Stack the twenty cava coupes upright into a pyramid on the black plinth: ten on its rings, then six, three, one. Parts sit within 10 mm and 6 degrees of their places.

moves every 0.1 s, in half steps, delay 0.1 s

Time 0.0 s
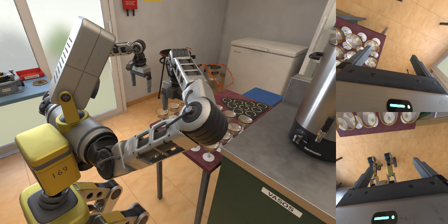C532 R510596401500600500575500434110e520555330 L466605476500600500425500566110e395563480

hold
R500496500 L500496500
R500484500e500484500 L500484500e500484500
R500468500e500468500 L500468500e500468500
R500456500e500458500 L500456500e500458500
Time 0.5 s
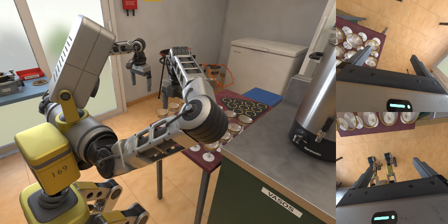C532 R511594401500600500575500434110e520554330 L466602477500600500425500566110e395561480

R500448500e498456502 L500448500e502454498
R500452500e500456502 L500452500e500456498
R500456500e500458500 L500456498e500458500
R500460500e500458500 L500460500e500458500
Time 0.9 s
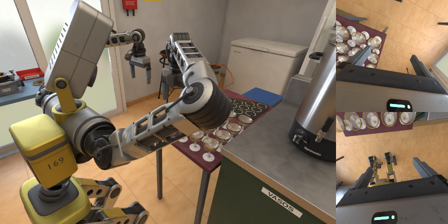C532 R510583400500600500575500434110e520545331 L466592476500600500425500566110e395552479

R500458500e500458500 L500458500e500458500
R500458500e500458500 L500458500e500458500
R500460500e500458500 L500458500e500458500
R500460500e500458500 L500460500e500458500
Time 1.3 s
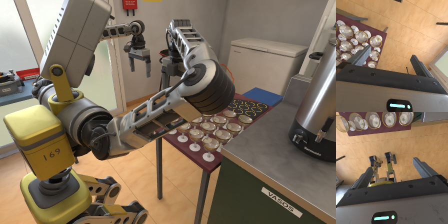C532 R510574401500600500575500434110e520536331 L466582476500600500425500566110e395543479

R500466500e502460498 L500466500e500460502
R500478500e502468498 L500478500e497468504
hold
hold
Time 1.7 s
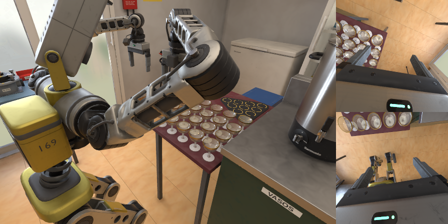C532 R510568400500600500575500434110e520527330 L466576476500600500425500566110e395535480

hold
hold
hold
R500498500 B500500501
B500500505
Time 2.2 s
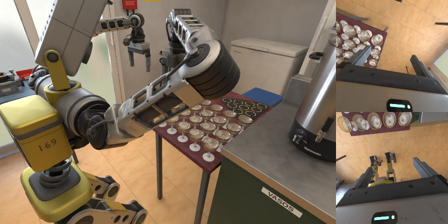C532 R510568401500600500575500434110e520527330 L466576476500600500425500566110e395534480

B500500512
B500500520
B500500527
R500500502 L498500502 B500500534
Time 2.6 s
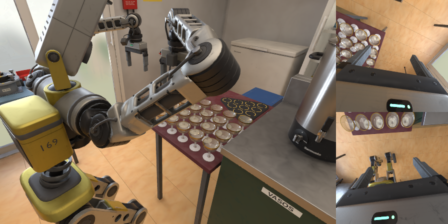C532 R509568405500600500578500438110e522527334 L461576479500600500422500562110e391534479

B500500541
B500500548
B500500554
B500500559
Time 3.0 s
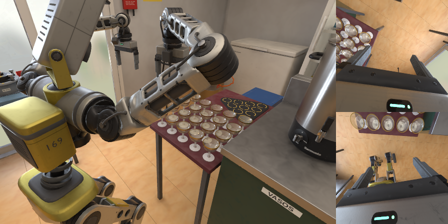C532 R504568417500600500586500448110e525527347 L447576484500600500414500552110e378534476

B500500564
B500500569
R498500500 B500500573
L498500500 B500500576
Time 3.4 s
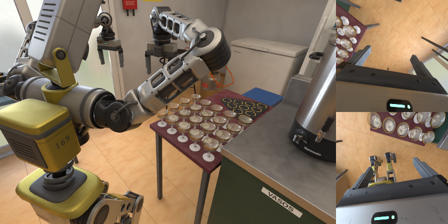C532 R494568434500600500594500466110e528527369 L424576488500600500406500534110e359534467

B500500579
B500500582
B500500584
R500500502 B500500585
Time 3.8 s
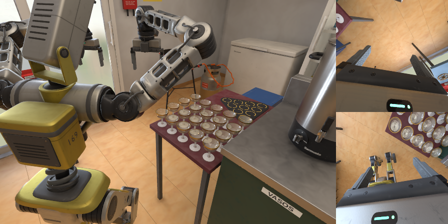C532 R477568451500600500599500489110e526527395 L396576487500600500401500511110e338534452

B500500585
B500500585
B500500584
B500500582
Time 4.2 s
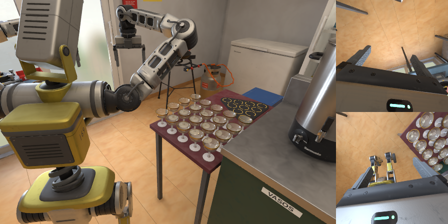C532 R454568465500600500599500515110e516527423 L368576479500600500401500485110e321534430

B500500580
B500500578
B500500575
B500500570
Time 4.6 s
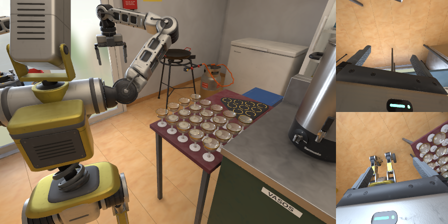C532 R431568472500600500593500538110e501527446 L344576465500600500407500462110e309534406

B500500565
B500500561
B500500555
R502498498 B500500549
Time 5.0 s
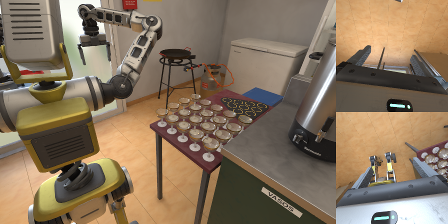C532 R412568473500600500584500555110e484527462 L327576450500600500416500445110e305534385

L502500502 B500500543
R502500500 B500500537
B500500530
B500500522
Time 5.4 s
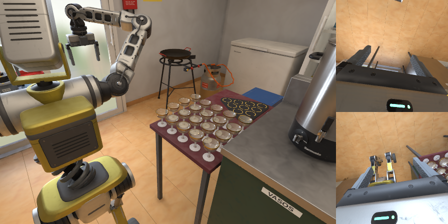C532 R400568472500600500576500565110e472527471 L318576439500600500424500435110e304534371

B500500515
R502500500 L502500502 B500500507
hold
hold
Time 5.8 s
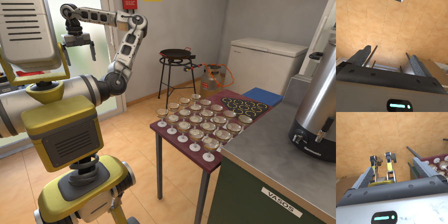C532 R396568471500600500574500567110e467527473 L316576436500600500426500432110e304534365

hold
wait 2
B503500497
B507500491
B512500485
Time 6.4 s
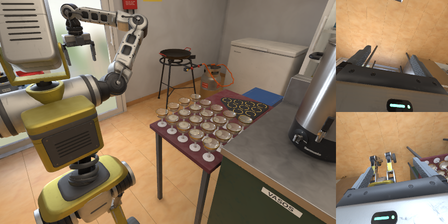C532 R397568472500600500574500567110e467527473 L316576436500600500426500433110e304534366

B517500480
B522499474
L500500502 B527499468
B532499463
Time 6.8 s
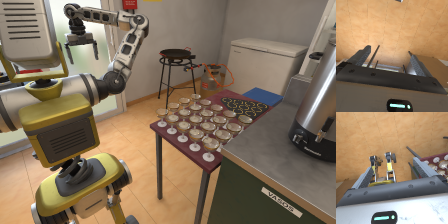C532 R398568478500600500578500563110e469527475 L315576447500600500422500437110e300534378

B536499458
L500502502 B540498453
R502500500 B543498448
B547498443
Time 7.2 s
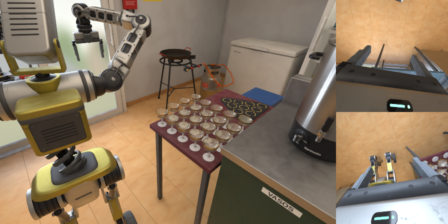C532 R401568491500600500585500553110e472527479 L316576470500600500415500447110e292534404

R502500500 B551497438
B555496435
R502502502 L502500502 B558496431
B561496428
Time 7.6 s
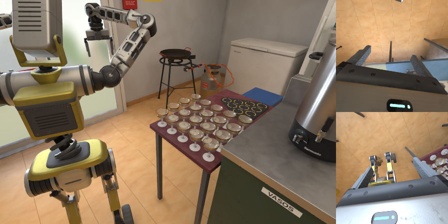C532 R410568508500600500593500537110e477527484 L322577504500600500407500463110e287534442

B563496424
B565495422
B567495419
B569495418
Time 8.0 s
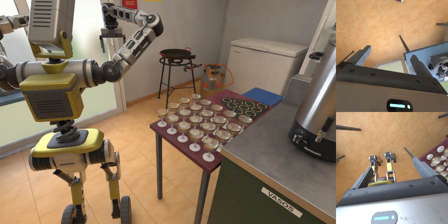C532 R425568527500600500599500515110e485527489 L338577543500600500401500485110e290534491

B571495416
B572494415
B572494413
B572494413
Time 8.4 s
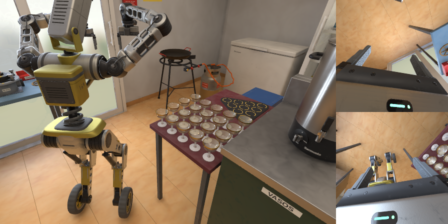C532 R446568544500600500599500490110e494527493 L365577581500600500401500510110e306534543

B572494413
B572494414
B572494414
B571495415
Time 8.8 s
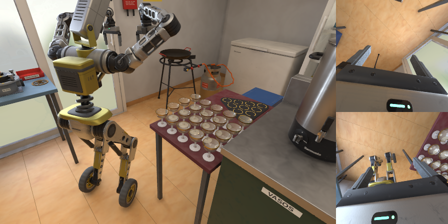C532 R471568556500600500593500464110e505527493 L403577612500600500407500536110e336534590

B570495417
B568495419
B566495421
B563495423
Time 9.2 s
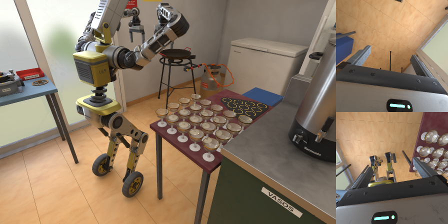C532 R498568561500600500582500442110e515527492 L446577632500600500418500558110e375534628

B561496426
B559496430
B556497434
B552497438
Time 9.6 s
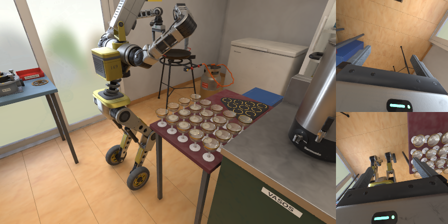C532 R522568559500600500567500426110e523527488 L487577640500600500433500574110e417534652

B548497442
B545498446
B541498451
B537499456
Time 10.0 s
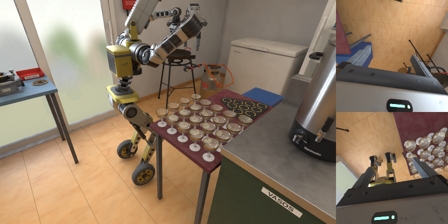C532 R540568554500600500553500415110e529527484 L520576639500600500447500585110e453534663

B532499461
L498500500 B528499466
B523499472
R500500500 B519500478
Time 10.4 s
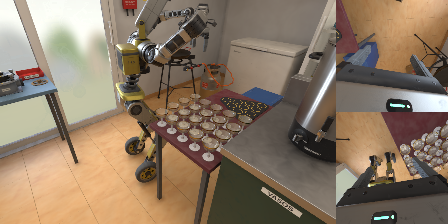C532 R552568548500600500542500409110e532527480 L542577636500600500458500591110e479534668

B514500484
R500498502 L498498502 B509500489
R500500502
hold
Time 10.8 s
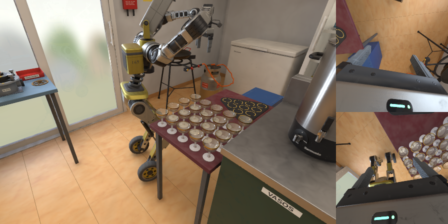C532 R557568546500600500537500407110e534527479 L552577634500600500463500593110e490534669

hold
hold
hold
B500500499
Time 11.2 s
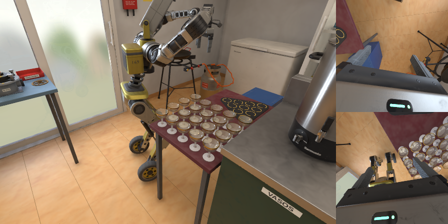C532 R557568546500600500537500407110e534527479 L552576634500600500463500593110e490534669

B500500495
B501500488
B502500481
B502500474
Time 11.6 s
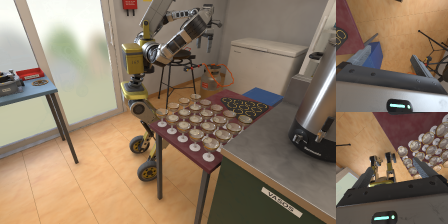C532 R556568544500600500535500406110e532527478 L553576632500600500465500594110e492534669

B502500467
L500500498 B502500460
R500500498 B503500454
B504500449
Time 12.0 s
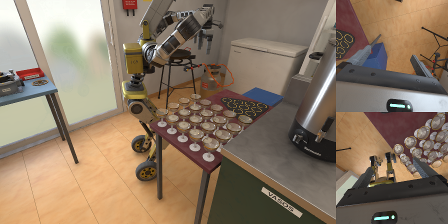C532 R555568534500600500525500403110e525527471 L561576621500600500475500597110e502534665

B504500444
B504500438
B504499433
R498500498 L500500498 B505499429
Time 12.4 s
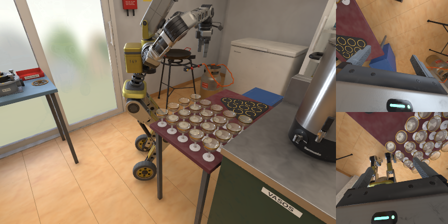C532 R549568518500600500508500400110e510527462 L571576603500600500492500600110e520534657

B505500425
B505500422
B505500419
B506499417
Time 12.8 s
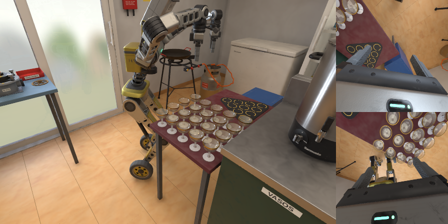C532 R538568499500600500485500401110e488527453 L579576577500600500515500599110e541534641

B506499416
B506500415
B505500414
B505500415
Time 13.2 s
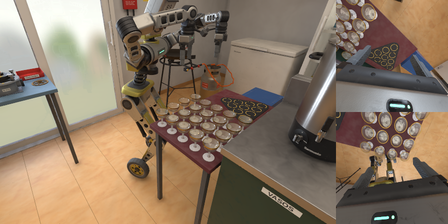C532 R522568481500600500461500408110e461527450 L580577547500600500539500592110e560534618

B506499416
B506499417
B506500419
B505500422
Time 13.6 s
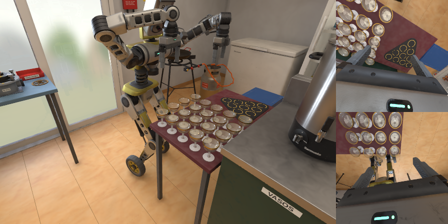C532 R501568468500600500439500421110e435527453 L574577517500600500561500579110e572534592

B505500425
B505499429
B504500433
B504500438
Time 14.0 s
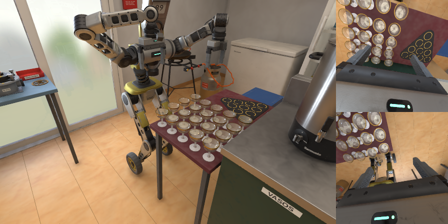C532 R481568461500600500423500436110e412527462 L563576493500600500577500564110e578534566

B504500443
R502500500 B504499449
B503500454
B502500460
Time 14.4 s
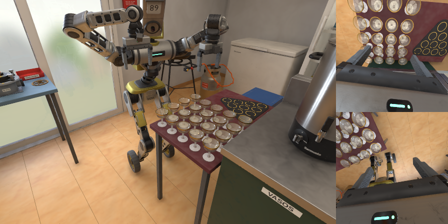C532 R465568459500600500414500450110e397527472 L551577477500600500586500550110e578534545

L502498502 B502500467
B502500474
B501500481
R502500500 B501500488
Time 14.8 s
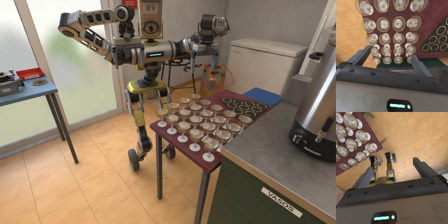C532 R456568460500600500409500458110e389527479 L544576469500600500591500542110e576534534

L502500502 B501500495
hold
hold
hold
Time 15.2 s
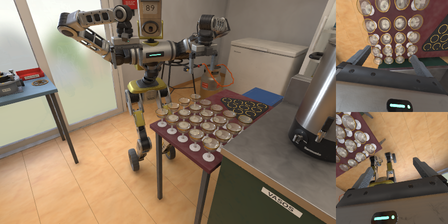C532 R455568460500600500409500459110e387527480 L543576468500600500591500541110e576534531

R500500500
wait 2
R489500504 L506504499500494500496
R477500507 L514508498502488500492
R462500510 L521512497502482500500
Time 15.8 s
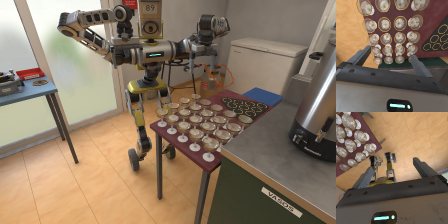C532 R455568460500600500409500459110e387528480 L543577468500600500591500542106e576535531

R453500513e459538502 L523512497502476500496
R451500515 L525514496502470502500
R456500511 L527516494504466503496
R468500509 L529518496504462503500
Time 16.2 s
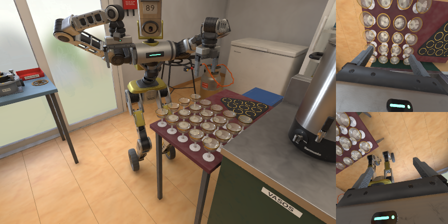C532 R445568463500600500409500459110e379534481 L548579468499600502582500557098e577536532

R479500507 L527516496502462502500
R489500504 L527516496502462502500
L529518496504462503500
L527518496503462505500e507504505
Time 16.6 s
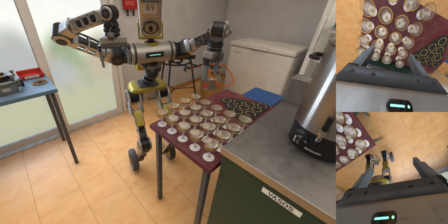C532 R440568464500600500409500459110e375538483 L554583467496600503563500578094e579538533

L527518496501462504500e507502507
L527516496500462502500
L527518496502462502500
L527518494501462504500
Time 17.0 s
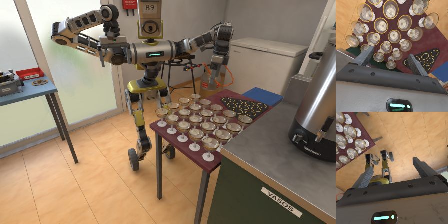C532 R440568464500600500409500459110e375537483 L560587466493600503538500592094e581539534

L527520494501462504500
L525520496499462504500
L525518496499462504500
L525518496499462504500
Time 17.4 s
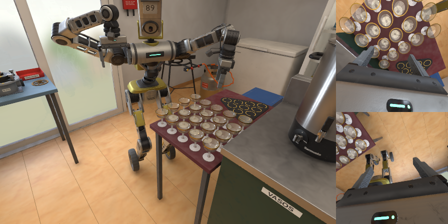C532 R440568464500600500409500459110e375537483 L566591465489599501511500599094e583541535

L525520494499462504500
L527522496499462504500
L527520496499464504500
L525520496499464504500e507502509
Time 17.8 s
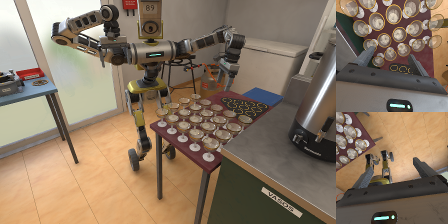C532 R440568464500600500409500459110e375537483 L571595464486599497482500598094e586544537

L525520494499462504500
L523520493497462504500
L523522495498462502500
L525522496498462502500
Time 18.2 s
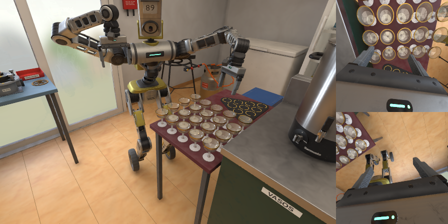C532 R440568464500600500409500459110e375537483 L576599463484598493455500590094e587545539

L525522496497462504500
L525524496497462504500
L523524495497462504500
L523522495496462501500
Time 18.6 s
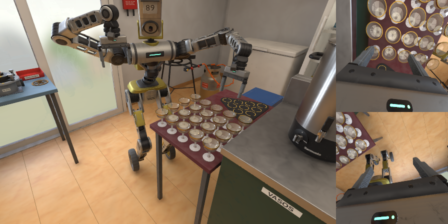C532 R440568464500600500409500459110e375537483 L582604462485598487432500573094e589547541

L523522495496462501500
L523522495496462501500e503500509
L523524495498464502500
L523522495496464501500e509514507
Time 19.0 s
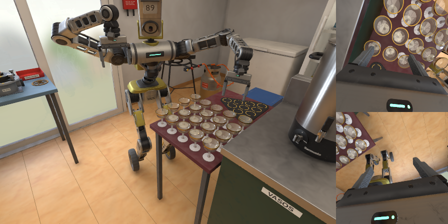C532 R440568464500600500409500459110e375538483 L587609461488597480414500551094e591548543

L523524495496462501500e513522510
R500500500 L523526495496462501500e507512507
L521526495496462501500e505510505
L521524495496462501500e507516505
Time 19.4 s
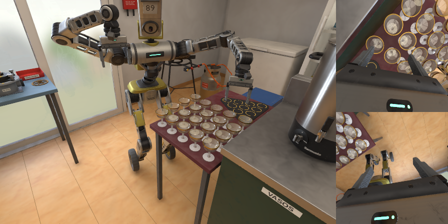C532 R440568464500600500409500459110e375537483 L592615460493597475403500525094e592551545

L523526497496462501500e507516505
L523526497496462499500e504510503
L521526497496462499500
L519526497496462499500e504516499
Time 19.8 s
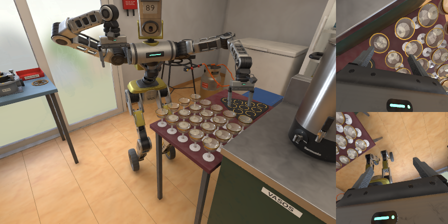C532 R440568464500600500409500459110e375537483 L596620459501596471400500497094e593554546

L519528497496462499500e505520497
L521528497496462499500e501512494
L521528497496462497500
L519526497496466497500
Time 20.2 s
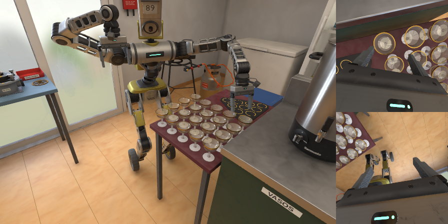C532 R440568464500600500409500459110e375537483 L601626458509595470405500469094e594557545

L519530497496470497500e501520492
L521530497496476499500e503526492
L518528499498482500500
L512518498500490500500
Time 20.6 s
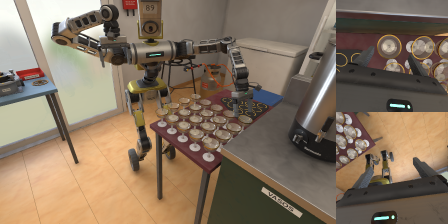C532 R440568464500600500409500459110e375537483 L605632458517594471414500449094e594560543

L504510499500496500500
hold
hold
hold
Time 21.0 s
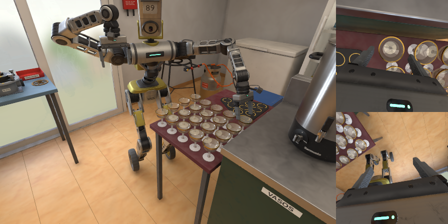C532 R440568464500600500409500459110e375537483 L606635457519594471417500444094e594561542

L505508497
L507516493500500498497
L508524489
L508526489500500500495
L507524491
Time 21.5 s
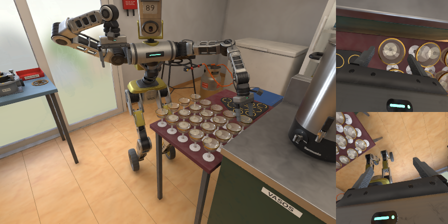C532 R440568464500600500409500459110e375537483 L608638456519594472417500445091e593563540

L505520495
L501512496
hold
hold
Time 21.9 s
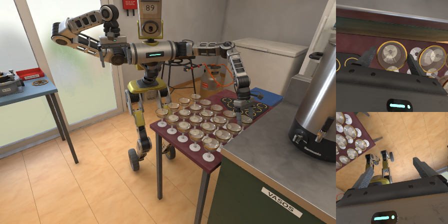C532 R440568464500600500409500459110e375537483 L609642455519594472417500445086e592566538

L500500500500500500494
hold
hold
hold
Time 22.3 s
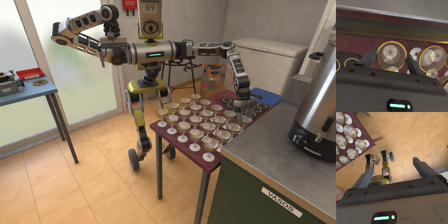C532 R440568464500600500409500459110e375537483 L609642455519594472417500444080e592566538

L500500500500500500492
hold
hold
hold
L502488502
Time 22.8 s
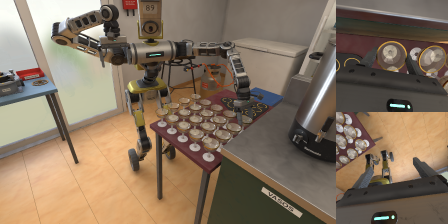C532 R440568464500600500409500459110e375537483 L609642455519594472417500445075e592566538

L503474505
L509456509500498500500
L515448519500496500500
L534450540500492500500
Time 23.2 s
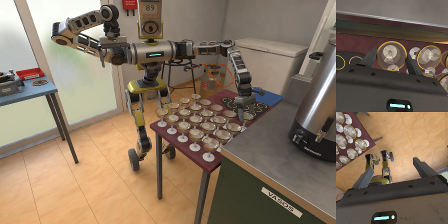C532 R440568464500600500409500459110e375537483 L610636456519594472417500444075e593564540

L551460562500486500500
L563478578500484500500
L570492586500482500500
L574500588502482500500
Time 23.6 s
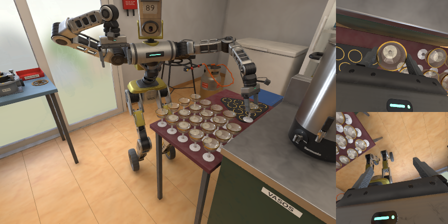C532 R440568464500600500409500459110e375537483 L621629470522594473423500436075e597561552

L574502588502482500500
L572502588500482500500
L572502588500482498500
L574500586500482498500
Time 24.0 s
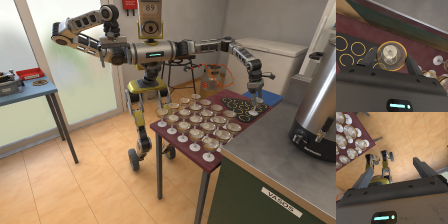C532 R440568464500600500409500459110e375537483 L637629489525594477433500426075e600563567

L574500586500482500500
L574500588500482500500
L572500588502482500500
L572500586500482500500
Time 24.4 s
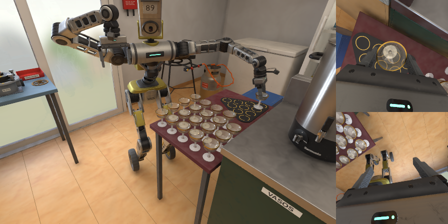C532 R440568464500600500409500459110e375537483 L652629508528594481443500418075e600567579

L568502583500482500500
L563506576500484500500
L553510565500488498500
L539516548500492498500
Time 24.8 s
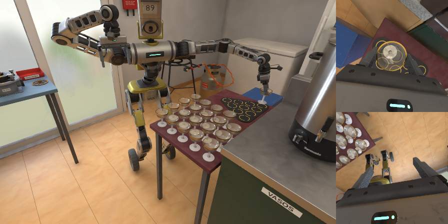C532 R440568464500600500409500459110e375537483 L666630525530594484453500412075e599569584

L525520532
L514516516502498500500
L505510505
hold
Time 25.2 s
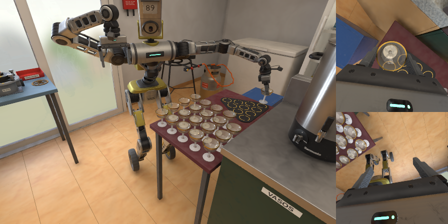C532 R440568464500600500409500459110e375537483 L671633531531594486456501410075e599571585

hold
hold
L500510498498500500500
L503520496
L505526497
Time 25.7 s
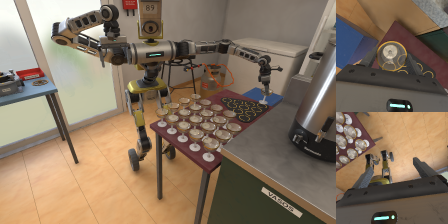C532 R440568464500600500409500459110e375537483 L671634531531594485456500410075e599571584

L503524496
L502520500
L500516502500500502510
L500508500
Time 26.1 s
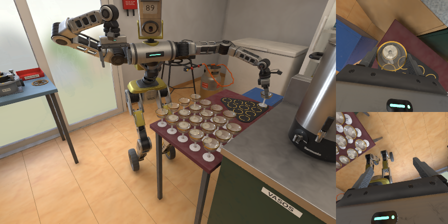C532 R440568464500600500409500459110e375537483 L672640530531594485456500410075e600572582

L500502498500500500500
hold
L500500500
hold
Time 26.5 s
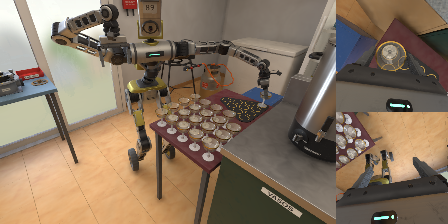C532 R440568464500600500409500459110e375537483 L672641530530594485456500410085e600572581

hold
L495486503
L489468504
L476452500
L461448492500498500500
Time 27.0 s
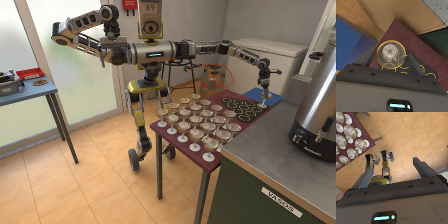C532 R440568464500600500409500459110e375537483 L671638531530594485456500410085e599571584

L439458473502494502500
L420474451503492505508
L413490436503492507500
L409500431501492506500
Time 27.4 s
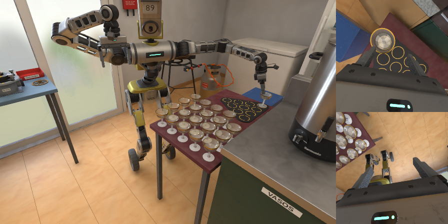C532 R440568464500600500409500459110e375537483 L659629525530595487459500409093e598571589

L409506431503492507500e505486468
L409504431503492507500e506480458
L412502430501492506500e505476452
L409504431501490506500e504480446
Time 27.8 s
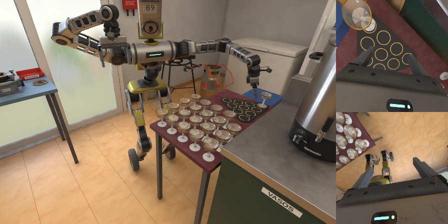C532 R440568464500600500409500459110e375537483 L639629510527596490465500406093e599568583

L409504431501490506500
L410504430501492506500
L412504430501492506500
L411504432501492506500
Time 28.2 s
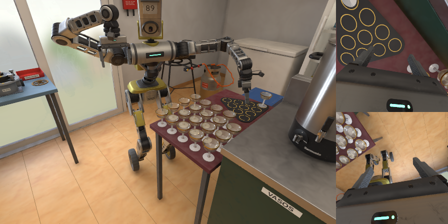C532 R440568464500600500409500459110e375538483 L620630495523597493471500404093e600564570

L411502432501492506500
L411502432501492506500e482484418
L419508437501492506500e478486420
L430512445501494504500
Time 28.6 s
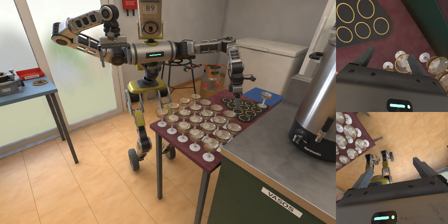C532 R440568464500600500409500459110e375537483 L601630481520598496477500403093e597562553

L448518458499496504500
L466522471
L484518483
L495510495500500500500
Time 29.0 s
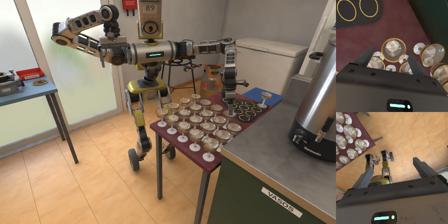C532 R440568464500600500409500459110e375537483 L589634471517598497481500402093e594562542

hold
L502500500
hold
hold
hold
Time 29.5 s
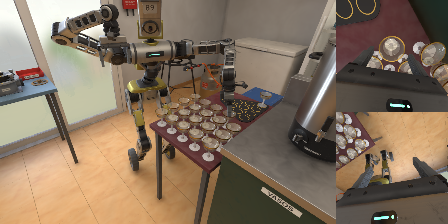C532 R440568464500600500409500459110e375537483 L589635470517598497481500402093e593562541

L506512499500500500497
L512526498500500500493
L512534498
L508530499
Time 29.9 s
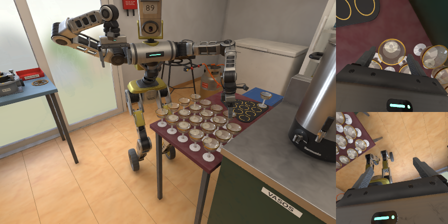C532 R440568464500600500409500459110e375537483 L590639470517598497481500402086e593563540

L502518498
hold
L500500500
L500500500500500500494
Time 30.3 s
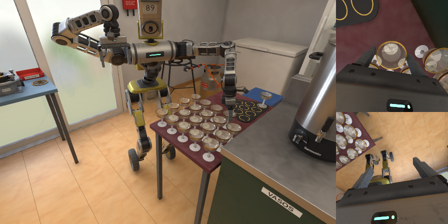C532 R440568464500600500409500459110e375537483 L591642470517598497481500402086e593565539

hold
L500500500500500500492
hold
hold
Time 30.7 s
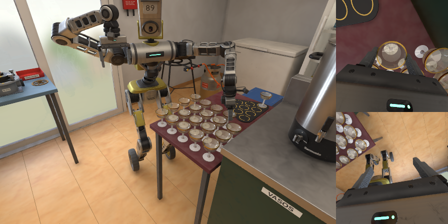C532 R440568464500600500409500459110e375537483 L591642470517598496481500402075e593565539

hold
L502488500
L504474503
L509458507500498500500
L520450515
L542450531500496500500
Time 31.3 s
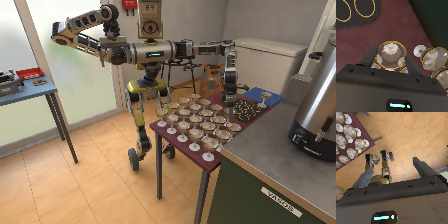C532 R440568464500600500409500459110e375537483 L592637471517598497481500402075e594564541

L563460548500494502500
L580480559500492502500
L587494564500492500500e517502563
L589502568502492498500
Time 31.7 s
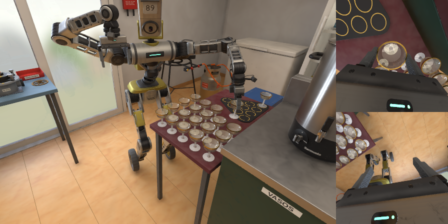C532 R440568464500600500409500459110e375537483 L604629480517599497485499401075e597562553

L589502568500492500500
L591504569500492500500
L591504567500492500500
L589504566500492500500
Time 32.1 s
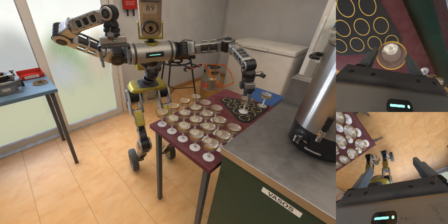C532 R440568464500600500409500459110e375537483 L623629494517599498491499400075e600564565

L585504564500492498500
L576504558500494498500
L567504549500494500500
L553506538
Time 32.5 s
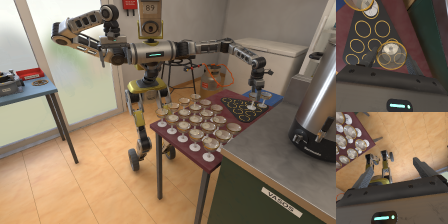C532 R440568464500600500409500459110e375537483 L641631508517599499496500400075e600567573

L538508528
L520506515
L507502505
L502502500
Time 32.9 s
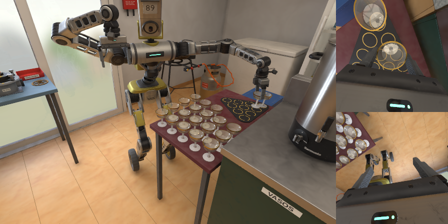C532 R440568464500600500409500459110e375537483 L650632514517599499498499400075e600568574

hold
L500500500
hold
hold
L507504505e501496496
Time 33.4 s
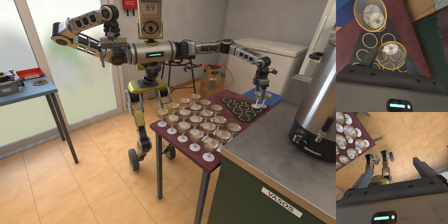C532 R440568464500600500409500459110e375537483 L650632514517599499498500400075e600568574

L517510509502500498500e499496494
L523516512e499498492
L522522514e501508492
L519526511e501510492
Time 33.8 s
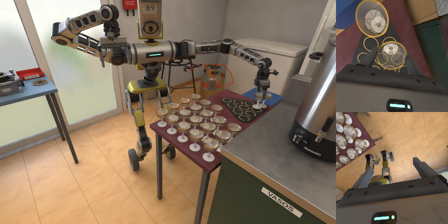C532 R440568464500600500409500459110e375537483 L654635517517598500498501400075e600568572

L511526508
L506522503
L502518502500500500510
hold
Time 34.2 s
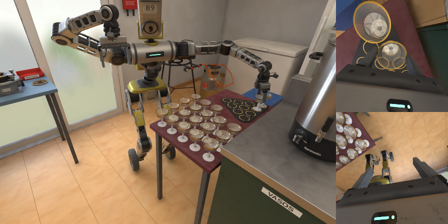C532 R440568464500600500409500459110e375537483 L656640518517598500498501400075e600570571

hold
hold
hold
hold
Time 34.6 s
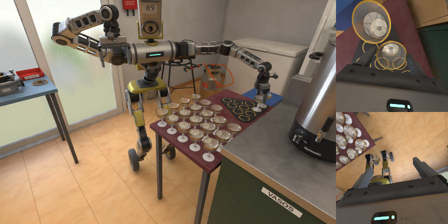C532 R440568464500600500409500459110e375537483 L656641518517598500498501400085e600570571

hold
hold
L500498500
L498486500
L492472499
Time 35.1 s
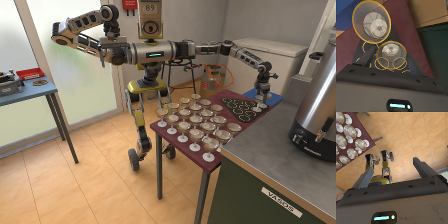C532 R440568464500600500409500459110e375537483 L656640518517598500498501400085e600570571

L482454497498504502500
L473446494498510502500
L458456485500522500500
L444474479500530500508
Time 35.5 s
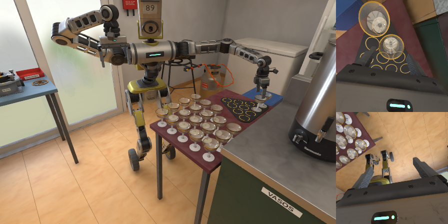C532 R440568464500600500409500459110e375537483 L652631517517599498493499400085e600568575

L439488478500536500500
L437496478500538500500
L437500476500538500500
L437502476502536500500
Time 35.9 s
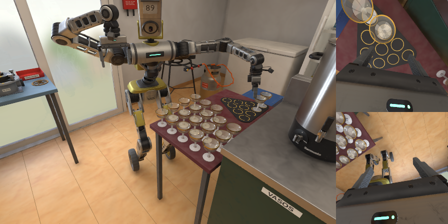C532 R440568464500600500409500459110e375537483 L638628512516598494466500406093e600568581

L437504476502536502500
L437504476500536502500
L437502476500536502500
L437502476500538500500e498490498
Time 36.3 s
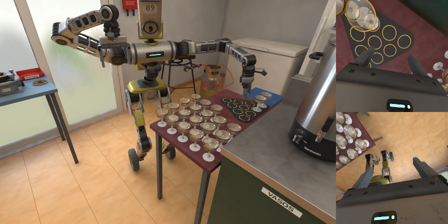C532 R440568464500600500409500459110e375537483 L625629507514599490442500418093e599569582

L437504474500538500500e501492496
L437502476500536500500e501498494
L437504478500536502500e501498492
L437504476500538502500e502496488
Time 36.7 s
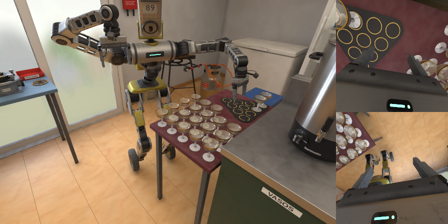C532 R440568464500600500409500459110e375537483 L611629502511599487422501437093e600567581

L437502476500538500500e501492480
L437502476500536500500
L437502476500536500500
L437504476500536502500
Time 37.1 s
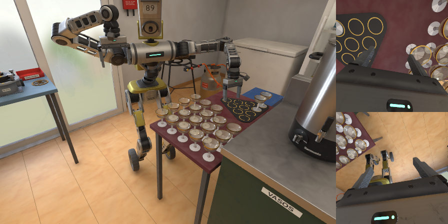C532 R440568464500600500409500459110e375538483 L598630497507599484408500461093e600566577

L437504478500536502500
L439504476500536500500
L441508477500534500500
L446512480500530500500
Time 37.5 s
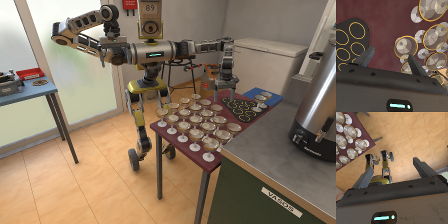C532 R440568464500600500409500459110e375537483 L584631492502599483401500487093e600565571

L456518481500522500500
L466522485500512500500e497492469
L481516491500506502500e498496484
L495506495
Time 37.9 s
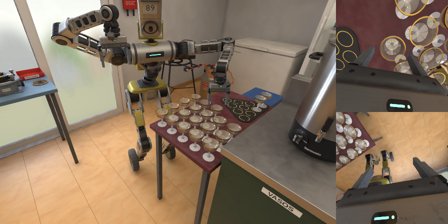C532 R440568464500600500409500459110e375537483 L575635488500599483400500501093e600564564

hold
L500502500
hold
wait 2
L501514494500500498500
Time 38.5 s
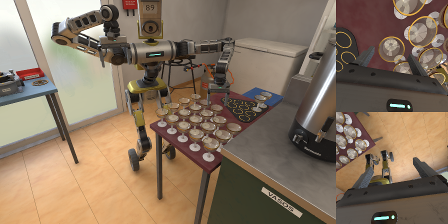C532 R440568464500600500409500459110e375537483 L575635488499599483400500502093e600564563

L504526488498502498493
L503532490
L501528494500500500500
L498518498
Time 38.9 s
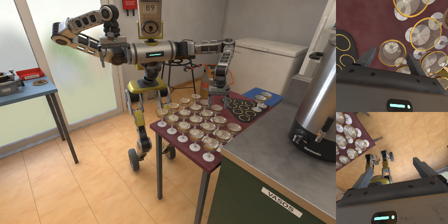C532 R440568464500600500409500459110e375537483 L576640486500598482400500502086e599566561

hold
hold
L500500500500500500494
hold
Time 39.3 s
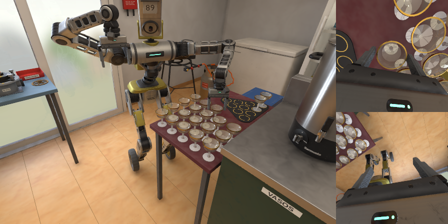C532 R440568464500600500409500459110e375537483 L576642486500599483400500502086e599566560

L500502498500500500492
hold
hold
hold
L502490502
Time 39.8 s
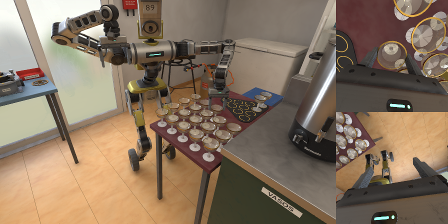C532 R440568464500600500409500459110e375537483 L576642486500599483400500502074e599566560

L504476503
L509458507500498502500
L518448517500496502500
L539448534500490500500
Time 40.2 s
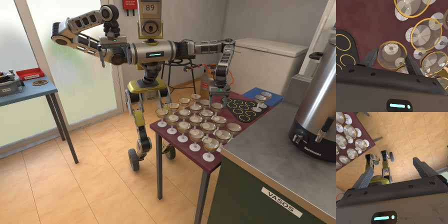C532 R440568464500600500409500459110e375537483 L576637487500599483400500502074e600565562

L559458552500484500500
L575476564500478500500
L582492571500476500500
L586500574500476500500
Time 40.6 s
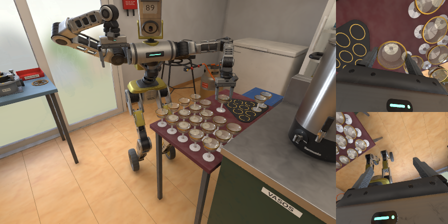C532 R440568464500600500409500459110e375537483 L588629497501598482400500491074e600567577

L586502574500476500500
L586502574502476498500
L584502574502476498500
L584502572500476500500
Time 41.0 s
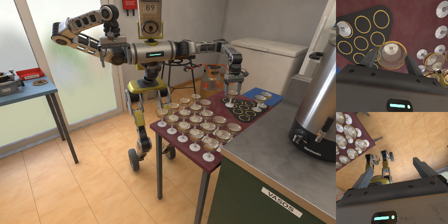C532 R440568464500600500409500459110e375537483 L606629513504598483404500473074e597572594

L586500574500476500500e479524545
L586500574500476500500e480524535
L582500571500476498500e486520528
L573502562500480498500e489512519
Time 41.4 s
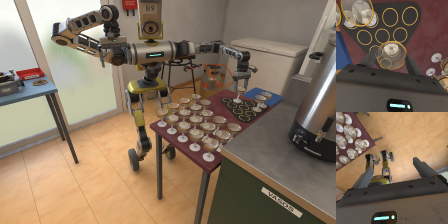C532 R440568464500600500409500459110e375538483 L624629529507598484410499456074e593577604

L562506556502484500500
L550506542500488500500
L536506532
L520504517500498498500
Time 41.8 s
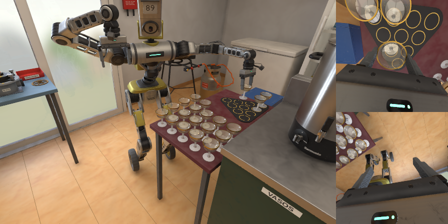C532 R440568464500600500409500459110e375537483 L638630540509598485416499445074e591579607

L509504505
L502502500
hold
hold
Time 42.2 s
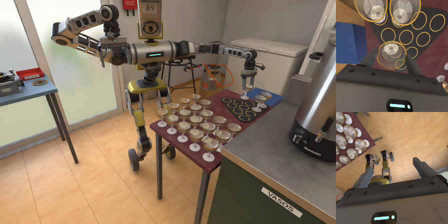C532 R440568464500600500409500459110e375538483 L641631543510598485417500445074e591579607

L500500500
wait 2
L509504497
L519506493
L526510488
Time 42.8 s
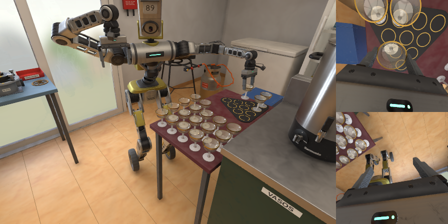C532 R440568464500600500409500459110e375537483 L642631542510598485417500445074e591579607

L531514484
L535518481
L535522481
L524526486
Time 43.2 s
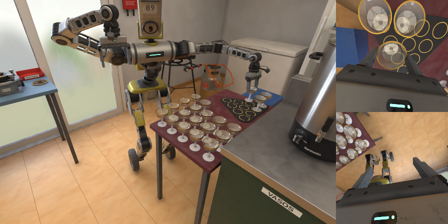C532 R440568464500600500409500459110e375537483 L649635539510598485417500445074e594576601

L511526492
L505522497
L500516498500500500511
L500510500
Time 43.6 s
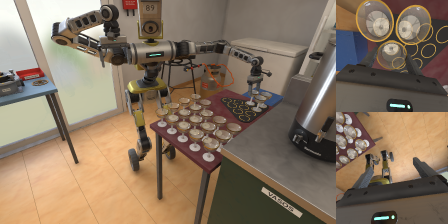C532 R440568464500600500409500459110e375537483 L652640537510598485417500445077e596574596

hold
hold
hold
hold
L500484502
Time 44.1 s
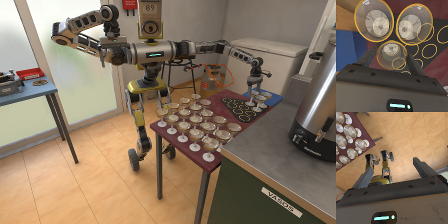C532 R440568464500600500409500459110e375537483 L652641537510598485417500445085e596574596

L495468503500498500500
L485452504500496500500
L470444499500494500500
L441454487500488500500
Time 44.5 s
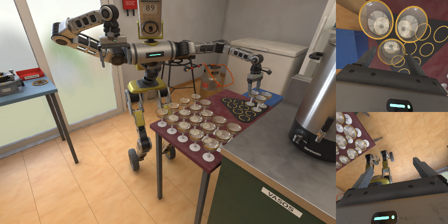C532 R440568464500600500409500459110e375537483 L650635538510598485417500444085e595574598

L415474473500480500508
L402490465500476500500
L399500462502474502500
L397504460500472502500e499502496
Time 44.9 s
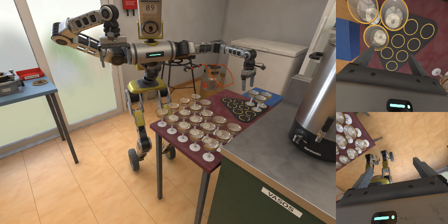C532 R440568464500600500409500459110e375537483 L634628533512598487425500433093e593576604

L397506460500472502500e504502488
L397504460500474500500
L397504460500474500500
L399504460500474502500
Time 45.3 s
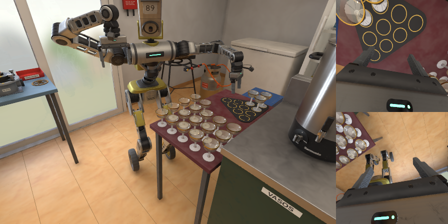C532 R440568464500600500409500459110e375538483 L612629524515598490440501420093e594576601

L399504460500474502500
L397504460500472502500
L397504460500472502500e518464420
L397504460500474502500e514458407
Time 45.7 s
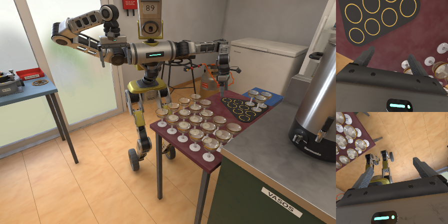C532 R440568464500600500409500459110e375538483 L590629516516598493457501410093e598571590

L399504460498474502500
L406508465500476502500
L420512469500480502500
L441518475500486500500
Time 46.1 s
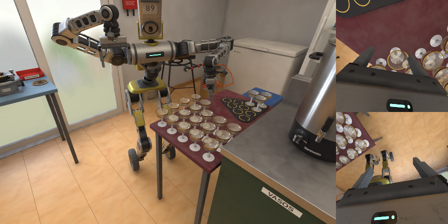C532 R440568464500600500409500459110e375538483 L569631508517598496474500403093e600563569

L460522482500492500500
L481518491
L496510497
hold
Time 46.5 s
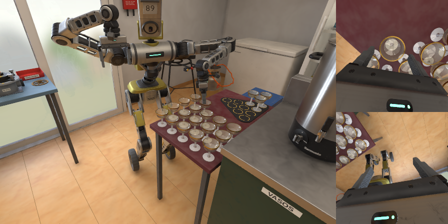C532 R440568464500600500409500459110e375538483 L560635504518598497481501402093e598562556

hold
L500500498
hold
hold
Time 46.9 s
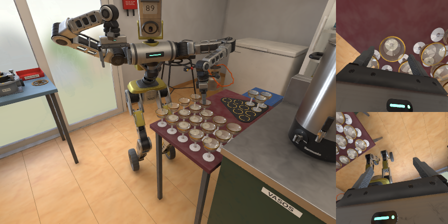C532 R440568464500600500409500459110e375538483 L560635504517598497481501402093e598563556

hold
L504508501
L508516499498498502500
L508522499
L508526499500500500493
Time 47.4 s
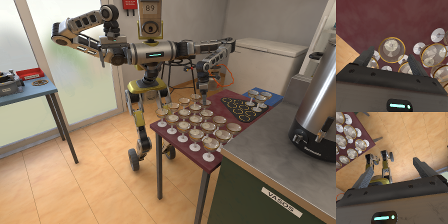C532 R440568464500600500409500459110e375538483 L561637503517599497481500402093e598564557

L504524499e499502492
L504520499
hold
hold
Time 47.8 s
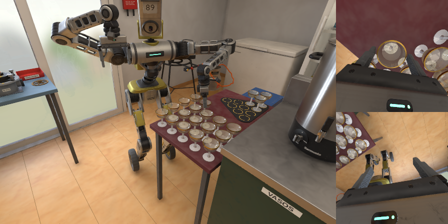C532 R440568464500600500409500459110e375537483 L562641503517599497481500402086e599565556

L500500500
L500500500500500500494
hold
hold
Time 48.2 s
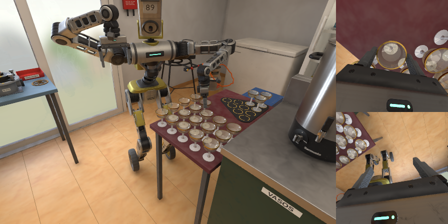C532 R440568464500600500409500459110e375537483 L562642503517599497481500402080e599565556

hold
L500500500500500500492
hold
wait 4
L500490500
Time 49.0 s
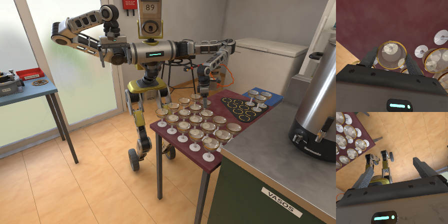C532 R440568464500600500409500459110e375537483 L562642503517599497481500402075e599565556

L502476500
L510462503
L521452507
L543452513500496500500
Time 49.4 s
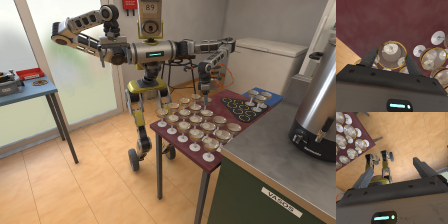C532 R440568464500600500409500459110e375537483 L563636504517599497481500402075e599564558

L566458520500494500500
L585474525500492500500
L597490529500492500500
L600500532500492498500
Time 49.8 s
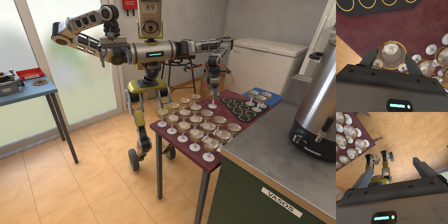C532 R440568464500600500409500459110e375537483 L578629508517599497486500401075e600564572

L602502532500492498500
L602502532500492498500
L600502532500492500500
L598502531500492500500
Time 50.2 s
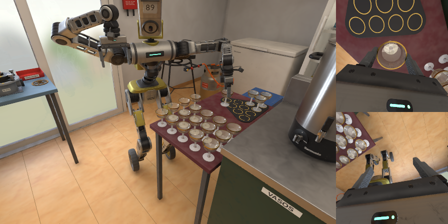C532 R440568464500600500409500459110e375537483 L600629515517599498491499400075e599569587

L596502531500492498500
L587502527500494498500
L573504523500494498500
L556506517
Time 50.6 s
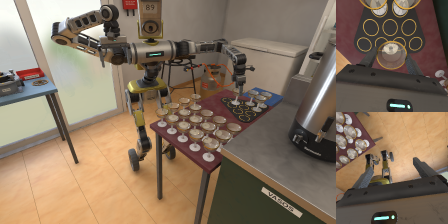C532 R440568464500600500409500459110e375537483 L620630521517599499496500400075e597572593

L541508512
L523506508
L510502503
L502500500
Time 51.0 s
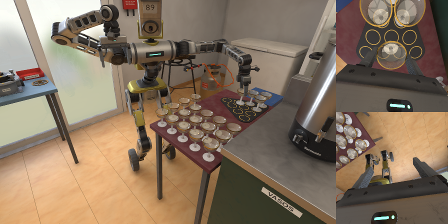C532 R440568464500600500409500459110e375537483 L627631524517598499498500400075e597572593

hold
hold
L510506500
L524510500
L534516501502500500500
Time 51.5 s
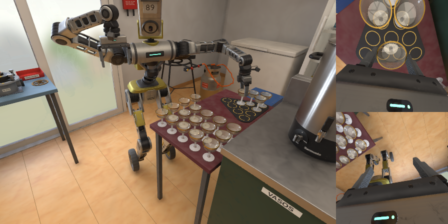C532 R440568464500600500409500459110e375537483 L629632524518598499498500400075e597572593

L538522502
L530528501
L520530501
L510526502
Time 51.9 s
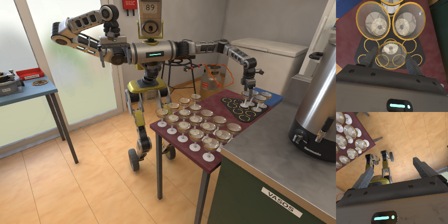C532 R440568464500600500409500459110e375537483 L636637524517598500498501400075e598572590

L504520501500500500510
L500510500
hold
hold
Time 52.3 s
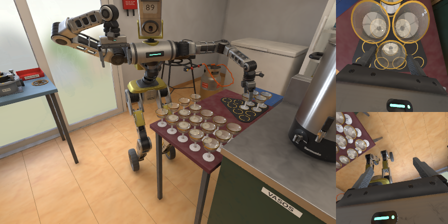C532 R440568464500600500409500459110e375537483 L637641524517598500498500400085e598572589

hold
hold
hold
hold
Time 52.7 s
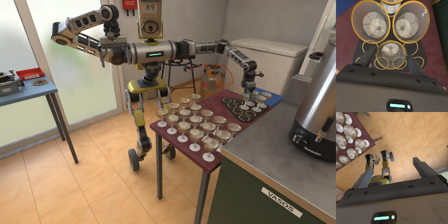C532 R440568464500600500409500459110e375537483 L637641524517598500498500400085e598572589

hold
L500498500
L498486500
L494470501498500500500
L480452499498506502500
L466444499499512504500
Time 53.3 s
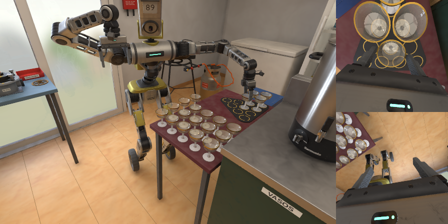C532 R440568464500600500409500459110e375537483 L636638524518598499498500400085e598572590

L446456498501524506500
L431476500503532509508
L425490499503536509500
L424498496503538509500
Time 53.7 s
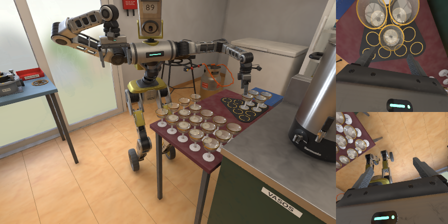C532 R440568464500600500409500459110e375537483 L625628524513599497482500402093e597572594

L423502498503538509500
L423504498502538510500
L423504498504538511500
L425504499505538509500
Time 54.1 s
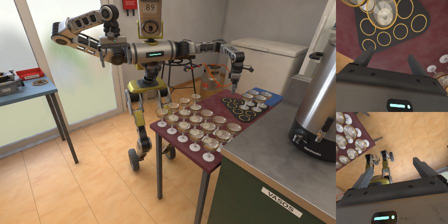C532 R440568464500600500409500459110e375537483 L609628524506600496455500411093e596573597

L423504498505538507500
L423502498507538507500
L423502498507538507500
L425504499507538507500
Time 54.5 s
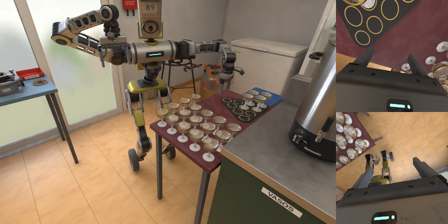C532 R440568464500600500409500459110e375537483 L592629523500600500432500427093e596573596

L425504499507538507500
Re500500500 L425502499507536505500e509486465
L425502499507536505500
L425502499507538505500
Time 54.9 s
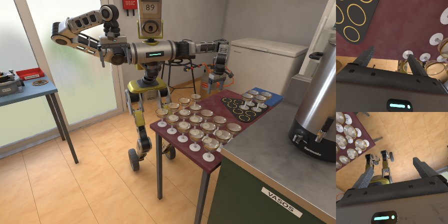C532 R440568464500600500409500459110e375537483 L576630523497600505414500449093e598571589

L425504501510538503500
L425504501510538503500
L429508499508534503500
L435512500506530503500e500486433
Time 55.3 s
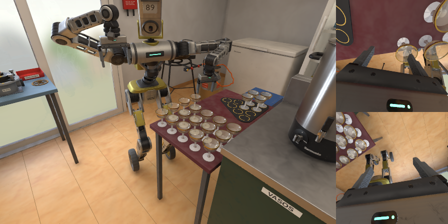C532 R440568464500600500409500459110e375537483 L560630523497599513403500475093e600568577

L447518502506522501500e499488439
L461522502504514501500
L477518503
hold
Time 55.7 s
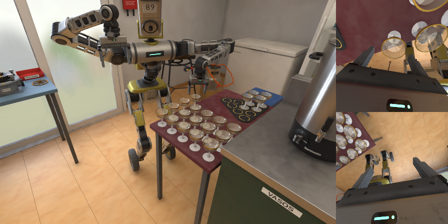C532 R440568464500600500409500459110e375537483 L549634523499598518400500492093e600566563

L500502500
hold
hold
hold
L502514500500502500500
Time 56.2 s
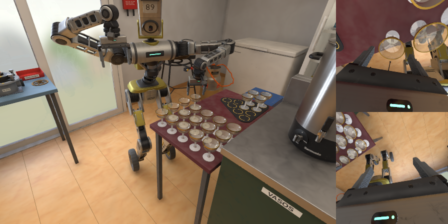C532 R440568464500600500409500459110e375537483 L548635523499598517400500493093e600566563

L504528499500502500493
L504534501
L502530502
L499518504
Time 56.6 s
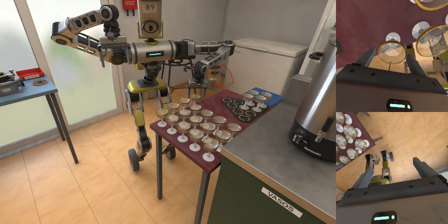C532 R440568464500600500409500459110e375537483 L548641524499598518400500494086e600568562

hold
L500500500
L500500500500500500494
hold
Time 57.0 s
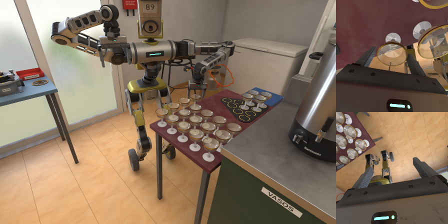C532 R440568464500600500409500459110e375537483 L548642524499598518400500494086e600569562

hold
hold
L500500500500500500492
hold
hold
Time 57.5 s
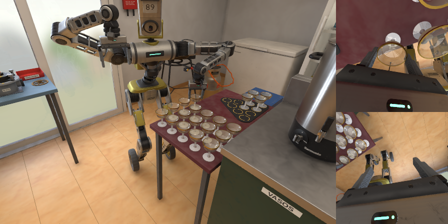C532 R440568464500600500409500459110e375537483 L548642524499598518400500494074e600569562

hold
L502488498
L504476499
L510460498
L523450493500502500500
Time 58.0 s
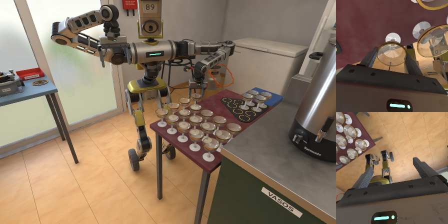C532 R440568464500600500409500459110e375537483 L549640524499598518400500493074e600569563

L547450483500506500500
L570458476500510500500
L589476471500512500500
L600490467500514498500
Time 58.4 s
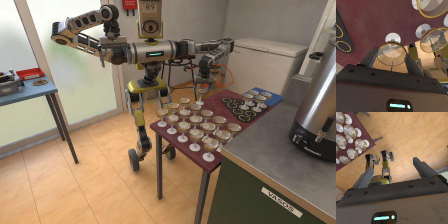C532 R440568464500600500409500459110e375537483 L558630521499598517400500498074e600566569

L606498466500514498500
L606500466500514500500e499498504
L604502465500514500500e499492494
L605502463498514498500
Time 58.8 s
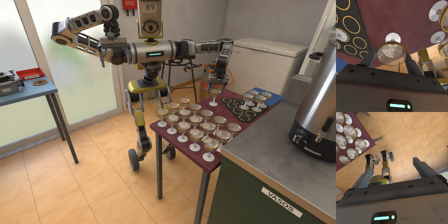C532 R440568464500600500409500459110e375537483 L580629513501598517400499507074e600567573

L605500463498514498500
L606500466500514498500
L604502465500514498500
L600502465498514498500
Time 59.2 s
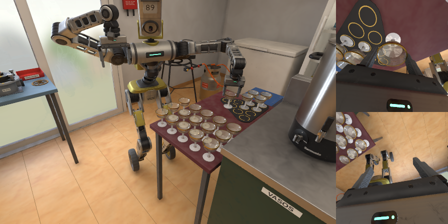C532 R440568464500600500409500459110e375537483 L603629506502598517402499517074e600566568

L590502467498514500500
L577502471500510500500
L560506479500506498500
L545508485500504498500
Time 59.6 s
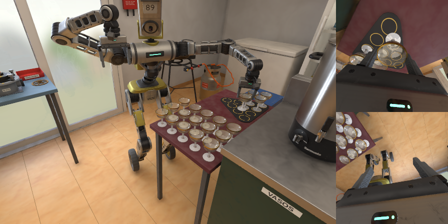C532 R440568464500600500409500459110e375537483 L622629500503599517403499526074e599566559

L526506490
L509504493
L502502498
hold
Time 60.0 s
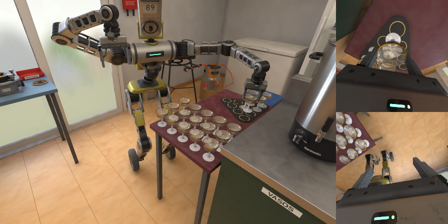C532 R440568464500600500409500459110e375537483 L629630498504599517404499528074e598567554

hold
hold
L510504503
L519508509498500498500
L528512514
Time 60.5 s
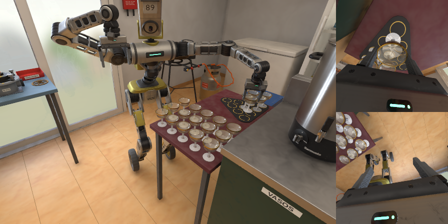C532 R440568464500600500409500459110e375537483 L630631498505599517404500528074e598567554

L533514519
L537518522
L537522522
L526528518
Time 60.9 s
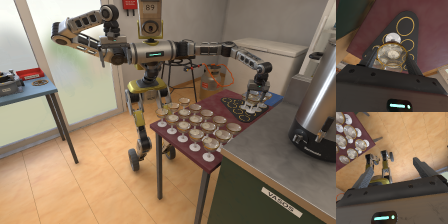C532 R440568464500600500409500459110e375537483 L636634502505599516404501528074e599569555

L510530512
L503524507
L502518502500500500512
L500510500
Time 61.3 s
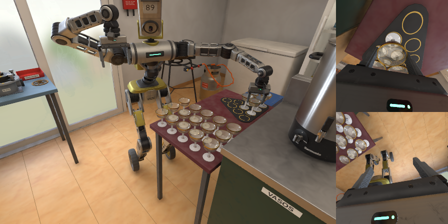C532 R440568464500600500409500459110e375537483 L640640505505599516404501528074e599572556

hold
hold
hold
hold
L498486498
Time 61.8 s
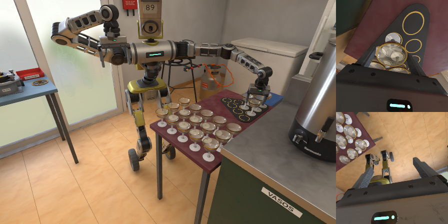C532 R440568464500600500409500459110e375537483 L640641505505599516404501528086e599572555

L497470493
L494454489500500502500
L485448478498498502500e498476490
L466456456491496503500e495474491
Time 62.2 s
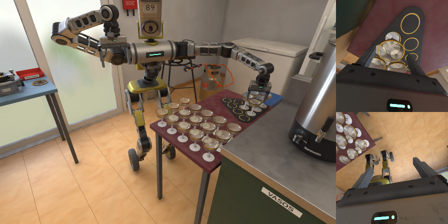C532 R440568464500600500409500459110e375537483 L639634503504599516404500528086e599570555

L447470435485494504508
L435486423483490505500
L432498417481490505500
L430504416479490505500
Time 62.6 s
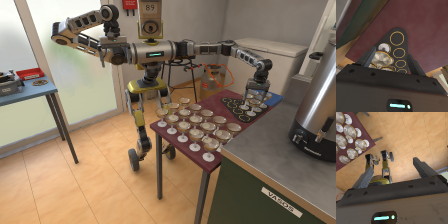C532 R440568464500600500409500459110e375537483 L627628489501600505402500522086e598566552

L430504418479490505500
L430504418479490503500
L430504416479490503500
L432504419479490503500
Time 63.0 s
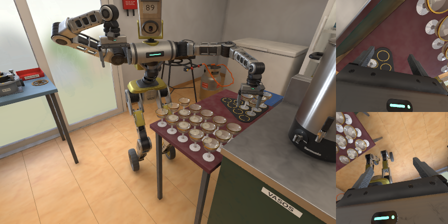C532 R440568464500600500409500459110e375537483 L612629471499600490401500515094e596567547

L432504419479490503500
L432504419479490503500
L432504419480490501500e480498457
L440510428482492501500
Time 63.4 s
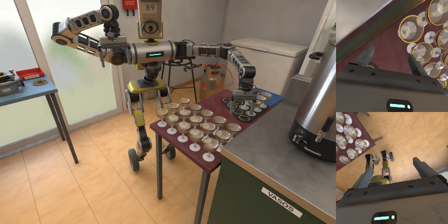C532 R440568464500600500409500459110e375537483 L598630453498597475400500507094e593569540

L449512438486494502500
L465518452490496500500
L477520466494498499500
L489514482
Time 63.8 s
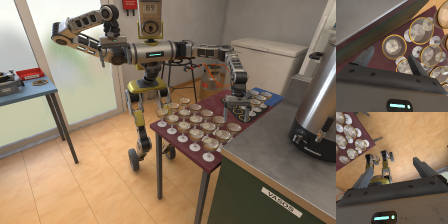C532 R440568464500600500409500459110e375537483 L588633441499594467400500503094e589570531

L497508493
hold
hold
hold
L501508496
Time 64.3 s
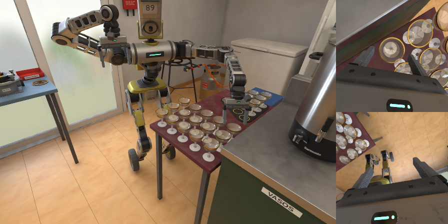C532 R440568464500600500409500459110e375537483 L587635440499594466400500503094e588571529

L501518492500498500497
L500526488
L500526488500500500496
L500524490
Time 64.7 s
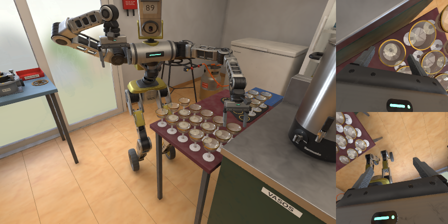C532 R440568464500600500409500459110e375537483 L587639438499594466400500502086e587573527

L501518494498500500500
L501512496
hold
hold
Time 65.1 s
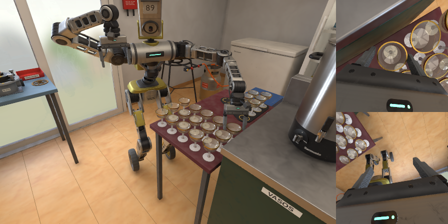C532 R440568464500600500409500459110e375537483 L587642436499594466400500502086e585575526

L500500500500500500494
hold
hold
hold
L498500500500500500492
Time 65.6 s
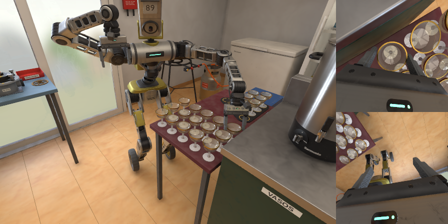C532 R440568464500600500409500459110e375537483 L587642436499594466400500502080e585575526

hold
hold
L500500500
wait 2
L500488500500500502497
L500474500500498502500
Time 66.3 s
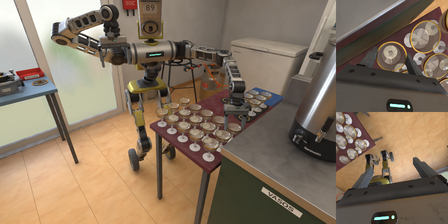C532 R440568464500600500409500459110e375537483 L587642436500594466400500502074e585575526

L500456500500496500500
L500442500500490500500
L502430500500480500500
L502424500500472500500
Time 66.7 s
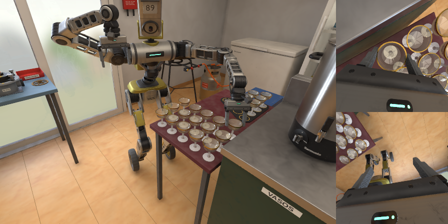C532 R440568464500600500409500459110e375537483 L587634436500594465400500498074e586571527

L503422505500466500500
L505422509500464500500
L509428522502462500500
L513436534502462500500
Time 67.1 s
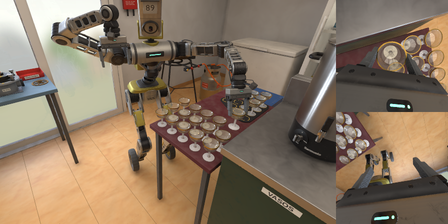C532 R440568464500600500409500459110e375537483 L588617437508594466403500475074e586562528

L520458552500462500500
L527480565500462500500e525474550
L527498573500462500500
L527508573500462500500
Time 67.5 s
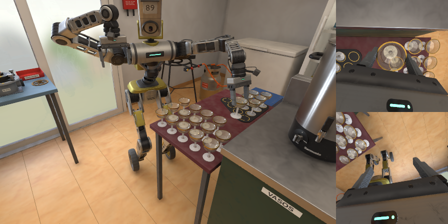C532 R440568464500600500409500459110e375537483 L592608448517594470414500449074e589555536

L527518573500462500500
L526522571500462502500
L526526571500462502500
L526528571502462500500
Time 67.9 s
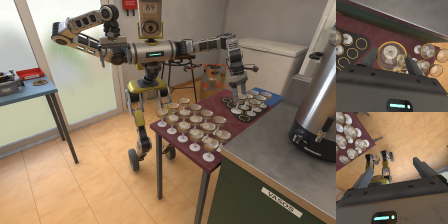C532 R440568464500600500409500459110e375537483 L597611463525594476432499427074e595555548

L526530571502462500500
L524532568500462500500
L524532568500462500500
L524532568502462500500
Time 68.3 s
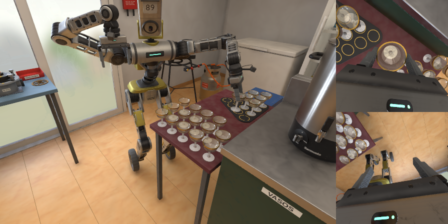C532 R440568464500600500409500459110e375537483 L603617478530594484455499411074e598558558

L524530568502462500500
L524532566500464500500
L523530562500468500500e504508543
L520528556502472500500e502510537
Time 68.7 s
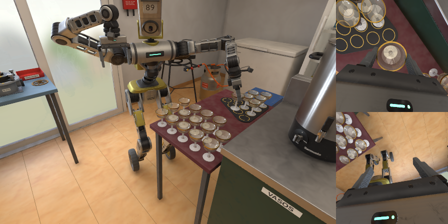C532 R440568464500600500409500459110e375537483 L608624493533594493482499402074e600562567

L515524545500480500500e501514531
L513524536500488500500
L507516523500494500500
L502508510
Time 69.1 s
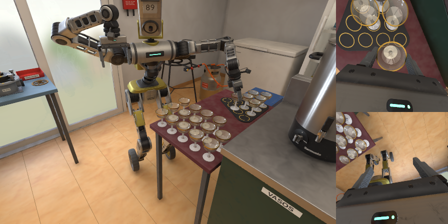C532 R440568464500600500409500459110e375537483 L611629503534594498497499400074e600565575

hold
hold
hold
L507504505502500500500
L516508513
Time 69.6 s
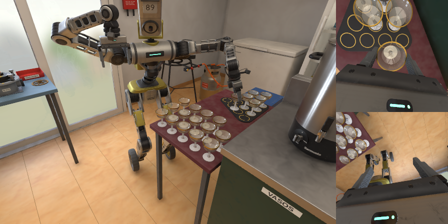C532 R440568464500600500409500459110e375537483 L612631504534594499498499400074e600566576

L525512520
L531514523
L533518523
L533520523
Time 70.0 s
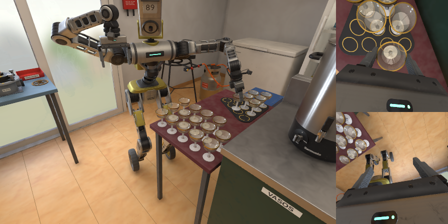C532 R440568464500600500409500459110e375537483 L617633508534594500498500400074e600567579

L526526516
L515528508
L506524501
L502518500500500500512
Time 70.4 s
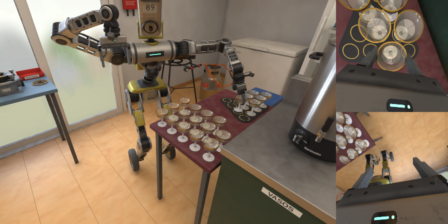C532 R440568464500600500409500459110e375537483 L622638512534594500498500400074e600569582

hold
L500502500
hold
hold
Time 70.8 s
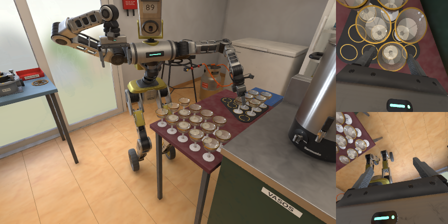C532 R440568464500600500409500459110e375537483 L622641512534594500498500400086e600569581

L500500500
hold
hold
L494486499
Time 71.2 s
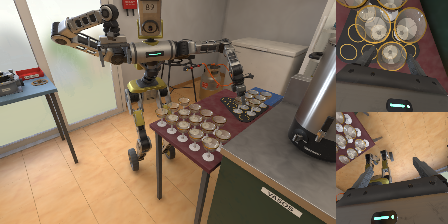C532 R440568464500600500409500459110e375537483 L622641512534594500498500400086e600569581

L488470498
L479454493500506500500
L470448485500514502500
L460460472501524504500
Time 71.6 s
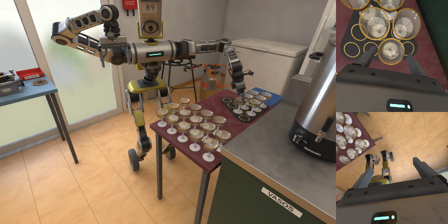C532 R440568464500600500409500459110e375537483 L619633510534594498495500400086e599569582

L458476459501532506507e501482478
L457490453501536506500
L459496451501538506500
L459500451503538507500
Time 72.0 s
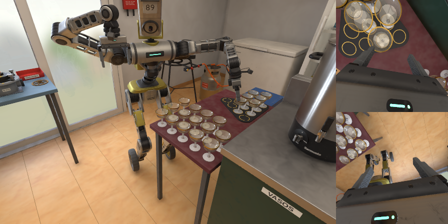C532 R440568464500600500409500459110e375537483 L610629502529595492472500404093e600566578

L461502452503538507500
L459504451503538507500
L459502451503538507500
L459502451503538507500
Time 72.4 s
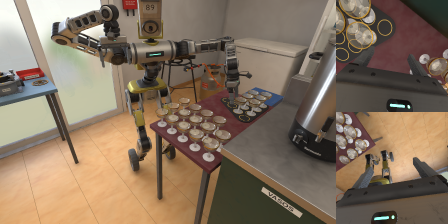C532 R440568464500600500409500459110e375537483 L601629491521597487446501416093e600564570

L461502452503538505500e495488455
L461502452503538505500e492488448
L459502451503538505500e491490452
L459504451505538505500
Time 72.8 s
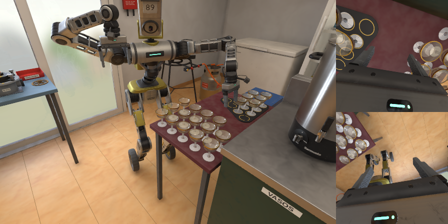C532 R440568464500600500409500459110e375537483 L593630481513598485424500435093e599562560

L461504452506538503500
L461502452506536503500
L461502453506536503500
L461504453506538503500
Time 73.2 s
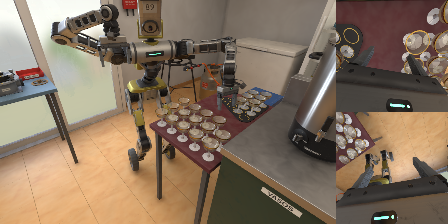C532 R440568464500600500409500459110e375537483 L584630470507599487409500458093e596561548

L461506453506538503500
L462508456504534503500
L466510460504530501500
L473516466504522501500
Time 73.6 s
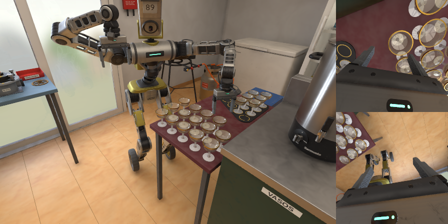C532 R440568464500600500409500459110e375537483 L576632461502599489401500484093e591562537

L478522470502514500500
L489518482500508500500
L497508493
L500502500
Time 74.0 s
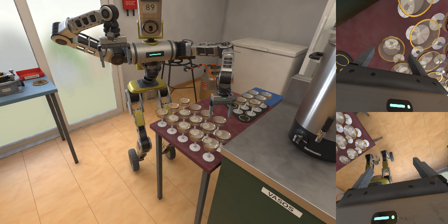C532 R440568464500600500409500459110e375537483 L572635456500600491400500494093e587565529

hold
hold
hold
L503512494
L503526490502500498494
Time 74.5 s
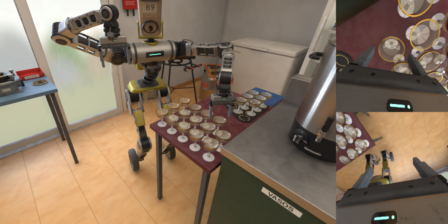C532 R440568464500600500409500459110e375537483 L572636456500600491400500493093e587565529

L503532492
L501530496500500500500
L500518500
hold
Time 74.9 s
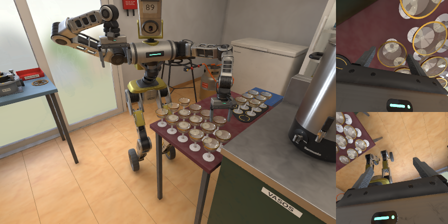C532 R440568464500600500409500459110e375537483 L572641454501600492400500493087e586568527

hold
L500500500500500500493
hold
hold
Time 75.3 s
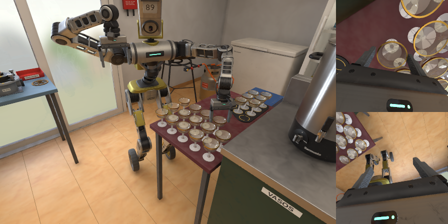C532 R440568464500600500409500459110e375537483 L572642454501600491400500493079e586568527

hold
L500500500500500500493
hold
hold
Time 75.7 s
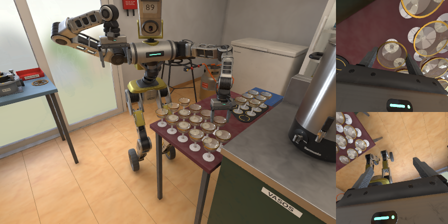C532 R440568464500600500409500459110e375537483 L573642454501600492400500493075e586568527

hold
L500490500
L502478500
L506464503
L513456510
L531452519500504502500
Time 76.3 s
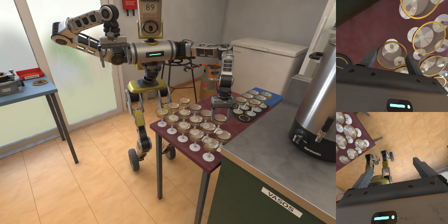C532 R440568464500600500409500459110e375537483 L573638455501600492400500493075e587567528

L550456530500506500500e522476542
L567470541500508500500e525484546
L577486550500510500500e528496553
L585496553500510500500
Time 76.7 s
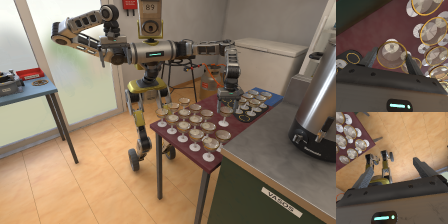C532 R440568464500600500409500459110e375537483 L583629461500600491400500497075e591562536

L585500551500510500500
L583500551500510500500
L579502551502510500500
L568502543502508500500
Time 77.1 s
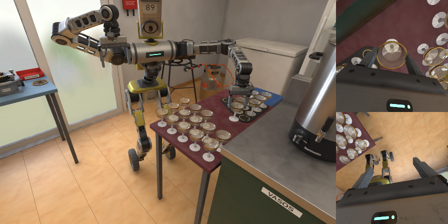C532 R440568464500600500409500459110e375537483 L601629472499600491400500505075e596564548

L557504535500506500500
L546506529500504498500
L535508524500502498500
L520506513
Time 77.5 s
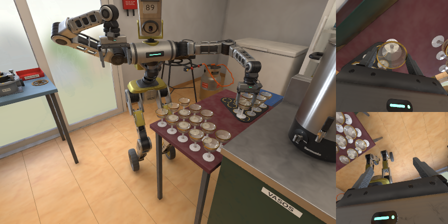C532 R440568464500600500409500459110e375537483 L614630480499600491400500510075e598566555

L510504503
hold
hold
hold
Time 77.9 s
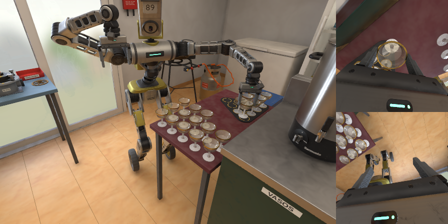C532 R440568464500600500409500459110e375537483 L616631482499600491401500510075e599566556

L505504507
L514508514
L521512521
L526514526
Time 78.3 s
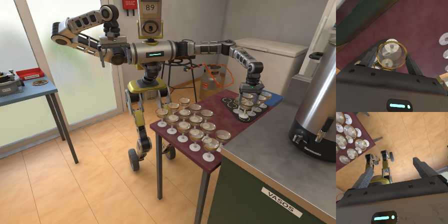C532 R440568464500600500409500459110e375537483 L618632484499600492401500510075e599567557

L528518529
L526522528
L517526523
L508528513
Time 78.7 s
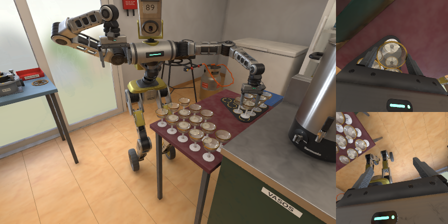C532 R440568464500600500409500459110e375537483 L624636489499600491401500510075e600569561

L501524504
L502518502500502502510
L500508500
L500502500500500500500
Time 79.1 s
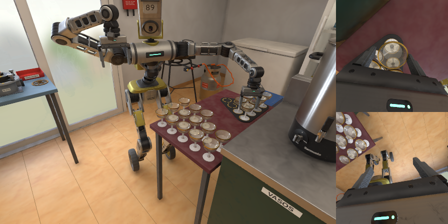C532 R440568464500600500409500459110e375537483 L624641491498600491401499511085e600570561

hold
hold
hold
L500486502e500488502
L498470502
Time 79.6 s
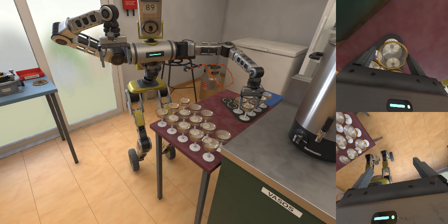C532 R440568464500600500409500459110e375537483 L624641491499600491401500511085e600571561

L494454501
L482446499
L453454491498498500500
L422470480496496499508
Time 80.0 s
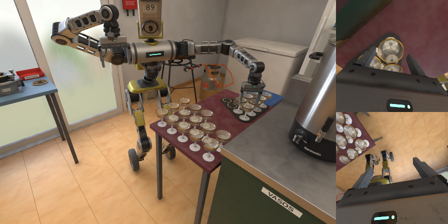C532 R440568464500600500409500459110e375537483 L622632491499600491401500511085e600567563

L405488475496496499500
L399500472496496501500
L399504470496496501500e497492479
L399506470496496501500e496488475
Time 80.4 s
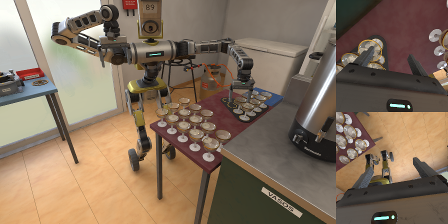C532 R440568464500600500409500459110e375537483 L604628486500599488400500508093e600566564

L397506472
L399506472498496502500
L399506470496496501500
L401506471496496501500
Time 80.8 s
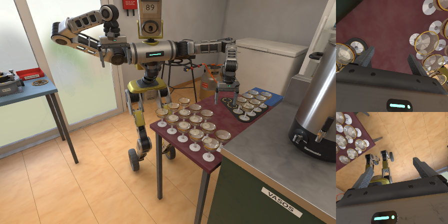C532 R440568464500600500409500459110e375537483 L582630480500599486400500505093e599564557

L411510474496496501500e485490451
L424514478
L444518481498498500500
L462522486
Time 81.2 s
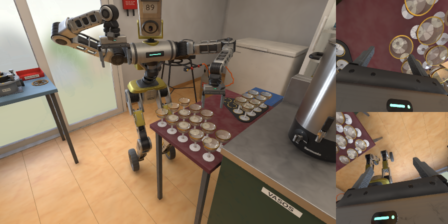C532 R440568464500600500409500459110e375537483 L563632474500599483400500502093e595562546

L483518491
L494510497
hold
L500500500
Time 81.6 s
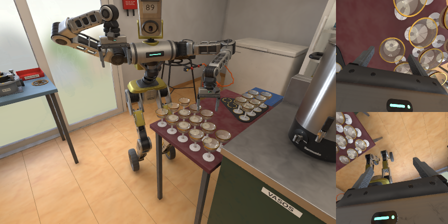C532 R440568464500600500409500459110e375537483 L558635472500599483400500502093e594563541

hold
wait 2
L501514496500500500497
L501528492500500500493
L501534492
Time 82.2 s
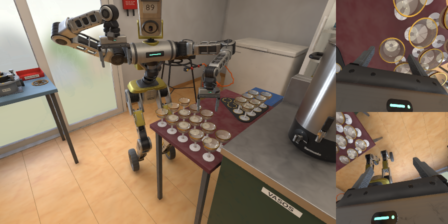C532 R440568464500600500409500459110e375537483 L558636472500598483400500502090e594564541

L501528494
L498518498
L500506500
hold
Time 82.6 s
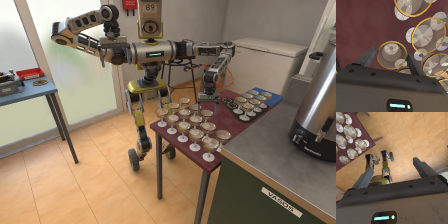C532 R440568464500600500409500459110e375537483 L558642471500599483400500502086e593566539

L500498500498500500494
L500500500
hold
hold
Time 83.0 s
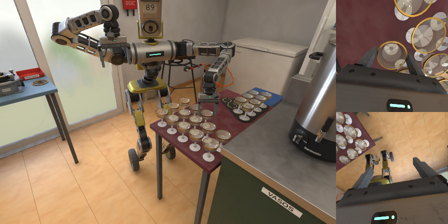C532 R440568464500600500409500459110e375537483 L558642471500598482400500502080e593567540

L500500500502500500492
hold
hold
hold
L500488500
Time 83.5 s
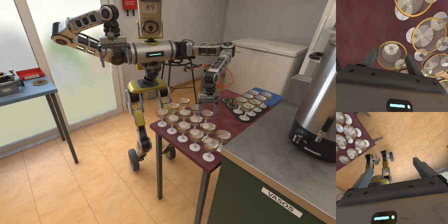C532 R440568464500600500409500459110e375537483 L558642471500599483400500502074e593567539

L502474502
L507456507498498502500
L514444516500496502500
L529436535500492500500
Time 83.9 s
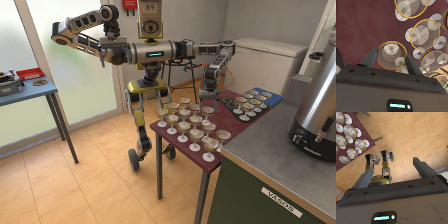C532 R440568464500600500409500459110e375537483 L559636472499598482400500501074e594565541

L542436553500488500500
L556446569500484500500e521484588
L563458578500482500500
L568466583500480500500
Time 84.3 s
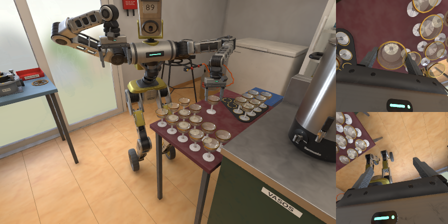C532 R440568464500600500409500459110e375537483 L569623484501598482400500491074e598561556

L568466585502480500500
L568466585502482500500
L568466583502482500500
L570466584500480500500
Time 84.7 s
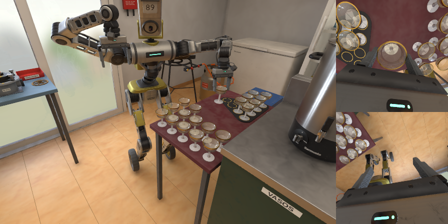C532 R440568464500600500409500459110e375537483 L583616502503598482403499477074e600564579

L570468586500480498500
L570470586502480498500
L572474586502482500500
L574480586500482500500e471540560
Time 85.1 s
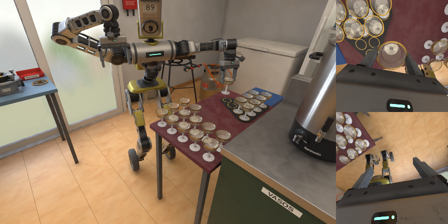C532 R440568464500600500409500459110e375537483 L598609520506598483407499463074e596572597

L574486588500480498500e472542550
L572496588502480498500e471540546
L570512586502480500500e469536542
L560542572500480500500
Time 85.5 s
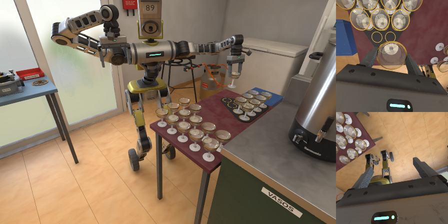C532 R440568464500600500409500459110e375537483 L613607539508598484413500451074e589581610

L546570556500482500500
L527582533502484498500
L512580514502488498500e481514521
L503566505500492498500e488512510
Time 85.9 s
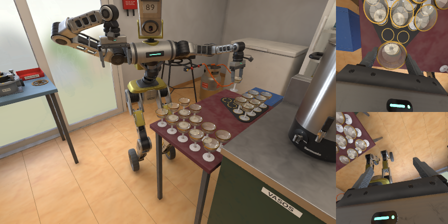C532 R440568464500600500409500459110e375537483 L621622549510598486420500440074e582586617

L500548500500494500500e493508507
L500526500
L500510500
L500504500
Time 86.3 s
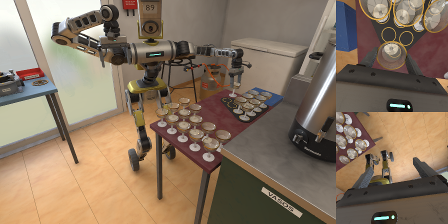C532 R440568464500600500409500459110e375537483 L622630549511598486422500437074e581588619

hold
hold
hold
L509502495
L519506493
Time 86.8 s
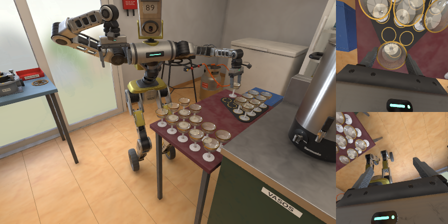C532 R440568464500600500409500459110e375537483 L622631549511598486422500437074e581588619

L528510488
L532514487
L535518483
L535522483
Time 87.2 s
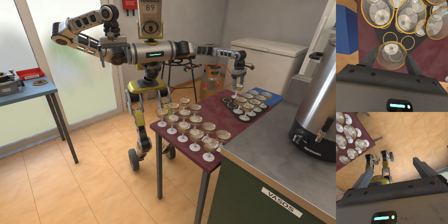C532 R440568464500600500409500459110e375537483 L627633547511598486422500437074e584585616

L524526488
L511526492
L503522494
L500516498500500498511
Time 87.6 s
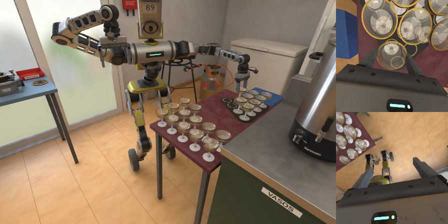C532 R440568464500600500409500459110e375537483 L632638544511598486422500437074e587583612

L500510500
hold
hold
hold
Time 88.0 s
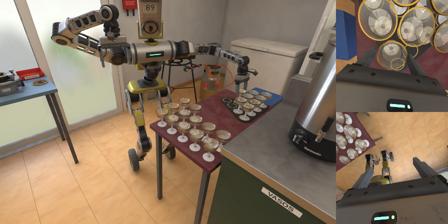C532 R440568464500600500409500459110e375537483 L632641544511598486422500437085e587582612

hold
L500486502498500502500
L495470503e495512503
L488452502500502500500
L476446496502504500500
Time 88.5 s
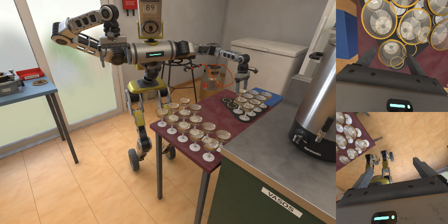C532 R440568464500600500409500459110e375537483 L632636544511598485422499437085e587584613

L451456478504508503500
L427472459504514503508
L413488446504518503500
L409498444503518505500e518486472
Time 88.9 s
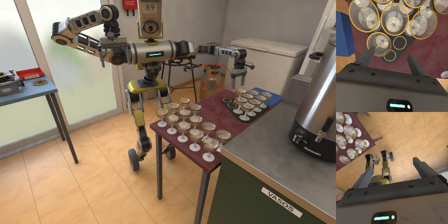C532 R440568464500600500409500459110e375537483 L620628538509599487417500444093e587583612

L410504442505518505500e524482465
L412502440504518503500
L410504442504518503500
L410504442506518503500
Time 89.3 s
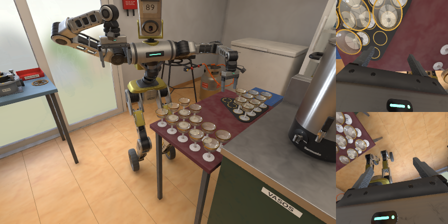C532 R440568464500600500409500459110e375537483 L601629526505599489411500455093e592578605

L410504442506518503500
L410504442503518505500
L412504442503518505500
L412504442504520503500e512452397
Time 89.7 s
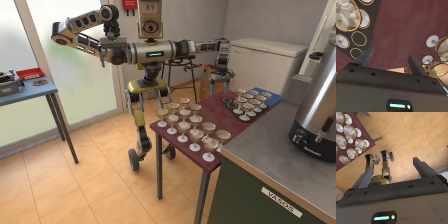C532 R440568464500600500409500459110e375537483 L581630513502600493405500468093e598569589

L412504442506520501500
L412502442504518501500
L412504442504518503500
L414504442504518503500
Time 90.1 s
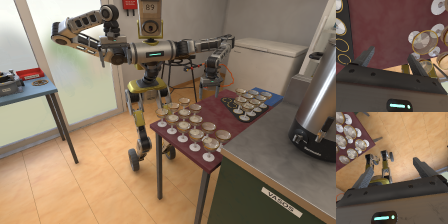C532 R440568464500600500409500459110e375537483 L562630501501600496402500481093e599560566

L421508447504516503500e469480398
L430512455504512501500
L450518468502508500500
L467520479500506502500
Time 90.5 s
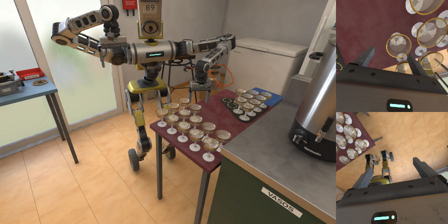C532 R440568464500600500409500459110e375537483 L546633490500600500400500492093e593556544

L485516490
L495508495500500500500
L500504500
hold
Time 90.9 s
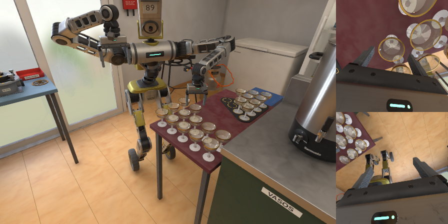C532 R440568464500600500409500459110e375537483 L543635488499600500400499493093e591557538

hold
L500500500
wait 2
L502512500
L502526500500500500493
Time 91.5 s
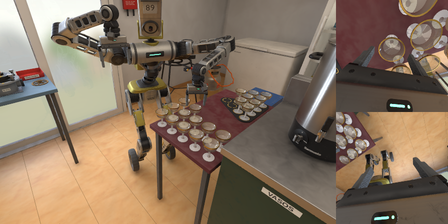C532 R440568464500600500409500459110e375537483 L543636488499600500400499493093e591557538

L502532500
L500528502
L500516500
L500506500
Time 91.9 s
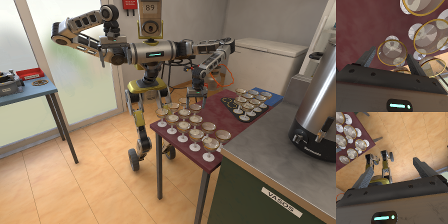C532 R440568464500600500409500459110e375537483 L543641489499600500400499493086e591560537

hold
L500500500500502498494
hold
L500500500500500500500
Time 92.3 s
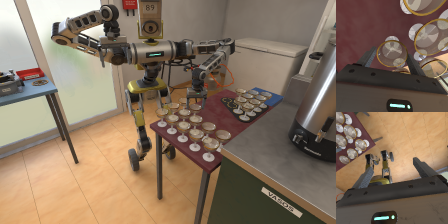C532 R440568464500600500409500459110e375537483 L543642489500600500400500494080e591561536

L500500500498498500492
hold
L500502500500500500500
hold
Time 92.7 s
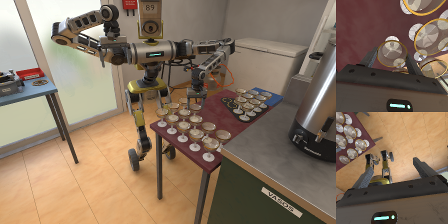C532 R440568464500600500409500459110e375537483 L543642489500600500400500493075e591561536

hold
L502490500
L504476503
L509458507500498500500
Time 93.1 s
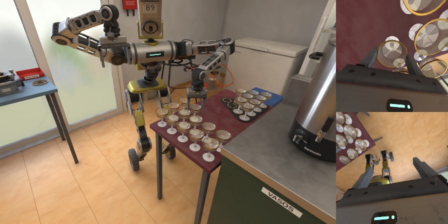C532 R440568464500600500409500459110e375537483 L544642489500600500400500493075e591560536

L518448515500492502500
L535450526500482500500
L549462536500472500500e522486566
L560476544500466500500e524494579
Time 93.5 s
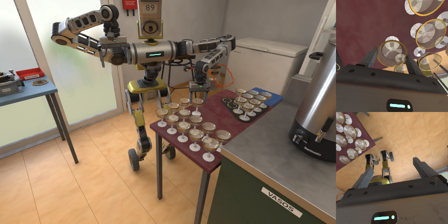C532 R440568464500600500409500459110e375537483 L548632492500600500401500487075e594557544

L565490548500462500500
L567498549500462500500
L567502551502462500500
L567502549502462500500
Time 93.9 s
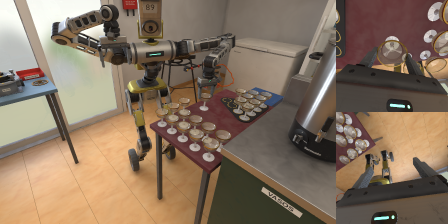C532 R440568464500600500409500459110e375537483 L561629502500600499408499461075e599558562

L569500549500462498500
L569500551500462498500
L567502551500462500500
L567502549502462500500
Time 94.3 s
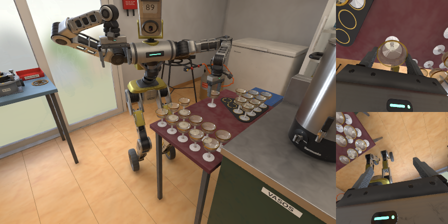C532 R440568464500600500409500459110e375537483 L576629513500600499423500437075e599565581

L567502549502462500500
L567500549500462500500
L565500548500464498500
L560502544500468498500
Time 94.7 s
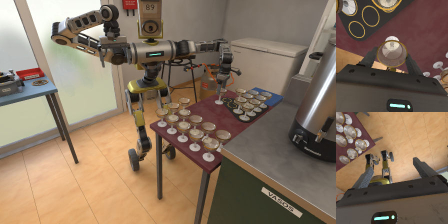C532 R440568464500600500409500459110e375537483 L590629523499600499444499417075e596572595

L553504538500472500500
L544506533502480500500e486520526
L537508526502490500500e492518515
L522506514500496498500
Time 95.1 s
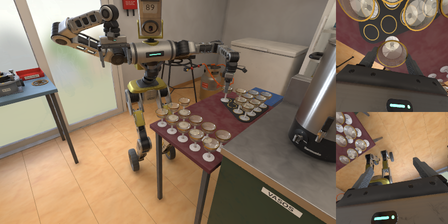C532 R440568464500600500409500459110e375537483 L602630532499600500462499408075e593577604

L509504505
hold
hold
hold
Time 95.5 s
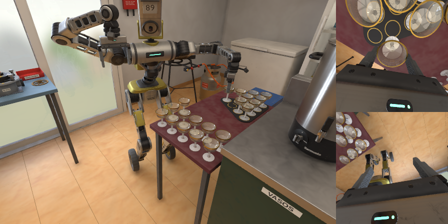C532 R440568464500600500409500459110e375537483 L605631534500600500464500407075e592578605

L508502499
L516506498
L527512496
L531514495
L535518493
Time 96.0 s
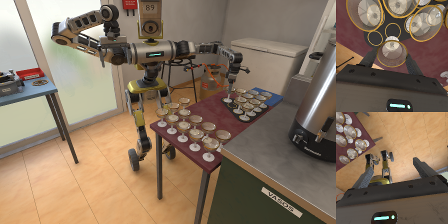C532 R440568464500600500409500459110e375537483 L608633533500600500464500407075e593578604

L533522495
L523526495
L511526496
L504522499
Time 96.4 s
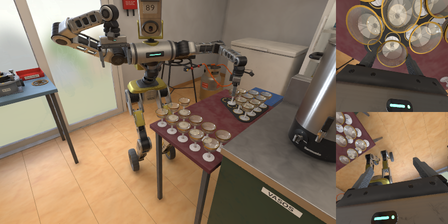C532 R440568464500600500409500459110e375537483 L615637532500600500463500407075e594576601

L502514500500500500508
L500506500
hold
hold
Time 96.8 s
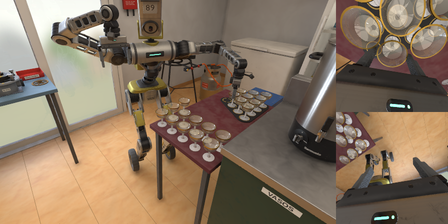C532 R440568464500600500409500459110e375537483 L615641532500600500463500407083e594576600

L500486500
L498468500
L488448496500504500500
L471442492502510500500
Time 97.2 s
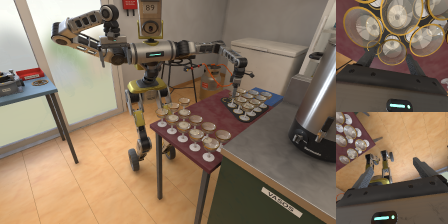C532 R440568464500600500409500459110e375537483 L615637532500600500463500407083e594576601

L438456482502520502500
L409476474502532502510
L393492471502538502500
L389502471501538504500
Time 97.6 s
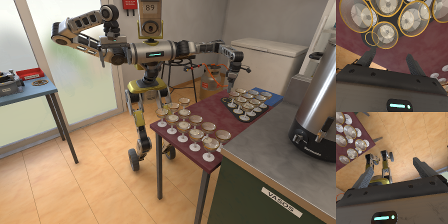C532 R440568464500600500409500459110e375537483 L603628528499600501450500413093e595575600

L389506469501538504500
L389506469503540505500
L389504469504540503500e517464426
L389504469502538502500e513458413
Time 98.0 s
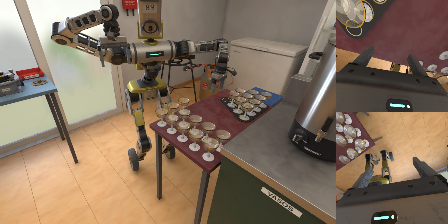C532 R440568464500600500409500459110e375537483 L579629522498600503427501431093e598570590

L391504469502538502500e507458400
L391506471501538504500e497460388
L389506469501540504500
L391506469502538502500
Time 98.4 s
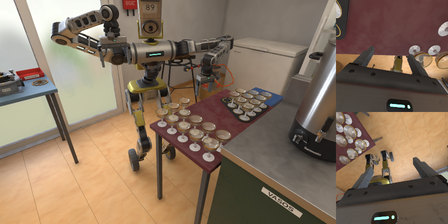C532 R440568464500600500409500459110e375537483 L556630516498600506411501455093e600561569

L399508472504534503500
L413512476502530502500
L434520482500520502500e466496420
L455524487500510502500
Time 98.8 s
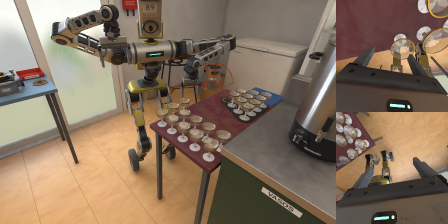C532 R440568464500600500409500459110e375537483 L535632510499600508402501479093e593557543

L477518492
L492508497500502500500
hold
hold
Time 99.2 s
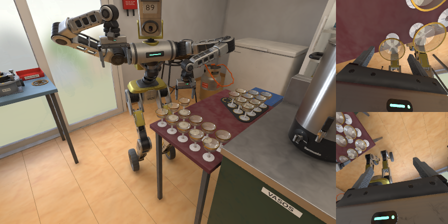C532 R440568464500600500409500459110e375537483 L528635508499600509401500484093e590558535

hold
L502514500500500502500
L502528500500500502493
L500534500
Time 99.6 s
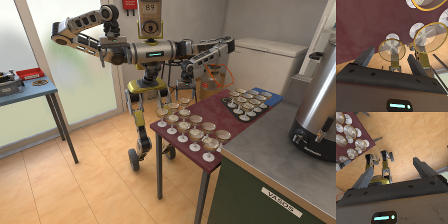C532 R440568464500600500409500459110e375537483 L529637508498600509401500485093e590558535

L500528500
L500516502
L500506502
hold
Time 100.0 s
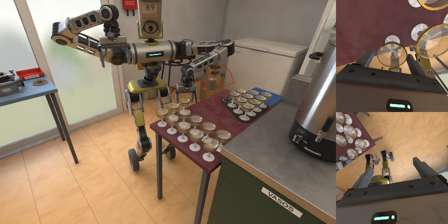C532 R440568464500600500409500459110e375537483 L529642509498600509401500484086e590562534

L500500500500500500494
hold
L500500500500500500492
hold
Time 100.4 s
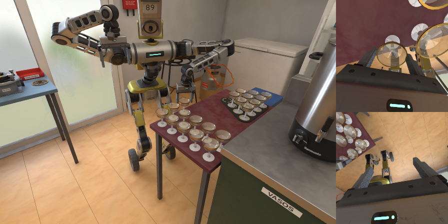C532 R440568464500600500409500459110e375537483 L529642509498600509401500485075e590562534

hold
hold
L502488500
L504474501500500500507
L511458506
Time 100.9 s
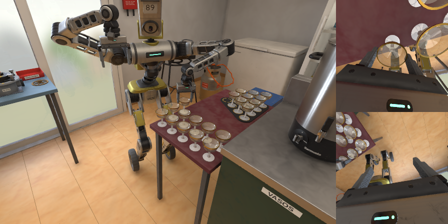C532 R440568464500600500409500459110e375537483 L529641509498600509401500484075e590561534

L522448514500496500500
L546450531500492500500
L568460545500488500500e536490609
L585478555500484500500
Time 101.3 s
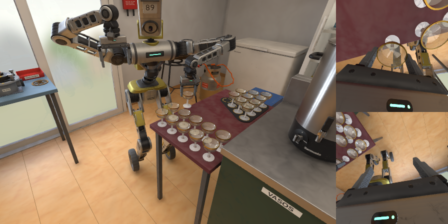C532 R440568464500600500409500459110e375537483 L536631513498600508402499481076e594557545

L592492561502484498500
L596500563502484498500
L596502563500484498500
L596502561500482498500
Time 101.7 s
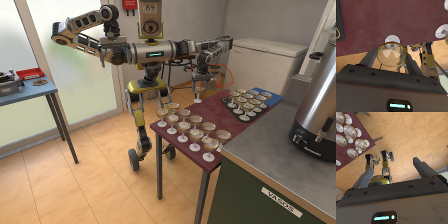C532 R440568464500600500409500459110e375537483 L555629526497600508405499469076e600563575

L596502561502482498500
L596502563502484498500
L598502563500484498500e449558597
L598502563500482498500e448552577
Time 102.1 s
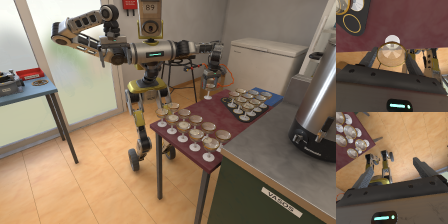C532 R440568464500600500409500459110e375537483 L575629539496600508410499457076e593577603

L594502561502482500500e456530560
L585502555502486498500e467506544
L576504548502488498500e477494531
L561504538500492498500e483492522
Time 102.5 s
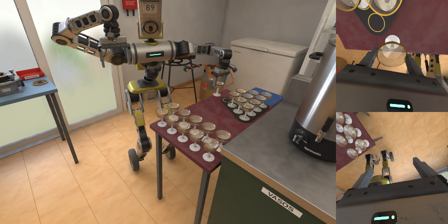C532 R440568464500600500409500459110e375537483 L594629552495600507415499447076e583584617

L544506527500496498500e490496511
L524506514
L509504505
hold
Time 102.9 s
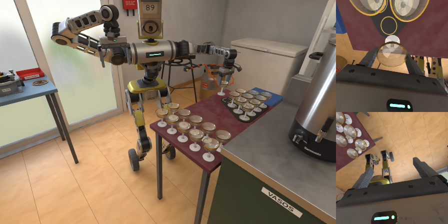C532 R440568464500600500409500459110e375537483 L602631557495600507417500445076e580583621

L502500500
hold
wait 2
L509504497
L517508493
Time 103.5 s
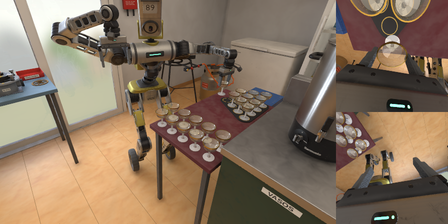C532 R440568464500600500409500459110e375537483 L602631557495600507417500445076e580583621

L526512488
L533514485
L537518483
L535522483
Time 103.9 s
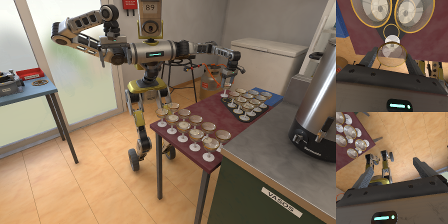C532 R440568464500600500409500459110e375537483 L608634554495600507417500445076e583581618

L524526488
L511528492
L505522495
L500516498500500500510
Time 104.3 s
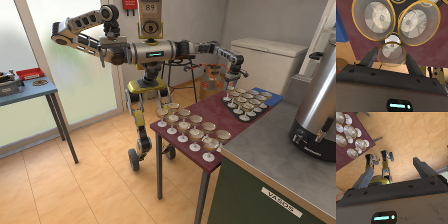C532 R440568464500600500409500459110e375537483 L612639552495600507417500445076e586580614

L500508500
hold
L500500500
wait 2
L500486500
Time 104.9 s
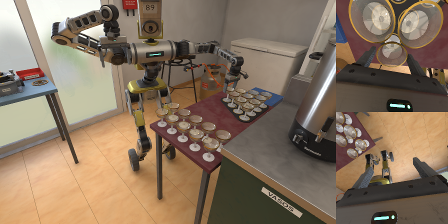C532 R440568464500600500409500459110e375537483 L613641551495600507417500445086e587579613

L501470496
L500452488e503504496
L496444475498502498500e511500483
L486454445495508495500e521488469
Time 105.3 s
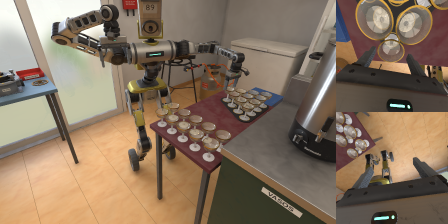C532 R440568464500600500409500459110e375537483 L613633550495600507417500445086e587579613

L474472417493514495508e530482452
L467488400491516495500
L463496395489516494500
L461502397488516496500
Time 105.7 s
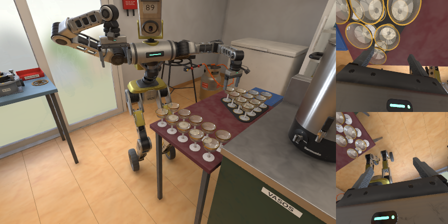C532 R440568464500600500409500459110e375537483 L607628532500600501412501453094e593576604

L463504397486518496500
L465504396486518496500
L463502395487518494500
L463502395486516496500
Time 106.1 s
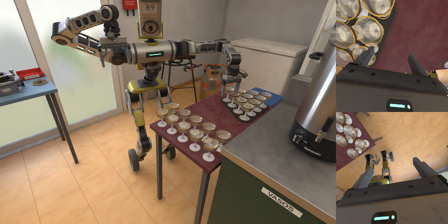C532 R440568464500600500409500459110e375537483 L599629510503600492406500465094e598570588

L463502395486516496500e507478416
L463502395486516496500e501476413
L463500395486518496500
L463502397486518498500
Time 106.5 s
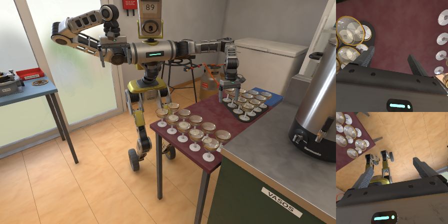C532 R440568464500600500409500459110e375537483 L591629487505598483403500477094e600565569

L463504395486518498500
L463502395486516498500
L463502395486516498500
L463502395486518500500
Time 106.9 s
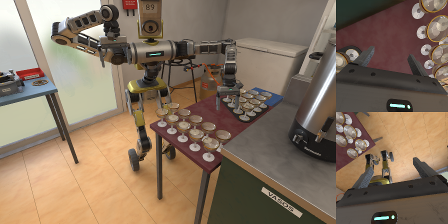C532 R440568464500600500409500459110e375537483 L583630465503596473401500489094e597564551

L463502397486518500500e467506422
L463502397486516500500e461508421
L465502398486516500500
L468506406488514500500
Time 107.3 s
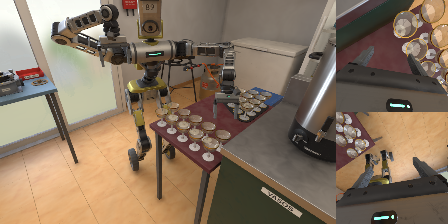C532 R440568464500600500409500459110e375537483 L575630442499593464400500502094e590566534

L474510419490512500500
L481516438494508501500
L488520458496504499500
L495514477
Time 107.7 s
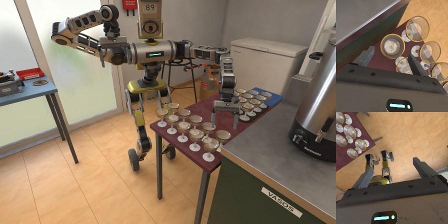C532 R440568464500600500409500459110e375537483 L569633426495591459400499510094e581571521

L499506492
hold
L502502500
hold
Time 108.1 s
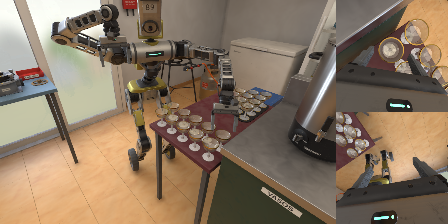C532 R440568464500600500409500459110e375537483 L569635424496591458401500510094e579573518

hold
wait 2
L501508496500502500500
L499516492500502500497
L498524488
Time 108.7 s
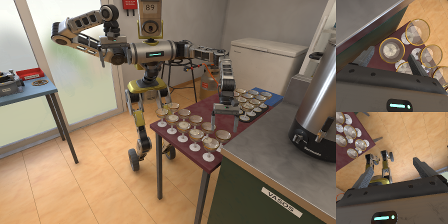C532 R440568464500600500409500459110e375537483 L569635424496591458401500510094e579573518

L498526488498502500496
L500524490
L501518492500500500500
L499510494
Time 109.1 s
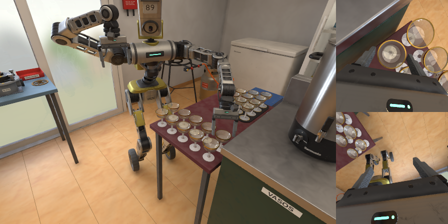C532 R440568464500600500409500459110e375537483 L569640422495590458401500512087e576577516

hold
hold
L500500500500500500494
hold
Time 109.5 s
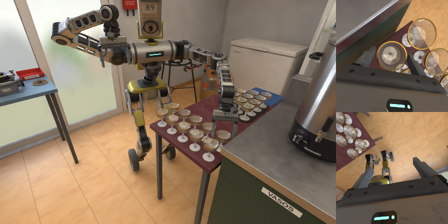C532 R440568464500600500409500459110e375537483 L569642421495591458401500512087e575577515

hold
hold
L500500500500500500492
hold
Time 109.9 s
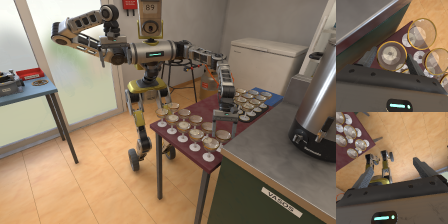C532 R440568464500600500409500459110e375537483 L569642421495591458401500512074e575578515

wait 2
L502488500
L504474503500498500500
L507456507
L512446516500496500500
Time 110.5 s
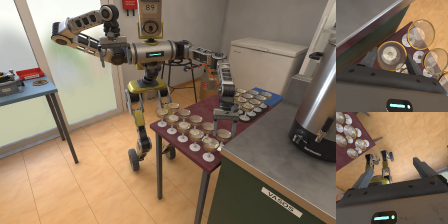C532 R440568464500600500409500459110e375537483 L569639421495591458401500511074e576576515

L526438530500490500500
L541436547500484500497
L555442563500480500500
L565452575500476500500
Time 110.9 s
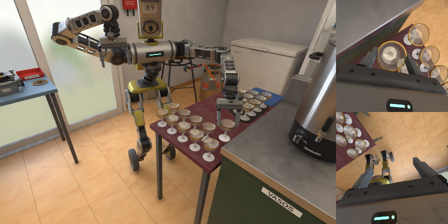C532 R440568464500600500409500459110e375537483 L575627427498590457400500504074e582569522

L568460581500476500500e548468582
L568462581500476500500e540470581
L569464579502476502500
L571464580502476502500
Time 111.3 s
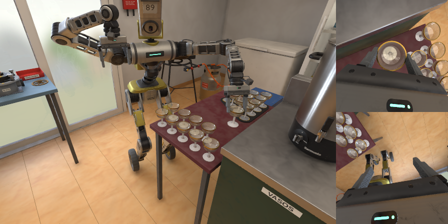C532 R440568464500600500409500459110e375537483 L589617444506590457401500486073e593562539

L570464582502476500500
L570466584500476498500
L570472584500476500500
L572478584500476500500
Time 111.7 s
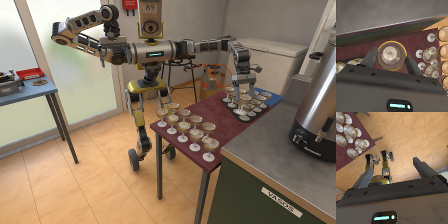C532 R440568464500600500409500459110e375537483 L604610462513590459405500469073e598560556

L572484584502476500500
L572490584502476500500
L574496584500476500500
L574500586500476500500
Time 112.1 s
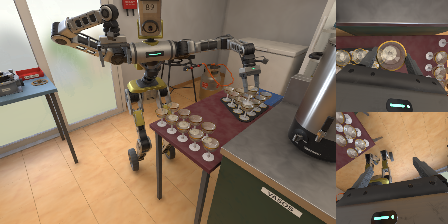C532 R440568464500600500409500459110e375537483 L619606480520591463412500452073e600563572

L574500586500476500500
L574500586500476500500
L574500586500476500500
L574500586502476500500
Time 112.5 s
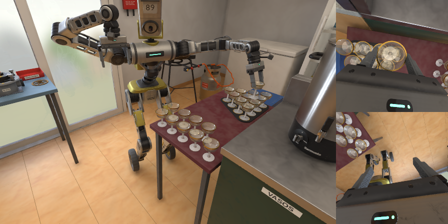C532 R440568464500600500409500459110e375537483 L635606498526590466422499437073e599567585

L572500586502476500500
L570500584500476498500
L563504574500480498500
L553510563500486500500
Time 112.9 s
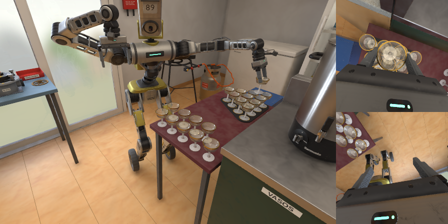C532 R440568464500600500409500459110e375537483 L651606517532591472434500425073e597570593

L539516547500490500500
L526520530500494500500
L512516516
L503508505500498498500
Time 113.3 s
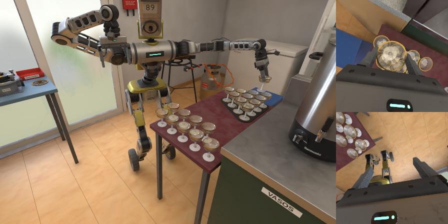C532 R440568464500600500409500459110e375537483 L659609528534591474441499419073e596572597

L500504500
hold
hold
hold
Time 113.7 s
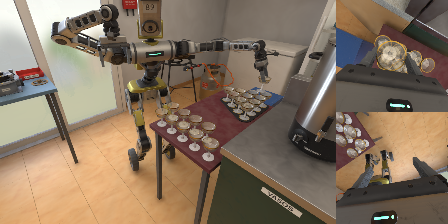C532 R440568464500600500409500459110e375537483 L660610528535590475441500419073e596572597

L500508500
L500518500
L500526500
L500526500
L500522500
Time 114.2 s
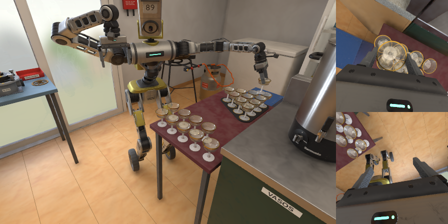C532 R440568464500600500409500459110e375537483 L660614528535590475441500419073e596573597

L500514500500500500512
L500506500
hold
hold
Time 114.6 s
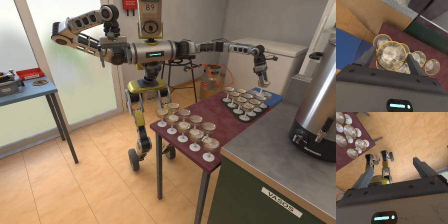C532 R440568464500600500409500459110e375537483 L660617528535590475441500419085e595573598

hold
hold
L493486505
L487470508
L473454504500502502500
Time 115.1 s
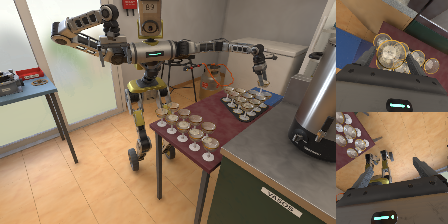C532 R440568464500600500409500459110e375537483 L659615529535590475441500419085e595573598

L458448494502506502500
L438458470504512503500
L421474445503518505508
L414488428503522505500
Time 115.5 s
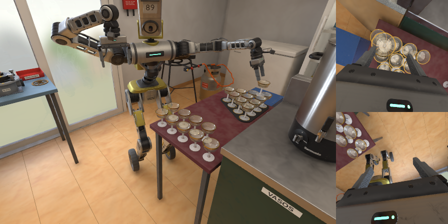C532 R440568464500600500409500459110e375537483 L649606525532591474436500423086e595573600

L413498422505524505500
L413504422505524505500
L413508422505524507500
L414514424503524505500
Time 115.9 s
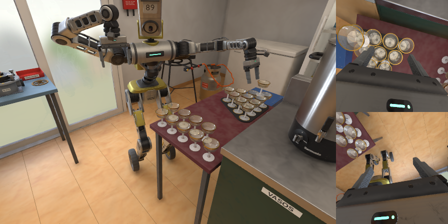C532 R440568464500600500409500459110e375537483 L630606509524593473424500435093e597570593

L414520424505524505500e510482445
L416524424505524505500e509480441
L416526424506524503500e506480432
L416530424506524503500
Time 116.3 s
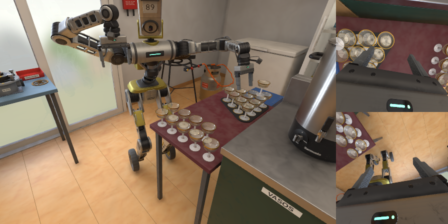C532 R440568464500600500409500459110e375537483 L612610492516595473414500449093e600567581

L416528424504522503500
L418530427505522505500
L418532427506524503500
L418530427506524503500
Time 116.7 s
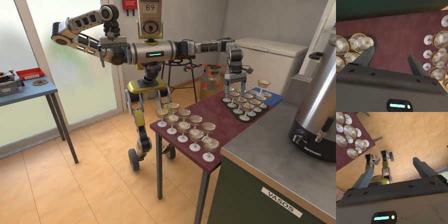C532 R440568464500600500409500459110e375537483 L594616476509596475406500465093e600565564

L418530427506524503500e477496410
L418528427506524503500
L418530427506522501500
L418530427504522501500
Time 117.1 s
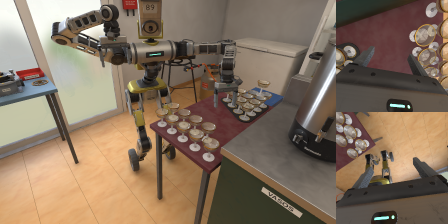C532 R440568464500600500409500459110e375537483 L576623461504598479402500482093e595564544

L418530429504524501500
L427530434504520501500
L438532442504516501500
L454534457502512500500
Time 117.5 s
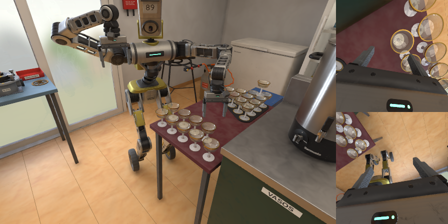C532 R440568464500600500409500459110e375537483 L560630446500598482400500497093e585567525

L470530471
L486520486500502500500
L497510493
hold
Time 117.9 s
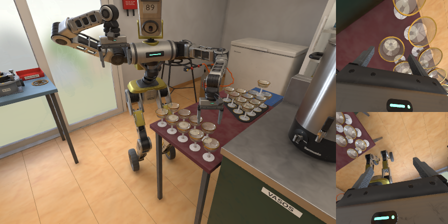C532 R440568464500600500409500459110e375537483 L554635440499599483400500502093e578571517

hold
hold
L503512494500502498497
L504526488498502498493
L502534490
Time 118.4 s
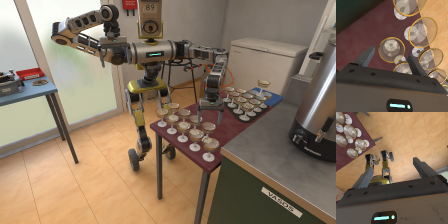C532 R440568464500600500409500459110e375537483 L555636440500599483400500502090e577572517

L501528494
L501518496
hold
hold
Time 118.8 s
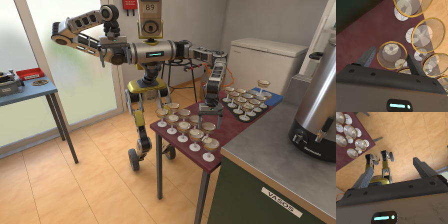C532 R440568464500600500409500459110e375537483 L555642438500598482400500503086e576575516

L500500502500500500494
hold
L500500500
L500500498500500500492
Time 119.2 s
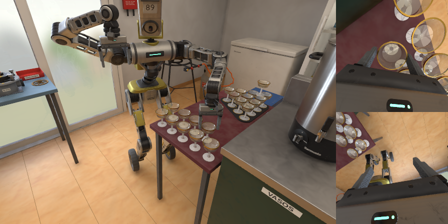C532 R440568464500600500409500459110e375537483 L555642438500598482400500503080e576575516

hold
hold
hold
L500490502500500500497
L502476502500500502500
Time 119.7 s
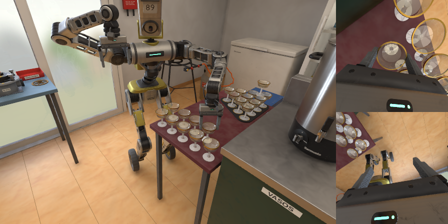C532 R440568464500600500409500459110e375537483 L555642438500598482400501503074e576575516

L507458505
L514448512
L529442525
L545440539e536464540
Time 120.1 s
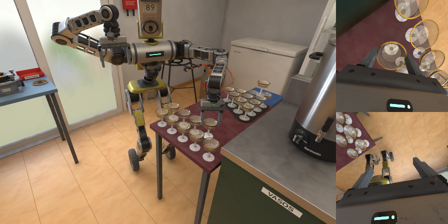C532 R440568464500600500409500459110e375537483 L556635440499598482400500503074e578571518

L561450554502502500500e546466560
L571460564
L577468566502502500500
L579472567500502500500
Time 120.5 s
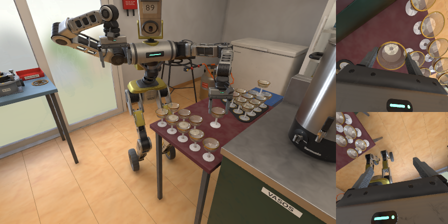C532 R440568464500600500409500459110e375537483 L568624450499598483400500504074e587565529

L577472568500502500500
L577472568500502500500
L577472568500504500500
L579474569
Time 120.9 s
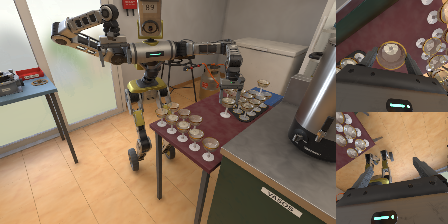C532 R440568464500600500409500459110e375537483 L585617465499598482400500505074e596564546

L579474569502502500500
L579472567
L579474569502502498500
L579480569
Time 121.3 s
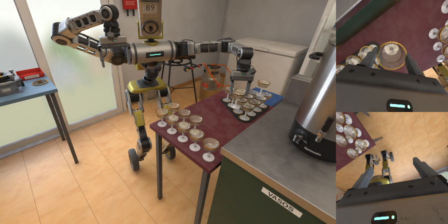C532 R440568464500600500409500459110e375537483 L602612479498598482400499507074e599564561

L579484569500502500500e502498555
L579488569500502500500
L579492569500502500500
L577496566
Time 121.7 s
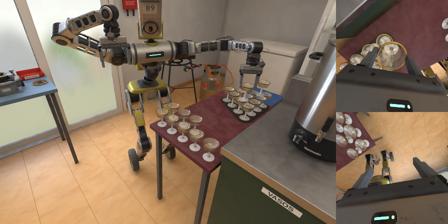C532 R440568464500600500409500459110e375538483 L619608494498598483400500509074e600565573

L568502561502502500500
L559504552
L545504539
L534506529
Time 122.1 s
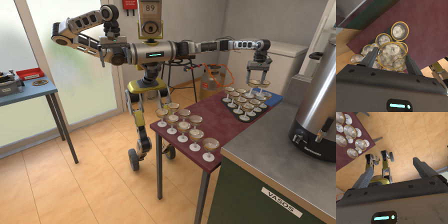C532 R440568464500600500409500459110e375538483 L633608507498599483401499510073e600567578

L520506517
hold
L502502500
hold
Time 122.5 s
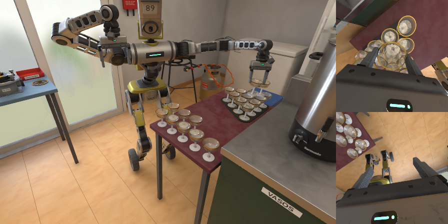C532 R440568464500600500409500459110e375538483 L638609512498599483401499510073e600567580

L500500500
hold
hold
L500498500499500496500
L500498500497500493500
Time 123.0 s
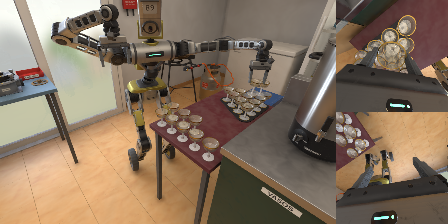C532 R440568464500600500409500459110e375538483 L638609512498599483401500510073e600567580

L500498500497500491500
L500498498498500490500
L506500501498500490500
L511506506499500492500
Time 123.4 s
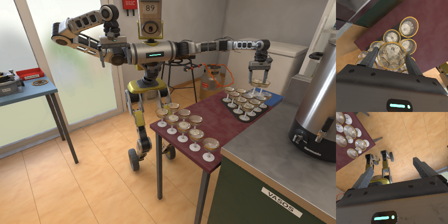C532 R440568464500600500409500459110e375538483 L638609511505598481401507510073e599568582

L519516511
L522524514
L519528511
L509526505
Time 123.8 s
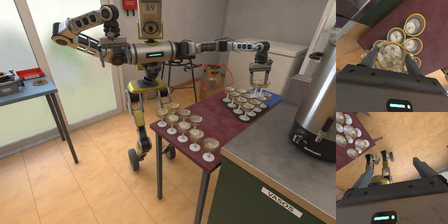C532 R440568464500600500409500459110e375538483 L642613514508598481401510510073e599569584

L504522503
L500516502498500500512
L500508502
L500502500
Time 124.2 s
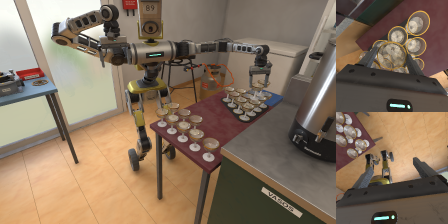C532 R440568464500600500409500459110e375538483 L643617514508598481401510510085e599570585

hold
hold
hold
L497484504502500510500
L493468505503500519500
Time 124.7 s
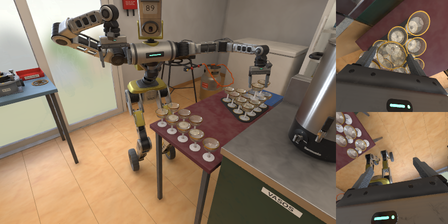C532 R440568464500600500409500459110e375538483 L643617514507598481401509510085e599570585

L485452504502500514500
L472444498501500506500
L444452479
L419470461500498500508e500488502
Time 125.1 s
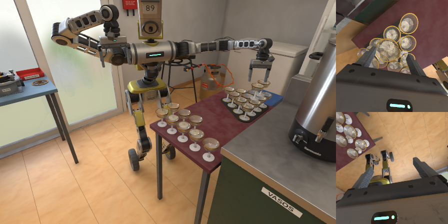C532 R440568464500600500409500459110e375538483 L638606514498598482401500510085e599568582

L407488449
L405500445
L405508445500498500500
L406512443
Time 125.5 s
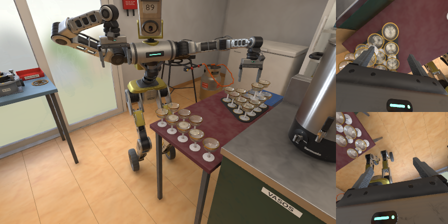C532 R440568464500600500409500459110e375537483 L619604504499598482400501509093e599566582

L405520445500498502500
L405526445500498502500e502492460
L407530445e501490454
L409532446500498500500e498490445
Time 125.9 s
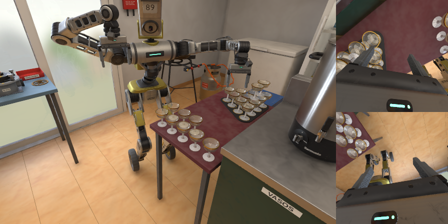C532 R440568464500600500409500459110e375537483 L598609492499598482400501507093e600565574

L409534448
L409534448500498502500
L409534448500498502500
L409536448500498500500
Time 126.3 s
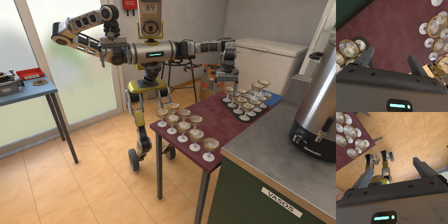C532 R440568464500600500409500459110e375537483 L579616480499598483400500506093e599564561

L407534445500498500500
L409534446500498500500e472498417
L409534448500498500500e465500414
L411534448e460508417
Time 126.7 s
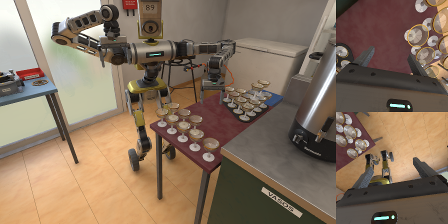C532 R440568464500600500409500459110e375537483 L559624469500599483400501504093e595564543

L418536453500498502500e459510427
L434536457
L452534468
L469532479
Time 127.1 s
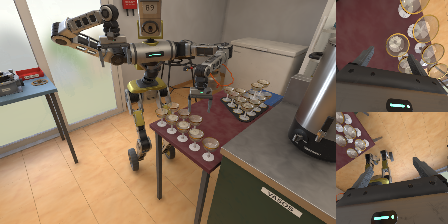C532 R440568464500600500409500459110e375538483 L543631459500599483400500503093e586566527

L485522490
L495510495
hold
hold
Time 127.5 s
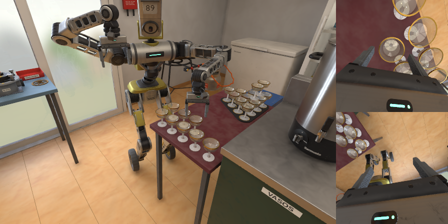C532 R440568464500600500409500459110e375537483 L540635457499599483400500503093e583568523

hold
L501514494498498500497
L502528490
L501534492500498500496
L501530494
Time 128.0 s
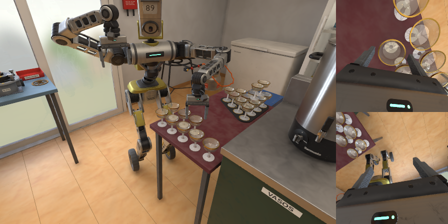C532 R440568464500600500409500459110e375538483 L540639455500598482400500502086e583570522

L501518496
hold
hold
L498500502500500500494
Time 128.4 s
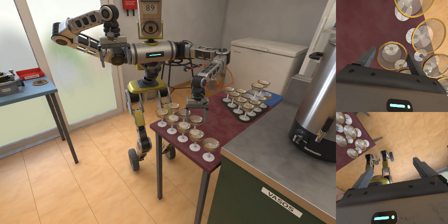C532 R440568464500600500409500459110e375538483 L540642455500598483400500501086e582572521

hold
L500500500
L500500498500500500492
hold
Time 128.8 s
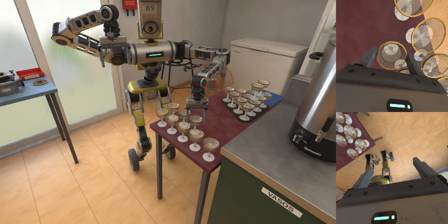C532 R440568464500600500409500459110e375538483 L540642455500598482400500502074e582572521

L500500500
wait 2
L502488500
L504474503
L507456507
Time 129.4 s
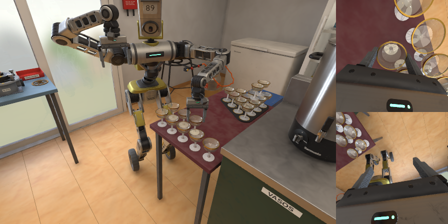C532 R440568464500600500409500459110e375538483 L540642455500598483400500502074e582572521

L516444517500496500500
L534438531500492500500
L550438546500488500500
L565450563500486500500
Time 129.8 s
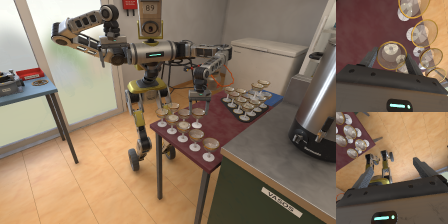C532 R440568464500600500409500459110e375538483 L544630459500598482400500499074e586567527

L574462572500484500500
L580468575502484500500e541488591
L580470575502484498500e534488594
L580472575500484498500e528496597
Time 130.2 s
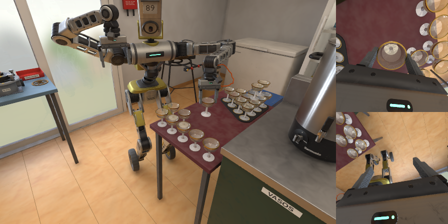C532 R440568464500600500409500459110e375537483 L559621473502598482401500487074e595563545

L579472577500484500500e521506600
L579470577502484500500e513508597
L580470575502482500500e506510592
L580470575500482500500e500514591
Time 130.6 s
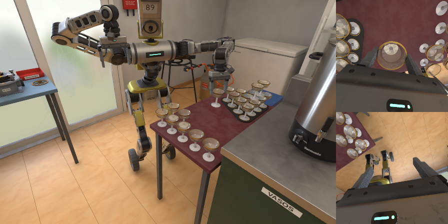C532 R440568464500600500409500459110e375537483 L576615490505598483403500476074e600564566

L580472575500484500500
L580474575502484500500
L580478575502484500500
L581482577500484498500
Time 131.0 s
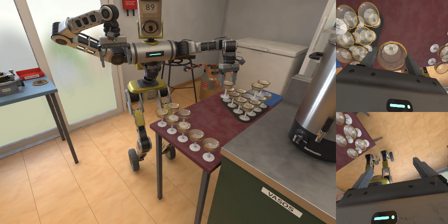C532 R440568464500600500409500459110e375537483 L593609506506598484407500464074e599567585

L581486579500482498500
L581492577502482500500
L580498575502484500500
L573502568500486498500
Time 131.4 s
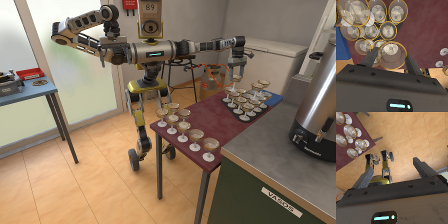C532 R440568464500600500409500459110e375537483 L611606522508598485412500452074e595572599

L562502560500490498500
L548504546500494500500e489514519
L536506532500496500500e492514511
L520506517
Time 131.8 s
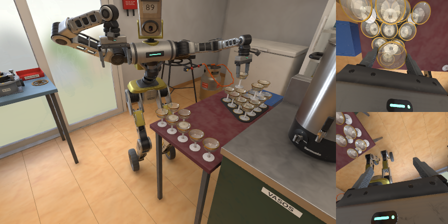C532 R440568464500600500409500459110e375537483 L624606535509598485416500446074e591575606

L507504507
hold
hold
L500500500
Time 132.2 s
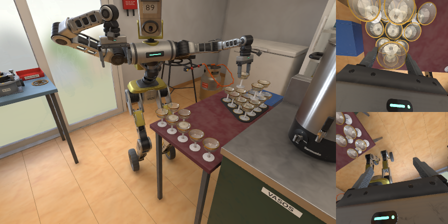C532 R440568464500600500409500459110e375537483 L627607538510598485417500445074e591576607

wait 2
L510502500
L521508497
L531512495
L539514494
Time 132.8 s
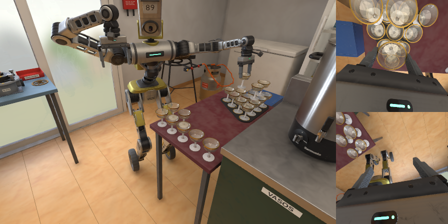C532 R440568464500600500409500459110e375537483 L630609537510598485417500445074e591576606

L546518493
L544522491
L530526490
L515528492
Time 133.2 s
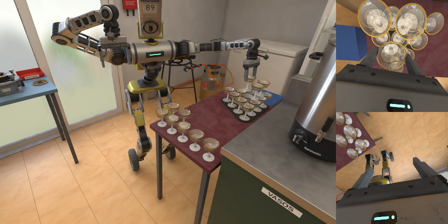C532 R440568464500600500409500459110e375537483 L639613536510598485417500445074e593574603

L507524497
L502518498500498500511
L500510500
L500504500500500500500
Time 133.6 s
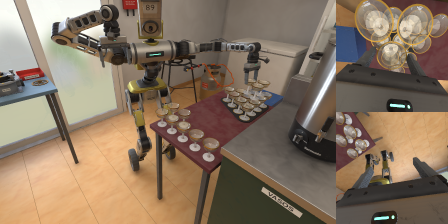C532 R440568464500600500409500459110e375537483 L640618535510598486417500444085e594574601

hold
hold
L498484502
L495468503
L488452502
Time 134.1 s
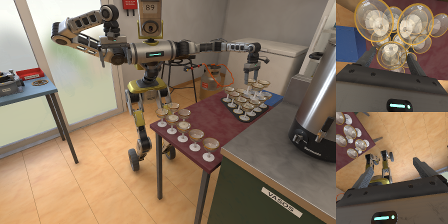C532 R440568464500600500409500459110e375537483 L640617535510598486417500444085e594574602

L474444498500504500500
L446452480500508500500
L421470462498512500508
L406486451498514498500
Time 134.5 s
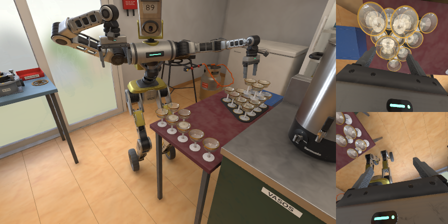C532 R440568464500600500409500459110e375537483 L634606534509598485415500447085e594573602

L403496449498514500500
L403504447498514500500
L403508447498516500500
L403514447498516500500
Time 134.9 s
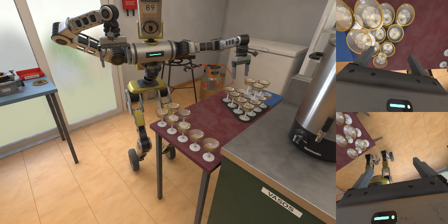C532 R440568464500600500409500459110e375537483 L613605523509598483410501456093e595573600

L403518447498516502500
L405524447498514502500
L407528449498514500500e511482453
L407530449498516500500e512476445
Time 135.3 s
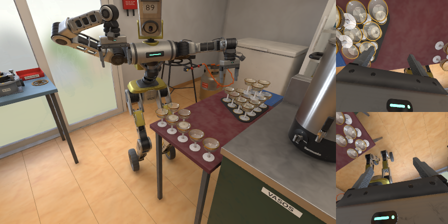C532 R440568464500600500409500459110e375537483 L593608512508598481406501466093e597570592

L409530450498516500500
L407532449498514502500
L407530449498514502500
L407530449496516499500
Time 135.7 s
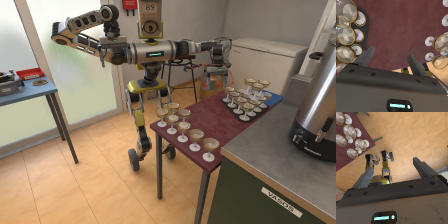C532 R440568464500600500409500459110e375537483 L573615501506598479403501477093e600566578

L407530449496516499500e492484404
L407530449498516502500e485488399
L409530448498514502500e476490395
L407530449498514502500
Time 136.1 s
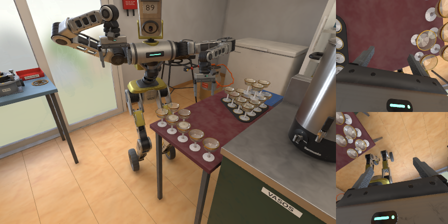C532 R440568464500600500409500459110e375537483 L553622490503597477401501488093e598563557

L409530450496516499500
L418532455496514499500
L431534459498510502500
L450532468498506502500
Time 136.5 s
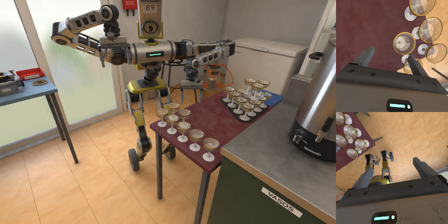C532 R440568464500600500409500459110e375537483 L533629479501597475400501499093e591564535

L469530477498504500500
L485520490
L495508495
hold
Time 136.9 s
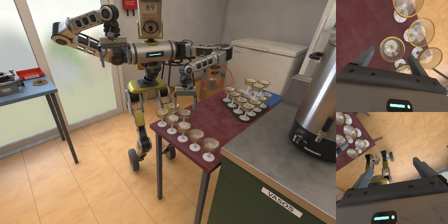C532 R440568464500600500409500459110e375537483 L526635474500597474400501502093e585567526

L500502500
hold
hold
hold
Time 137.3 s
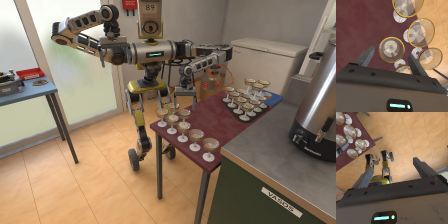C532 R440568464500600500409500459110e375537483 L526635474500597474400500502093e585568526

L503506496
L503516492502502502497
L502524490
L502526490500500500496
L501522494
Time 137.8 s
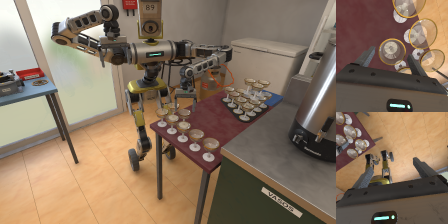C532 R440568464500600500409500459110e375537483 L526638473499597475400499503090e585569526

L501518496
L498510498
hold
L500500500
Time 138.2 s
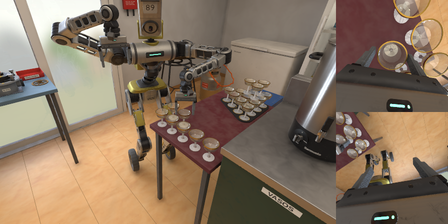C532 R440568464500600500409500459110e375537483 L526642471499597474400500502086e585571525

L500500500500500500494
hold
L500502500500500500492
hold
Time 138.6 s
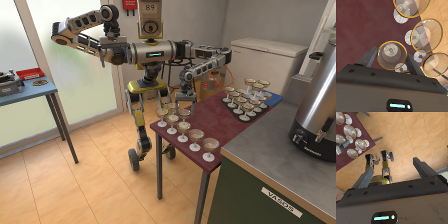C532 R440568464500600500409500459110e375537483 L526642471499597474400500502080e584572525

hold
hold
L502490500e502488502
L504476501e503482505
L510456503500496500500e510474514
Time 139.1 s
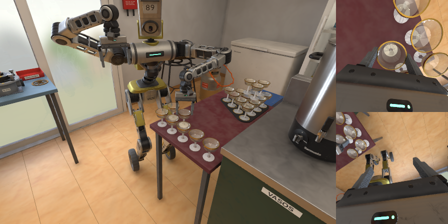C532 R440568464500600500409500459110e375537483 L526641472499597475400500502074e585571525

L519446509500490500500e515468522
L535444520500480500500
L550446528500472500500
L564458534500466500500
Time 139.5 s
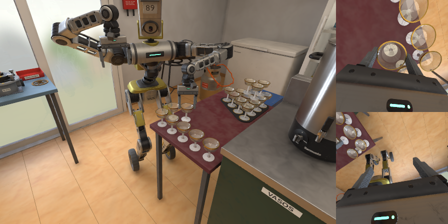C532 R440568464500600500409500459110e375537483 L530631474501597474400500495074e587565529

L569472537500464500500
L573478539500462500500
L573482541500462500500
L573482541500462500500
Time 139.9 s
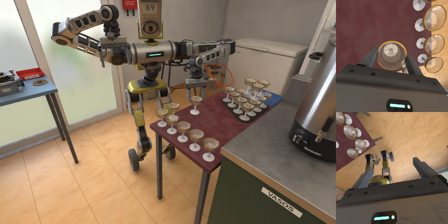C532 R440568464500600500409500459110e375537483 L545624482508597475405499469074e594562543

L573482539500462500500e518494568
L575482540502462500500
L575482540502462498500
L575484542500462498500
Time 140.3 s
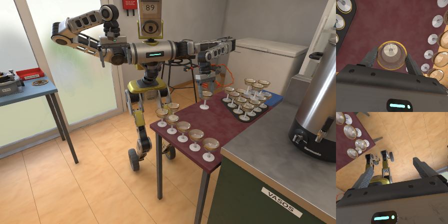C532 R440568464500600500409500459110e375537483 L560620490514597478418499443074e599562558

L573484541500462500500
L573482539500462500500
L573482539500462500500
L573482541500462498500
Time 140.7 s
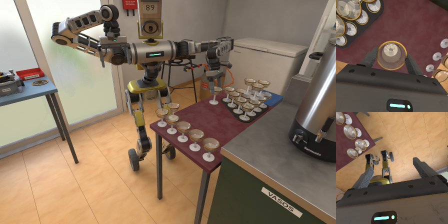C532 R440568464500600500409500459110e375537483 L576616499519597483437499422074e600565572

L573482541500462498500
L575482540500462500500
L573482539500462500500
L573482541500462500500
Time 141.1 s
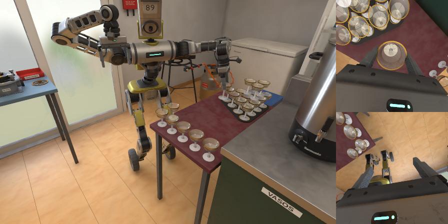C532 R440568464500600500409500459110e375537483 L592612508523597489461499408074e599567583

L571482541502464500500
L565486536502468498500
L560488533500472498500
L550492528500480500500
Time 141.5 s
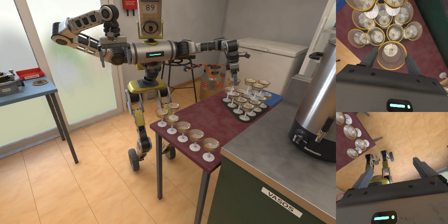C532 R440568464500600500409500459110e375537483 L607609517525597496487500401074e598569589

L541496522500488500500
L524500514
L509502505500498498500
L502502500
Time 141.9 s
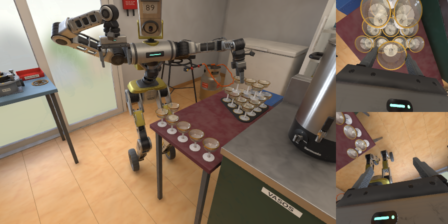C532 R440568464500600500409500459110e375537483 L616608522525597499497500400074e597570593

hold
hold
hold
L510504502
L522508501
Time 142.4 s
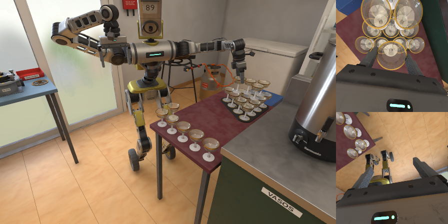C532 R440568464500600500409500459110e375537483 L616608522526597499498500400074e597570593

L534516503
L538520502
L532528503
L520530503
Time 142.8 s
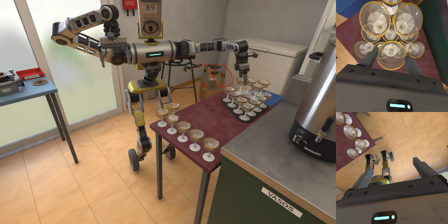C532 R440568464500600500409500459110e375537483 L622611522526597499498500400074e597571593

L510526503
L504520501500500500511
hold
L500504500
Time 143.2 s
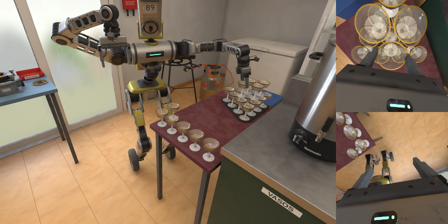C532 R440568464500600500409500459110e375537483 L625617522526597499497500400082e597572593

hold
hold
hold
L496486501
L490470500
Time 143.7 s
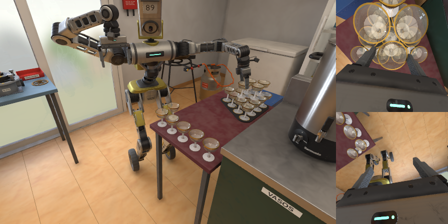C532 R440568464500600500409500459110e375537483 L625617523526597499498500400085e597572593

L480454497500504500500
L468448495502508500500
L445454488502518502500
L424468482500528502508
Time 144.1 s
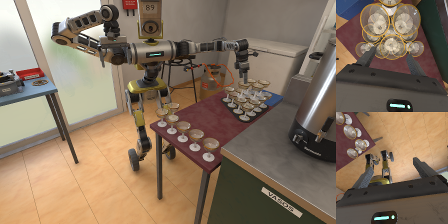C532 R440568464500600500409500459110e375537483 L620608522526597499493500400085e597571593

L414484479500534502500
L413494476502536502500e500490490
L413502476502538502500e502484486
L413506476500538502500
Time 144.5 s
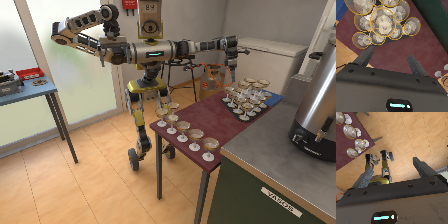C532 R440568464500600500409500459110e375537483 L601604517524597493468500405093e598569591

L412512478501536504500
L413516476501536504500
L415518477502536502500
L415522477502536502500
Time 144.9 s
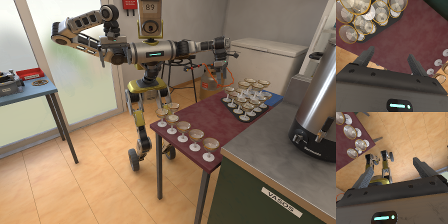C532 R440568464500600500409500459110e375537483 L583607512519597487444500417093e599566586

L417524477502536502500
L416528479500538502500e502484450
L416528479500538502500e500482445
L416526479502536502500e498484433
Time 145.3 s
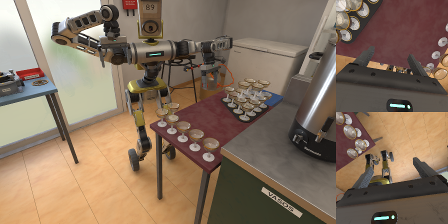C532 R440568464500600500409500459110e375537483 L565613508515598484423501436093e600564576

L417528477502536502500e495486426
L418528477502536502500
L418528479502536502500
L416528479502536502500
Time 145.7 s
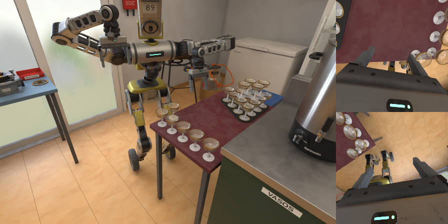C532 R440568464500600500409500459110e375537483 L547618503509598482409501459093e599560560

L416528479502536502500
L416528479502536500500
L416528479502538500500e463500413
L418530477502536502500
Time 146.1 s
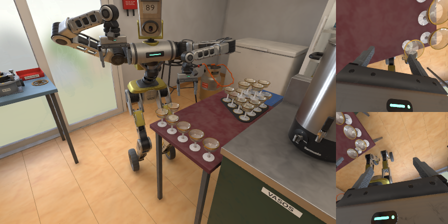C532 R440568464500600500409500459110e375537483 L529625498504598482401501485093e593561540

L424532480500532502500
L434532482500526500500
L452532485500518500500
L467530489500512500500
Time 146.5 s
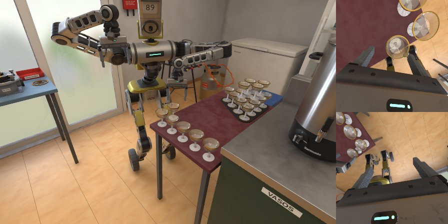C532 R440568464500600500409500459110e375537483 L513631494499598483400501507093e583563524

L485520494
L494510497500502502500
hold
L500500500500500500500
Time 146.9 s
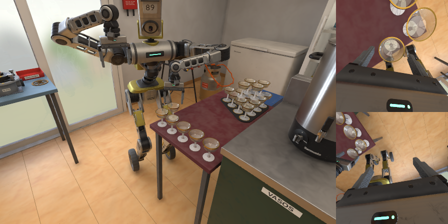C532 R440568464500600500409500459110e375537483 L510635493498598483401500511093e580566520

hold
hold
hold
L503514494
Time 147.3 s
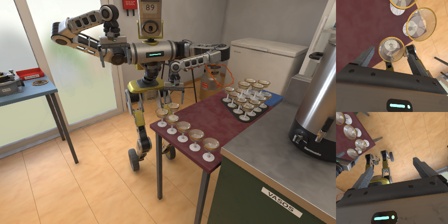C532 R440568464500600500409500459110e375537483 L510635493498598483401500511093e580566519

L503528490500500500493
L501532492
L499530494
L499518496
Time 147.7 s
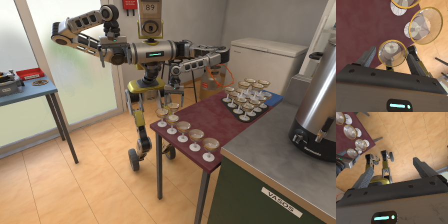C532 R440568464500600500409500459110e375537483 L511640491498598483401500511086e579569519

hold
hold
L500500500500500500494
hold
hold
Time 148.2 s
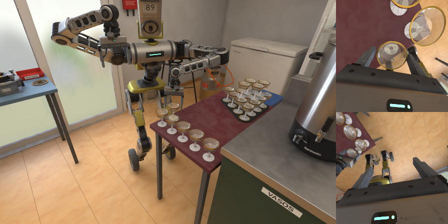C532 R440568464500600500409500459110e375537483 L510642491498598483401500511081e579570519

hold
L500500500500500500492
hold
hold
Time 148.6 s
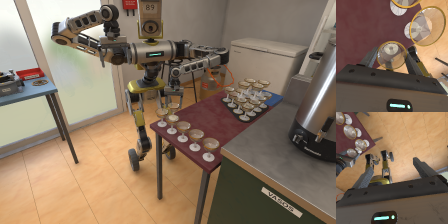C532 R440568464500600500409500459110e375537483 L511642491498598483401500511074e579570519

hold
L502488500e502486502
L504474501e507480507
L512458500e514472516
L524446500e522466528
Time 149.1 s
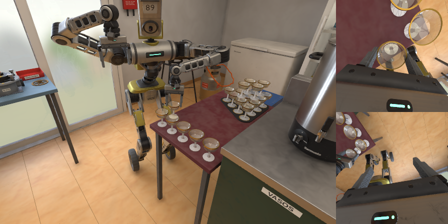C532 R440568464500600500409500459110e375537483 L511639491498598483401500511074e579568519

L548440501e537464550
L571444501
L593456502
L605468502
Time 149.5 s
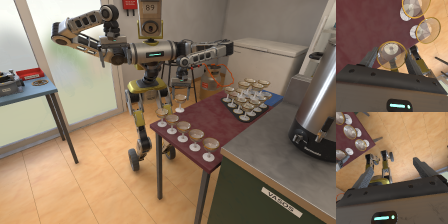C532 R440568464500600500409500459110e375537483 L523626491498598483401500511074e587561529

L611476501
L613478501
L613478501
L611476501e518502582
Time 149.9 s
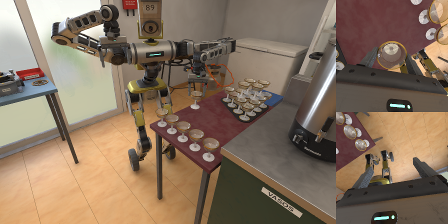C532 R440568464500600500409500459110e375537483 L547621492498598483401500511074e597562551

L611476501
L611478501
L611478501
L611478503
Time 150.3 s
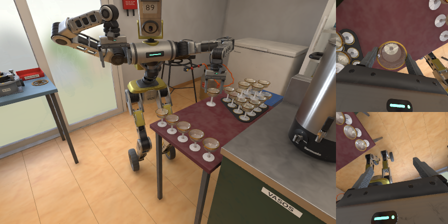C532 R440568464500600500409500459110e375537483 L571616492498598483401499511074e600564567

L611476501
L611478501
L611478501
L607478502e500494502
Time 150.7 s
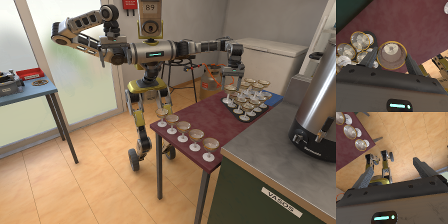C532 R440568464500600500409500459110e375537483 L595611492497598483401499511074e600565573

L597482503e499488494
L585486501
L567490498
L549496499
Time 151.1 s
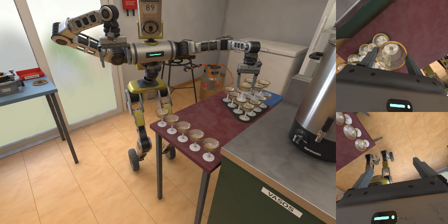C532 R440568464500600500409500459110e375537483 L615608493497598482401499511074e600564572

L526500500
L510502500
hold
hold
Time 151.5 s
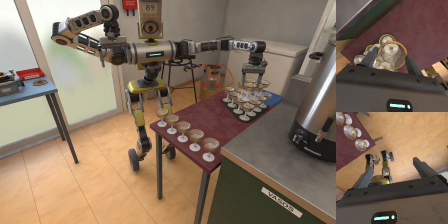C532 R440568464500600500409500459110e375537483 L620608493498598483401500511074e600564571

L500500500
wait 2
L507504507
L514508514
L521510521
L527512524
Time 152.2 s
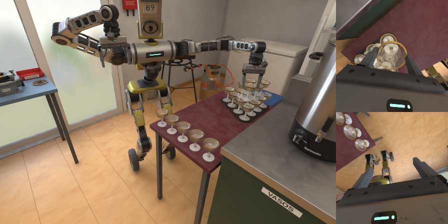C532 R440568464500600500409500459110e375537483 L621609494498598483401500511074e600564572

L528518527
L526524528
L517526523
L506528511
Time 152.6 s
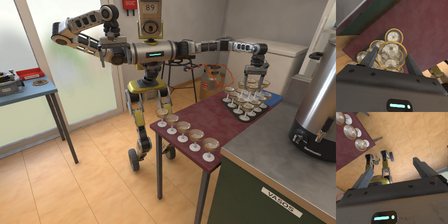C532 R440568464500600500409500459110e375537483 L627612500498598482401500511074e600566575

L501524504
L500516502502500500511
L500508502
L500502500500500500500
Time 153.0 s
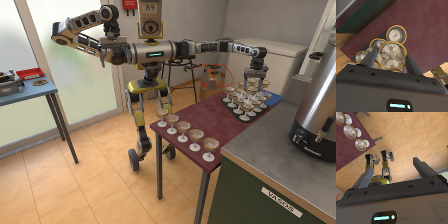C532 R440568464500600500409500459110e375537483 L628617501498599483401500511076e600568577

hold
hold
hold
L500486502
L499468504
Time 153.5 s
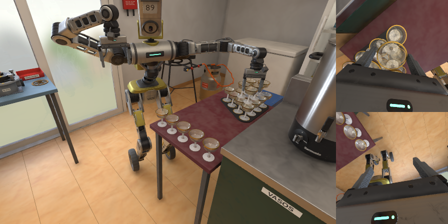C532 R440568464500600500409500459110e375537483 L628618501498599483401500511085e600568577

L492450499
L482442487498498500500
L460452459494496501500
L439470434490494500508
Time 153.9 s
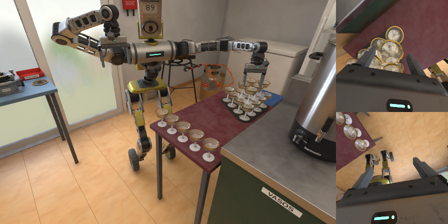C532 R440568464500600500409500459110e375537483 L626608501498598482401500510085e600566576

L428488418490494500500e500486464
L426500414488494500500e498484457
L426508414488494502500
L426512416488492502500
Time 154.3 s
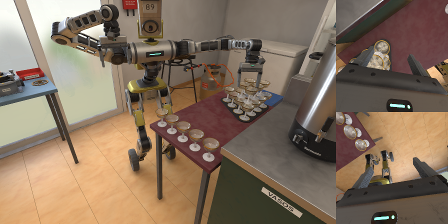C532 R440568464500600500409500459110e375537483 L612605485499597475400500506093e600563569

L428520416488492500500
L428526416488494500500
L430530416488494500500
L430532418488494500500
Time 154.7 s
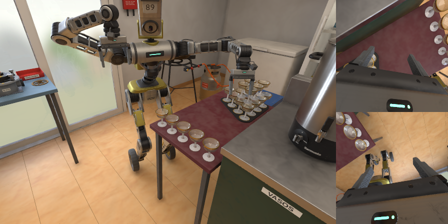C532 R440568464500600500409500459110e375537483 L596609467500594467400500500093e599563557

L430532418488492500500e480502434
L432532419486492500500e476502434
L432532419486494500500
L431534421488494500500
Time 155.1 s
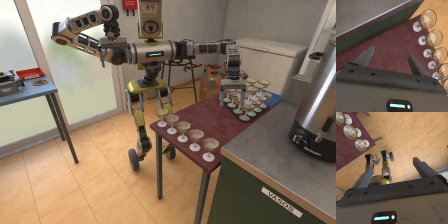C532 R440568464500600500409500459110e375537483 L581615449502591458400500495093e594564543

L431534421488494498500
L431534421488494498500
L432534419488492498500
L433534419488492498500
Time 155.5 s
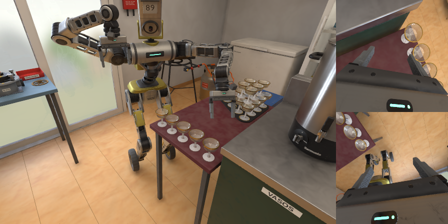C532 R440568464500600500409500459110e375537483 L566623432505587451400500490093e586567527

L439534426488494498500
L449532436490496498500
L467530448494496499500
L481526463496498499500
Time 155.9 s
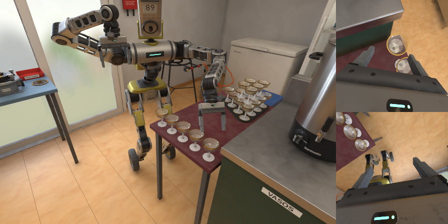C532 R440568464500600500409500459110e375537483 L553630416508583445401500486093e573573513

L493516479
L499506492
L500502498
hold
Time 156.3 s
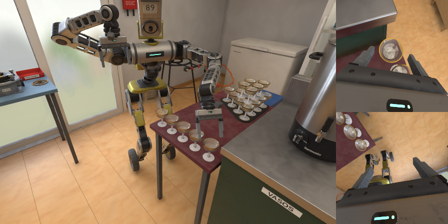C532 R440568464500600500409500459110e375537483 L551634410509582443401500485093e568576509

hold
hold
L503508494
L504518488500500500497
L503526482
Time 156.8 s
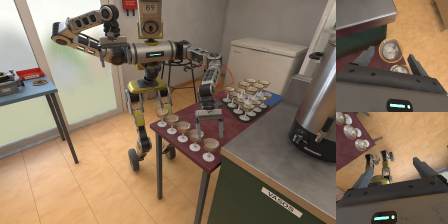C532 R440568464500600500409500459110e375537483 L551635410509582443401500485093e567576509

L503526480498498500495
L504524484
L502520486
L501512492
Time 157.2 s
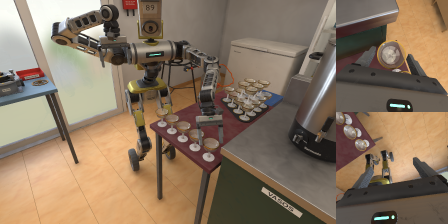C532 R440568464500600500409500459110e375537483 L552640406509582443401500484086e563580506

hold
hold
L500498500500500500494
hold
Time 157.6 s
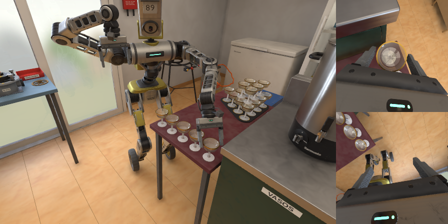C532 R440568464500600500409500459110e375537483 L552642405509582443401500484086e561581506

L500500498
hold
hold
hold
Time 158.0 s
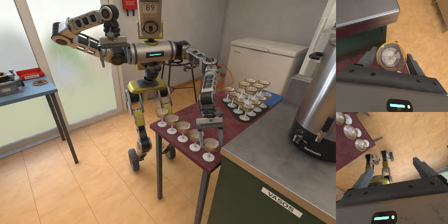C532 R440568464500600500409500459110e375537483 L552642405509582443401500484080e561582505

L500500500500500500492
hold
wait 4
L500488500
L500474500
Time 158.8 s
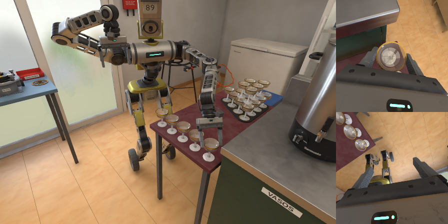C532 R440568464500600500409500459110e375537483 L552642405509582443401500484075e561582505

L500456500
L500442500500498500500
L502420500500494500500
L501406504500492500500e506444501
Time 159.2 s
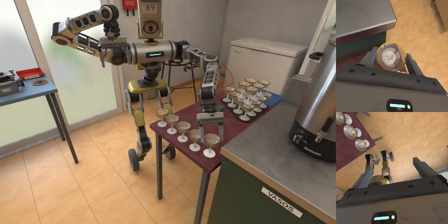C532 R440568464500600500409500459110e375537483 L552633405509582443401500483075e562577506

L506400515500490500500e515436510
L514402530502490500500
L524418554502488500500
L533438578500488500500
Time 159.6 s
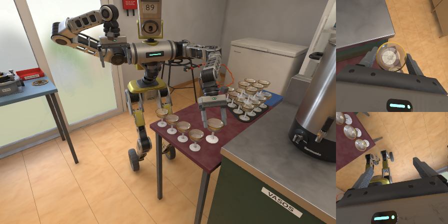C532 R440568464500600500409500459110e375537483 L553613408513582444403500477075e566565508

L540462593500488500500
L543476600500488500500
L543484602502488500500
L543486602502488500500
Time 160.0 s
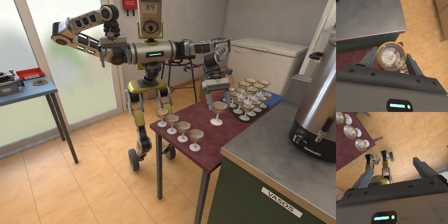C532 R440568464500600500409500459110e375537483 L561603427519581445405500468075e581557523

L545486602502488500500
L545484604502488500500
L543484604502488500500
L543484602500488500500e534500596
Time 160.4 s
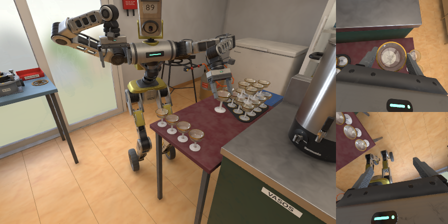C532 R440568464500600500409500459110e375537483 L570599449523582447408500460075e592555541

L545484602500488500500e528504597
L545484602502488500500e522512596
L543484602502488500500e517522600
L543486602502488500500e509526599
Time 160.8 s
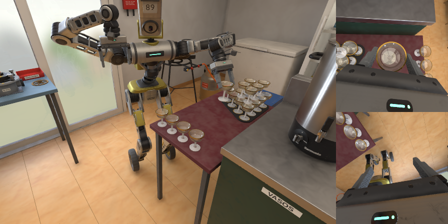C532 R440568464500600500409500459110e375537483 L579595471528582449412500452075e598556562

L545484604502488500500
L545484604502488500500
L543484602500488500500
L543484602500488500500
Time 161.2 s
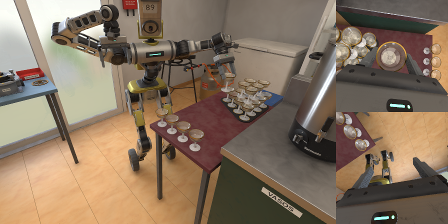C532 R440568464500600500409500459110e375537483 L588592493532582452417500444075e599563583

L545484604502488500500
L547482604502488500500
L545484602502488500500
L545484602502488500500e464562561
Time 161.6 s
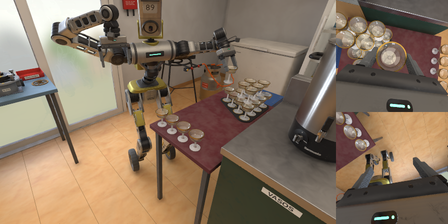C532 R440568464500600500409500459110e375537483 L597588515536582455422500437075e593574603

L545488604502488500500
L543500602500488500500
L539530587500488500500
L532560570502488500500e431542564
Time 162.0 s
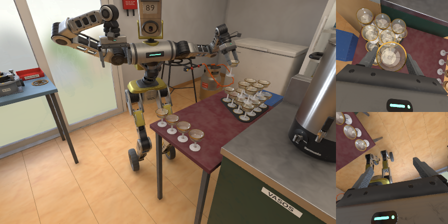C532 R440568464500600500409500459110e375537483 L606586536540582458428500431075e584587615

L518576541502490500500e438530551
L507574519500492500500e448524539
L501564504e464520521
L500548500500498500500
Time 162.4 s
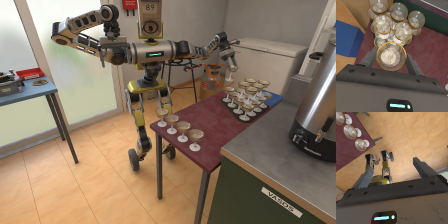C532 R440568464500600500409500459110e375537483 L611600546542582462433500426075e572595625

L500528500
L500510500
L500502500
hold
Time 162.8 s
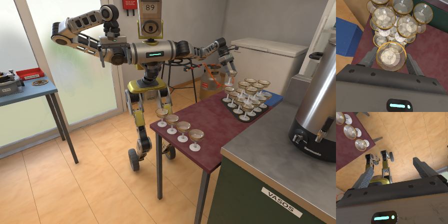C532 R440568464500600500409500459110e375537483 L611607546543582462434500425075e568596628

L500500500
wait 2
L509504495
L520508491500500498500
L528512488
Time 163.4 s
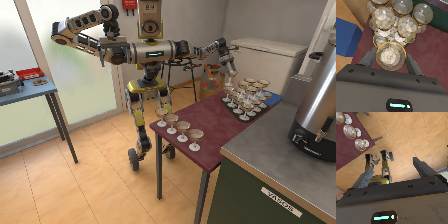C532 R440568464500600500409500459110e375537483 L612608546543582462434500425075e568596628

L533514485
L535518483
L535522481
L524526486e512496488
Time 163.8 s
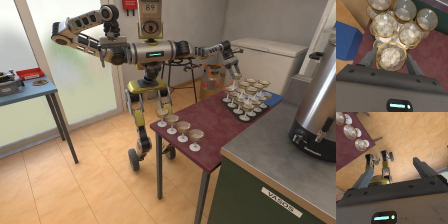C532 R440568464500600500409500459110e375537483 L619611542543582462434500425075e571594626

L513526492e503502494
L505522497e498502498
L500518498500500500510e498502500
L500510500
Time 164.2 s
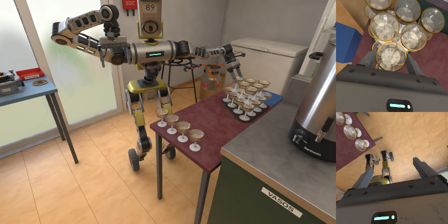C532 R440568464500600500409500459110e375537483 L622617541543582462434501425075e573594625

hold
hold
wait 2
R500496500 L500496500
R500488500e500488500 L500488500e500488498
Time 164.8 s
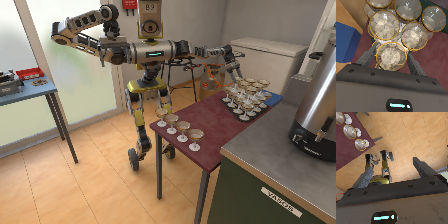C532 R440568464500600500409500459110e375537483 L622617541543582462434500425085e572594625

R500474500e500474500 L500474500e500472500
R500462500e500462500 L500462500e500462500
R500452500e502456500 L498452500e502458498
R500450500e502456500 L500450500e502456498
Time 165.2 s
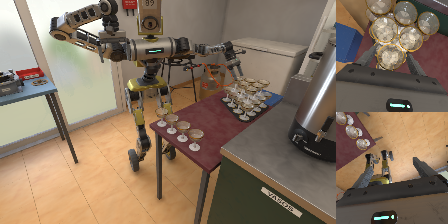C532 R440562464500600500409500459110e375532483 L622611541543582462434500425085e572589625

R500456500e500458500 L500456500e502458498
R500458500e500458500 L500458500e502458498
R500460500e500460500 L500460500e500460500
R500460500e500462500 L500462500e500460500
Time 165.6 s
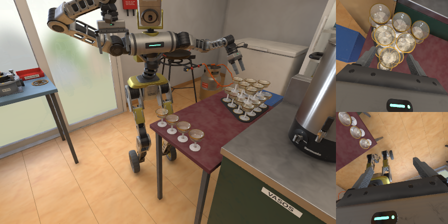C532 R440552464500600500409500459110e375523483 L622601541543582462434500425085e573580625

R500464500e498464500 L500464500e500462500
R500464500e498462500 L500464500e500462500
R500462500e500460500 L500460500e500460500
R500460500e500460500 L500460500e500460500
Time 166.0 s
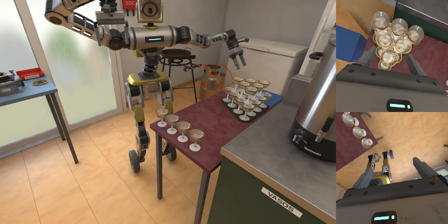C532 R440543464500600500409500459110e375515483 L622593541543582462434500425085e573572625

R500460500e500460500 L500460500e500460498
R500462500e498460500 L500462500e500460500
R500468500e498462500 L500468500e498460502
R500480500e496472499 L500480500e498468502
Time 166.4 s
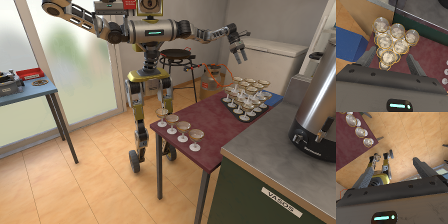C532 R440535464500600500409500459110e375506483 L622584541543582462434500425085e573563625

R500492500
R500498500 L500498500
hold
hold
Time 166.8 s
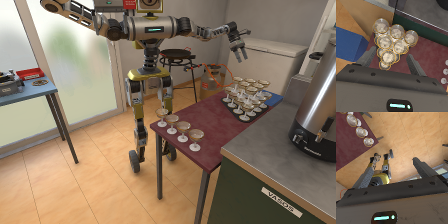C532 R440533464500600500409500459110e375502483 L622583541543582462434500425085e572559625

hold
L492502489500500500508
L482506475500502500500
L470510459500506502500
L461512448500508502500
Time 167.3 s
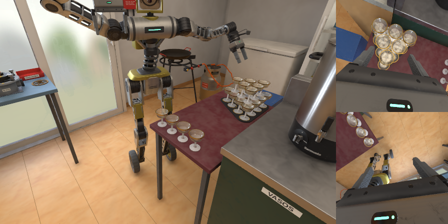C532 R440533464500600500409500459110e375502483 L620583538543582462433500426093e574558624

L449516434502510500500e539480468
L443520422502512500500e549472455
L438520416500514502500e555460444
L436522415502516502500
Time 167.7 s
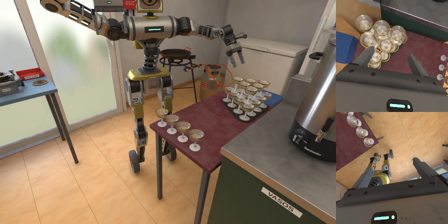C532 R440533464500600500409500459110e375502483 L610586524539583460428501431093e582553617

L436522415502516502500
L436522415500516502500
L436522415500514502500
L434522415502514500500e538450384
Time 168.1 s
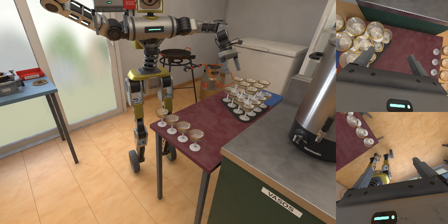C532 R440533464500600500409500459110e375502483 L597591506534583456421500439093e594541600

L434524413502516500500
L436526413500516502500
L438526416500516502500
L438530418502516502500
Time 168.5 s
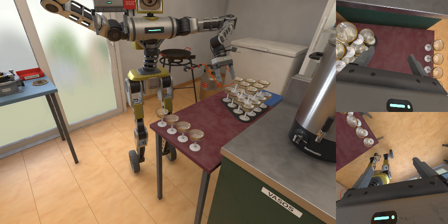C532 R440533464500600500409500459110e375503483 L583597488528584454415500448093e600532575

L438532418502516500500
L437536420500514500500
L439538420500514502500
L441540420502516502500e464512403
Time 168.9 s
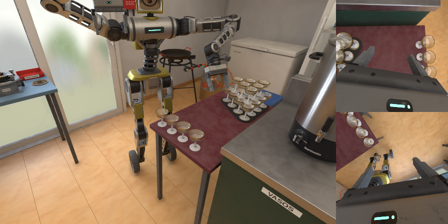C532 R440533464500600500409500459110e375503483 L570604470523585452409501458093e597531550

L441544422502516500500e459518409
L441546422500516500500e454524416
L443550424500514500500e449532421
L445550425502514500500e446532429
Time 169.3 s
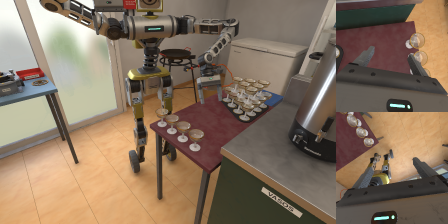C532 R440533464500600500409500459110e375502483 L557614453516586451405500468093e589535530

L444552427502516500500e440536432
L448554429500516500500
L453550434500512500500
L460548443500510500500
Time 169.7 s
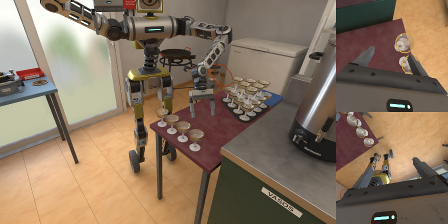C532 R440533464500600500409500459110e375502483 L545625437511586451402500479093e576543516

L468536457500508500500
L479528468
L491516482
L497506491
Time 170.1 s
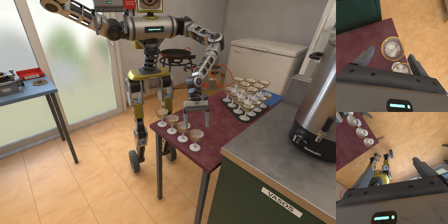C532 R440533464500600500409500459110e375502483 L537633427508587451401500484093e565551509

hold
hold
hold
hold
L503510496
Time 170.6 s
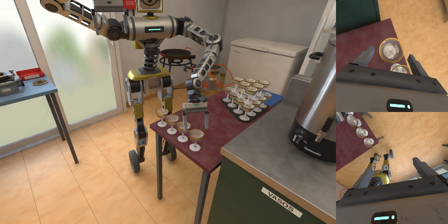C532 R440533464500600500409500459110e375502483 L537634426508587451401500484093e564552508

L502518490500502500497
L502526486
L502528484500500500495
L502526486
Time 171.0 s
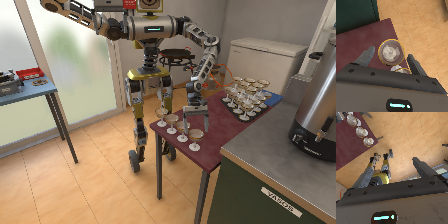C532 R440533464500600500409500459110e375502483 L537638424508587451401500485086e562554507

L502520490
L501510494
hold
hold
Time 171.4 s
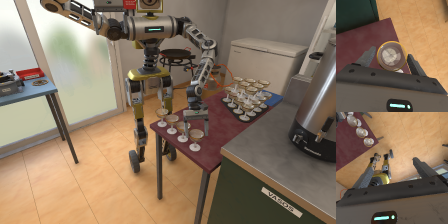C532 R440533464500600500409500459110e375502483 L537642422508587451401500485086e558558507

L500500500500502500494
hold
hold
hold
L500502500500498500492
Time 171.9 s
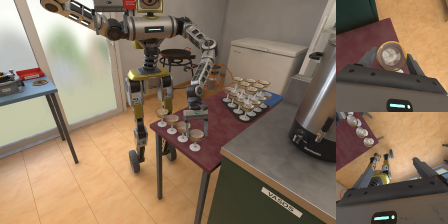C532 R440533464500600500409500459110e375502483 L537642422507587450401500485080e558558507

hold
hold
hold
L500488500
L502474502
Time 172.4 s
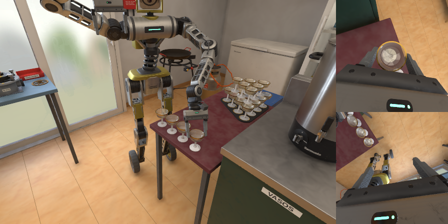C532 R440533464500600500409500459110e375502483 L537642422508587450401500485075e558558507

L509454505500498502500
L516442515500496500500e537450510
L530432529500492500500
L548430544500488500500
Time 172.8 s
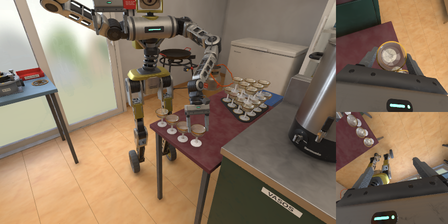C532 R440533464500600500409500459110e375502483 L539633424508586450401500483075e563552508

L564438556500484500500
L573446566500482500500
L578452573502482500500
L580454573502482500500e562458570
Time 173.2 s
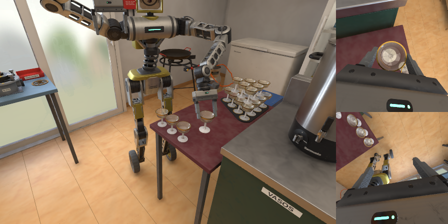C532 R440533464500600500409500459110e375502483 L551620435514586451404500473075e578541517

L580456573500482500500e557462576
L580456573500482500500e552468581
L580456573500480500500e547474586
L580454573502480500500e541476589
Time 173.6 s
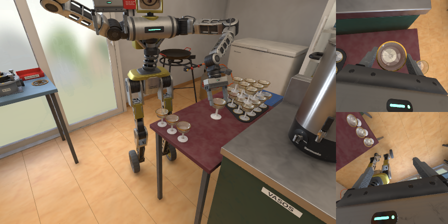C532 R440533464500600500409500459110e375502483 L568610451520586454408500461075e590533533

L580456573502482500500e533480588
L580456573500482500500e528486593
L580456573500482500500e522490594
L578454573502482500500
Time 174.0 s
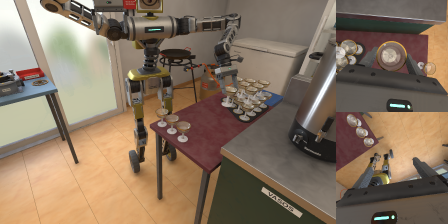C532 R440533464500600500409500459110e375502483 L585600466526586457414499448075e598529553

L578454573502480500500
L580456573500480500500
L580458573500482500500
L580462575500482500500
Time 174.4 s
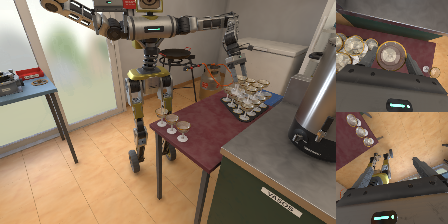C532 R440533464500600500409500459110e375502483 L602591482531587461423499437075e600529573

L582468575500482498500
L584476576502482498500
L585486578502480500500
L585494578500480500500
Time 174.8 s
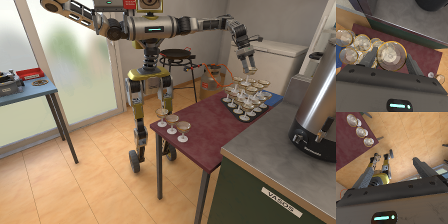C532 R440533464500600500409500459110e375502483 L619584498536587466431500427075e598534589

L585498580500482500500
L581502577500482500500
L574504570500484498500e483522532
L564510558500488498500e486522524
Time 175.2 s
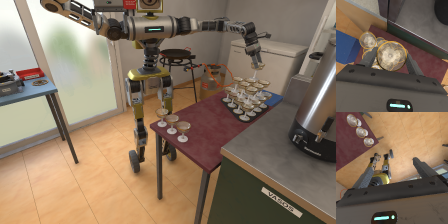C532 R440533464500600500409500459110e375502483 L637583515540587471442499418075e594539600

L546516543500492500500
L530520529
L514518514
L506508503
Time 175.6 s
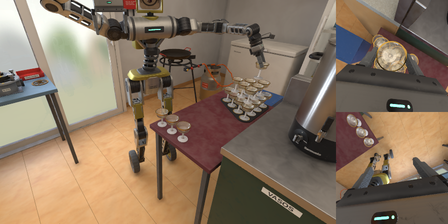C532 R440533464500600500409500459110e375502483 L648586525542587473447499415075e592543604

L500502500
hold
L500500500500498500500
hold
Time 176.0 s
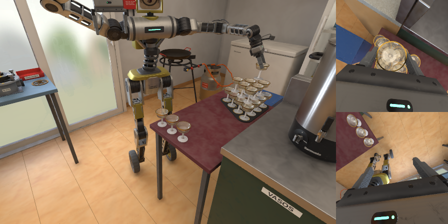C532 R440533464500600500409500459110e375502483 L649587526542587473447499415075e592543605

hold
hold
L500510500
L500520500502500498500
L500526500
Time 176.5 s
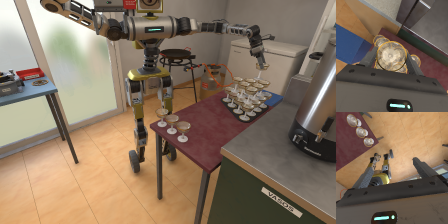C532 R440533464500600500409500459110e375502483 L649588526542587474448499415075e592543604

L500524498
L502520500
L500516500500500500510
L500508500
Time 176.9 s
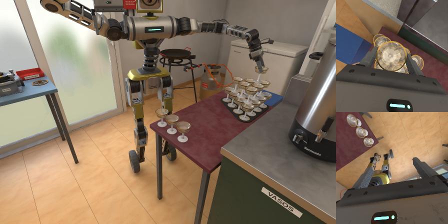C532 R440533464500600500409500459110e375502483 L649593526543587475448501415075e593542604

hold
L500500500
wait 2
L493486503
L485472508
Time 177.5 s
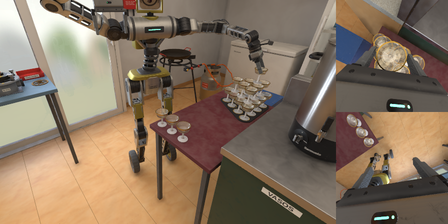C532 R440533464500600500409500459110e375502483 L649594526543587475448501414085e593542604

L471458508498504502500
L458452500500506502500
L435460478502510502500
L416474457503516505508
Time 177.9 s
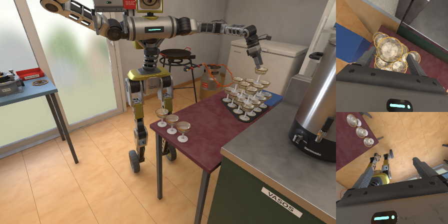C532 R440533464500600500409500459110e375502483 L643586527542587473446500416085e591544607

L408488441505520507500
L407498435505522507500
L407502431505522507500
L407506431505522507500
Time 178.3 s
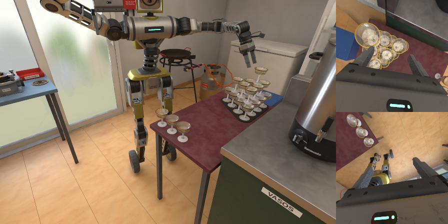C532 R440533464500600500409500459110e375502483 L624583515535589471435500424093e593541602

L409514433505522505500
L411522436505522505500e518468436
L413530436505522505500e515464425
L415538436503522505500e512466421
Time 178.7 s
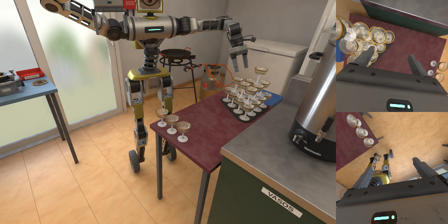C532 R440533464500600500409500459110e375502483 L604586501526592470424500435093e598534590

L414544438505522505500
L414546440505522505500
L416546441505522505500
L416546441505522505500
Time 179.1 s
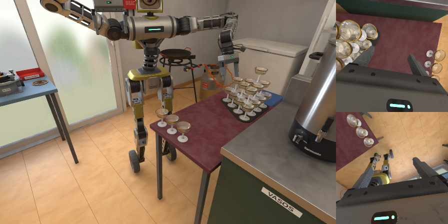C532 R440533464500600500409500459110e375502483 L586595488519594470414500448093e600529571

L416548441506522503500e483496398
L418548441506522503500e474500395
L418546441506522503500e468506402
L418546441506522503500
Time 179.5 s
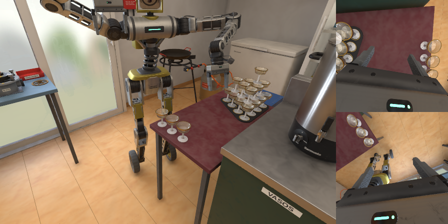C532 R440533464500600500409500459110e375502483 L568605475512595472407500463093e596528549

L418546441506522503500
L418544441508520503500
L416546441508520501500
L416546441506522501500
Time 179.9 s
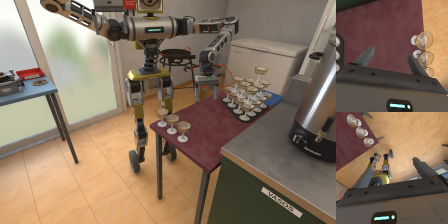C532 R440533464500600500409500459110e375502483 L551615462505597476402500478093e587533528

L418546441506522501500e432534431
L422546443506522501500e427536436
L429546449504518501500e426540444
L440546456504514501500
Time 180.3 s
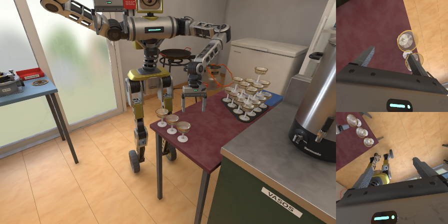C532 R440533464500600500409500459110e375502483 L533625449501598481400500494093e572541512

L457542465502510500500
L473534476500506500500
L488522488
L497510495
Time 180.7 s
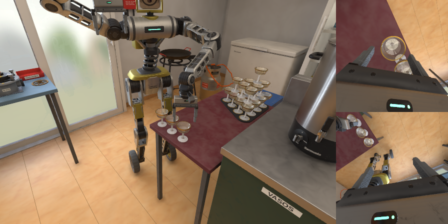C532 R440533464500600500409500459110e375502483 L523634442500599483400500502093e560549505

L502502498500500500500
L500500500
hold
hold
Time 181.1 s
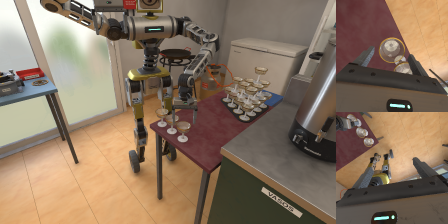C532 R440533464500600500409500459110e375502483 L522635441499599483400500502093e559550505

hold
L501514496500500500497
L501528492500500500493
L501534494
L501528494
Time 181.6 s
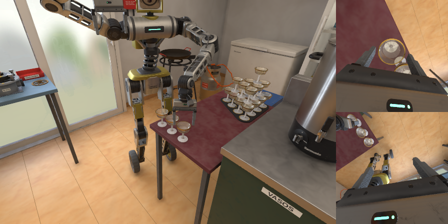C532 R440533464500600500409500459110e375502483 L522638440499599483400500502086e557552505

L500518498
hold
L500500500
L500500500500500500494
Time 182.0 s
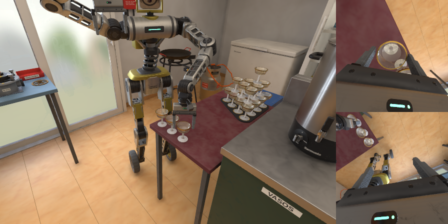C532 R440533464500600500409500459110e375502483 L522642440499599483400500502086e555555504

hold
hold
hold
L500500500500500500492
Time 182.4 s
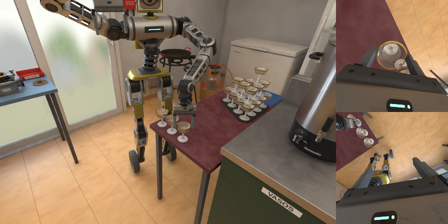C532 R440533464500600500409500459110e375502483 L522642440499598483400500502080e555555504

hold
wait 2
L500490500
L502476500
L508458503
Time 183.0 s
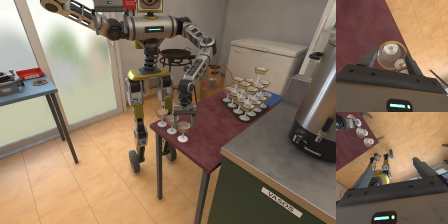C532 R440533464500600500409500459110e375502483 L522642440500599483400500502074e556555504

L513446508
L528438518
L540434526500502500497
L559436537
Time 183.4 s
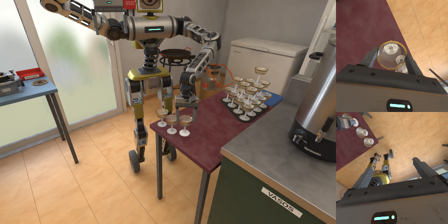C532 R440533464500600500409500459110e375502483 L525631442500598483400500502074e562547506

L570442547500502500500
L577448552
L579450553500502500500e565460563
L579452553e560464568
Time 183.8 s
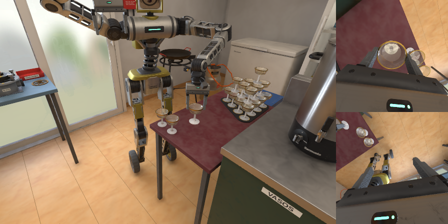C532 R440533464500600500409500459110e375502483 L540618451499598482400500504073e577538517

L579454553502502500500e554470571
L581454553502502500500e549474576
L581452553e544478580
L579452553500502500500e538480581
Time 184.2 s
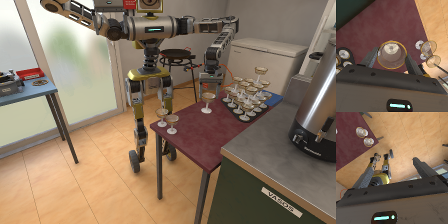C532 R440533464500600500409500459110e375502483 L557608463499598482400500505073e590531533

L579454553
L579454553502502500500
L579452553
L581454553500502498500
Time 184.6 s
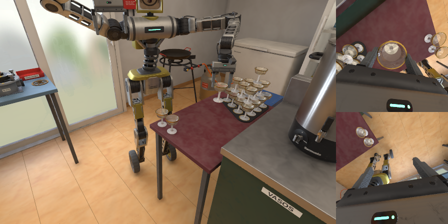C532 R440533464500600500409500459110e375502483 L574598474498598482400500506073e597527551

L581456555500502498500
L583462555500502500500
L585468555500502500500
L586478558502502500500
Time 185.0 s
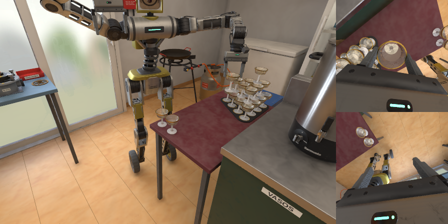C532 R440533464500600500409500459110e375502483 L591588486499598482400500508073e600528567

L588486558
L588492558500502498500e497508548
L585498555500502498500
L573500550500502500500
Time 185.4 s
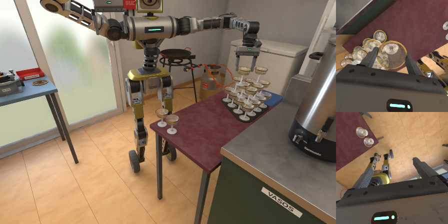C532 R440533464500600500409500459110e375502483 L610585498498598482400500510073e600531579

L564504544
L551506534
L537506524
L520506513
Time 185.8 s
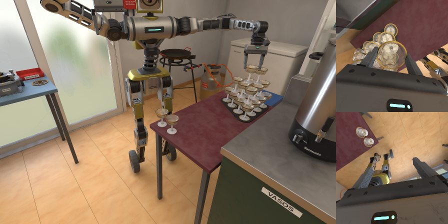C532 R440533464500600500409500459110e375502483 L624585508498598482401500511073e599533585

L509504505
hold
hold
hold
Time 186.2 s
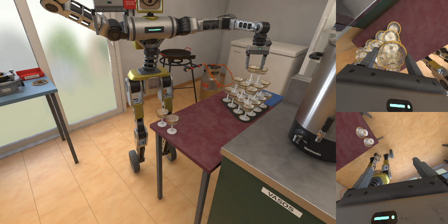C532 R440533464500600500409500459110e375502483 L627586510498598482401500510073e599533586

L508504503
L515510508
L520518513
L522524514
L519526511
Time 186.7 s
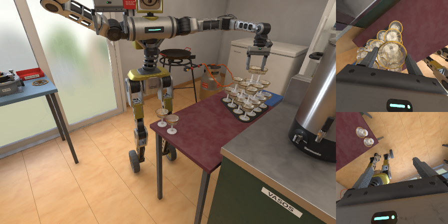C532 R440533464500600500409500459110e375502483 L629588511498598482401500510073e599534586

L509526505
L503522505
L502516502500500500512
L500508500
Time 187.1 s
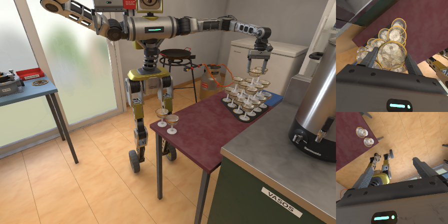C532 R440533464500600500409500459110e375502483 L632594513498598482401500510073e599535586

hold
hold
L500500500
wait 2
L500486502
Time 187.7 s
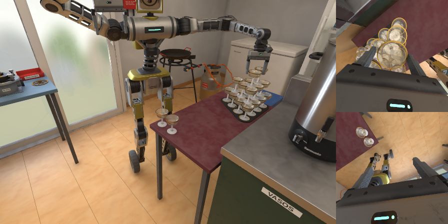C532 R440533464500600500409500459110e375502483 L632595513498598482401500511085e599535586

L499468506
L489450504
L474442498
L444452483500498498500
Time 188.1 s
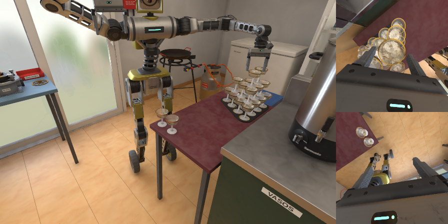C532 R440533464500600500409500459110e375502483 L631589513498598482401500511085e599535587

L416472467500494500508
L401488457500494500500e500484488
L398498454502494500500e503480478
L398504454500494500500e505484468
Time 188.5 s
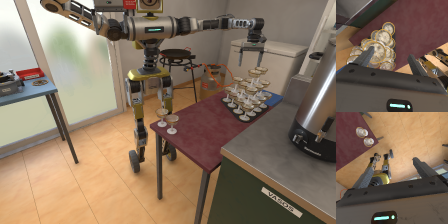C532 R440533464500600500409500459110e375502483 L615582507499598482400501508093e598533587

L398514454500494502500
L400522454500496502500
L402530455500496502500
L403540457500494502500
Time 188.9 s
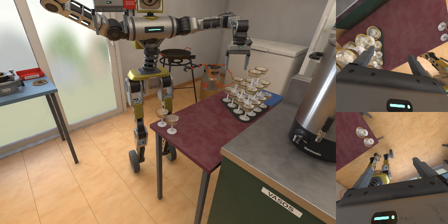C532 R440533464500600500409500459110e375502483 L594584498500598483400501504093e600530579

L407548459500494500500
L409550460500494500500
L409550458500494502500e490490418
L409550458498494502500
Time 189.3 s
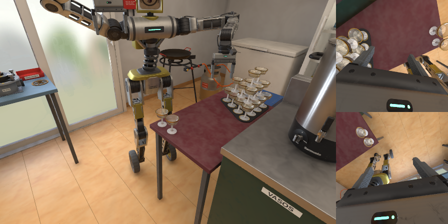C532 R440533464500600500409500459110e375502483 L573594489501599483400501499093e600528564

L409550460498494500500
L409552460500494500500
L409552458500494500500
L409552458500494502500
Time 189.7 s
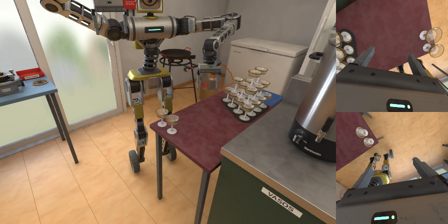C532 R440533464500600500409500459110e375502483 L554605480502599483400501495093e595529544

L409550460500494502500e449524411
L409550460500494500500e439524412
L409550460498494500500
L409552460498494500500
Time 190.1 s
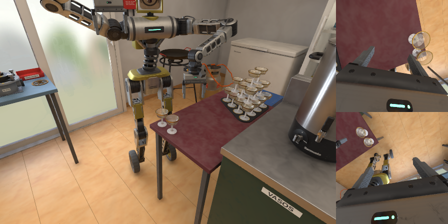C532 R440533464500600500409500459110e375502483 L534616471502599483400500490093e583534523

L411552460500496500500
L421550464500496500500
L432548467
L451542474498498502500
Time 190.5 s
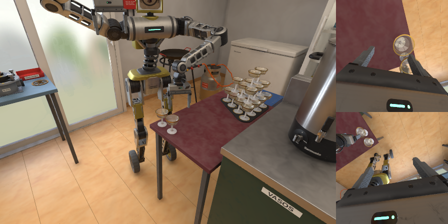C532 R440533464500600500409500459110e375502483 L515627462503599484401501486093e568544509

L470536481
L487524490500498500500
L496512497
hold
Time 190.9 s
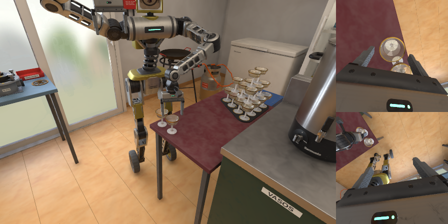C532 R440533464500600500409500459110e375502483 L508635458503599483401500485093e559550505

hold
hold
hold
L501514494498500500497
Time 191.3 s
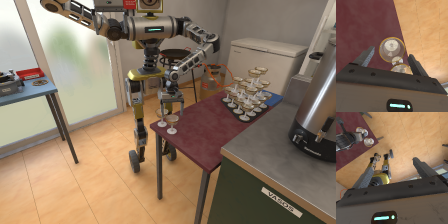C532 R440533464500600500409500459110e375502483 L508635458503599483401500485093e559550505

L503526490
L503532492
L501528494
L498518498
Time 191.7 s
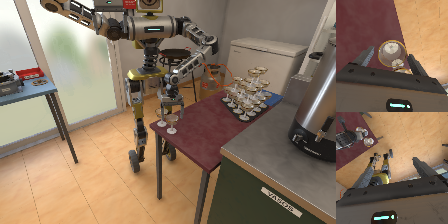C532 R440533464500600500409500459110e375502483 L509641456503598483401500485093e558553505

L500506500500500500496
hold
L500500500500500500494
hold
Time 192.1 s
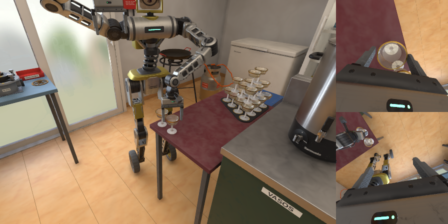C532 R440533464500600500409500459110e375502483 L508642456503598483401500485080e557554505

L500502498500500500492
hold
hold
hold
L502490500e504484499
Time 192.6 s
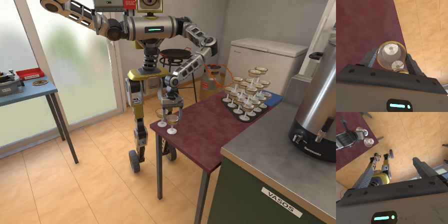C532 R440533464500600500409500459110e375502483 L508642456503598483401500485075e557555505

L504476503500500502500
L507458505
L515446510500498500500
L531438523500494500500
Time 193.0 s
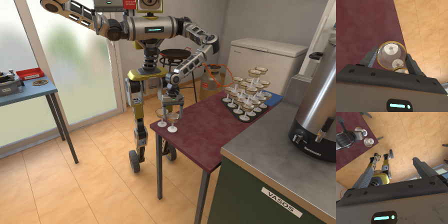C532 R440533464500600500409500459110e375502483 L509637457502598482401499485075e559551505

L547436536500492500500
L565444548500490500500
L576456556502488500500
L582462561502488500500
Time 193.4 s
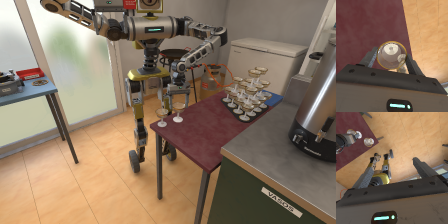C532 R440533464500600500409500459110e375502483 L519624464503598482402499480075e571541512

L584464561502488500500e570466573
L584466561500488498500e561466576
L584466561500488498500e561472588
L584466561502488500500e553478593
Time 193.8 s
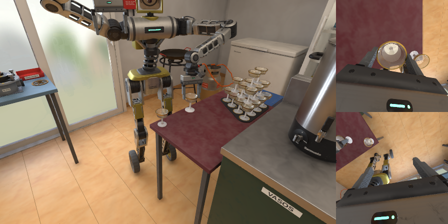C532 R440533464500600500409500459110e375502483 L536616477505598482404499471075e586534527

L584466561502488500500e549478603
L584466561502488500500
L584464561500488500500
L584464561500488498500
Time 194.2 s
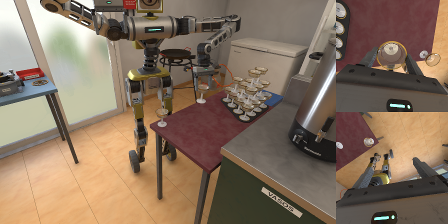C532 R440533464500600500409500459110e375502483 L554609490506598483407499462075e597530549

L584464561500488498500
L584466561502488500500
L584466561502488500500
L584464561500486498500
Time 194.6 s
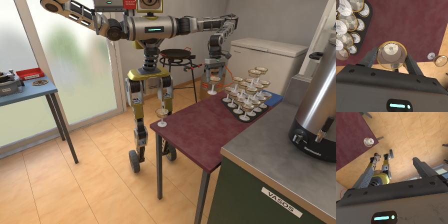C532 R440533464500600500409500459110e375502483 L572601503507598484411499454075e600532575

L584464561500486498500
L584464561502488500500
L584466561502488500500
L584466561500488500500
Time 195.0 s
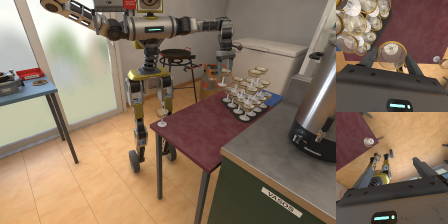C532 R440533464500600500409500459110e375502483 L590593517509598485416499446075e596538596

L580466559500488498500e474528549
L573470554500490498500e479530533
L562476546502492500500
L549484536502494500500
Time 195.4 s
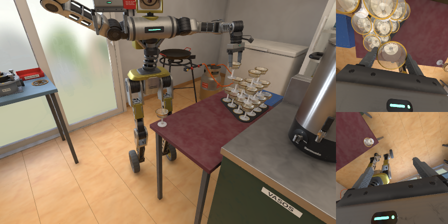C532 R440533464500600500409500459110e375502483 L607586529510598485420499440075e590544608

L537492526
L522496514
L509500505
L504502503
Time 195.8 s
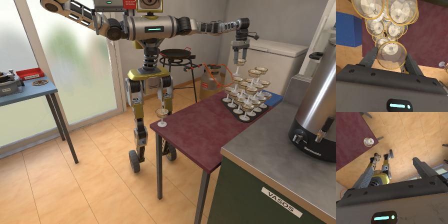C532 R440533464500600500409500459110e375502483 L615584535510599486422499438075e589546610

hold
L500500500
hold
hold
L510504498
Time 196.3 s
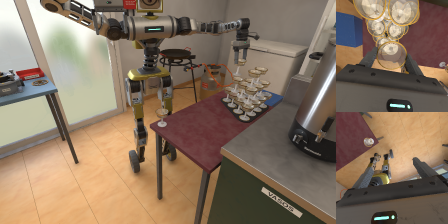C532 R440533464500600500409500459110e375502483 L615584536510599487422500438075e589546610

L521508497
L531512495
L539514494500500498500
L544516493
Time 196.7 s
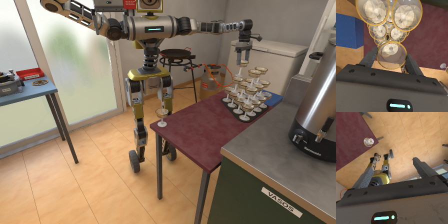C532 R440533464500600500409500459110e375502483 L620586535510599487422500438075e589545609

L544520491
L532526491
L517530493
L505524495
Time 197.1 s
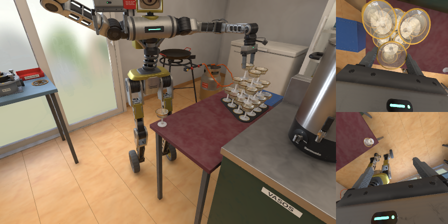C532 R440533464500600500409500459110e375502483 L628591533511599487422500438075e592542606

L500518498500500500510
L500510498
hold
L500500500
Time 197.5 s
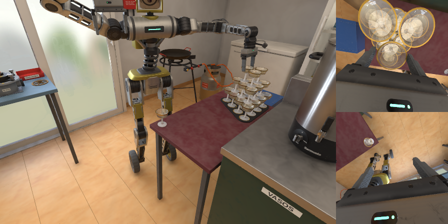C532 R440533464500600500409500459110e375502483 L629595532511599487422500438085e592542605

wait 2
L498484502
L495468503
L485452504498500500500
L472444500498502500500
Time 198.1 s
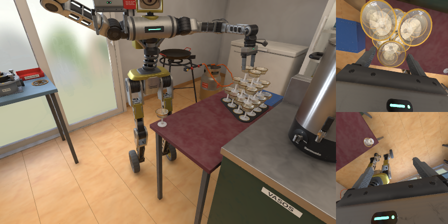C532 R440533464500600500409500459110e375502483 L628591533511599487422500438085e592542605

L444452483500508500500
L416470469500512500508e503502492
L401486459500512500500e506502489
L399496456498514500500
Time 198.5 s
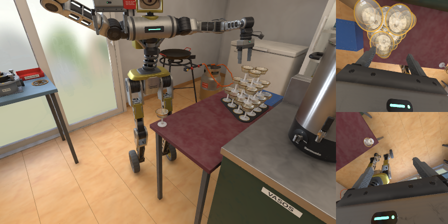C532 R440533464500600500409500459110e375502483 L617582530511598485419500442087e592542606

L397502456498514500500
L397508456498514500500
L399514456498514500500
L399524456498516502500
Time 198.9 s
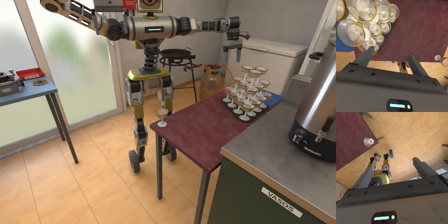C532 R440533464500600500409500459110e375502483 L595582520510598483414501450093e594539601

L401532457498516502500
L405540459498514500500
L407544459498514500500
L407548459498516502500e512472407
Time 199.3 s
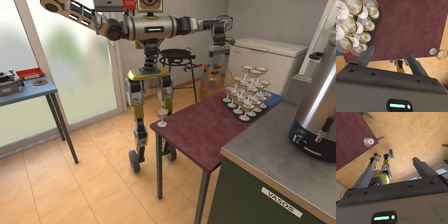C532 R440533464500600500409500459110e375502483 L574588511509598481409500459093e598533588

L409548460498516502500e504474393
L409546460498514500500e497482384
L407548459498514500500e489494377
L409548460498514500500e477504375
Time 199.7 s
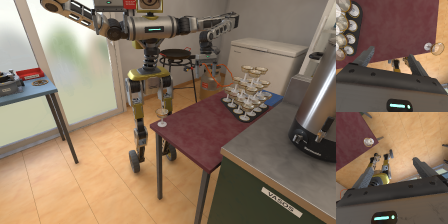C532 R440533464500600500409500459110e375502483 L554599503507598479405500470093e600528564

L409548460496514501500e468514382
L409548460496514501500e453522384
L407548461498516500500
L407546459498516500500
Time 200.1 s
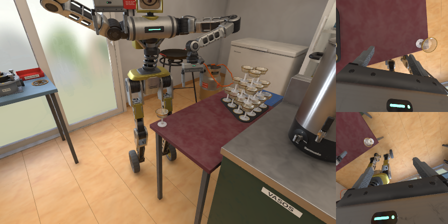C532 R440533464500600500409500459110e375502483 L535609494504597477402500480093e592531538

L409546460498514502500
L409546462498514502500e427538420
L409548462496514499500e422540427
L411548460496516499500e419540437
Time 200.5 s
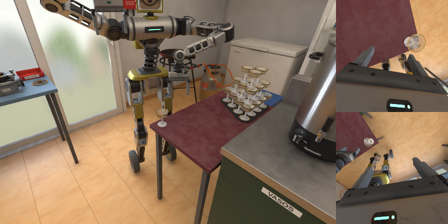C532 R440533464500600500409500459110e375502483 L515619486502597476400500490093e578539517

L421546464498514500500
L434546470498510502500
L453542475498506502500
L470536481500504500500
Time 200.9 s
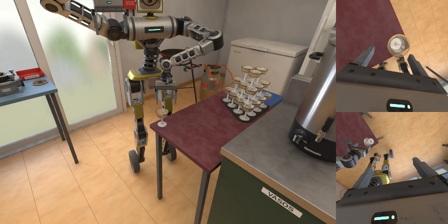C532 R440533464500600500409500459110e375502483 L497630478500597474400500500093e562548506

L485522490
hold
L500502498
hold
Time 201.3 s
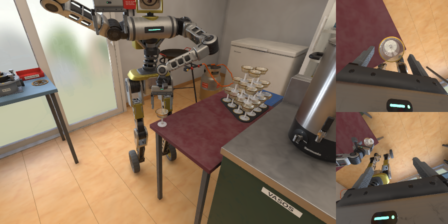C532 R440533464500600500409500459110e375502483 L493635475499597474400500502093e558552505

hold
hold
L503508496
L503516492500500500497
L502524490
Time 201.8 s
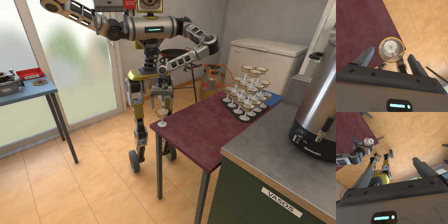C532 R440533464500600500409500459110e375502483 L494635475499597474400500502093e558552505

L502526490500502500496
L501524492
L501518496
L500512498
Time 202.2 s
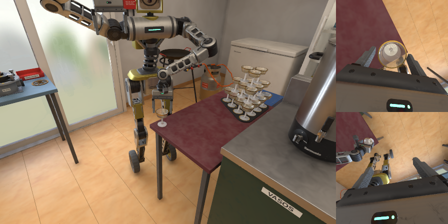C532 R440533464500600500409500459110e375502483 L494641473499597474400500502086e557555505

hold
L500500500
L498498500500500500494
hold
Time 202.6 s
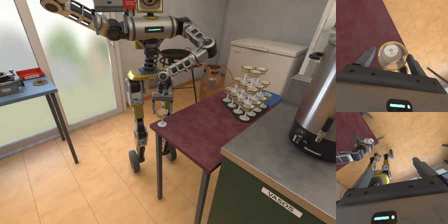C532 R440533464500600500409500459110e375502483 L494642473499597474400500503086e556556505

L500500500
hold
L500502500500500500492
hold
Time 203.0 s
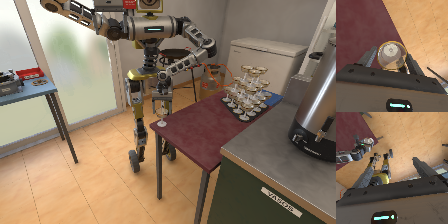C532 R440533464500600500409500459110e375502483 L494642472499597474400500503074e556556505

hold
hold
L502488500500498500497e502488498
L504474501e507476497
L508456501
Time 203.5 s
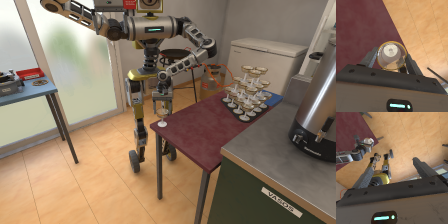C532 R440533464500600500409500459110e375502483 L494641473500597474400500502074e556556505

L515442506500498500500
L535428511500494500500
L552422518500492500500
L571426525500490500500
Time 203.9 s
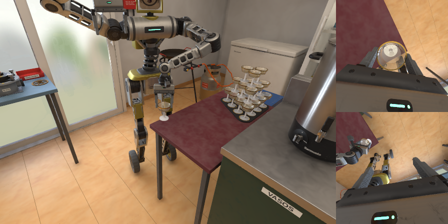C532 R440533464500600500409500459110e375502483 L498629474500597474400500500074e562548506

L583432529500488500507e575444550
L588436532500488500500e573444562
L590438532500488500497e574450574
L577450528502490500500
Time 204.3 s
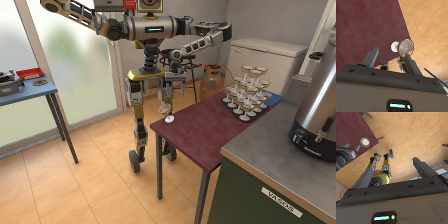C532 R440533464500600500409500459110e375502483 L515614480502596473400500492071e577536517

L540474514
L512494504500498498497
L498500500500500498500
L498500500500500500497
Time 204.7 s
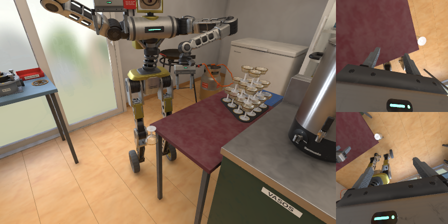C532 R440533464500600500409500459110e375502483 L525607484503596474401499487065e585531526

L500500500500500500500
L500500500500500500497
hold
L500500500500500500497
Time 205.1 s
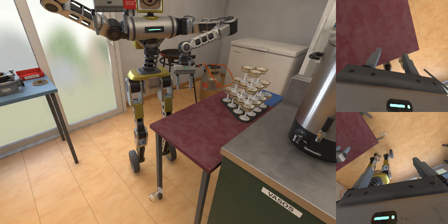C532 R440533464500600500409500459110e375502483 L525607484503596474401500487059e585531526

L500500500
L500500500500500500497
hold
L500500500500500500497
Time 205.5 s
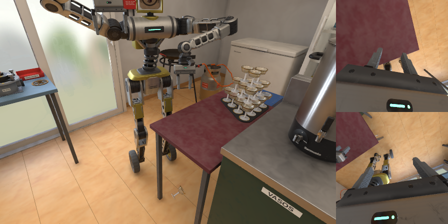C532 R440533464500600500409500459110e375502483 L525607484503596474401500487053e585531526

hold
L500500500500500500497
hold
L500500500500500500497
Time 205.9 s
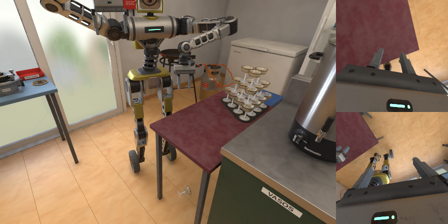C532 R440533464500600500409500459110e375502483 L525607484503596474401500487047e585531526

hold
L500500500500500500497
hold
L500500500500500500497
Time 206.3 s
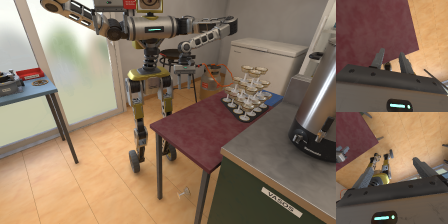C532 R440533464500600500409500459110e375502483 L525607484503596474401500487041e585531526

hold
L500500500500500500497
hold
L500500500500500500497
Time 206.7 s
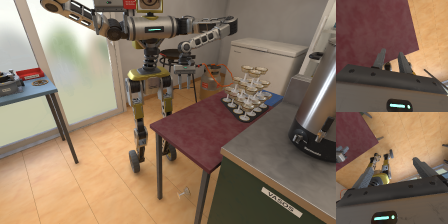C532 R440533464500600500409500459110e375502483 L525607484503596474401500487035e585531526

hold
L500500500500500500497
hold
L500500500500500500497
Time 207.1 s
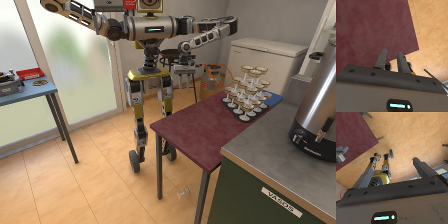C532 R440533464500600500409500459110e375502483 L525607484503596474401500487029e585531526

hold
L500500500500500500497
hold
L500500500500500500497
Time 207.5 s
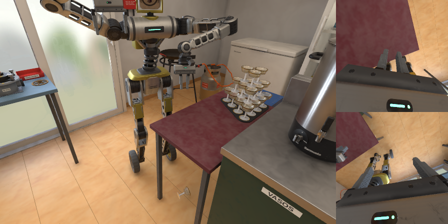C532 R440533464500600500409500459110e375502483 L525607484503596474401500487023e585531526

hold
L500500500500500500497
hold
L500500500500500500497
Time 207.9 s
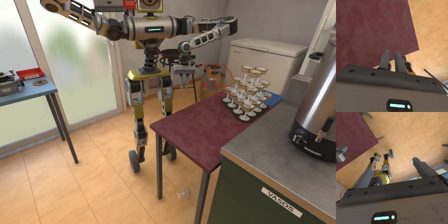C532 R440533464500600500409500459110e375502483 L525607484503596474401500487017e585531526

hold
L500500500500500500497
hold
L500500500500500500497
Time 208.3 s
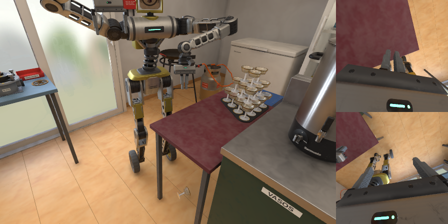C532 R440533464500600500409500459110e375502483 L525607484503596474401500487011e585531526

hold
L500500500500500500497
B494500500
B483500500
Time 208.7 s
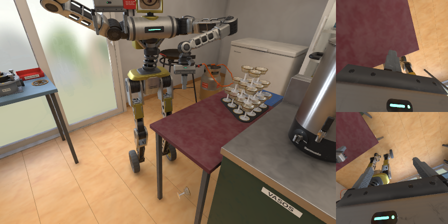C532 R440533464500600500409500459110e375502483 L525607484503596474401500487000e585531526

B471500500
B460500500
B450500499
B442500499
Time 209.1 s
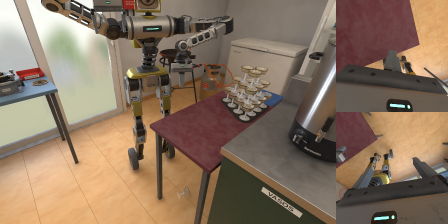C532 R436533474500600500409500459110e370502493 L520607493503596474401500487000e581531536

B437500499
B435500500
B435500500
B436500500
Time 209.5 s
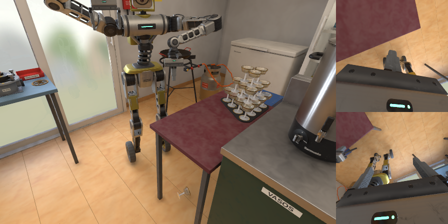C532 R425533498500600500409500459110e359502517 L509607517503596474401500487000e570531560

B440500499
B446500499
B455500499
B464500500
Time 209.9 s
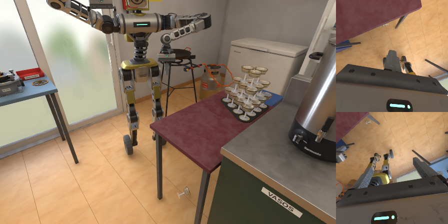C532 R414533522500600500409500460110e349502541 L498607541503596474401500488000e559531583

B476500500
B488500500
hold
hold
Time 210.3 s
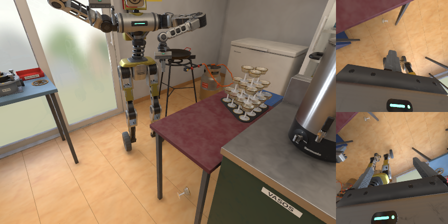C532 R409533533500600499409500460110e344502552 L494607552503596473401500488000e555531594

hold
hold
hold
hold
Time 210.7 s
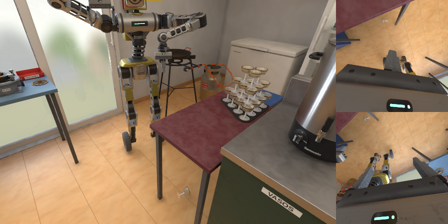C532 R410533532500600500409500460110e344502551 L494607551503596474401500488000e555531593

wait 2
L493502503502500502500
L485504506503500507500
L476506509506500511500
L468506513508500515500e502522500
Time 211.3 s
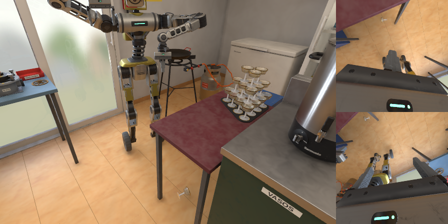C532 R410533532500600500409500460110e344502551 L492608552501597475401498488000e555532593

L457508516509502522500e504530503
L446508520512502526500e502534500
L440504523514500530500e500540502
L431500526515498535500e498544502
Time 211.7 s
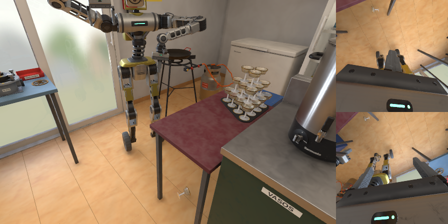C532 R410533532500600500409500460110e344502551 L484609555486597482402484488000e555537593

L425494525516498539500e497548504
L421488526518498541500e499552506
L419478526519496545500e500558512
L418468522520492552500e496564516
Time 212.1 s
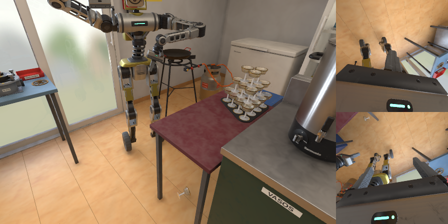C532 R410533532500600500409500460110e344502551 L468608561460591493410460483000e555547594

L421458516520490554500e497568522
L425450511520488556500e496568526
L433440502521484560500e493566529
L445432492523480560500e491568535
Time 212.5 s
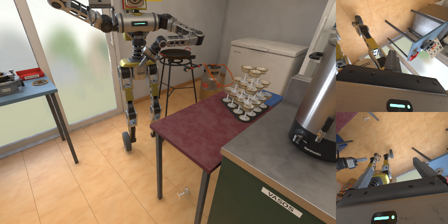C532 R410533532500600500409500460110e344502551 L451599564428570501433432469000e554561598

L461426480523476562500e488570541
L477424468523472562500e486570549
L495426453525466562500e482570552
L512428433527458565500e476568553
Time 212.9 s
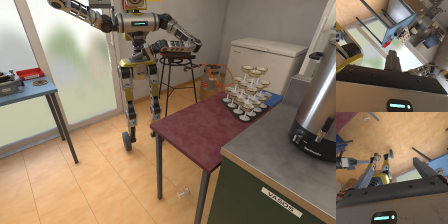C532 R410533532500600500409500460110e344502551 L442584560405531495476418448000e551576606

L533436414528450565500e469568556
L558452402533444564500
L584476398535440562500
L610506400539436561500
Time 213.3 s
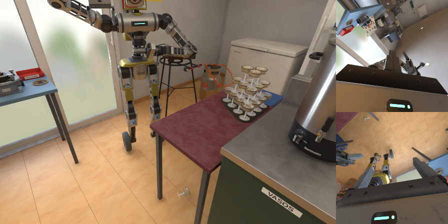C532 R410533532500600500409500460110e344502551 L449570543408490463534433434000e545589618

L631536409542434557500
L649568426547432552500
L660600448549432548500
L664630474552432544500
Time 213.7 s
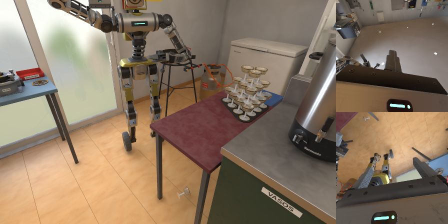C532 R410533532500600500409500460110e344502551 L476577524445477420583478449000e536600633

L663654503556434541500e456520578
L656670536559436539500
L645682569559438535500
L630686601560438533500e450502577
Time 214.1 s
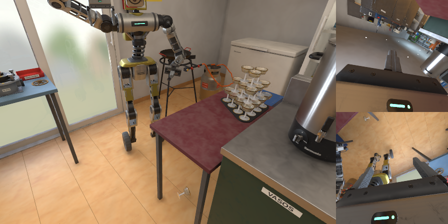C532 R410533532500600500409500460110e344502551 L511608524493505400598519494000e527605650

L612682628560442531500e450496575
L592672652560446529500e455490572
L575656669559450525500e459484567
L557640681555454525500e460482563
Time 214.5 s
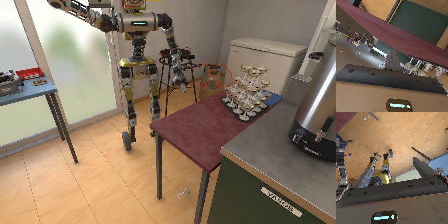C532 R410533532500600500409500460110e344502551 L536647550527549417583532546000e517604666

L539620684553458522500e463480557
L524600684549460522500e466478551
L513580676546464519500e469476546
L505564667542468517500e474476540
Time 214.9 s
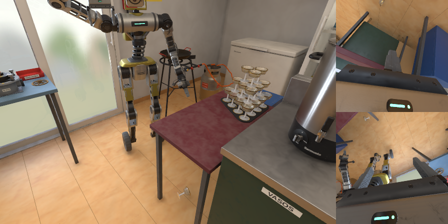C532 R410533532500600500409500460110e344502551 L545674590536581454558520579000e510599679

L499546652536472516500e476476535
L493534637532476513500
L490524618528480512500
L491516598523482510500
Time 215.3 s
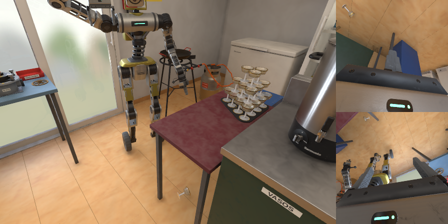C532 R410533532500600500409500460110e344502551 L545685623532594485538501592000e504593687

L492510578517486507500
L491506557513490506500e486492510
L495502534510494503500
L498500516
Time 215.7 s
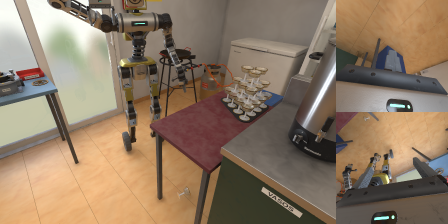C532 R410533532500600500409500460110e344502551 L543687641527596502528491595000e502590691

hold
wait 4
L500500498
hold
L500500498
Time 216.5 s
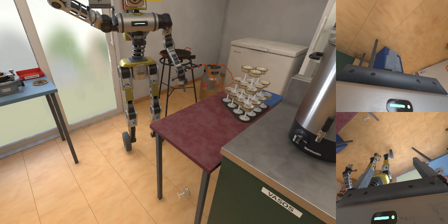C532 R410533532500600500409500460110e344502551 L543687643526596504527489596000e502590691

hold
hold
L500502500
R500506500e500506500 L500506500e502506500
R500516500e500516500 L500514500e502516500
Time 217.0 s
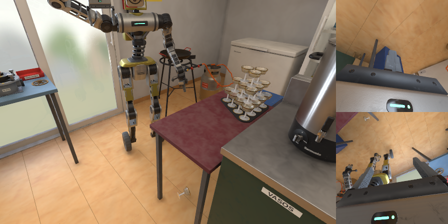C532 R410533532500600500409500460110e344502551 L543687643526596504527489596000e502590691

R500526500e500526500 L500524500e500526500
R500534500e500534500 L500534500e500536500
R500542500e500542500 L500544500e500542498
R500552500e498548498 L500552500e501548496
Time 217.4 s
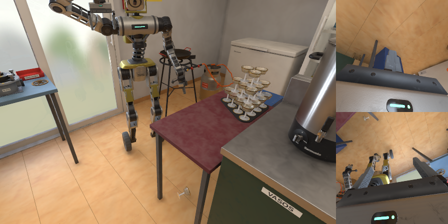C532 R410540532500600500409500460110e344507551 L543694643526596504527489596000e502595691

R500554500e498548498 L500552500e501548494
R500546500e498544500 L500546500e500544498
R500540500e500542500 L500542500e500542500
R500540500e500542500 L500542500e500542500
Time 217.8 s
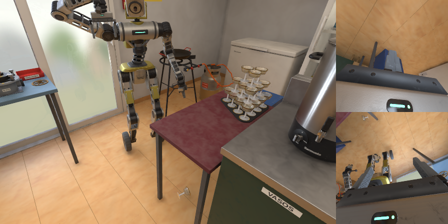C532 R410550532500600500409500460110e344517551 L543704643526596504527489596000e502605690

R500540500e500540500 L500538500e500540500
R500538500e500538500 L500536500e500538502
R500540500e500540500 L500540502e500540500
R500540500e500540500 L500542502e500542500
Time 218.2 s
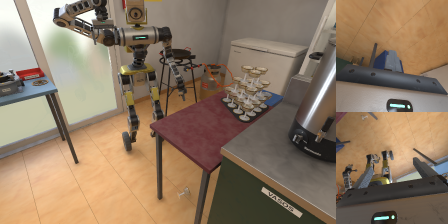C532 R410559532500600500409500460110e344526551 L543713642526596504527489596000e502614691

R500542500e500542500 L500542500e500542500
R500540500e500540500 L500540498e500542500
R500540500e500542500 L500540500e500542500
R500542500e500542500 L500542500e500542500
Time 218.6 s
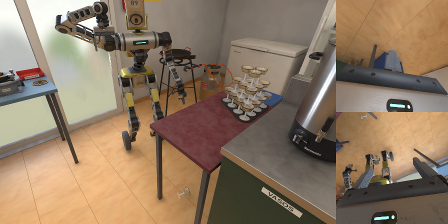C532 R410568532500600500409500460110e344535551 L543722643526596504527489596000e502623690

R500542500e500542500 L500542500e500542500
R500540500e500542500 L500540500e500542500
R500542500e500542500 L500542500e500542500
R500542500e500542500 L500542500e500542500
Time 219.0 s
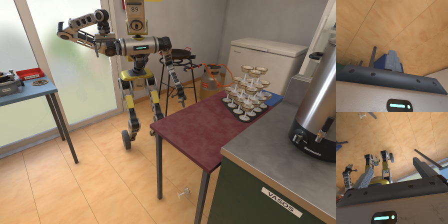C532 R410577532500600500409500460110e344544551 L543731643526596504527489596000e502632691

R500542500e500542500 L500542500e500542500
R500542500e500542500 L500542500e500542500
R500540500e500540500 L500540500e500540500
R500534500e502536502 L500534500e502538502
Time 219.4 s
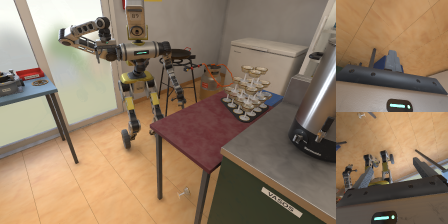C532 R410586532500600500409500460110e344553551 L543740643526596504527489596000e502641690

R500524500e504532503 L500524500e501532506
R500514500e502520500 L500514502e501520504
hold
hold
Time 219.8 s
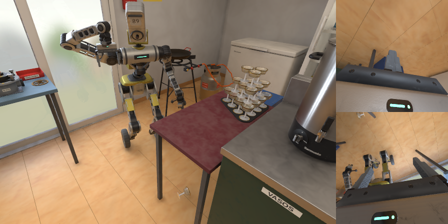C532 R410590532500600500409500460110e344560551 L543744643526596504527489596000e502647692

hold
L500502498
hold
R500504500 L500504500
R500514500e500514500 L500514500e500514500
R500532500e500532500 L500530500e500532500
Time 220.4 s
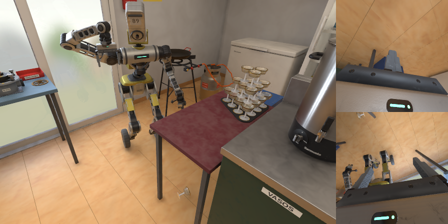C532 R410591532500600500409500460110e344560551 L543745643526596504527489596000e502647691

R500546500e498544500 L500546500e500544498
R500552500e498548500 L500554500e499548494
R500548500e498546500 L500548500e499546496
R500542500e500542500 L500542500e500542500
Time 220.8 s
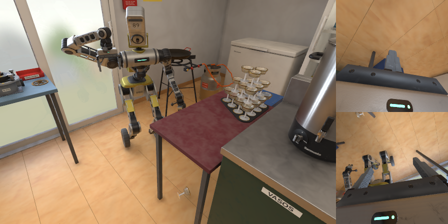C532 R410600532500600500409500460110e344568551 L543754643526596504527489596000e502656691

R500538500e500540500 L500538500e500540502
R500532500e502536502 L500532500e501536504
Re502522502 L500516502e501522506
R500504500
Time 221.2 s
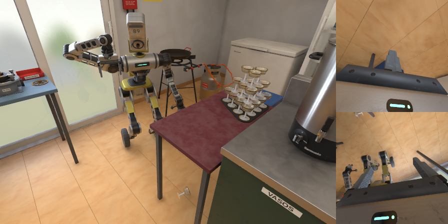C532 R410608532500600500409500460110e344576551 L543762642526596504527489596000e502664691

R500500500
hold
hold
L519500505500500500534
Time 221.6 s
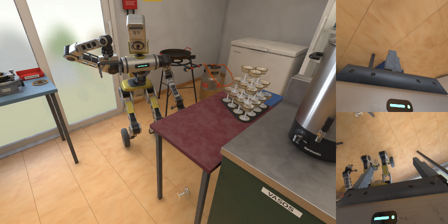C532 R410608532500600500409500460110e344577551 L543762643526596504527489596000e502665692

L541500510
L560500515
L566500518
L558500517
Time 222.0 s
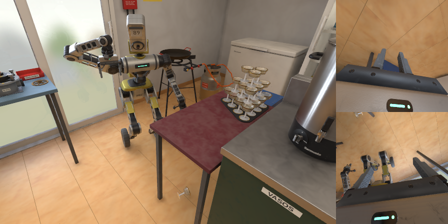C532 R410608532500600500409500460110e344577551 L550762645527596504527489596034e507664691

L543500513
L521500507
L508500501
hold
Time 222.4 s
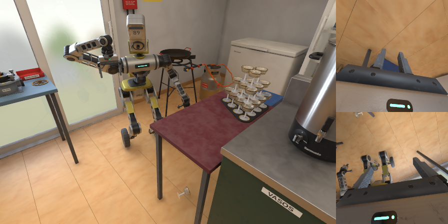C532 R410608532500600500409500460110e344577551 L560762648526596504527489596034e513663691

hold
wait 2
L498502502
hold
hold
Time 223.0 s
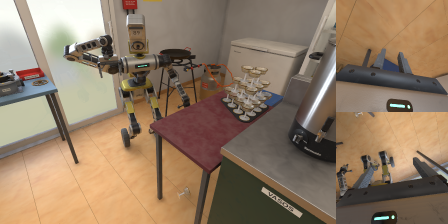C532 R410608532500600500409500460110e344577551 L560762648526596504527489596034e513663691

hold
R500504500 L500504500
R500512500e500512500 L500512500e504510501
R500524500e500524500 L500524500e504524501
R500536500e500536500 L500536500e502536500
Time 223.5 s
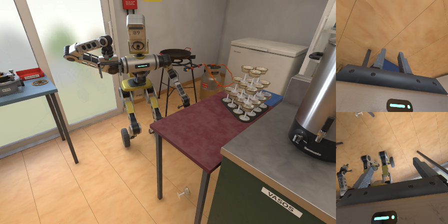C532 R410610532500600500409500460110e344578551 L559764648527596504527489596034e513664691

R500546500e498544500 L500546500e501544496
R500554500e498548498 L500552500e499548494
R500548500e498544500 L500548500e499546496
R500542500e500542500 L500542500e500542500
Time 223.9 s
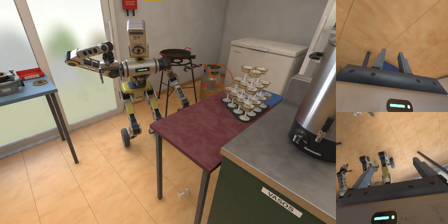C532 R410619532500600500409500460110e344587551 L560773648527596504527489596034e513673690

R500540500e500542500 L500540500e500542500
R500540500e500542500 L500540500e500542500
R500540500e500542500 L500542500e500542500
R500542500e500542500 L500542500e500542500
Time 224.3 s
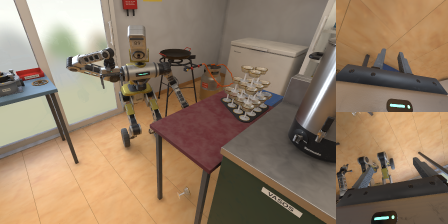C532 R410628532500600500409500460110e344596551 L560782648526596504527489596034e513682690

R500542500e500540500 L500540500e500540500
R500540500e500540500 L500538500e500540500
R500538500e500540500 L500540500e500540500
R500538500e500540500 L500540500e502540500
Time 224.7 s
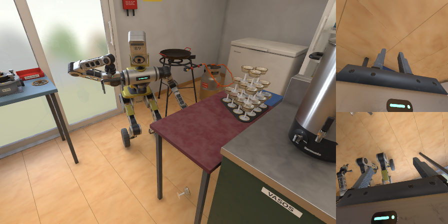C532 R410637532500600500409500460110e344605551 L560791648527596504527489596034e513691690

R500540500e500540500 L500540500e502540500
R500538500e500540502 L500538500e500540502
R500530500e502536502 L500530500e501536506
R500518500e504524503 L500518500e501524506
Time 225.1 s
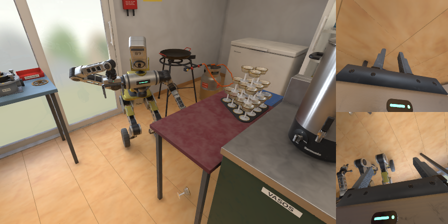C532 R410646532500600500409500460110e344614551 L560800648527596504527489595034e513700690

hold
hold
hold
hold
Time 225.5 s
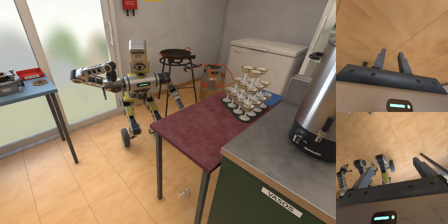C532 R410648532500600500409500460110e344617551 L560802648526596504527489596034e513703691

hold
B501500498
B505500492
B511500482
B517500470
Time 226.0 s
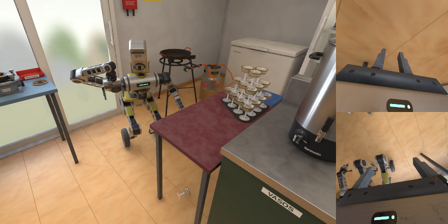C532 R409648532500600500408500460110e344617552 L560802646527596504528489595034e514703690

R498500500 B522499459
L500500498 B528498449
B533498441
R500502500 B536498434
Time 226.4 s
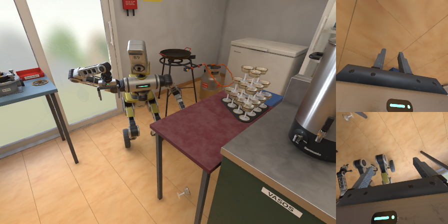C532 R401648528500600500404500471110e339617555 L564802623527596500539489591034e524703672

B539498428
B541497424
R500500500 B543497421
B544497420
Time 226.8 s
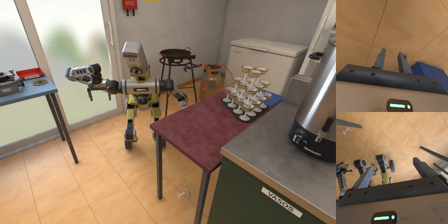C532 R386648522500600500400500492110e331617562 L566802581526596495557489581034e537703638

B544497421
B542497423
L498500500 B540497427
B537497432
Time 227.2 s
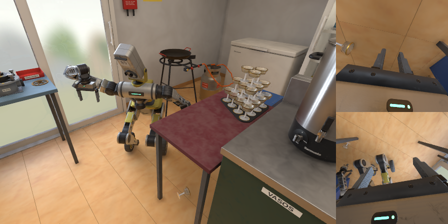C532 R369648520500600500401500516110e324617571 L557802535524596489575489565034e542703597

L500500500 B533498439
B529498447
B524499456
B518500466
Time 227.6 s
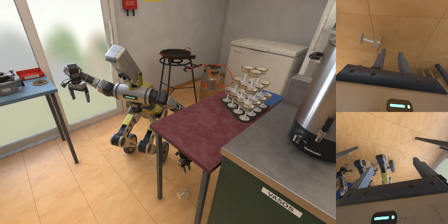C532 R354648521500600500406500534110e320617580 L542802501522596485586489550034e539703564

B512500477
R500500498 L502500502 B506500489
hold
hold
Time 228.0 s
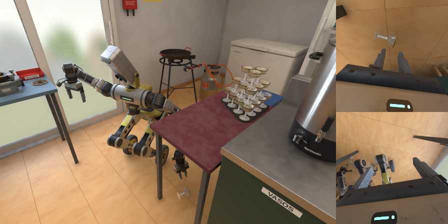C532 R349648522500600500409500541110e319617584 L535802488521596483589488544034e536703552

hold
hold
L498502500500500500496
L493510495
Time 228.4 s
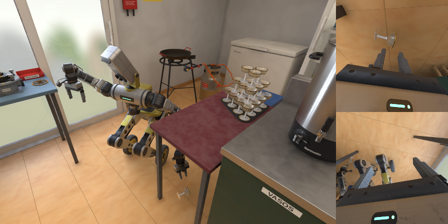C532 R349648522500600500409500540110e319617583 L535802489521596483589489544034e536703552

L485518490
L476530482498502500500
L469542479496502497500
L462552474496504497500
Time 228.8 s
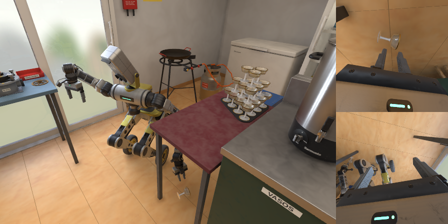C532 R349648522500600500409500540110e319617583 L532807486521596482589489543030e533706550

L456558469
L462558468496502499500
L474556474496502499500
L486548484498502500500
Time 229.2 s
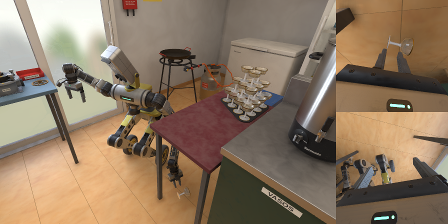C532 R349648522500600500409500540110e319617583 L523819480522595479590489542030e523716543

L496536487498502500500
L501522494
L503510496
hold
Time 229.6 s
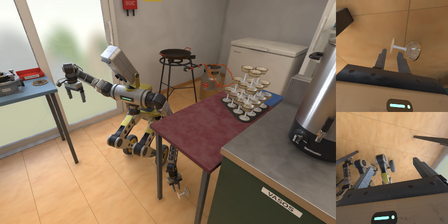C532 R349648522500600500409500540110e319617583 L523826478522595478590489541030e517720537

hold
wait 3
L502500502
hold
hold
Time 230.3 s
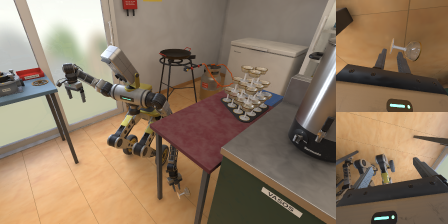C532 R349648522500600500409500540110e319617583 L523826478522595478590489541030e517720537

hold
L503512496500502498500
L507526493
L507536491
L507536491500500500494
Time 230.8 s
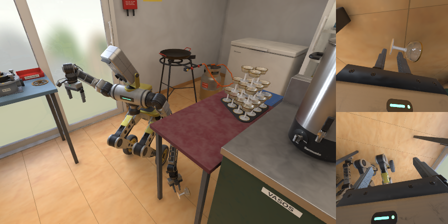C532 R349648522500600500409500540110e319617583 L524829477522595478591488540030e516721534

L505532493
L503522494
L502512498
hold
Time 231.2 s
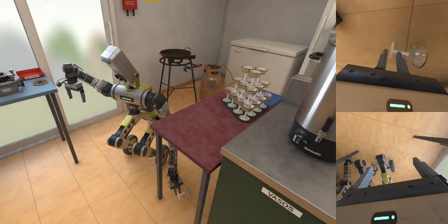C532 R349648522500600500409500540110e319617583 L525835475522595478591488540024e511723527

L500500500
L498500498500500500494
L500500500
hold
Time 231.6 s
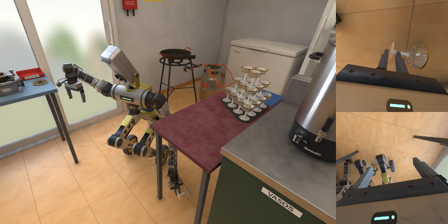C532 R349648522500600500409500540110e319617583 L525836475522595478591488540018e511723526

L502500500500500500493
hold
L500500500500500500496
hold
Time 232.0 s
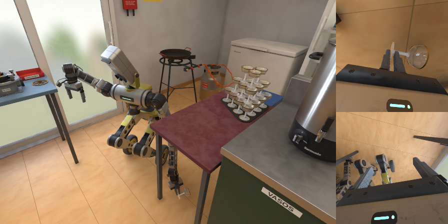C532 R349648522500600500409500540110e319617583 L525836475522595478591488540011e511723526

L500500500500500500497
L500500500
hold
L500492500
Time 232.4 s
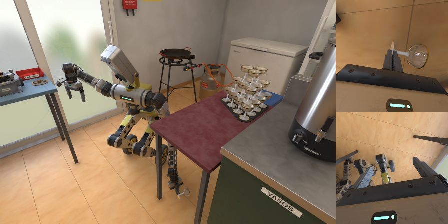C532 R349648522500600500409500540110e319617583 L525836475522595478591488540004e511723526

L500482500
L502470500500500500504
L502460502
L503448509
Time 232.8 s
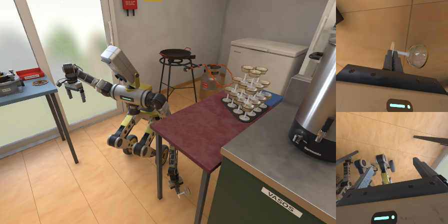C532 R349648522500600500409500540110e319617583 L525832475522595478591488540004e514722530

L507440517
L512436528e552466557
L513434534e550460556
L513440534e541460551
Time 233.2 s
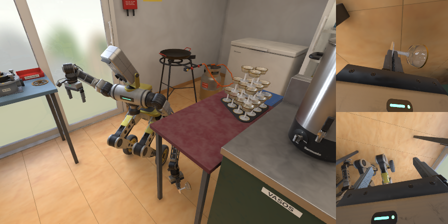C532 R349648522500600500409500540110e319617583 L527820479522595478591488540004e523716541

L511450532
L511460524
L507468519
L504482511
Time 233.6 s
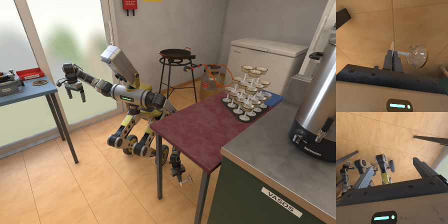C532 R349648522500600500409500540110e319617583 L529809486522595478591488540004e530709550

L501492504
hold
hold
L500500500
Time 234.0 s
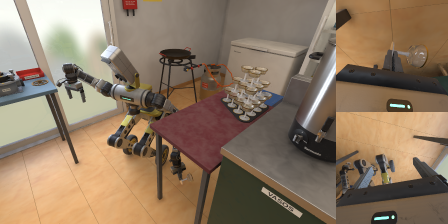C532 R349648522500600500409500540110e319617583 L530806487522595478591488540004e531707552

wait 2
B498500503
B494500510
B489500521
L500500502 B483499532
L502500502 B477499543
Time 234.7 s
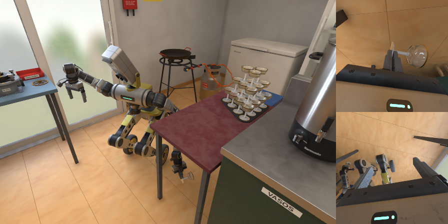C532 R351648522500600500407500538110e319617582 L533806492523595479589488543004e533707557

R500500498 B471499552
R502500498 B467499560
B463498567
L500500502 B461497573
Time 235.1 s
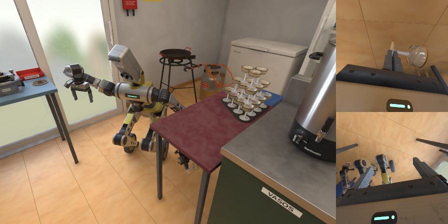C532 R363648520500600500403500524110e322617575 L546806518526595482582488556004e537707582

B458497577
B457497579
B457497580
R500500498 B458496579
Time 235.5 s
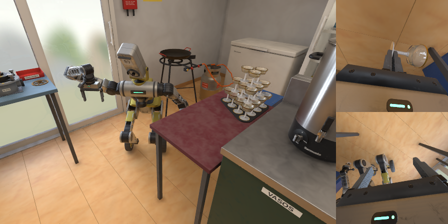C532 R380648520500600500400500501110e328617565 L559806560529595488568488573004e535707621

B459497576
B461497572
B464498567
R498500500 B468498560
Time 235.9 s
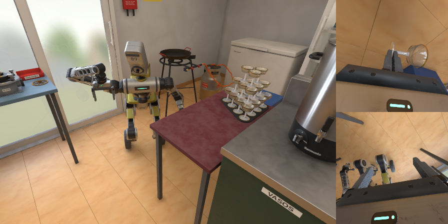C532 R397648525500600500402500478110e336617556 L562806604531595495549488586004e525707658

B472499551
B477499541
L500500498 B483499531
R498500500 B489500521
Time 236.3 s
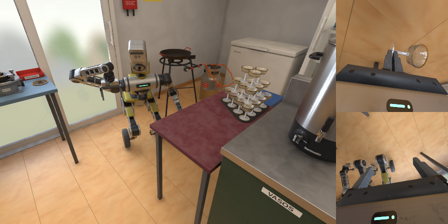C532 R407648530500600500407500463110e343617552 L558806635531595500535488593004e513707682

B495500510
R498500502 L500500498
hold
hold
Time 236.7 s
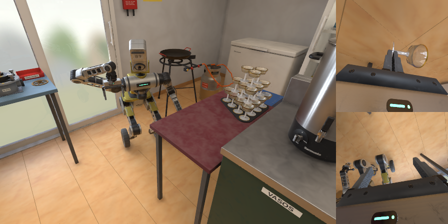C532 R409648531500600500409500460110e344617551 L557806642531595501531488594004e510707687

hold
R500498500 L500498500
R500492500e500492500 L500492500e500492500
R500482500e500482500 L500482500e500482500
R500474500e500472500 L500472500e500472500
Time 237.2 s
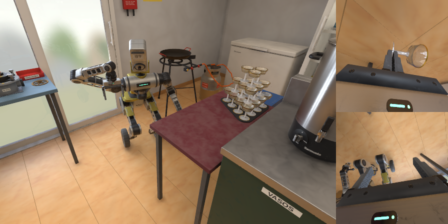C532 R409647532500600500409500460110e344616551 L557805641531595502531488594004e510706687

R500464500e500464500 L500464500e500464500
R500456500e500458500 L500454500e500458502
R500448500e502454500 L500446500e501452506
R500452500e502456500 L502452500e502456502
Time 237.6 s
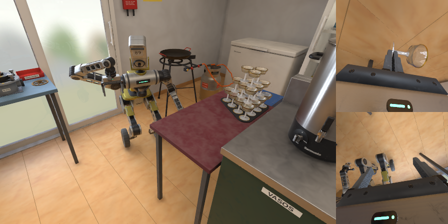C532 R409639532500600500409500460110e344609551 L557798641531595501531488594004e510699687

R500458500e500458500 L502460502e500460500
R500460500e500460500 L500460500e498460500
R500458500e500460500 L498458500e500458500
R500458500e500458500 L500458500e500458500
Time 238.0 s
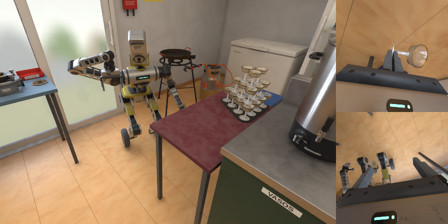C532 R409629531500600500409500460110e344600551 L557788641531595501531488594004e510690688

R500460500e500460500 L500460500e500458500
R500462500e498460500 L500462500e500460498
R500460500e498460500 L500460500e500458500
R500458500e500458500 L500456500e500458500
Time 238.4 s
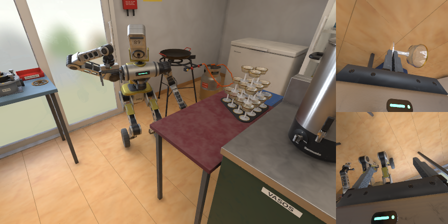C532 R409621532500600500409500460110e345591551 L557779641531595501531488594004e510681688

R500460500e500458500 L500458500e498458500
R500460500e500458500 L500458500e498458500
R500458500e500458500 L500458500e500458500
R500456500e500458500 L500458500e500458500
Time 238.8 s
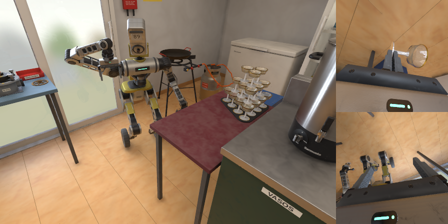C532 R409612532500600500409500460110e344582551 L557770641531595501531488594004e510672688

R500456500e500458500 L500456500e500458500
R500460500e500458500 L500458500e500458500
R500460500e498460500 L500460500e500458500
R500460500e500460500 L500460500e500460500
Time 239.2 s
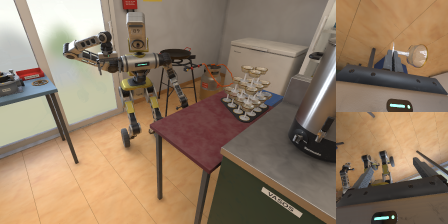C532 R409602532500600500409500460110e345573551 L557761641531595501531488594004e510662688

R498460500e500460500 L500458500e500460500
R500460500e500460500 L500460500e500460500
R500466500e498462500 L500466500e499462496
R500476500e496468499 L500476500e499470492
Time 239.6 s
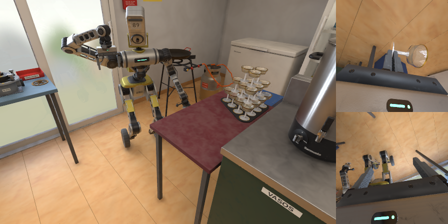C532 R409594532500600500409500460110e344564551 L557752641531595502531488594004e510654688

R500488500e498482500 L500488500
R500496500 L500496500
hold
hold
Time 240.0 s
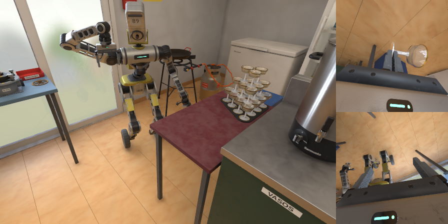C532 R409591532500600500409500460110e344560551 L557749641531595501531488594004e510650687

hold
hold
R500496500 L500496500
R500490500e500490500 L500490500e500490500
R500482500e500480500 L500482500e500480498
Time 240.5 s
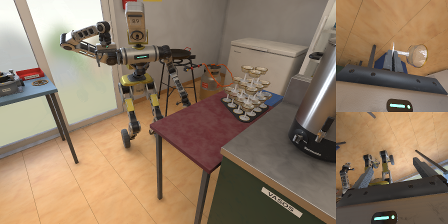C532 R409590532500600500409500460110e344560551 L557748641531595502531488594004e510650687

R500472500e500470500 L500472500e500472498
R500464500e500464500 L500462498e500464500
R500454500e502456500 L500452500e500456502
R500446500e502452500 L500446500e501452506
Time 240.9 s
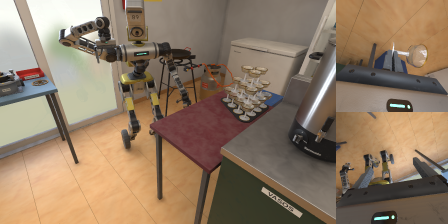C532 R409583532500600500409500460110e344554551 L557741641531595501531488594004e510644687

R500450500e502454500 L500452500e499454504
R500454500e500456500 L502454500e500456502
R500458500e500458500 L500456500e500456500
R500458500e500458500 L500456502e500456500
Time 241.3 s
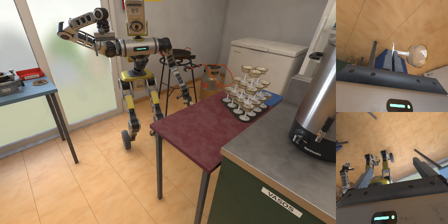C532 R409573531500600500409500460110e344544551 L557731641531595501531488594004e510634688

R500456500e500458500 L500458502e500458500
R500458500e500458500 L500460500e500460500
R500462500e500460500 L500462500e500460498
R500460500e500458500 L500458500e500458500
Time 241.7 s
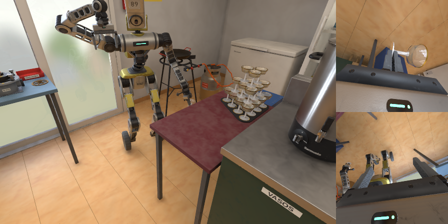C532 R409563532500600500409500460110e345535551 L557722641531595501531488594004e510625688

R500456500e500458500 L500456500e500458502
R500458500e500460500 L500458500e500460500
R500462500e498462500 L500462500e500460498
R500462500e498460500 L500460500e500460498
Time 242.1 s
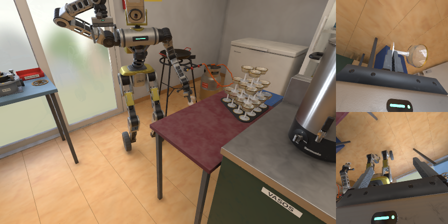C532 R409555532500600500409500460110e345526551 L557713641531595502531488594004e510616688

R500460500e500458500 L500458500e498460500
R500458500e500458502 L500456500e500458502
R500458500e500460500 L500460500e500460500
R500460500e500460500 L500460500e500460500
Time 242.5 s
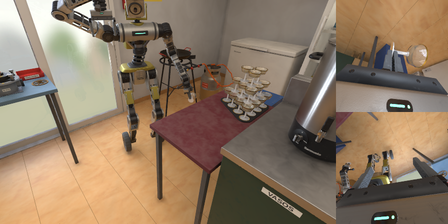C532 R409546532500600500409500460110e345517551 L557704641531595501531488594004e510607688

R500460500e500460500 L500460500e500460500
R498462500e498460500 L500460500e500460500
R500462500e498460500 L500462500e500460498
R500468500e498462500 L500468500e499464494
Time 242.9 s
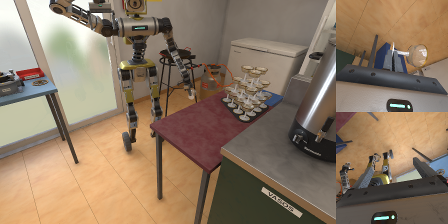C532 R409537532500600500409500460110e344509551 L557696641531595501531488594004e510598688

R500476500e498470500 L500476500e499472494
R500486500e498484500 L500486500e499484496
hold
hold
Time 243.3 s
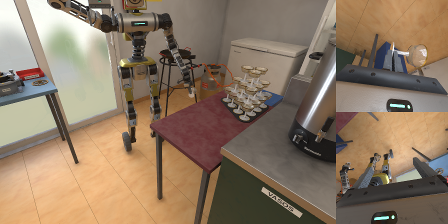C532 R409533532500600500409500460110e344502551 L557691641531595502531488594004e510592687

hold
hold
L503486494
R500500500 L508472487
L513456480
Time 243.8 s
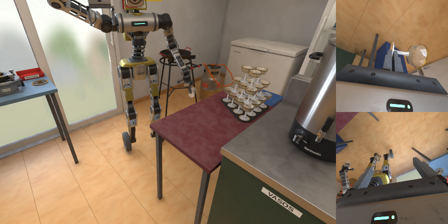C532 R409533532500600500409500460110e344502551 L557690641531595501531488594004e510592687

L518444476
L521428469
L526418463
L528410460e538480506
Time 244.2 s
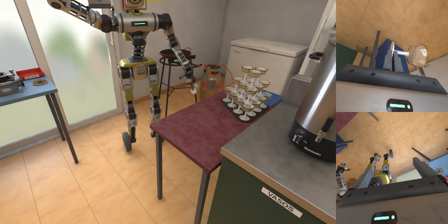C532 R409533532500600500409500460110e344502551 L561676635531595501531488594004e513589689

L528406460e542480502
L529406458e543482496
L529406458e542486490
L528408460e543488486
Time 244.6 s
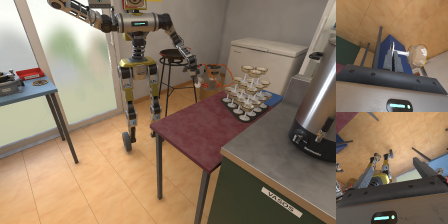C532 R409533532500600500409500460110e344502551 L567656626531595501531488594004e522585689

L526414462e543490482
L524426465
L519438470
L513452480
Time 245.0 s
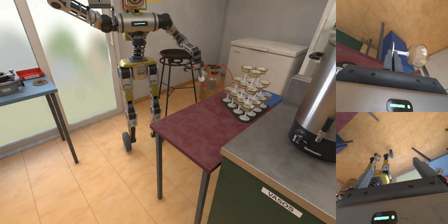C532 R409533532500600500409500460110e344502551 L572639618531595501531488594004e531583686

L510466485
L507482491
L503494496
hold
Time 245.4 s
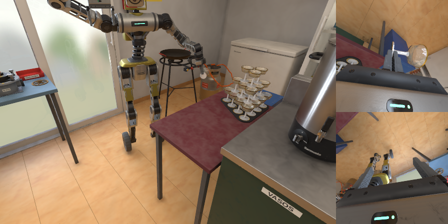C532 R409533532500600500409500460110e344502551 L574633615531595502532488594004e535582683

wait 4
L500500498
hold
L500500500
hold
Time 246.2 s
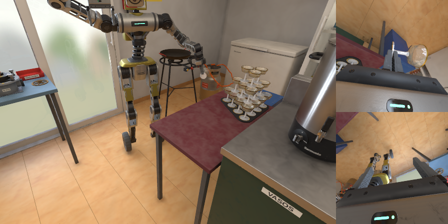C532 R409533532500600500409500460110e344502551 L574633615531595502531488594004e535582683

L498500498
L492496487498502498500
L484492473494504497500
L474488458491508495500
L466484446489512492500
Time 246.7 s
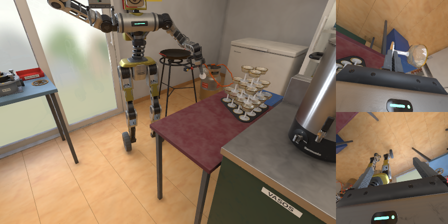C532 R409533532500600500409500460110e344502551 L572632611533594498533490594004e535583682

L456480431485514492500
L450476419483516491500
L447474413481518489500e512522459
L446476415481518489500e511522455
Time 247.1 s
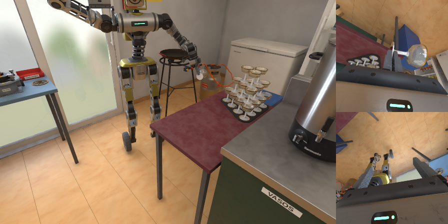C532 R409533532500600500409500460110e344502551 L562628596538591484543497590004e536587677

L453478424483514491500
L459480437487512494500
L469486453491510495500
L479490466493508495500
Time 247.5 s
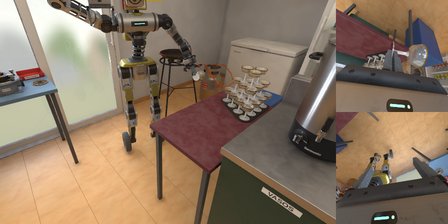C532 R409533532500600500409500460110e344502551 L553623581542586471552504585004e537592668

L489494482
hold
hold
hold
L498500498502506500500
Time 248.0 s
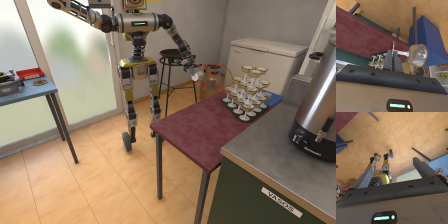C532 R409533532500600500409500460110e344502551 L551622578542584467554505584004e537594665

L495500495502510498500
L491500493505516497500
L489500492505522497500
L487500490507526497500
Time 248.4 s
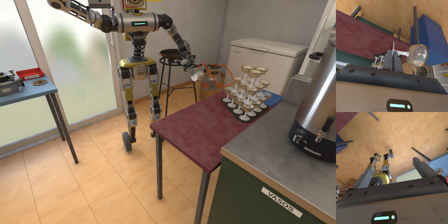C532 R409533532500600500409500460110e344502551 L550622577541585466560503580004e538593664

L484500487509530497500
L482500485509534495500
L482500485509536495500
L480500485509536495500
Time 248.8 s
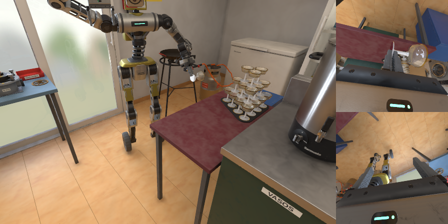C532 R409533532500600500409500460110e344502551 L546622574535586462576497565004e542590664

L480500485509536495500
L482500485509536495500
L482500487509536495500
L482500487509536495500
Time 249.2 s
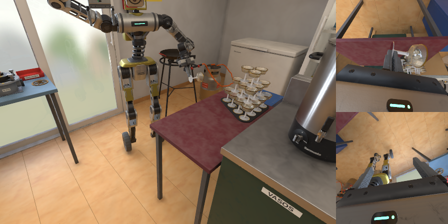C532 R409533532500600500409500460110e344502551 L542622571528587460590490542004e546587661

L480500485509536495500
L480500485509534495500
L482498487509534495500
L482498487509536495500
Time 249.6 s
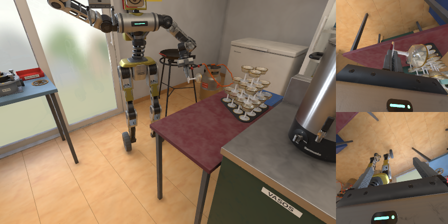C532 R409533532500600500409500460110e344502551 L538622568520589459598485516004e550585658

L480500487509536495500
L480500487509536495500
L482500487509536495500
L482500487509536495500
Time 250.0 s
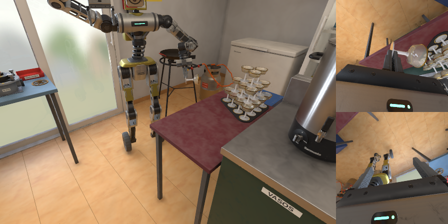C532 R409533532500600500409500460110e344502551 L534622565512591461598482488004e553584653

L482500487509534495500
L482500487509534495500
L482500487509536495500
L481500489509536495500
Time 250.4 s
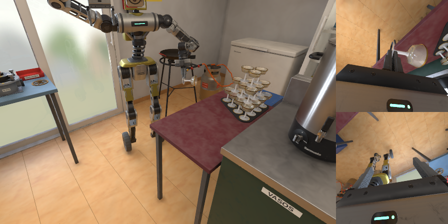C532 R409533532500600500409500460110e344502551 L530622562506593465590480462004e554583647

L481498489509536495500
L482500487507536495500
L482500487507534495500
L483500489509534495500
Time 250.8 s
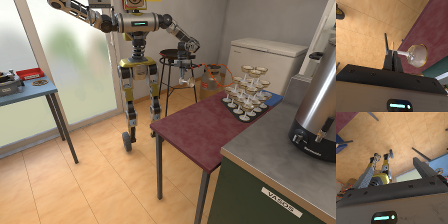C532 R409533532500600500409500460110e344502551 L526622559500595470576480438004e555583641

L485498490509532495500
L485500492507528495500
L487500492505524497500
L491500495505518497500
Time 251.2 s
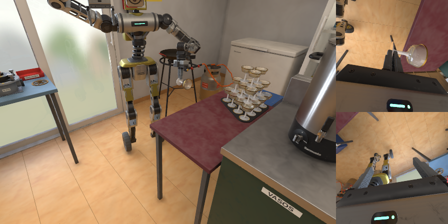C532 R409533532500600500409500460110e344502551 L523622557497597476558482421004e555584634

L494500497504514499500
L496500497
hold
hold
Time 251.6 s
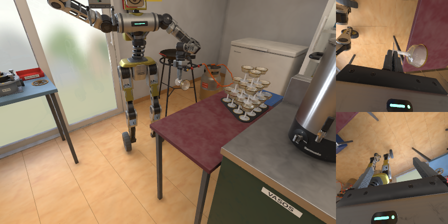C532 R409533532500600500409500460110e344502551 L521623556496598479549484415004e554584632

hold
B503500500
B511500500
B524500500
B536500500
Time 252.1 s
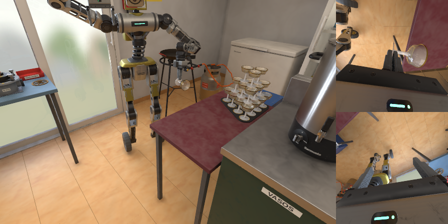C532 R410533531500600500409500460110e345502549 L522622555496598479549483415004e555584630

B547500500
B555500500
B561500499
B564500499
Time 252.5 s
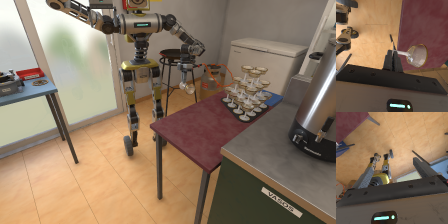C532 R418533513500600500409500460110e352502532 L529622538496598479550483415004e563584613

B565500500
B564500500
B560500500
B553500500
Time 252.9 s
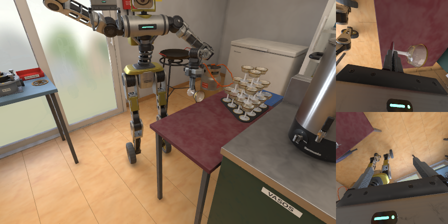C532 R429533487500600500408500460110e363502507 L541623512496598479549484415004e574584587

L500498502 B545500500
B535500500
B523500500
B510500500
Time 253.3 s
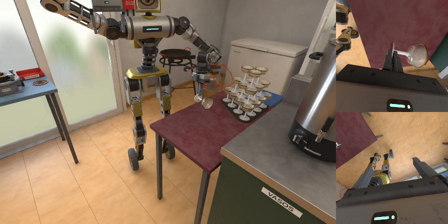C532 R437533469500600500408500460110e372502488 L549623493496598479549484415004e582584569

hold
hold
hold
hold
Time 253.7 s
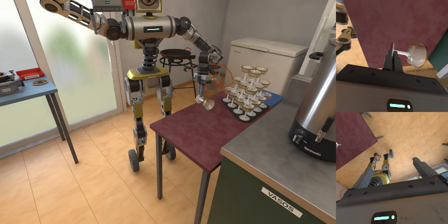C532 R438533467500600500408500460110e372502486 L550622492496598479549484415004e583583567

hold
hold
L500514500
L500530500
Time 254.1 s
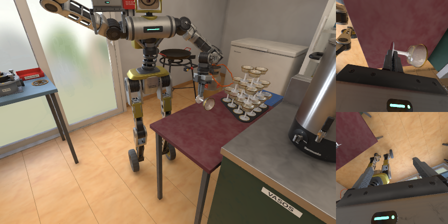C532 R438533467500600500408500460110e372502486 L550622492496598479549484415004e583583567

L500542500
L500550500
L500558500
L500564500
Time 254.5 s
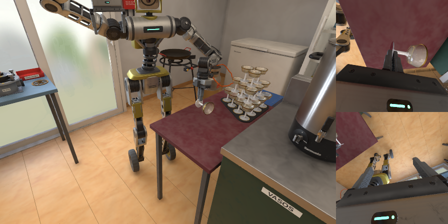C532 R438533467500600500408500460110e372502486 L550631491496598479549484415004e582585568

L500562500
L500556502
L500546500
L500538500
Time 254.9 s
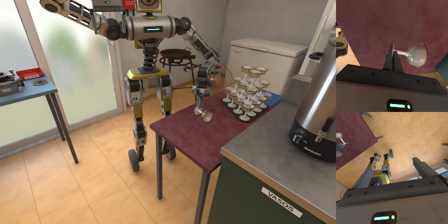C532 R438533467500600500408500460110e372502486 L550644492496598479549484415004e579589570

L500530500
L500520500
L500510500
L500506500500500500520
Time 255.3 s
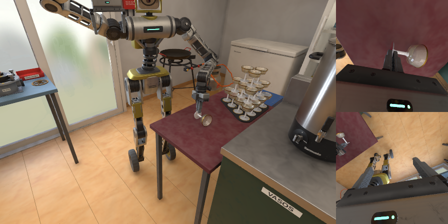C532 R438533467500600500408500460110e372502486 L550651491496598479549483415004e577590570

hold
hold
hold
L500496502
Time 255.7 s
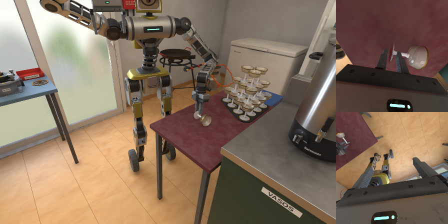C532 R438533467500600500408500460110e373502486 L550652491496598479549483415024e577591570

L499488504
L501478504
L503464507
L503450509
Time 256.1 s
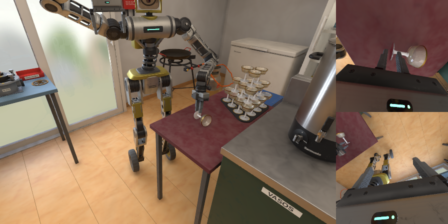C532 R438533467500600500408500460110e373502486 L550649492496598479549483415024e578590571

L501440508
L501436508500500500527
L501444508
L501456506
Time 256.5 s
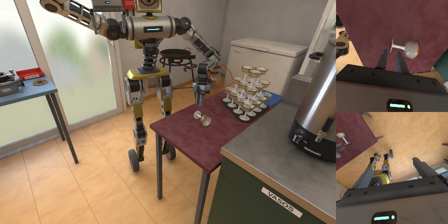C532 R438533467500600500408500460110e373502486 L550637494496598478549483415024e581586572

L502474502
L502488500
hold
hold
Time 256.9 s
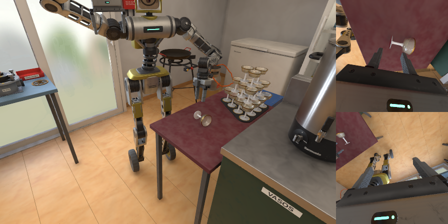C532 R438533467500600500408500460110e373502486 L550630495496598479549483415051e583584572

hold
L500500498502496500540
L501500494502490500540
L504500488504484501540
L506500487504480501500
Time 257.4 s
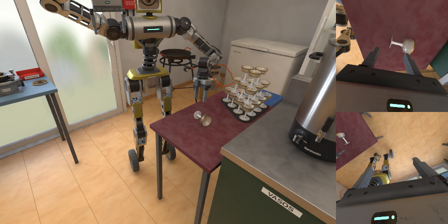C532 R438533467500600500408500460110e373502486 L550630494497598479552484416084e582584571

L506500485506474501500
L509502483508470501500
L509502479508466501500
L510500477508464501500
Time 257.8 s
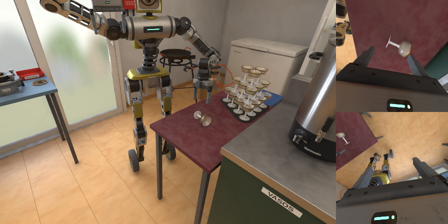C532 R438533467500600500408500460110e372502486 L552631491499599484567488427093e580587566

L509502479510464502500
L509502479510466502500
L509504479508466501500
L509504479508464501500
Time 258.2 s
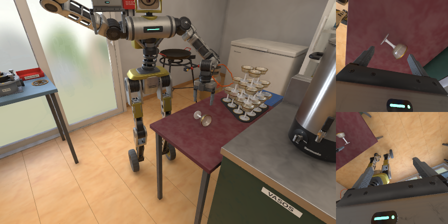C532 R438533467500600500408500460110e372502486 L554631486501600491584494446093e577589559

L507504479508464503500
L507504479508464503500
L509504479508466501500
L509506479510466502500
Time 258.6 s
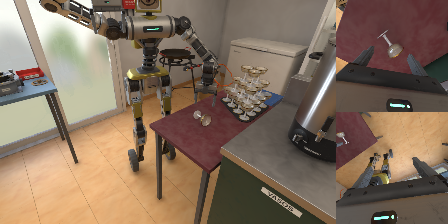C532 R438533467500600500408500460110e373502486 L556632482501600497595498470093e573590552

L507506479508464501500
L507506479508464501500
L507506481508466501500
L507506481510466502500
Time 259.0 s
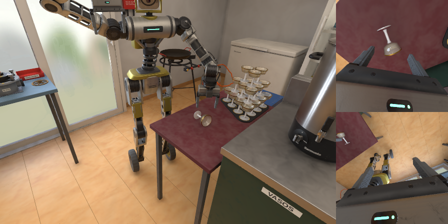C532 R438533467500600500408500460110e373502486 L558633477500600504600500496093e569591545

L507508481510464502500
L507508479508464501500
L507510481508466501500
L505508481508468501500
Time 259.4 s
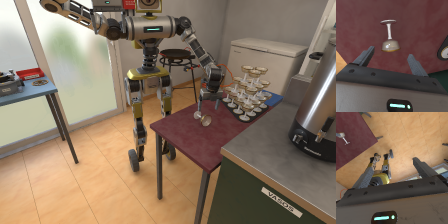C532 R438533467500600500408500460110e373502486 L559635473497599510597501522093e565590539

L505508483506472501500
L504506484504476501500
L504506488504480501500
L503504492504486501500
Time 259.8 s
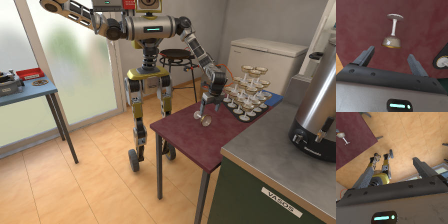C532 R438533467500600500408500460110e373502486 L560636469493599514590500543093e562588533

L501502496502492500500
L500500498
hold
hold
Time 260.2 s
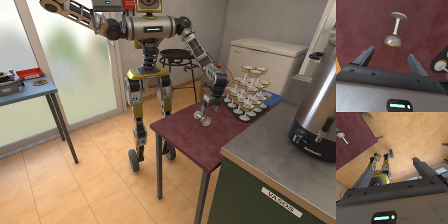C532 R438533467500600500408500460110e373502486 L561637468492598516587500549093e561588531

hold
hold
hold
L502500502
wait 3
L496514501
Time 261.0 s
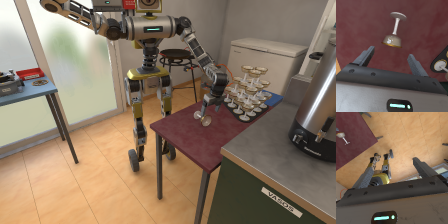C532 R438533467500600500408500460110e373502486 L561637468492598516587500549093e562588532

L493530503500502500500
L493546507500504500500
L495552507498504500500
L495556509
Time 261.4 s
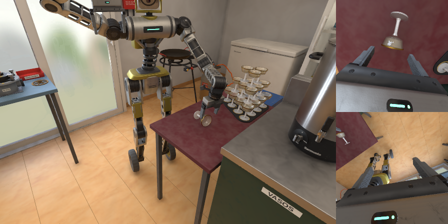C532 R438533467500600500408500460110e372502486 L560643469492598516588500548093e560589532

L495552507500502500496
L495542507
L497528506
L500514502
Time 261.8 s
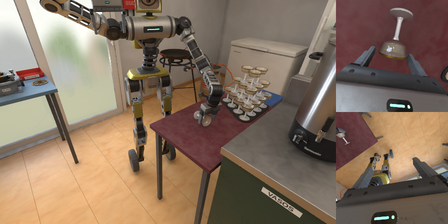C532 R438533467500600500408500460110e372502486 L559653471492598516589500547089e558592534

L500504500
hold
L500500500500500500492
hold
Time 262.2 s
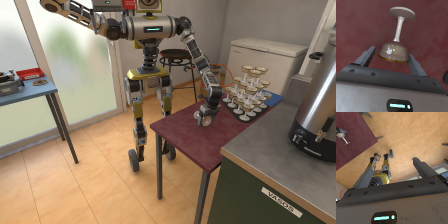C532 R438533467500600500408500460110e373502486 L558655471492598516589500546089e558592534

hold
hold
L500500500500500500492
hold
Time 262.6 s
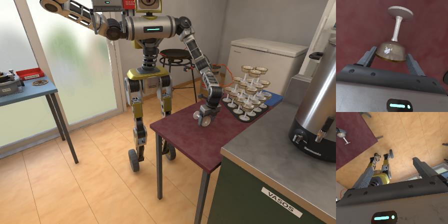C532 R438533467500600500408500460110e373502486 L558655471492598516589500546081e558592534

hold
hold
L500486500498500500496
L500470500
L500456500496500499505
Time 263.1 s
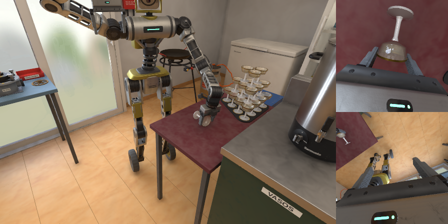C532 R438533467500600500408500460110e372502486 L558654471492599515589500546073e558592534

L500448498492500497500
L502458498483498491500
L502470498474498486500
L503478496468500483500
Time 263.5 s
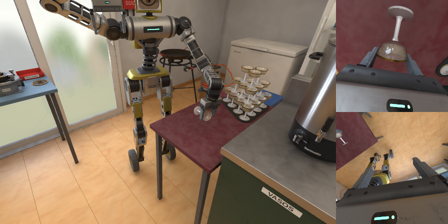C532 R438533467500600500408500460110e373502486 L559645471495600508588500547073e561593539

L501478494466500483500
L501480496466500483500
L501480496466498483500
L503480496466498483500
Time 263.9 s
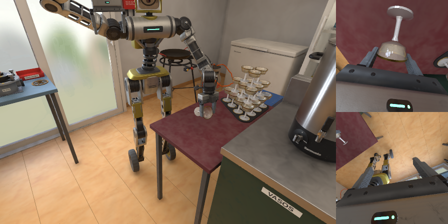C532 R438533467500600500408500460110e373502486 L559640470508598483588500547073e563597550

L503480494467500481500
L503480496467500481500
L501480496466500483500
L501478496466500483500
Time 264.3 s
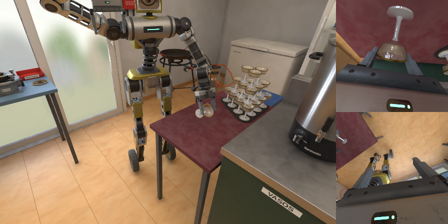C532 R438533467500600500408500460110e373502486 L560636469522589460588500548073e564599560

L503478496467498481500
L501478496465498480500
L501478496465500480500
L501478496467500481500e494504538
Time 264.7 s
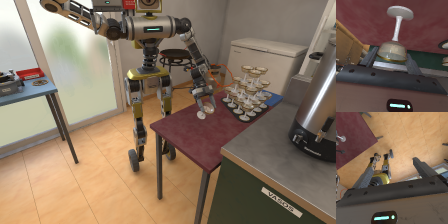C532 R438533467500600500408500460110e373502486 L560631468533572439587500549073e563601570

L501480496466500483500
L501494496466498483500
L501508496469498481500
L498514498470498483500
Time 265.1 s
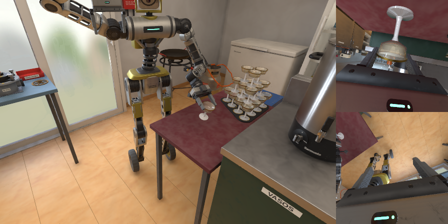C532 R438533467500600500408500460110e372502486 L560628467542550424587501549073e560603577

L498516498476500486500
L498520500483500489500
L500522498489500492500
L500518500
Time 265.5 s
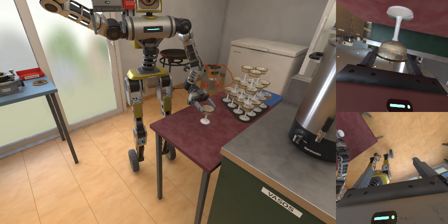C532 R438533467500600500408500460110e372502486 L560631467547531417587500549073e553606581

L500508500
L500502500
hold
hold
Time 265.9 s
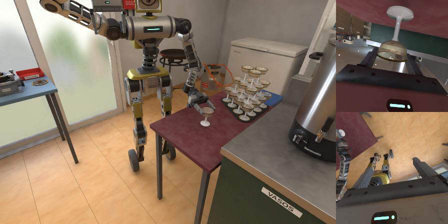C532 R438533467500600500408500460110e372502486 L559634467547529417587500549073e552607582

L500508500500500500507
L500516500
L500522500
L500522500
L500520500
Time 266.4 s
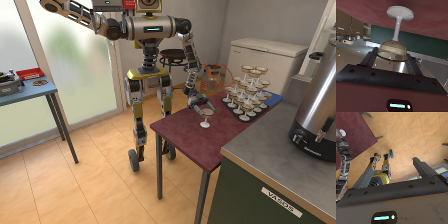C532 R438533467500600500408500460110e372502486 L560637467547528417587500549073e551607581

L500514500
L500508500
L502506500500500500520
hold
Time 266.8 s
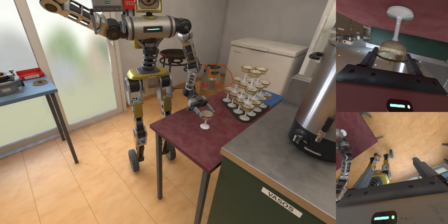C532 R438533467500600500408500460110e372502486 L559639467547528416587500549073e550607581

L500506500
hold
hold
hold
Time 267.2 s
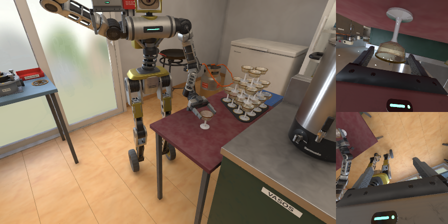C532 R438533467500600500408500460110e372502486 L560640467547528417587500549093e549608581

L502486500e510496502
L502470500e516494502
L500458500502500502500e518494503
L500454502505500505500e520492501
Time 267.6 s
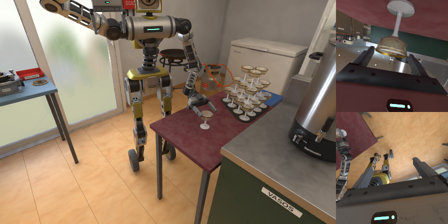C532 R438533467500600500408500460110e372502486 L560636467547529417587500549093e551607581

L500466502515502508500
L500482502524504512500
L498492502530506515500
L498496502532506517500
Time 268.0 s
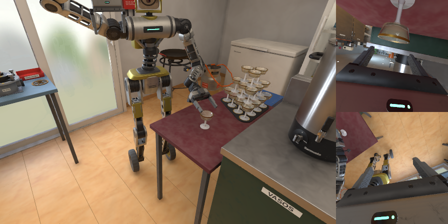C532 R438533467500600500408500460110e373502486 L560630467543542420588500548093e557605580

L497498504532506517500
L497498506532506517500
L497498508532508515500
L497500508532508515500
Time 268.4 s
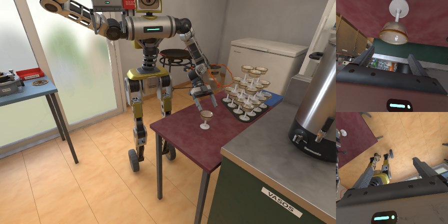C532 R438533467500600500408500460110e373502486 L559629468533565431590500543093e564601575

L495502509532506515500e524482463
L495504509534506515500
L497506510534506513500
L497506510532506513500
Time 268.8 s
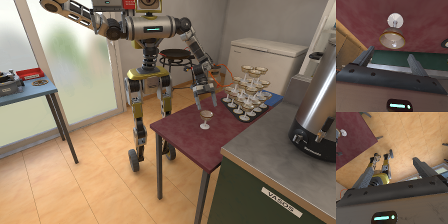C532 R438533467500600500408500460110e372502486 L558630470522582448592500538093e569597567

L495508509528506512500
L495510507525504510500
L497518504517502507500
L500524500512502504500
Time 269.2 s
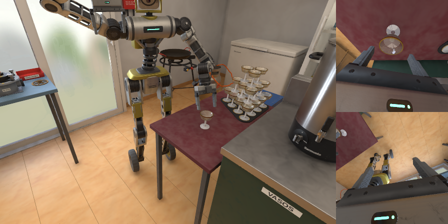C532 R438533467500600500408500460110e372502486 L557631472513593464594500535093e570596560

L502518498
L500508498
L500504498
hold
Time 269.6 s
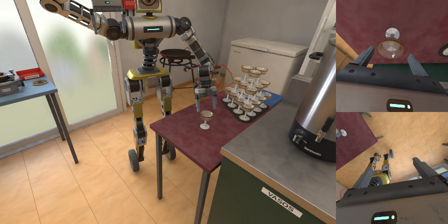C532 R438533467500600500408500460110e372502486 L557635472512594468594500534093e569596558

hold
hold
L499506496
L498516490500500502497
L498524488
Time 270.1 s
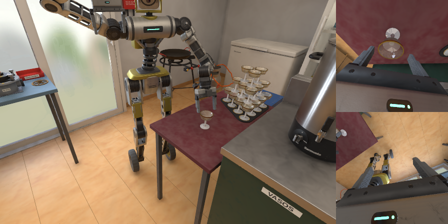C532 R438533467500600500408500460110e373502486 L557636471512594468594500534092e569596558

L502526488500500500496
L502524490
L501518492
L501510496
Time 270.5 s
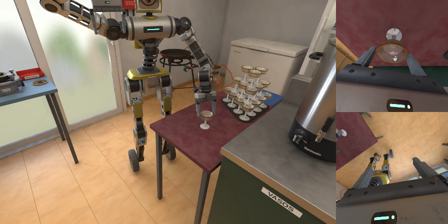C532 R438533467500600500408500460110e373502486 L557641468511594468594500534086e567597556

L500504500
hold
L500500502500500500494
L502500500
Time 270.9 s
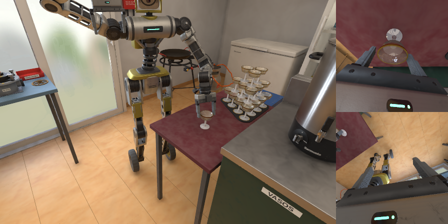C532 R438533467500600500408500460110e373502486 L557642468511594468594500534084e566597556

hold
L500502500500500500492
hold
hold
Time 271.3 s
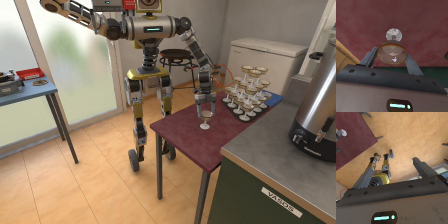C532 R438533467500600500408500460110e373502486 L557642468512594467594500534075e567597556

hold
L500490500
L502476500
L506456501
L509444505500498500500
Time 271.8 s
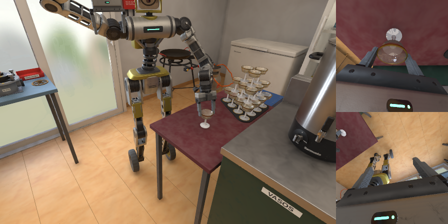C532 R438533467500600500408500460110e372502486 L558639468511594468594500534075e567597556

L520430513500494500500
L531420521500492500500
L544416531502488500500
L553418538502488500500
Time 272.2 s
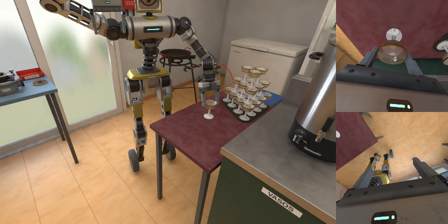C532 R438533467500600500408500460110e373502486 L563623472513594468592500538075e571593556

L558420541500488500500
L562422544500486500500
L562424544500486500500e546452527
L562424544500486500500e562428534
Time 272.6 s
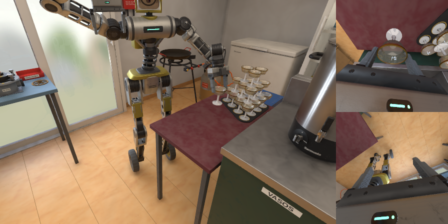C532 R438533467500600500408500460110e373502486 L575606481516594470588500547075e579587560

L562422544500486500500e565412540
L562422544502488500500e554414543
L562424544502488500500e542418545
L562424546500486500500e533420548
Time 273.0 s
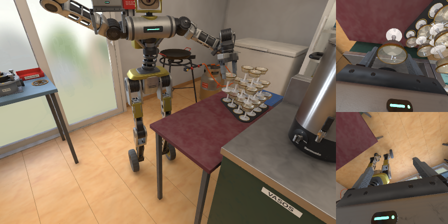C532 R438533467500600500408500460110e373502486 L588589491519594472583500555075e591570569

L562424546500486500500e524428542
L564424544500488500500e515444537
L566426545500488500500e510444538
L567430549500486500500e507448535
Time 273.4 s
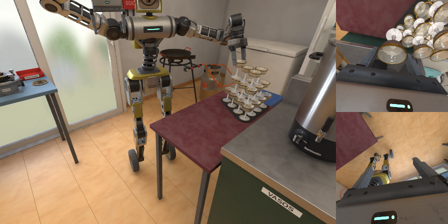C532 R438533467500600500408500460110e372502486 L602573500521594474578500563075e597555578

L571440553500486500500e502456539
L576452556500488498500e498464540
L582470559500488498500e495464548
L582486559500488500500e490464549
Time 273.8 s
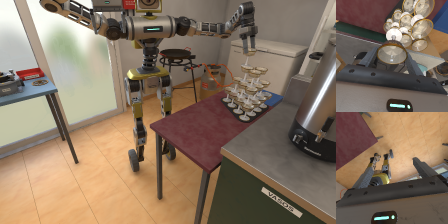C532 R438533467500600500408500460110e372502486 L618561512524594476571500570075e597546587

L577498554500488500500e489464547
L564508546500490500500e490466539
L547518534e489470533
L531522523500498498500
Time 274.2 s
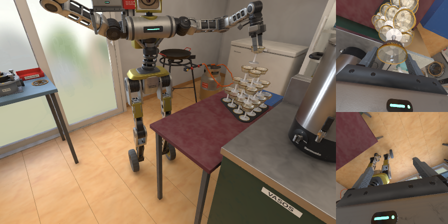C532 R438533467500600500408500460110e372502486 L633561523525594478565501576075e595538596

L514516512502498498500
L503508505
L500504498
hold
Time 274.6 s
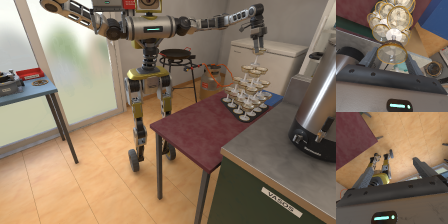C532 R438533467500600500408500460110e372502486 L636564525526594479565500576075e594535600

hold
hold
L498510498
L499520494498500502500
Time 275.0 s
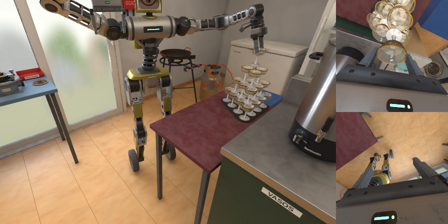C532 R438533467500600500408500460110e373502486 L636565525526594479565500576075e594535600

L501524494
L501524496
L500522498
L500516500500500500510
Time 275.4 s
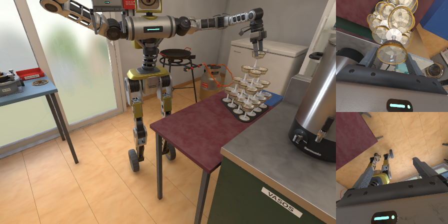C532 R438533467500600500408500460110e373502486 L636570524525594478565501576075e594534600

hold
L500502500
hold
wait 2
L497490504500500498500
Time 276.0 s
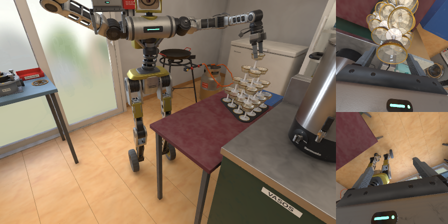C532 R438533467500600500408500460110e373502486 L636571524525594478565501576085e593533601

L493478505502500498500
L489462508
L484456512
L466454521
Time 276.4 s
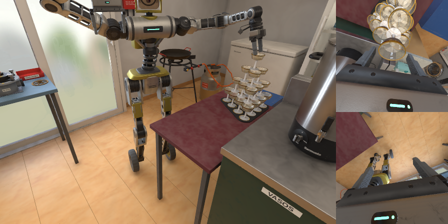C532 R438533467500600500408500460110e372502486 L634566525526594479565500576085e593533601

L447458528500500500515
L434470532e466450551
L428484532e462454551
L433492528e465466545
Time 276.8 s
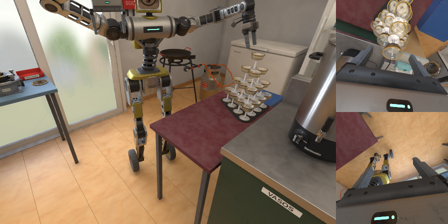C532 R438533467500600500408500460110e373502486 L622558531526594479565499576100e588524609

L443494526
L457496520
L470496514
L483498505
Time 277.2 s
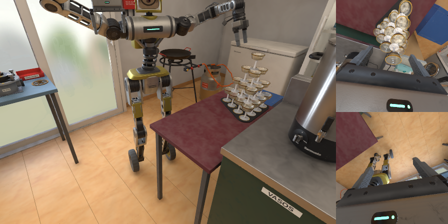C532 R438533467500600500408500460110e372502486 L611557536526594479565499576100e582518617

L493500503
hold
hold
hold
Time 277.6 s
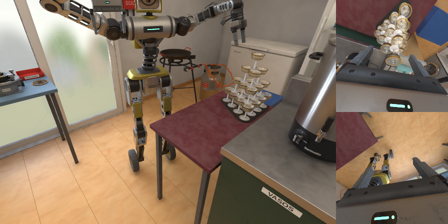C532 R438533467500600500408500460110e372502486 L610557537526594479565499576100e580518618

hold
hold
hold
hold
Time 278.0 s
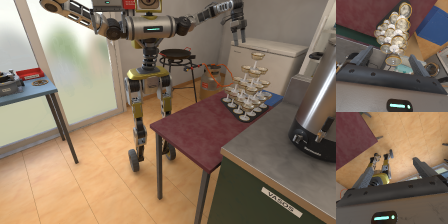C532 R438533467500600500408500460110e372502486 L610557537526594479565499576100e580518618

hold
hold
hold
hold
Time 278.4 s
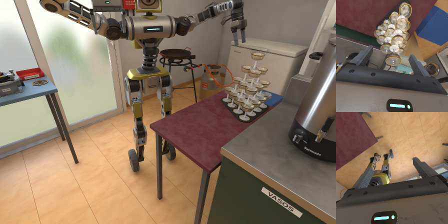C532 R438533467500600500408500460110e372502486 L610557537526594479565499576100e580518618

done
